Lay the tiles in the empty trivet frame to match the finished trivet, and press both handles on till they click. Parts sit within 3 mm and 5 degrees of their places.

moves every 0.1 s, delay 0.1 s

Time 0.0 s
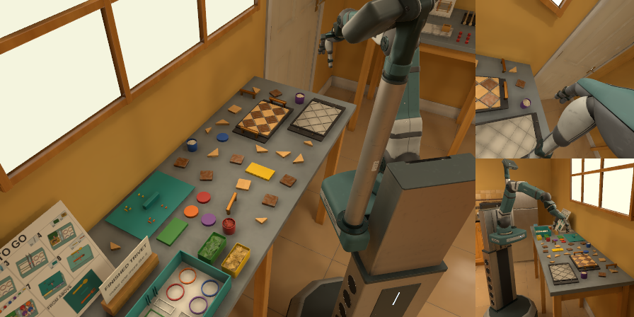C541 R593692628500600500484500599096t515488623i521606624m504606625e616621514

hold
Rm500498500
Ri498500500m500481499
Ri496500500m500456485
Ri495500500m501445462
Rm502458456
Ri498500500m502482468
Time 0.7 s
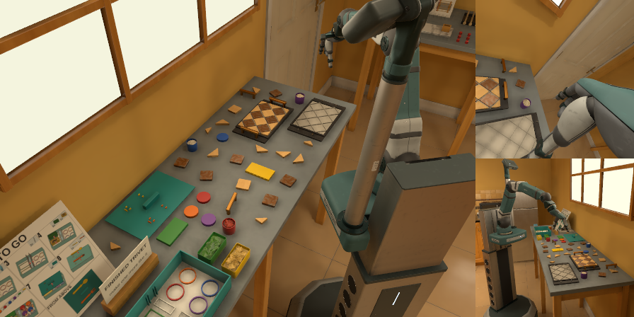C541 R593692628500600500484500599076t515488623i517605624m505553600e616621514

Rm501496487
Rm500499494
Rt500501500i499499500m500500495
R499505497t500511501i499489501m500500496
R498513493500498499500t500514501
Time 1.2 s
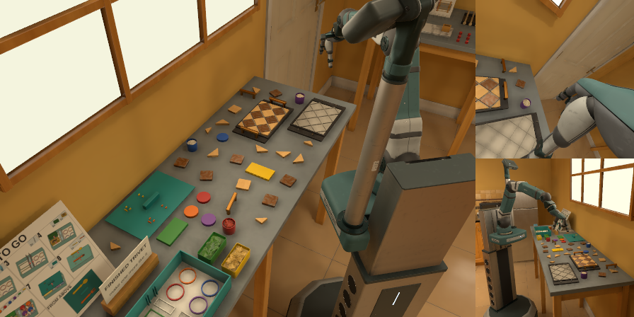C541 R593692628500600500484500599070t515489623i515604624m506544575e616621514

R495522485500497499500t500515501i500486501
R492530478501495498500t500513500i500487500
R490539469501493497500t500513500i500487500
R488547463501492497500t500513500i500488500
R486552459501491497500t500506500i501496500
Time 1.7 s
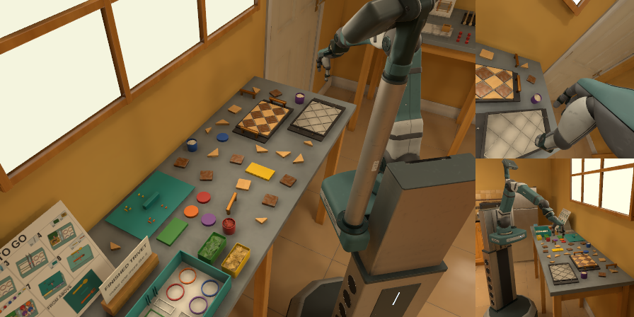C541 R590707617504600501476499597037t515511624i515582625m506544574e615619510

R485555458501490496500t501516498i502485498m500500498
R485557458501489496500t500502500i500497500m500499500
R485559460500490497500t500502500i500496500
R486558464500491497500t499495501i499505501m500500501
R488558467500492497500
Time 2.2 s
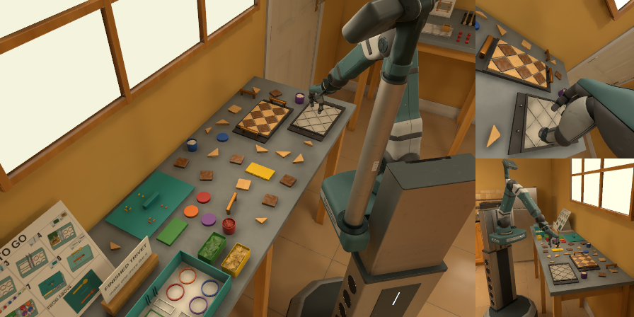C541 R584732598509600504460499592023t515520624i516573625m506543574e612619510

R491553474501493498500
R493546481501495499500
R495536489
R497526494500499500500
R498516497500499500500
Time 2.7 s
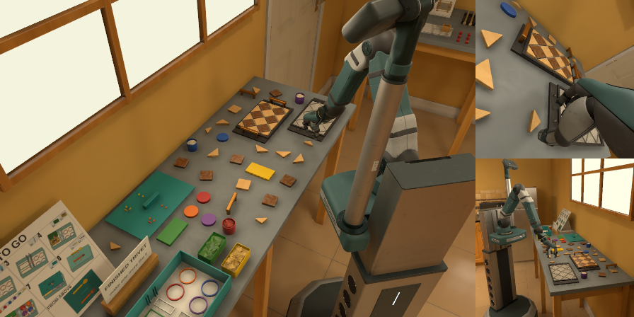C541 R580759586511599507451500587027t515518625i515576625m506544574e605627521

hold
R500501500
hold
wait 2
R500506500
R500512500
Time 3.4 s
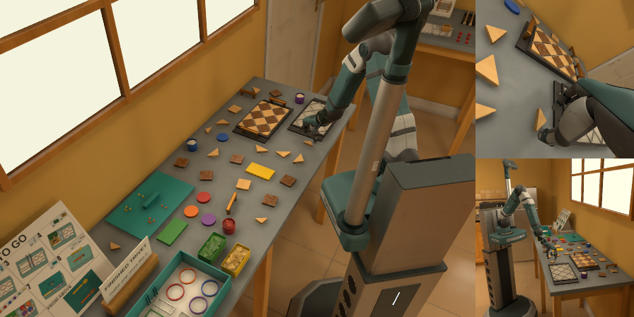C541 R580762586512599507450500587027t515518625i515576625m506544574e604629524

R500516500
R500515499
R500510499
R500506500
hold
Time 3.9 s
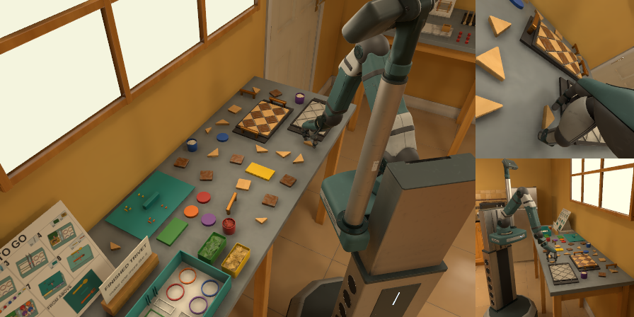C541 R580768585512599507450500587027t515518625i515576625m506544574e602634529

hold
hold
Rt500507500i500495500
hold
Rt500507500i500495500
Rt500505500i500495500
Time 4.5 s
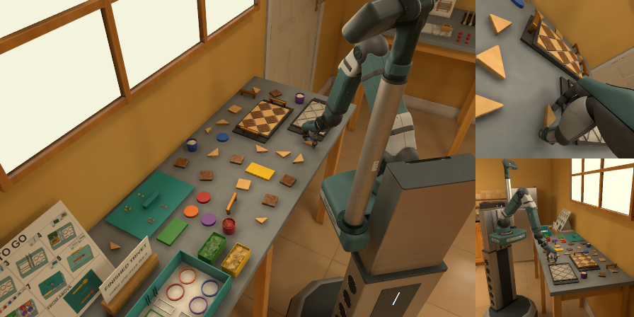C541 R580769586512599507450500587021t515522625i515573626m506544574e602634529

Rt500505500i500495500
Rt500503499i500497499
Rt501506498i501494498m500500498
Rt501510497i501490497m500500497
Rm500500497
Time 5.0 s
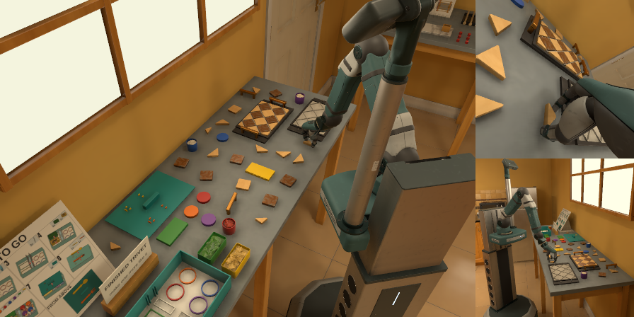C541 R580769586512599507450500587017t515525624i516570625m506544573e602634529

Rt501510498m500500497
Rm500500497
Rm500500497
Rm500500497
R500497500
R500493500m500500497
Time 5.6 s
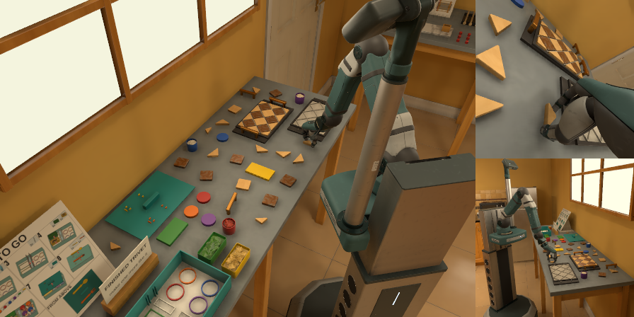C541 R580769586512599507450500587016t515526624i515570625m506544568e602634529

R501486501500501500500
R503477503m500500497
R509471511500505501500
R518468523499510503500
R528471536498515505500m500501499
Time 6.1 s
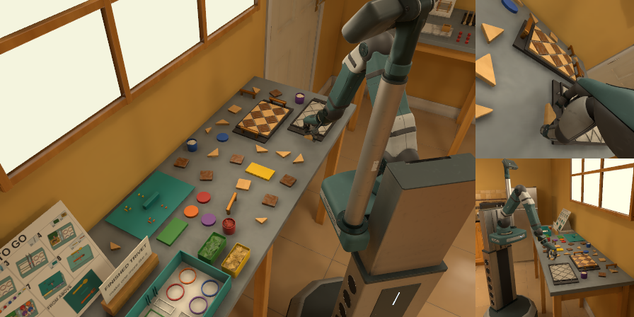C541 R581760587511599506453500588016t515526624i515570625m506544564e605629524

R535477545498518506500
R540485550499520506500
R543491552499520506500
R544496553499520507500
R545500553500519507500
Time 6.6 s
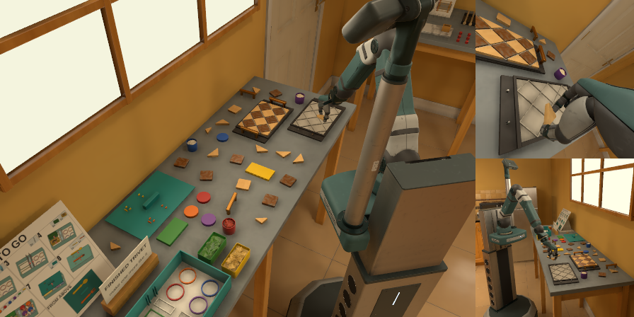C541 R598750609502600501482499598016t515526624i515570625m506545563e614629526

R544505552500518506500
R542509550501517506500
R537512544501514506500
R531515535501512504500
R523516525501508503500
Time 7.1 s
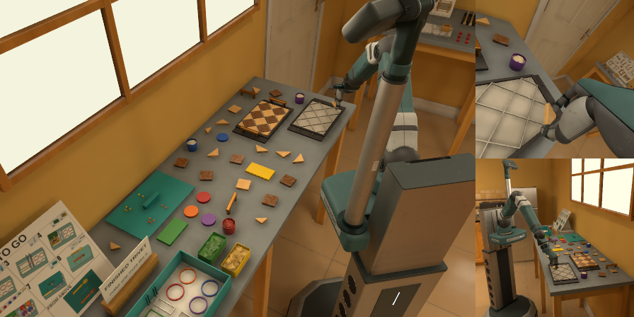C541 R617752635490600501513500599016t515526624i515570625m506545563e622641540

R514516515501505502500
R507512508
R503506503501501500500
hold
hold
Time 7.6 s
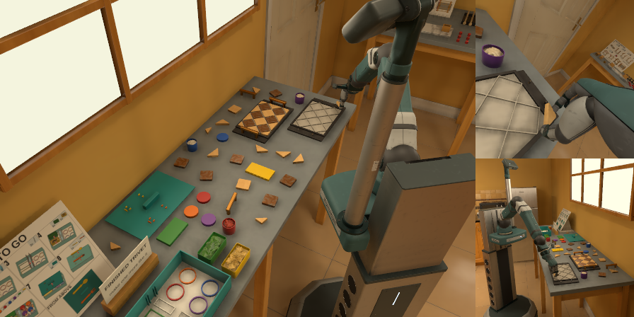C541 R624759643487599502521500598016t515526624i515570625m506545563e625649546

R501504500
R502509501
R501512501
R500512500
R500509500
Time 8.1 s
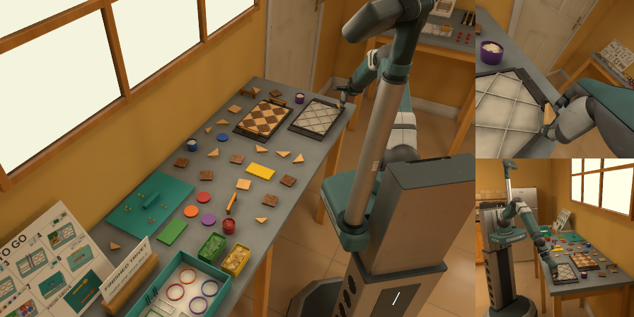C541 R624762643487599503522500598016t515526624i515570625m506545563e625651547

R500506500
hold
R500501500
Rt500510498
Rt500507498i501493499
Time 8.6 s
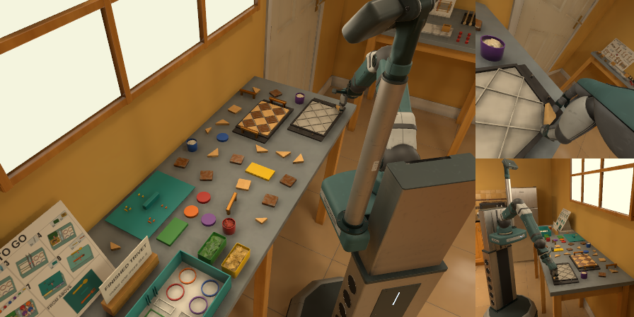C541 R624765643487599503521500598016t515526624i515570625m506545563e625653548

Rt500502500i500498500
Rt500499500i500501500
Rt500497500i500503500
Rt500497500
hold
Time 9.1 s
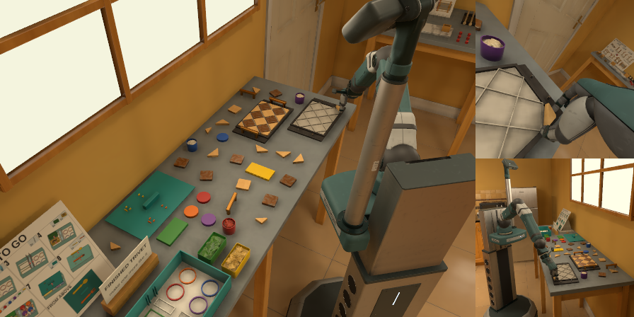C541 R624765643487599503521500598019t515524624i515572625m506545563e625653548

Rt501497500i500499500m500499504
Ri500500501m500500506
Ri500501500m500500506
Rt500499500i500501500m500500506
Rm500499505
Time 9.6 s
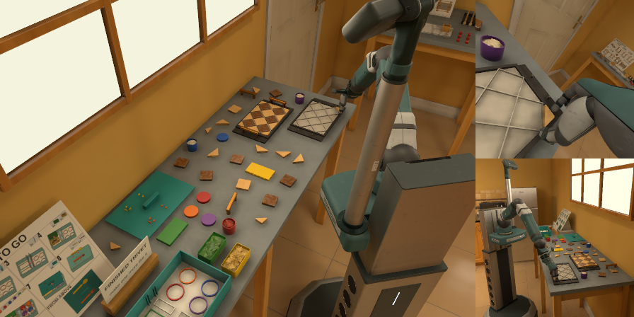C541 R624765643487599503521500598023t515521624i515573626m506544568e625653548

Rm500499504
Rm500500502
Rm500500501
R500496500
R500492499m500500501
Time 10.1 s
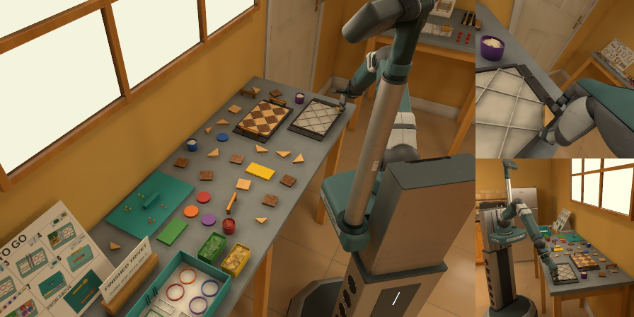C541 R624765643487599503521500598023t515520624i515574625m506543574e625653548

R497488493
R494488487500500501500
R492490483
R492494482500500501500t500505500i500495500
R493499486
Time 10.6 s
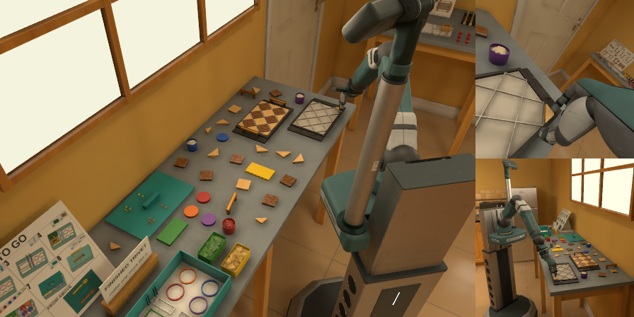C541 R622759638486599503522500598023t515520624i515573625m506543574e625647544

R495502491i500495500
Rt500504500i500495500
R499501499t500504500i500495500
R500505500i500495500
R500509500t499504500i500495500
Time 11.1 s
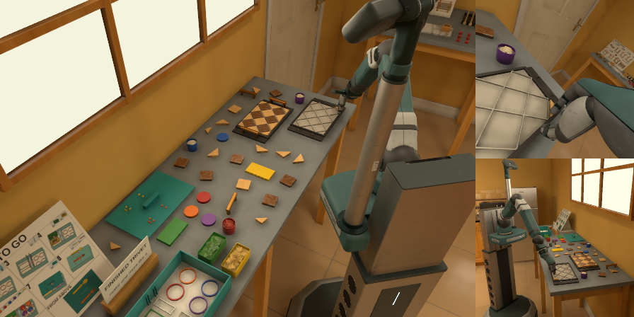C541 R620760634486599503521500598012t516527624i515566626m506543574e624645543

R500509500t499504500i500495500
R500506500t500504500i501494500
R500503502t500504500i500494500
R501501504t500504500i500496500
R501500505t500504500
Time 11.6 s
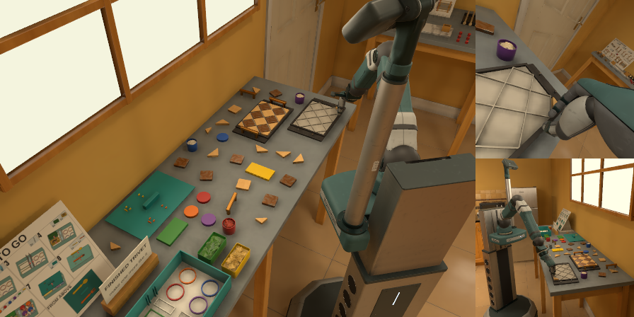C541 R620763635486599503521500598003t515533624i516558626m506543574e624647544

R501500504t500501499i500497499
R501500504t500506498i501493497m500500498
R502500504t500502500i500501500m500501500
R502500504i500503501m500500501
R501500504m500500501
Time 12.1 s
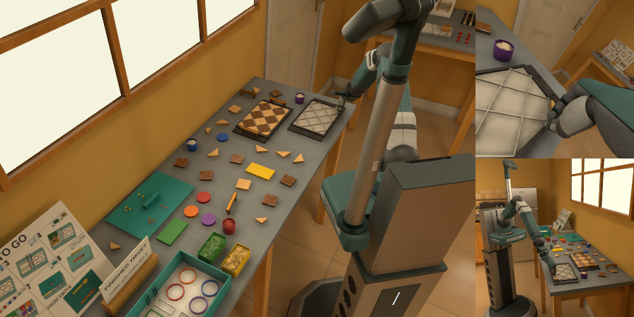C541 R621763637486599503522500598000t515538624i516554625m506544574e624648545

hold
R500499501
R500495500
R501491500
R504486497
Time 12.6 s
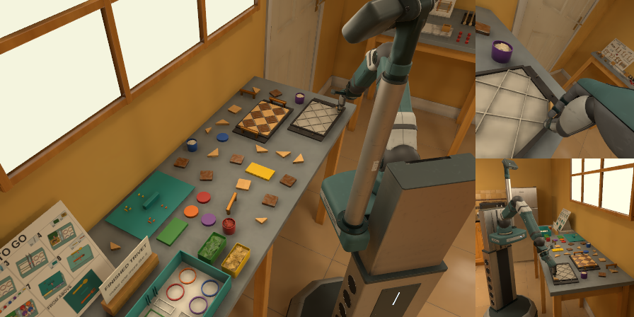C541 R621762638486599503522500598000t515537624i516556626m506544574e624649545

R507484494500500499500
R507485493
R506489495
R503494498
hold
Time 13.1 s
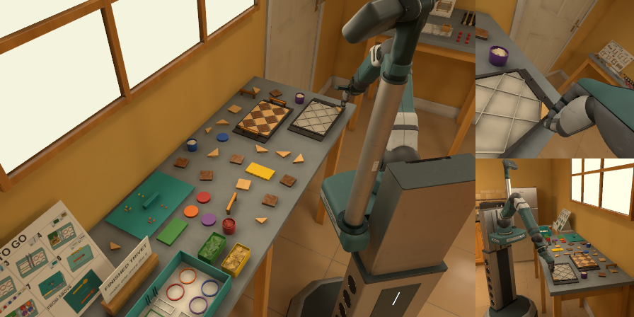C541 R624755636487599503522499598000t515537624i516556626m506544574e625643541

hold
R493497497500498500500t500494500i499506500
R484494493500497500500t500482500i499518500
R473492488500495500500t500482500i499518500
R463493483500493500500
R453493479500490499500
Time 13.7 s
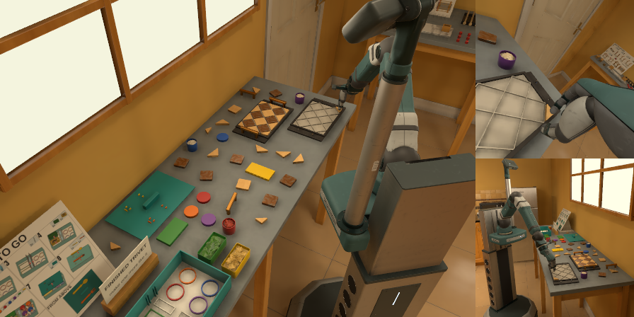C541 R618753633487599503518500598018t515524624i516571626m506544574e623641539

R444494476500489499500
R439494474499488500500
R437495473499487500500
R437496473500486499500
R436496473500486500500
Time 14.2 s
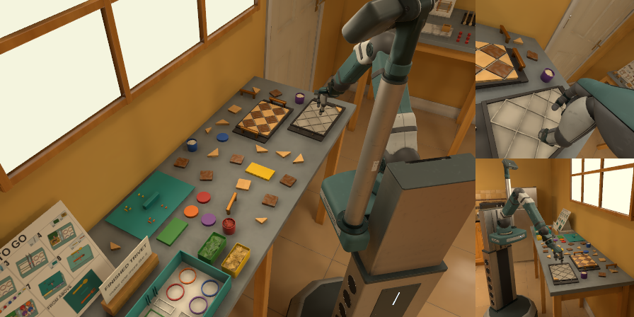C541 R591750621488599500498500600026t515518624i515575626m506544574e612634532

R435497472499486500500
R435497472499486500500
R435499472500486500500
R435499472500486500500
R436500472500486500500
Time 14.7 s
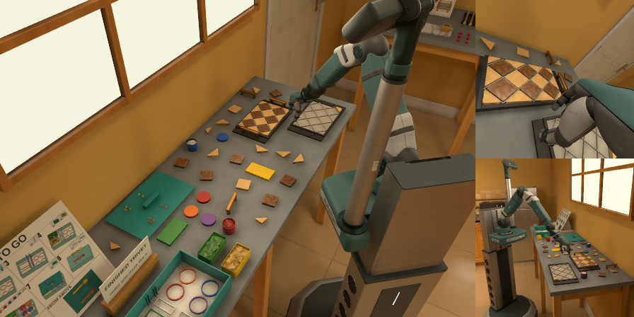C541 R560749607490599498474500596026t515518624i515575626m506544574e600632526

R436500471500486500500
R435501471500486500500
R436502471500486500500
R436503472500487500500
R436504471500487500500
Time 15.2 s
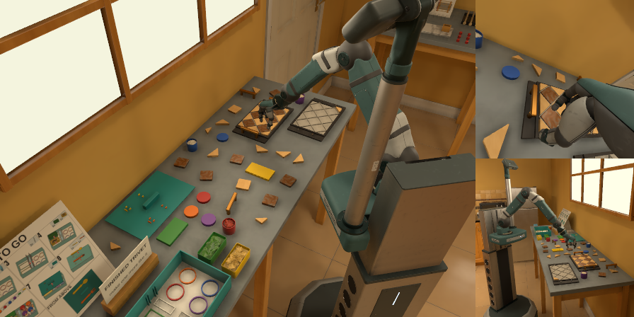C541 R528749593492600496451500587026t515518624i515575626m506544574e587635522

R436506471500487500500
R437507471500488500500
R440510472500489500500
R444513474501490500500
R453516478501491501500
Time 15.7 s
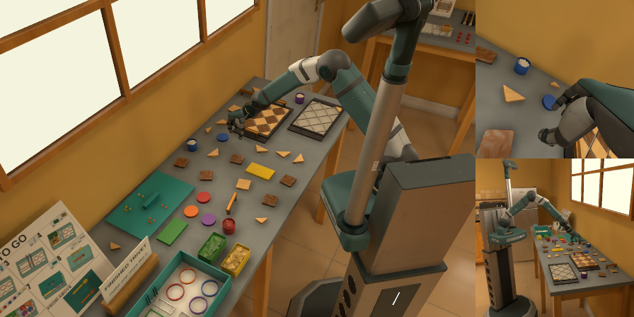C541 R497752579494600494433501574026t515518624i515575626m506544574e572643519

R464518483500494500500
R477518490500496500500
R488516494
R495509497
hold
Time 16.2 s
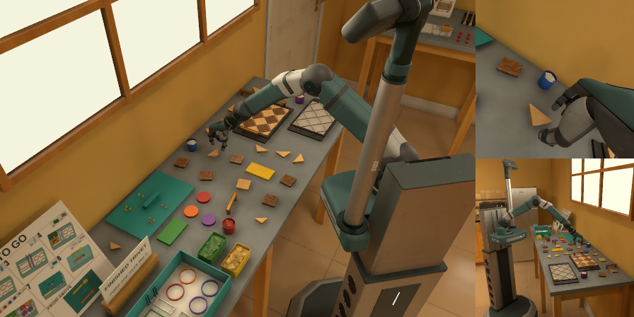C541 R481761571496600494425501567026t515518624i515575626m506544574e563653518

hold
hold
R496505498500500501500
R493511497
R493516497
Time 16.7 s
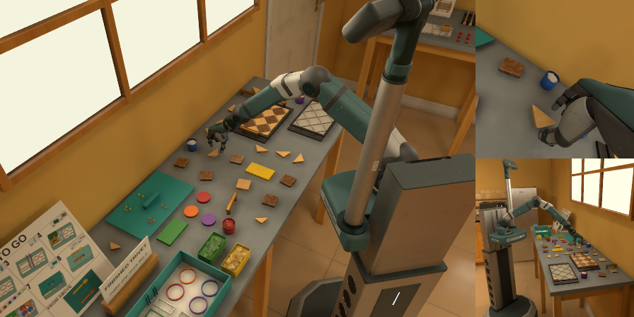C541 R479763570494600494425500567026t515518624i515575626m506544574e562654518

R497516498
R499511499500500500500
R500507500
hold
hold
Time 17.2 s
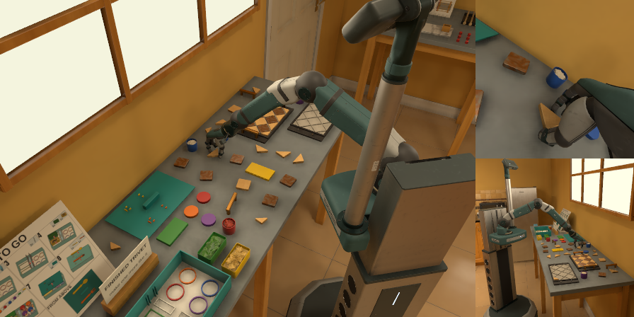C541 R478769570495600494425500566026t515518624i515575626m506544574e559659519

Rt500505500i500494500
hold
Rt500505500i500494500
Rt500504500i500494500
Rt500504500i500494500
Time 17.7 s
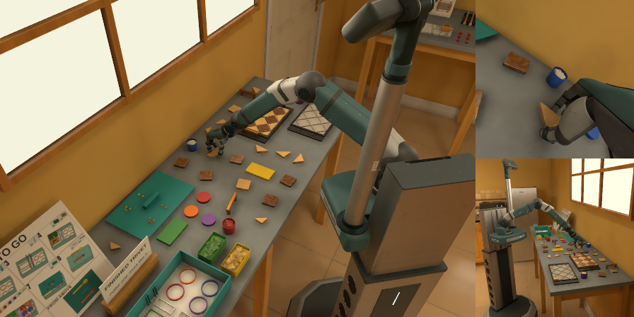C541 R478769570494600494425500566018t515523624i515570626m506543574e559659519

Rt500501500i500497499
Rt500504499i500494498m500500499
Rt501509498i501491497m500500497
Rt501511498i501490498
Rt501511498m500500497
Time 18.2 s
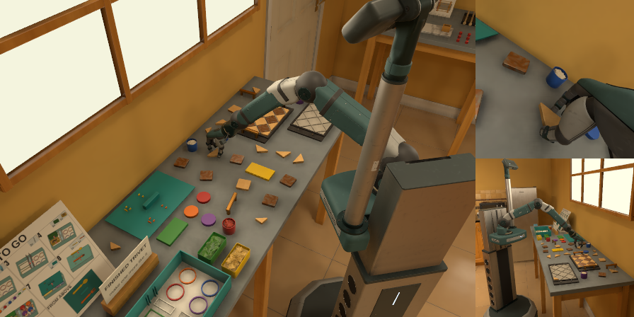C541 R478769570494600494425500566017t515524624i515567625m506544572e559659519

Rm500500497
Ri502490498m500500497
Ri502489497m500500497
R500499500
R500496500m500500497
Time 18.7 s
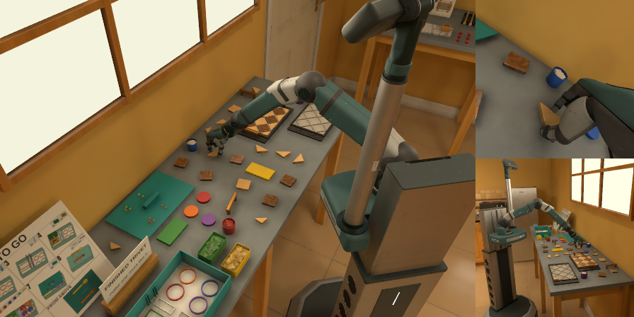C541 R478769570494600494425500566016t515524624i516567626m507544568e559659519

R501492500
R503486498i501490498m500500497
R505480497
R511474492
R518472488i501490497m500501498
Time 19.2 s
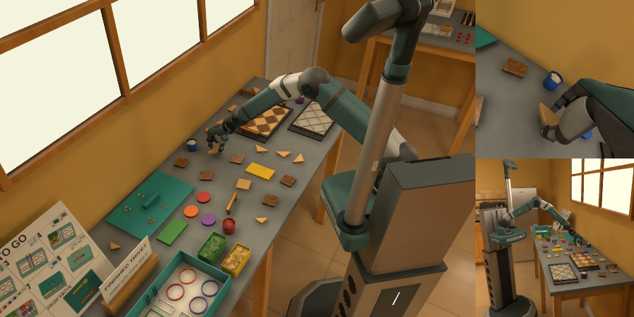C541 R479762569494600494425500566016t515524624i516567626m507544564e561655517

R520473487
R518477488
R514484491
R510489493
hold
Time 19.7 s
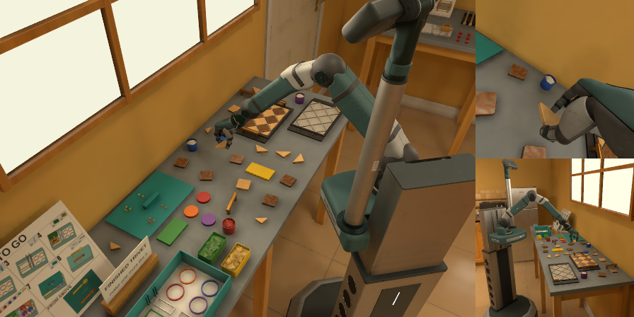C541 R488751563494600494425500566017t515524624i515567625m507545563e569641512

R501497499
R500500500
hold
hold
B500500494
B500500483
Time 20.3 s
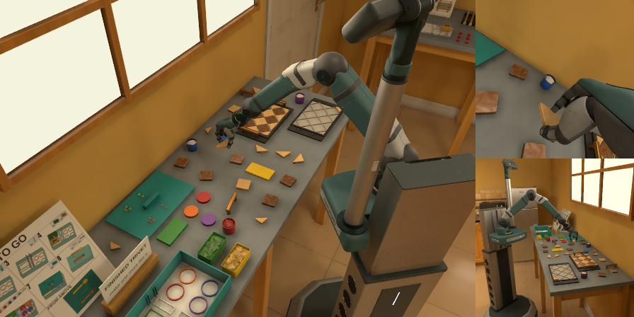C541 R489750563494600494425500566017t515524624i515567625m507545563e570640511

B500500468
R501500501 B500500456
R501500501 B500500445
R501500501 B500500436
B500500428
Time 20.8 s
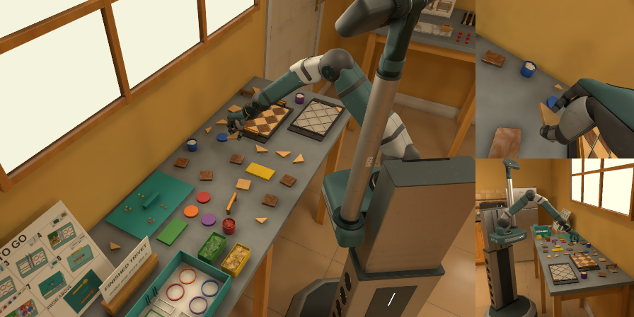C541 R502750578494600495434500575017t515524624i515567625m507545563e576640518

R501499500 B500500423
R501499500 B500500420
B500500418
B500500419
B500500423
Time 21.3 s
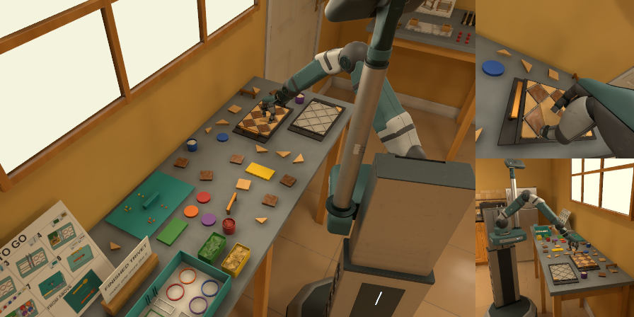C541 R539750607493600496457500590017t515524624i515567625m507545563e594640529

B500500429
B500500436
B500500446
R500500500 B500500456
R499500499 B500500468
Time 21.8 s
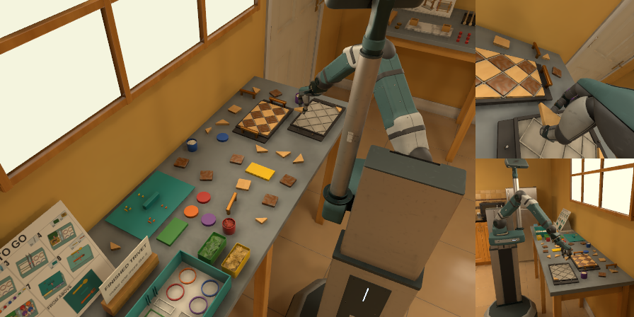C541 R577750624492600498480500598017t515524624i515567625m507545563e612640534

B500500481
B502500493
R499499500 B510500500
B523500502
B537500501
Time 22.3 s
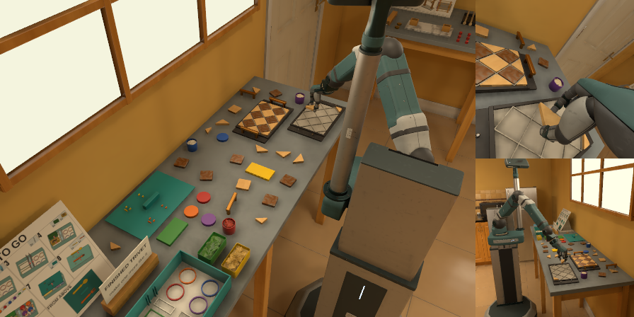C541 R588750627492600499486500599017t515524624i515567625m507545563e617640536

B549500500
R501501501 B558500500
B563500501
B565500501
B564500501
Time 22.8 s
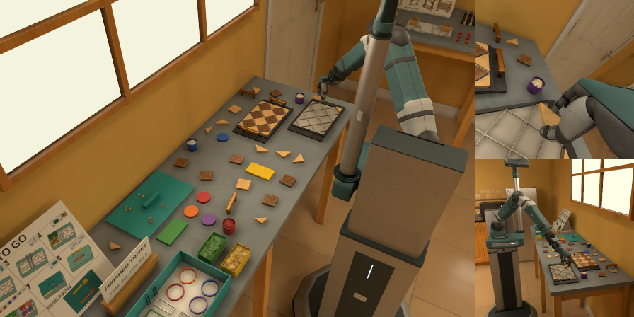C541 R601750649492600499486500599017t515524624i515567625m507545563e630640557

B560500501
B552500500
B541500500
B527500500
B513500500
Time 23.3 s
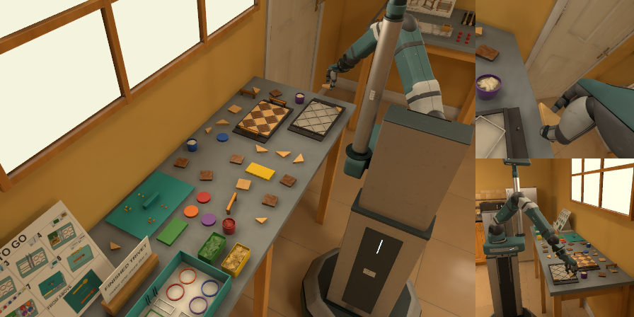C541 R615751674492600498486500599017t515524624i515567625m507545563e644640582

B503500503
B499500508
B499500515
B500500523
R500500500 B500500530
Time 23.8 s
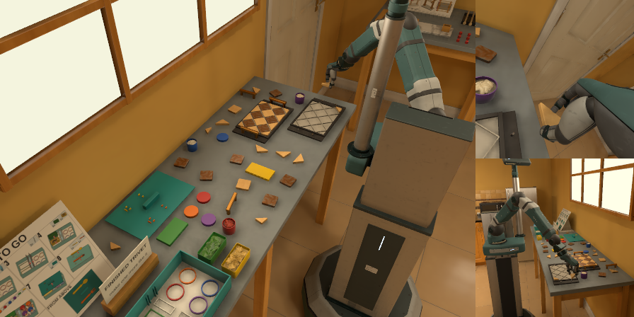C541 R613750675492600499483500599017t515524624i515567625m507545563e644640584

Rt500511497 B500500537
B500500543
B500500550
R499500500 B500500555
B500500561
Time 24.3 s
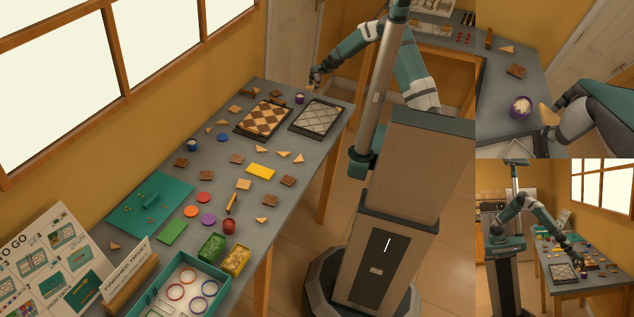C541 R591750668492600497470500595016t515524624i515567625m507545563e634640582

B500500566
B500500571
R500499499 B500500575
B500500579
B500500583
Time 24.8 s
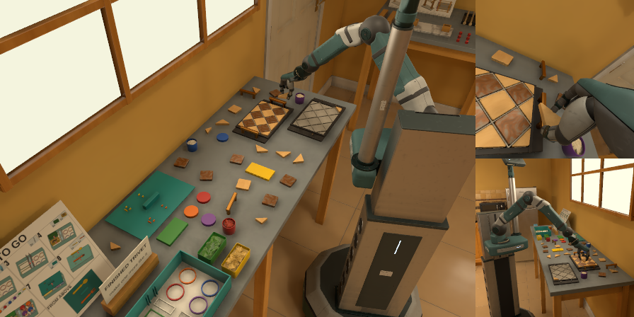C541 R555750648493600495448500586016t515524624i515567625m507545563e617640575

B500500585
B500500587
B500500588
B500500590
B500500590
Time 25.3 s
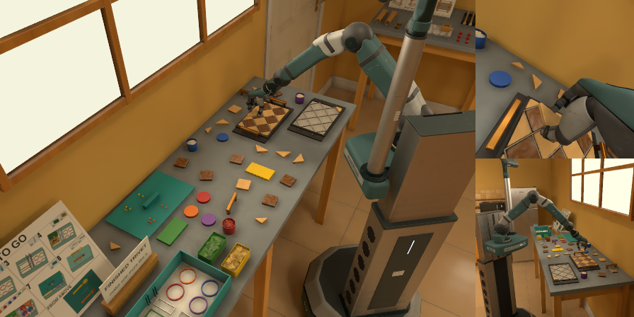C541 R518750612494600494425500566016t515524624i515567625m507545563e599640561

B500500590
B500500590
B500500588
B500500585
B500500583
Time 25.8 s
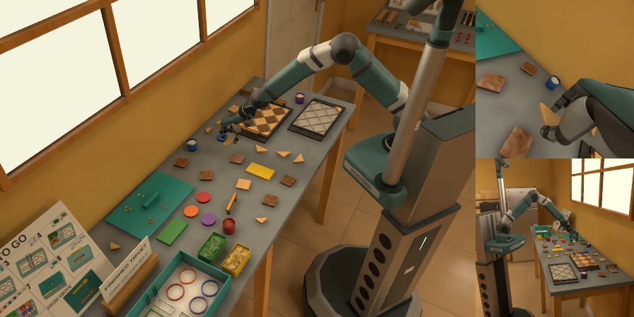C541 R492750564497600492408500539016t515524624i515567625m507545563e586640541

B500500580
B500500576
B500500572
B500500567
B500500562
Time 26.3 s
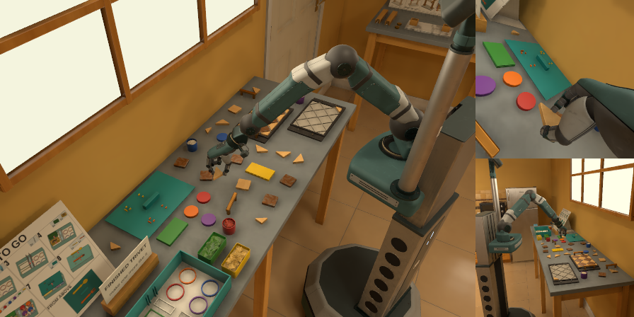C541 R484750516499600492401500512016t515524624i515567625m507545563e580640521

B500500556
R500500501 B500500551
B500500545
B500500538
B500500531
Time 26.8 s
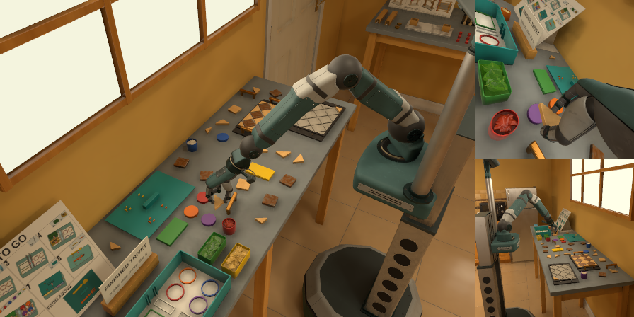C541 R486750483501600492400500492016t515524624i515567625m507545563e579640506

B500500524
B500500517
R500500502 B500500510
hold
hold
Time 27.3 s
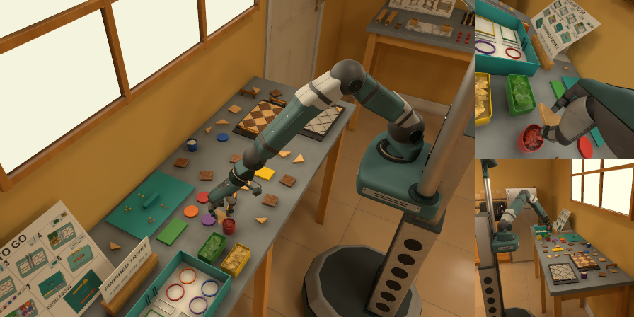C541 R488750470501600492401500484016t515524624i515567625m507545563e579640500

Rt502511498
hold
hold
R505498508
R510497518501501501500
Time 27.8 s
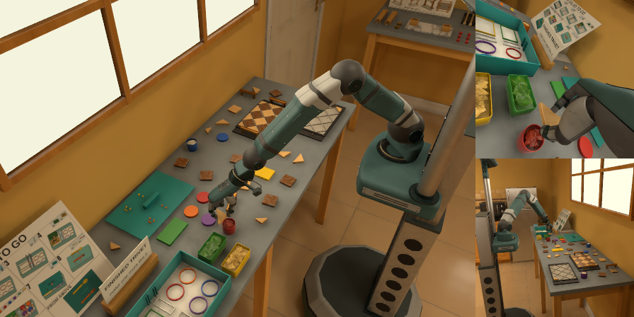C541 R488750470501600492401500484016t515524624i515567625m507545563e579640500

R517496529502501501500
R522496537503501501500
R527496548504502501500
R532495556505503502500
R535495562505504502500
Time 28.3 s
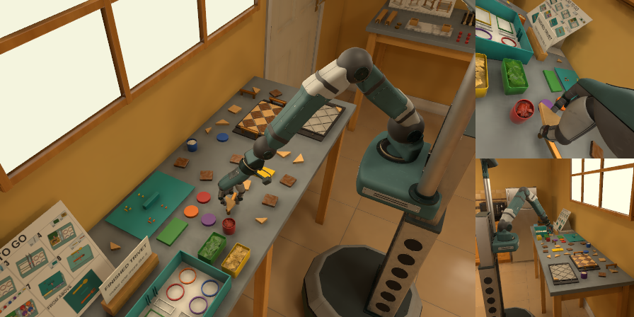C541 R497749485499600496401499486016t516524624i515567625m507545563e585633507

R536496563505505501500
R536497563506506501500
R536497564506506500500
R536497565506507500500
R536498567506508500500
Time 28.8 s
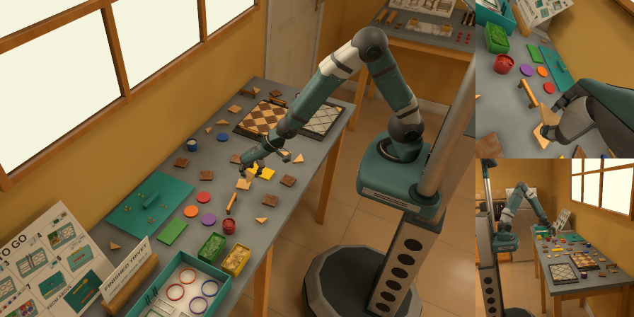C541 R515747516496600505400496495016t516524624i515567625m507545563e597623518

R536499567506509500500
R536499566506510499500
R535498566506510499500
R536499567507511499500
R536500567507511499500
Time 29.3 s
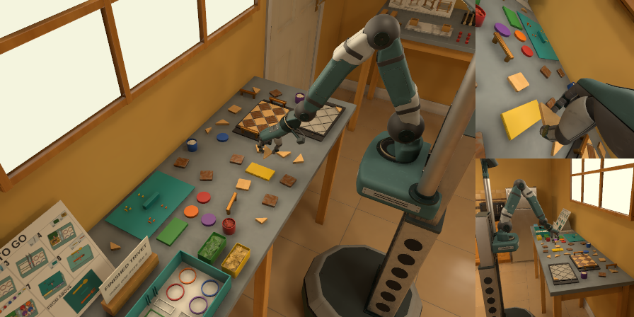C541 R533746548498599515401496511016t516524624i515567625m507545563e607619528

R537500567507511498500
R536500567506512497500
R537501567506512497500
R537503568506511497500
R537504568506511497500
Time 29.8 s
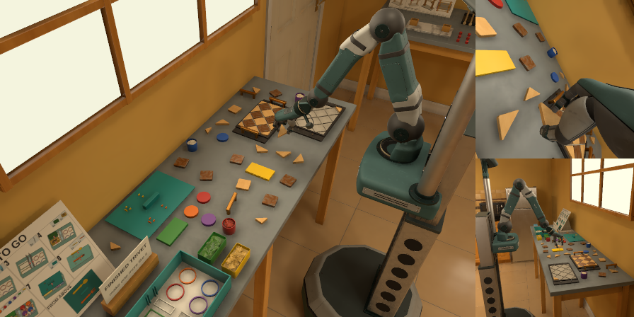C541 R551746580504597525405497530016t516524624i515567625m507545563e612618537

R537505567506511496500
R538506566506510496500
R537508564506509496500t500511498
R534510561505508496500
R529512552504506496500
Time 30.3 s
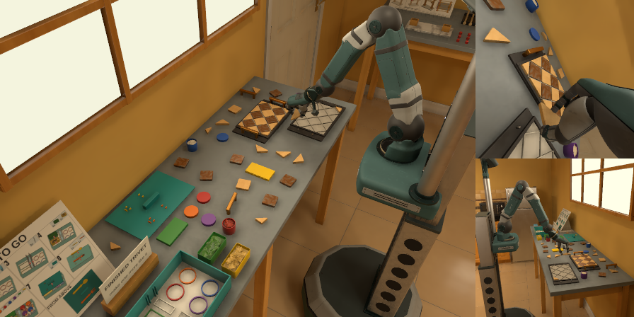C541 R568749612515593532411498546016t516524624i515567625m507545563e615622551

R524514541503505497500
R517515528503503498500
R510514517502502499500
R505509508
hold
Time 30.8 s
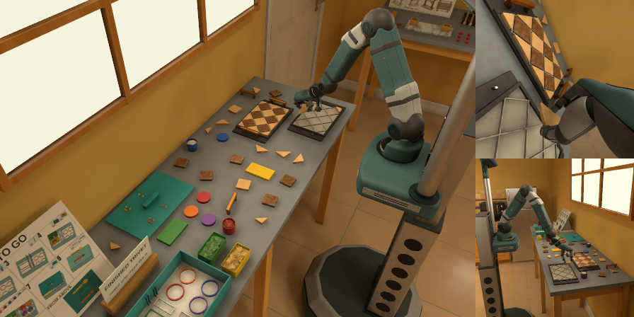C541 R578756630521591535415500552016t515524624i515567625m507545563e615629563

hold
hold
R500505500
R500509500
R499513500
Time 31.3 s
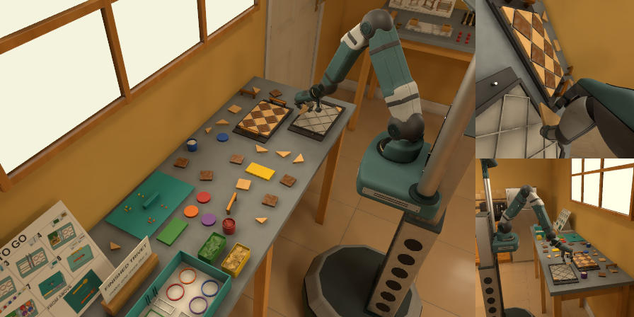C541 R579757631522591535415500553016t515524624i515567625m507545563e615630564

R499513500499501500500
R500510500
R500506500
R499504501
R498505501
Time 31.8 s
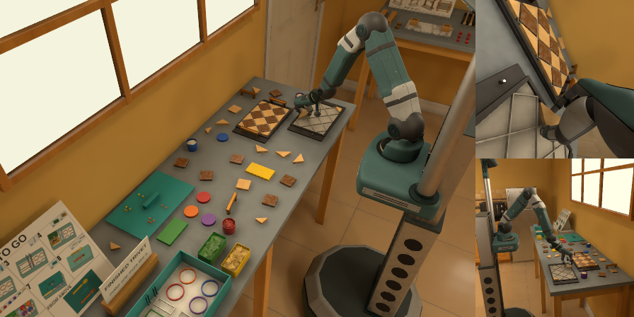C541 R579763631522591534415500553016t515524624i515567625m507545563e613634568

R498505501500500500500
R498505500
R498503499
R498501498
R499501499500500500500
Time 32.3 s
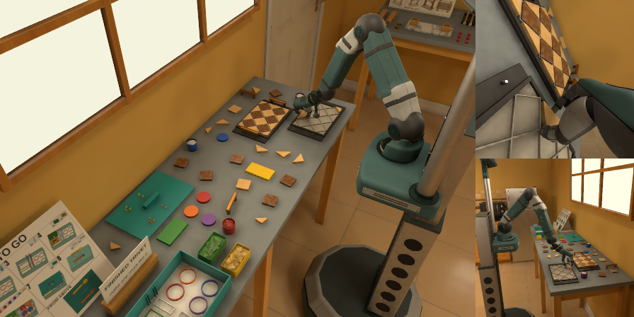C541 R578765632521592534415500553017t515524624i515567625m507545563e612635569

Rt500508498i501493499
Rt500503500i500498500
Rt500499500i500501500
Rt500497500i500503500
Rt500496500i500505500
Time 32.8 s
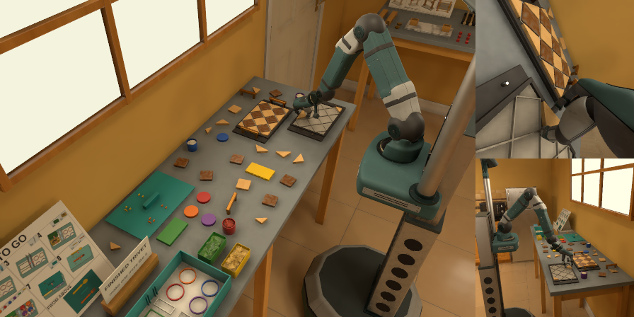C541 R578765631521592534415500553018t515523625i515567625m507545563e611635569

hold
Ri500504500
R500500500i500503500m500499502
Rm500499506
Rm500499508
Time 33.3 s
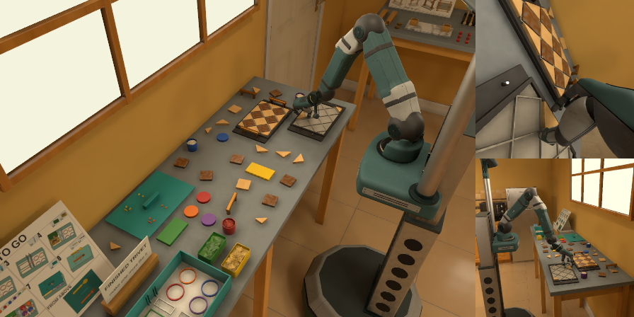C541 R578765631521592534415500553024t515519625i515573625m507544563e611635569

Rm500499507
Rm500500505
Rt500501500m500500504
hold
hold
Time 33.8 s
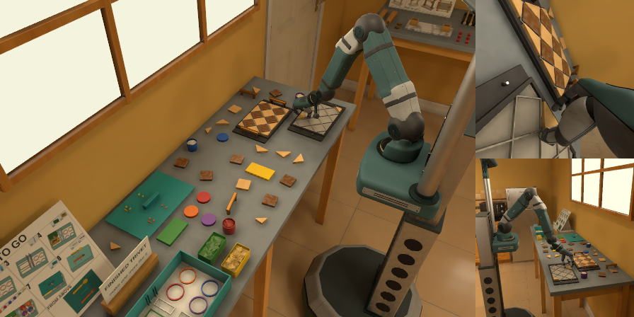C541 R578765631521592534415500553024t515520625i515574625m507543574e611635569

R500495500
R500490499t500494500i500506500
R496482495500499500500t500490500i500510500
R490477489499498501500
R480475478498497502500
R471477468496495502500
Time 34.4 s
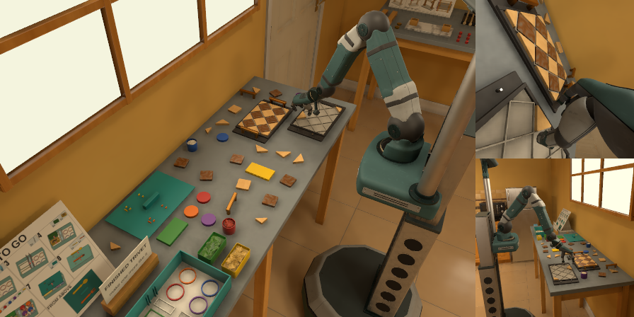C541 R576758629520592534415500552036t515512625i515582625m507543574e613631564

R463482459495494503500
R458487453495493503500
R455492450495492503500
R454496448494491503500
R453501448494491502500
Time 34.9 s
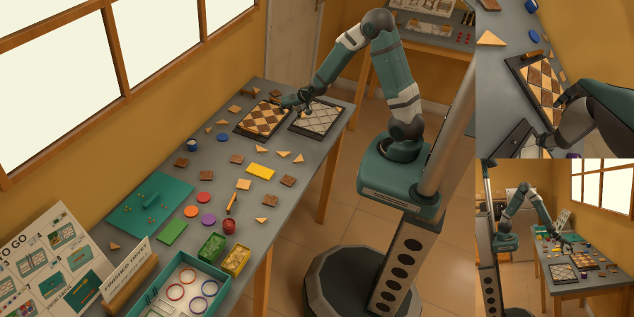C541 R558750609512595529409499542038t515510625i515583625m507543574e610624551

R453505448494491502500
R455510450494492502500
R458514453494493502500
R464518460495494501500
R472521469496496501500
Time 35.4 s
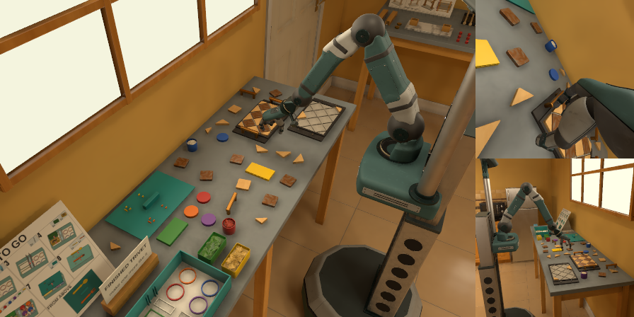C541 R536753584506598521404500529038t515510625i515583625m507543574e600626543

R482520480498497501500
R491517488
R496510494
R498504497
R499501499
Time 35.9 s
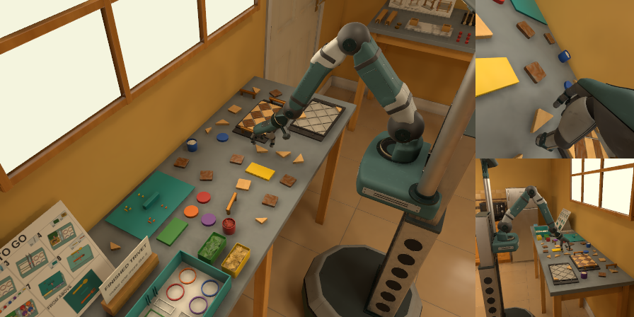C541 R528762575504598518403500524038t515510625i515583625m507543574e592632543

hold
hold
hold
R500506500
R500512500500500500500
R500515500
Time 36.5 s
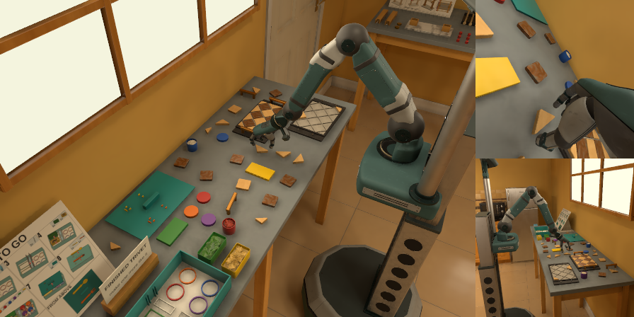C541 R528764575504598518403500524038t515510625i515583625m507543574e591633543

R500514500
R500510500
R500506500
hold
hold
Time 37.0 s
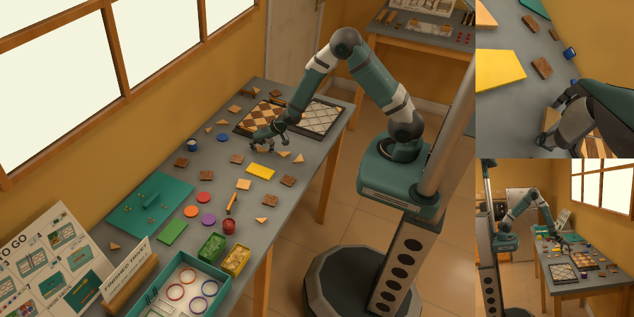C541 R528769575504598518403500524038t515510625i515583625m507543574e587636545

hold
Rt500506500i500495500
hold
Ri500495500
Rt500504500i500495500
Ri500495500
Rt500501500i500498500
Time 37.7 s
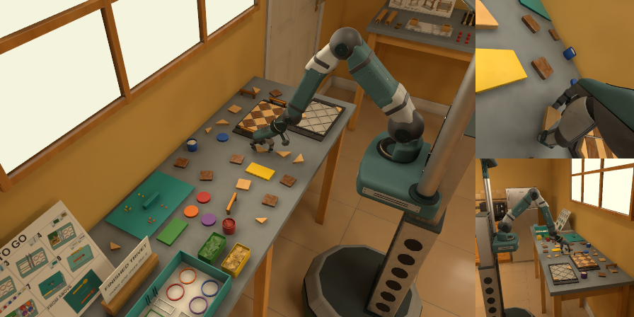C541 R528769575504598518403500524030t515515625i515577625m507543574e587637545

Rt501505499i501495499m500500499
Rt501509499i501492499m500500497
Rt501510499i501491499
Rt501512499i501489499m500500497
Rt501511498m500500497
Rm500500497
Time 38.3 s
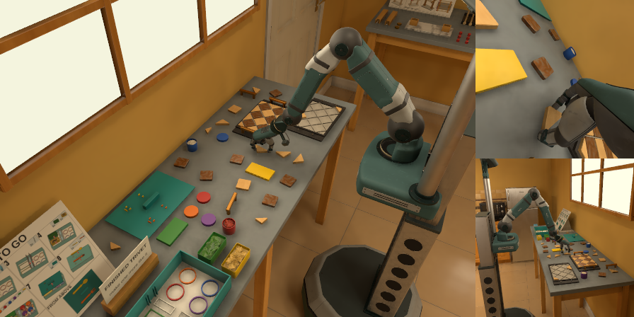C541 R528769575504598518403500524028t515517625i515577625m507543571e587637545

Rm500500497
R500498500
R500493500m500500497
R502485502500501500500
R505476503500502500500m500500497
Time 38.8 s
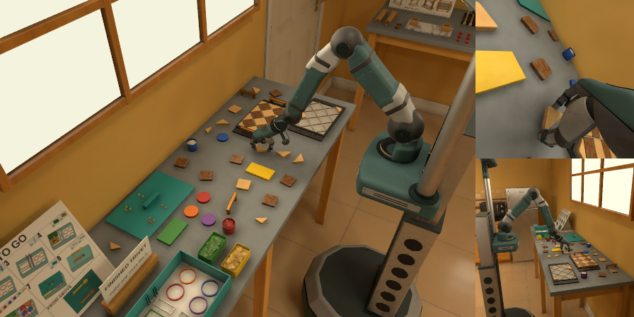C541 R528767575504598518403500524028t515517624i515577626m507543566e588636545

R513471508498506501500
R525468516497511502500
R538471525496516503500t500510499i501488498m500501499
R549476532495521504500
R555482536494525504500
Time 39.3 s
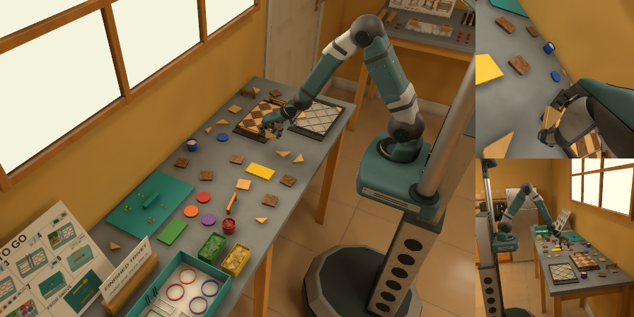C541 R537754581503599514407498538028t515517624i515577625m507544564e601626543

R558487538493527505500
R560492538494528505500
R561495539495528505500
R562498539495528506500
R561500539496528506500
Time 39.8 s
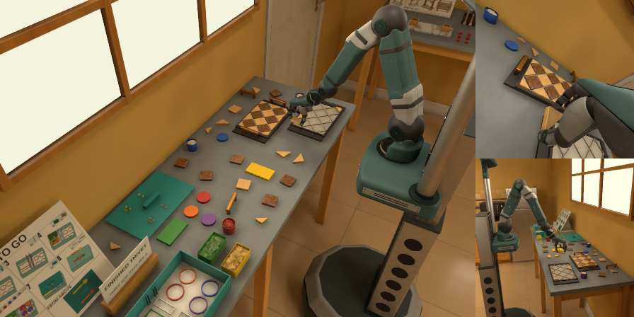C541 R565748598497600502435497576029t515516624i515576625m507544563e617619545

R561503538496529506500
R562505538496529506500
R562508537497528507500
R560510535498526506500
R554512531499523506500
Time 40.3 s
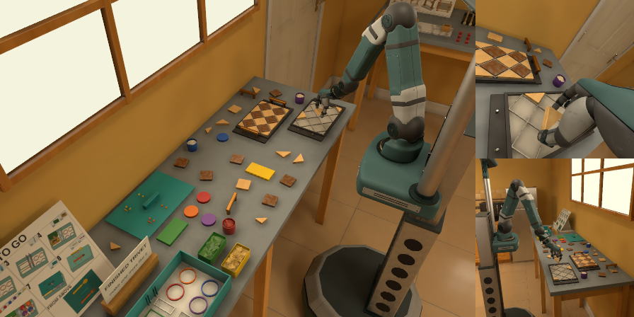C541 R596750618483599499484498599029t515516624i515576625m507544563e626620552

R546515526499520505500
R534516519500514504500
R523516512500509502500
R513512507
R507506503500502500500
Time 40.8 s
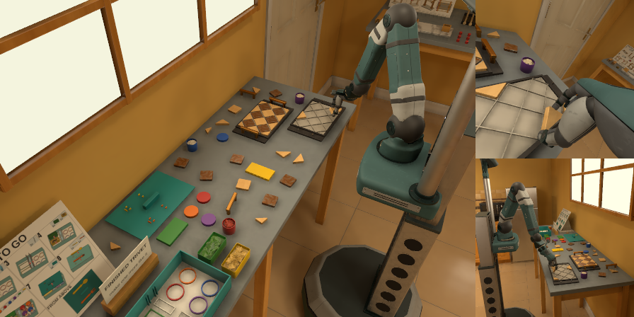C541 R612757627476597502511500599029t515516624i515576625m507544563e632625563

hold
hold
hold
R500504501500499499500
R500509501
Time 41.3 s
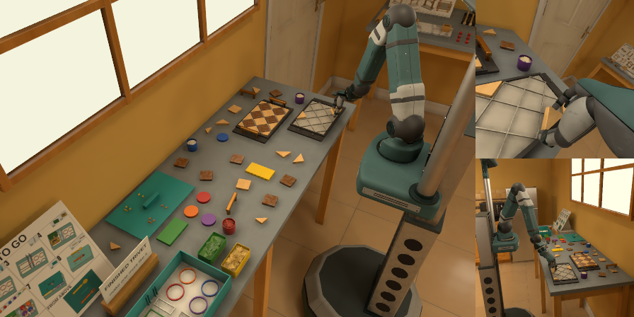C541 R613758628476597503512500599029t515516624i515576625m507544563e632626565

R499512500500499499500
R500512500
R500509500
R500507501
R501506502
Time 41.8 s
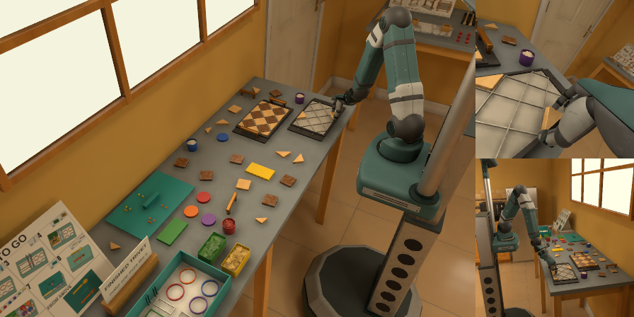C541 R613763628477597502510500599029t515516624i515576625m507544563e631629569

R502505504
R502503504500500499500
R502502503
hold
Rt500509499i501492499m500501499
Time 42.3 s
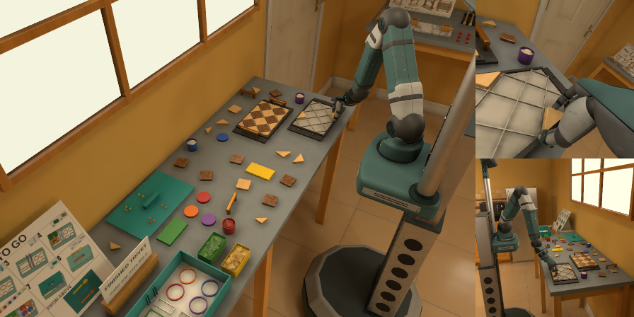C541 R614765630478598502510500599029t515516624i515576625m507544563e631631571

Rt500503500i500497500m500501500
Rt500499500i500501500m500499500
Rt500497500i500503500m500499501
Rt500495500i500505500
hold
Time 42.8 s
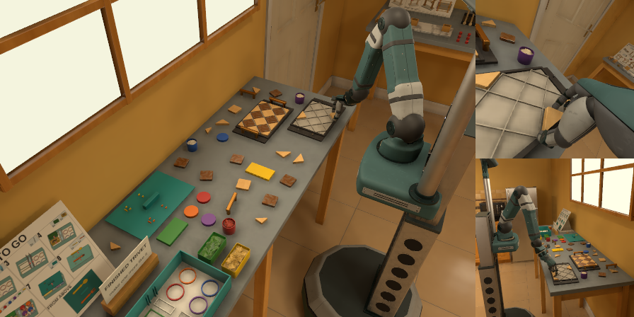C541 R614765630478598502510500599031t515515624i515578625m507544563e631631571

Rt500496500
Rt500497500
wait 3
R500495500
R499490500t500506500i500494500m500500511
R493483499500498499500t500512500i500488500
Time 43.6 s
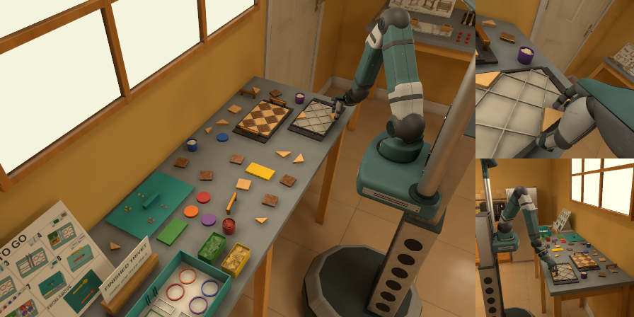C541 R614764630478598502510500599038t515510624i515581625m507544564e631631571

R484478498500494499500t500512500
R469477497500489498500t500509500i500495500
R455479495501485497500t500503500i500498500
R443482494501482496500t500499500
R435485494501480496500t500503499i500494499m500500499
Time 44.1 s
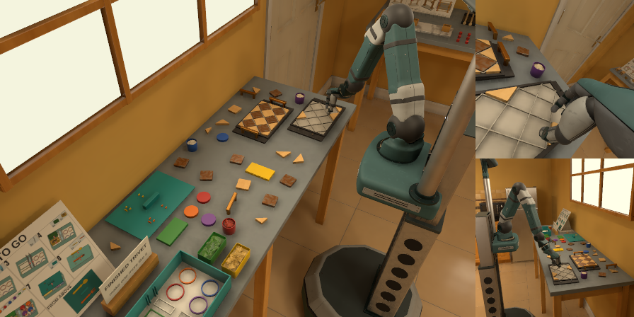C541 R603754628481598500497499600020t515522625i515571625m507544575e628625562

R431488493501479496500t500502500i500499500m499500500
R429491491501479496500i500501500
R428493491502479496500
R428495490502480497500
R429496490502481497500
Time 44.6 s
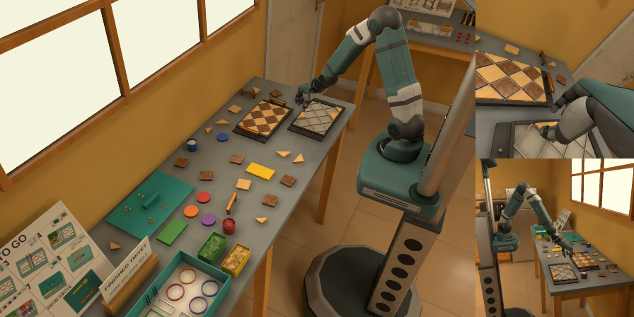C541 R570748625490599497461499592018t515524625i515569625m506544574e617625558

R429498490503481497500
R429499490503482497500
R429500490503483497500
R429502490503483497500
R429503490503484497500
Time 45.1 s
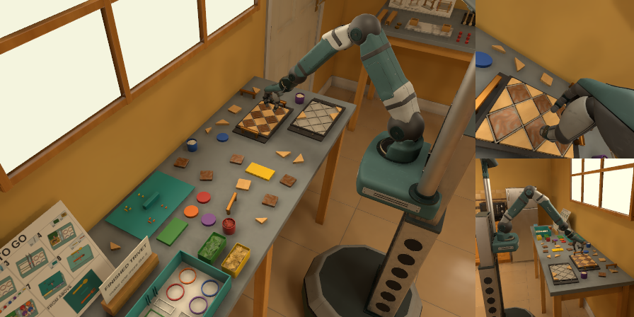C541 R536747621497600499433499575018t515524625i515570625m506544575e602632558

R430505490503485498500
R431506490504485498500
R431508490504485498500
R432510490504486498500
R434514491504487498500
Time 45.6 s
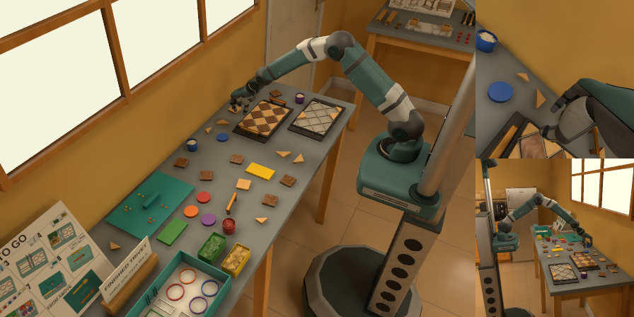C541 R501749617502600505415499553018t515524625i515570625m506544575e585647559

R439516491503489499500
R450519493503491499500
R461520495503493500500
R475520497502495500500
R486517498
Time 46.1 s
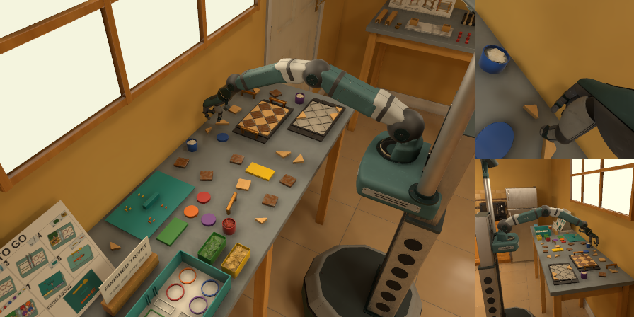C541 R474757613505599511407501537018t515524625i515570625m506544575e570673559

R494511499
hold
hold
hold
R497505496
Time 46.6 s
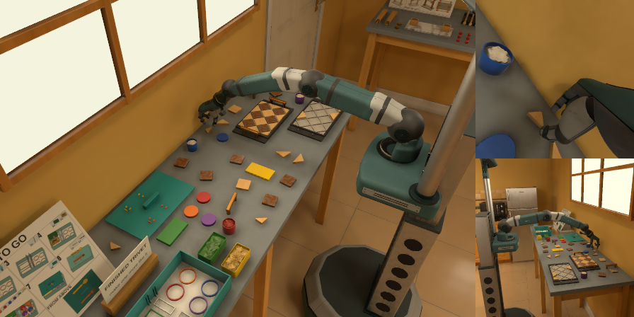C541 R470762613504599512406500535018t515524625i515570625m506544575e568680559

R494510494499500501500
R494515494
R497515497
R499512499
R500507500
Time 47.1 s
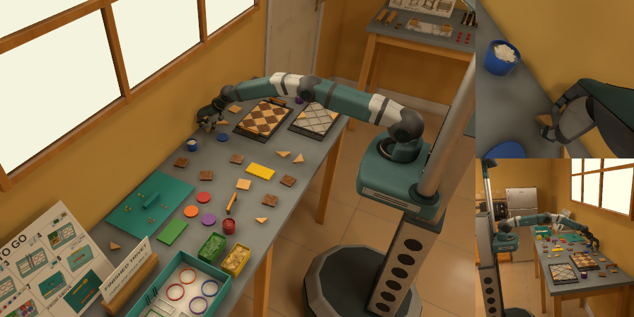C541 R468768611504599511406500535018t515524625i515570625m506544575e567685558

hold
hold
Rt500505500i500495500
hold
Rt500505500i500495500
Rt500505500i500495500
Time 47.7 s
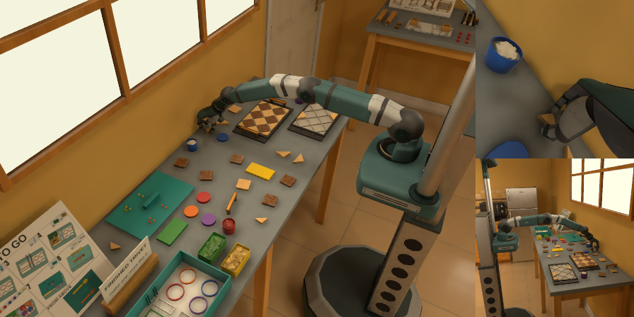C541 R468769611504599511406500535013t515527625i516567625m506544574e567686558

Rt500505500i500495500
Rt500501500i500499500
Rt500504498i500495498m500500499
Rt501508497i501492497m501500497
Rt501511497i502489497
Rm500500497
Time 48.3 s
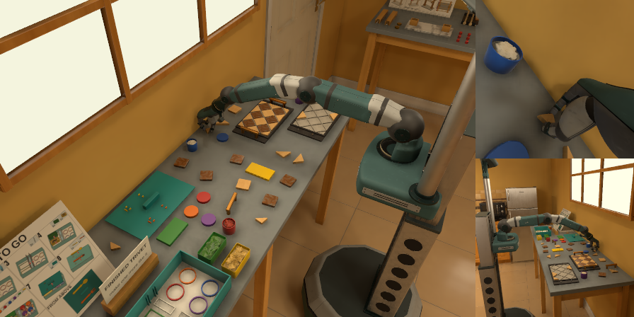C541 R468769611504599511406500535008t515530624i515563625m506544573e567686558

Ri501491497m500500497
Rm500500497
Rm500500497
R500499500
R500495500m500500497
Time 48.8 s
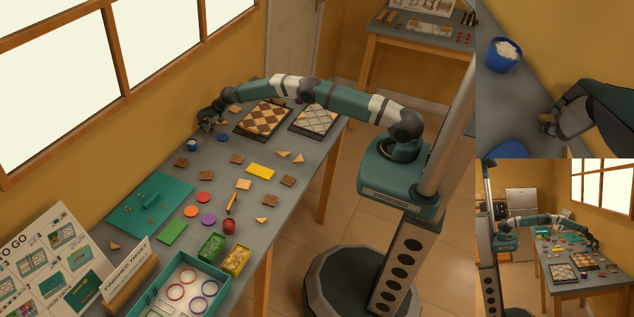C541 R468769611504599511406500535008t515531624i515563625m507544568e567686558

R501489501
R505480502500501500500
R511473505500502500500m500500497
R524468510499504500500
R539469516499507500500
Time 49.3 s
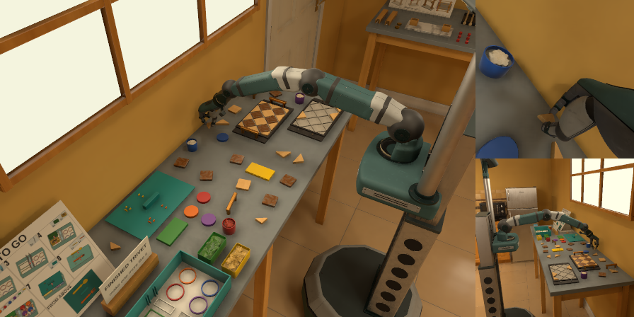C541 R471760612503599511407499537008t515531624i515563625m507544565e569679558

R553473521498509501500
R561479525498511501500
R565484527498512500500
R567488528497513500500
R568492528497514500500
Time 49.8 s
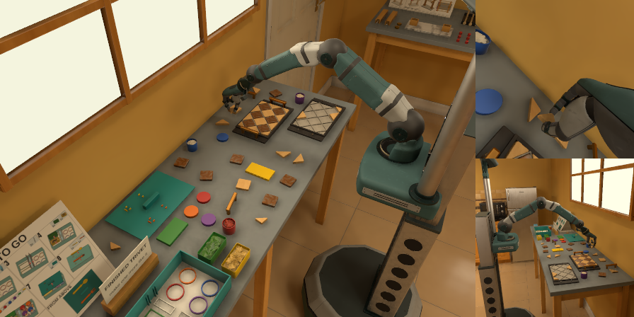C541 R499749623503600507415499553008t515531624i515563625m507544563e582653561

R569494529498514501500
R569496530498514501500
R569498530498515501500
R569501530498515501500
R570502530498515501500
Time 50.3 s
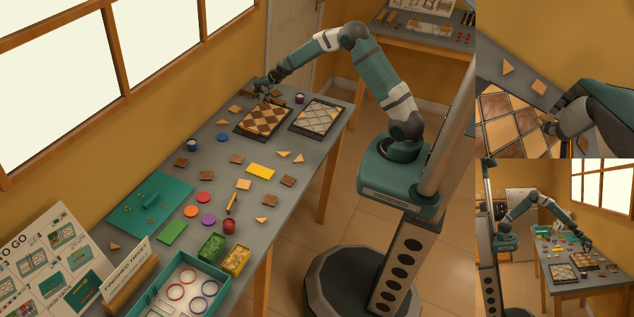C541 R533746637501600503431499573008t515531624i515563625m507544563e598640565

R570503529498516501500
R570505529498516501500
R570507529499516501500
R569509529499516501500
R567511528499516501500
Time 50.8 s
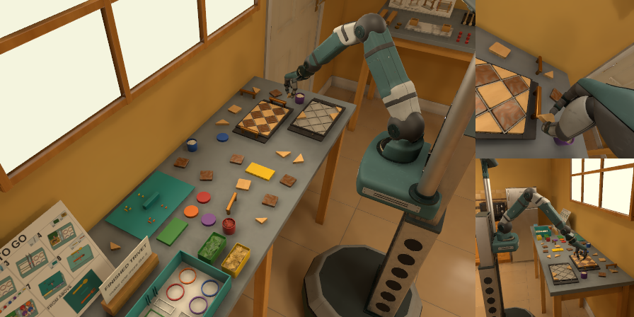C541 R567749651499600500454499589008t515531624i515563625m507544563e612635570

R563513526499515501500
R554515522499513501500
R543516518500510501500
R529516512500507501500
R518515507500504500500
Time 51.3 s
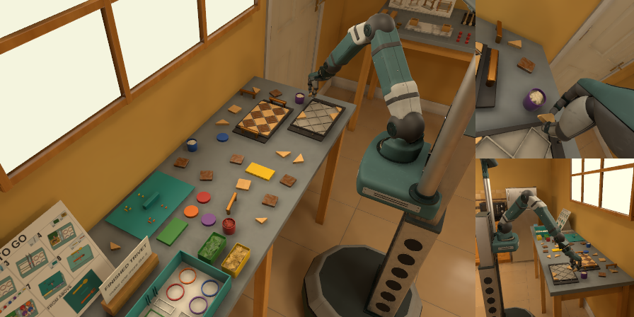C541 R593756662497600499476500597008t515531624i515563625m507544563e622638577

R509509503
hold
hold
hold
R500504500
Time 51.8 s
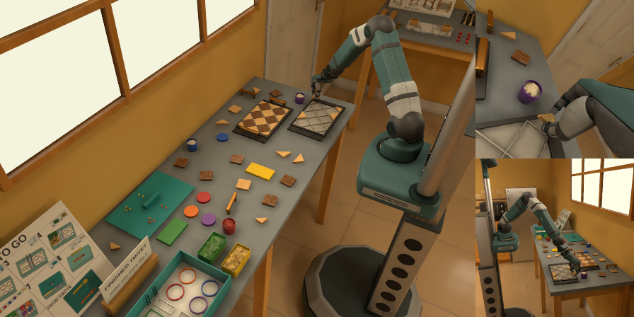C541 R596759663497600499478500597008t515531624i515563625m507544563e624641580

R500509500500499499500t500510497m500501499
R500512500
R500513500
R500510500
R500506500
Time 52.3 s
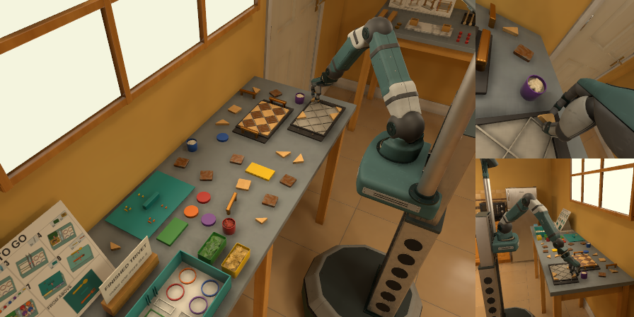C541 R596764663498600499477501597008t515531624i515563625m507545563e623643582

hold
R500501500
hold
Rt500507498i501493498
Rt500503499i500498499
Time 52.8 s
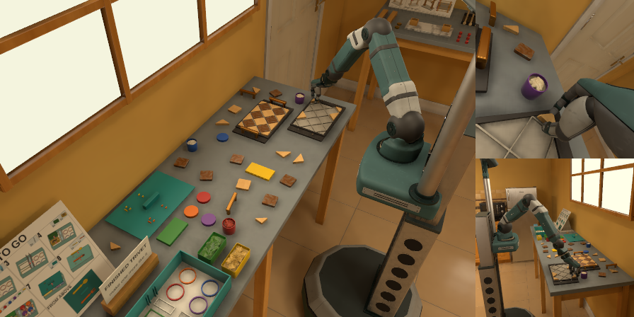C541 R596765663497600499477500597008t515531624i515563625m507545563e623644582

Rt500499500i500501500
Rt500497500i500503500
Rt500497500i500504500
hold
hold
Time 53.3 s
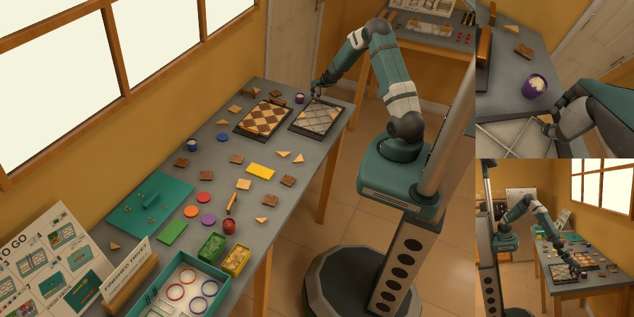C541 R596765663497600499477500597013t515528624i515566625m507545563e623644582

Rt500499500
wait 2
R500496500
R499490500t500493500i500508501m500499502
R493482498500498500500t500483500i500516501m500499506
R485477495500496499500m500498507
R471476490500493499500m500499507
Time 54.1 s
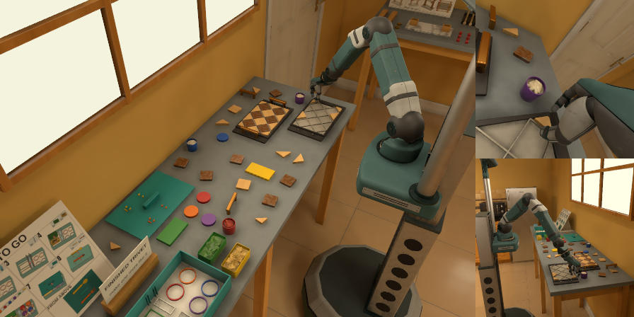C541 R596761663497600499476500597024t515520624i515575626m507544565e623642581

R458478486501490499500m500500506
R447483482501487498500
R440486480501485498500
R437490478501484498500i500501500
R434492477501484498500
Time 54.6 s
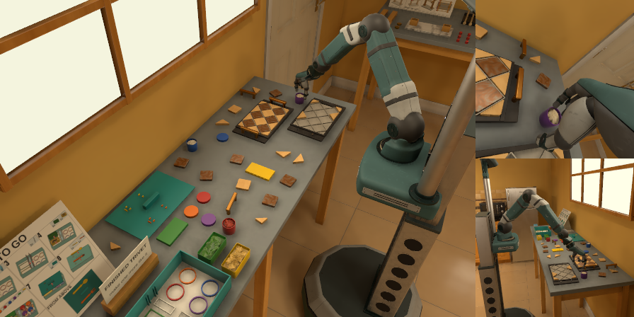C541 R574751656501600500458500591039t515510624i515583626m507544573e616637573

R434495477501485498500
R434497477501485499500m500500501
R435499477502485499500
R435500477502485499500
R435502476502486499500
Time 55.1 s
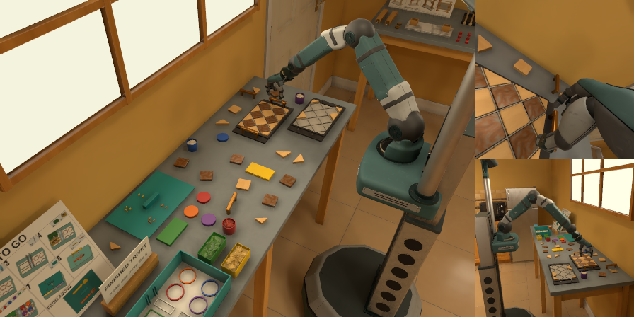C541 R542748645504600504435500576039t515509624i515584626m507544574e603640569

R435504476501486499500
R435507477502487499500
R436509477502487499500
R439512477502488499500
R443514479502489499500
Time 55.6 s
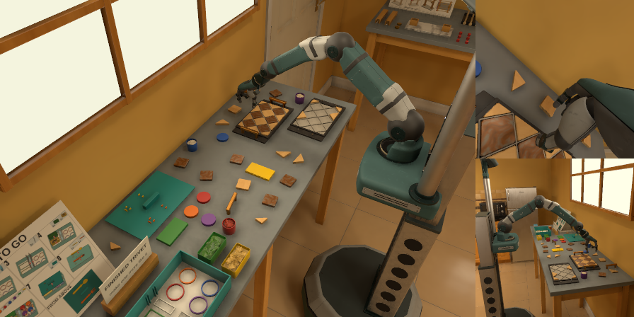C541 R510751633505600508418500558039t515509624i515584626m507544574e588651566

R452517483502491500500
R463519487502493500500
R477518491501496500500
R488516495
R495510498500499501500
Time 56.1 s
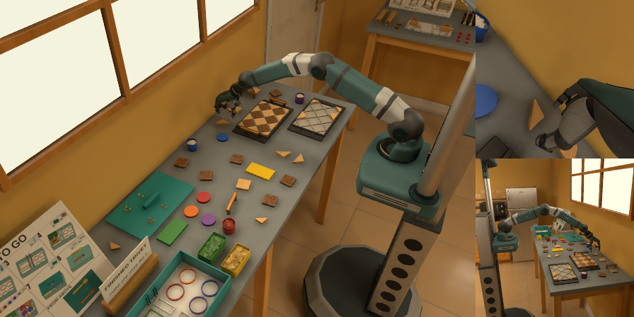C541 R488760626506599511411501545039t515509624i515584626m507544574e576667564

hold
hold
R500500499500500500500
R500501500
R501506499
R501511499501499500500
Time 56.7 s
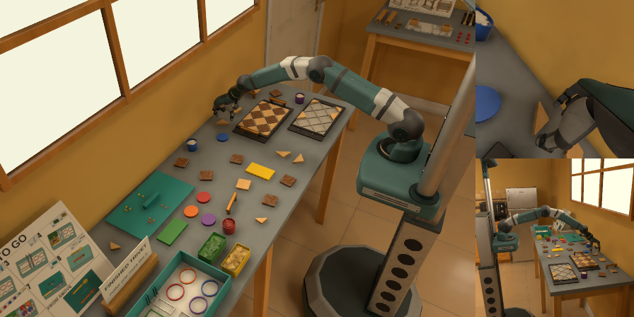C541 R486762625506599511410500544039t515509624i515584626m507544574e575670564

R500514499
R500514500
R500510500
R500506500
R500502500
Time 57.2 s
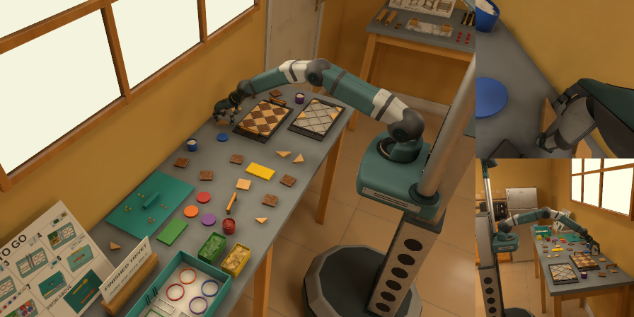C541 R487768625506599512410500543039t515509624i515584626m507544574e574673565

hold
Rt500505500i500496500
hold
Rt500505500i500496500
Rt500504500i500495500
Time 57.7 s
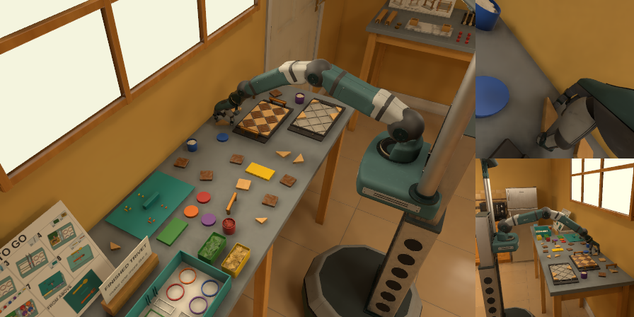C541 R487769625506599512410500543035t515513624i515581626m507544574e574673565

Rt500504500i500495500
Ri500495500
Rt500501500i500497499
Rt501505500i501494499m500500498
Rt501510499i501491499m500500497
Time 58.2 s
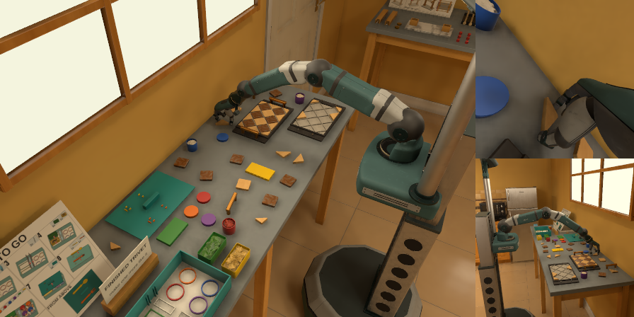C541 R487769625505599512410500543030t515515624i515577626m507544574e574673565

Rt501511499i501491499m500500497
Rt501512498i501489498m500500497
Rm500500497
Rm500500497
Rm500500497
hold
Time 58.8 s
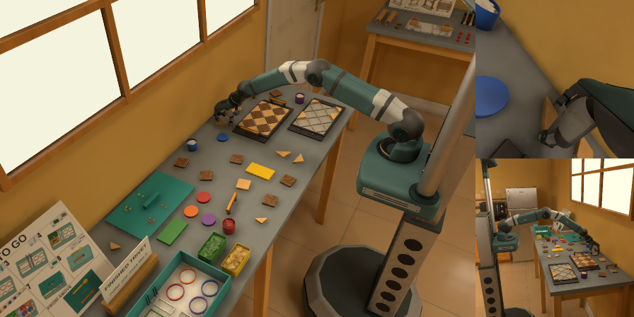C541 R487769625506599512410500543028t515516624i515576625m507544569e574673565

Rm500500497
hold
Rm500500497
hold
R500500499
Ri501489499m500501498
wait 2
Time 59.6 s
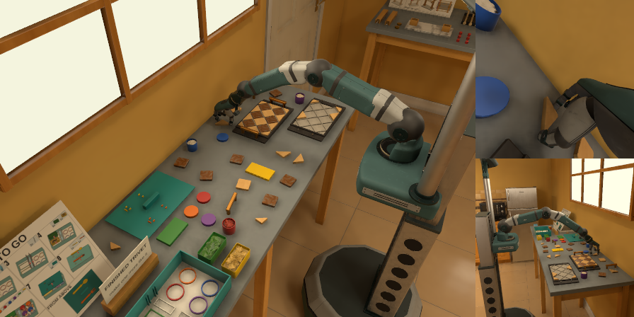C541 R487769625505599512410500543029t515517624i515576625m507544563e574673565

R500495500
R501489500
R504480501500501500500
R509473502500502500500
R522468505499504501500
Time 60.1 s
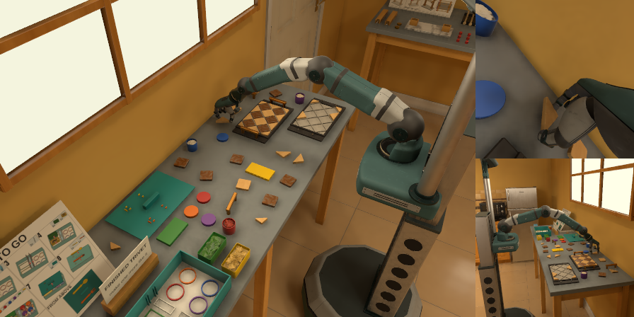C541 R488763625505599512410500544029t515517624i515576626m507545562e575670564

R538469507499507501500
R552474510498509501500
R561479512498511501500
R566486514498513501500
R569489514497514502500
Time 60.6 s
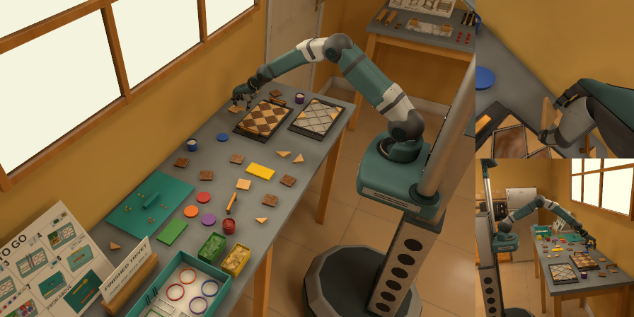C541 R510750629504600509417498556029t515517624i515576626m507545562e587650563

R569492514498514502500
R569495514498514501500
R569497515498515501500
R570498516498516502500
R570499515498516502500
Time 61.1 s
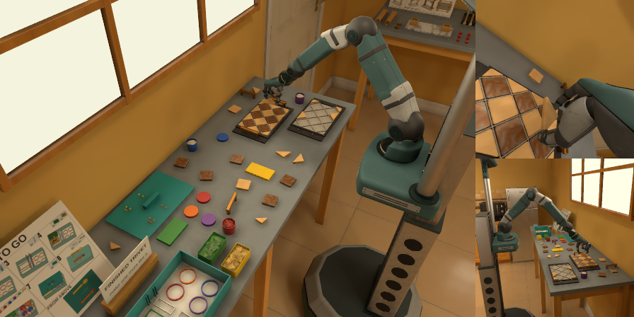C541 R544747635501600505434497575029t515517624i515576626m507545562e603635563

R571501515498516502500
R570502515498517502500
R571502515498517502500
R572503515499518502500
R571503515499518502500
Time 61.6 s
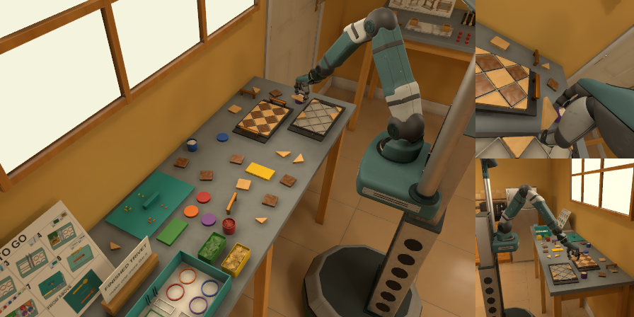C541 R579747642498600502459497591029t515517624i515576626m507545562e618629564

R569504514499517502500
R566504513499517502500
R557504511500515502500
R548504510500512501500
R536503507500509501500
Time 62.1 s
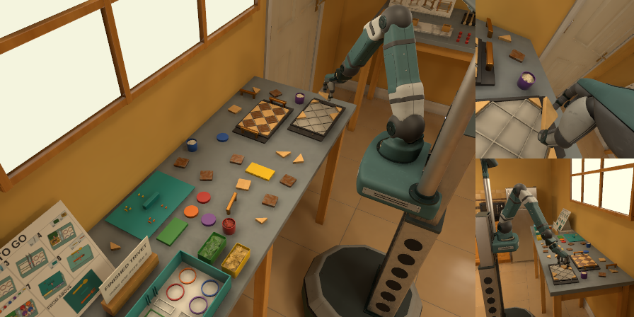C541 R609749648494600502487497599029t515517624i515576626m507545562e630627566

R525502505500506500500
R515501503500503500500
hold
hold
hold
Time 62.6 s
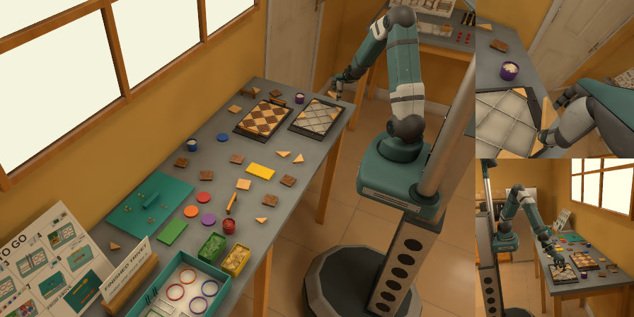C541 R618750650493600502495497600029t515517624i515576626m507545562e634628568

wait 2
B500500502
B500500507
B500500514
B500500521
R499500499 B500500528
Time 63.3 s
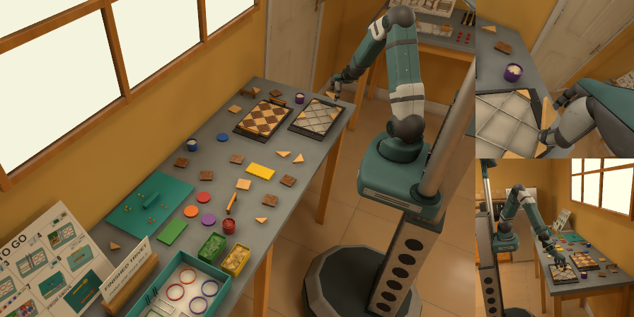C541 R614750649493600502492497600029t515517624i515576626m507545562e633628567

B500500535
B500500541
B500500548
B500500554
R499500500 B500500560
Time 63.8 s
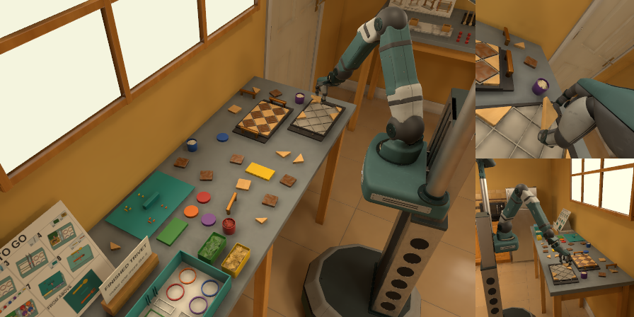C541 R595750642493600501478497597029t515517624i515576626m507545562e626628564

B500500565
B500500569
B500500574
B500500578
B500500582
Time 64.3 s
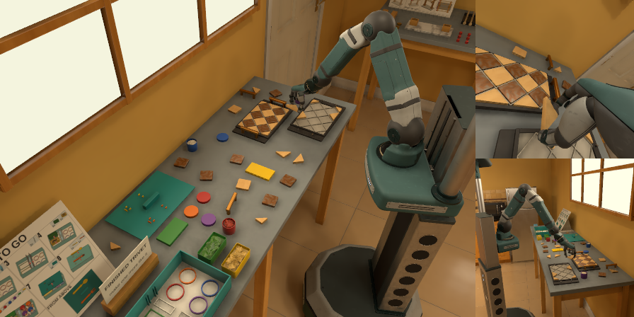C541 R564750623493600499455497589029t515517624i515576626m507545562e614628556

B500500584
R500499499 B500500586
B500500588
B500500589
B500500590
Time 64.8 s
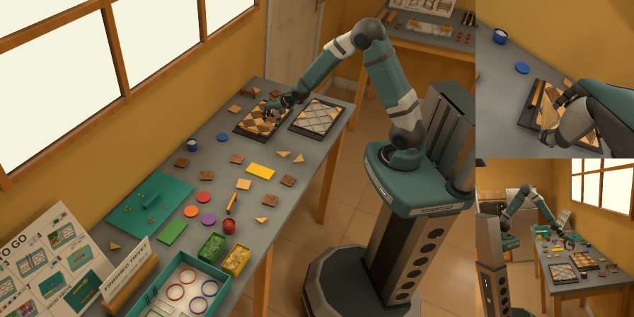C541 R534750591493600497430497571029t515517624i515576626m507545562e602628542

R499500500 B500500590
B500500589
B500500588
B500500586
B500500584
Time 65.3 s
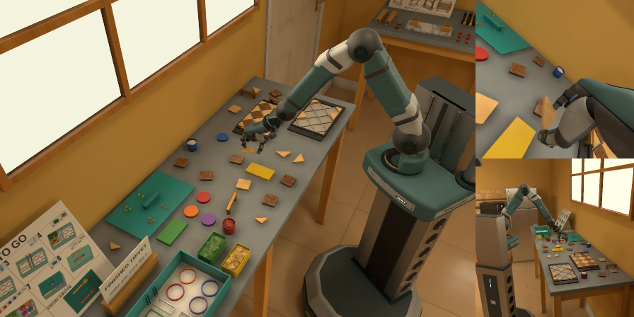C541 R515750549495600495411497546029t515517624i515576626m507545562e594628524

B500500580
B500500577
B500500572
R500500500 B500500568
B500500562
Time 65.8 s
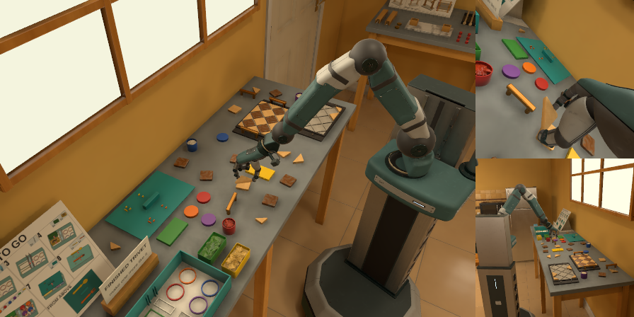C541 R509750509496600494402497520029t515517624i515576626m507545562e593628506

B500500556
R500500500 B500500551
B500500545
B500500538
R500499501 B500500531
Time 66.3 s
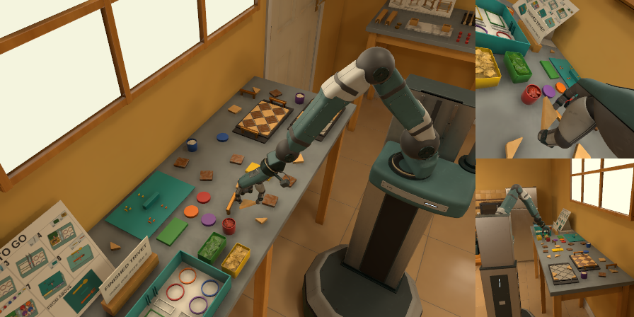C541 R512750483497600493400497501029t515517624i515576626m507545562e595628494

B500500525
B500500518
R500500500 B500500510
hold
hold
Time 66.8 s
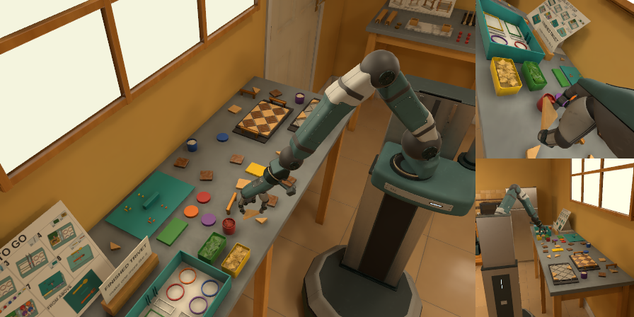C541 R514750473498600493400497494029t515517624i515576626m507545562e596628490

hold
B495500500
B483500500
B469500499
B456500499
B446500499
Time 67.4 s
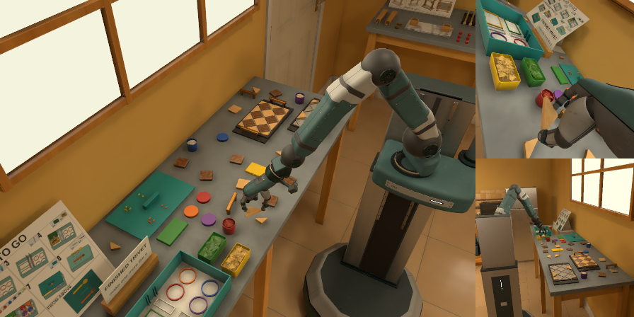C541 R517750478498600494400497494029t515517624i515576626m507545562e599628495

B438500499
B435500498
B436500498
B440500498
B447500498
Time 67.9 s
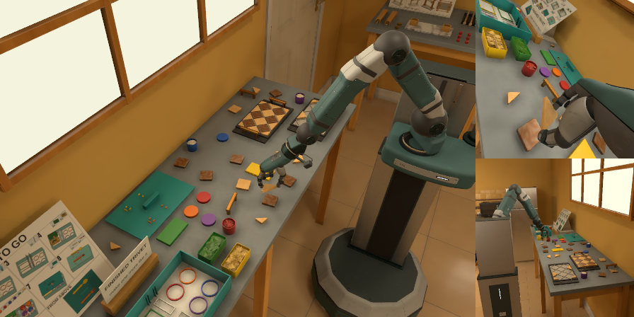C541 R532750506498600493400497495029t515517624i515576626m507545562e614628522

B457500499
B470500499
B484500500
hold
hold
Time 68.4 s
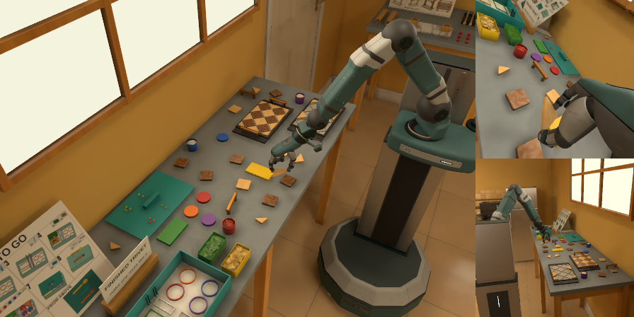C541 R542750524497600493400497495029t515517624i515576626m507545562e624628539

hold
hold
hold
hold
R504500508499502500500
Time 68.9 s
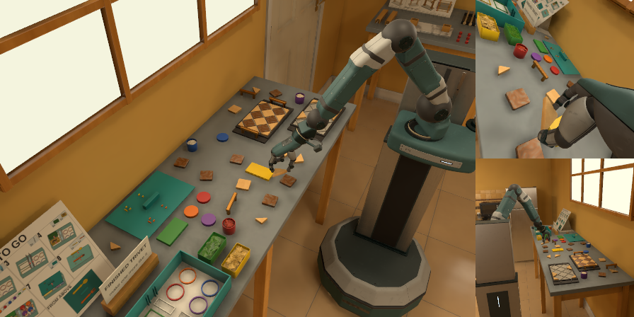C541 R542750523498600493400497495029t515517624i515576626m507545562e624628539

R510499519499505500500
R515498530498509500500
R520498539497512500500
R525499551497516500500
R530499560496519500500
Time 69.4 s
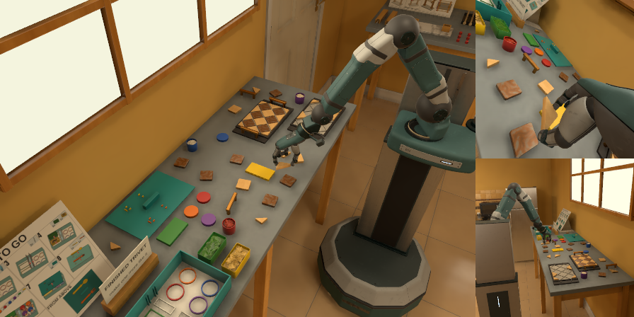C541 R547749534497600491400497507029t515517624i515576626m507545562e628625543

R532499565496521500500
R533499567496522501500
R534500568497523501500
R535501569497524501500
R535503569497524501500
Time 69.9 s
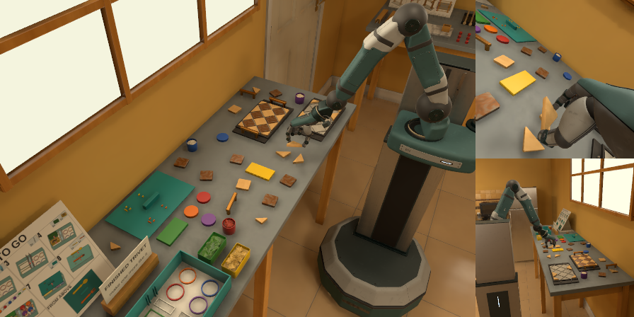C541 R563749564491598485410498543029t515517624i515576626m507545562e636621554

R535505569497525501500
R534508567497524501500
R532510563497523502500
R528513554498519502500
R523515543499515501500
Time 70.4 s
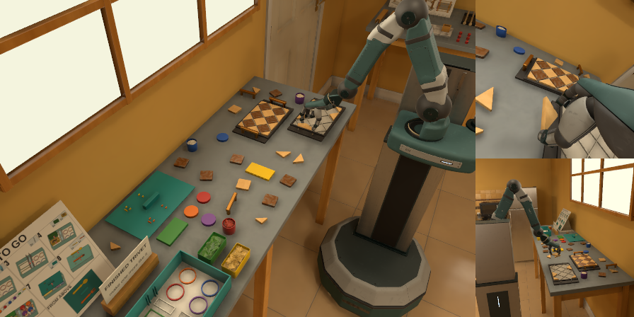C541 R579752596481597484435500576029t515517624i515576626m507545562e640621567

R516517530500510500500
R510516518500506500500
R505510509
hold
hold
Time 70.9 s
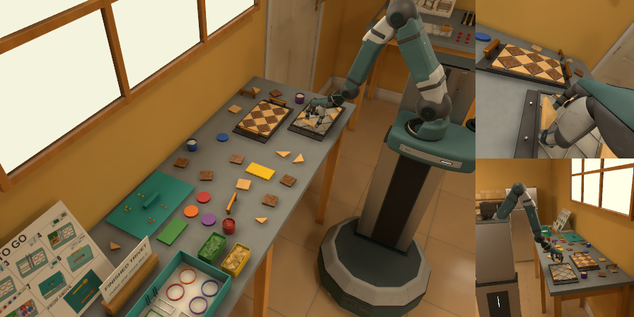C541 R585759609477596486448501585029t515517624i515576626m507545562e638626576

hold
hold
hold
R500500501
hold
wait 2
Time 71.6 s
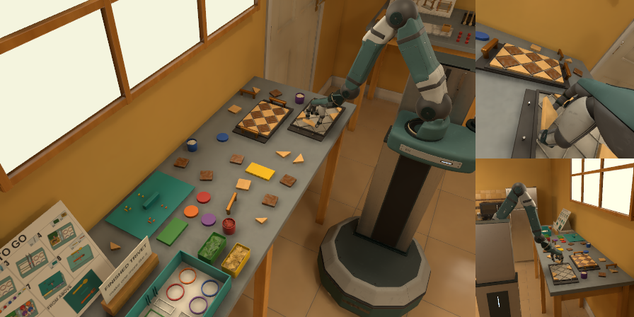C541 R585759610478596486448500585029t515517624i515576626m507545562e638626576

R500504500500501501500
R500508501
R500512501
R500512500
R500509500
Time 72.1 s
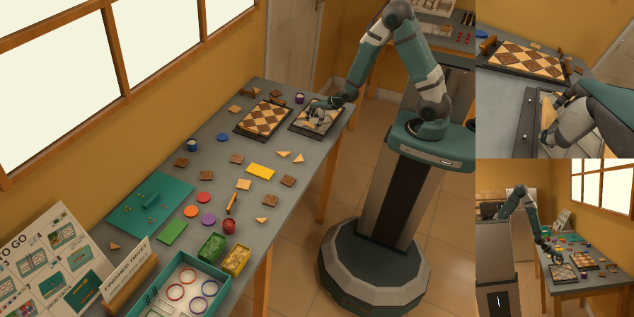C541 R585762610477596486449500586029t515517624i515576626m507545562e635628578

R500506500
R500503500500501500500
R500501500
hold
R500500500500500500500t500508499i500492499
Rt500503500i500497500
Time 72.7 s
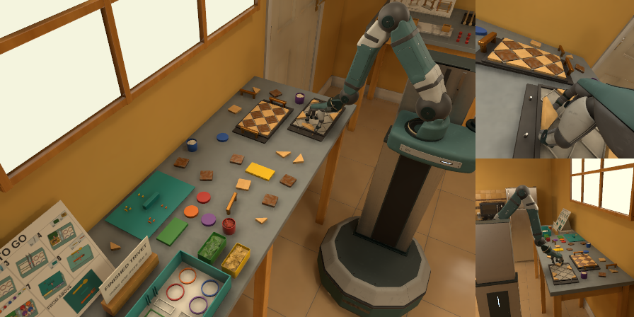C541 R585765610476596486449500586029t515517624i515576626m507545562e633630580

Rt500499500i500501500
Rt500497500i500503500
Rt500495500i500505500
Rt500494500i500506500m500499505
Rt500494500i500504500m500499506
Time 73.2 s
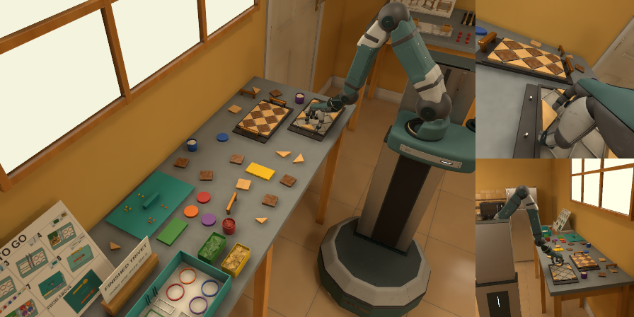C541 R585765610476596486449500586033t515514624i515579626m507545562e633630580

Rm500500506
Rt501496500m500500506
Rm499500506
hold
hold
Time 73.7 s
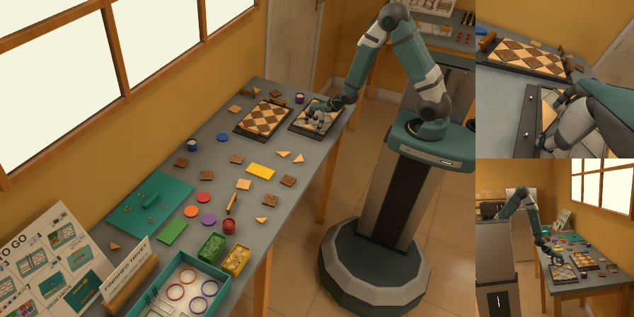C541 R585765610476596486449500586041t515508624i515583626m506544572e633630580

R500495500t500501501m500500501
R499490499t500505500i500496499
R496483494500497500500t500506500i500496500
R492478486501494499500t500509500i500495500
R486476473502489498500t500504500i500496500
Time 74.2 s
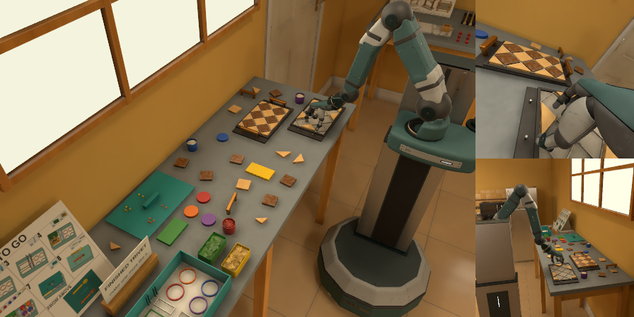C541 R585761609477596486448500586036t515511624i515580625m506544574e635627577

R480479460502485498500t499503500
R475482449502481497500t500499500
R471485442503478497500t500504500i500495500m500500499
R469488438504476498500t500502500i500499500m500500501
R468491436504476498500t500504500i500496500m501500500
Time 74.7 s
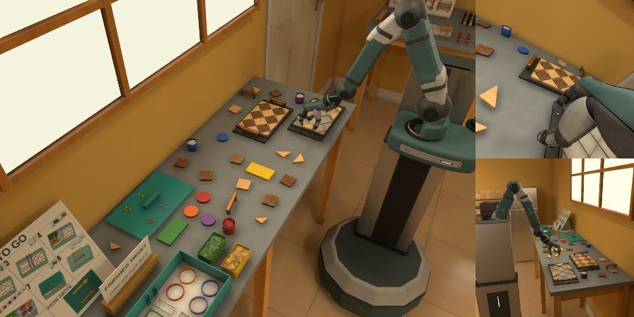C541 R575751589485598485427499568029t515516625i515576625m506544574e640621564

R468493435503476498500t500501500i500502500m500500501
R469495435503477498500
R469496434504477499500t500499500i500502500
R469498434504478499500
R469499433504478499500
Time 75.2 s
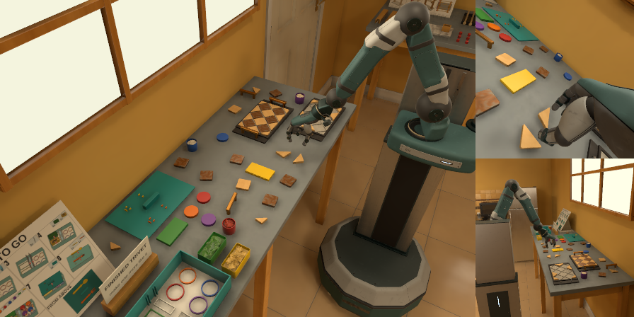C541 R560748559494599488405498532026t515518625i515576625m506544575e636620552

R470500433504479500500
R470502434504480500500
R471503434504480500500
R471504434504481500500
R471506433504482501500
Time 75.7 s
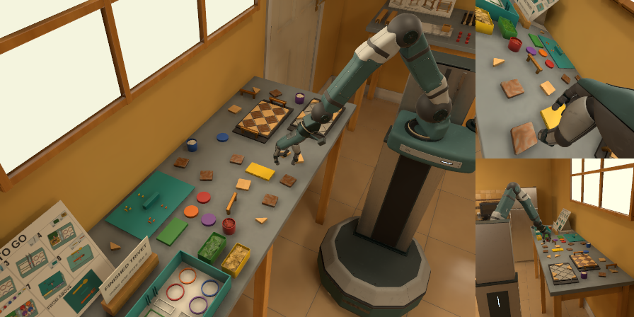C541 R546748528499600495400499496027t515518625i515576625m506544575e627625540

R471508435504483501500
R472510436504484501500
R473513438503485501500
R476516442503486501500
R480518452503489501500
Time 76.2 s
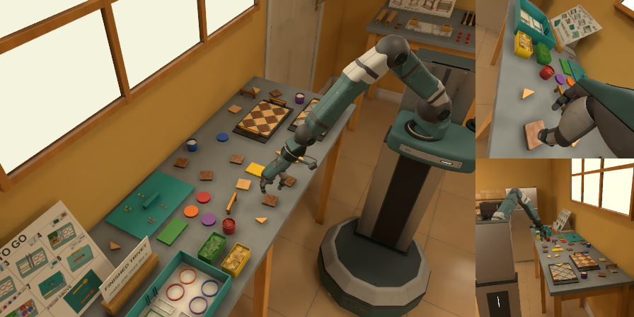C541 R531752496499600503406500466027t515518625i515576625m506544575e617637527

R484520463502491502500
R490519476501495502500
R495517486500497501500
R498510494
hold
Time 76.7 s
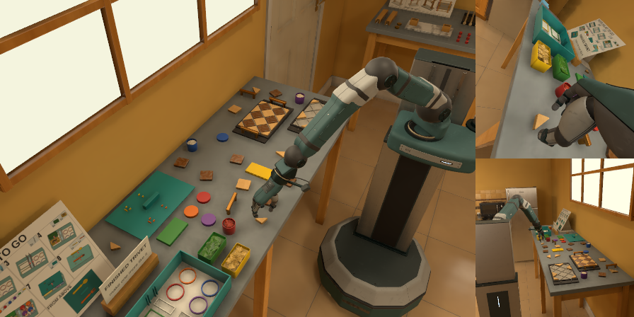C541 R524761480497600506411501454027t515518625i515576625m506544575e609649518

R500501500
hold
hold
hold
R501506500
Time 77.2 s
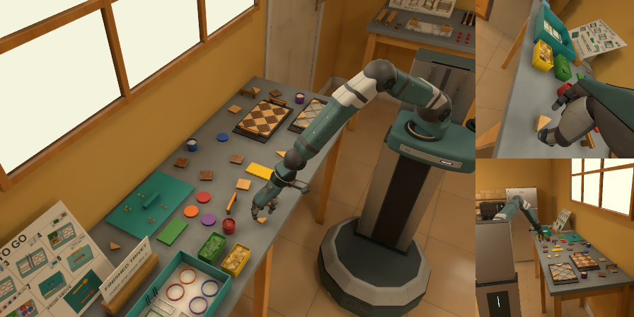C541 R524762480497600506412500453027t515518625i515576625m506544575e609650518

R501512500
R500515500
R500514500
R500510500
R500506500
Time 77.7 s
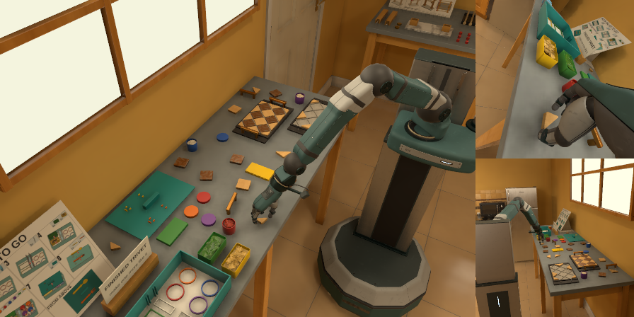C541 R524768480497600506412500453027t515518625i515576625m506544575e607653517

hold
hold
Rt500506500i500495500
hold
Ri500495500
Rt500505500i500495500
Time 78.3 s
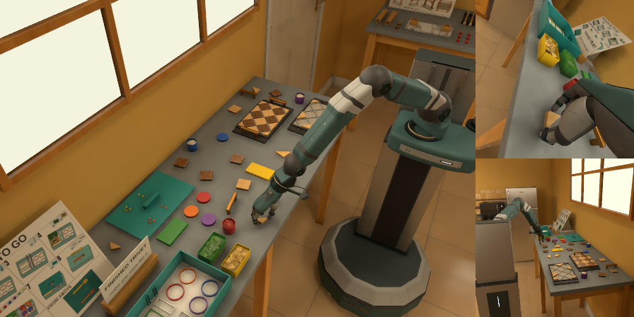C541 R524769480497600506412500453022t515522625i515572625m506544575e607654517

Rt500504500i500495500
Rt500500499i500499500
Rt500504499i500496499m500500499
Rt501508498i501492498m500500497
Rt501511498i501490498
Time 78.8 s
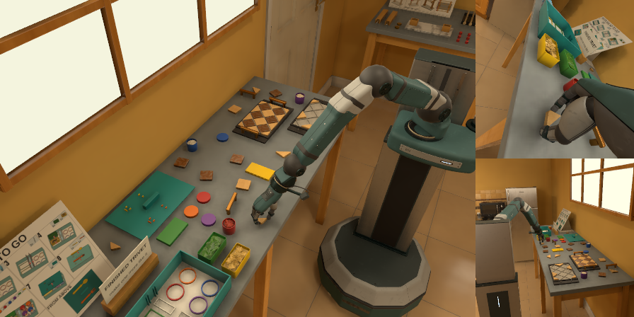C541 R524769480497600506412500453018t515524624i515570626m506544574e607654517

Ri501490498m500500497
Rt500510498m500500497
Ri501490498m500500497
Rm500500497
R500499500m500500497
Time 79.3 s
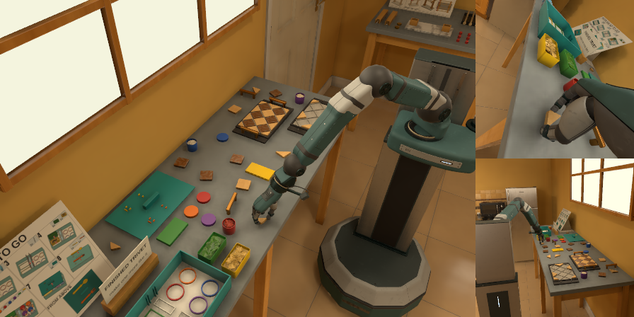C541 R524769480497600506412500453016t515525624i515569625m506544569e607654517

R500496500
R499490501m500500497
R500481504500501500500
R503473509500502500500m500500497
R508469522499505500500
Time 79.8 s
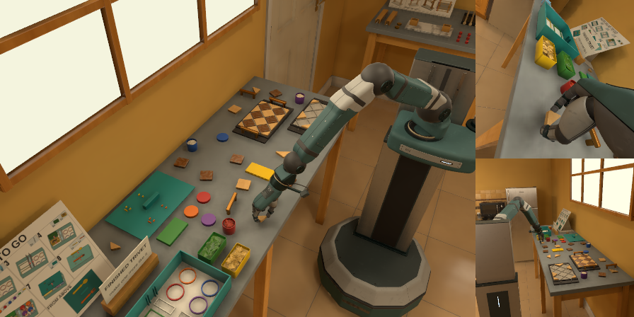C541 R524765480497600506411500454016t515525624i515568625m506544565e608651518

R512470537498508499500
R516474550498511499500m500501499
R519479559498513499500
R521485564497515499500
R521489566497516499500
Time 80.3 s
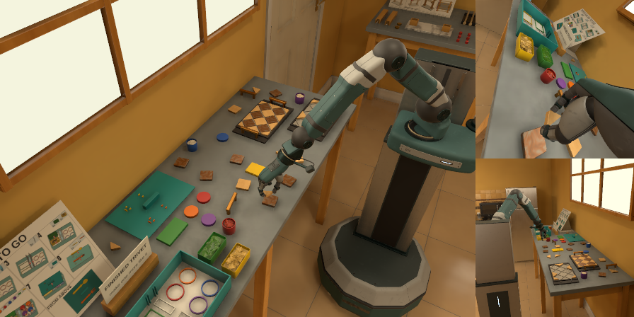C541 R530751499498600503405499468016t515525624i515568625m506545563e617636528

R521493567497516499500
R521495567498517499500
R521496568497517499500
R522497569497518499500
R522499570497519500500
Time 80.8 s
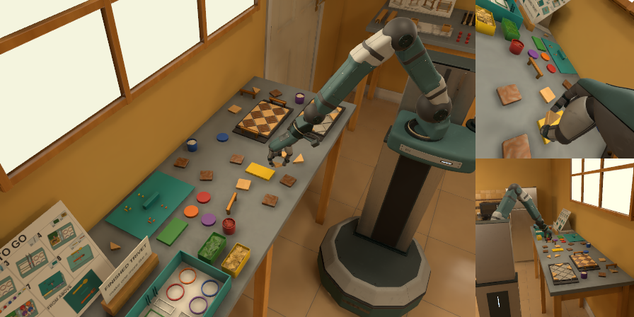C541 R541747532499600497400499496016t515525624i515568625m506545563e626626542

R522501569497519500500
R522502570497520500500
R522503570498520500500
R522504570498520500500
R523506570498520501500
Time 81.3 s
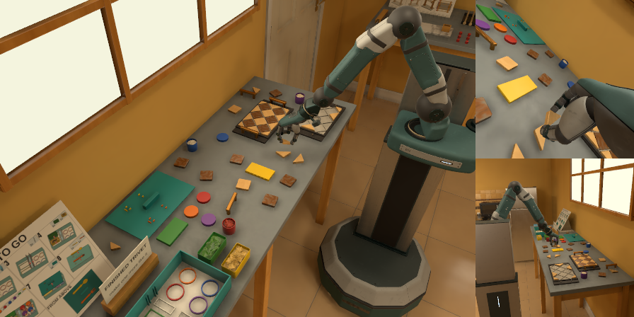C541 R552747565497600492405499530016t515525624i515568625m506545563e632623554

R524507570498521501500
R524508569498521501500
R523509567498520501500
R522511563498518501500
R519512555499515501500
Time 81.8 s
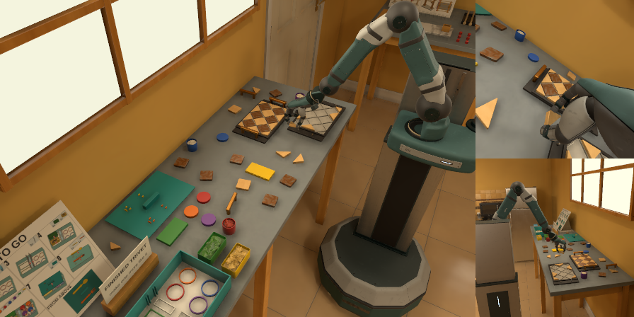C541 R563751597491599489421500562016t515525624i515568625m506545563e634625567

R516512545499513501500
R512512532500509501500
R509511521500505501500
R505507511500503500500
R502503505500501500500
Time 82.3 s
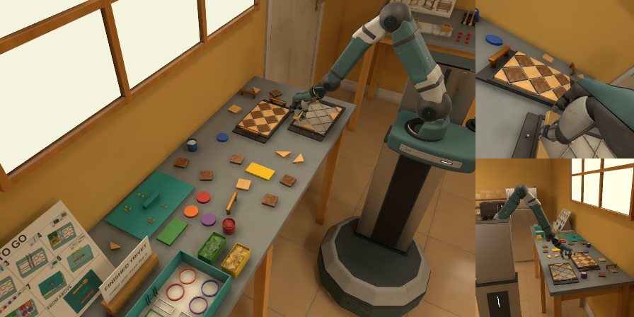C541 R569756617487599489435500576016t515525624i515568625m506545563e633629577

hold
R501500501
hold
hold
R500504499
R501508499
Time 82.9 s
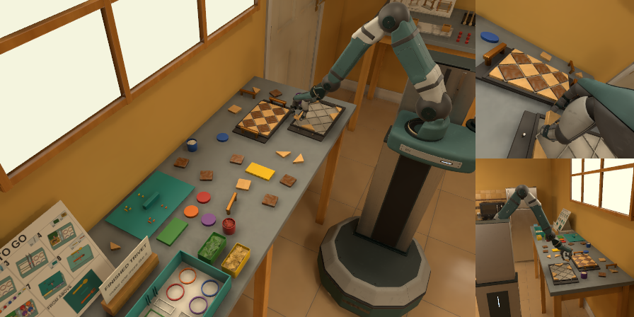C541 R570757618487599489435500576016t515525624i515568625m506545563e632629578

R501512499
R501513500
R500510500
R500506500
hold
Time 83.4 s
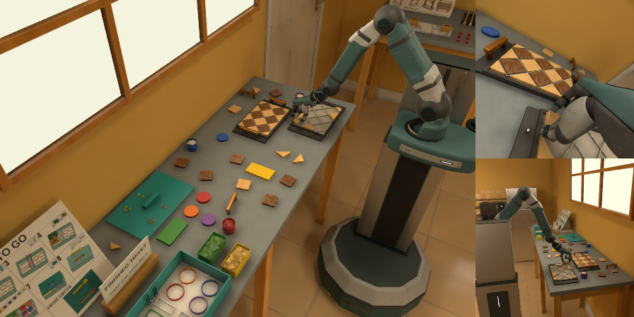C541 R570762618488599489435500576016t515525624i515568625m506545563e630632580

hold
R500500501
Rt501507498i501492498
Rt500503500i500497500
Rt500499500i500501500
Rt500497500i500503500
Rt500496500i500504500
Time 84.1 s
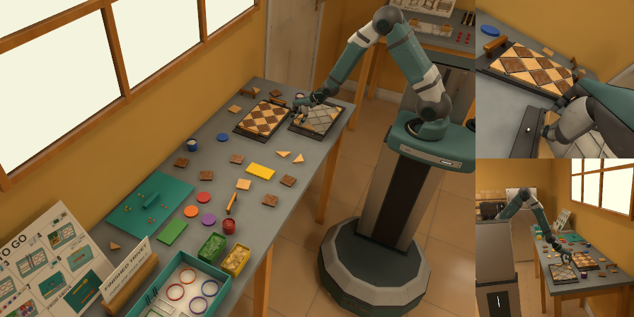C541 R570763618487599489435500576018t515524624i515569626m506545563e629633580

hold
Ri500503500m500499504
Rm500498507
Rt500499500m500498508
Rm500500506
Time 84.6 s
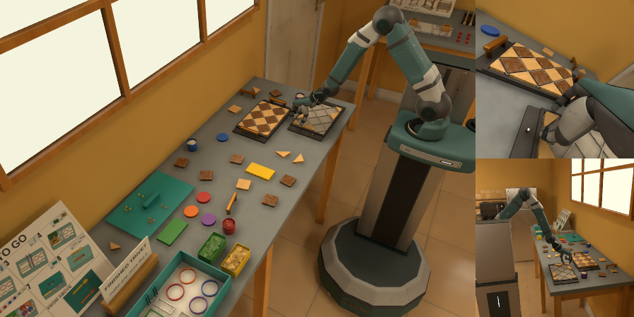C541 R570763618487599489435500576023t515521624i515574626m506544566e629633580

Rm500501505
hold
hold
R499496500
R499491499
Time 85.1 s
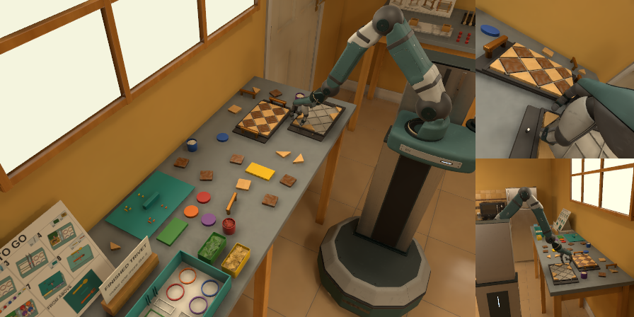C541 R570763618487599489435500576024t515520624i515574626m506544574e629633580

R500484494
R501480487499499501500
R500479474499498502500
R499481461498497502500i500499500
R499486450497495503500
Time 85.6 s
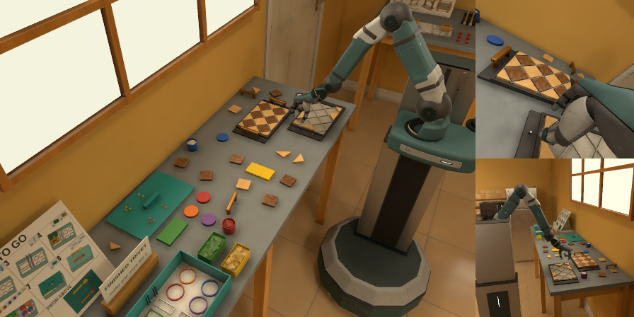C541 R570755613486598488434500575024t515520624i515574626m506544574e634627575

R500492444497494503500
R499498440496494504500
R499502440496493504500
R499508441496492503500
R498512445496492503500
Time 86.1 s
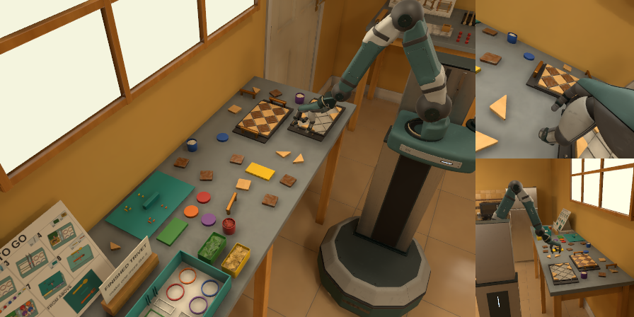C541 R570751588482597482428499569024t515520624i515574626m506544574e636622563

R498517454496494502500
R498520465497495501500
R499520478498497501500
R499516488
R500509494
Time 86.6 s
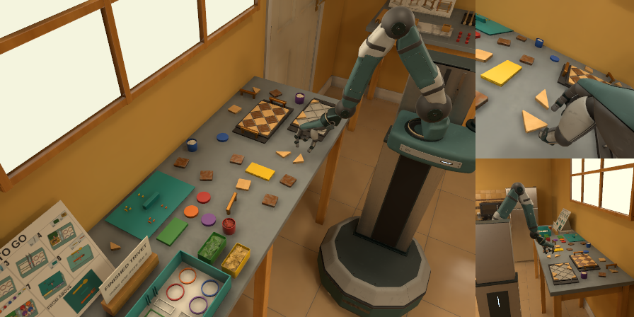C541 R570760565481595475421500561024t515520624i515574626m506544574e628626558

hold
R500501499500500500500
hold
hold
R497501497499500501500
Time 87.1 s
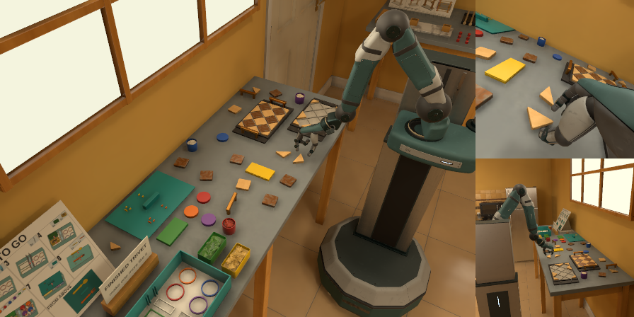C541 R570762564481595474420500560024t515520624i515574626m506544574e625628558

R495504493
R493508490498500501500
R493512490498500501500
R496513493
R499512497
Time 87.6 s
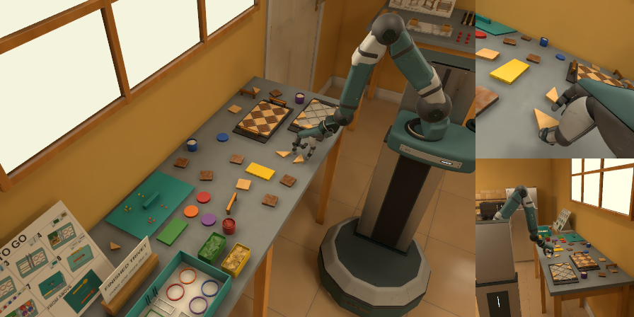C541 R567765560479594472420500560024t515520624i515574626m506544574e621631557

R500508500500500501500
R500504500
hold
hold
Rt500505500i500494500
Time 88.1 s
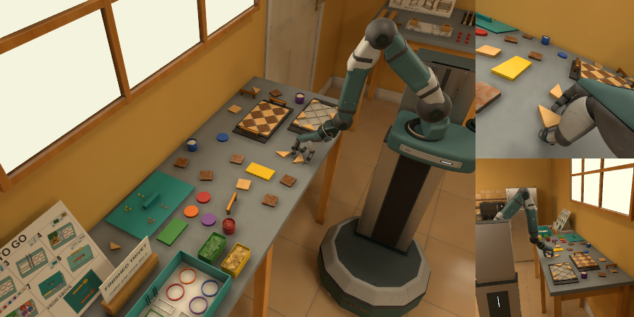C541 R567769560478593471420500560024t515520624i515574626m506544574e617634557

hold
Rt500505500i500494500
Rt500504500i500494500
Rt500502499i500496499
Rt501506499i501492498m500500498
Rt501511498i502489497m500500497
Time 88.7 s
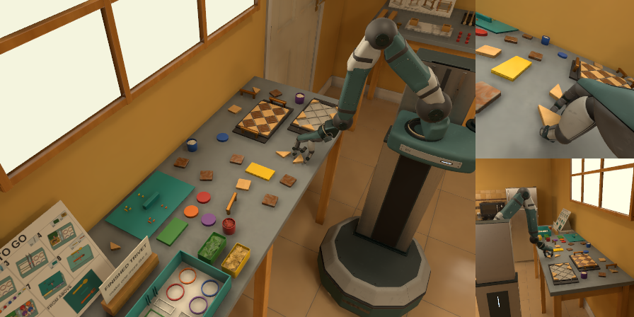C541 R567769560478593471420500560017t515524625i515568626m506544574e617634557

Ri501490497m500500497
Rt501512497i501489497m500500497
Rm500500497
Rm500500497
hold
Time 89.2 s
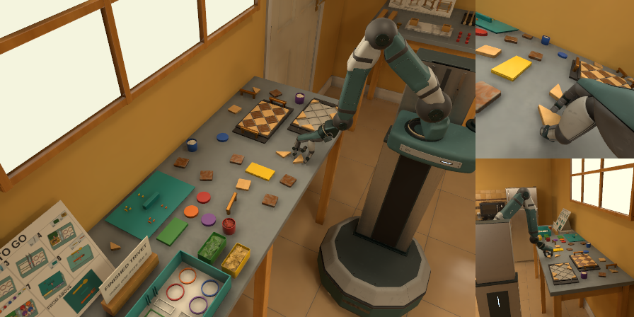C541 R567769560478593471420500560016t515525624i515567625m506544570e617634557

Rm500500497
hold
R500496500
R499490501m500500497
R500480502498502499500
R502472505496505498500
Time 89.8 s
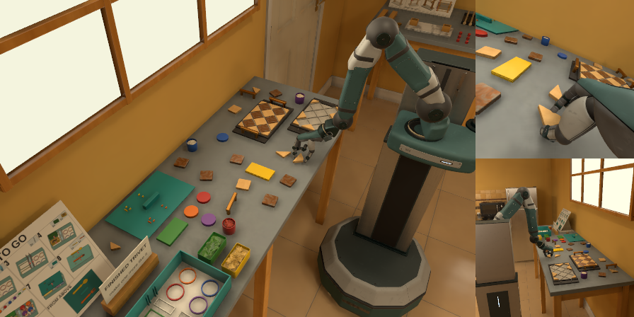C541 R567767560478593471420500560016t515525624i515567625m506544565e619633557

R506470510492511496500m500501499
R509473514489516493500
R510478517487520491500
R511482520486523491500
R512486521486524491500
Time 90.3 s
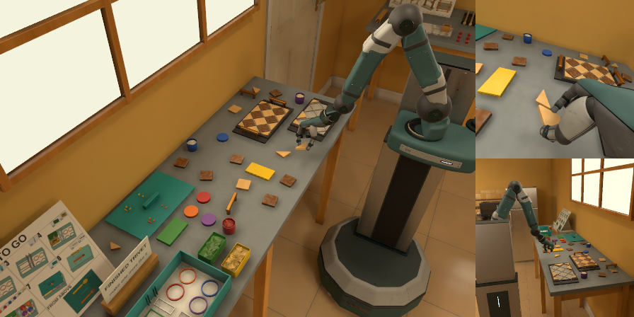C541 R570754565479590462436517575016t515525624i515567625m506545563e635622556

R512489521486525491500
R513491521487525491500
R513493521487526490500
R513494521488526490500
R513495521489526490500
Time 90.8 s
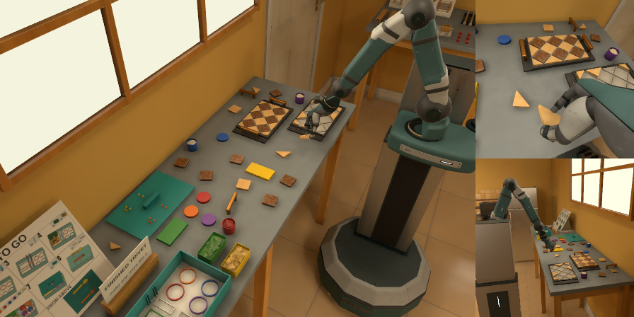C541 R576748574473583451478544587016t515525624i515567625m506545563e643618558

R513496521490526491500
R514497520490526490500
R514497520491526490500
R513498520491526490500
R513499519492527490500
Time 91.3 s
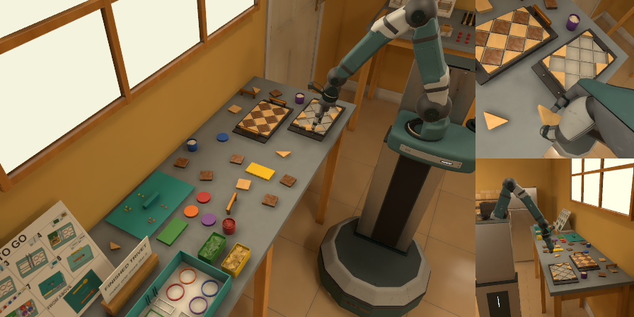C541 R582746584464579451526559576016t515525624i515567625m506545563e645618561

R513499518493527489500
R512499518493526489500
R512500518494526488500t500511498
R512501517494527487500
R511501517495527487500
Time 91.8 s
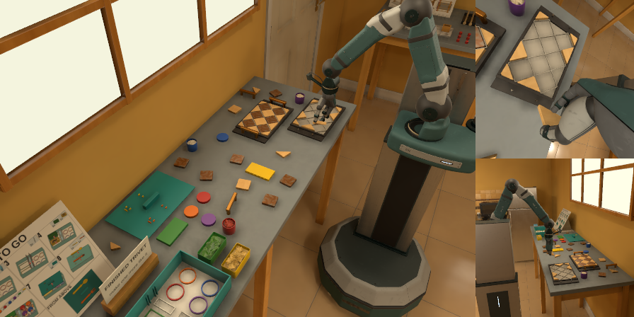C541 R588745594458581460568558546016t515525624i515567625m506545563e643620566

R511501516496526487500
R511502516496526486500
R510503516497526485500
R510504517497525485500
R509505517498525484500
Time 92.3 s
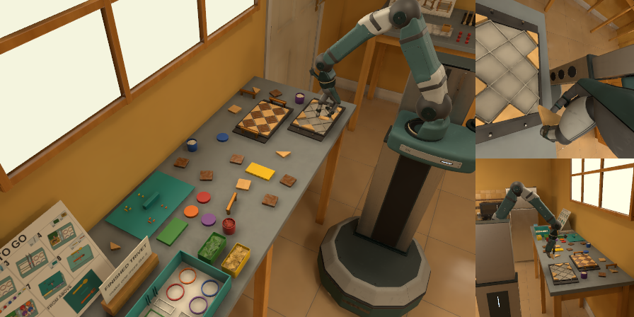C541 R595746603462589473592540503017t515524624i515567625m506545563e638625574

R510507517499524484500
R509509517499523484500
R509510516499522484500
R507511514500519485500
R506512511500515488500
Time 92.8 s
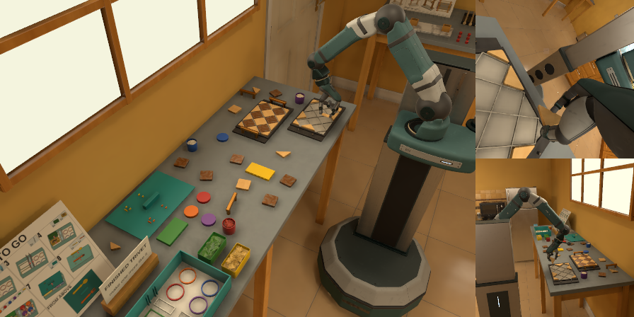C541 R600750613480597484592513462017t515524624i515567625m506545563e631635585

R503513508500510492500
R502513505500506495500
R501509502500503497500
hold
hold
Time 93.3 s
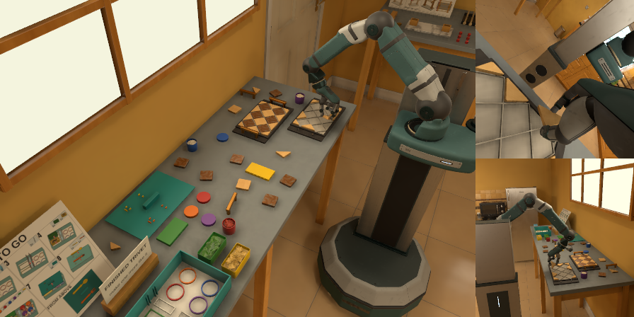C541 R603756617492599486585500447017t515524624i515567625m506545563e627643592

hold
R500500500
R500501500
R500504500
R500508500501501500500
R500512500
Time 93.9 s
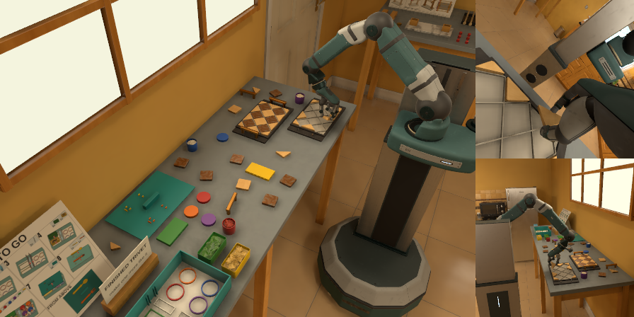C541 R603758617492599486585500447017t515524624i515567625m506545563e627643592

R500513499
R500510500
R500506500
R501504499
R501505498
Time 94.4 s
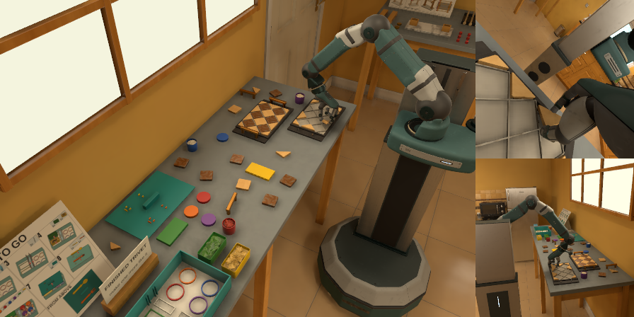C541 R603763617492599487584500446017t515524624i515567625m506545563e625646593

R501505499
R502505500
R503504501
R503502501
hold
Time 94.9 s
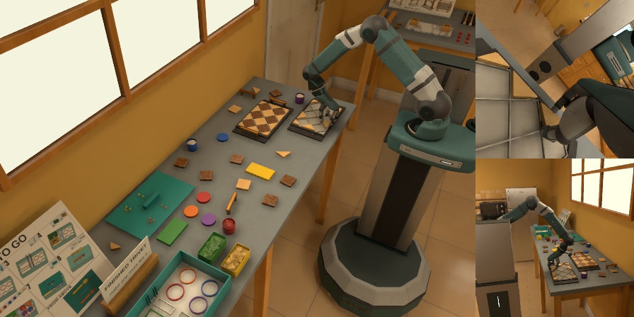C541 R604765617491599487584500446017t515524624i515567625m506545563e625647594

Rt501509498i501493498
Rt500503500i500497500
Rt500499500i500501500
Rt500497500i500503500
Rt500495500i500505500
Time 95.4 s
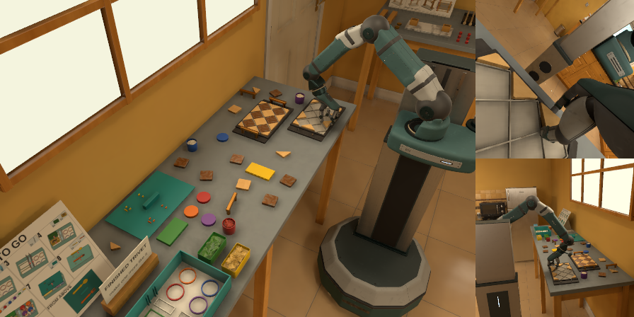C541 R604765617491599487584500446019t514523625i515568625m506545563e625647594

hold
Rt500498500
Ri500502500m500499503
Rm500499506
Ri500501500
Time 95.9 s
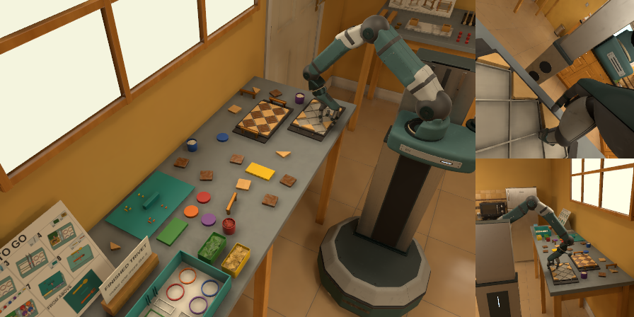C541 R604765617491599487584500446024t514519625i515572625m506544564e625647594

Rt500501500m500500506
Rt501501500m500500506
hold
R500499500
R500495501
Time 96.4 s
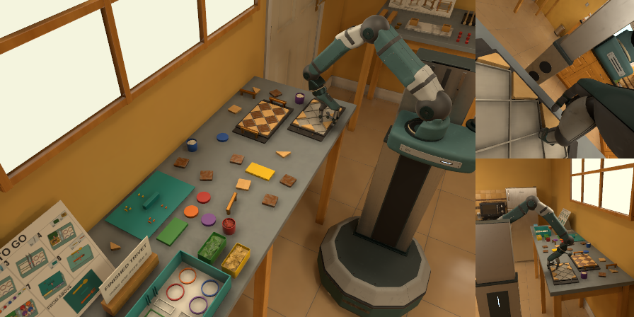C541 R604765617491599487584500446024t515520625i515573625m507544573e625647594

R499490500500499501500t500495500i500506500
R496482498500496503500t500483500i500518500
R492476496499492505500t500483500i500518500
R487474494498486509500
R484477491497481512500
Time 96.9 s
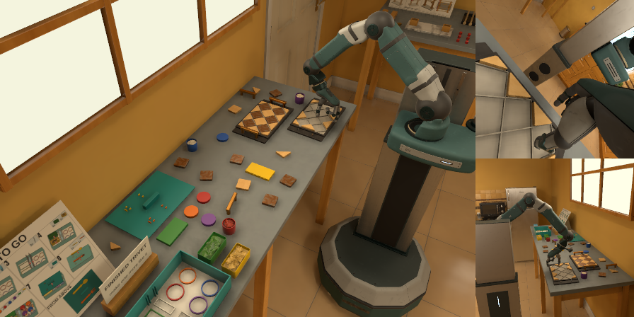C541 R601757616487598485588505453047t515505625i515590626m506544574e627642591

R480482489497477514500
R478485489497475515500t500499500
R477488489497473516500
R477491490497472515500
R476493489498472515500
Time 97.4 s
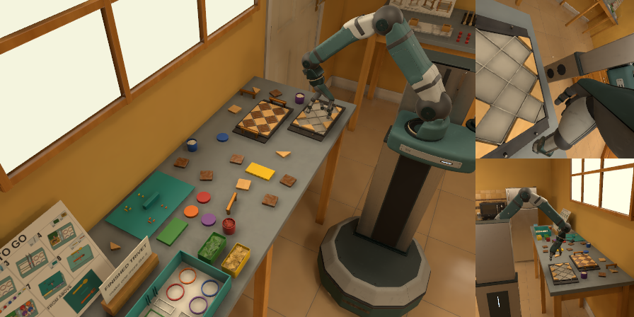C541 R590748610472591471596528493051t515502625i515592625m506544574e630634582

R476494489498472514500
R476495489499472514500
R476496490499472513500
R475496490500472513500
R475497490500472512500
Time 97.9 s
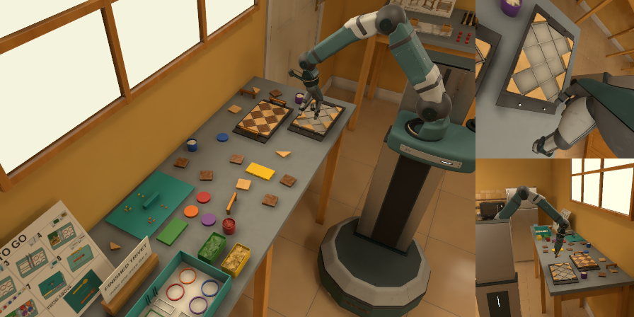C541 R577745603470583453579549537052t515502625i515592625m506544574e629631576

R475497489501471511500
R475498489501471511500
R474499489502471511500
R474499488502471510500
R474499488503471510500
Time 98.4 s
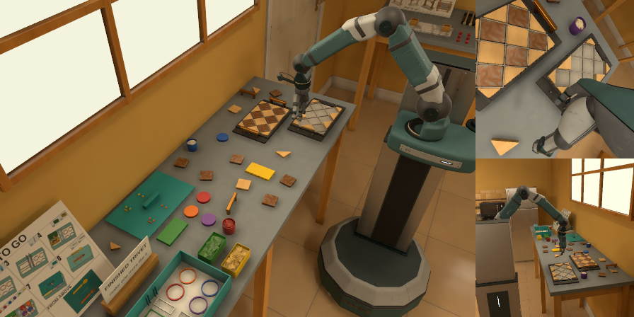C541 R564744596483579441539560569051t515502625i515592625m506544574e627631572

R474499488504471510500
R474500487504471510500
R474500486505471509500
R474500486505471509500
R474501486506471508500
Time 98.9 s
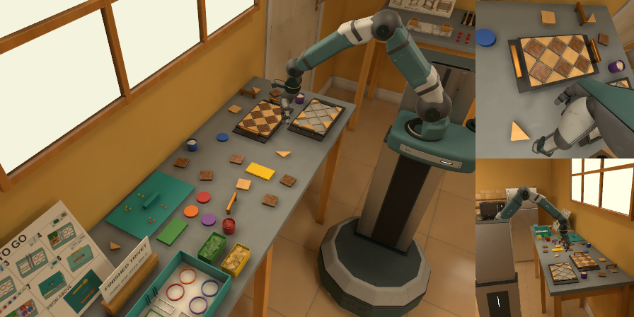C541 R551744589501582442489557581051t515502625i515592625m506544574e623632568

R474501485507470508500
R474501484507471508500
R474502484508471508500
R474502484509471508500
R474502484509472508500
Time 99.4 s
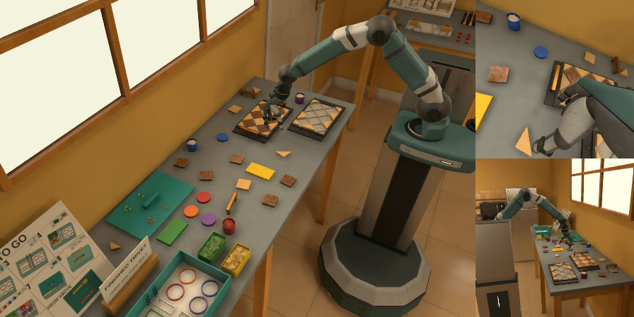C541 R538745583516589458441543568052t515502625i515592625m506544574e619635565

R475503482510472508500
R475504482511472508500
R475504482512472508500
R476505483512473508500
R476506482513473508500
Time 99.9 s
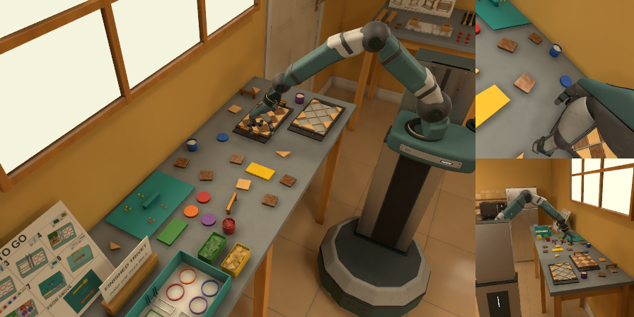C541 R527747576519597482411524539052t515502625i515592625m506544574e614638560

R476507482514473508500
R476508482514473508500
R476509482515474508500
R477511482515475508500
R478512482516476508500
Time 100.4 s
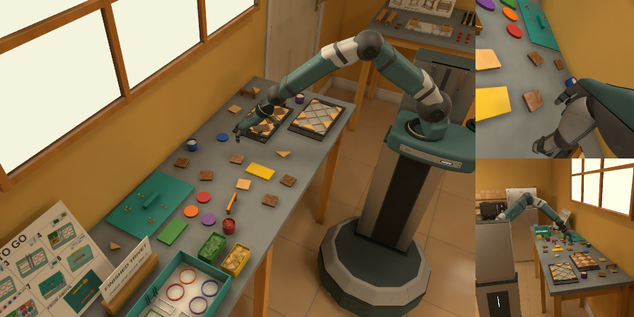C541 R513751568505599516400506492052t515502625i515592625m506544574e609643556

R479514484516477508500
R482516486514481507500
R485517489511485506500
R490517491508490505500
R494516494505494503500
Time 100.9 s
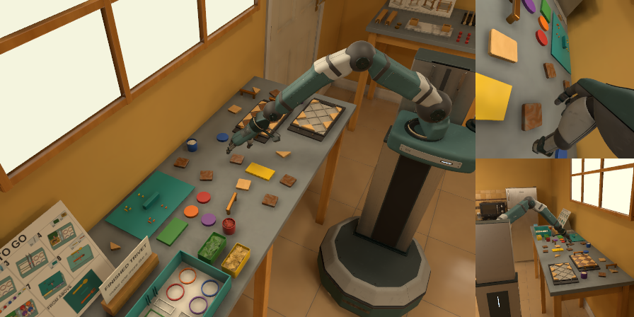C541 R502759562484591538409501459052t515502625i515592625m506544574e603651552

R498510497502497502500
hold
R500500500500500500500
hold
R500500500
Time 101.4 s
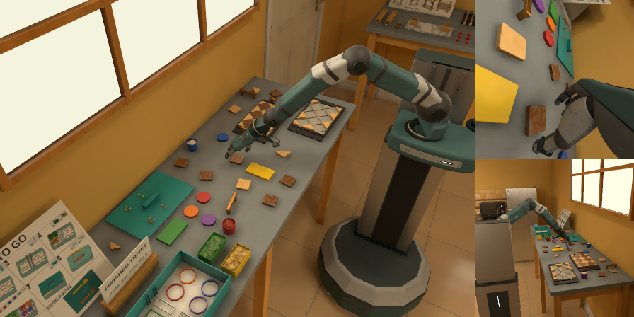C541 R501762561481590540410500456052t515502625i515592625m506544574e601654551

R500501500
R500505499
R501511499
R501515499
R500514500
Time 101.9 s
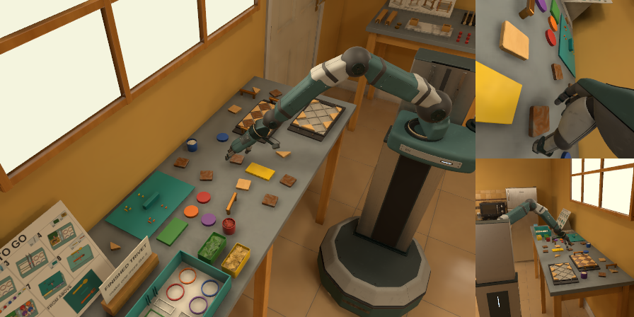C541 R501765561481590540410500456052t515502625i515592625m506544574e600655551

R500510500
R500506500
hold
hold
Rt500504500i500495500
hold
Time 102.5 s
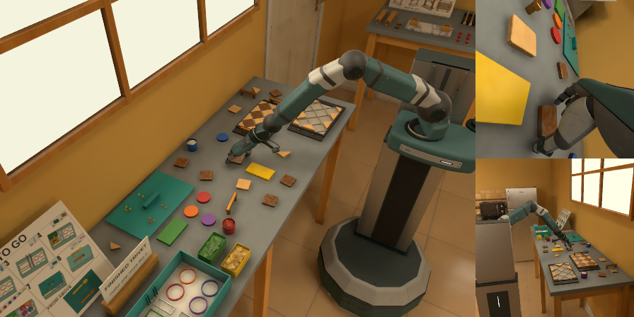C541 R501769561481590540410500456051t515502625i515592625m506544574e599658551

Ri500495500
Rt500504500i500495500
Ri500495500
Rt500504500i500495500
Rt500502500i500497500
Rt500506500i501494500m500500498
Rt500510500i501490500m500500497
Rm500500497
Rt501511500i501489500m500500497
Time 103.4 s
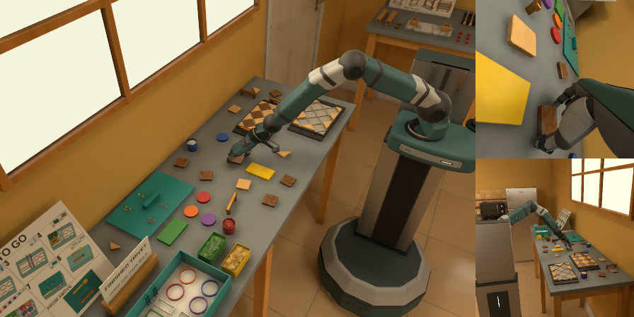C541 R501769561481590540410500456042t515507625i515584625m507544571e599658551

Ri501489499m500500497
Rm500500497
Rm500500497
hold
R500499500m500500497
R500495500
R500489500m500500497
R502480501
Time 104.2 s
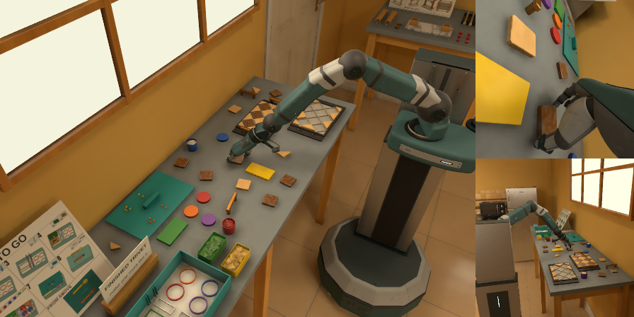C541 R501768561481590540410500456042t516506625i515583625m507544565e599658551

R507472503499502500500
R520467509497505499500m500501499
R535467515495508498500
R549472520494511498500
R558478523493513498500
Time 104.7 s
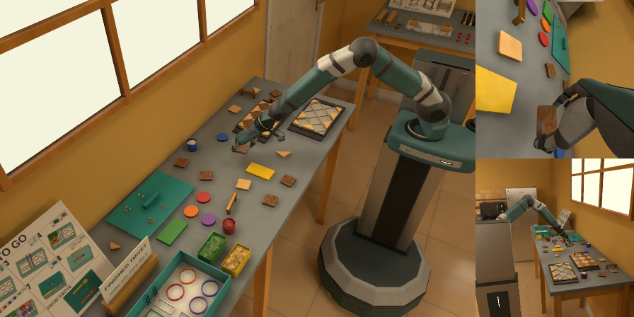C541 R509755564484591537408499462043t516506625i515583625m507545563e607645552

R563486526492515497500
R564491527492516497500
R564496527492517498500
R560498526493517498500
R552500523494515498500
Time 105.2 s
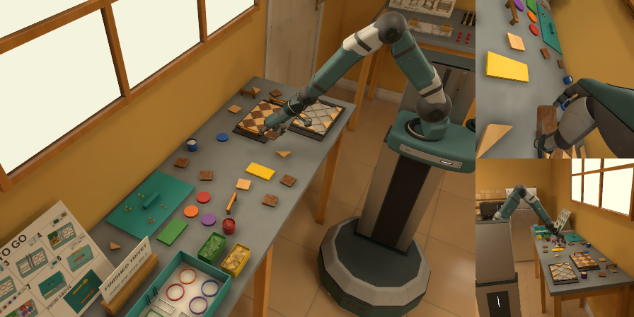C541 R540748575494596528401498487043t516506625i515583625m507545563e625628556

R542501520495513498500
R531502515496510498500
R522502511498507499500
R512501507
hold
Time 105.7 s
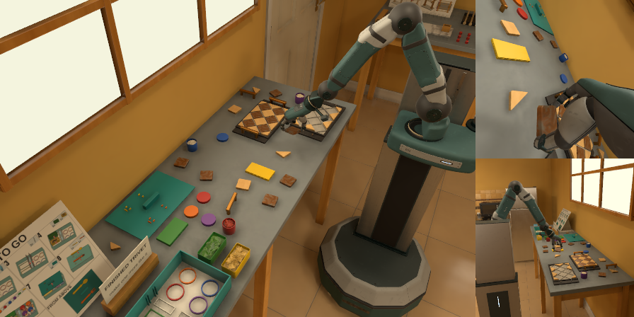C541 R560748583501598520400500507043t516506625i515583625m507545563e634622559

R501500502500500499500
hold
hold
B500500499
B500500492
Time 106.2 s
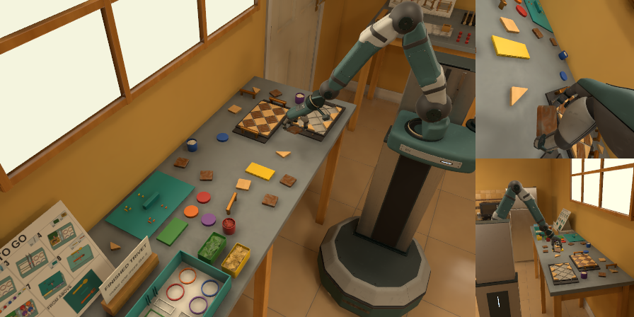C541 R561749584502598520400500508043t516506625i515583625m507545563e635622559

B500500479
B500500462
B500500448
B500500436
R500499501500501500500 B500500429
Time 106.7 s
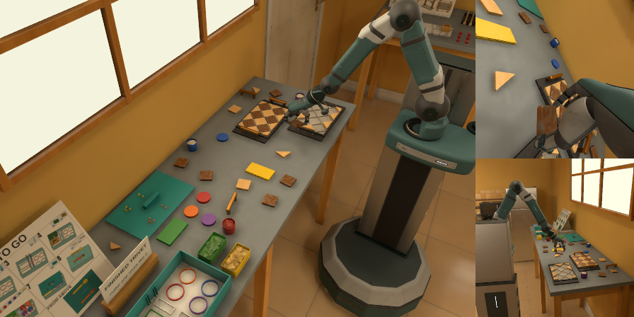C541 R565749598504598519402500519043t516506625i515583625m507545563e635622564

B500500425
B500500424
R500500500500500500500 B500500427
B500500434
B500500445
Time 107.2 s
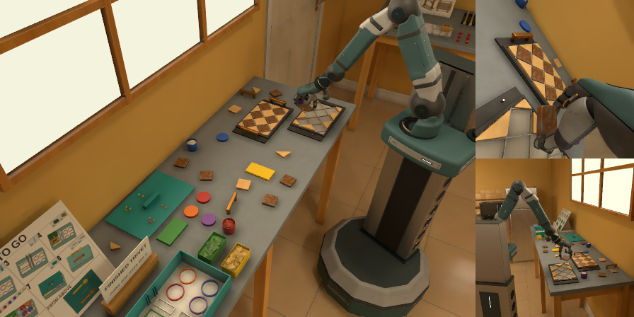C541 R580748628509598517411500545043t516506625i515583625m507545563e638622576

R500500499 B500500458
B500500472
B500500487
R500499499
hold
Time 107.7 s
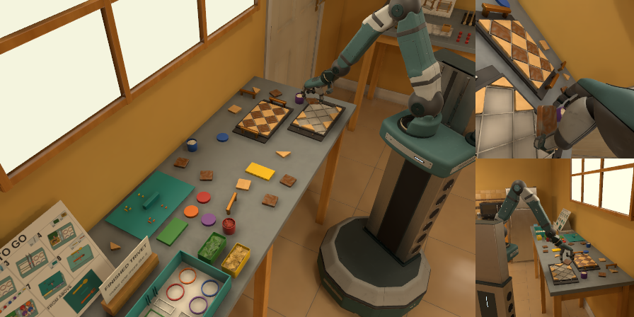C541 R588749638511598516416500554043t516506625i515583625m507545563e641622582

R500500500
hold
hold
hold
R500504499
R500509499
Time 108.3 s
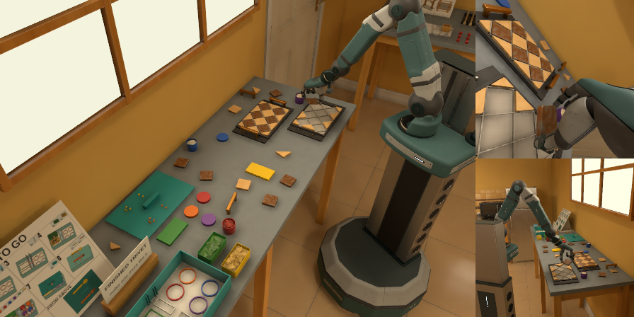C541 R588749638511598516416500554043t516506625i515583625m507545563e641622582

R499515499
R499519498
R500522498
R500522498
R500519499
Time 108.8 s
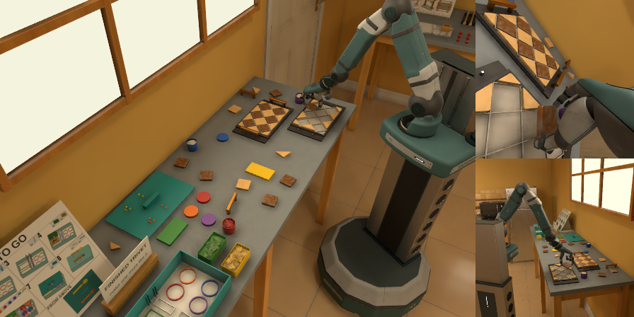C541 R588756637511598516416500554043t516506625i515583625m507545563e636626586

R500515500
R500511500
R500507500
R500504500
R500503500
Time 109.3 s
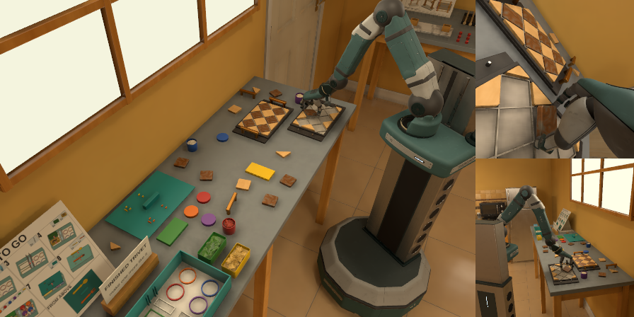C541 R588764637510598516416500554043t516506625i515583625m507545563e632631591

R500502501
hold
hold
Rt500509500i500493500
Rt500503500i500498500
Rt500499500i500501500
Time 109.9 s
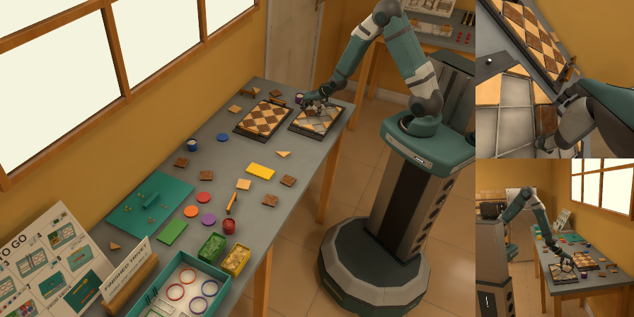C541 R588765638510598516416500554043t516506625i515584625m507545563e632631591

Rt500496500i500503500
R500500500t500495500i500504500
hold
Rt500501500i500505500m500500502
Rt500501500i500503500m500499506
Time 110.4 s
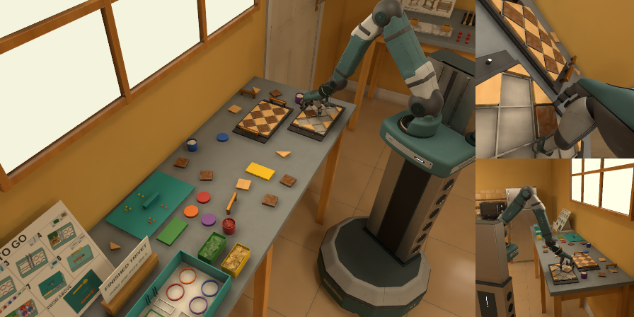C541 R588765638511598516416500554050t515502625i515588625m507545563e632631591

Rm500498507
Rm500499507
Rm500500506
hold
hold
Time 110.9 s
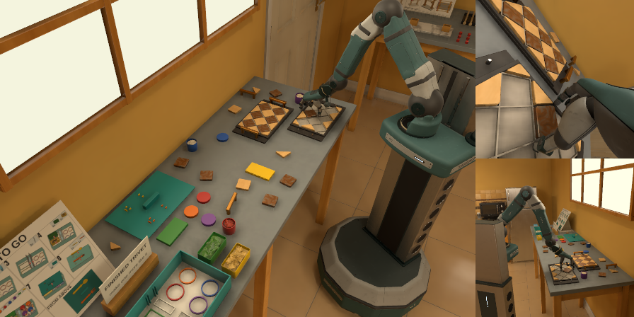C541 R588765638511598516416500554049t515503625i515591625m507543572e632631591

R500495500
R500490499500500500500t500504500i500495500m500500501
R497482494499500501500
R493477487498500502500i500495500
R485475476497499503500t500503500i500497500
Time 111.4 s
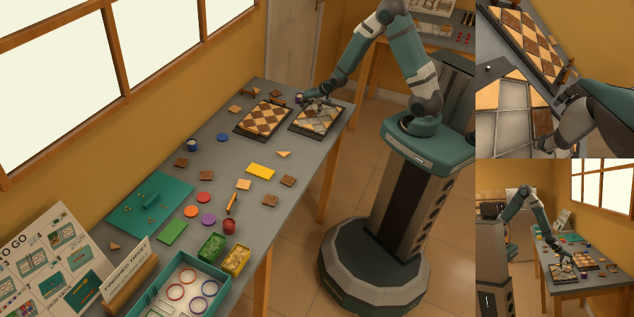C541 R587760636510598515416500554044t515506625i515586625m507543574e634629589

R479477463495498504500t500503500
R472482453494498505500t500501500i500498500
R469487447492498506500t500504500i500493500m500500498
R466493443492498506500t499500500i500498500m499500500
R465497442491497506500t500505500i500496500m500500499
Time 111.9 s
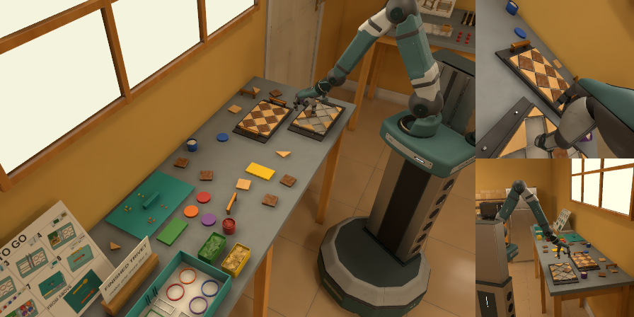C541 R575750615501600506415498552038t515509625i515581625m506544573e636622576

R464502441491497505500t500500499i500504500m500500501
R464506440490497505500
R466511442490498504500t500498500
R469514447491498504500i500501500
R473518455493498503500
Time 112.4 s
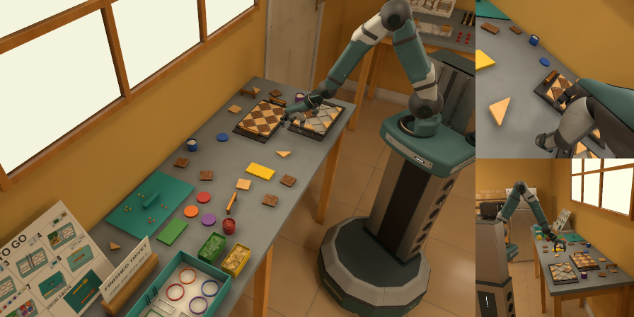C541 R558752587494599491412499548039t515510624i515584625m506543574e629623567

R480521465494499502500
R487520477
R493517487498500501500
R497510494
hold
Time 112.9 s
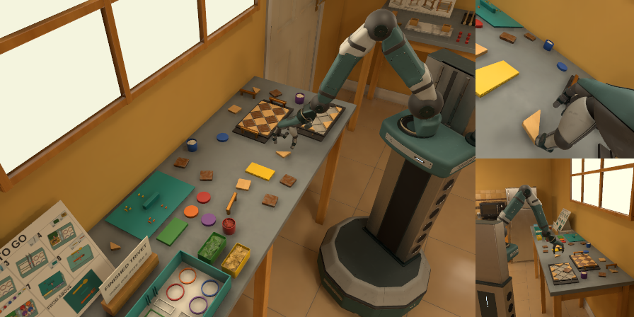C541 R550762574491598483412500547039t515509624i515584625m506543574e618630564

R500501499
R500501500500500500500
R500501499
R498502496499500500500
R497504493499500501500
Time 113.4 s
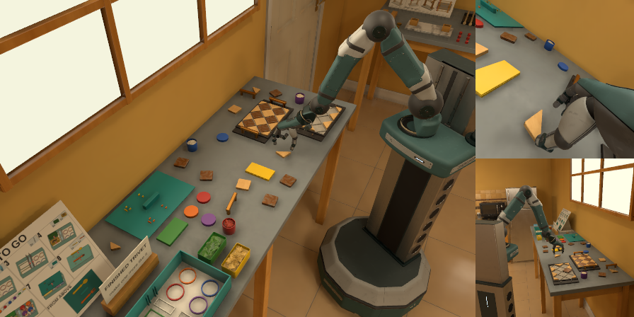C541 R550762573491598483412500547039t515509624i515584625m506543574e617631564

R495509490498500501500
R495512490498500501500
R496513493
R498511497
R500508499
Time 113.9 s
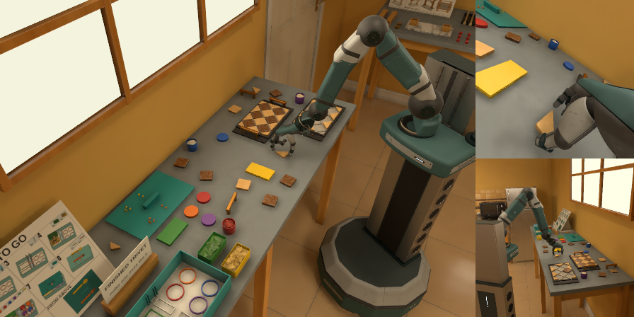C541 R548767569490598481412500547039t515509624i515584625m506543574e612634563

R500504500
R500502500
hold
hold
Rt500505500i500495500
hold
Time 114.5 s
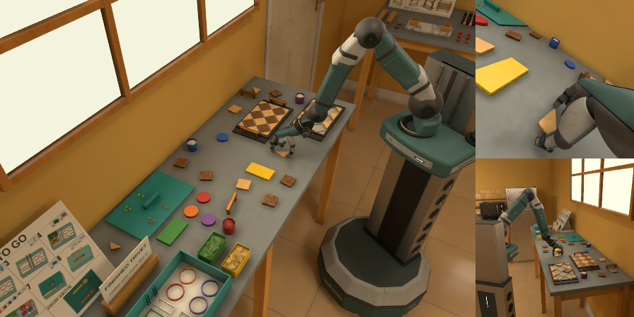C541 R548769569490598481412500547039t515509624i515584625m506543574e610636563

Ri500495500
Rt500504500i500495500
Ri500495500
Rt500504500i500495500
Rt500502500i500497500
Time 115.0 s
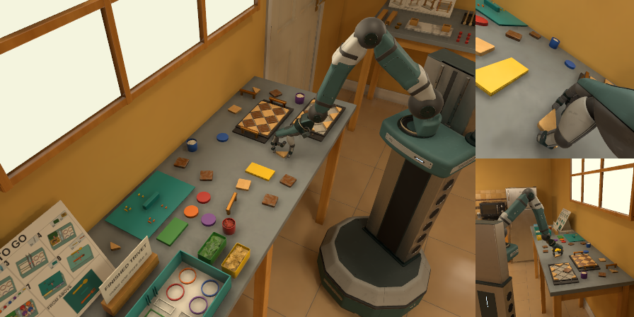C541 R548769569490598481412500547031t515514625i515577626m506543574e611636563

Rt501507499i501494499m500500497
Rt501510498i501490498
Rt501510499m500500497
Rt501511499i501489499m500500497
R500497500m500500497
R500493500m500500497
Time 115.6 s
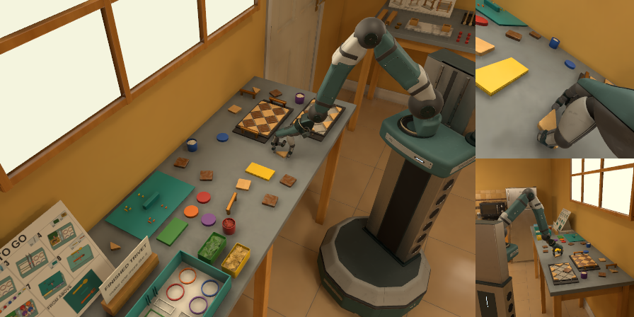C541 R548769569490598481412500547029t515516624i515575625m506544570e610636563

R501485501i501489498m500500497
R503476504
R509470512501502500500m500500497
R518468524502504499500
R526471537503506498500m500500497
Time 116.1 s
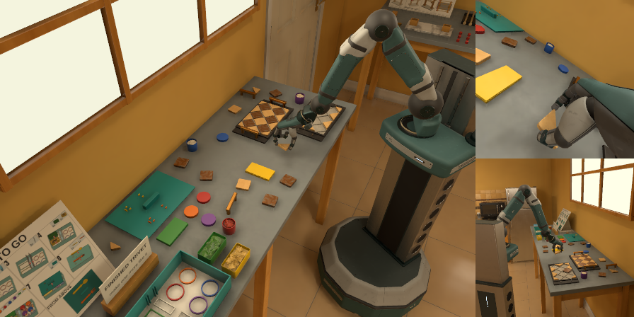C541 R550759573489598482413500549029t515515624i515575625m506544566e618630562

R533477547504507498500
R537484554505509497500
R539489557505510497500m500501499
R539493558504510497500
R540496558504511497500
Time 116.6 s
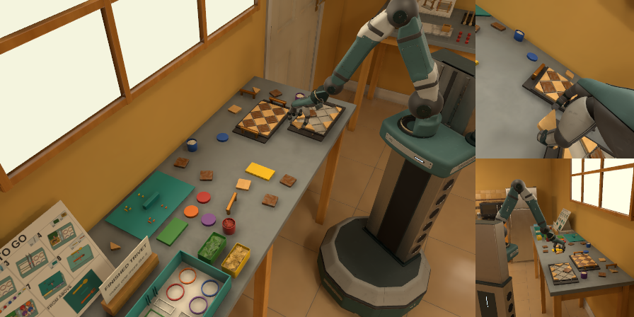C541 R567749597491599490421499561029t515515624i515575625m506544563e634621568

R541499560504511496500
R542501560504511496500
R541503560504510496500
R541505560504510495500
R541507559504510495500
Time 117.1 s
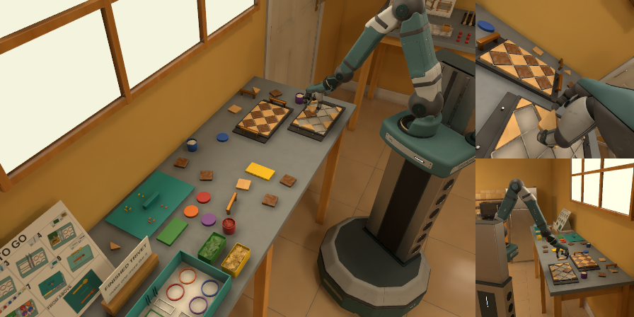C541 R587749626496600497433499574029t515515624i515575625m506545563e642620577

R540510557503509496500
R536511551503508496500
R531512543502506496500
R524512532502504497500
R517513522502503498500
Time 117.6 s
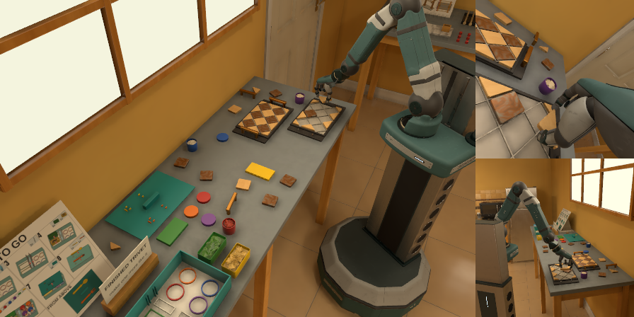C541 R603754650503600501444501583029t515515624i515575625m506545563e645624589

R510510513
hold
hold
hold
R501500500
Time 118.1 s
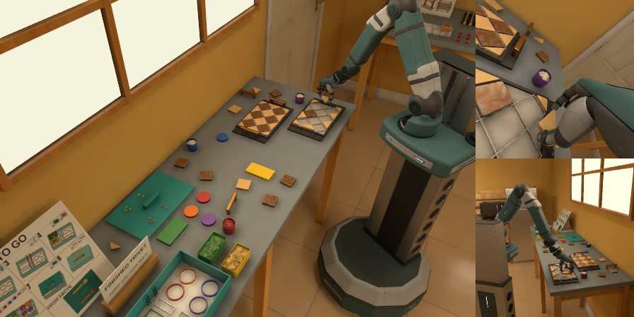C541 R607757655504600503445500584029t515515624i515575625m506545563e645627594

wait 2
R500504501500501500500
R501509501
R501512501499501500500
R500512500
R500510500500501501500
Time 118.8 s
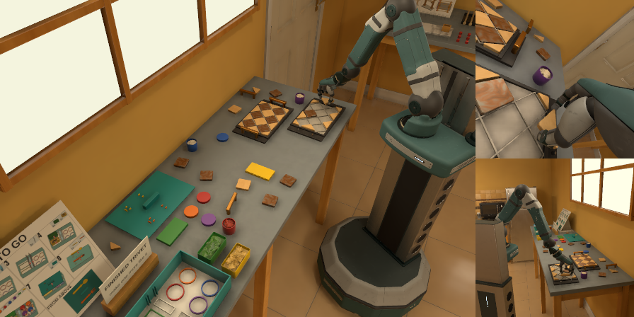C541 R607760655503600502446500584029t515515624i515575625m506545563e644629597

R500507500
R500504499500500500500
hold
hold
Rt500509499i500492499
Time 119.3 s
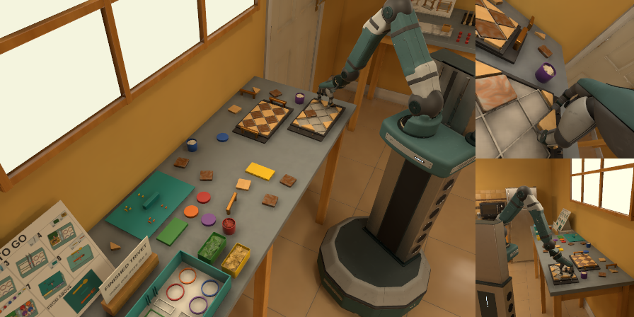C541 R607763655503600502447500585029t515515624i515575625m506545563e642631599

Rt500503500i500497500
Rt500499500i500501500
Rt500497500i500503500
Rt500495500i500505500
Rt500495500i500507500m500499505
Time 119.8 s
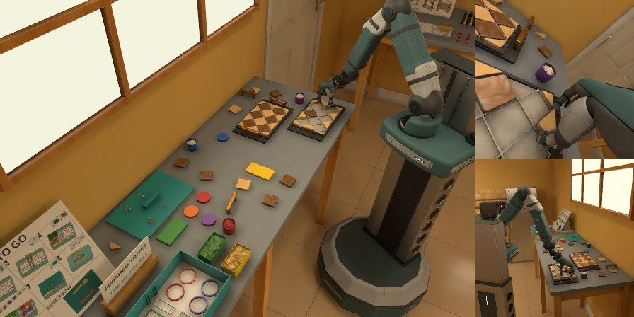C541 R607763655503600502447500585033t515513625i515577626m506545563e642631599

Rt500498500i500505500m500498507
Rm500498508
Rm500500506
Rm500501504
Rm500501503
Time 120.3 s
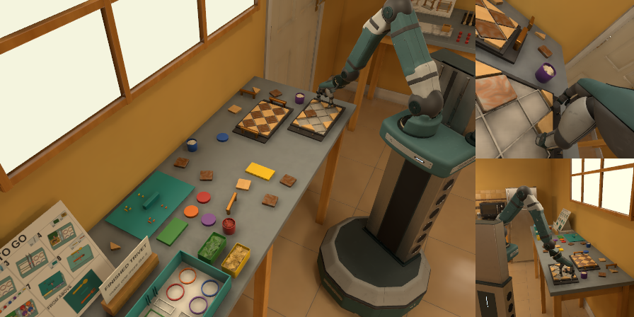C541 R607763655503600502447500585038t515510625i515583626m506543572e642631599

hold
hold
R500495500
R499489499500499500500t500494500i500506500
R491482499501497499500t500491500i500509500
R481479499502493498500
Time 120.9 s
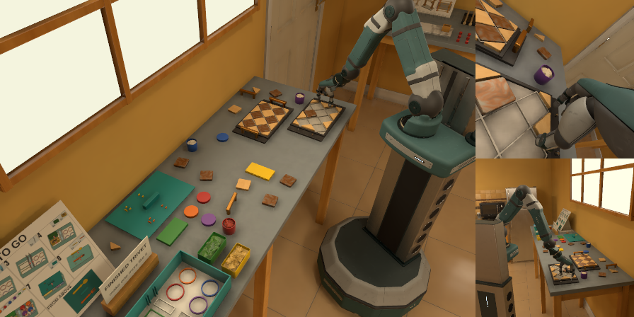C541 R606761655503600502446500584042t515508625i515586626m506543574e643630597

R466478499504488497500
R453480497505483497500
R440484496506479496500
R433487496507477495500
R429491495508477496500
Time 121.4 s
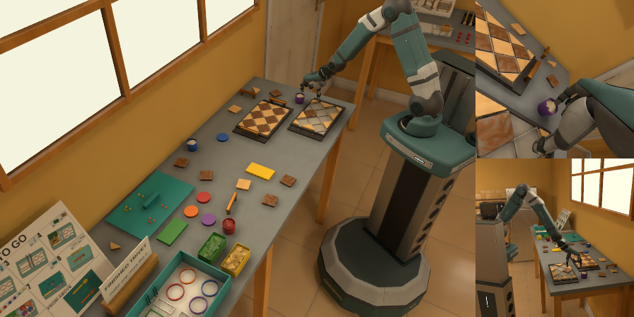C541 R585751654507599512425498566051t515501625i515592626m506543574e639628591

R428494494509478497500
R427497494509478497500
R427499494509479497500
R428501494510480497500
R428504494510481498500
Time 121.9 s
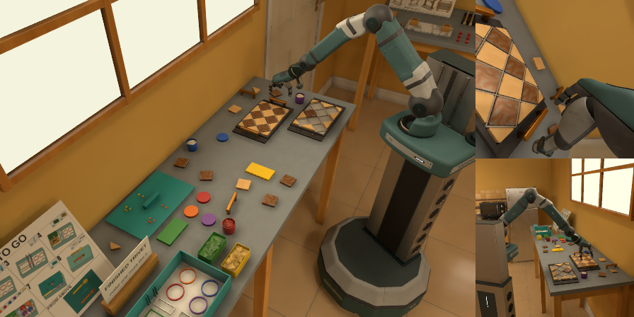C541 R549748653507595530406496533051t515501625i515592626m506543574e624636590

R429507494510481498500
R429510494510482498500
R433513495510483498500
R438516495510485499500
R448520495508488500500
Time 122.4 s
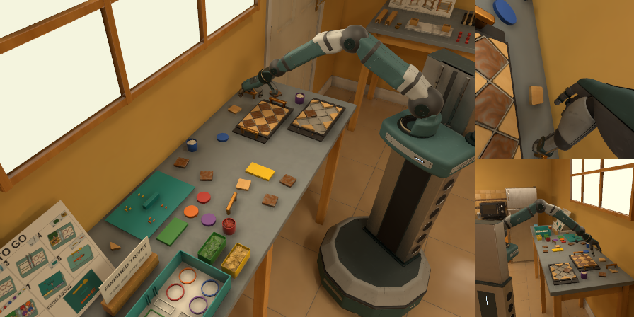C541 R514752652500588547400499501051t515501625i515592626m506543574e607654591

R460522496506491500500
R475521498504494500500
R487518498503497501500
R495511499
hold
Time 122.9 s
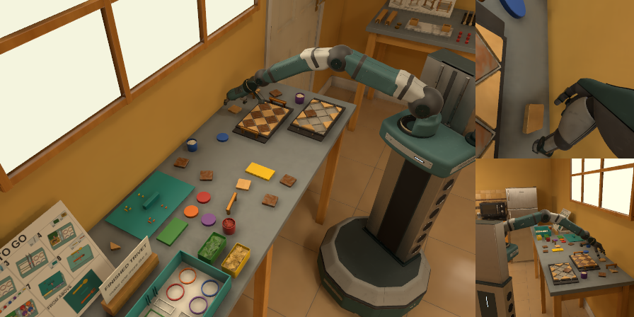C541 R499762651494584553401500489051t515501625i515592626m506543574e598673591

hold
R500500499500500500500
hold
R500501500
R501506501
R501512501
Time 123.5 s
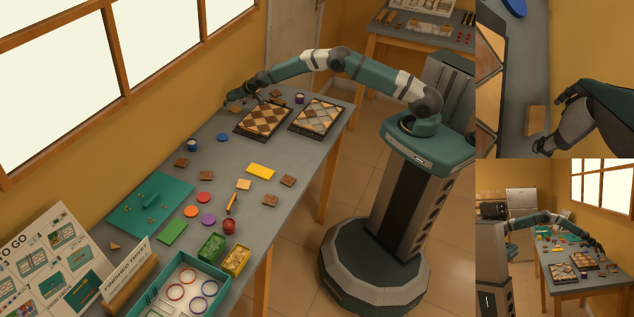C541 R498762650494584554401500489051t515501625i515592626m506543574e598674591

R500515500
R500514500
R500510500
R500506500
R500502499
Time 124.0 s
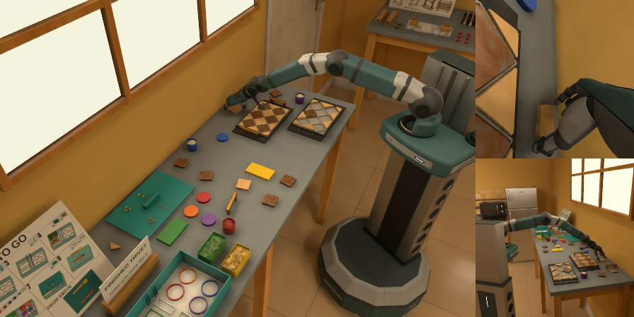C541 R499768651494584554401500489051t515501625i515592626m506543574e597678591

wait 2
R500500500t500504500i500496500
hold
Rt500504500i500496500
Rt500504500i500496500
Rt500504500i500496500
Rt500504500i500496500
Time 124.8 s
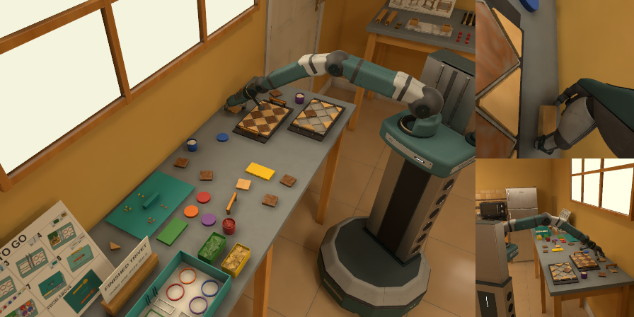C541 R499769651494584554401500489043t515507624i515586626m506543574e597679591

Rt500501500i500499500
Rt500505500i500495500m500500499
Rt501509500i501491500m500500497
Rt501510500i501490500
Rt500511500i501489500m500500497
R500499500m500500497
R500495500m500500497
R501489500m500500497
R504480499
R510473498499501500500m500500497
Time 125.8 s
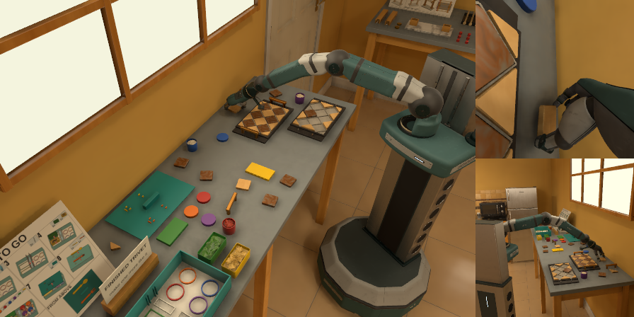C541 R499767651494584554401500489042t515508625i515584626m506544568e597677591

R523468497498503500500
R537468497496505500500m500500497
R551472495495508500500
R560478495494509500500
R566484495494510500500t501511499i500490499m500501498
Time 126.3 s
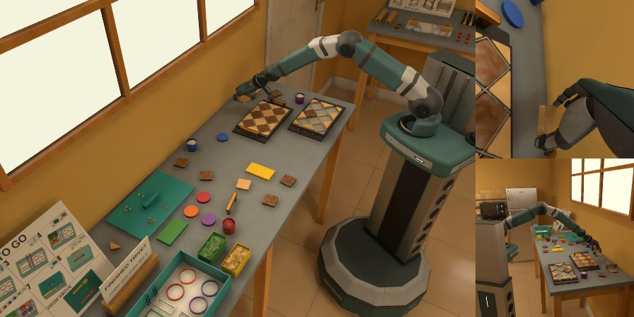C541 R513753649497586550400499496042t515508625i515584626m506544564e605656589

R567489494494511500500
R569492495494511500500
R569495495494512500500
R569498495494512500500
R569501495494513500500
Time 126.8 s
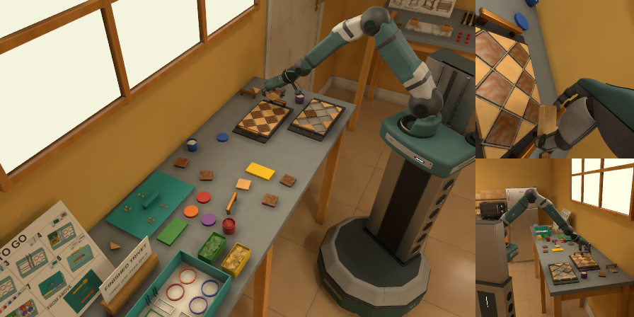C541 R547747645504591542401498515042t515508624i515585625m506545562e622635586

R569503496494514500500
R569505496494515500500
R567508496494515500500
R563511496495514500500
R554513497496513500500
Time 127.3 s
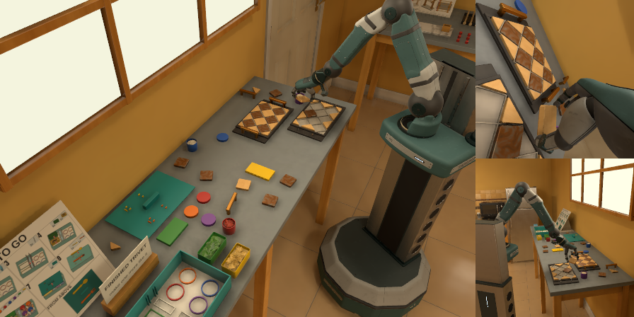C541 R581749641511595530408498538042t516508624i515585625m506545562e637625583

R544514498497511500500
R529515500498508500500
R518514501499505500500
R509509501
hold
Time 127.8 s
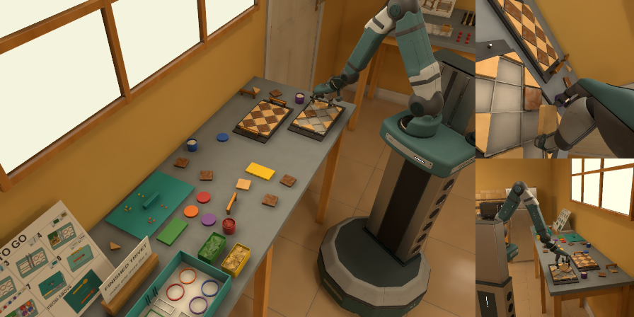C541 R599755640514596524415499552042t516508624i515585625m506545562e641624587

hold
hold
R500504501
R500509501
R499513501
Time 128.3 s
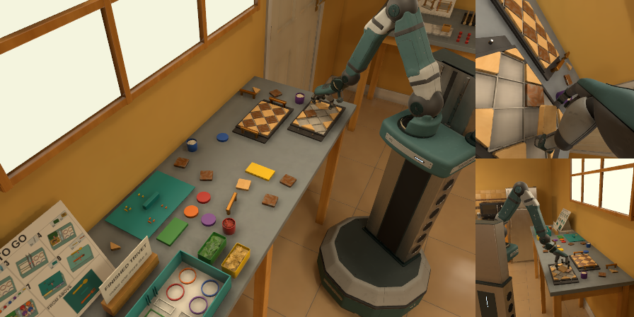C541 R601757640515596524415500553042t516508624i515585625m506545562e641625588

R500513500t499510500i501489500
R500510500
R500506500
R501503501
R501501502501499499500
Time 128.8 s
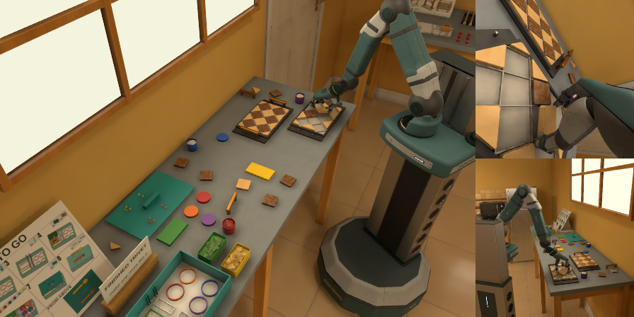C541 R601763640515596524415500553042t515507624i515584626m506545562e638629592

R501500502
R501499501500500500500t501509500i501492500
Rt500503500i500498500
R500500500t500499500i500501500
Rt500497500i500503500
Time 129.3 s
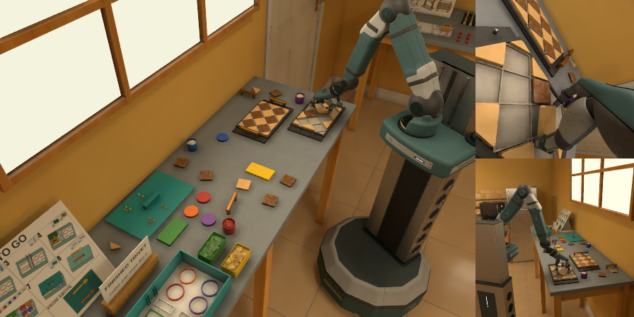C541 R601763641515596524415500553043t515507624i515585626m506545562e638629592

Rt500496500i500503500
hold
Rt500499500i500502500m500499504
Ri500502500m500499506
Rm500500506
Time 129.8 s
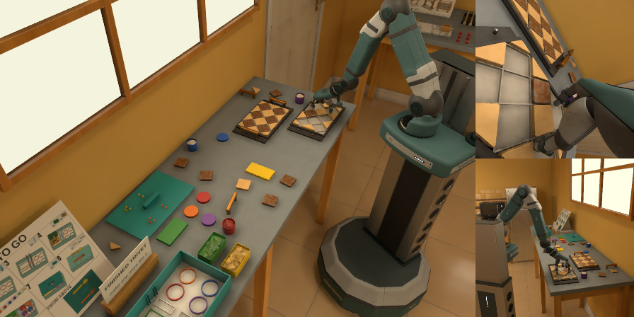C541 R601763641515596524415500553048t515503624i515588626m506544563e638629592

Rm500500506
Rm500500506
R500499500
R500495500
R500490498t500498500i500502500m500500501
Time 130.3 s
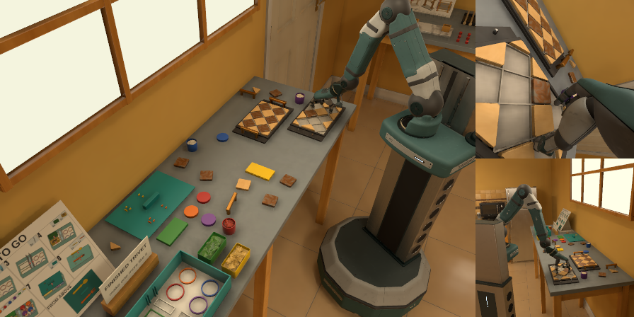C541 R601763641515596524415500553048t515504624i515590626m506543572e638629592

R497484491500499500500
R493480482499497501500
R486479469498495501500
R481481458497493502500
R476485448497491502500
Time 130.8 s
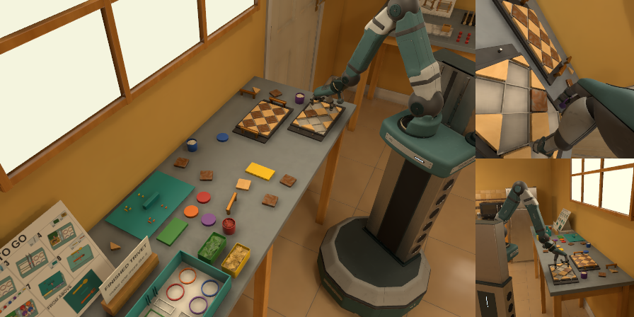C541 R598755634513596524413500550051t515502624i515592626m506543574e641623584

R473488442496489502500
R471491438495488502500
R470493436495488502500
R470496435495487502500
R470497434495487502500
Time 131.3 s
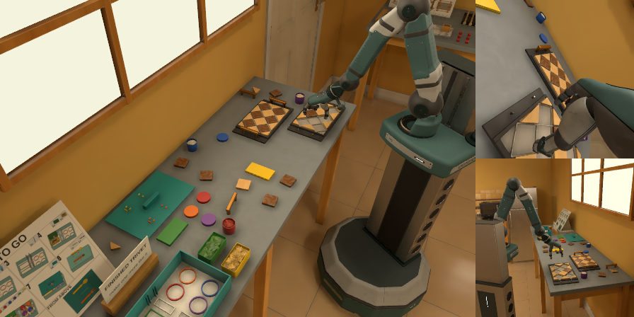C541 R586749606506598519405499532051t515502624i515592626m506543574e642617569

R470499434495487502500
R469501434495487501500
R469503433495487501500
R470504432494487500500
R470506433495488500500
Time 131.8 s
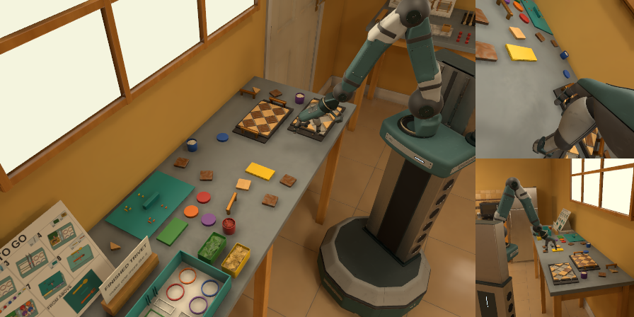C541 R571749574500599512400499510051t515502624i515592626m506543574e638617559

R471508434495489500500
R472512436495490500500
R474515440495491500500
R478518449496493500500
R483519460497495500500
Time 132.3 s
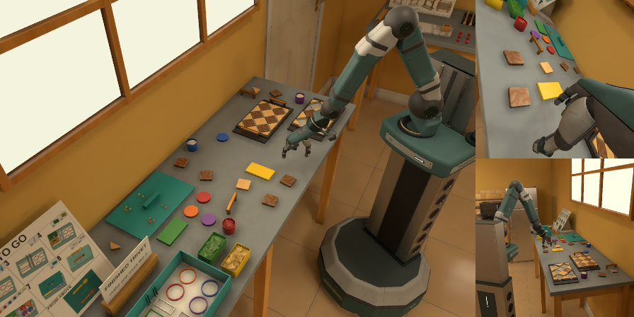C541 R557754544500600504400500491051t515502624i515592626m506543574e626623549

R490519474498497500500
R495517484
R498510492499499500500
hold
R500500499
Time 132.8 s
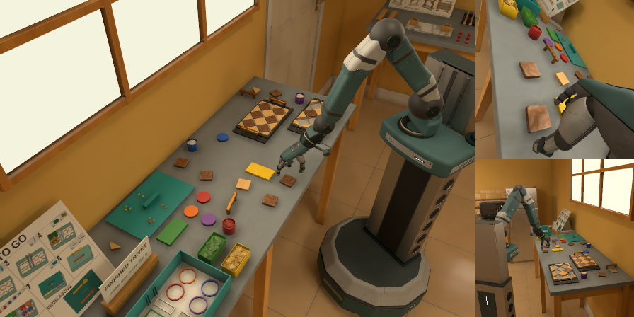C541 R552762532500600501401500486051t515502624i515592626m506543574e617629544

hold
R500501499
R498506496499500500500
R496511493
R496515493499500500500
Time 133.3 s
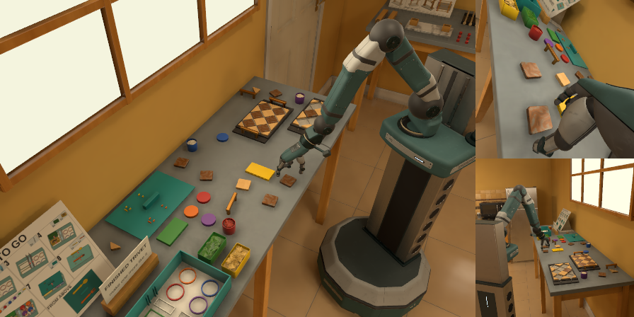C541 R552763531500600501401500486051t515502624i515592626m506543574e616630543

R498516496
R500512499
R500507500
hold
hold
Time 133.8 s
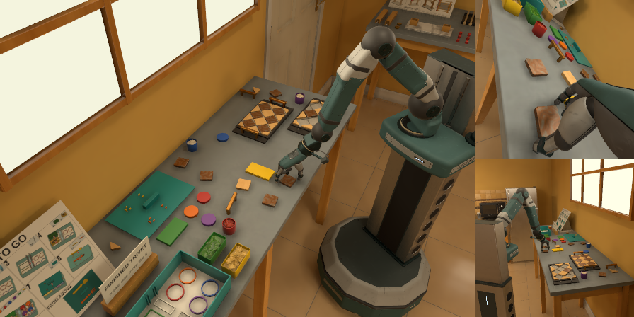C541 R551769529500600500401500485051t515502624i515592626m506543574e611635542

hold
Rt500505500i500496500
hold
Rt500505500
Rt500505500i500496500
hold
Rt500499500i500496500
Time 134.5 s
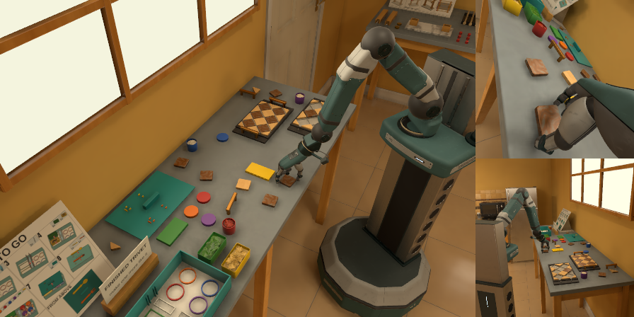C541 R551769529500600500401500485043t515507624i515587626m506543574e611635542

Rt500503500i500498500
Rt500507500i500494500m500500498
Rt501512500i501491500m500500497
Rm500500497
Rt501511500i501490500m500500497
R500497500m500500497
R501493500m500500497
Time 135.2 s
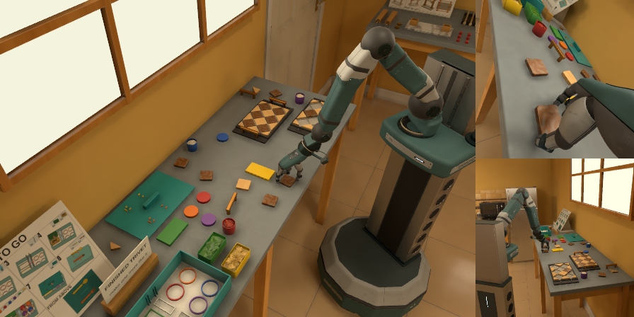C541 R551769529500600500401500485041t515509625i516586626m506544570e611635542

R501484501m500500497
R501475505
R501469516501502500500m500500497
R503467531503503501500
R506470546504505501500m500500497
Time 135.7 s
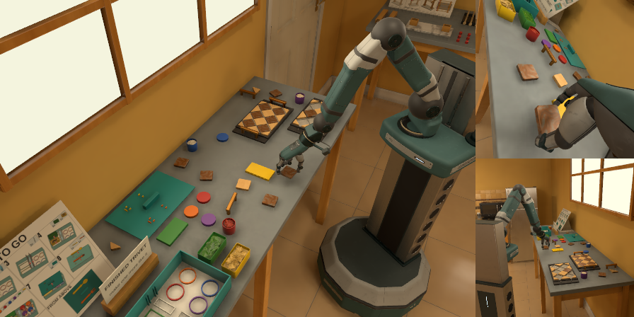C541 R551758533500600501401500487041t515509625i516586626m506544566e618628544

R509475558505507501500
R513482565506508501500
R517487568506509501500m500501499
R521491569506510500500
R523493570506511500500
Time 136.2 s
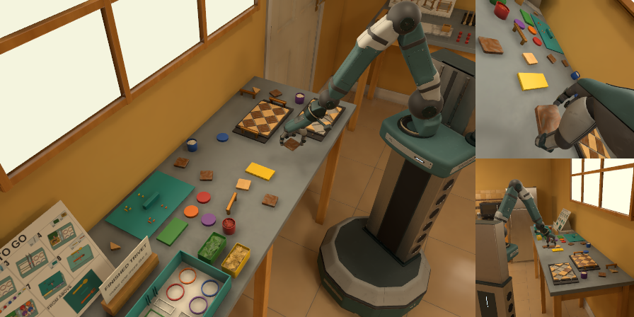C541 R557748563498599510400498500041t515509625i516586626m506544563e631620555

R527495569506511500500
R530497568506512499500
R534499566506512499500
R537499565506512499500
R540501564506512498500
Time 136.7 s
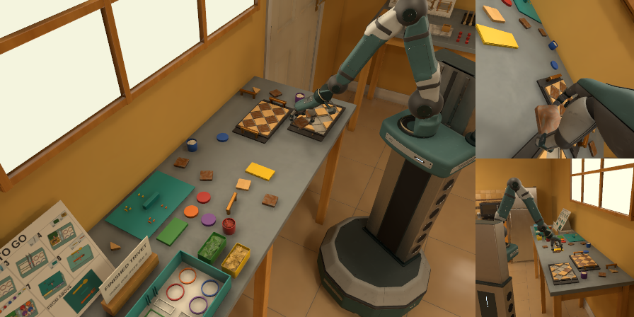C541 R572746596501598519402497520041t515509625i516586626m506545563e639618564

R543502562506512497500
R546504560506512497500
R548506557506512497500
R551508554505512497500
R551511549505511496500
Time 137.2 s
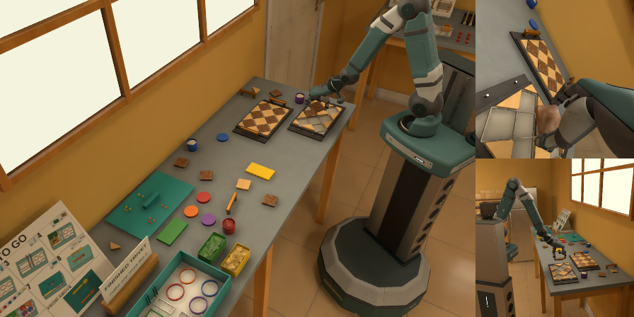C541 R593748624510596526408498540041t515509625i516586626m506545563e644618573

R548513542505510496500
R541516533504508497500
R531517524503506497500
R520517515502503498500
R511513508
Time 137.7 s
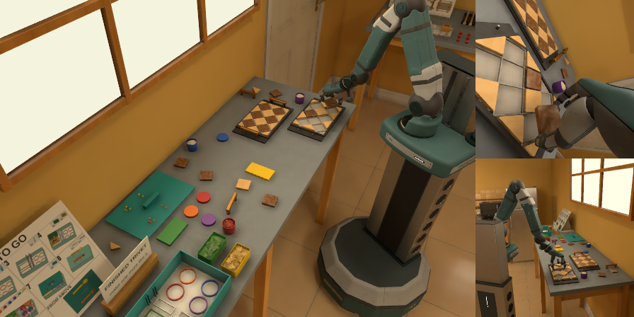C541 R612755641519594530415500553041t515509625i516586626m506545563e647622585

R506506503
R503501501501500500500
hold
hold
hold
R500504500
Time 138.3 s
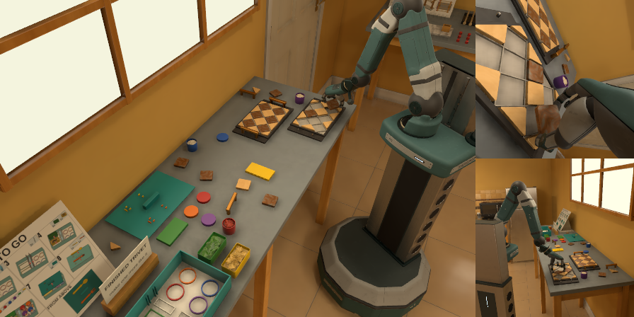C541 R614757642519593531415500553041t515509625i516586626m506545563e646624589

R501509501
R500513501
R500513500
R500510500
R500506500
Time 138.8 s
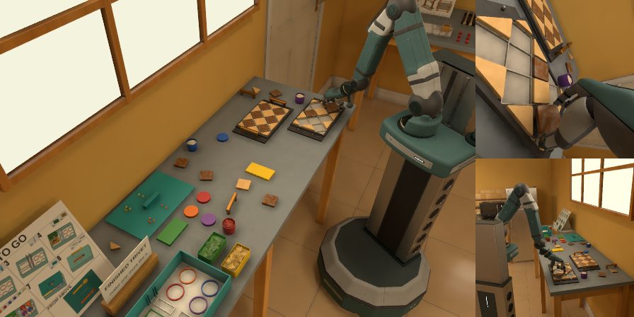C541 R614762643520593531415500553041t515509625i516586626m506545563e643627593

R499502498
R498500496
R498499497499500500500
R499500499t500508500i500492500
Rt500503500i500497500
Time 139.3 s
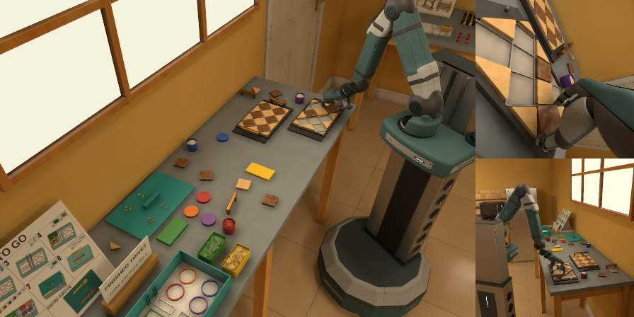C541 R614763642519593530415500553041t515509625i516586626m506545563e642628594

Rt500499500i500501500
Rt500497500i500503500
Rt500497500i500503500
hold
Rt500497500m500499504
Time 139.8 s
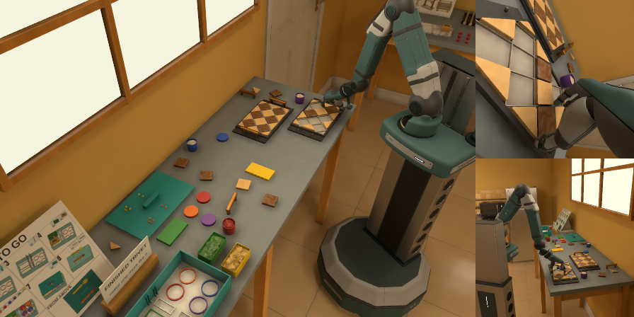C541 R614763642519593530415500553046t515506625i515589626m506545563e642628594

Ri500501500m500498507
Rm500498507
Rm500500506
Rt500499500m500501505
R500499500
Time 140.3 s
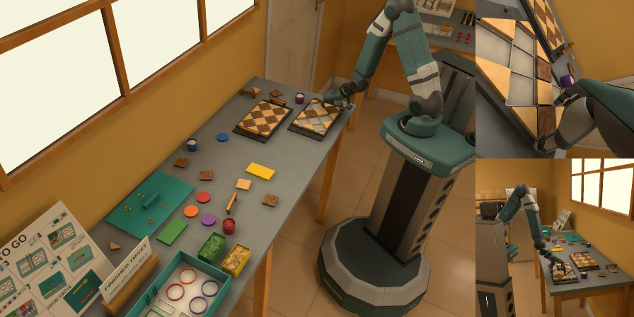C541 R614763642519593530415500553048t515504625i515590626m506543571e642628594

R500496500
R500491499
R497484496
R491479492499499501500
R481477486498497502500
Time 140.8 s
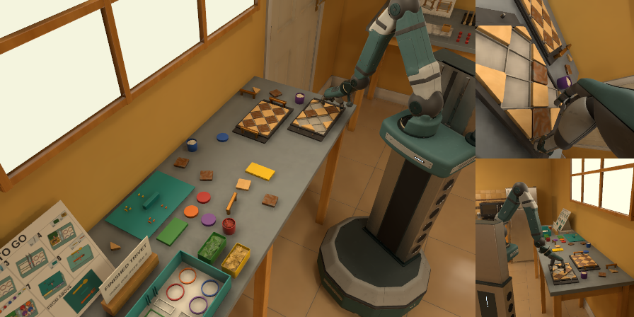C541 R613759641519593530415500553049t515503625i515590626m506544574e644625590

R471478479496496503500
R462482473495495504500
R456486468494494504500
R454491467494494504500
R455494468494495504500
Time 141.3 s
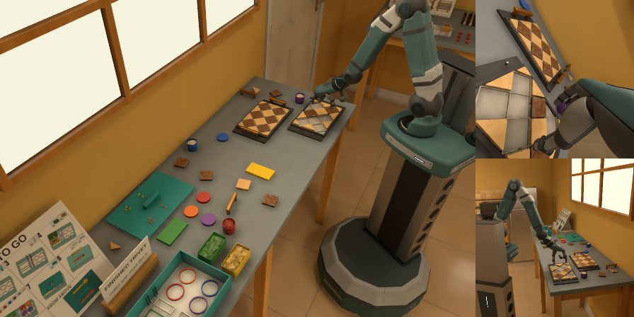C541 R596749628511596525411499545049t515503625i515590626m506544574e645619578

R460497471494496504500
R467498475495497503500
R476499481497497502500
R483500486498498501500
R490500492
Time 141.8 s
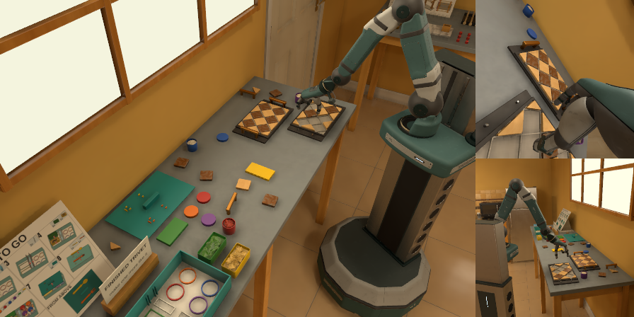C541 R580748617506598518408498540049t515503625i515590626m506544574e640620573

R495500496499500501500
hold
hold
R500500500
B500500508
B500500522
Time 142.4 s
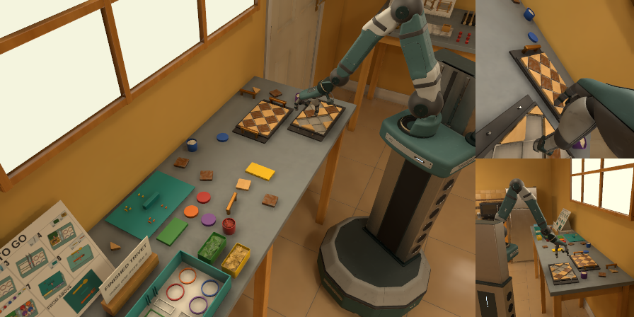C541 R578748615505598517408498540049t515503625i515590626m506544574e639620573

B500500538
R500500499 B500500552
B500500564
B500500572
B500500575
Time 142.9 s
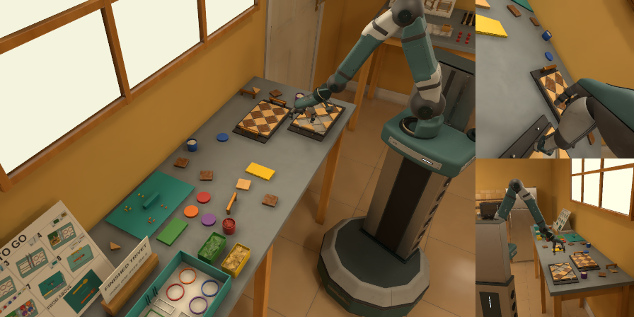C541 R570748597502599517403498524049t515503625i515590626m506544574e637620566

R499499499 B500500575
B500500572
R500500500 B500500566
B500500554
B500500541
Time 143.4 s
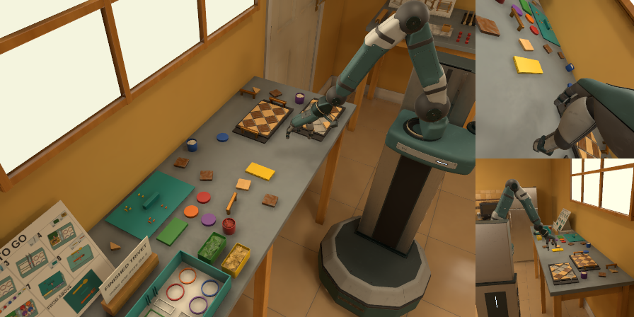C541 R564748567498599517400498499049t515503625i515590626m506544574e637620555

B500500525
R500500500 B501500510
R500500501 B505500501
B511500498
B519500499
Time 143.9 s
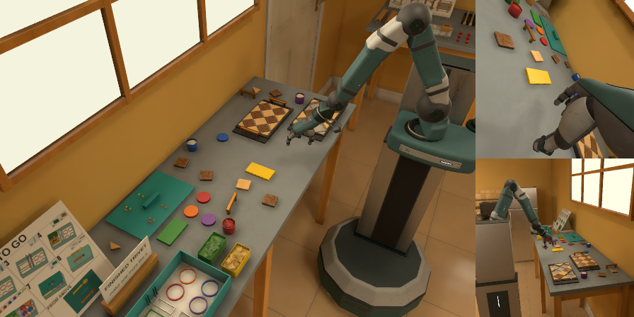C541 R563748559497599517400498492049t515503625i515590626m506544574e637620550

R499500499 B527500499
B535500500
B542500500
B548500501
B553500500
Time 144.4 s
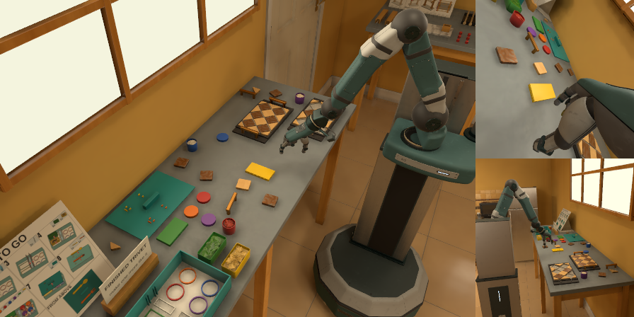C541 R554748545497598517400498493049t515503625i515590626m506544574e629620538

B559500500
B564500500
B568500501
B571500500
B573500500
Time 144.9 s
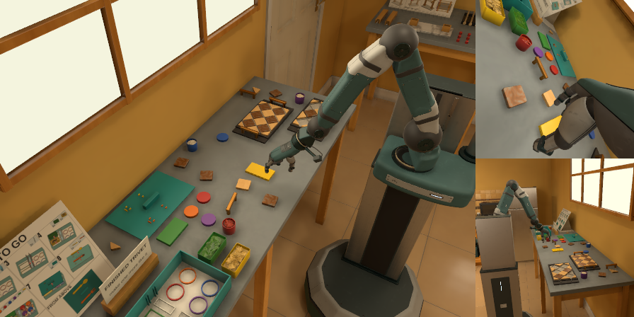C541 R538748517497598517400498493049t515503625i515590626m506544574e614620511

B575500500
B576500500
B576500500
B576500500
B575500501
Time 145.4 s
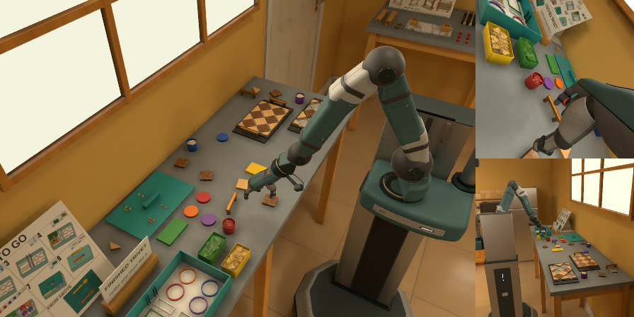C541 R518748484497598517400498493049t515503625i515590626m506544574e594620478

B572500500
B568500500
B565500500
B561500500
B556500500
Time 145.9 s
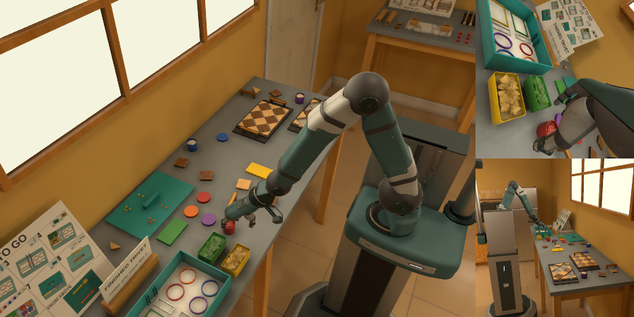C541 R500748454497598517400498493049t515503625i515590626m506544574e575620447

B550500500
B544500501
B536500500
B529500500
B522500500
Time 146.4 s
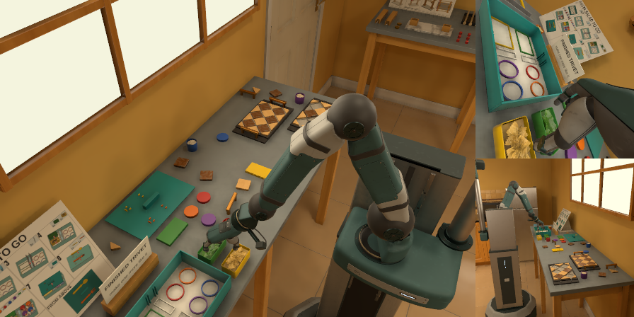C541 R488748434497598517400498492049t515503625i515590626m506544574e563620426

B515500500
hold
B502500496
B500500489
B500500479
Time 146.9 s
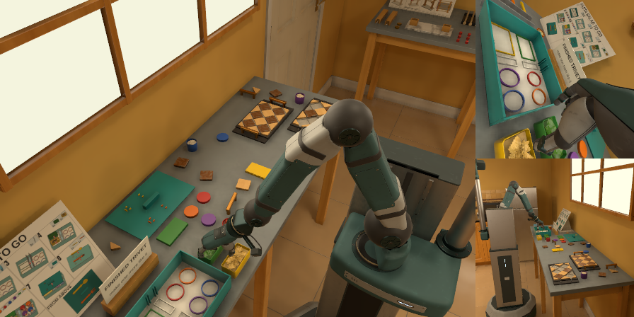C541 R486748430497598517400498493049t515503625i515590626m506544574e559620420

B500500468
R500500501 B500500459
B500500450
B500500443
R500500500500500500500 B500500435
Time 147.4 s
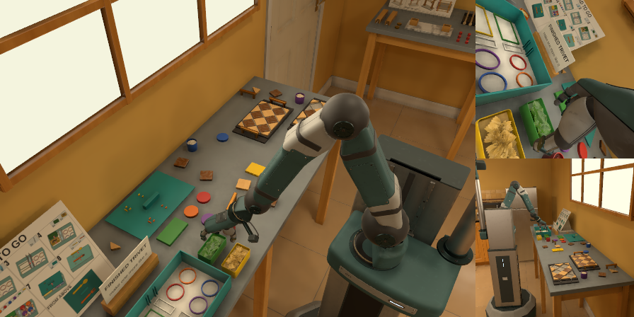C541 R487748446499598517400498507049t515503625i515590626m506544574e559620425

B500500429
R500500501 B500500424
B500500419
B500500416
B500500414
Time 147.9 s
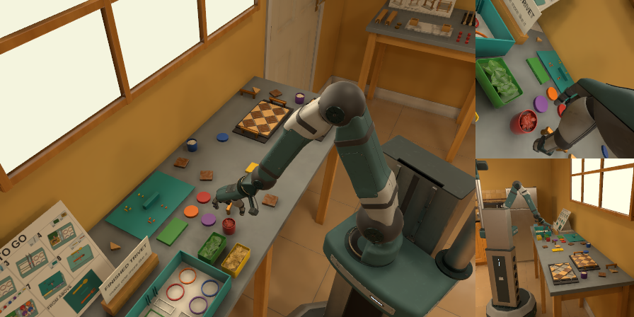C541 R496748477504598517406498533049t515503625i515590626m506544574e559620437

B500500414
B500500414
B500500416
B500500419
B500500423
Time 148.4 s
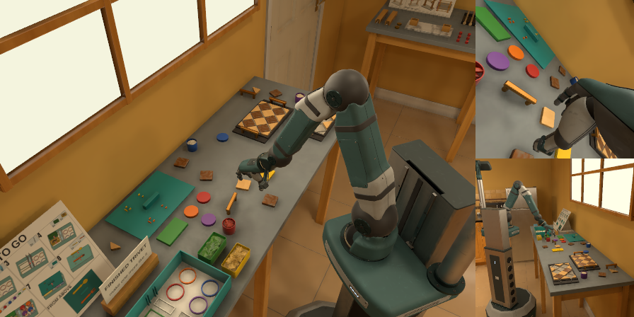C541 R516748507509598515420498560049t515503625i515590626m506544574e565620450

B500500428
B500500435
B500500442
B500500450
B500500458
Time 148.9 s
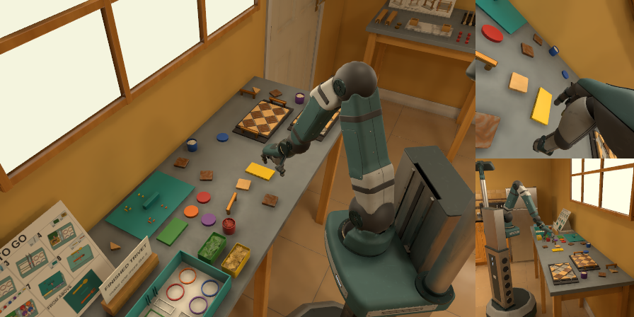C541 R537748526512598513436498577049t515503625i515590626m506544574e571620459

R500500499 B500500467
B500500477
B500500487
R499499500
hold
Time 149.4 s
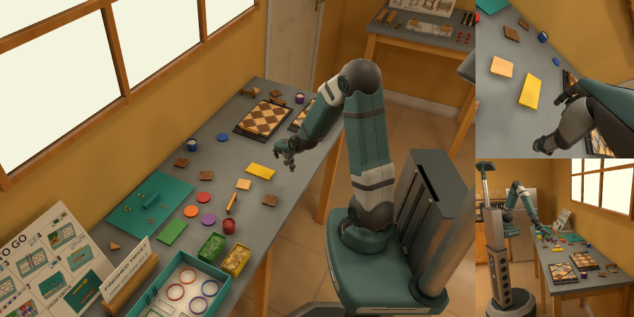C541 R546748531513598511443498582049t515503625i515590626m506544574e575620463

R500500500
hold
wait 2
R492500501500499501500
R482500502499498501500
R470500503498496502500
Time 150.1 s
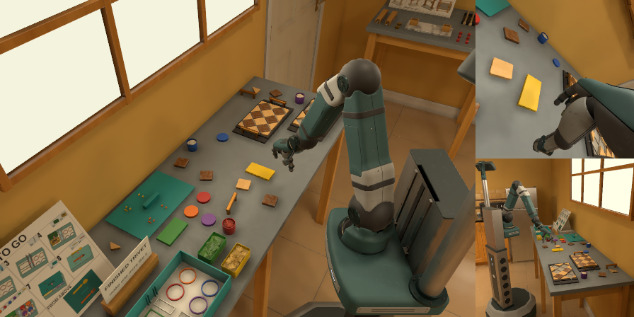C541 R544748531512599512443497582049t515503625i515590626m506544574e575620463

R460500504498496502500
R449501505498495503500
R441502505497495504500
R436503505497495504500
R433505506497495504500
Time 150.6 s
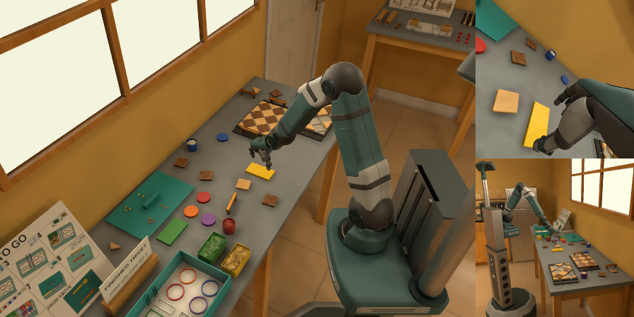C541 R520749534507599508436498577049t515503625i515590626m506544574e566624466

R433507506497496504500
R433509505496497504500
R436511505496498504500
R440514504497498503500
R450517504498498503500
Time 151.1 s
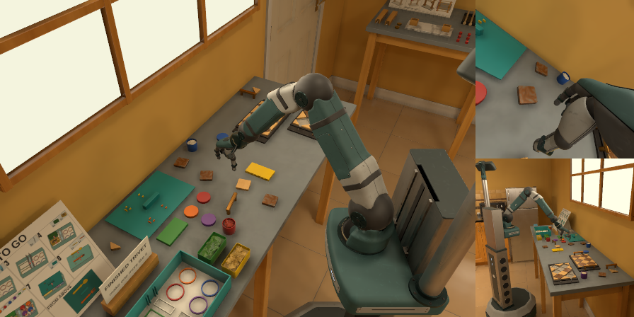C541 R488753537501600501432500573049t515503625i515590626m506544574e551635472

R462519503499499502500
R476518501499500502500
R487516500
R495509499
R499504499
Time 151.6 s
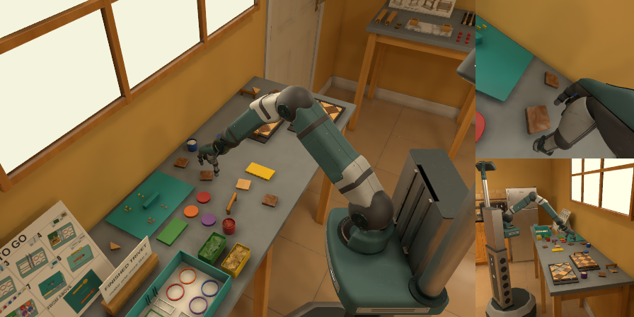C541 R473762538499600499431500572049t515503625i515590626m506544574e541646476

R500500500
hold
R499501500
R496505499
R492510499499500501500
R493514499
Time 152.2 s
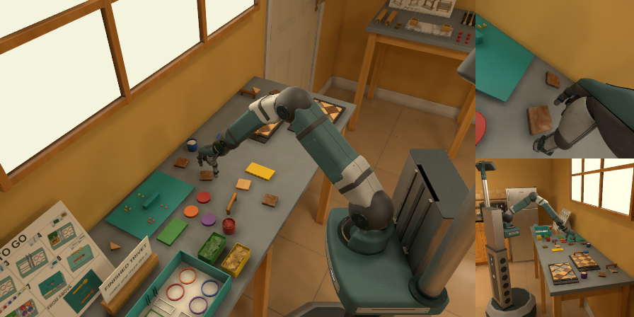C541 R473763538499600499431500572049t515503625i515590626m506544574e540647477

R496515499
R499511500
R500506500
R500502500
hold
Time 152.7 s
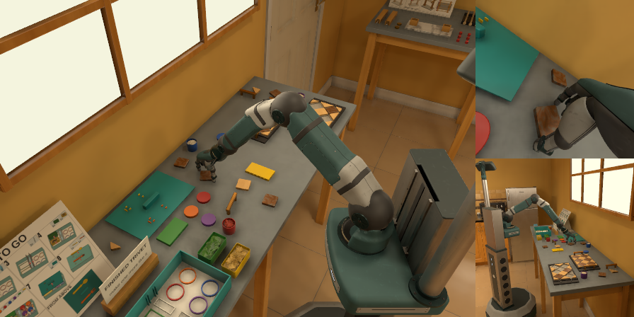C541 R471769538498600498431500572049t515503625i515590626m506544574e537652478

Rt500503500i500496500
hold
R500500500i500496500
Rt500503500i500496500
Ri500496500
Rt500498500i500501500
Rt500502500i500497500
Rt500507500i500493500m500500497
Rt500510500i500489500
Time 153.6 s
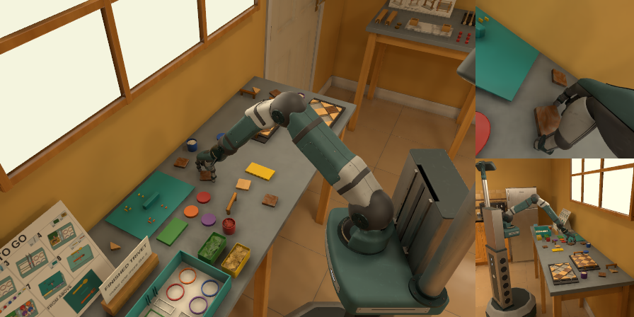C541 R471769538498600498431500572044t515506625i515585626m506544574e537652478

Rm500500497
Rt501511499i501490499m500500497
Rm500500497
Rm500500497
R500499500m500500497
R500495500
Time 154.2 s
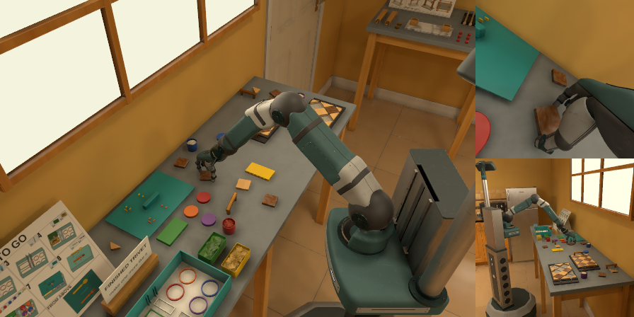C541 R471769538498600498431500572042t515507624i515584625m506544568e537652478

R500489500t500510500m500500497
R503480502500501500500
R508473505500502500500
R521469513499506501500m500501498
R534469522499510502500
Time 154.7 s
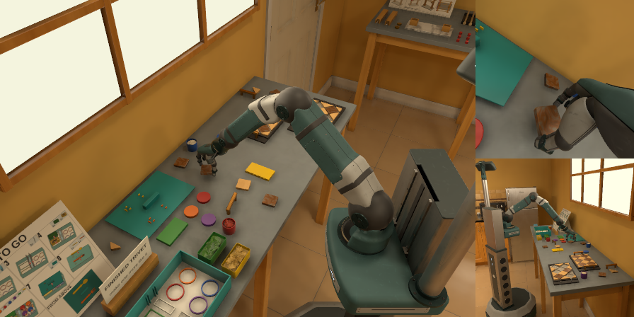C541 R473760539498600498432500574042t515507624i516584625m506544564e540647477

R545473530498514503500
R552478535498516503500
R556483537498517503500
R558487538499518504500
R560491539499518504500
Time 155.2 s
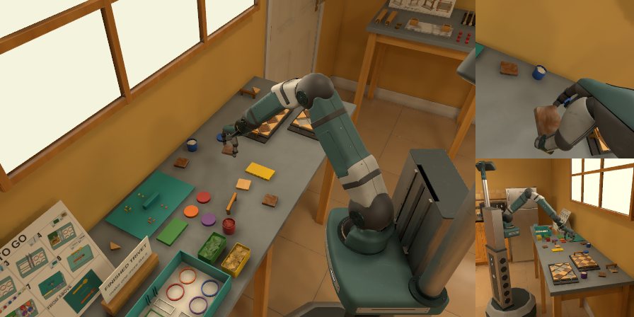C541 R497748555491600497454499589042t515507624i516584625m506545563e553638478

R560493539499518503500
R561494539499517503500
R561495539500517504500
R561497540500518504500
R561499539500517504500
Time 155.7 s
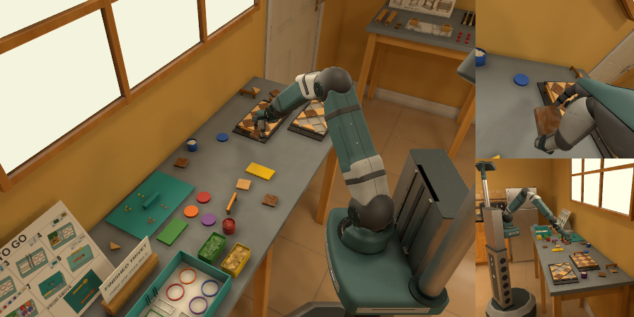C541 R526745575483599499485498599042t515507624i516584625m506545563e566637484

R561500539500517504500
R561501538500517504500
R561502538500516504500
R561503538501516504500
R561504538501515504500
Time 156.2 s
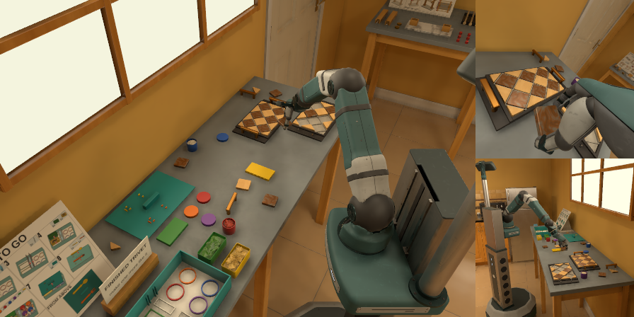C541 R553745593477597504512499599042t515507624i516584625m506545563e578642492

R561505538501515504500
R560507537501514504500
R559509537502514504500
R557511536502513504500
R554512533502512503500
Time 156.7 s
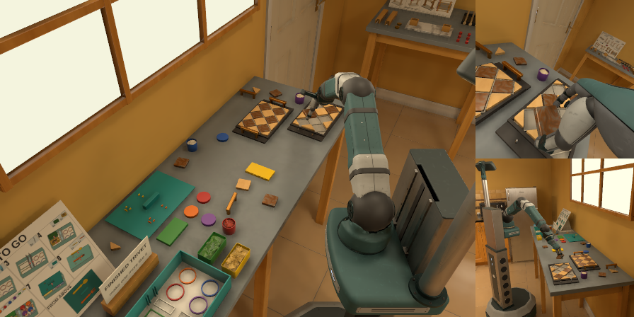C541 R585749614471595512540500592042t515507624i516584625m506545563e589655502

R546514528502510503500
R537514522502508502500
R525514515502505502500
R516513509501503501500
R507509504
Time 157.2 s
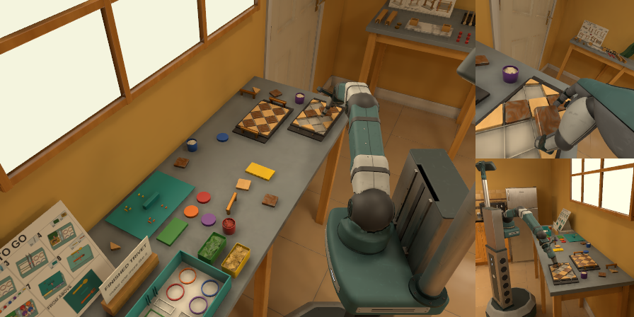C541 R604756626469593519553500585042t515507624i516584625m506545563e598672509

hold
R500500500501500500500
hold
hold
R500504500
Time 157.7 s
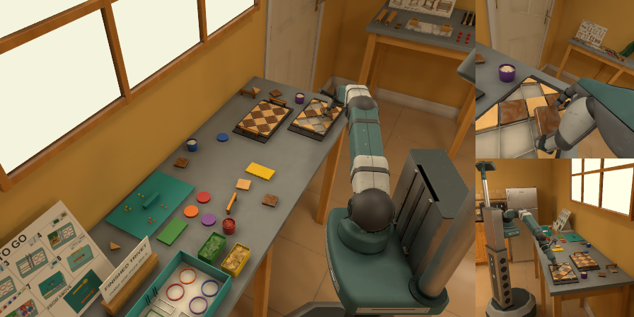C541 R605757627469593519553500585042t515507624i516584625m506545563e599676510

R500508499t502510500i500490500
R500511499
R499511500
R499509500
R500507500
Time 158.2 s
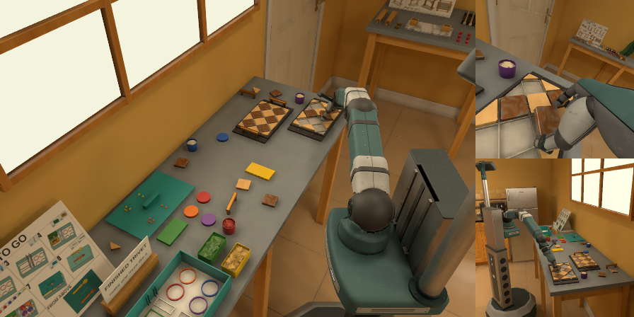C541 R605762627469593519553500585042t516507624i515584626m506545563e599678510

R502503499500501500500
R503500498
R502499498t499510500
Rt500508500i501493500
Rt500503500i500498500
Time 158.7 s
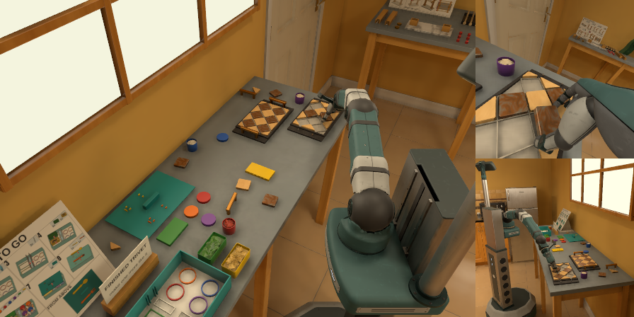C541 R605763626469593519554500584042t516507624i515584626m506545563e599678510

Rt501499500i500501500
Rt501496500i500503500
Rt500495500i500505500
Rt499495500i500506500m500499505
Rt499498500i500504500m500498507
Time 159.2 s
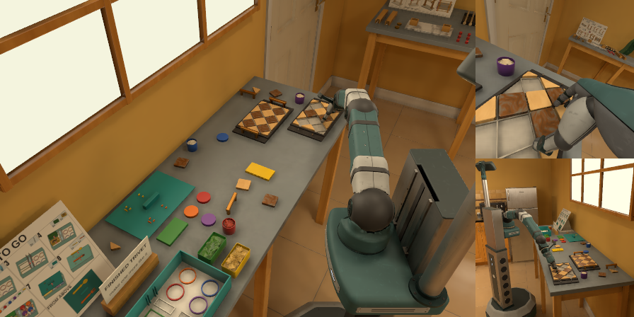C541 R605763626469593519554500584049t516503624i515589626m506545563e599678510

Rm500498508
Rm500500506
Rt500501500m500501504
hold
Rm500500502
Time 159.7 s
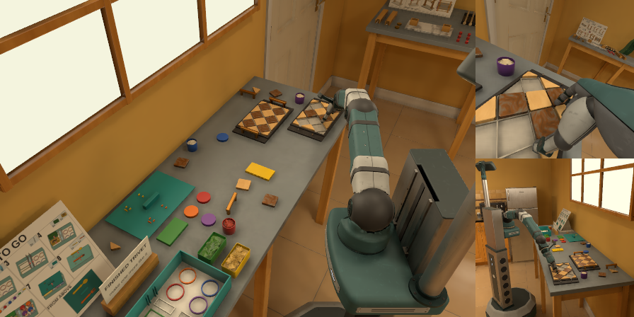C541 R605763626469593519554500584050t515502624i515591626m506544573e599678510

hold
R500499500
R500495500
R498490499
R493484493500498499500
R486479485499497499500
R475478474499495498500
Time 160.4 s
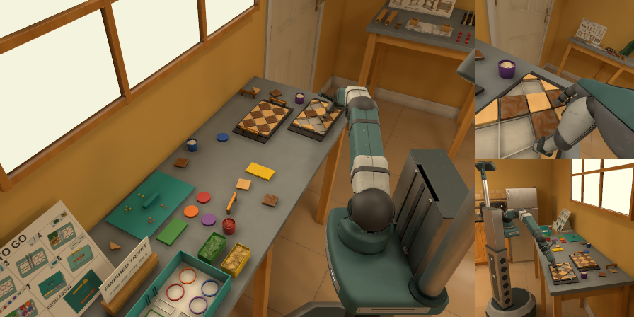C541 R604760625469593519553500585050t515502624i515591626m506543574e599675509

R466481465498492497500
R458484457498490497500
R453487452498489496500
R450490449498488496500
R449492449498487496500
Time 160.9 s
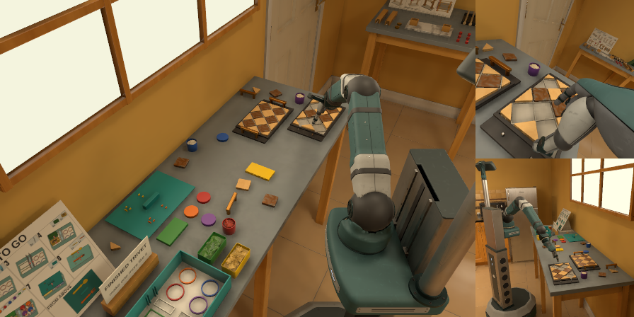C541 R587750607472595514541499591050t515502624i515591626m506543574e592651500

R449494449498486496500
R448496449498486496500
R447498449498485496500
R447499449498484496500
R447501448499484496500
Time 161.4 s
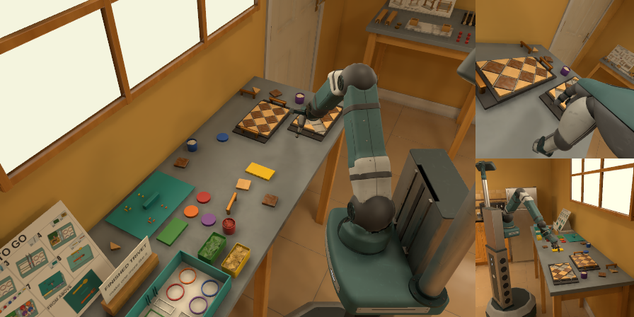C541 R563747580477597506518498598050t515502624i515591626m506543574e582635487

R447502448499483496500
R447504448499483496500
R447505448499482496500
R447507448499481496500
R447509448500481496500
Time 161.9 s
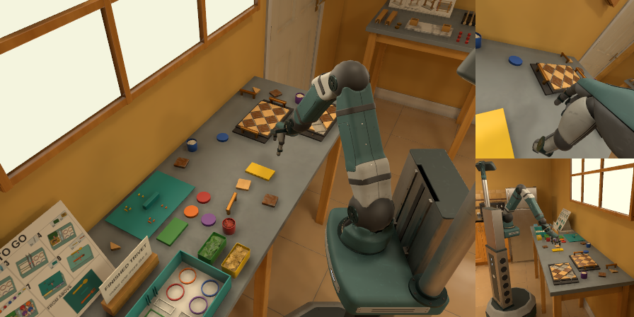C541 R539749554483599499488498599050t515502624i515591626m506543574e572628476

R449512450500481497500
R452516452500482497500
R459519460500485498500
R467520469500488498500
R478520480500492499500
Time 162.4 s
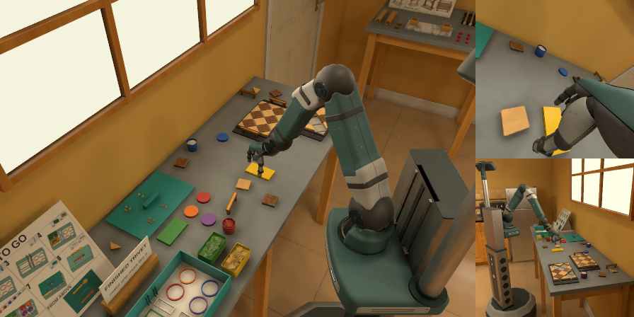C541 R516755530490599496458499591050t515502624i515591626m506543574e562628470

R487517488
R493510494500498500500
R497504497
hold
hold
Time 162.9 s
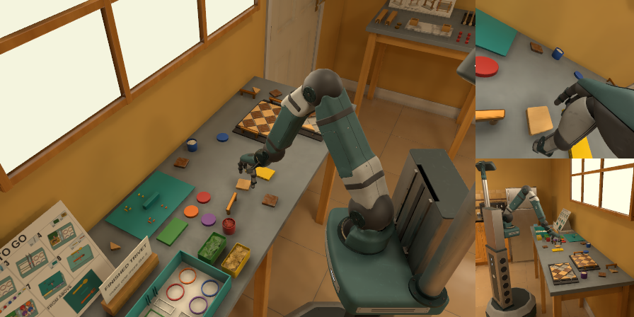C541 R510762525492600496450500587050t515502624i515591626m506543574e556631472

R495505501
R491510501499500501500
R492515501
R495515500
R498511500
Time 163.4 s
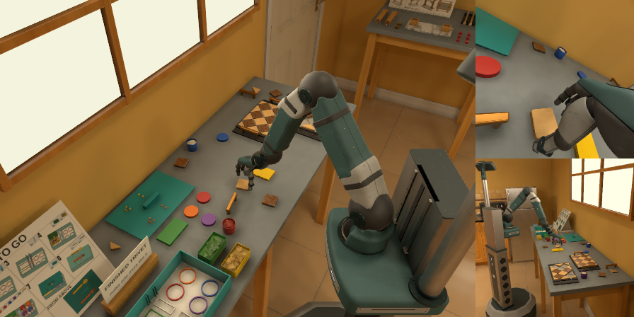C541 R508766525491599495450500587050t515502624i515591626m506543574e553634474

R500506500
R500503500
hold
R500500500
Rt500505500i500496500
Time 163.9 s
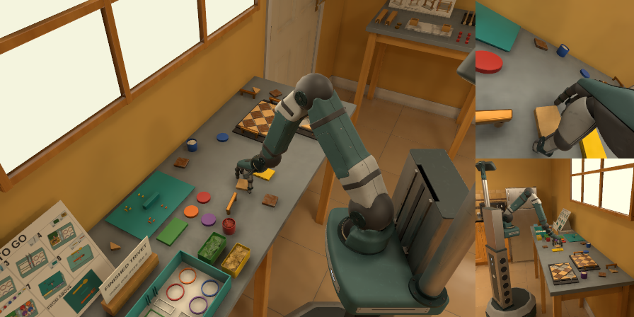C541 R507769525491599495450500587050t515502624i515591626m506543574e552637476

hold
Rt500505500i500496500
Rt500505500i500496500
Rt500505500i500496500
Rt500501500i501500500
Rt500504500i500496500m500500499
Rt500508500i500492500m500500497
Rt500510500i500489500
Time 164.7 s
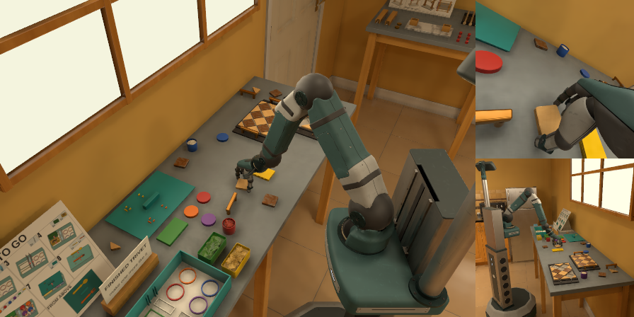C541 R507769525491599495450500587042t515508624i515587625m506543574e552637476

Ri501490500m500500497
Rt501511500i501489500m500500497
Rm500500497
Rm500500497
R500499500
R500495500m500500497
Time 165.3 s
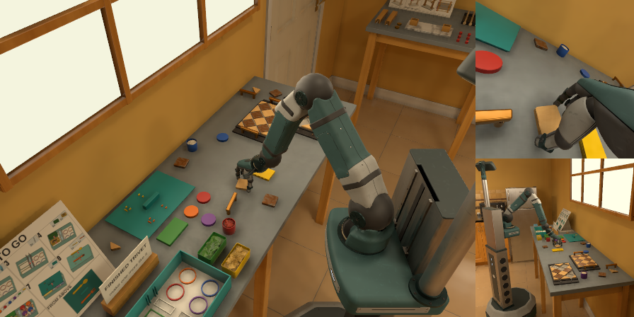C541 R507769525491599495450500587041t515509625i515586626m506543569e552637476

R500490500
R502481502500501500500m500500497
R507474506500503500500
R516469518499507501500
R525469529499512502500t500511499m500501498
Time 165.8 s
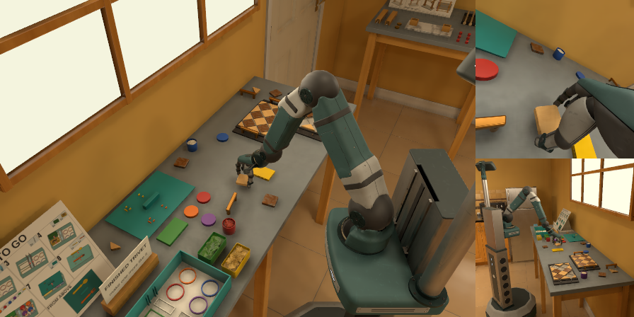C541 R508762526490599495452500588041t516509625i515586626m506543565e555632472

R534473540499516504500
R541479546500518504500
R544484550500519504500
R546488551500519504500
R547492552500518504500
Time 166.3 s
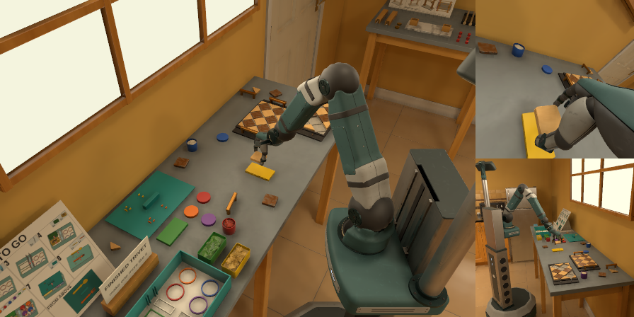C541 R525749545483598497477499597041t515509624i515586626m506544563e567628473

R548494553500518504500
R548496553501518505500
R548498552501517505500
R548500552501516505500
R548501552502516505500
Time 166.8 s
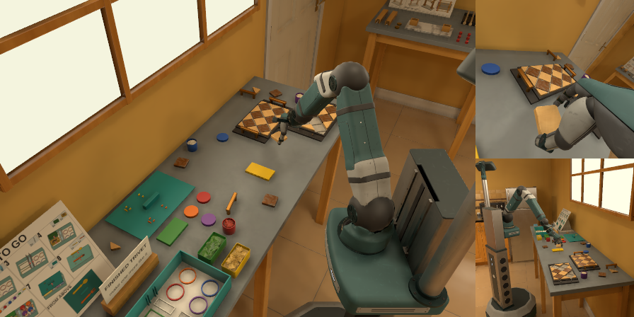C541 R547746572474597503509499600041t515509624i515586626m506544563e576633483

R548503552502515505500
R548505551502514504500
R547506551502514504500
R546508550502514505500
R545510549502513505500
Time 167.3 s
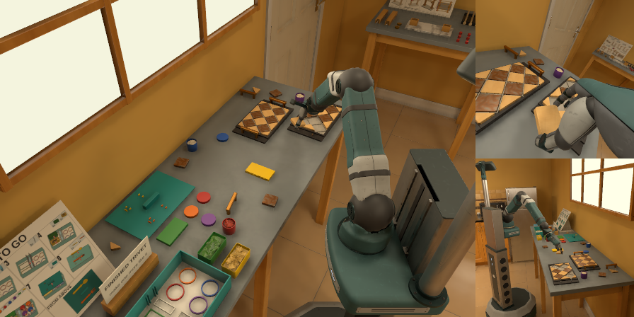C541 R570748599468594512534499594041t515509624i515586626m506544563e585645495

R542512545503511504500
R536514538503509503500
R530515531502507503500
R520514521502505502500
R513514512501503501500
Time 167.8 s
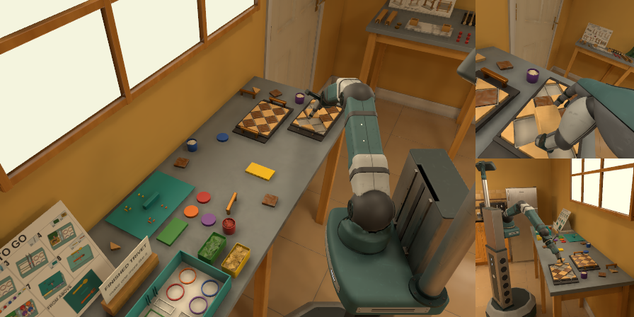C541 R588753620465591521551501586041t515509624i515586626m506544563e592663506

R505509505
hold
R501500500501500500500
hold
hold
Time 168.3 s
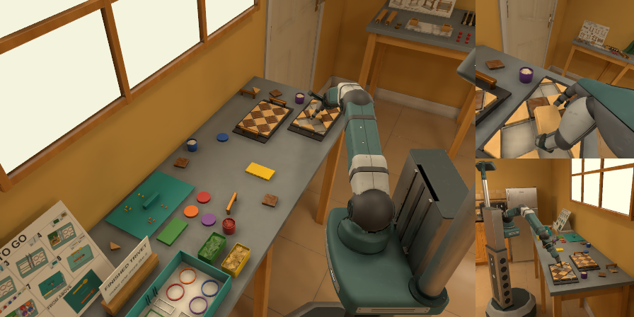C541 R591757624464591522553500585041t515509624i515586626m506544563e594669508

R499503500
R499508500
R500512500
R500512500500501501500
R500509500
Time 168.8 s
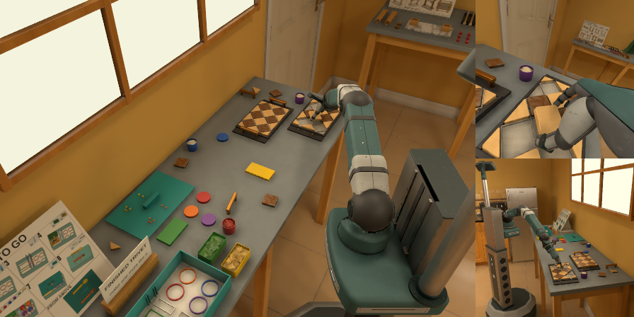C541 R591760624464591523553500585041t515509624i515586626m506544563e594671509

R500505500
R502503499
R503501498500500499500
hold
Rt501508500i500492500m500501500
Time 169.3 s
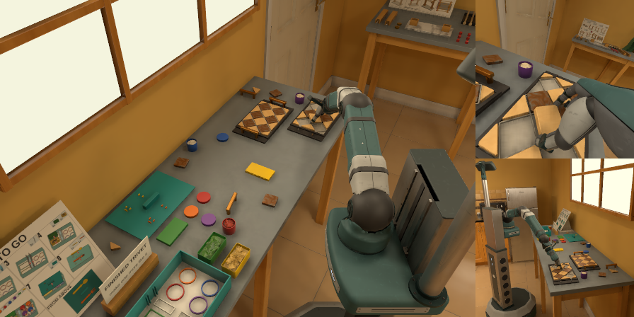C541 R592763623464590523554500584041t515509624i515586626m506544563e594672509

Rt500503500i500497500m500501500
R500500500500500500500t500499500i500501500m500499500
Rt500497500i500503500m500499500
Rt500497500i500503500
hold
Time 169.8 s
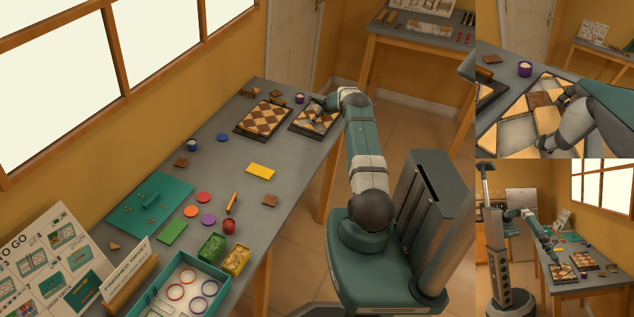C541 R592763623464591523554500584044t515507624i515588626m506544563e594672509

Rt500497500m500499505
Rm500499506
Rm500501507
Rm500500506
Rm500500505
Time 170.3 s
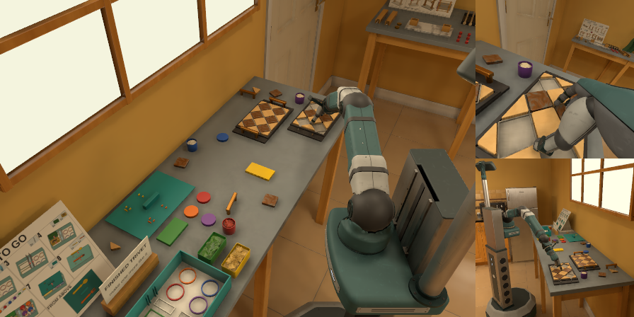C541 R592763623464591523554500584048t515504624i515589626m506544569e594672509

R500499499
R500495500m500500502
R498491499t500498500i500503500
R491485496500498500500
R482481492500497499500
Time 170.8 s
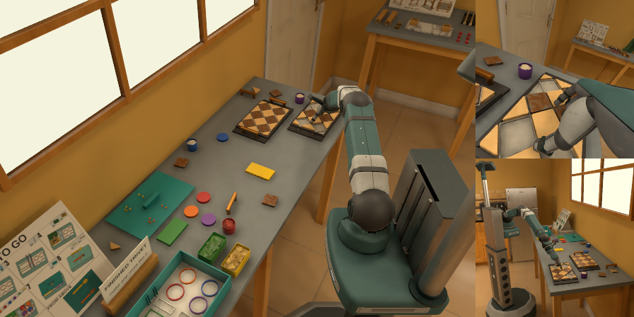C541 R592761623464590523554500584049t515503624i515591626m506543574e594671509

R469479487499494499500
R458482482499492499500
R448485477499490498500
R442488474499489498500
R438489473499488498500
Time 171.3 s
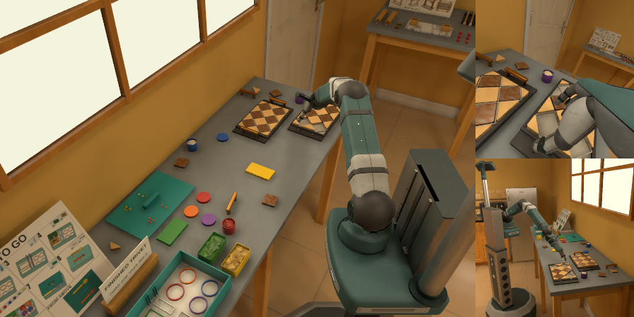C541 R572752614464592517542499591051t515502624i515592626m506543574e587659504

R437492473499488498500
R436494473499488498500
R436495473499487498500
R437496473499487498500
R437497472499487498500
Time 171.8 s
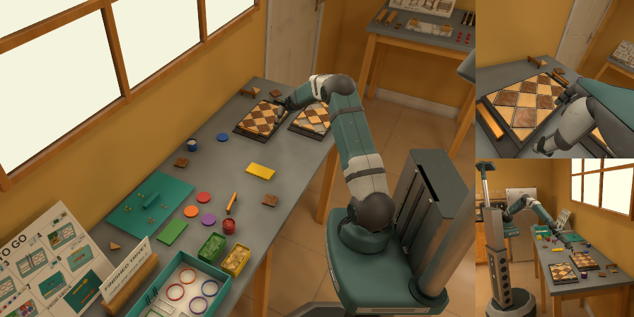C541 R544748601464593510524499597051t515502624i515592626m506543574e574650497

R436498473499487498500
R436499472499487498500
R436500472500487498500
R437501472500487498500
R436502472500487498500
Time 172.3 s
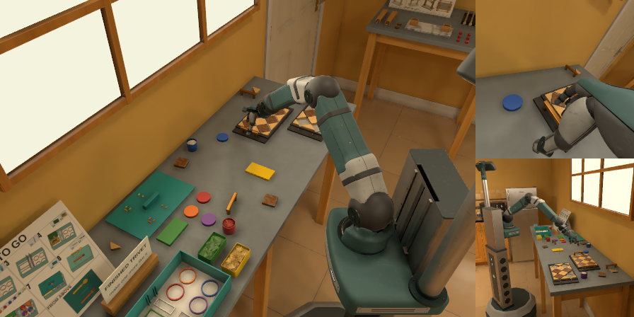C541 R510748586467594500498499600051t515502624i515592626m506543574e562648492

R436503472500487498500
R437504472500487498500
R437505472500487498500
R437508471500487498500
R438509472501488499500
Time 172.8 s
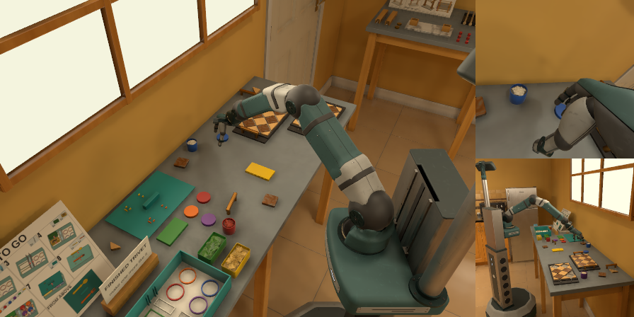C541 R479750571472596493475500597051t515502624i515592626m506543574e548652488

R440511473501489499500
R444514474500489499500
R453517478500491499500
R464518483501493499500
R478517489501496500500
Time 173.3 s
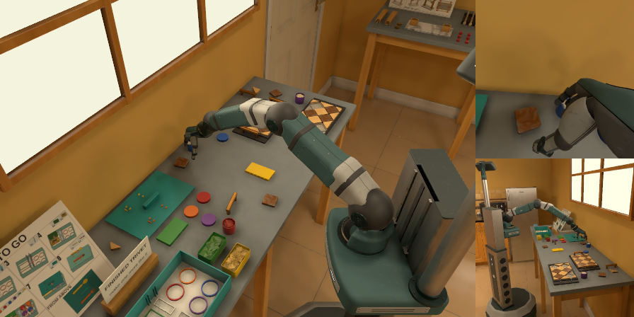C541 R452757559477597488458501591051t515502624i515592626m506543574e535664485

R487515494
R495509498500499500500
R498503499
hold
hold
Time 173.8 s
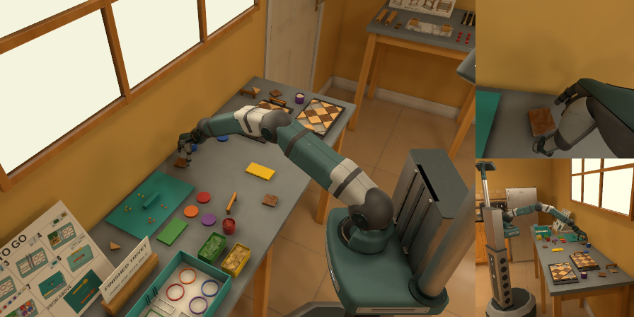C541 R447762557478597488454501589051t515502624i515592626m506543574e531671484

R495505500500500501500
R491510501
R492515501
R496515501
R499512500
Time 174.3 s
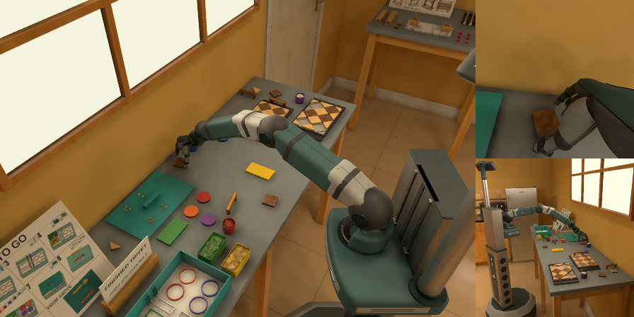C541 R444767557477597488454500589051t515502624i515592626m506543574e530675485

R500506500
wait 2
R500500500
Rt500505500i500496500
hold
Rt500505500
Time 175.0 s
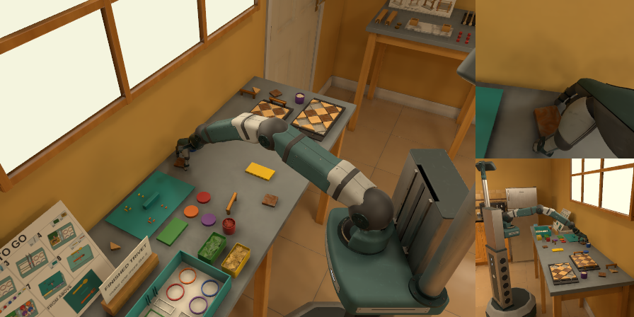C541 R444769557477597488454500589051t515502624i515592626m506543574e529678485

Rt500505500i500496500
hold
Rt500499500i500496500
Rt500502500i500498500
Rt501507500i501495500m500500498
Rt501512500i501491500m500500497
Rm500500497
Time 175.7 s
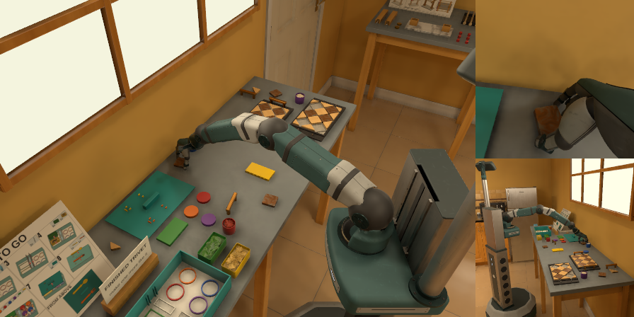C541 R444769557477597488454500589042t515508624i515586626m506543573e529678485

Rt500511500i500490500m500500497
Rm500500497
Ri501489500m500500497
Rt500510499m500500497
hold
R500497500m500500497
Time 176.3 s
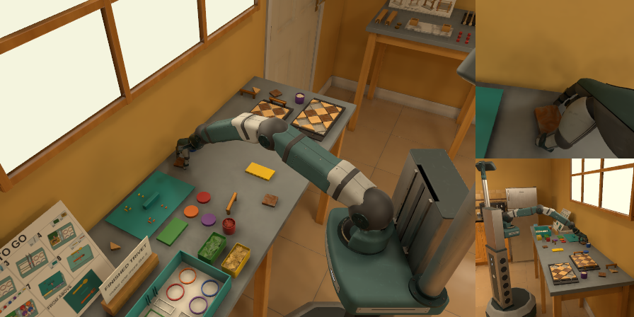C541 R444769557477597488454500589040t515509625i515586626m507543568e529678485

R500493499
R502485500
R506477502500501500500m500501498
R516470508500504501500
R530469514499506501500
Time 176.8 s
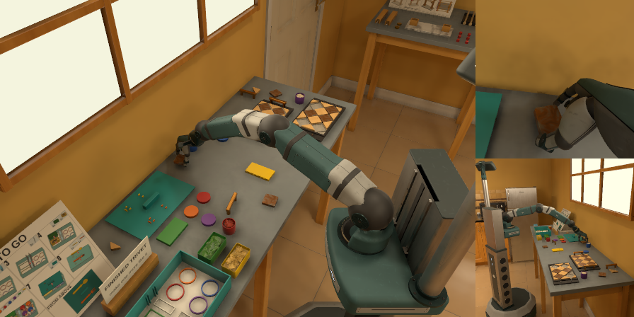C541 R445764557477597488455500589041t515509624i515586626m507544565e530674485

R544472520499509502500
R554476525499511502500
R560482528499513503500
R562486529499514503500
R564490529499514503500
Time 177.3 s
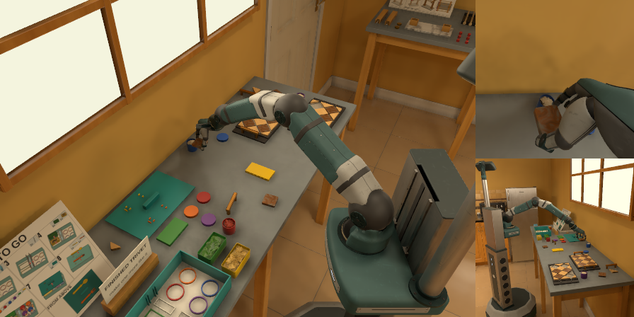C541 R467750568471595492471499596041t515509624i515586626m507544563e542657486

R564492529499514502500
R565494530500514502500
R565495530500514503500t502511500m500501499
R566497530500514503500
R565498530500514503500
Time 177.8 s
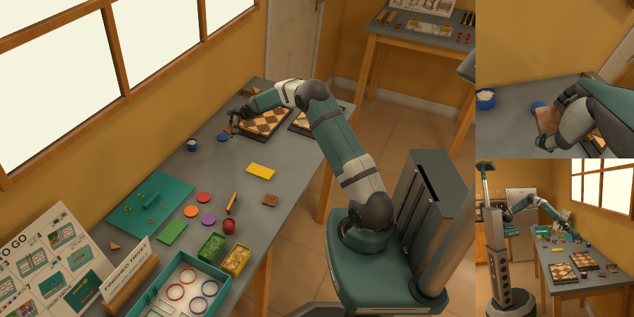C541 R499747583464593499495499600041t515509624i515586626m507545563e556649490

R565501530500514503500
R565501530500514503500
R566502529501514503500
R566503529501514503500
R566506529501514503500
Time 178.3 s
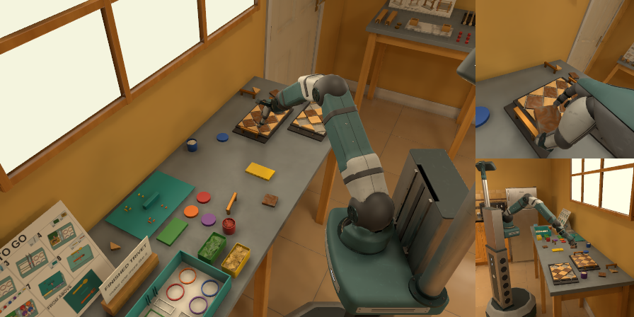C541 R531746598460591509521499598041t516509625i515586626m506545563e569649496

R565507529501514503500
R564509528501513503500
R561510527501513503500
R555512524501511502500
R546513520501509502500
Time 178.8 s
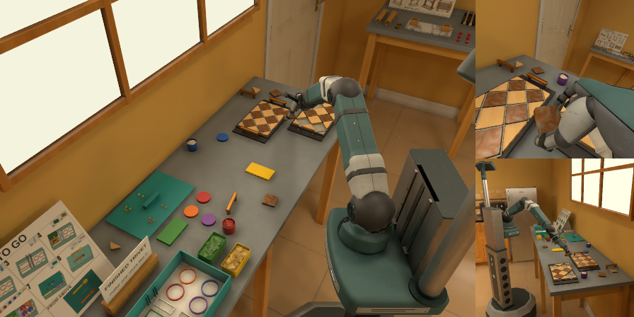C541 R563750613458589520544500590041t516509625i515586626m506545563e582656503

R534514514502506501500
R521514508501504501500
R512511504
R505505502501501500500
hold
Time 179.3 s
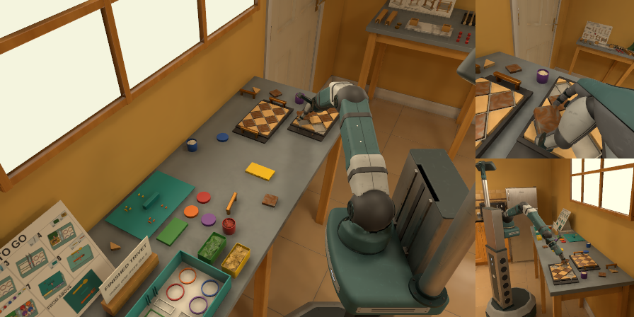C541 R578757620459588525553501585041t516509625i515586626m506545563e588665507

hold
Rt499510499
R501502500
R501506499500501500500
R501510499500501501500
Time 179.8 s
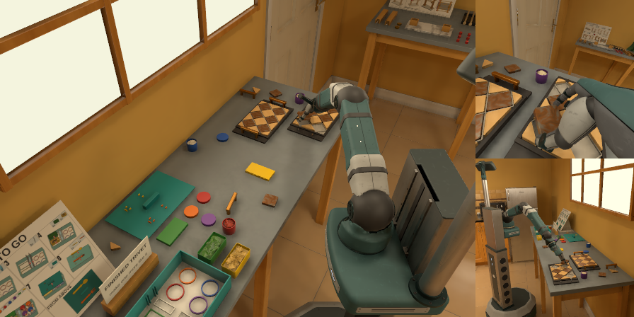C541 R578758620459587526553500585042t515509624i515586626m506545563e588665507

R500511499
R500510500t501511500
R500508500
R501505499
R502501499
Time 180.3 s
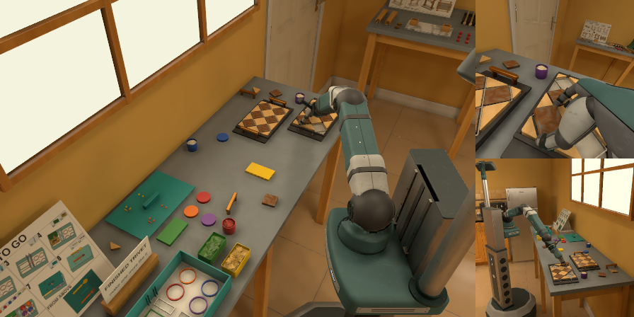C541 R578763620458587526554500584042t515509625i515586626m506545563e588668508

R503499499
R502499499
Rt501505500i500495500
Rt499500500i500499500
Rt500498500i500502500
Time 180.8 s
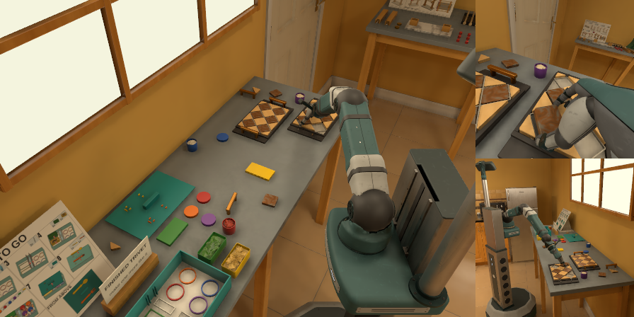C541 R579763620459587526554500584042t515509625i515586626m506545563e589668508

Rt500496500i500504500
hold
Rt500497500i500501500m500499502
Rt500498500m500499505
Rt500498500i500501500m500499506
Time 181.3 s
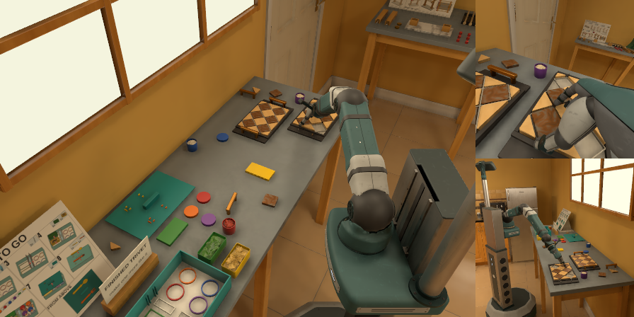C541 R579763620459587526554500584048t515505625i515590626m506545563e589668508

Ri500501500m500500506
Rm500500506
Rm500499505
R500498500
R500495500m500500502
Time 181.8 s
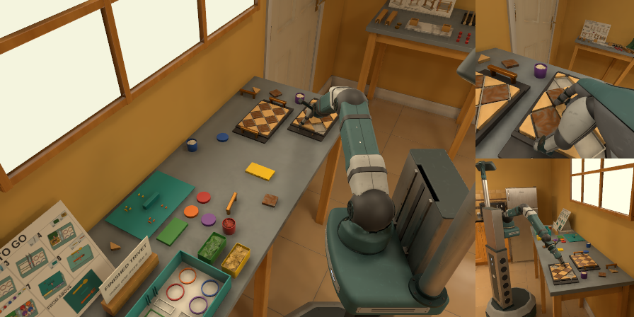C541 R579763620459587526554500584049t515503625i515591626m506544572e589668508

R499489499499498498500
R498483497498495496500
R496479496496493493500t500510500i500489500
R496477496496491492500
R496480497496491492500t500510500i500490500
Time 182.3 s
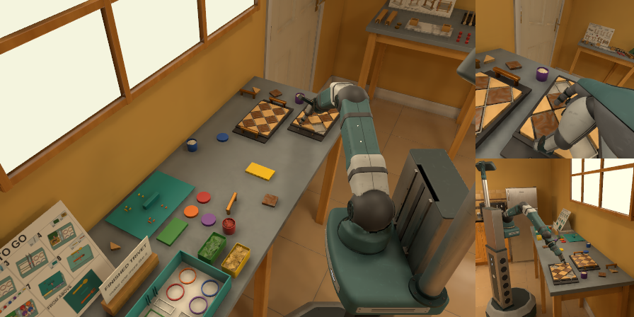C541 R579757619462590522549500587046t515505625i515588626m506544574e588664506

R497485498496493494500t500508500
R497491498497495496500t500502500i500496500
Rt500501500
Ri500497500
Rt500505499i500494499m500500499
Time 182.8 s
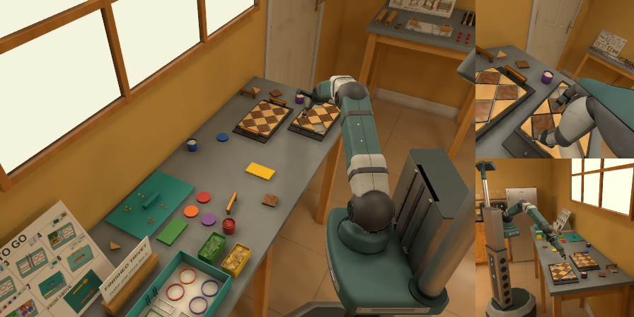C541 R578750617469594513539500592030t515515625i515577626m506544574e588660505

Rt500502499i500497499m499500500
Ri500501500 B500500502
Rm500500501 B500500508
B500500518
R500500500 B500500529
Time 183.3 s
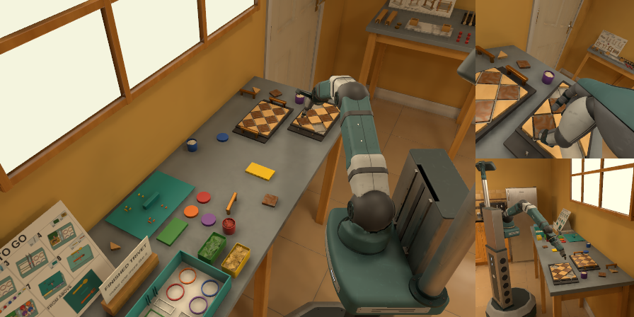C541 R576751617469594513538500592027t515518624i515575625m506544574e587660505

R499500500 B500500539
B500500547
B500500555
B500500563
R499500499 B500500570
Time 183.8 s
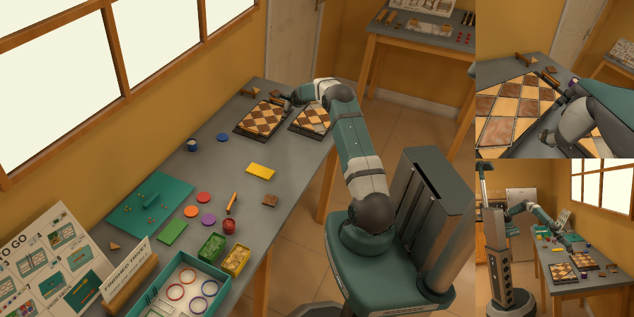C541 R549751611467594508525500597027t515518624i515576626m506544575e576660502

B500500575
B500500579
R500499500 B500500583
B500500585
B500500586
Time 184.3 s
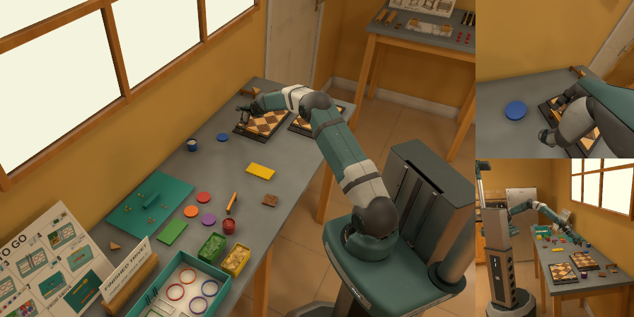C541 R502751590466594499498500600027t515518624i515576626m506544575e557660491

B500500585
B500500585
B500500582
B500500578
B500500573
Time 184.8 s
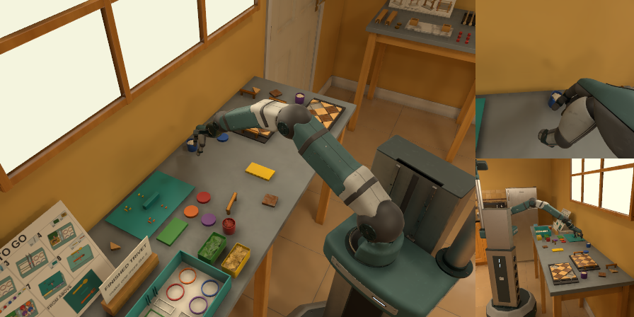C541 R458751551468594489468500595027t515518624i515576626m506544575e540660474

B500500567
B500500561
R500500500 B500500553
B500500544
B500500534
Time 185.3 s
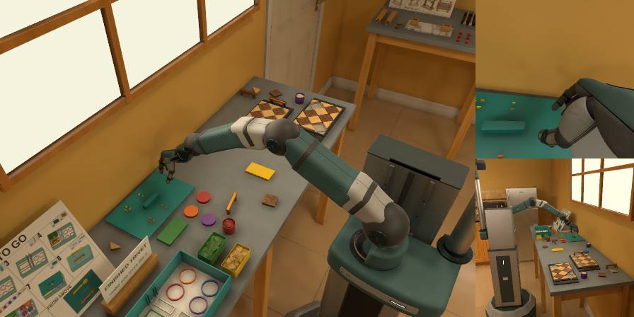C541 R433751514471594482447500585027t515518624i515576626m506544575e531660458

R500500501 B500500525
B500500515
R501500501 B502500506
B510500501
B524500499
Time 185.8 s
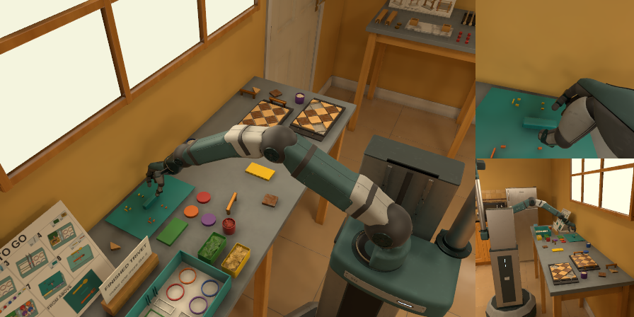C541 R427751501473594480440500580027t515518624i515576626m506544575e529660452

B538500499
B551500499
B559500500
B563500500
B562500500
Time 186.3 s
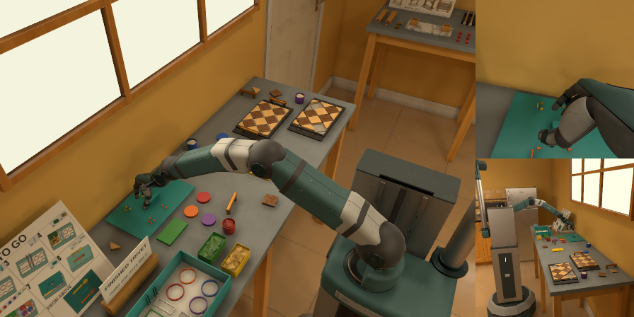C541 R417751483473594480441500580027t515518624i515576626m506544575e518660435

B558500500
B550500500
B537500500
B522500500
hold
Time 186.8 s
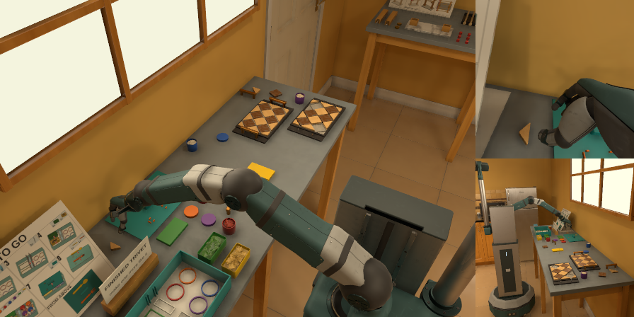C541 R402751460473594480441500580027t515518624i515576626m506544575e504660412

hold
hold
hold
hold
hold
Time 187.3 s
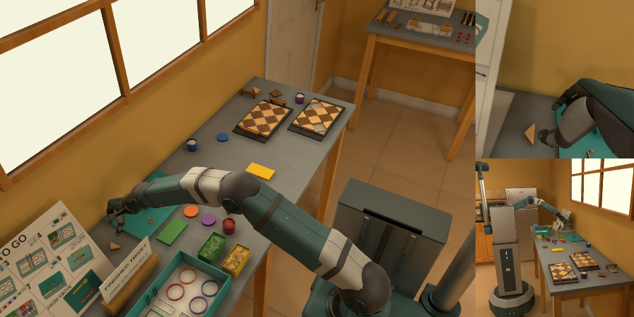C541 R402751458473594480441500580027t515518624i515576626m506544575e503660410

hold
hold
R498506498
R496513496500500501500
R493520493499500501500
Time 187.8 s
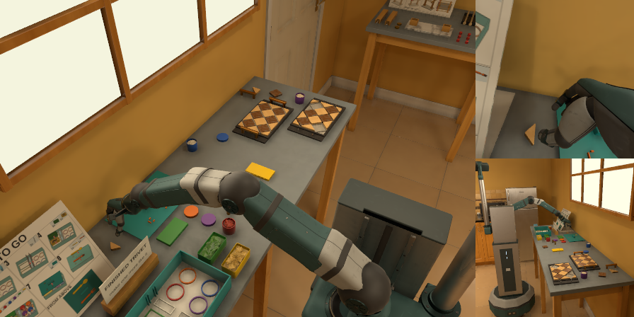C541 R401751458473594480441500580027t515518624i515576626m506544575e503661410

R492524492499500501500
R493527493499500501500
R495527495
R497523497500500501500
R498517498
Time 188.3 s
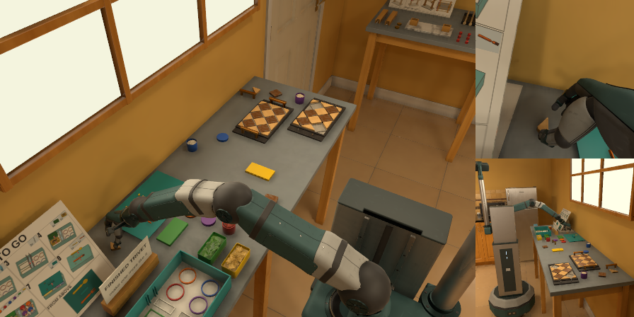C541 R398764455472593478440501580027t515518624i515576626m506544575e499670410

R500511499
R500507500
hold
hold
hold
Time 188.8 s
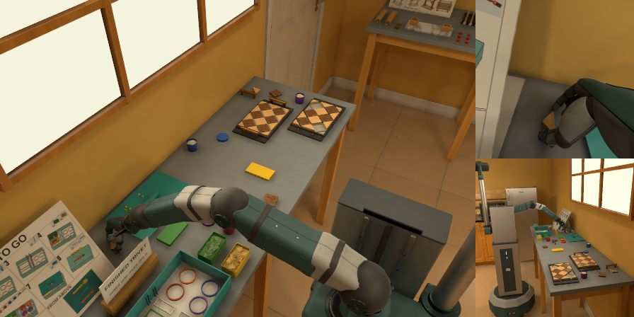C541 R397769454471593478440500580027t515518624i515576626m506544575e498674410

Rt501505501i500495500
Rt500505501
Ri500495500
Rt500505500i500495500
Rt500505500i500495500
Rt500506500i500494500
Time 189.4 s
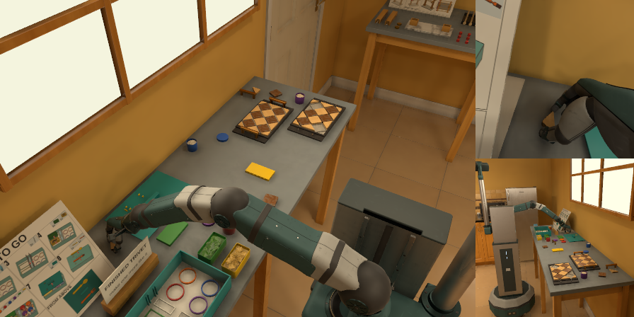C541 R397769454471593478440500580020t515522625i515570626m506544575e498673410

Rt500504499i500496499m500500499
Rt500507498i501493498m500500497
Rt500511497i501489497
Rm500500497
Rt501512497i501489497m500500497
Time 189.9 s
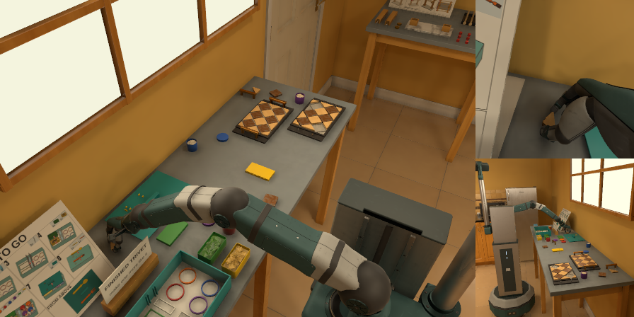C541 R397769454471593478440500580017t515524624i515568625m506544572e498674410

R500497500m500500497
R500493500m500500497
R500485500
R501476499t501511498m500500497
R503464497
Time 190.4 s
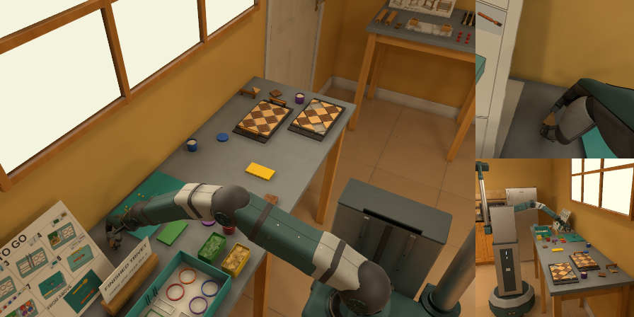C541 R397765454471593478440500580016t515525624i515568625m506544568e499672410

R505454494500499499500m500500497
R510447487501497498500
R517445479502495498500m500501497
R525449469502494498500
R532458461503492497500
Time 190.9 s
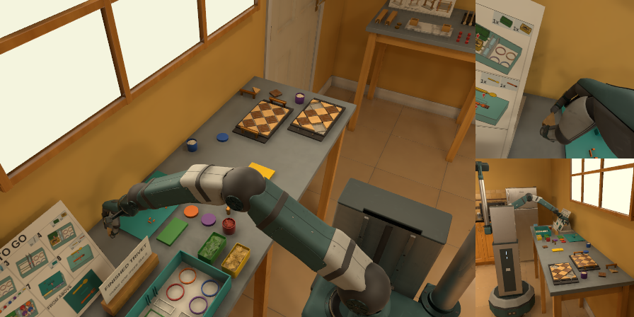C541 R403741448473594479437499577017t515524624i515568625m507545564e506653405

R538469454503490496500
R540481450504489495500
R542490448504488495500
R542498447504488495500
R543504447504487496500
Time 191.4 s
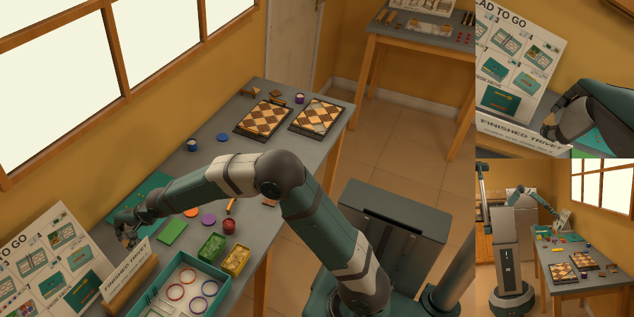C541 R424729425482597482424498565017t515524624i515568625m507545563e522630393

R542509447504486496500
R542513446504486496500
R541517447504486496500
R540520448504485496500
R538523451504485496500
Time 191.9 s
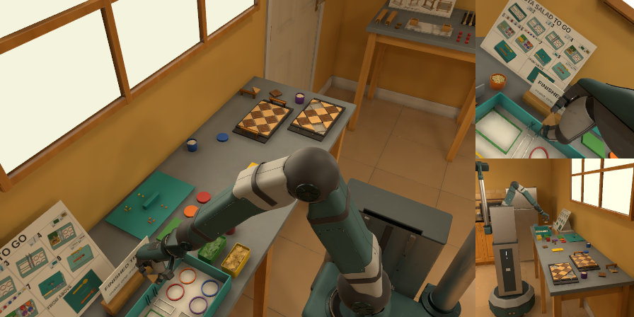C541 R446735400491599487411498545017t515524624i515568625m507545563e535620382

R534523456503487497500
R528521463502489498500
R521519472502491498500
R513516481501494498500
R507511488500496499500
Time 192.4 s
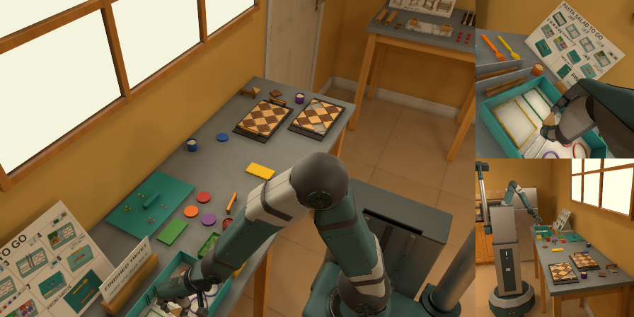C541 R461745382497600491403500526017t515524624i515568625m507545563e537618377

R503505494
hold
hold
hold
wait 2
R500500499
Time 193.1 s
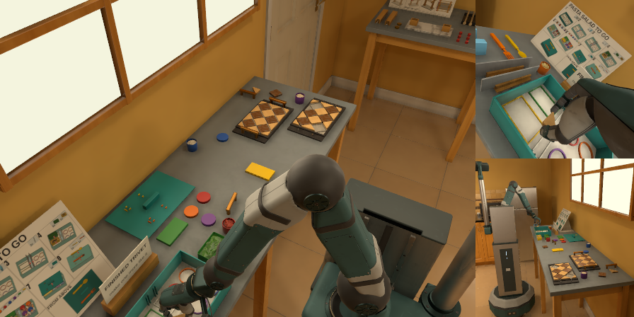C541 R462747380498600491403500524017t515524624i515568625m507545563e536619376

hold
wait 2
B499500500
R500500500500500500500 B496500500
B491500500
B486500500
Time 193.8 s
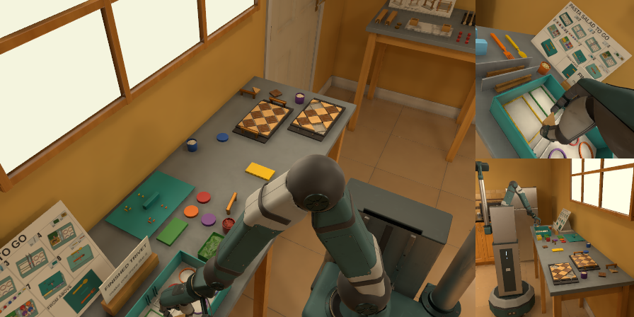C541 R462747380498600491403500524017t515524624i515568625m507545563e536619377

B481500500
B476500500
B471500500
B466500500
B462500500
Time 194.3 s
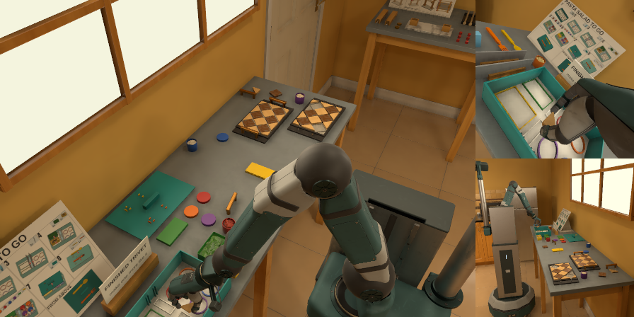C541 R467747389498600491403500524017t515524624i515568625m507545563e541619386

B458500500
B454500500
B450500500
B446500500
B442500500
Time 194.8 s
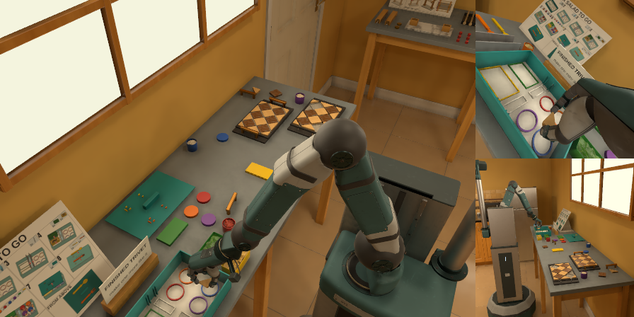C541 R479747408498600491403500524017t515524624i515568625m507545563e553619405

B439500500
B436500500
B432500500
B430500500
B428500500
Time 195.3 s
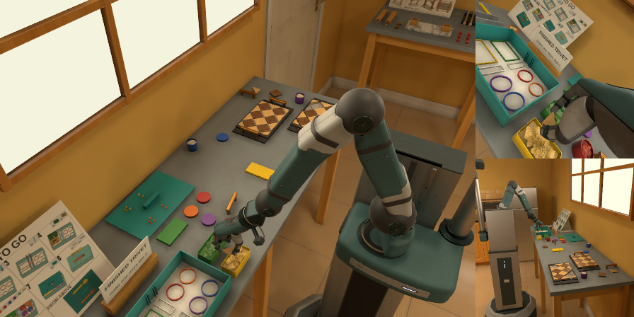C541 R493747432498600491403500524017t515524624i515568625m507545563e569619432

B427500500
B424500500
B422500500
B421500500
B421500500
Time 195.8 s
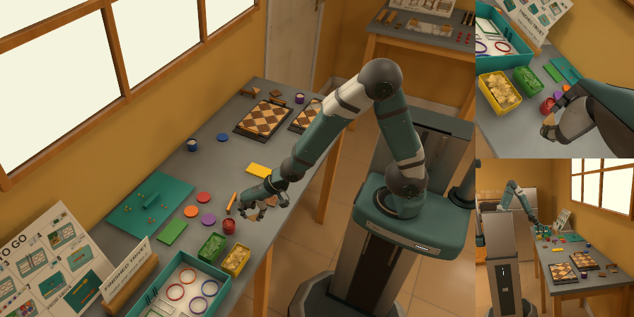C541 R515747468498600491403500523017t515524624i515568625m507545563e589619465

B421500500
B421500501
B420500501
B420500500
B422500500
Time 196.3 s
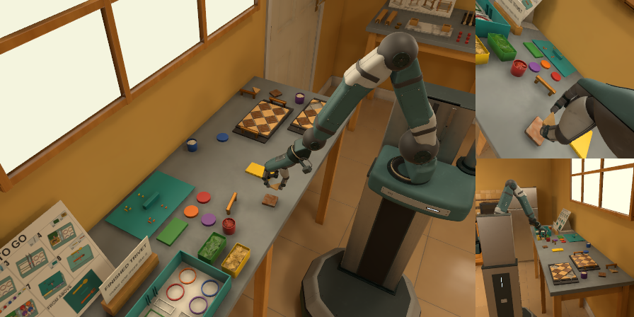C541 R536747503498600491403500523017t515524624i515568625m507545563e610619500

B423500500
B424500500
B426500500
B428500500
B430500500
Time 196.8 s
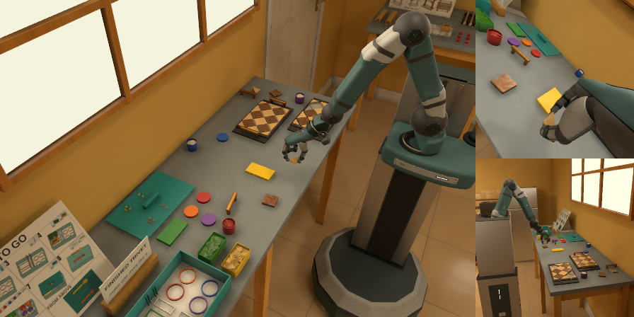C541 R557747537498600491403500523017t515524624i515568625m507545563e630619534

B432500500
B436500500
B439500500
B442500500
B445500500
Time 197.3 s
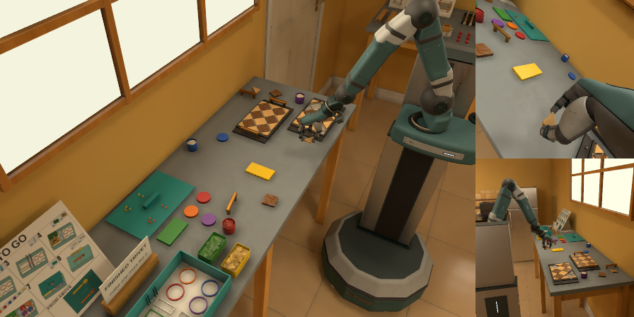C541 R574747566498600491403500523017t515524624i515568625m507545563e648619563

B449500500
B454500500
R499500499 B458500500
B462500500
B466500500
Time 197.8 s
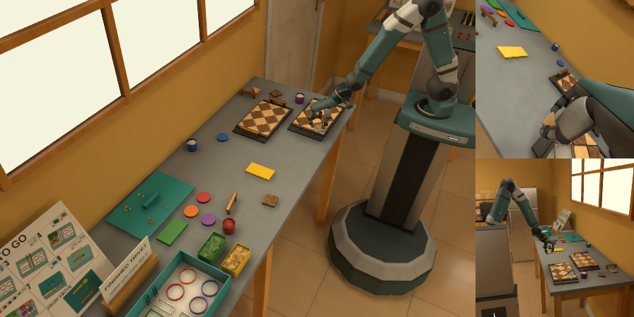C541 R587747588498600491403500523017t515524624i515568625m507545563e661619585

B471500500
B476500500
B481500500
B486500500
B491500500
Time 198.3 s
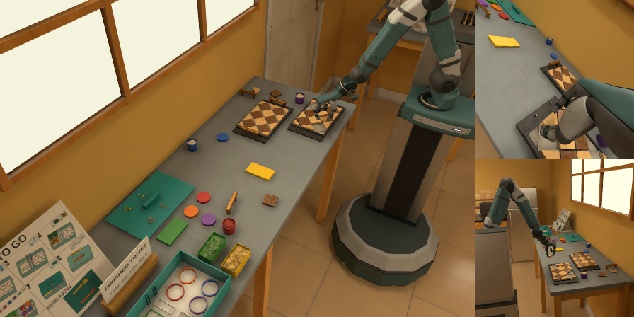C541 R594747601498600491403500523017t515524624i515568625m507545563e668619597

B495500500
hold
hold
hold
R499505499
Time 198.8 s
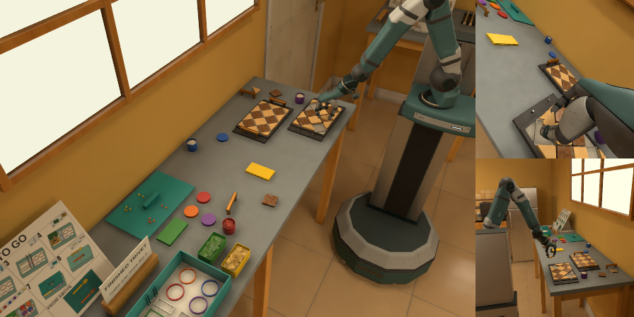C541 R596747603498600491403500523017t515524624i515568625m507545563e670619599

R499510499
R497516498
R496519497499500500500
R497523497
R498523498
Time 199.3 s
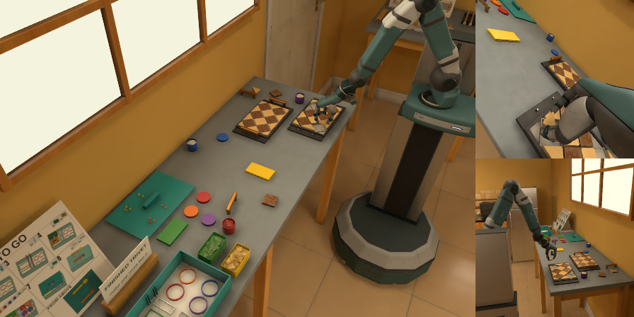C541 R595754602498600490403501523017t515524624i515568625m507545563e663622600

R499521499
R499516500
R500511500
R500507500
hold
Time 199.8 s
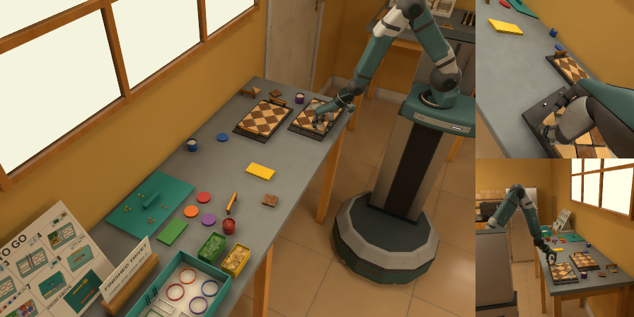C541 R594763601498599490403500523017t515524624i515568625m507545563e654628600

R500501500
hold
Rt501509498i501492498
Rt500503500i500497500
Rt500499500i500501500
Rt500497500i500503500
Rt500495500i500504500
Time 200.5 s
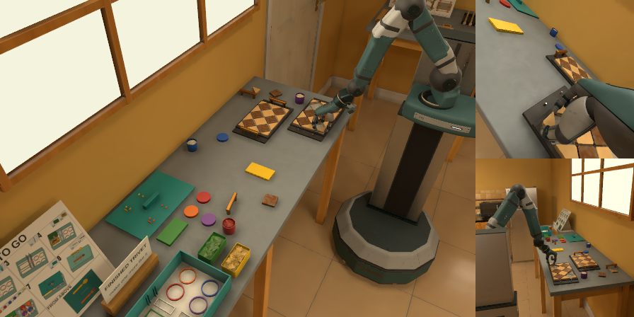C541 R594763601498599490403500523018t515524625i515569626m507545563e654628600

hold
Rt500498500m500499504
Ri500502500m500498507
Rm500498508
Rm500500506
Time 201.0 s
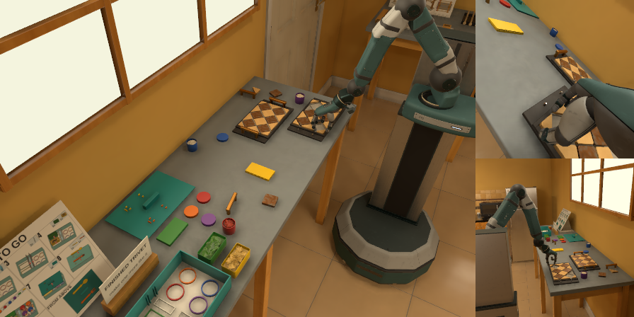C541 R594763601498599490403500523024t515519625i515573626m507544566e654628600

Rm500501504
Rm500501503
hold
hold
R500495500
R499489501t500495500i500505500
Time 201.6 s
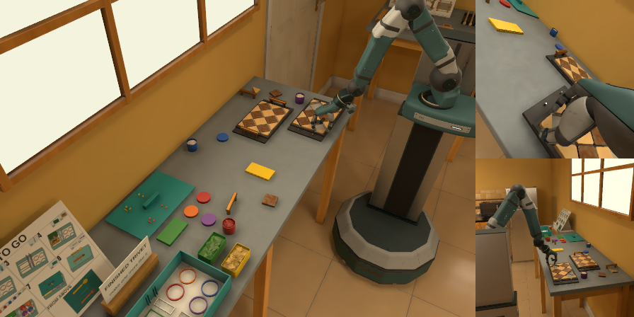C541 R594763601498599490403500523025t515519625i515574625m507544574e654628600

R496482508501501500500t500483500i500517500
R492479517502501500500t500483500i500517500
R484478530504502500500
R478481543505502499500
R473485554506502499500
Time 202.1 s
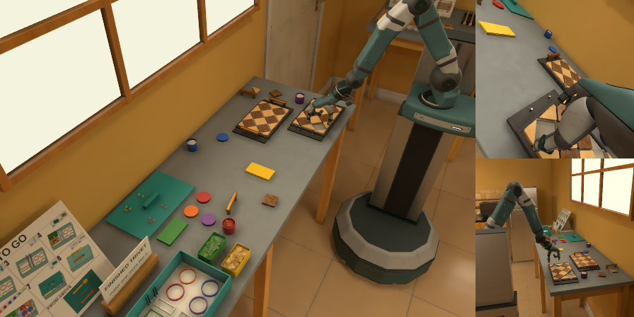C541 R590755608498600493403499525049t514503625i515591626m507544574e660624602

R470488560507502499500
R469492563508501499500
R469495565508501499500
R469499565508500499500
R469501565508499498500
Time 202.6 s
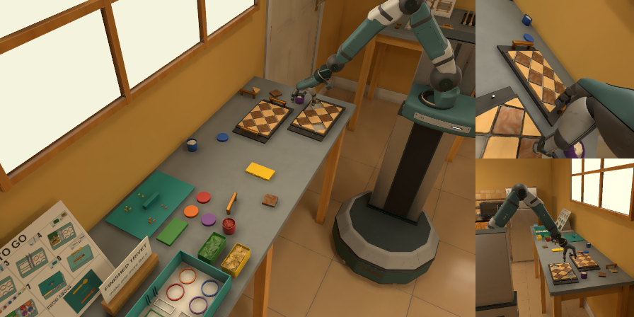C541 R575749637500600505404499527051t515502625i515592626m507544574e656628612

R469504565508498498500
R469507564508498498500
R470511561507498498500
R473515556507497498500
R477519547506497499500
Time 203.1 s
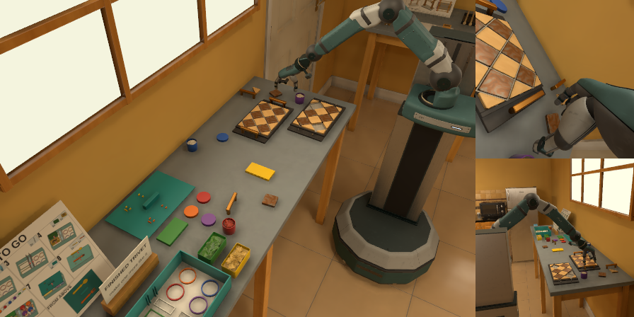C541 R559752669504598517403500525051t515502625i515592626m507544574e646643626

R482521537505498500500
R489520523503499500500
R495517512502499500500
R498511504
hold
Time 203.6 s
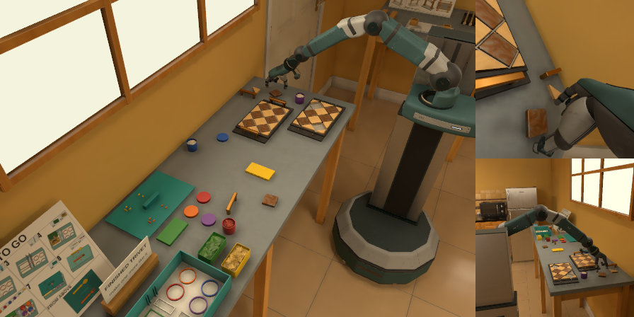C541 R551761686506597524402501521051t515502625i515592626m507544574e639658634

hold
R500500500
R500501500
R500506500
R500511500
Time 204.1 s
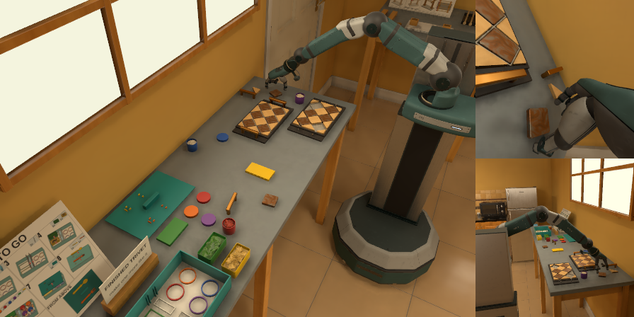C541 R551762686506597524402500521051t515502625i515592626m507544574e639659634

R500515500
R501514500
R501510500
R500506500
hold
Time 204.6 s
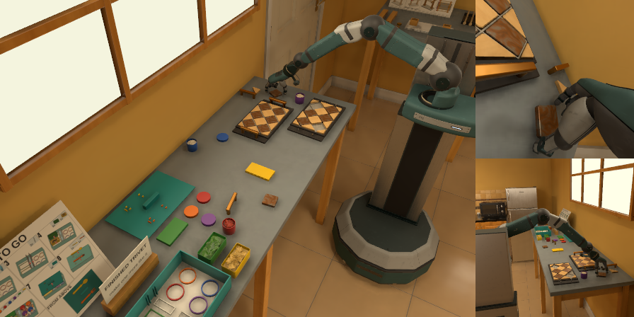C541 R551769687506597524402500521051t515502625i515592626m507544574e637663635

hold
Rt500504500i500496500
hold
Ri500496500
Rt500504500i500496500
Ri500496500
Rt500504500i500496500
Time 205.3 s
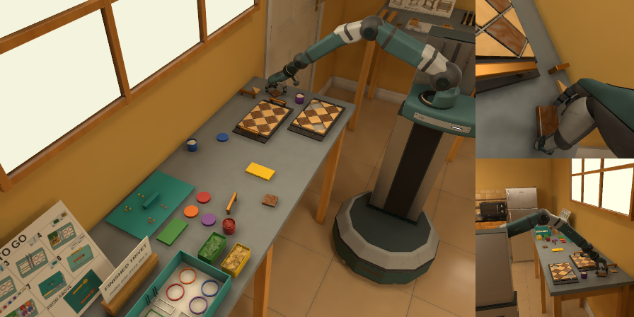C541 R551769687506597524402500521045t515505625i515587626m507544574e637664635

Rt501501500i501499500
Rt501505500i501495500m500500499
Rt501509500i501491500m500500497
Rt500510500i500490500
Rt500511500i500489500m500500497
Rm500500497
R500495500m500500497
R501490500m500500497
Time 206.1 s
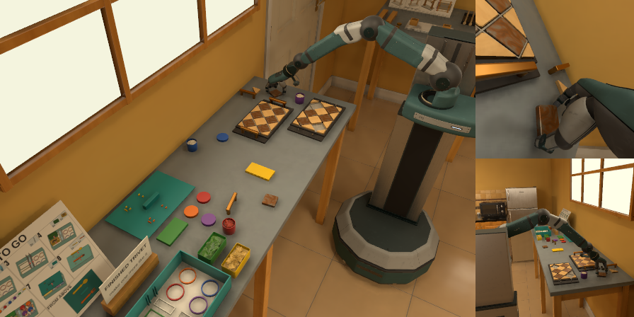C541 R551769686506597524402500521042t515508625i515585626m507544570e637664635

R502480499
R506473496499501500500m500500497
R516467489497504501500
R529467480495506502500m500500497
R541472473494509503500
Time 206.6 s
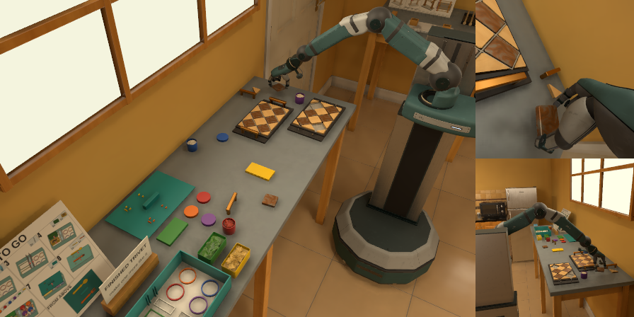C541 R555757683505597522403500525042t515508625i515585626m507544565e641654633

R549479467492510503500
R553488465491511503500m500501499
R555494464491512503500
R554501465491512502500
R550507467492511502500
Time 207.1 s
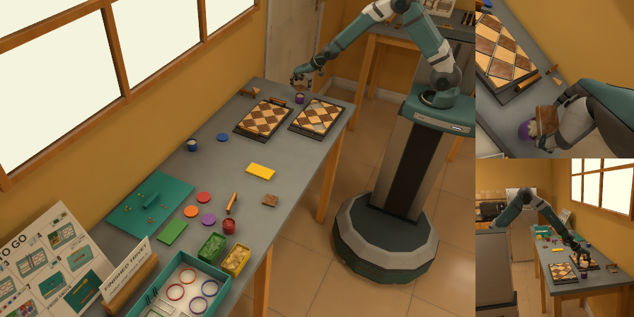C541 R581749666501600508409498542042t515508625i515584626m507545563e656632624

R542512472493509502500
R533515478494507501500
R521516486496504500500
R512515492498502500500
R505510497
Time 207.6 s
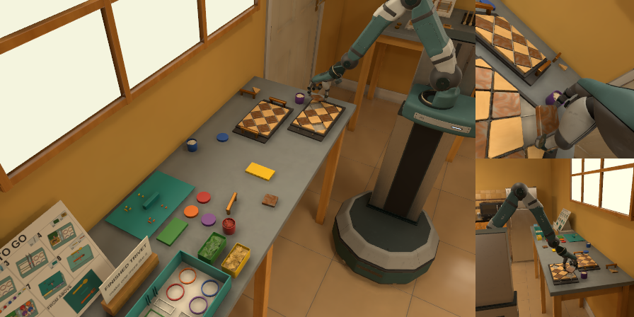C541 R598755654499600499415500553042t515508625i515584626m507545563e663627620

hold
R500500500
hold
R500500500
R500504499
R499508499
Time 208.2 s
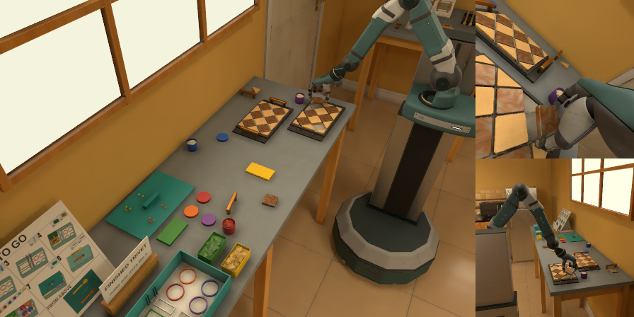C541 R598757654499600498416500554042t515508625i515584626m507545563e662627621

R499511499
R499512500
R500510500
R500506500
R501503501
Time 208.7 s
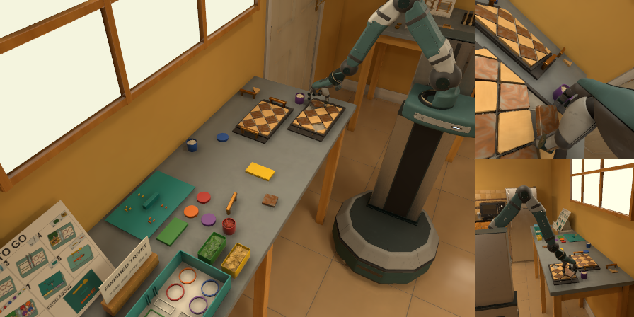C541 R598763654499600498416500553042t515508625i515584626m507545563e658631623

R502501502
hold
Rt501508500i501492500
Rt500503500i500497500
Rt500499500i500501500
Rt500497500i500503500
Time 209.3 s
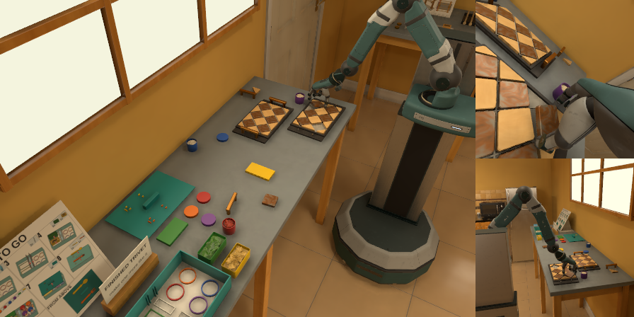C541 R599763654499600498416500554043t515507625i515585626m507545563e658631623

Rt500497500i500503500
hold
Ri500502500m500499504
Ri500502500m500500506
Rm500500506
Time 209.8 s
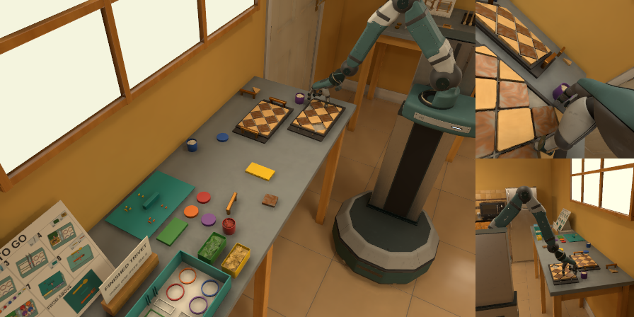C541 R599763654499600498416500554047t515504625i515588626m507545564e658631623

Rm500500506
Rm500499505
R500499500m500499504
R500495500
R499490498
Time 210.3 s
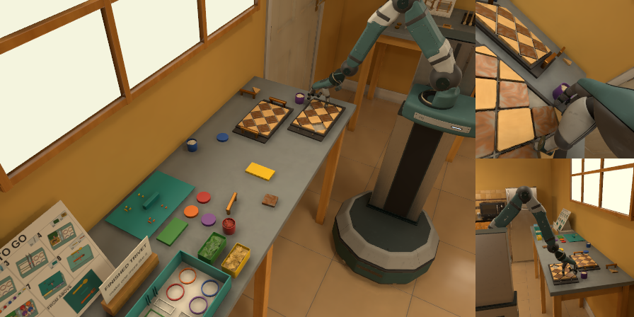C541 R599763654499600498416500554048t515504625i515590626m507543573e658631623

R496485491500498500500
R492481482500495500500
R486480469500492500500
R481482457500489500500
R476486447500487500500
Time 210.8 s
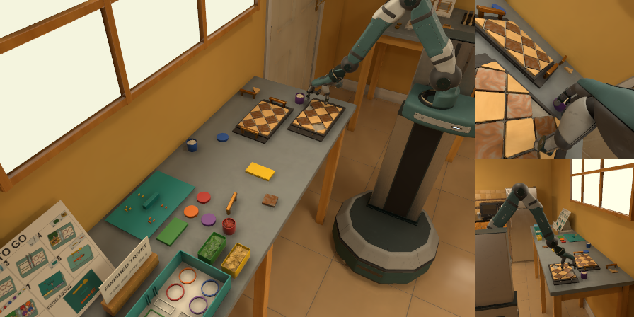C541 R595755647499600498412500548048t515504625i515590626m507543574e662626618

R473488440499486500500
R471490437499485500500
R470492435499485500500
R470494435499485500500
R470496434499485500500
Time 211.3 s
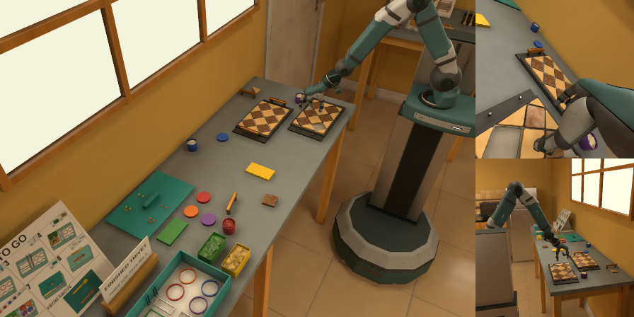C541 R583749619499600498403500525048t515504625i515590626m507543574e660624605

R471497434499486500500
R471497433499486501500
R472498434499487501500
R471499434499487500500
R471501434499488500500
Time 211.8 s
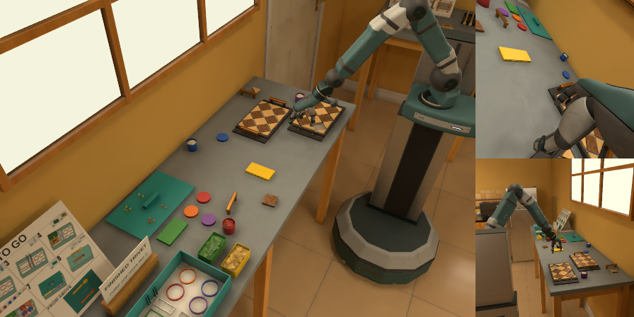C541 R568748587500600498400500500048t515504625i515590626m507543574e654628594

R471502433499489500500
R472503434499489501500
R472503435499490501500
R472504435499491501500
R472506435499491500500
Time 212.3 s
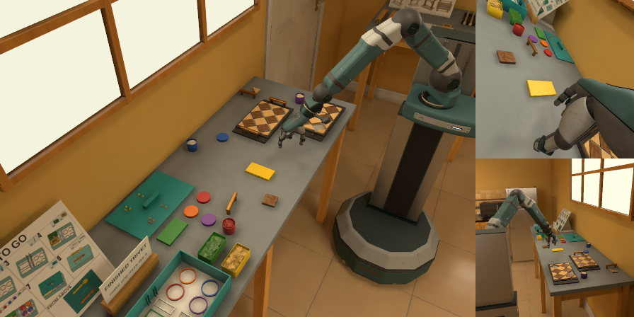C541 R554748555501600497402500481048t515504625i515590626m507543574e645637581

R472508436499492500500
R472510437499492501500
R473513439499493501500
R475515443499494501500
R479517452499495501500
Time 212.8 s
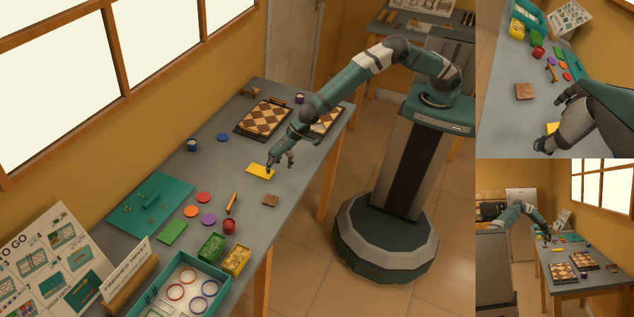C541 R539752523502600497406501467048t515504625i515590626m507543574e635656567

R484519463499496501500
R490519476
R494517487499499501500
R497510495
hold
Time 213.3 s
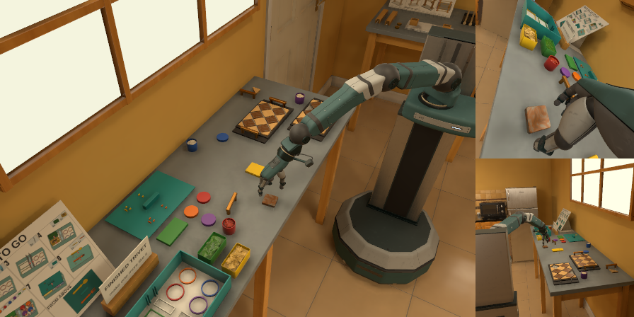C541 R532761507502600497408500461048t515504625i515590626m507543574e630676559

R500500500500500500500
hold
hold
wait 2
R499506495
R498511491499500500500
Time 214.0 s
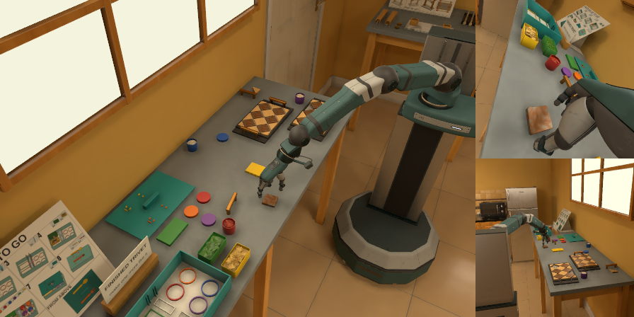C541 R532762506502600497408500461048t515504625i515590626m507543574e630677559

R498516491
R499515495
R500512498
R500507499
R500503500
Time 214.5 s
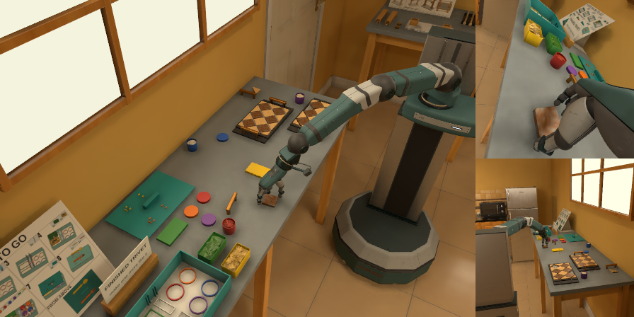C541 R531769503502600496408500461048t515504625i515590626m507543574e629685557

hold
hold
Rt500504500i500497500
hold
hold
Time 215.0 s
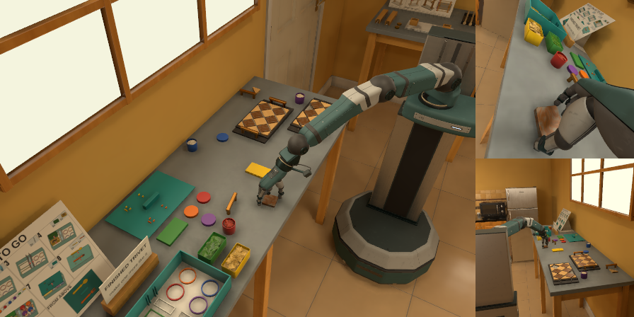C541 R531769503502600496408500461046t515505625i515588626m507543574e629685557

Rt500503500i500497500
Rt500503500
Rt500499500i500501500
Rt500503500i500498500
Rt501507500i501493500m500500497
Rt501510500i501490500
R500499500m500500497
R500495500t500510500i500490500m500500497
R500489500m500500497
R502479504500501500500m500500497
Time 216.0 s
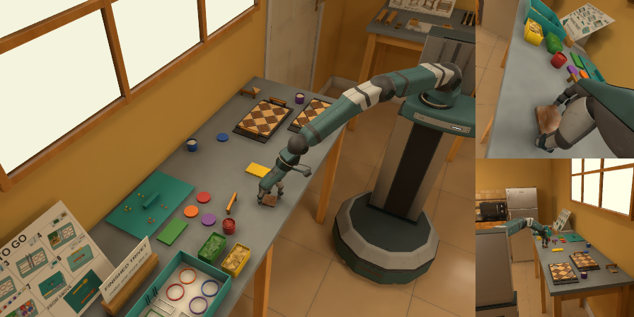C541 R531769503502600496408500461041t515508625i515586626m507543570e629685557

R506471509499502500500t501510499m500500497
R513467523498504500500
R521469537498507499500m500500497
R529473550497509499500
R533479557497511499500
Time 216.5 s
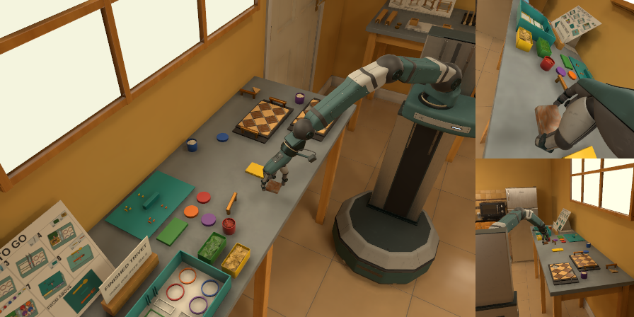C541 R536755512501600493406499466041t515509624i515586626m507543566e633664562

R536484562497512498500t500510500m500501498
R536489563497513498500
R536493564497513498500
R536495565497514499500
R536497565496515499500
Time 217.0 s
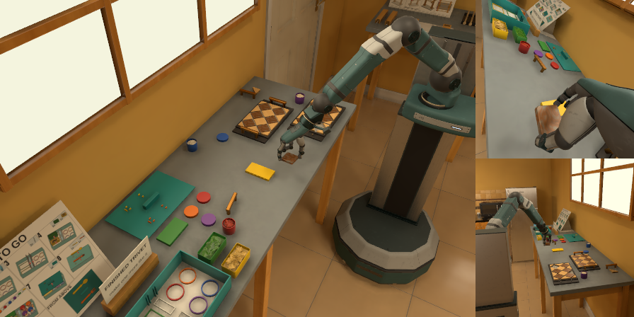C541 R554748542500599486401498487041t515509625i515586626m507544563e645638576

R537499566496516499500
R537501565496516499500
R537503565497517499500
R536505566497518499500
R536507566497519500500
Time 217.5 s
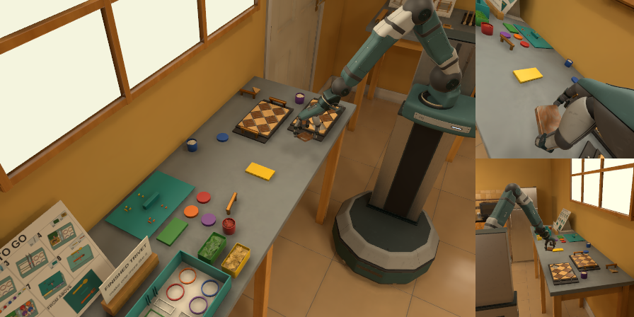C541 R573747574496598480401499515041t515509625i515586626m507544563e656626589

R535510563497519500500
R534512560497519500500
R528513552497517500500
R523514543498514500500
R516516530499509500500
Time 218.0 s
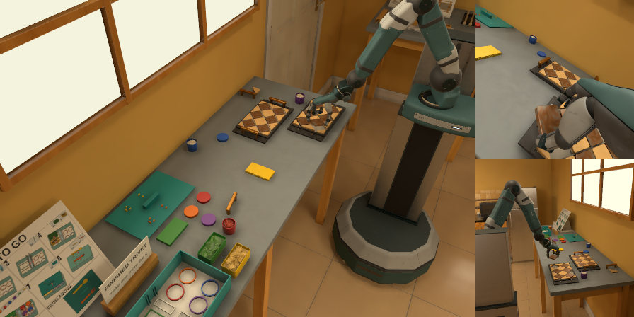C541 R590752602488596476411500546041t515509625i515586626m507544563e662623600

R509514519500505500500
R504509510
R501503505500501500500
hold
hold
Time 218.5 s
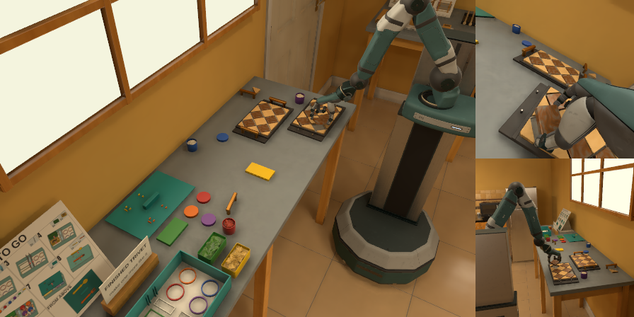C541 R594757611485596476416501554041t515509625i515586626m507544563e659625605

R500500501
hold
R500500501
hold
R500500501
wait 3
R500504500
R501509499501499500500
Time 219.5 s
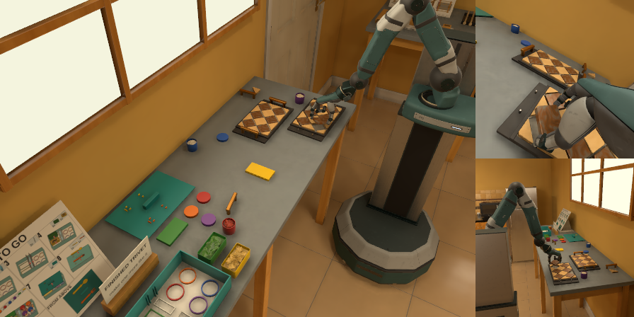C541 R594757611485596476416500554041t515509625i515586626m507544563e659625605

R501512499
R500512500
R500509500
R500506500
R501503501
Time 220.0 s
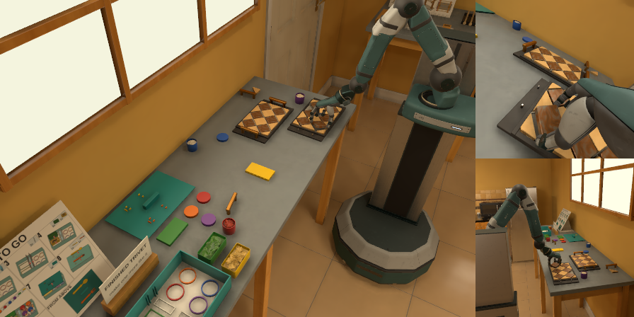C541 R594762611485596477415500553041t515509625i515586626m507544563e654629606

R502501502
hold
Rt499507500i501492500
Rt500502500i501497500
Rt500499500i500501500
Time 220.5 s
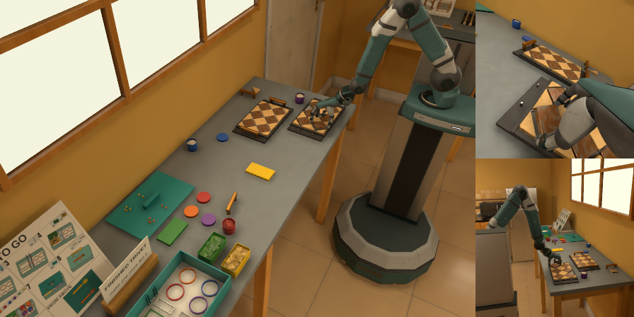C541 R595763612485596477415500553042t515509625i515586626m507544563e653629606

Rt501497500i500503500
Rt500497500i499504500
hold
Rt500497500i500501500m500499504
Ri500501500m500500506
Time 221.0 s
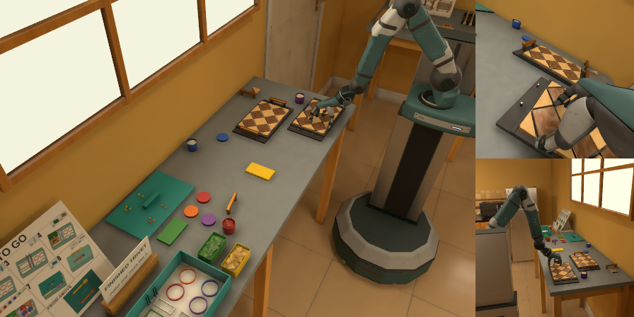C541 R595763612485596477415500553047t515505625i514590626m507544563e653629606

Rm500500507
Rm500500506
Rm500499505
hold
R500496500m500500502
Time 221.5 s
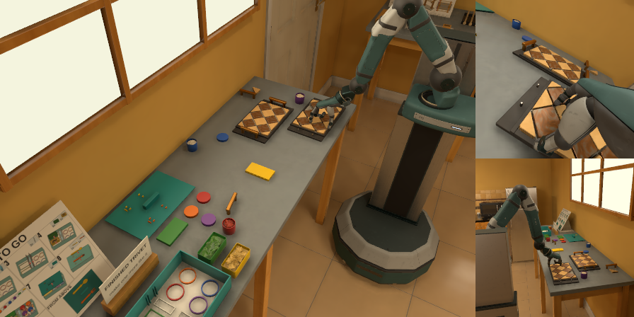C541 R595763612485596477415500553049t515503625i515591626m507544572e653629606

R500490499t500505500i500496500
R501483493501497500500t500511500i500490500
R503478484503493500500
R504477470505486500500t500510500i500490500
R506480457507481500500t501500500i501499500
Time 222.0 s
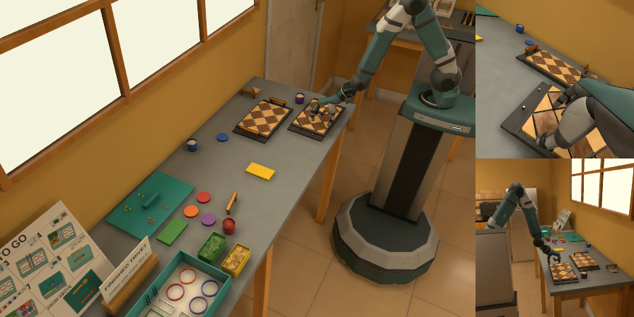C541 R595757609486597478413499549036t515512625i515583626m507543574e659625604

R507485447508476500500t501505499i501494499m500500499
R508490442509474501500t500502500i500496500m500500501
R508493439509472501500t500503500i500496500
R509495438509472502500t500502500i500497500m499500500
R509497437509472502500t500507499i501493499m500500498
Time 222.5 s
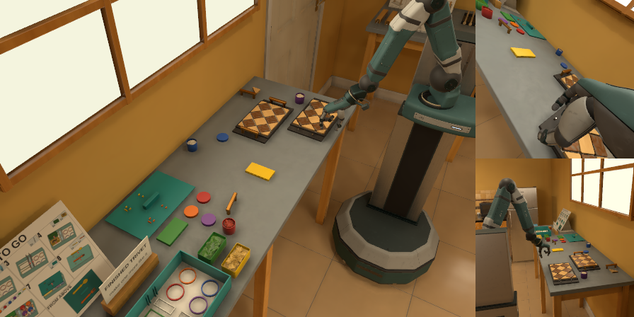C541 R599750585492599489401493510027t515517624i515575626m507543574e667620593

R510499437508472503500t500501500i500501500m499500500
R510501439508473503500i500502500m500500501
R510501442507475504500
R509501448506478504500
R508502457505482503500
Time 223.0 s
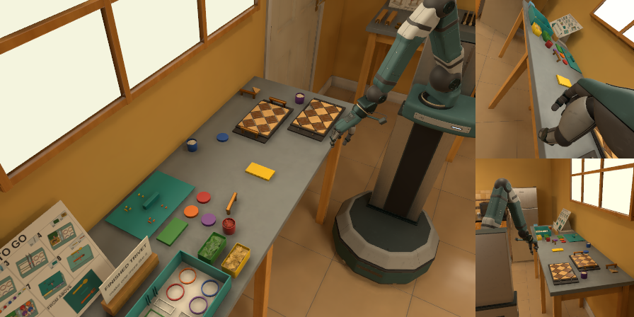C541 R604749557489599501408490462025t515519624i516575625m506543574e669620583

R507502467503487502500
R505502476502491502500
R503501486501495501500
hold
hold
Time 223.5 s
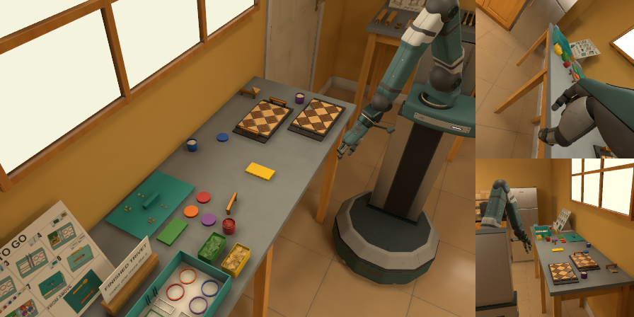C541 R606750542485599504419490443025t515519624i516575625m506543574e669621577

hold
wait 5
B500500498
B500500494
B500500487
B500500479
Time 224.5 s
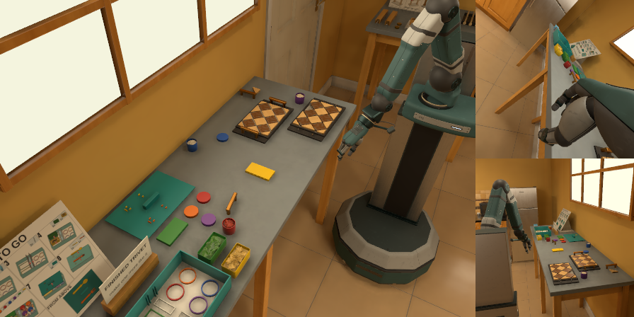C541 R606750542485599504418490443025t515519624i516575625m506543574e669621577

B500500471
B500500465
B500500458
B500500452
B500500445
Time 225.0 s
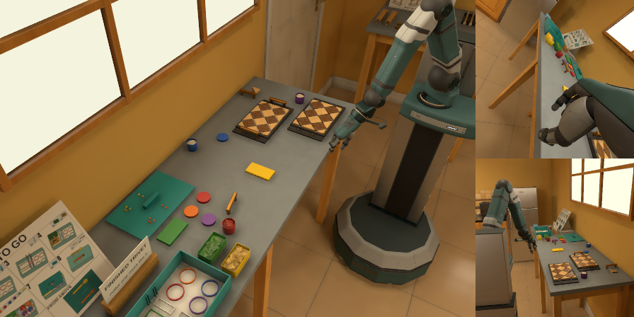C541 R600750554485599506413490452025t515519624i516575625m506543574e666621582

B500500440
R500499501 B500500434
B500500430
R500500501 B500500425
B500500422
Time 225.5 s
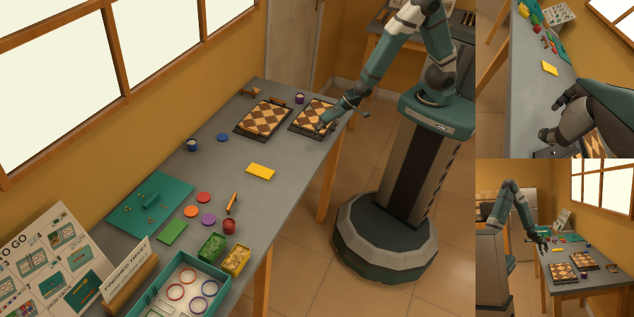C541 R590750580487599509404490472025t515519624i516575625m506543574e662621593

B500500418
B500500415
B500500413
B500500412
B500500411
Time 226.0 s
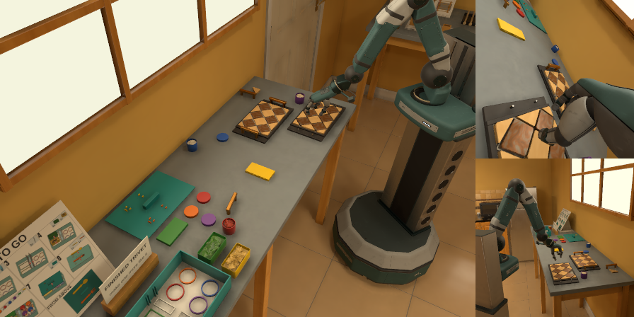C541 R588750617490599512401490501025t515519624i516575625m506543574e659621608

B500500410
R500500501 B500500410
B500500412
B500500412
B500500415
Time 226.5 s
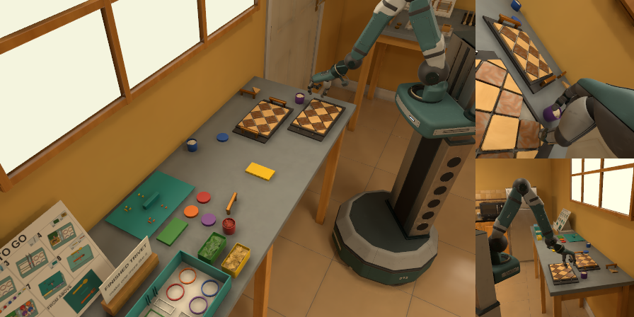C541 R597750656494599515406490532025t515519624i516575625m506543574e662621625

B500500418
B500500421
B500500425
B500500429
B500500434
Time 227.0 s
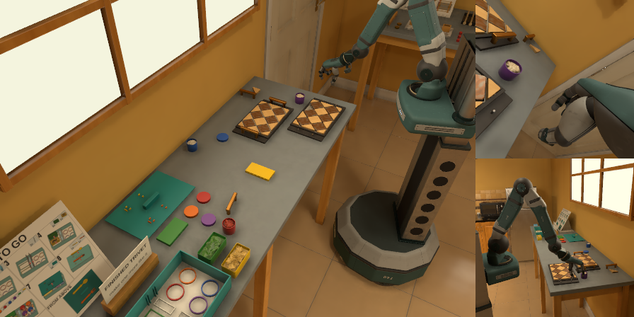C541 R616750687499599516419490558025t515519624i516575625m506543574e669621639

R500500500 B500500439
B500500445
B500500451
R500500499 B500500458
B500500464
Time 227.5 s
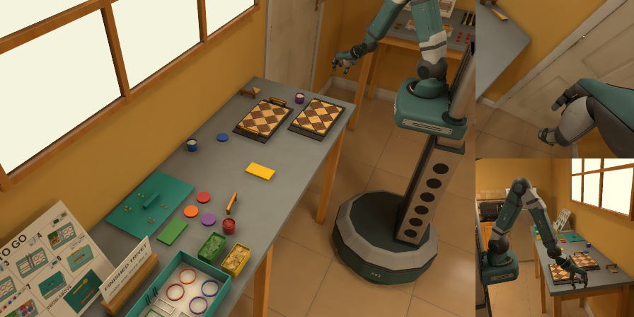C541 R634750706502599516433490574025t515519624i516575625m506543574e676621647

B500500471
R500499500 B500500478
B500500486
R499500500 B500500493
hold
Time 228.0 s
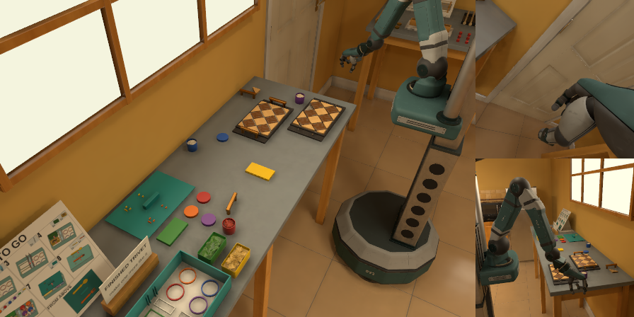C541 R644750713504599515441490580025t515519624i516575625m506543574e680621651

hold
R491500499501497499500
R481500497501493498500
R469500495502489497500
R459499493503486497500
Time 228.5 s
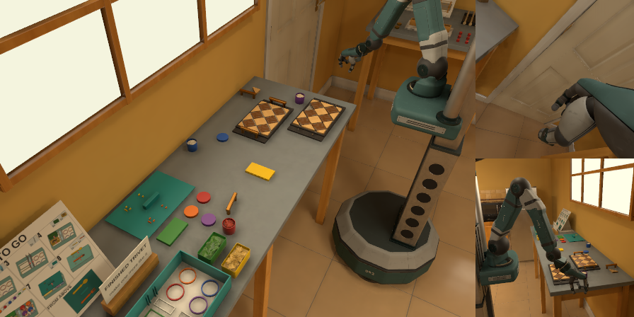C541 R641750713504599516437490577025t515519624i516575625m506543574e679621651

R447498491504482496500
R438498489505480496500
R433498488506479496500
R431498487506479496500
R430498486506479496500
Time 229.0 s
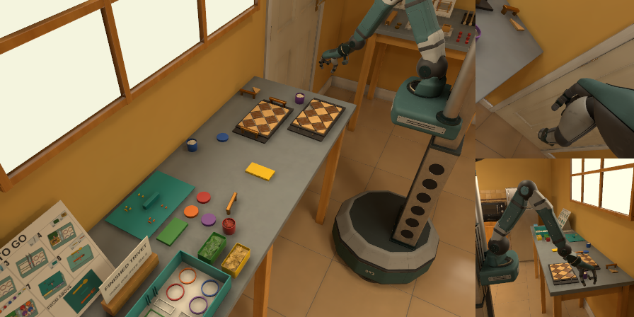C541 R618749709505597524418490556025t515519624i516575625m506543574e669625650

R430499486506480496500
R430500486507481497500
R430501486507482497500
R431503487507483498500
R431504487507483498500
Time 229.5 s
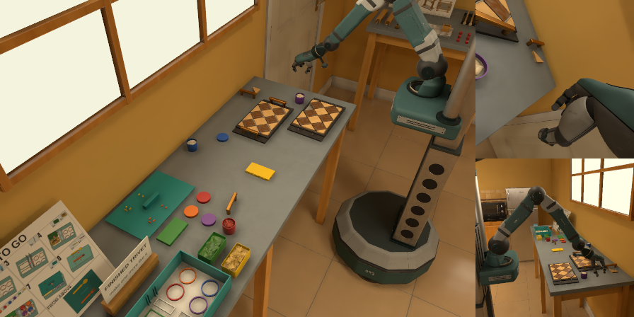C541 R580749704501593537402493520025t515519624i516575625m506543574e654633649

R432506487507484498500
R433507486507485498500
R435511487507486498500
R440514488507487499500
R450518490506489499500
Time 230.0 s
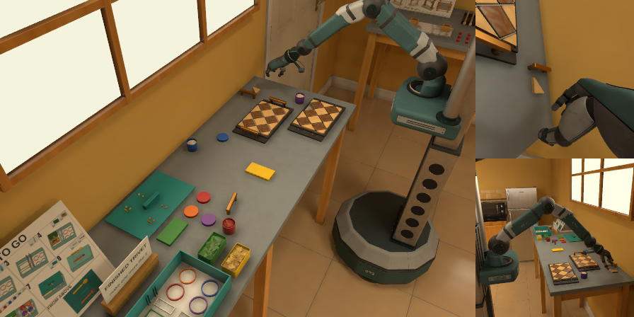C541 R546752698495588548400498492025t515519624i516575625m506543574e637648648

R462520492505492500500
R477520495503495500500
R488517497
R495510499
hold
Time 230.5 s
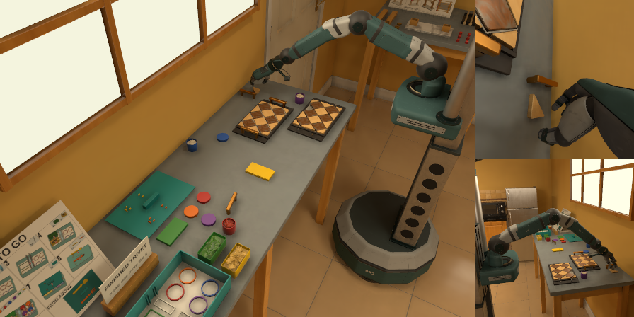C541 R529761695490584553402501480025t515519624i516575625m506543574e628664647

hold
hold
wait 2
R501500501
hold
hold
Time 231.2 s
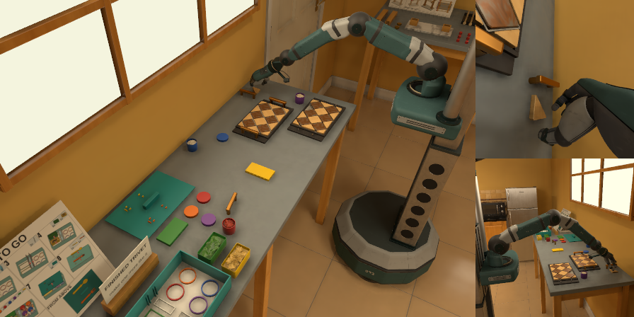C541 R528762695489584553402500480025t515519624i516575625m506543574e627665648

hold
R498505496
R496510492499499500500
R496514493
R498514496
R500512499
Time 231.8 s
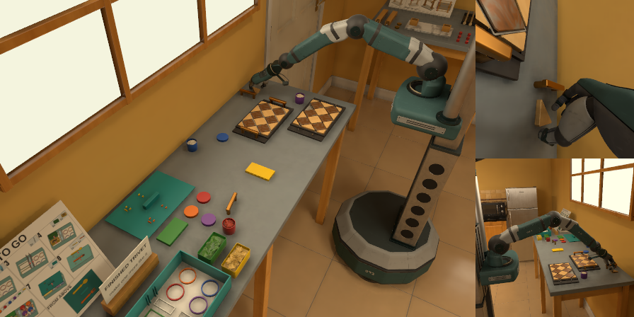C541 R527766693489585552402500479025t515519624i516575625m506543574e626667647

R500507499
hold
hold
Rt500505500i500496500
hold
Rt500505500i500496500
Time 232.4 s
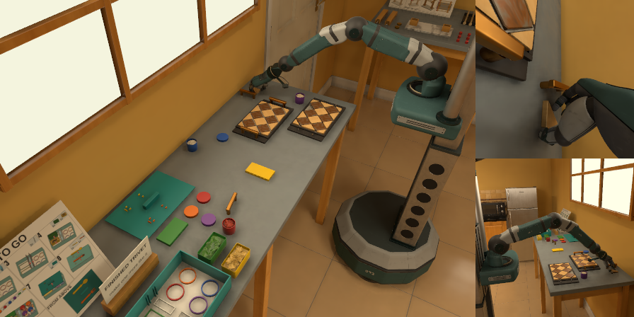C541 R527769693489585552402500479022t515521624i516573625m506543574e625669647

Rt500504500i500496500
Rt500504500i500496500
Rt500501500i500495500
Rt500503499i500497499m500500499
Rt500507498i500494498m500500497
Rt501511497i501491497
Ri501491498m500500497
Rm500500497
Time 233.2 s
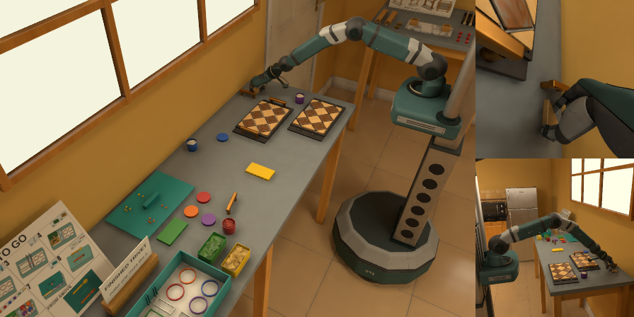C541 R527769693489585552402500479015t515526624i515569625m506544572e625669647

Rt500509498m500500497
Ri501490498m500500497
R500499501
R500495500m500500497
R501489500
R503479498499501500500m500500497
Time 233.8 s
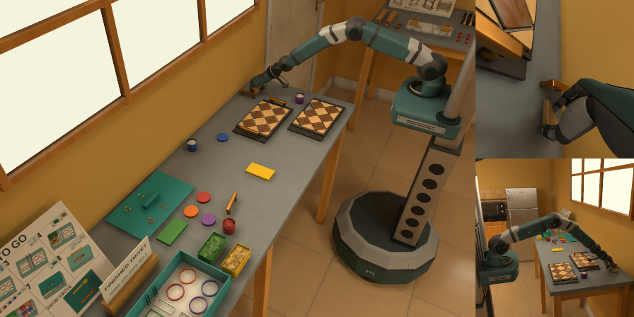C541 R527768693489585552402500479015t515526624i515569625m506544567e625669647

R507471495497502500500
R518466487494506501500m500501498
R531465479490509502500
R543469471485513503500
R551476466482516502500
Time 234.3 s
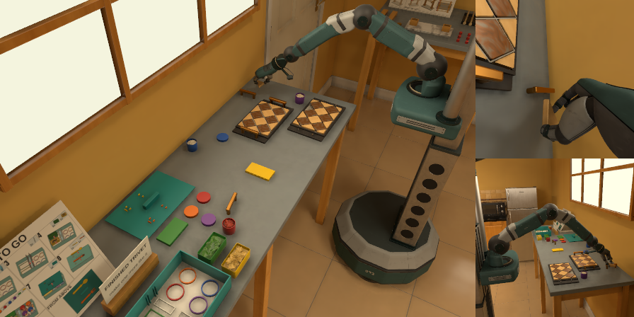C541 R534754688491589546401497486016t515526624i515569625m506544564e632653644

R556484464481518502500
R558490463481518502500
R559495461481519502500
R558499461481519502500
R556504463482518501500
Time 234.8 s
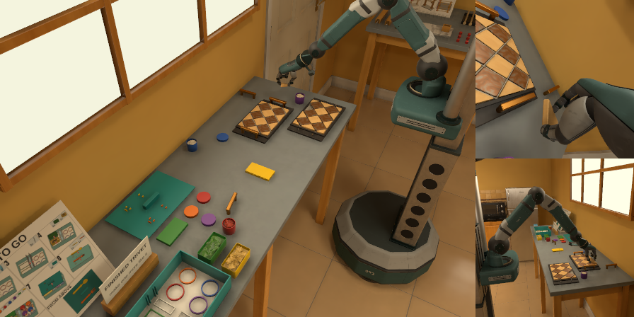C541 R562747668495598518402492518016t515526624i515569625m506545564e648631636

R553508465483517501500
R545513470486515500500
R535516476489512500500
R522517485493507500500
R513515491496504500500
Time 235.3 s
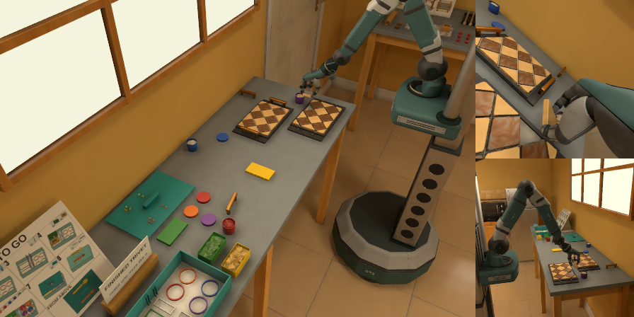C541 R587751651494600492411498546016t515526624i515569625m506545564e658623631

R506510496498502499500
hold
hold
hold
R499504499
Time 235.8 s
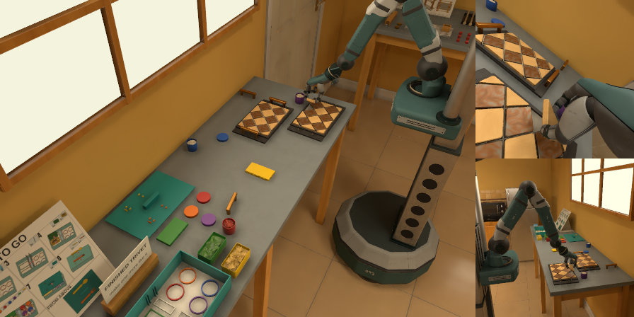C541 R590755649494599489413500549016t515526624i515569625m506545564e656624631

R499508498
R500512499499501500500
R500512500
R500510500500500501500
R500507500
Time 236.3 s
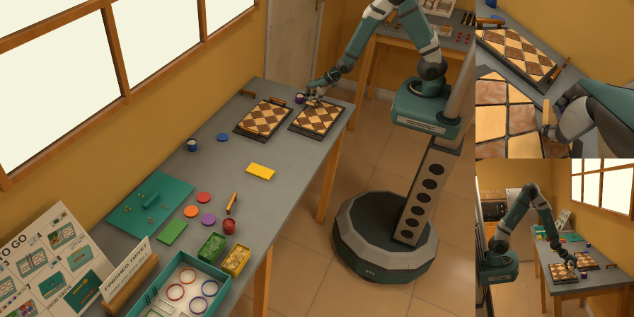C541 R590760648494599488413501550016t515526624i515569625m506545564e653627632

R500505500
R499503500
R499503500
R499504500
R499503501
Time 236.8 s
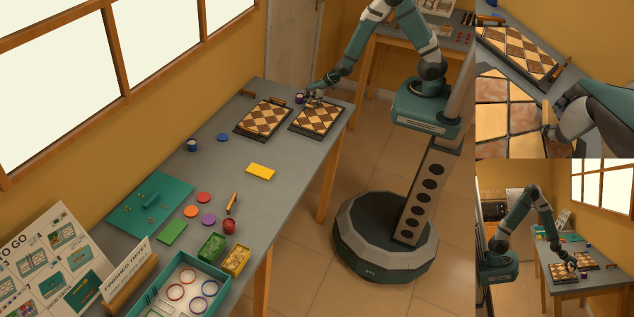C541 R590762648493599488413500549016t515526624i515569625m506545564e650629633

R500501502
R500500502
R500500501500500500500t501507499i501493499m500500499
Rt500502500i500498500
Rt500499500i500501500m500500501
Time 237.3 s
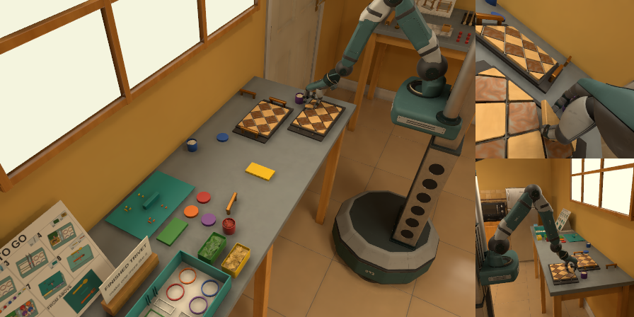C541 R590763649493599489413500549016t515526624i515569625m506545563e650629633

Rt500497500i500503500m500500501
Ri500503500
hold
Rt500498500m500499504
Rt500498500m500499507
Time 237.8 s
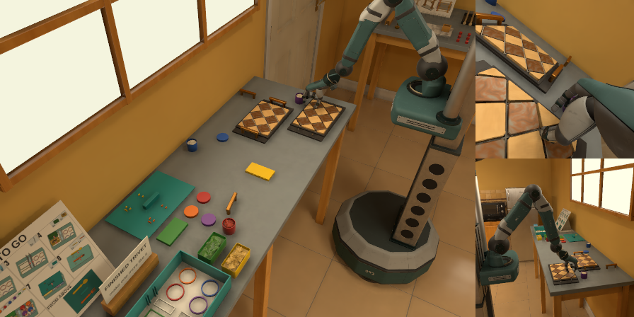C541 R590763649493599489413500549021t515523624i515572625m506545564e650629633

Rt500498500i500501500m500499507
Rm500500506
Rt500499500
hold
Rm500500501
R500499500m500500501
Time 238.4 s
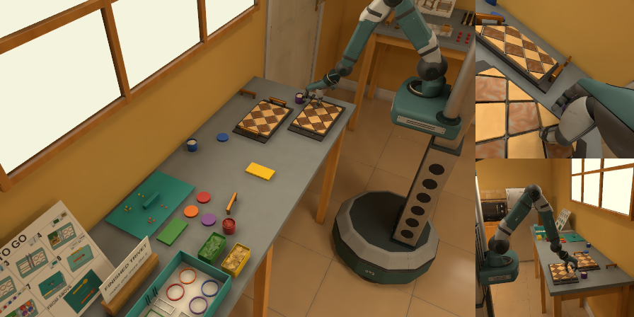C541 R590763649493599489413500549023t515521624i515574625m506543573e650629633

R500495500
R499490498501499500500
R494488492502495499500
R489490485503492498500
R486495482503490498500
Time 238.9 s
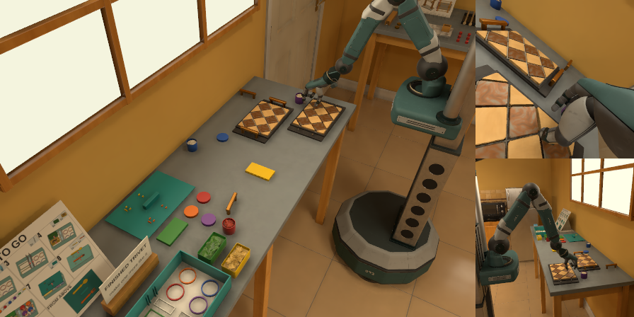C541 R588759647494599490411499545023t515521624i515574625m506543574e652627632

R487500482503490498500t501504500i500495500
R490503486502493499500
R493504491501496500500t500504500i500495500
R497503495501498500500t500503500i500495500
R499502498t500503500i500495500
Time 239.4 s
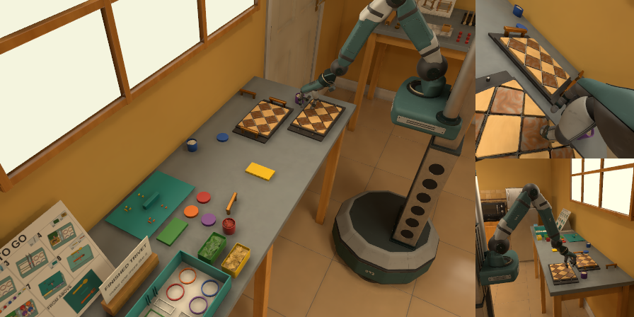C541 R583760640498600493406500534017t515525624i515569626m506543574e650628628

R500505499500500500500t500503500i500495500
R500508500t500503500i500494500
R500509500t500504500i500494500
R500506500t500504500i501494500
R500503502t500501500i500497499
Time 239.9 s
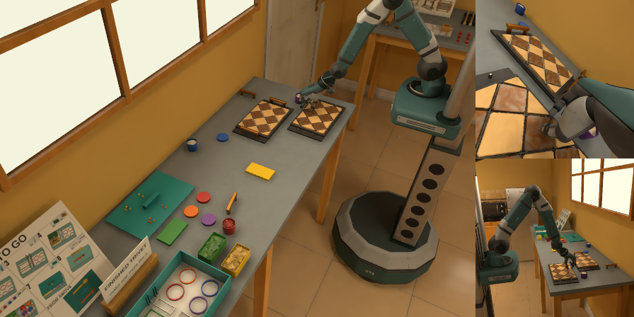C541 R583763640498600493406500533008t515529624i515560626m506543574e648630629

R501501503t500506499i501493498m500500499
R501500505501500500500t500504500i500498500m500500501
R501500505
R501500505t500503501m500500501
R501500504501500499500t499500500
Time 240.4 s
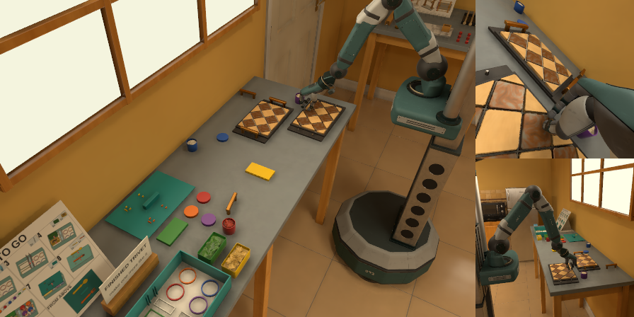C541 R583763642498600495406500534001t516534624i516556625m506543575e647630629

R501500503t500506498i501493498m500500498
Rt499502500i500501500m500500499
R500496500i500501500
R501491500m500500501
R504486503
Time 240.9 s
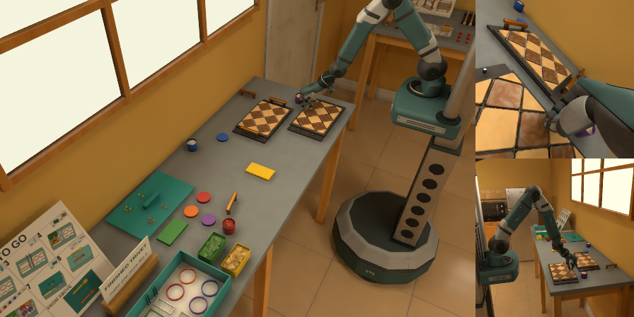C541 R584762643498600495406500533000t515537624i516556625m506543574e648630630

R507483506501500500500
R507485506
R506489505501500499500
R503494503
hold
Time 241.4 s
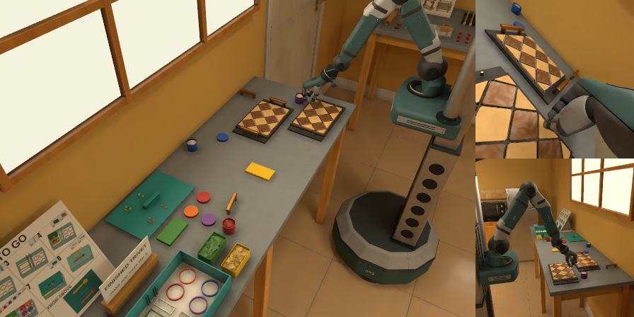C541 R586755645499600497406500533000t515537624i516556625m506543574e654625629

hold
hold
R493496504t500488500i499512500
R485492509500501500500t500476500i499524500
R474491515499502500500t500466500i498532501
R464492520499503501500t500465500i499534500
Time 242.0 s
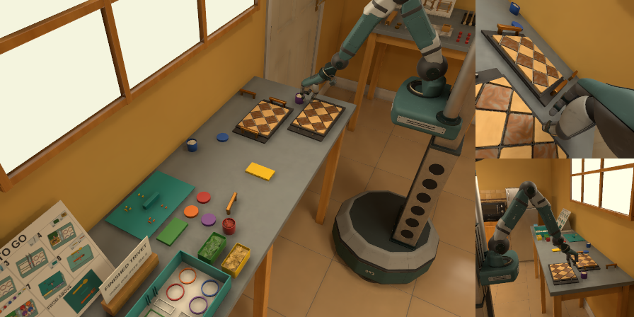C541 R584754647499600497406500534013t515527625i516566625m506543574e655625629

R452494526499504501500t501474499i501525499
R444495530499504501500t500483497i501516497
R439497533499504501500
R438498534499504501500t500496499
R438500534499504501500
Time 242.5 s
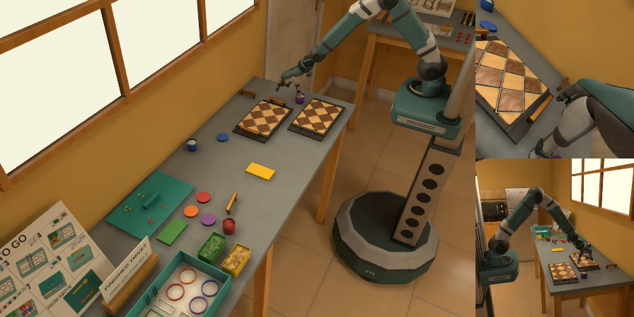C541 R562751658499600495408501539068t515490624i515603625m506543574e645634635

R438502534499504502500
R440505533499504502500
R444506531499503502500
R452509527500503502500
R461511522500502502500
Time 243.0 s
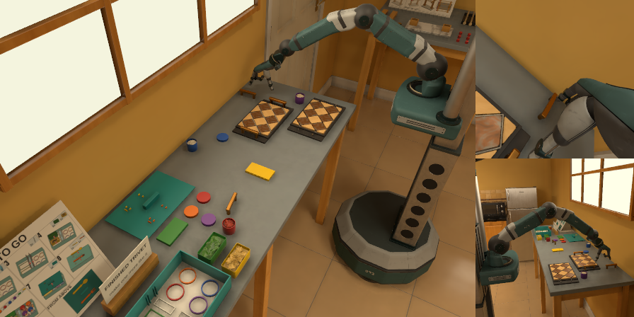C541 R528752676498600492411501546071t515487623i515603625m506543574e629657643

R474512515
R484512509500501502500
R493508504
hold
hold
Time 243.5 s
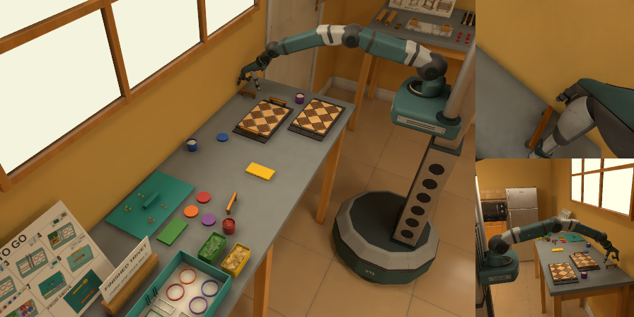C541 R515758683496600492412500548071t515487623i515603625m506543574e622677646

hold
R500506500
R499513500
R500516500
R500515500
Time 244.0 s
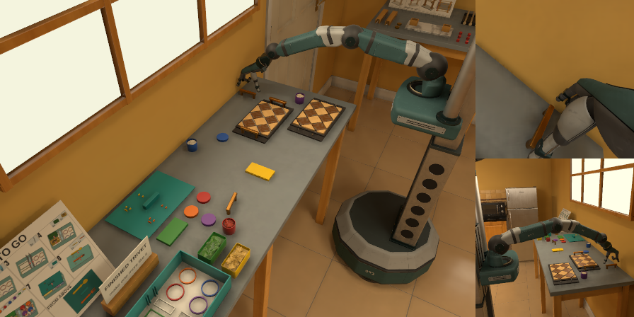C541 R515760683495600492412500548071t515487623i515603625m506543574e622678646

R500510500500500500500
R500506500
R500503500
hold
hold
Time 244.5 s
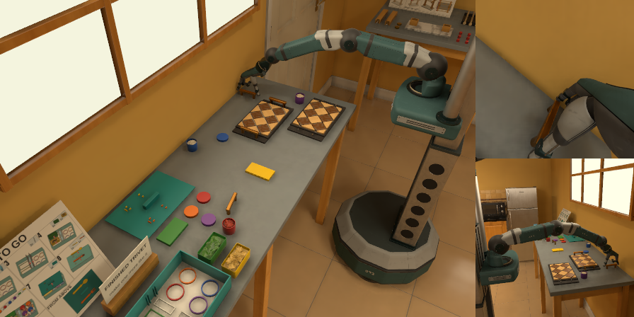C541 R515765683495600492412500548071t515487623i515603625m506543574e621682646

Rt500507502i500494501
Ri500494501
Ri500498500
hold
Rt500512503i500494501m500500497
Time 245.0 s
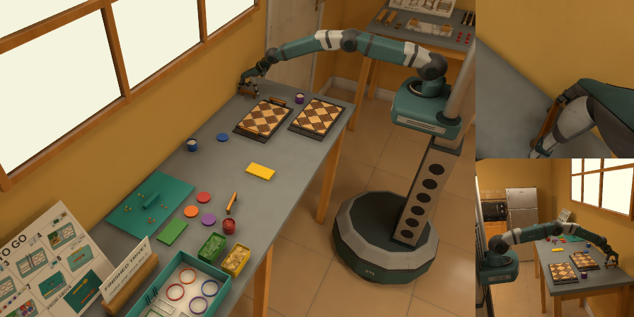C541 R515765683495600492412500548066t515490624i515598626m506543574e621682646

Rt500518503i500487502
Rt500519503i500485502m500500497
Rm500500497
Rm500500497
Ri500487502m500500497
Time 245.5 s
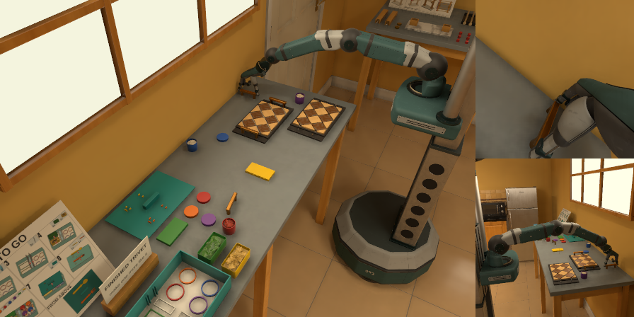C541 R515765683495600492412499548064t515491624i515596626m506544571e621681646

Rm500500497
R500500500
R500496500m500500497
R501490501
R504479502i500488502m500500497
R509472503
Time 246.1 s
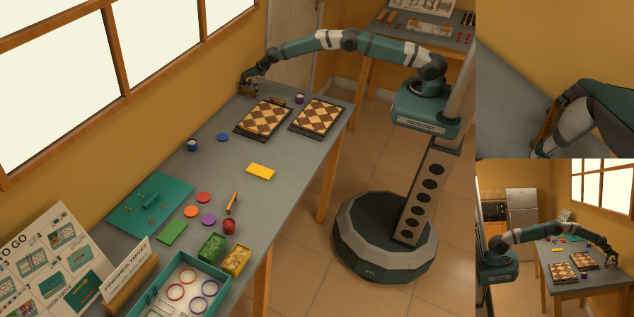C541 R515763683495600492412500548064t515491624i515596627m506544565e622680646

R522468506500502500500
R537469509500503500500t501519504m500501499
R551473513500505500500
R560479515500505500500
R564485516500506499500
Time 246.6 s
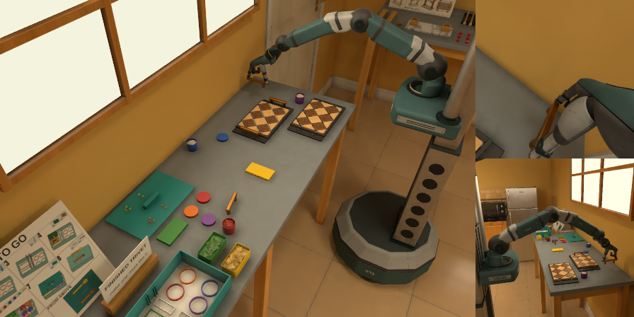C541 R529749687494600493414499552065t515490624i515595627m506544563e630657647

R566488517500507499500
R566491517500507499500
R566494518500508499500
R567496518500509498500
R567497518500509498500
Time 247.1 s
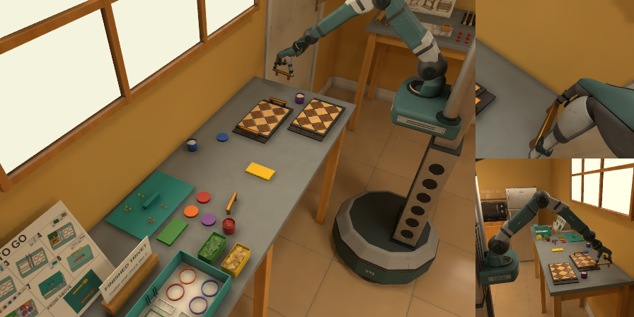C541 R562743695493600494421498562064t515491624i515595627m506545563e648636647

R567498518500510499500
R567499519500510499500
R568500519500511499500
R568501519500512499500
R568502519500512499500
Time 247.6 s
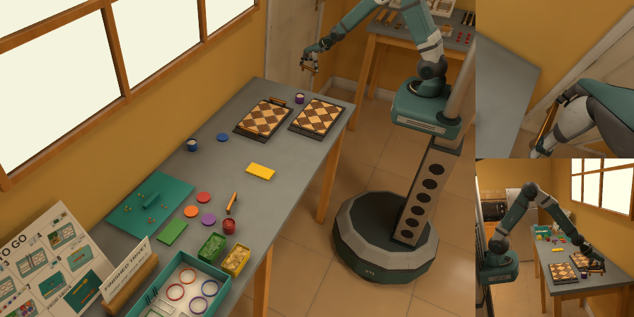C541 R595742703493600496433499575064t515491624i515595627m506545563e665625647

R568502519500513498500
R568503519500514499500
R568503519500514499500
R567504519500514499500t500521504i500489502
R563504518500514499500
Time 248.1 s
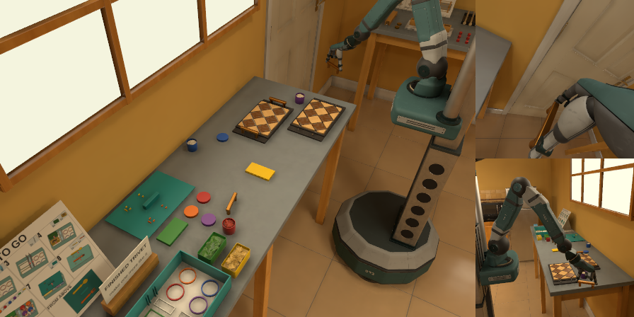C541 R628743712493600497453499588064t515491624i515595627m506545563e678620647

R555504516500513499500
R546504513500511499500
R535504510500508499500t500518503i500486502
R525503508500505499500
R515502505500503499500
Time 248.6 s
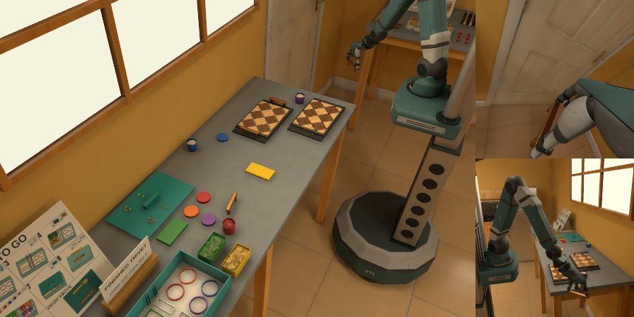C541 R652745718493600498471499596063t515493625i515598626m506545563e686619649

R507501502
hold
Rt500515503i501484503
hold
hold
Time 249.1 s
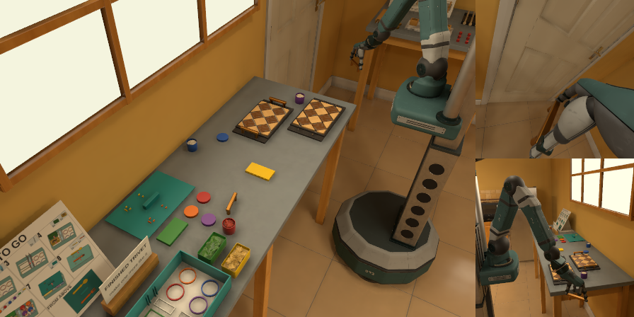C541 R656746719493600498474500597063t515494625i515598626m506545563e687619650

B500500501
B500500506
B500500513
B500500521
B500500528
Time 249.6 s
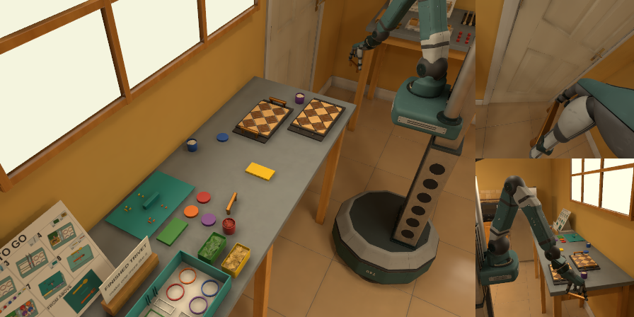C541 R654746718493600498472500596063t515493624i515597626m506545563e686619649

B500500535
B500500542
R499499499 B500500548
B500500554
B500500560
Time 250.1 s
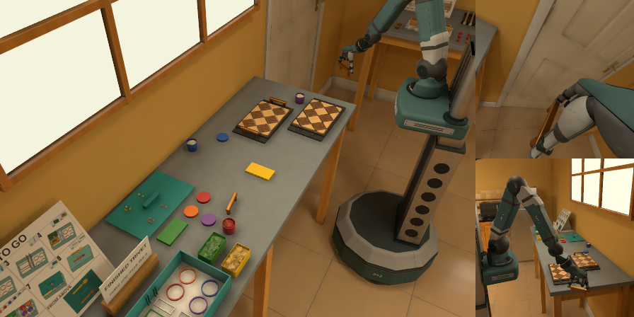C541 R638746708494600497458500591063t515493624i515597626m506545563e681619645

B500500566
B500500570
B500500574
B500500578
B500500582
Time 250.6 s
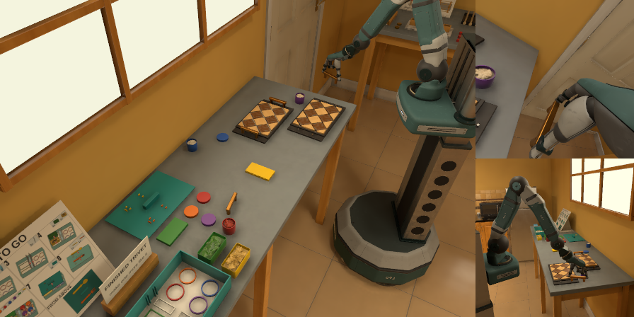C541 R616746687494600496437500578063t515493624i515597626m506545563e673619637

R499500499 B500500584
B500500587
B500500589
B500500589
B500500590
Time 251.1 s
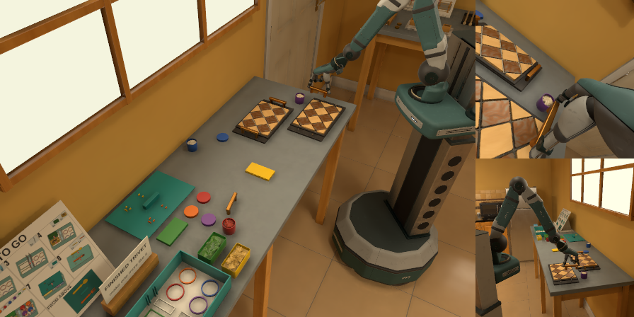C541 R597746654496600494417500555063t515493624i515597626m506545563e666619624

B500500589
B500500589
B500500587
B500500585
B500500582
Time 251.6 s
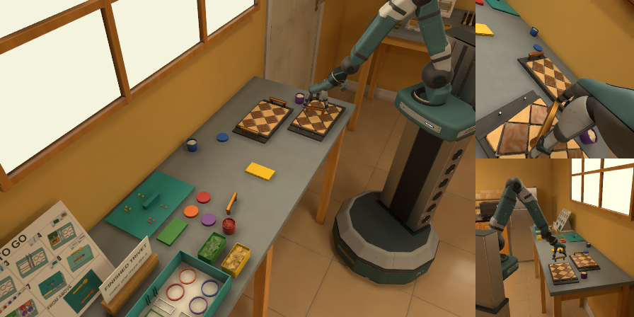C541 R588746615498600493404500526063t515493624i515597626m506545563e664619608

B500500579
B500500576
B500500572
R500500500 B500500566
B500500561
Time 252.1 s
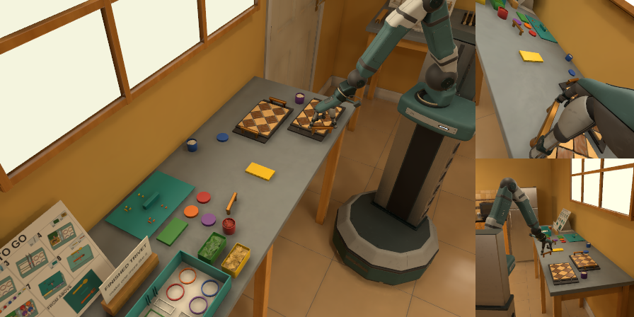C541 R591746581500600493400500499063t515493624i515597626m506545563e665619595

B500500555
R500499500t502517503i500486502 B500500550
B500500543
B500500537
R500500500 B500500529
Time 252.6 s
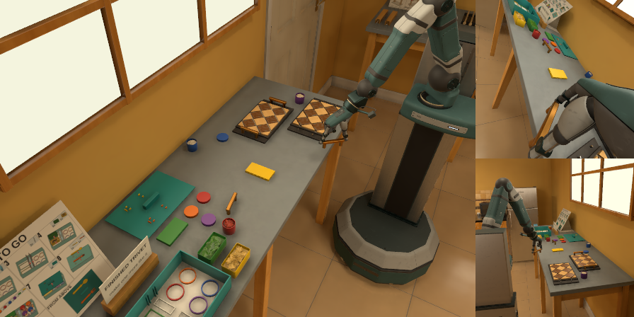C541 R597746560501600493402500481064t516491624i515595627m506545563e669619586

B500500523
R500500501t499519504i500489502 B500500515
B500500508
B504500502
B515500500
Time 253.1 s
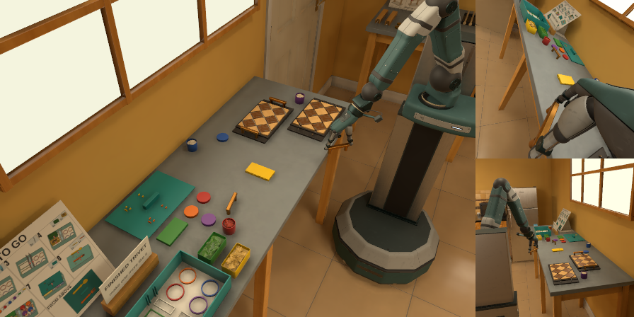C541 R600746553501600493403500475064t516491624i515596627m506545563e670619583

R499500499 B531500499
B545500499
B556500499
B561500500
B562500500
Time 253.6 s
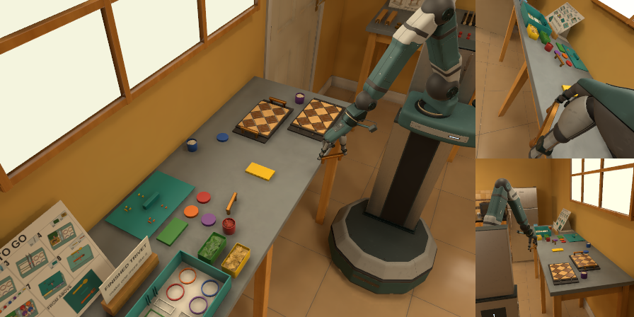C541 R590746536501600493403500476064t515492624i515596627m506545563e662619568

B558500500
B550500499
B538500499
B523500500
hold
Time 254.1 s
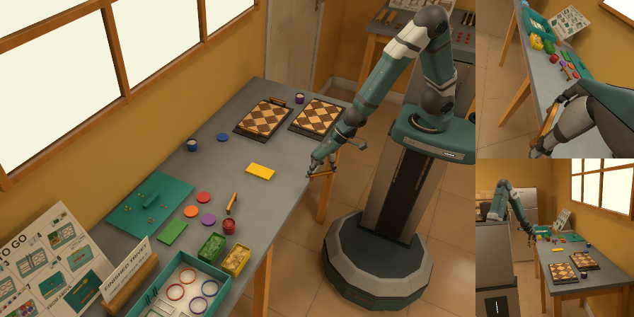C541 R577746514502600494403500476064t515492624i515596627m506545563e648619545

hold
hold
hold
hold
hold
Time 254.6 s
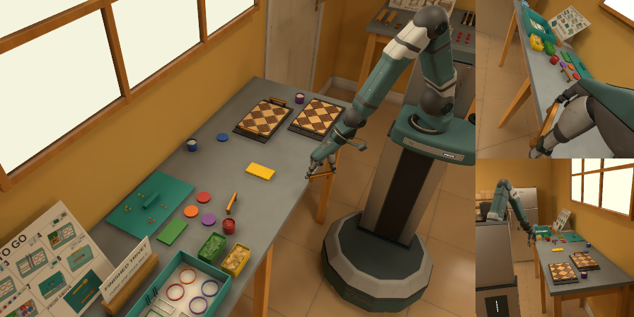C541 R576746513501600493403500476064t515492624i515596627m506545563e647619543

hold
hold
R500499509500502500500
R500498519500505500500
R500498532500508500500
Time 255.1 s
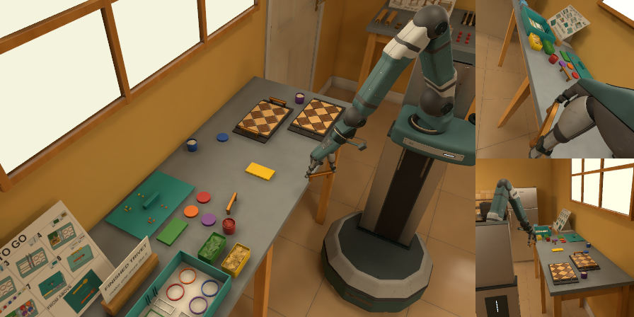C541 R577746516501600493403500477064t515492624i515596627m506545563e647619544

R500498541500510500500
R500498554500514500500
R500498563500516500500
R500498569500518500500
R500499571501519500500
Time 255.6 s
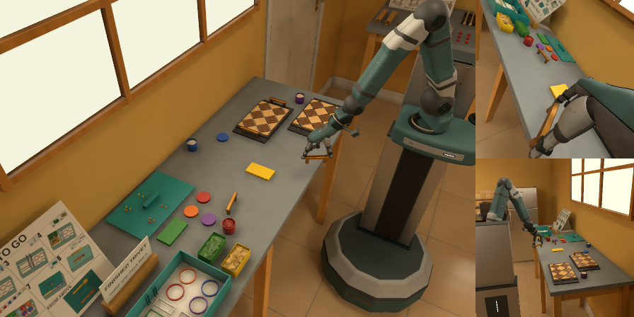C541 R577745540500600492400500500064t515492624i515596627m506545563e649617551

R500501573501519500500
R501502574501519500500
R501504574501518500500
R501506573501518500500
R501509571501517500500
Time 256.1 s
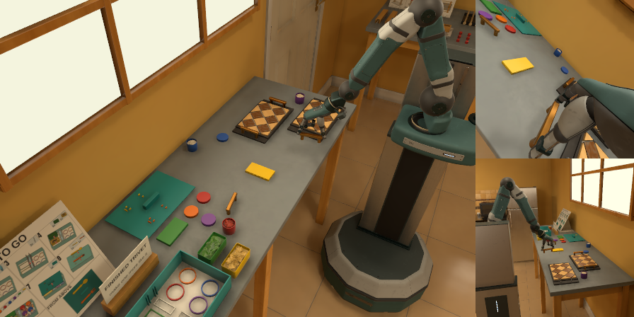C541 R576746574497600493405500532064t515492624i515596627m506545563e649617561

R502512566501515500500
R502516556501512500500
R502518544501510500500t499519503
R502519529501506500500
R501516516501503500500
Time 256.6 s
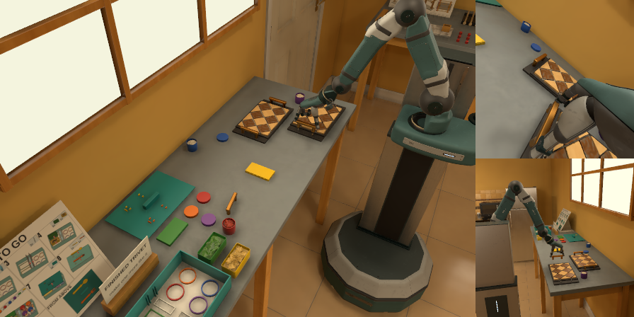C541 R576754601496600493415500553063t515493625i515597626m506545563e642623574

R501510507
hold
hold
hold
hold
Rt501517503
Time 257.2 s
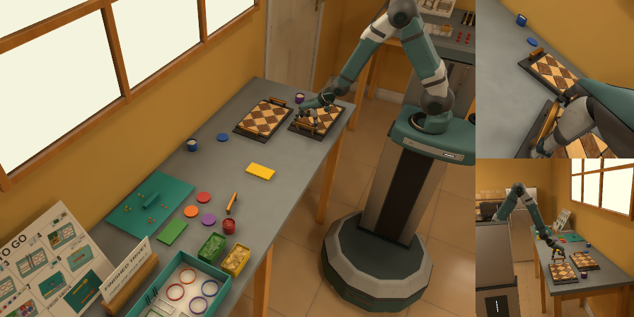C541 R576757604496600494416500554063t514493625i515597626m506545563e639626577

R501500500
hold
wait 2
R501500499501500501500
R502501499
R502503499501500501500
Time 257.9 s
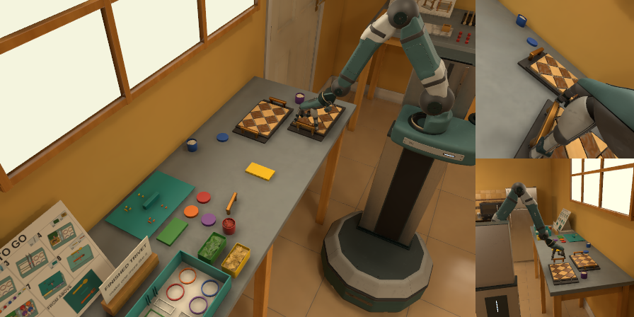C541 R577757603495600495416499554063t515493625i515597626m506545563e639626577

R502505500501500501500
R501506500
R500505500
R500504500
R500503500
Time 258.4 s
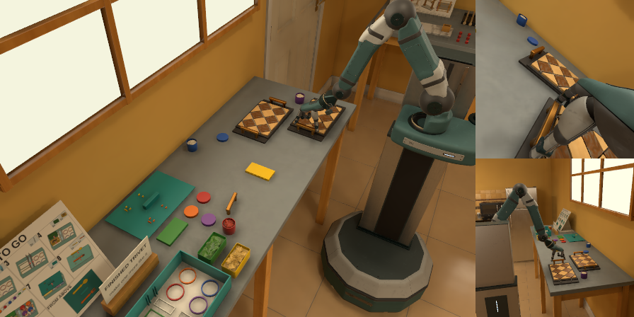C541 R577760603494600496416497554063t515493625i515597626m506545563e637627578

hold
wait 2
R500501500
R500503500
R500504500
R500503500
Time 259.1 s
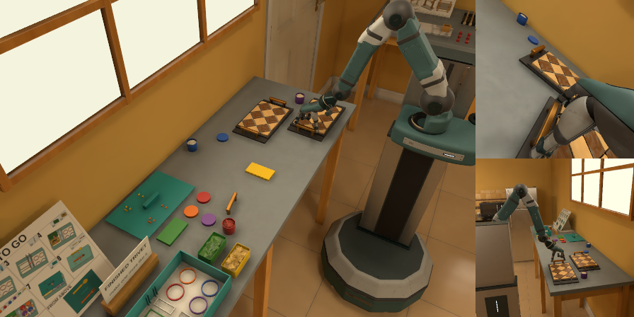C541 R577761604494600496416497554063t515493625i515597626m506545563e636628579

R500503500
R500504500
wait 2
R500502499t501513503i500490502
R500502499500500501500t500504501i500497501
Rt500499500i500501500
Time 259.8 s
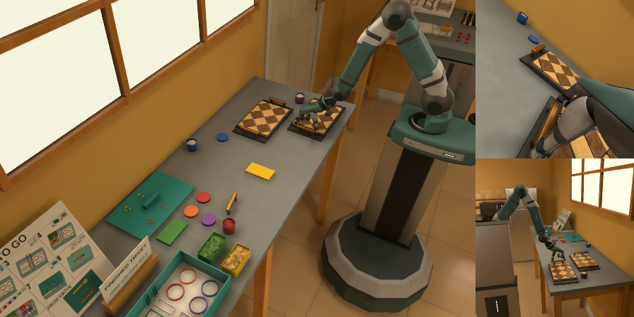C541 R577762604494600495416497554064t514492624i515597626m506545563e635628579

Rt500498499i500503499
Rt501498499
R501501500500500500500t501499500
Rt499500500i501502499
Rt500499500i501503499
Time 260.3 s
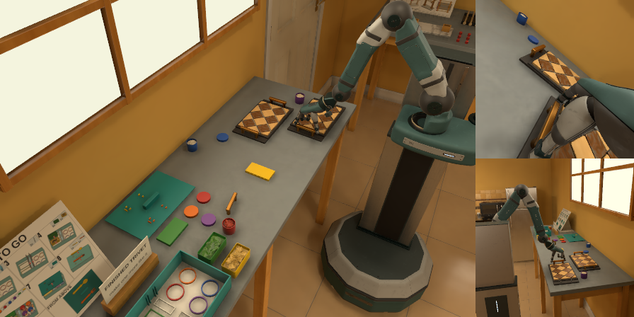C541 R577762604493600496416497554068t515489623i515598626m506545563e635629579

hold
Rt501500500
Ri500503499
R500498499i500504499
R500493499
R498486497t500514501m500499511
R494479493500499501500t501516501
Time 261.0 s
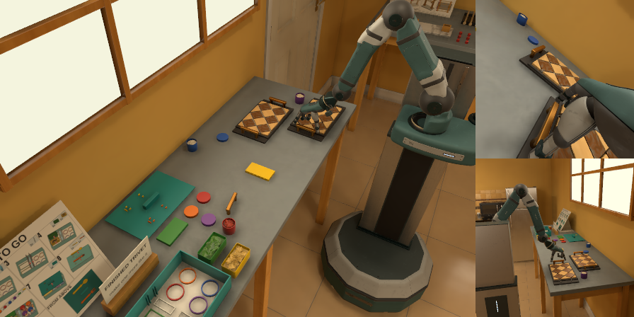C541 R577760603494600495416497554069t515489623i515602625m506544563e636628579

R486477484499497501500t500514500
R475479471497495502500t500511500
R465484459496494503500t500513500m500500501
R458489450495493503500t500514500
R455492446494493503500t500513500
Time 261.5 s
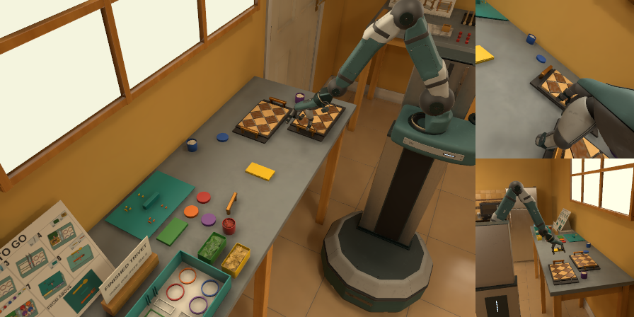C541 R566751590490599491412496548046t515512625i515603625m506543574e640623571

R453494443494493504500t500511500
R454497443494494504500t500500499i500495502
R453498442494494503500t500499500i500497501
R453500442493495503500t499500500i500488500
R454501442493496503500t500500501
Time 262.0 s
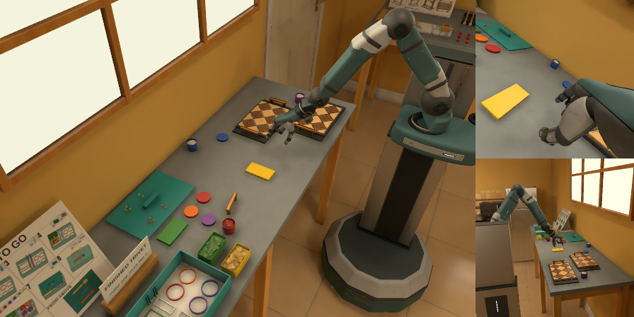C541 R542748562488597480407496538035t515521624i515599626m506543574e631628561

R454502443493497503500i500491499
R454503443493497502500t501501500i500490500
R454505444493498502500t500502500i500488500
R454506444493499502500i500488500
R455507445493499502500t500503500i500489500
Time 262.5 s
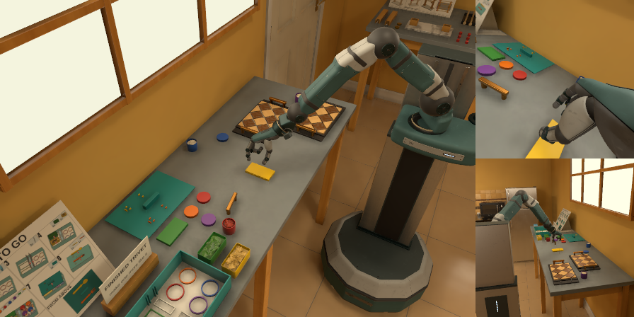C541 R519750533486594468406498533024t515523625i515580626m506543574e618639551

R456509447493499502500t500503499i500497500
R460511453494500502500t501511498i501492499m500500498
R467512460494500501500t500500499i500498500m499500500
R475513470495501501500t500504499i500492499m500500499
R484513481t499496501i499498500m500500501
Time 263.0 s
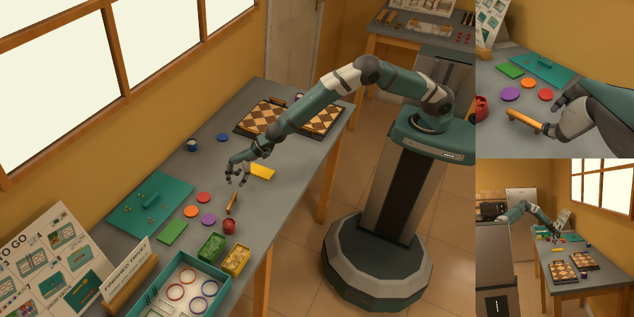C541 R499754509486590458405500532013t516529623i516570625m506543573e607657540

R491511490t500502500i500497499
R496506496499500501500t500497501i500501501
hold
hold
hold
R500502495
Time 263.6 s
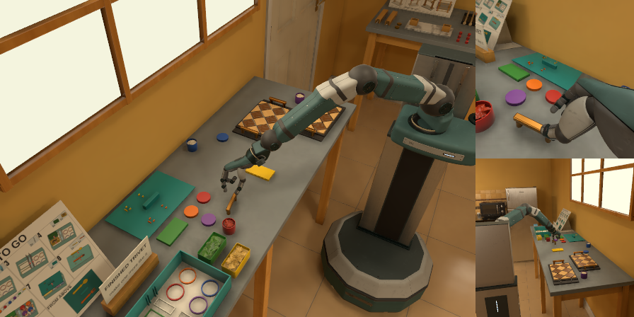C541 R496758505485589456406500533015t515526624i516569626m506543574e604664538

R501504490498500501500
R501508485497500501500
R501511484497500501500
R500512489
R501512495
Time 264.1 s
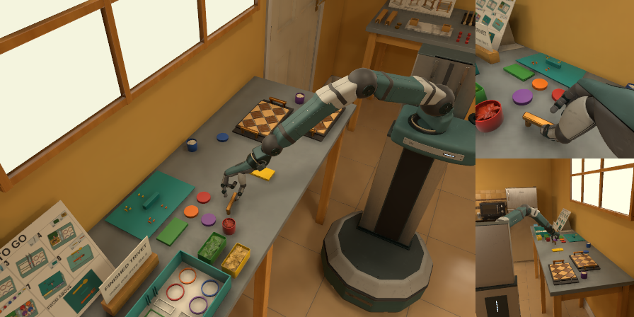C541 R496761500484587453406500533015t515526624i516569626m506543574e603667536

R500509499
R500505500
hold
hold
Rt500505500i500493500
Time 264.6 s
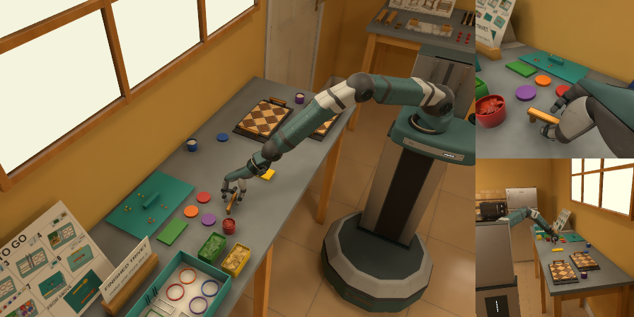C541 R496765499484587453405500533015t515526624i516569626m506543574e603670535

hold
Rt500505500i500493499
Rt500504500i501492499
Rt500504500
Rt499504500i500495500
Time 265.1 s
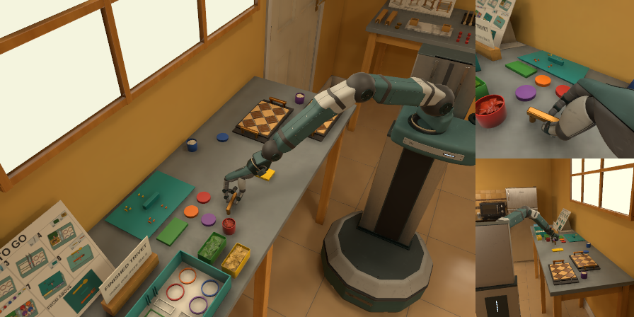C541 R496765499484587453406500533005t516532625i516559625m506543574e603670535

Rt500503499i500498499
Rt501509497i501491497m500500498
Rt502515495i503485494m500500497
Rt502516494i503484493m500500497
Rt502517494i503483493m500500497
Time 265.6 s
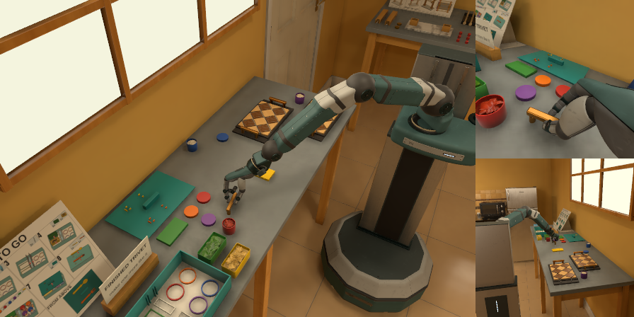C541 R496765499484587453406500533002t515534624i517557625m506543572e603670535

R500499500i502484494m500500497
R500495500m500500497
R501489500m500500497
R502480503
R503472509500501500500m500500497
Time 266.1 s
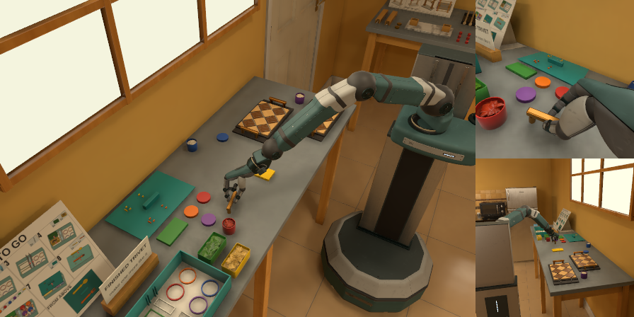C541 R496762499484587453406500533002t515534624i516557625m506544567e603669535

R506469524500503500500
R510469538500506500500m500500497
R513474552500508500500
R515480560500509500500
R517486566500510499500m500501499
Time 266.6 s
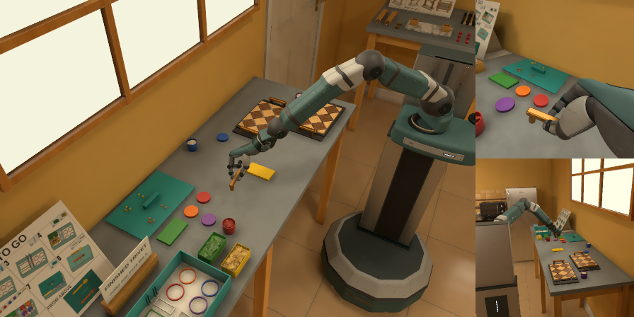C541 R501748516479586454409500541002t515534624i516557625m507544564e609654542

R517489567500510499500
R517492568500511499500
R517495568500511500500
R517497569500511500500
R517498569500511500500
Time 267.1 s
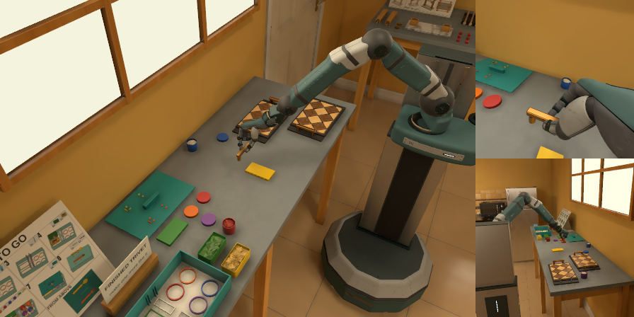C541 R509743550471586459418500557002t515534624i516557625m507545563e615642555

R517500569500512499500
R517500569500512500500
R517501569500512500500
R518502569500512500500
R518503569500512500500
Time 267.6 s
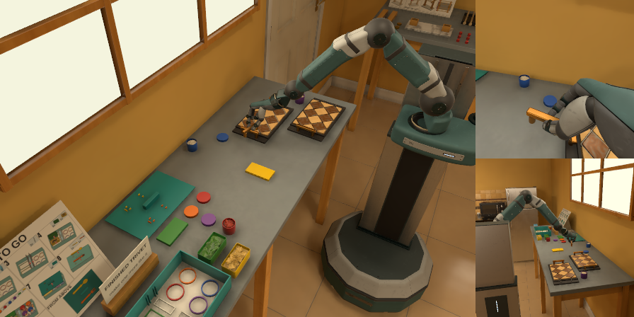C541 R517743584463586465432500573002t515534624i516557625m507545563e620639568

R518503569500512500500
R517504567500511500500
R516504564501511500500
R514504555501509500500
R512503545500508500500
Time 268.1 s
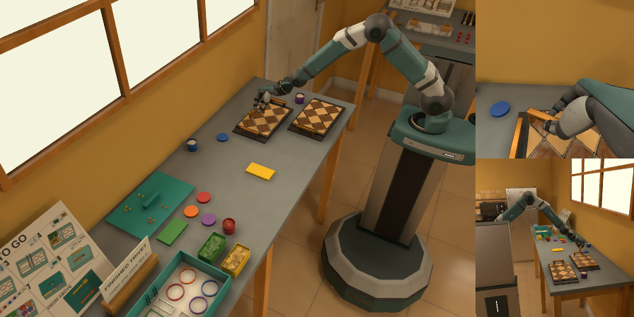C541 R525745618457586473448500585002t515534624i516557625m507545563e623640581

R509502533500506500500
R507501524500504500500
R504501513
hold
hold
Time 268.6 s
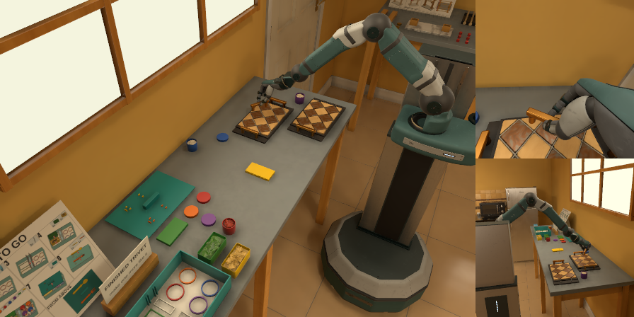C541 R528746630455586477455500589002t515534624i516557625m507545563e624642587

hold
B502500500
B510500500
B521500500
B532500500
B542500500
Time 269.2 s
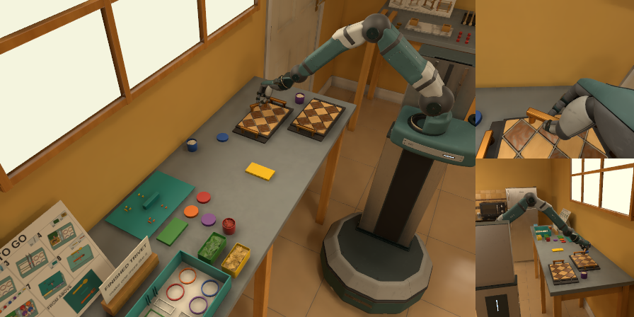C541 R526746627455586477455500589002t515534624i516557625m507545563e622642584

B551500500
B559500500
R500500499 B564500500
B569500501
B571500501
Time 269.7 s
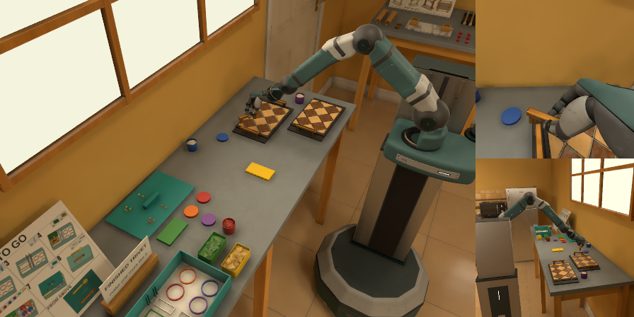C541 R512746604455586477455500589002t515534624i516557625m507545563e608642561

B572500501
B569500500
B567500500
B561500500
B555500500
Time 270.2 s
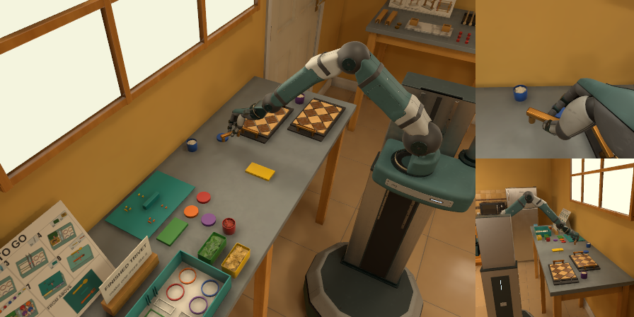C541 R494746573455586477454500589002t515534624i516557625m507545563e590642530

B546500500
B537500501
B526500501
B515500500
B505500498
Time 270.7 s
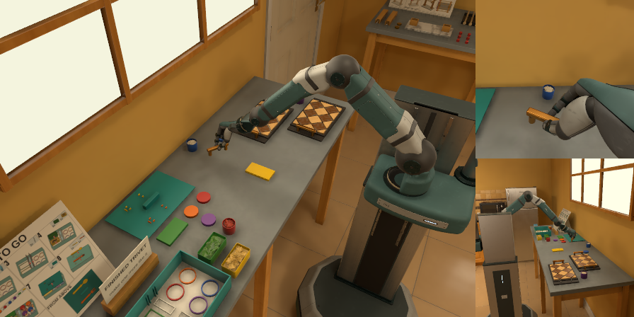C541 R482746553455586477454500589002t515534624i516557625m507545563e578642511

B500500492
B499500483
B500500472
R500500500 B500500463
R501500501500500500500 B500500454
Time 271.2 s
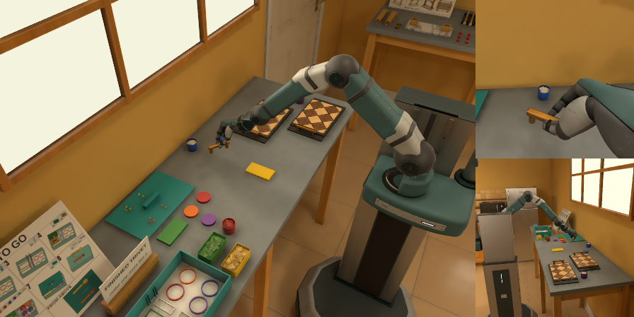C541 R485746559454586479458500591002t515534624i516557625m507545563e579642512

B500500446
R500499500 B500500438
R500499500t502516495i503483493 B500500431
B500500425
B500500421
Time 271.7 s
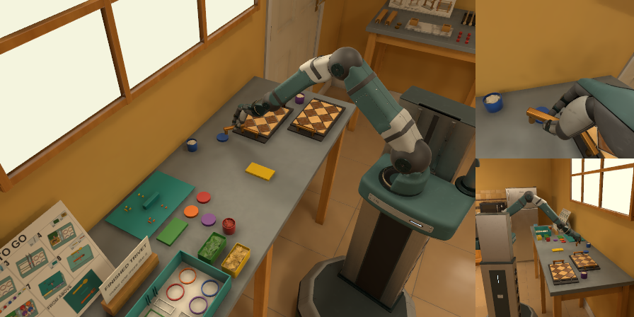C541 R502746590451586488477500597002t515534624i516557625m507545563e584642525

B500500418
B500500416
R501500501 B500500413
B500500414
B500500415
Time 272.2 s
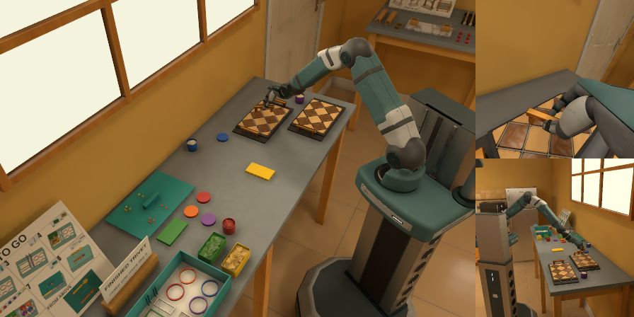C541 R537746627450586503507500600002t515534624i516557625m507545563e597642541

B500500417
B500500421
R500499500 B500500426
B500500431
B500500438
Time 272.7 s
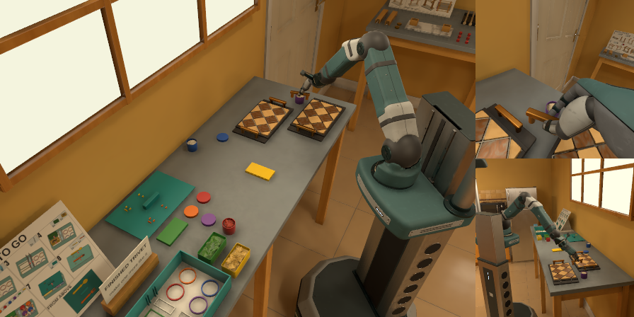C541 R580746652453586517535500594002t515534624i516557625m507545563e613642552

R500500499 B500500446
B500500455
B500500464
R499499500 B500500473
B500500483
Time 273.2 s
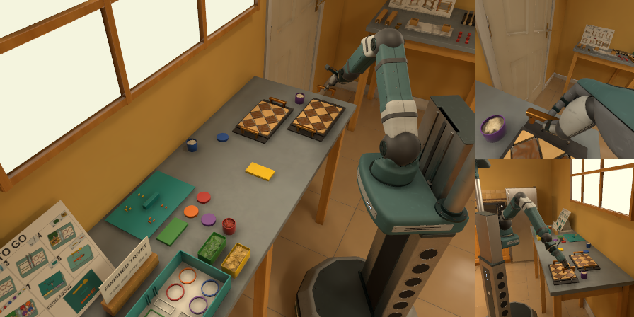C541 R611746660457586526551500586002t515534624i516557625m507545563e625642556

R499499500
hold
hold
R500506499 B500500500
R500512499
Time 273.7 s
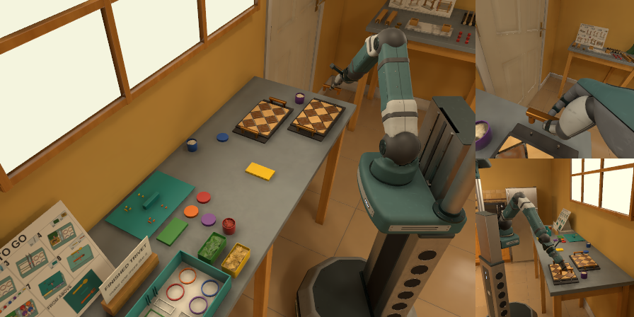C541 R616746661457586527554500584002t515534624i516557625m507545563e627642557

R499519499
R499522499
R499521499
R500514500
R500507500
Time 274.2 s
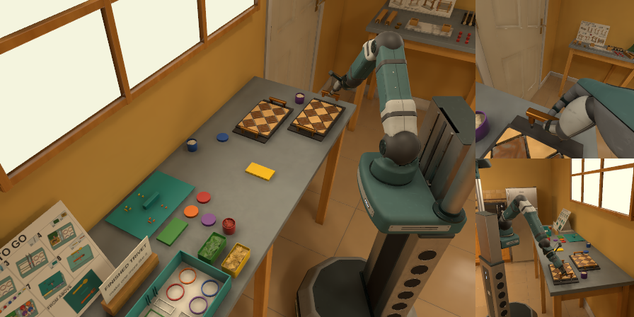C541 R615755661457586527554500584002t515534624i516557625m507545563e626647561

hold
hold
hold
R500500499500501501500
R500500499501502502500
R501500499501502502500t503516495
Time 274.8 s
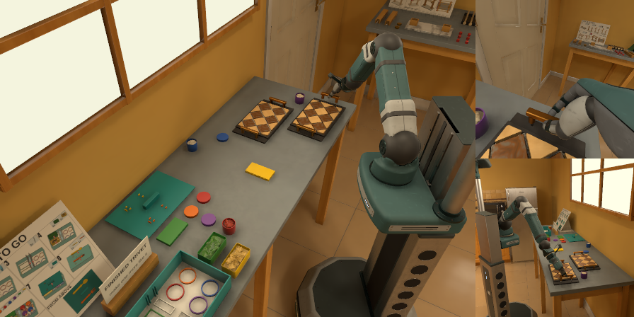C541 R615757661457586527554501584002t515534624i516557625m507545563e626648561

R501500499501502502500
R501502499500502502500
R500503499500502502500
R500505500
R500506500
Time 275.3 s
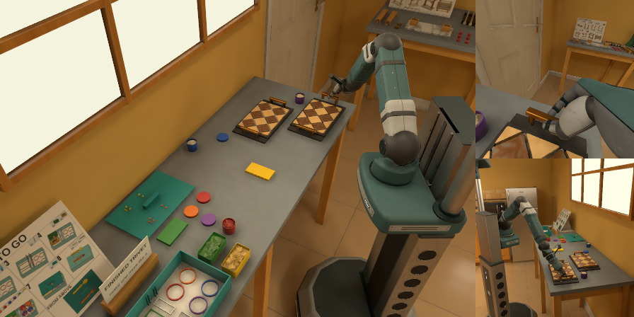C541 R616758661455584530557502582002t516534624i517557625m507545563e627649562

R500505500
R500503500
R500503500
R499503500
R499503500
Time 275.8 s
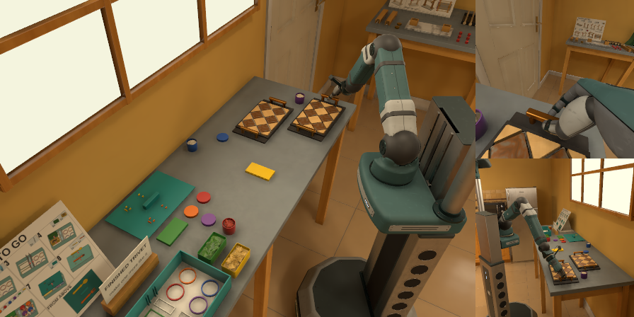C541 R615760661455584530558502582002t516534624i517557625m507545563e627650563

R499503500500500500500
hold
hold
R500503499
R500505500
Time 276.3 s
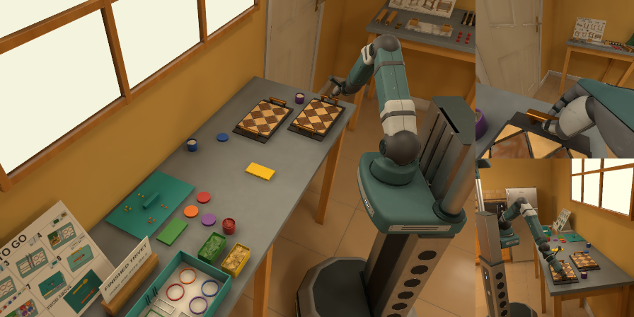C541 R615760661454584530557502582002t517534624i517557625m507545563e626651563

R500506500
R501506499
R501506498
hold
R501506499
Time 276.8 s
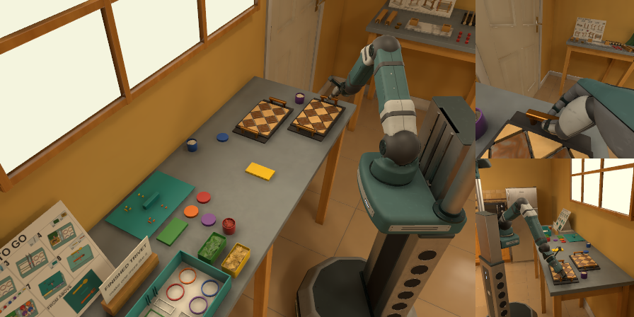C541 R615761661454584531557501582002t518533624i517557625m507545563e626651563

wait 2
Rt499516495
hold
R501507499
R501508499
hold
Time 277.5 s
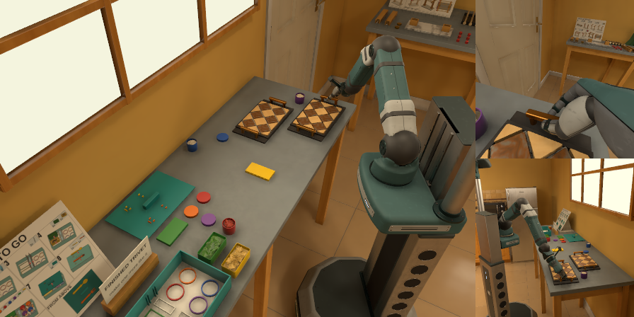C541 R615761661454583531557501582002t518533624i517556625m507545563e626652564

R501508499
hold
hold
R501509498
R501510498
Rt498516495
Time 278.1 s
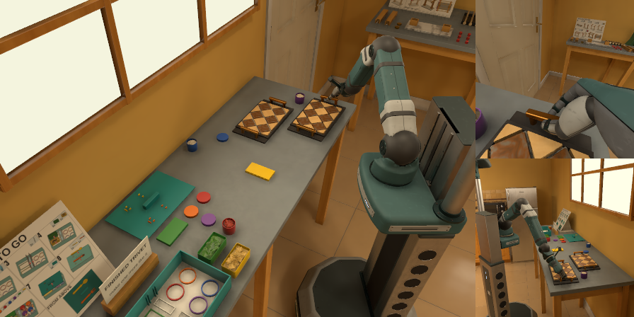C541 R615762661454583531558501582002t518533624i517556625m507545563e626652564

R500510499
hold
hold
R500504499499500500500
R500499500500500500500
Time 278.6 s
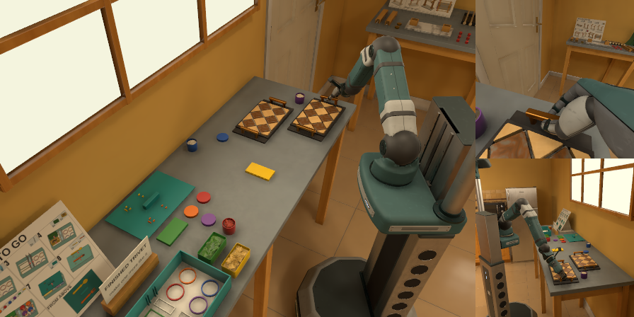C541 R615762661454583531558501582002t518533624i517556625m507545563e626652564

R500498500499499498500
R500498501498497497500t498517494i502485494
R500497501
R500498500
hold
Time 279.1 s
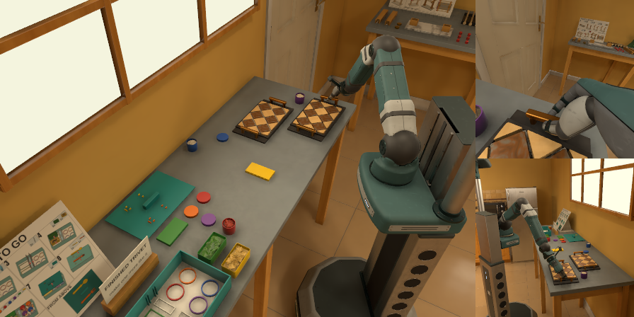C541 R615761661456585529556501583003t515533624i516556625m507545563e626651563

hold
hold
hold
R501500499
hold
hold
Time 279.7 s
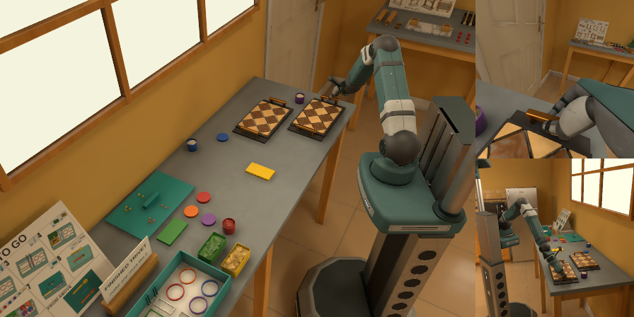C541 R615761661456585529556501583003t515533624i516556625m507545563e626651563

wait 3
R500500499
R500501499
R500503500
R500503500
R500503500
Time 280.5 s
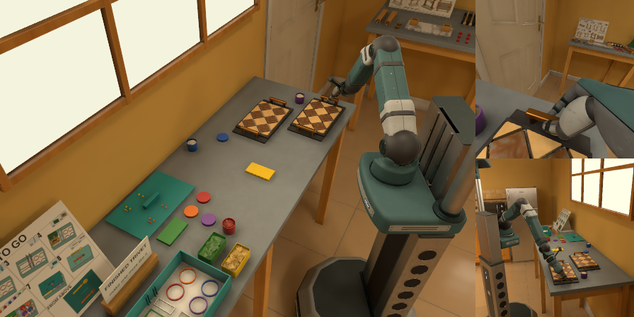C541 R615762661456585529556501583003t515533624i516556625m507545563e626652564

R500502500
R500502500t501517494
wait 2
R499503500
R499504500
R500504500
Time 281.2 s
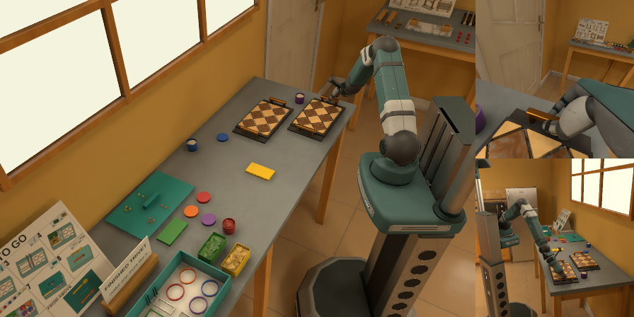C541 R615763661456585529556501583002t516533624i516556625m507545563e626652564

R500505500
hold
hold
R499501500
R499498500
hold
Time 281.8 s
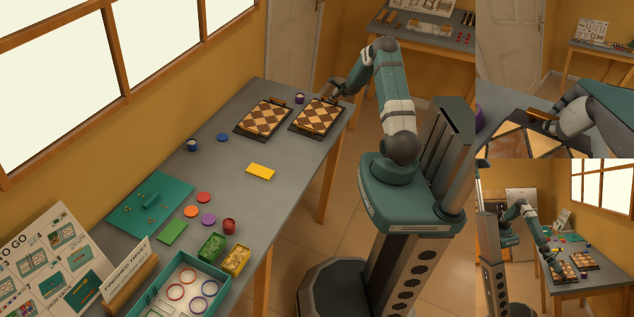C541 R615763661456585529556501583002t515533624i516557625m507545563e626652564

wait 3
R499500500t501513496i502488496
Rt500504499i501496499
Rt500499500i500501500
Rt500497500i500503500
Rt500495500i499504500
Rt500492500i499509500m500500502
Rt500495500m500499507
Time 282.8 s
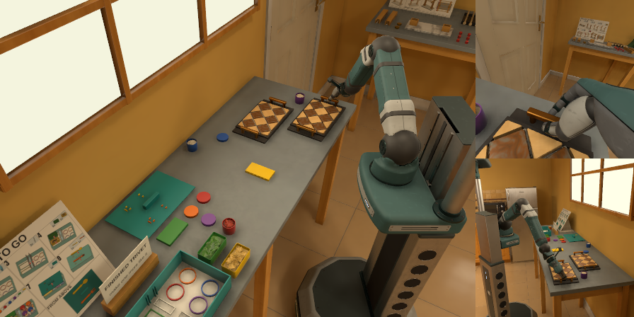C541 R615763661456585529556501583007t515530624i516560625m507545563e626652564

Rt500498500i500505500m500499505
R500499500m500498505
R500495500m500499504
R500490499
R500482496
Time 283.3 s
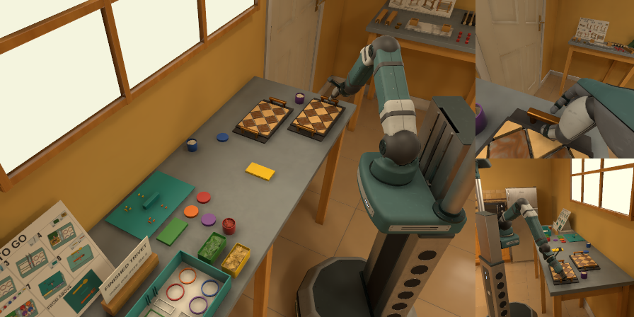C541 R615762661456585529555501583014t515526624i515568625m507542570e626652564

R501474492t500494500i500506500m500500502
R501467482t500493500i500507500m500501502
R502464471
R503462462
R503464458
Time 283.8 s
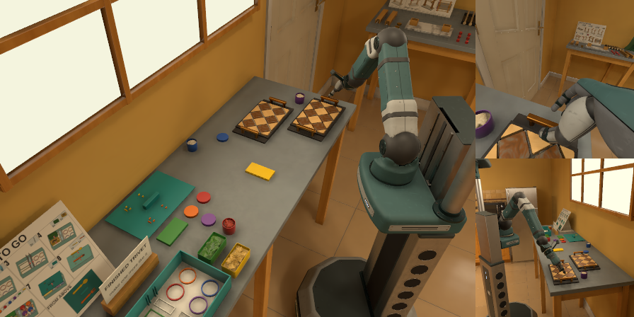C541 R616749654456585529556501583024t515520624i515574625m507543574e627640555

R502469460499500500500
R501476466
R501483475
R500489483500500500500
R500494491
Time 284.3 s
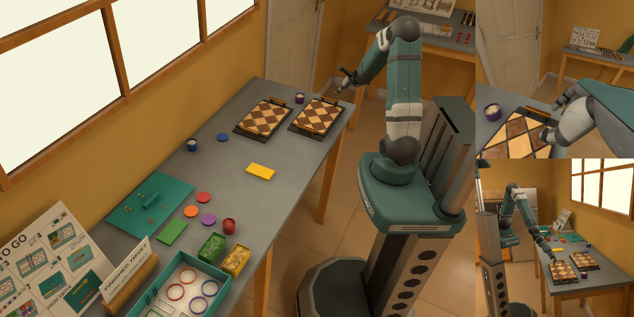C541 R617734636456585529556501583025t515519624i515575625m507543574e627625537

hold
R499500500
hold
hold
hold
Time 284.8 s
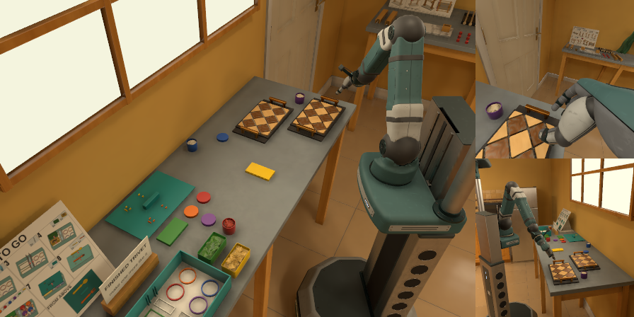C541 R617733634456585529556501583025t515519624i515575625m507543574e627623535

hold
hold
hold
hold
hold
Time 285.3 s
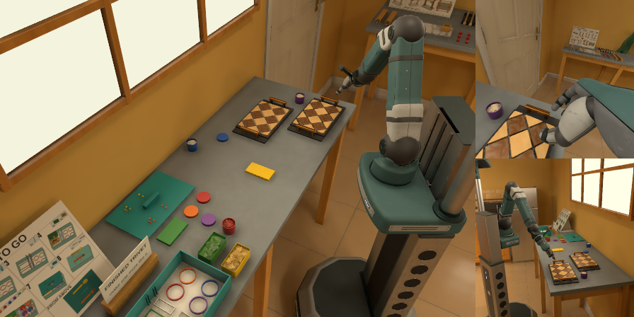C541 R617733634456585529556501583025t515519624i515575625m507543574e627623535

hold
hold
hold
hold
hold
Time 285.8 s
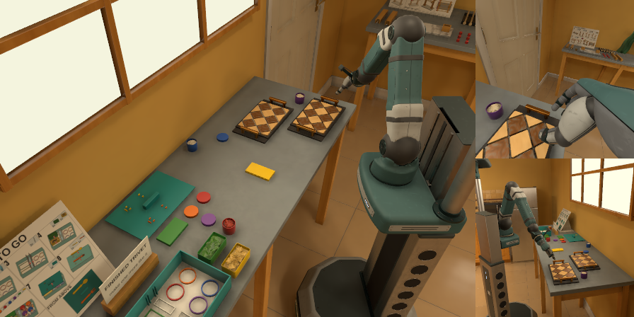C541 R617733634456585529556501583025t515519624i515575625m507543574e627623535

done
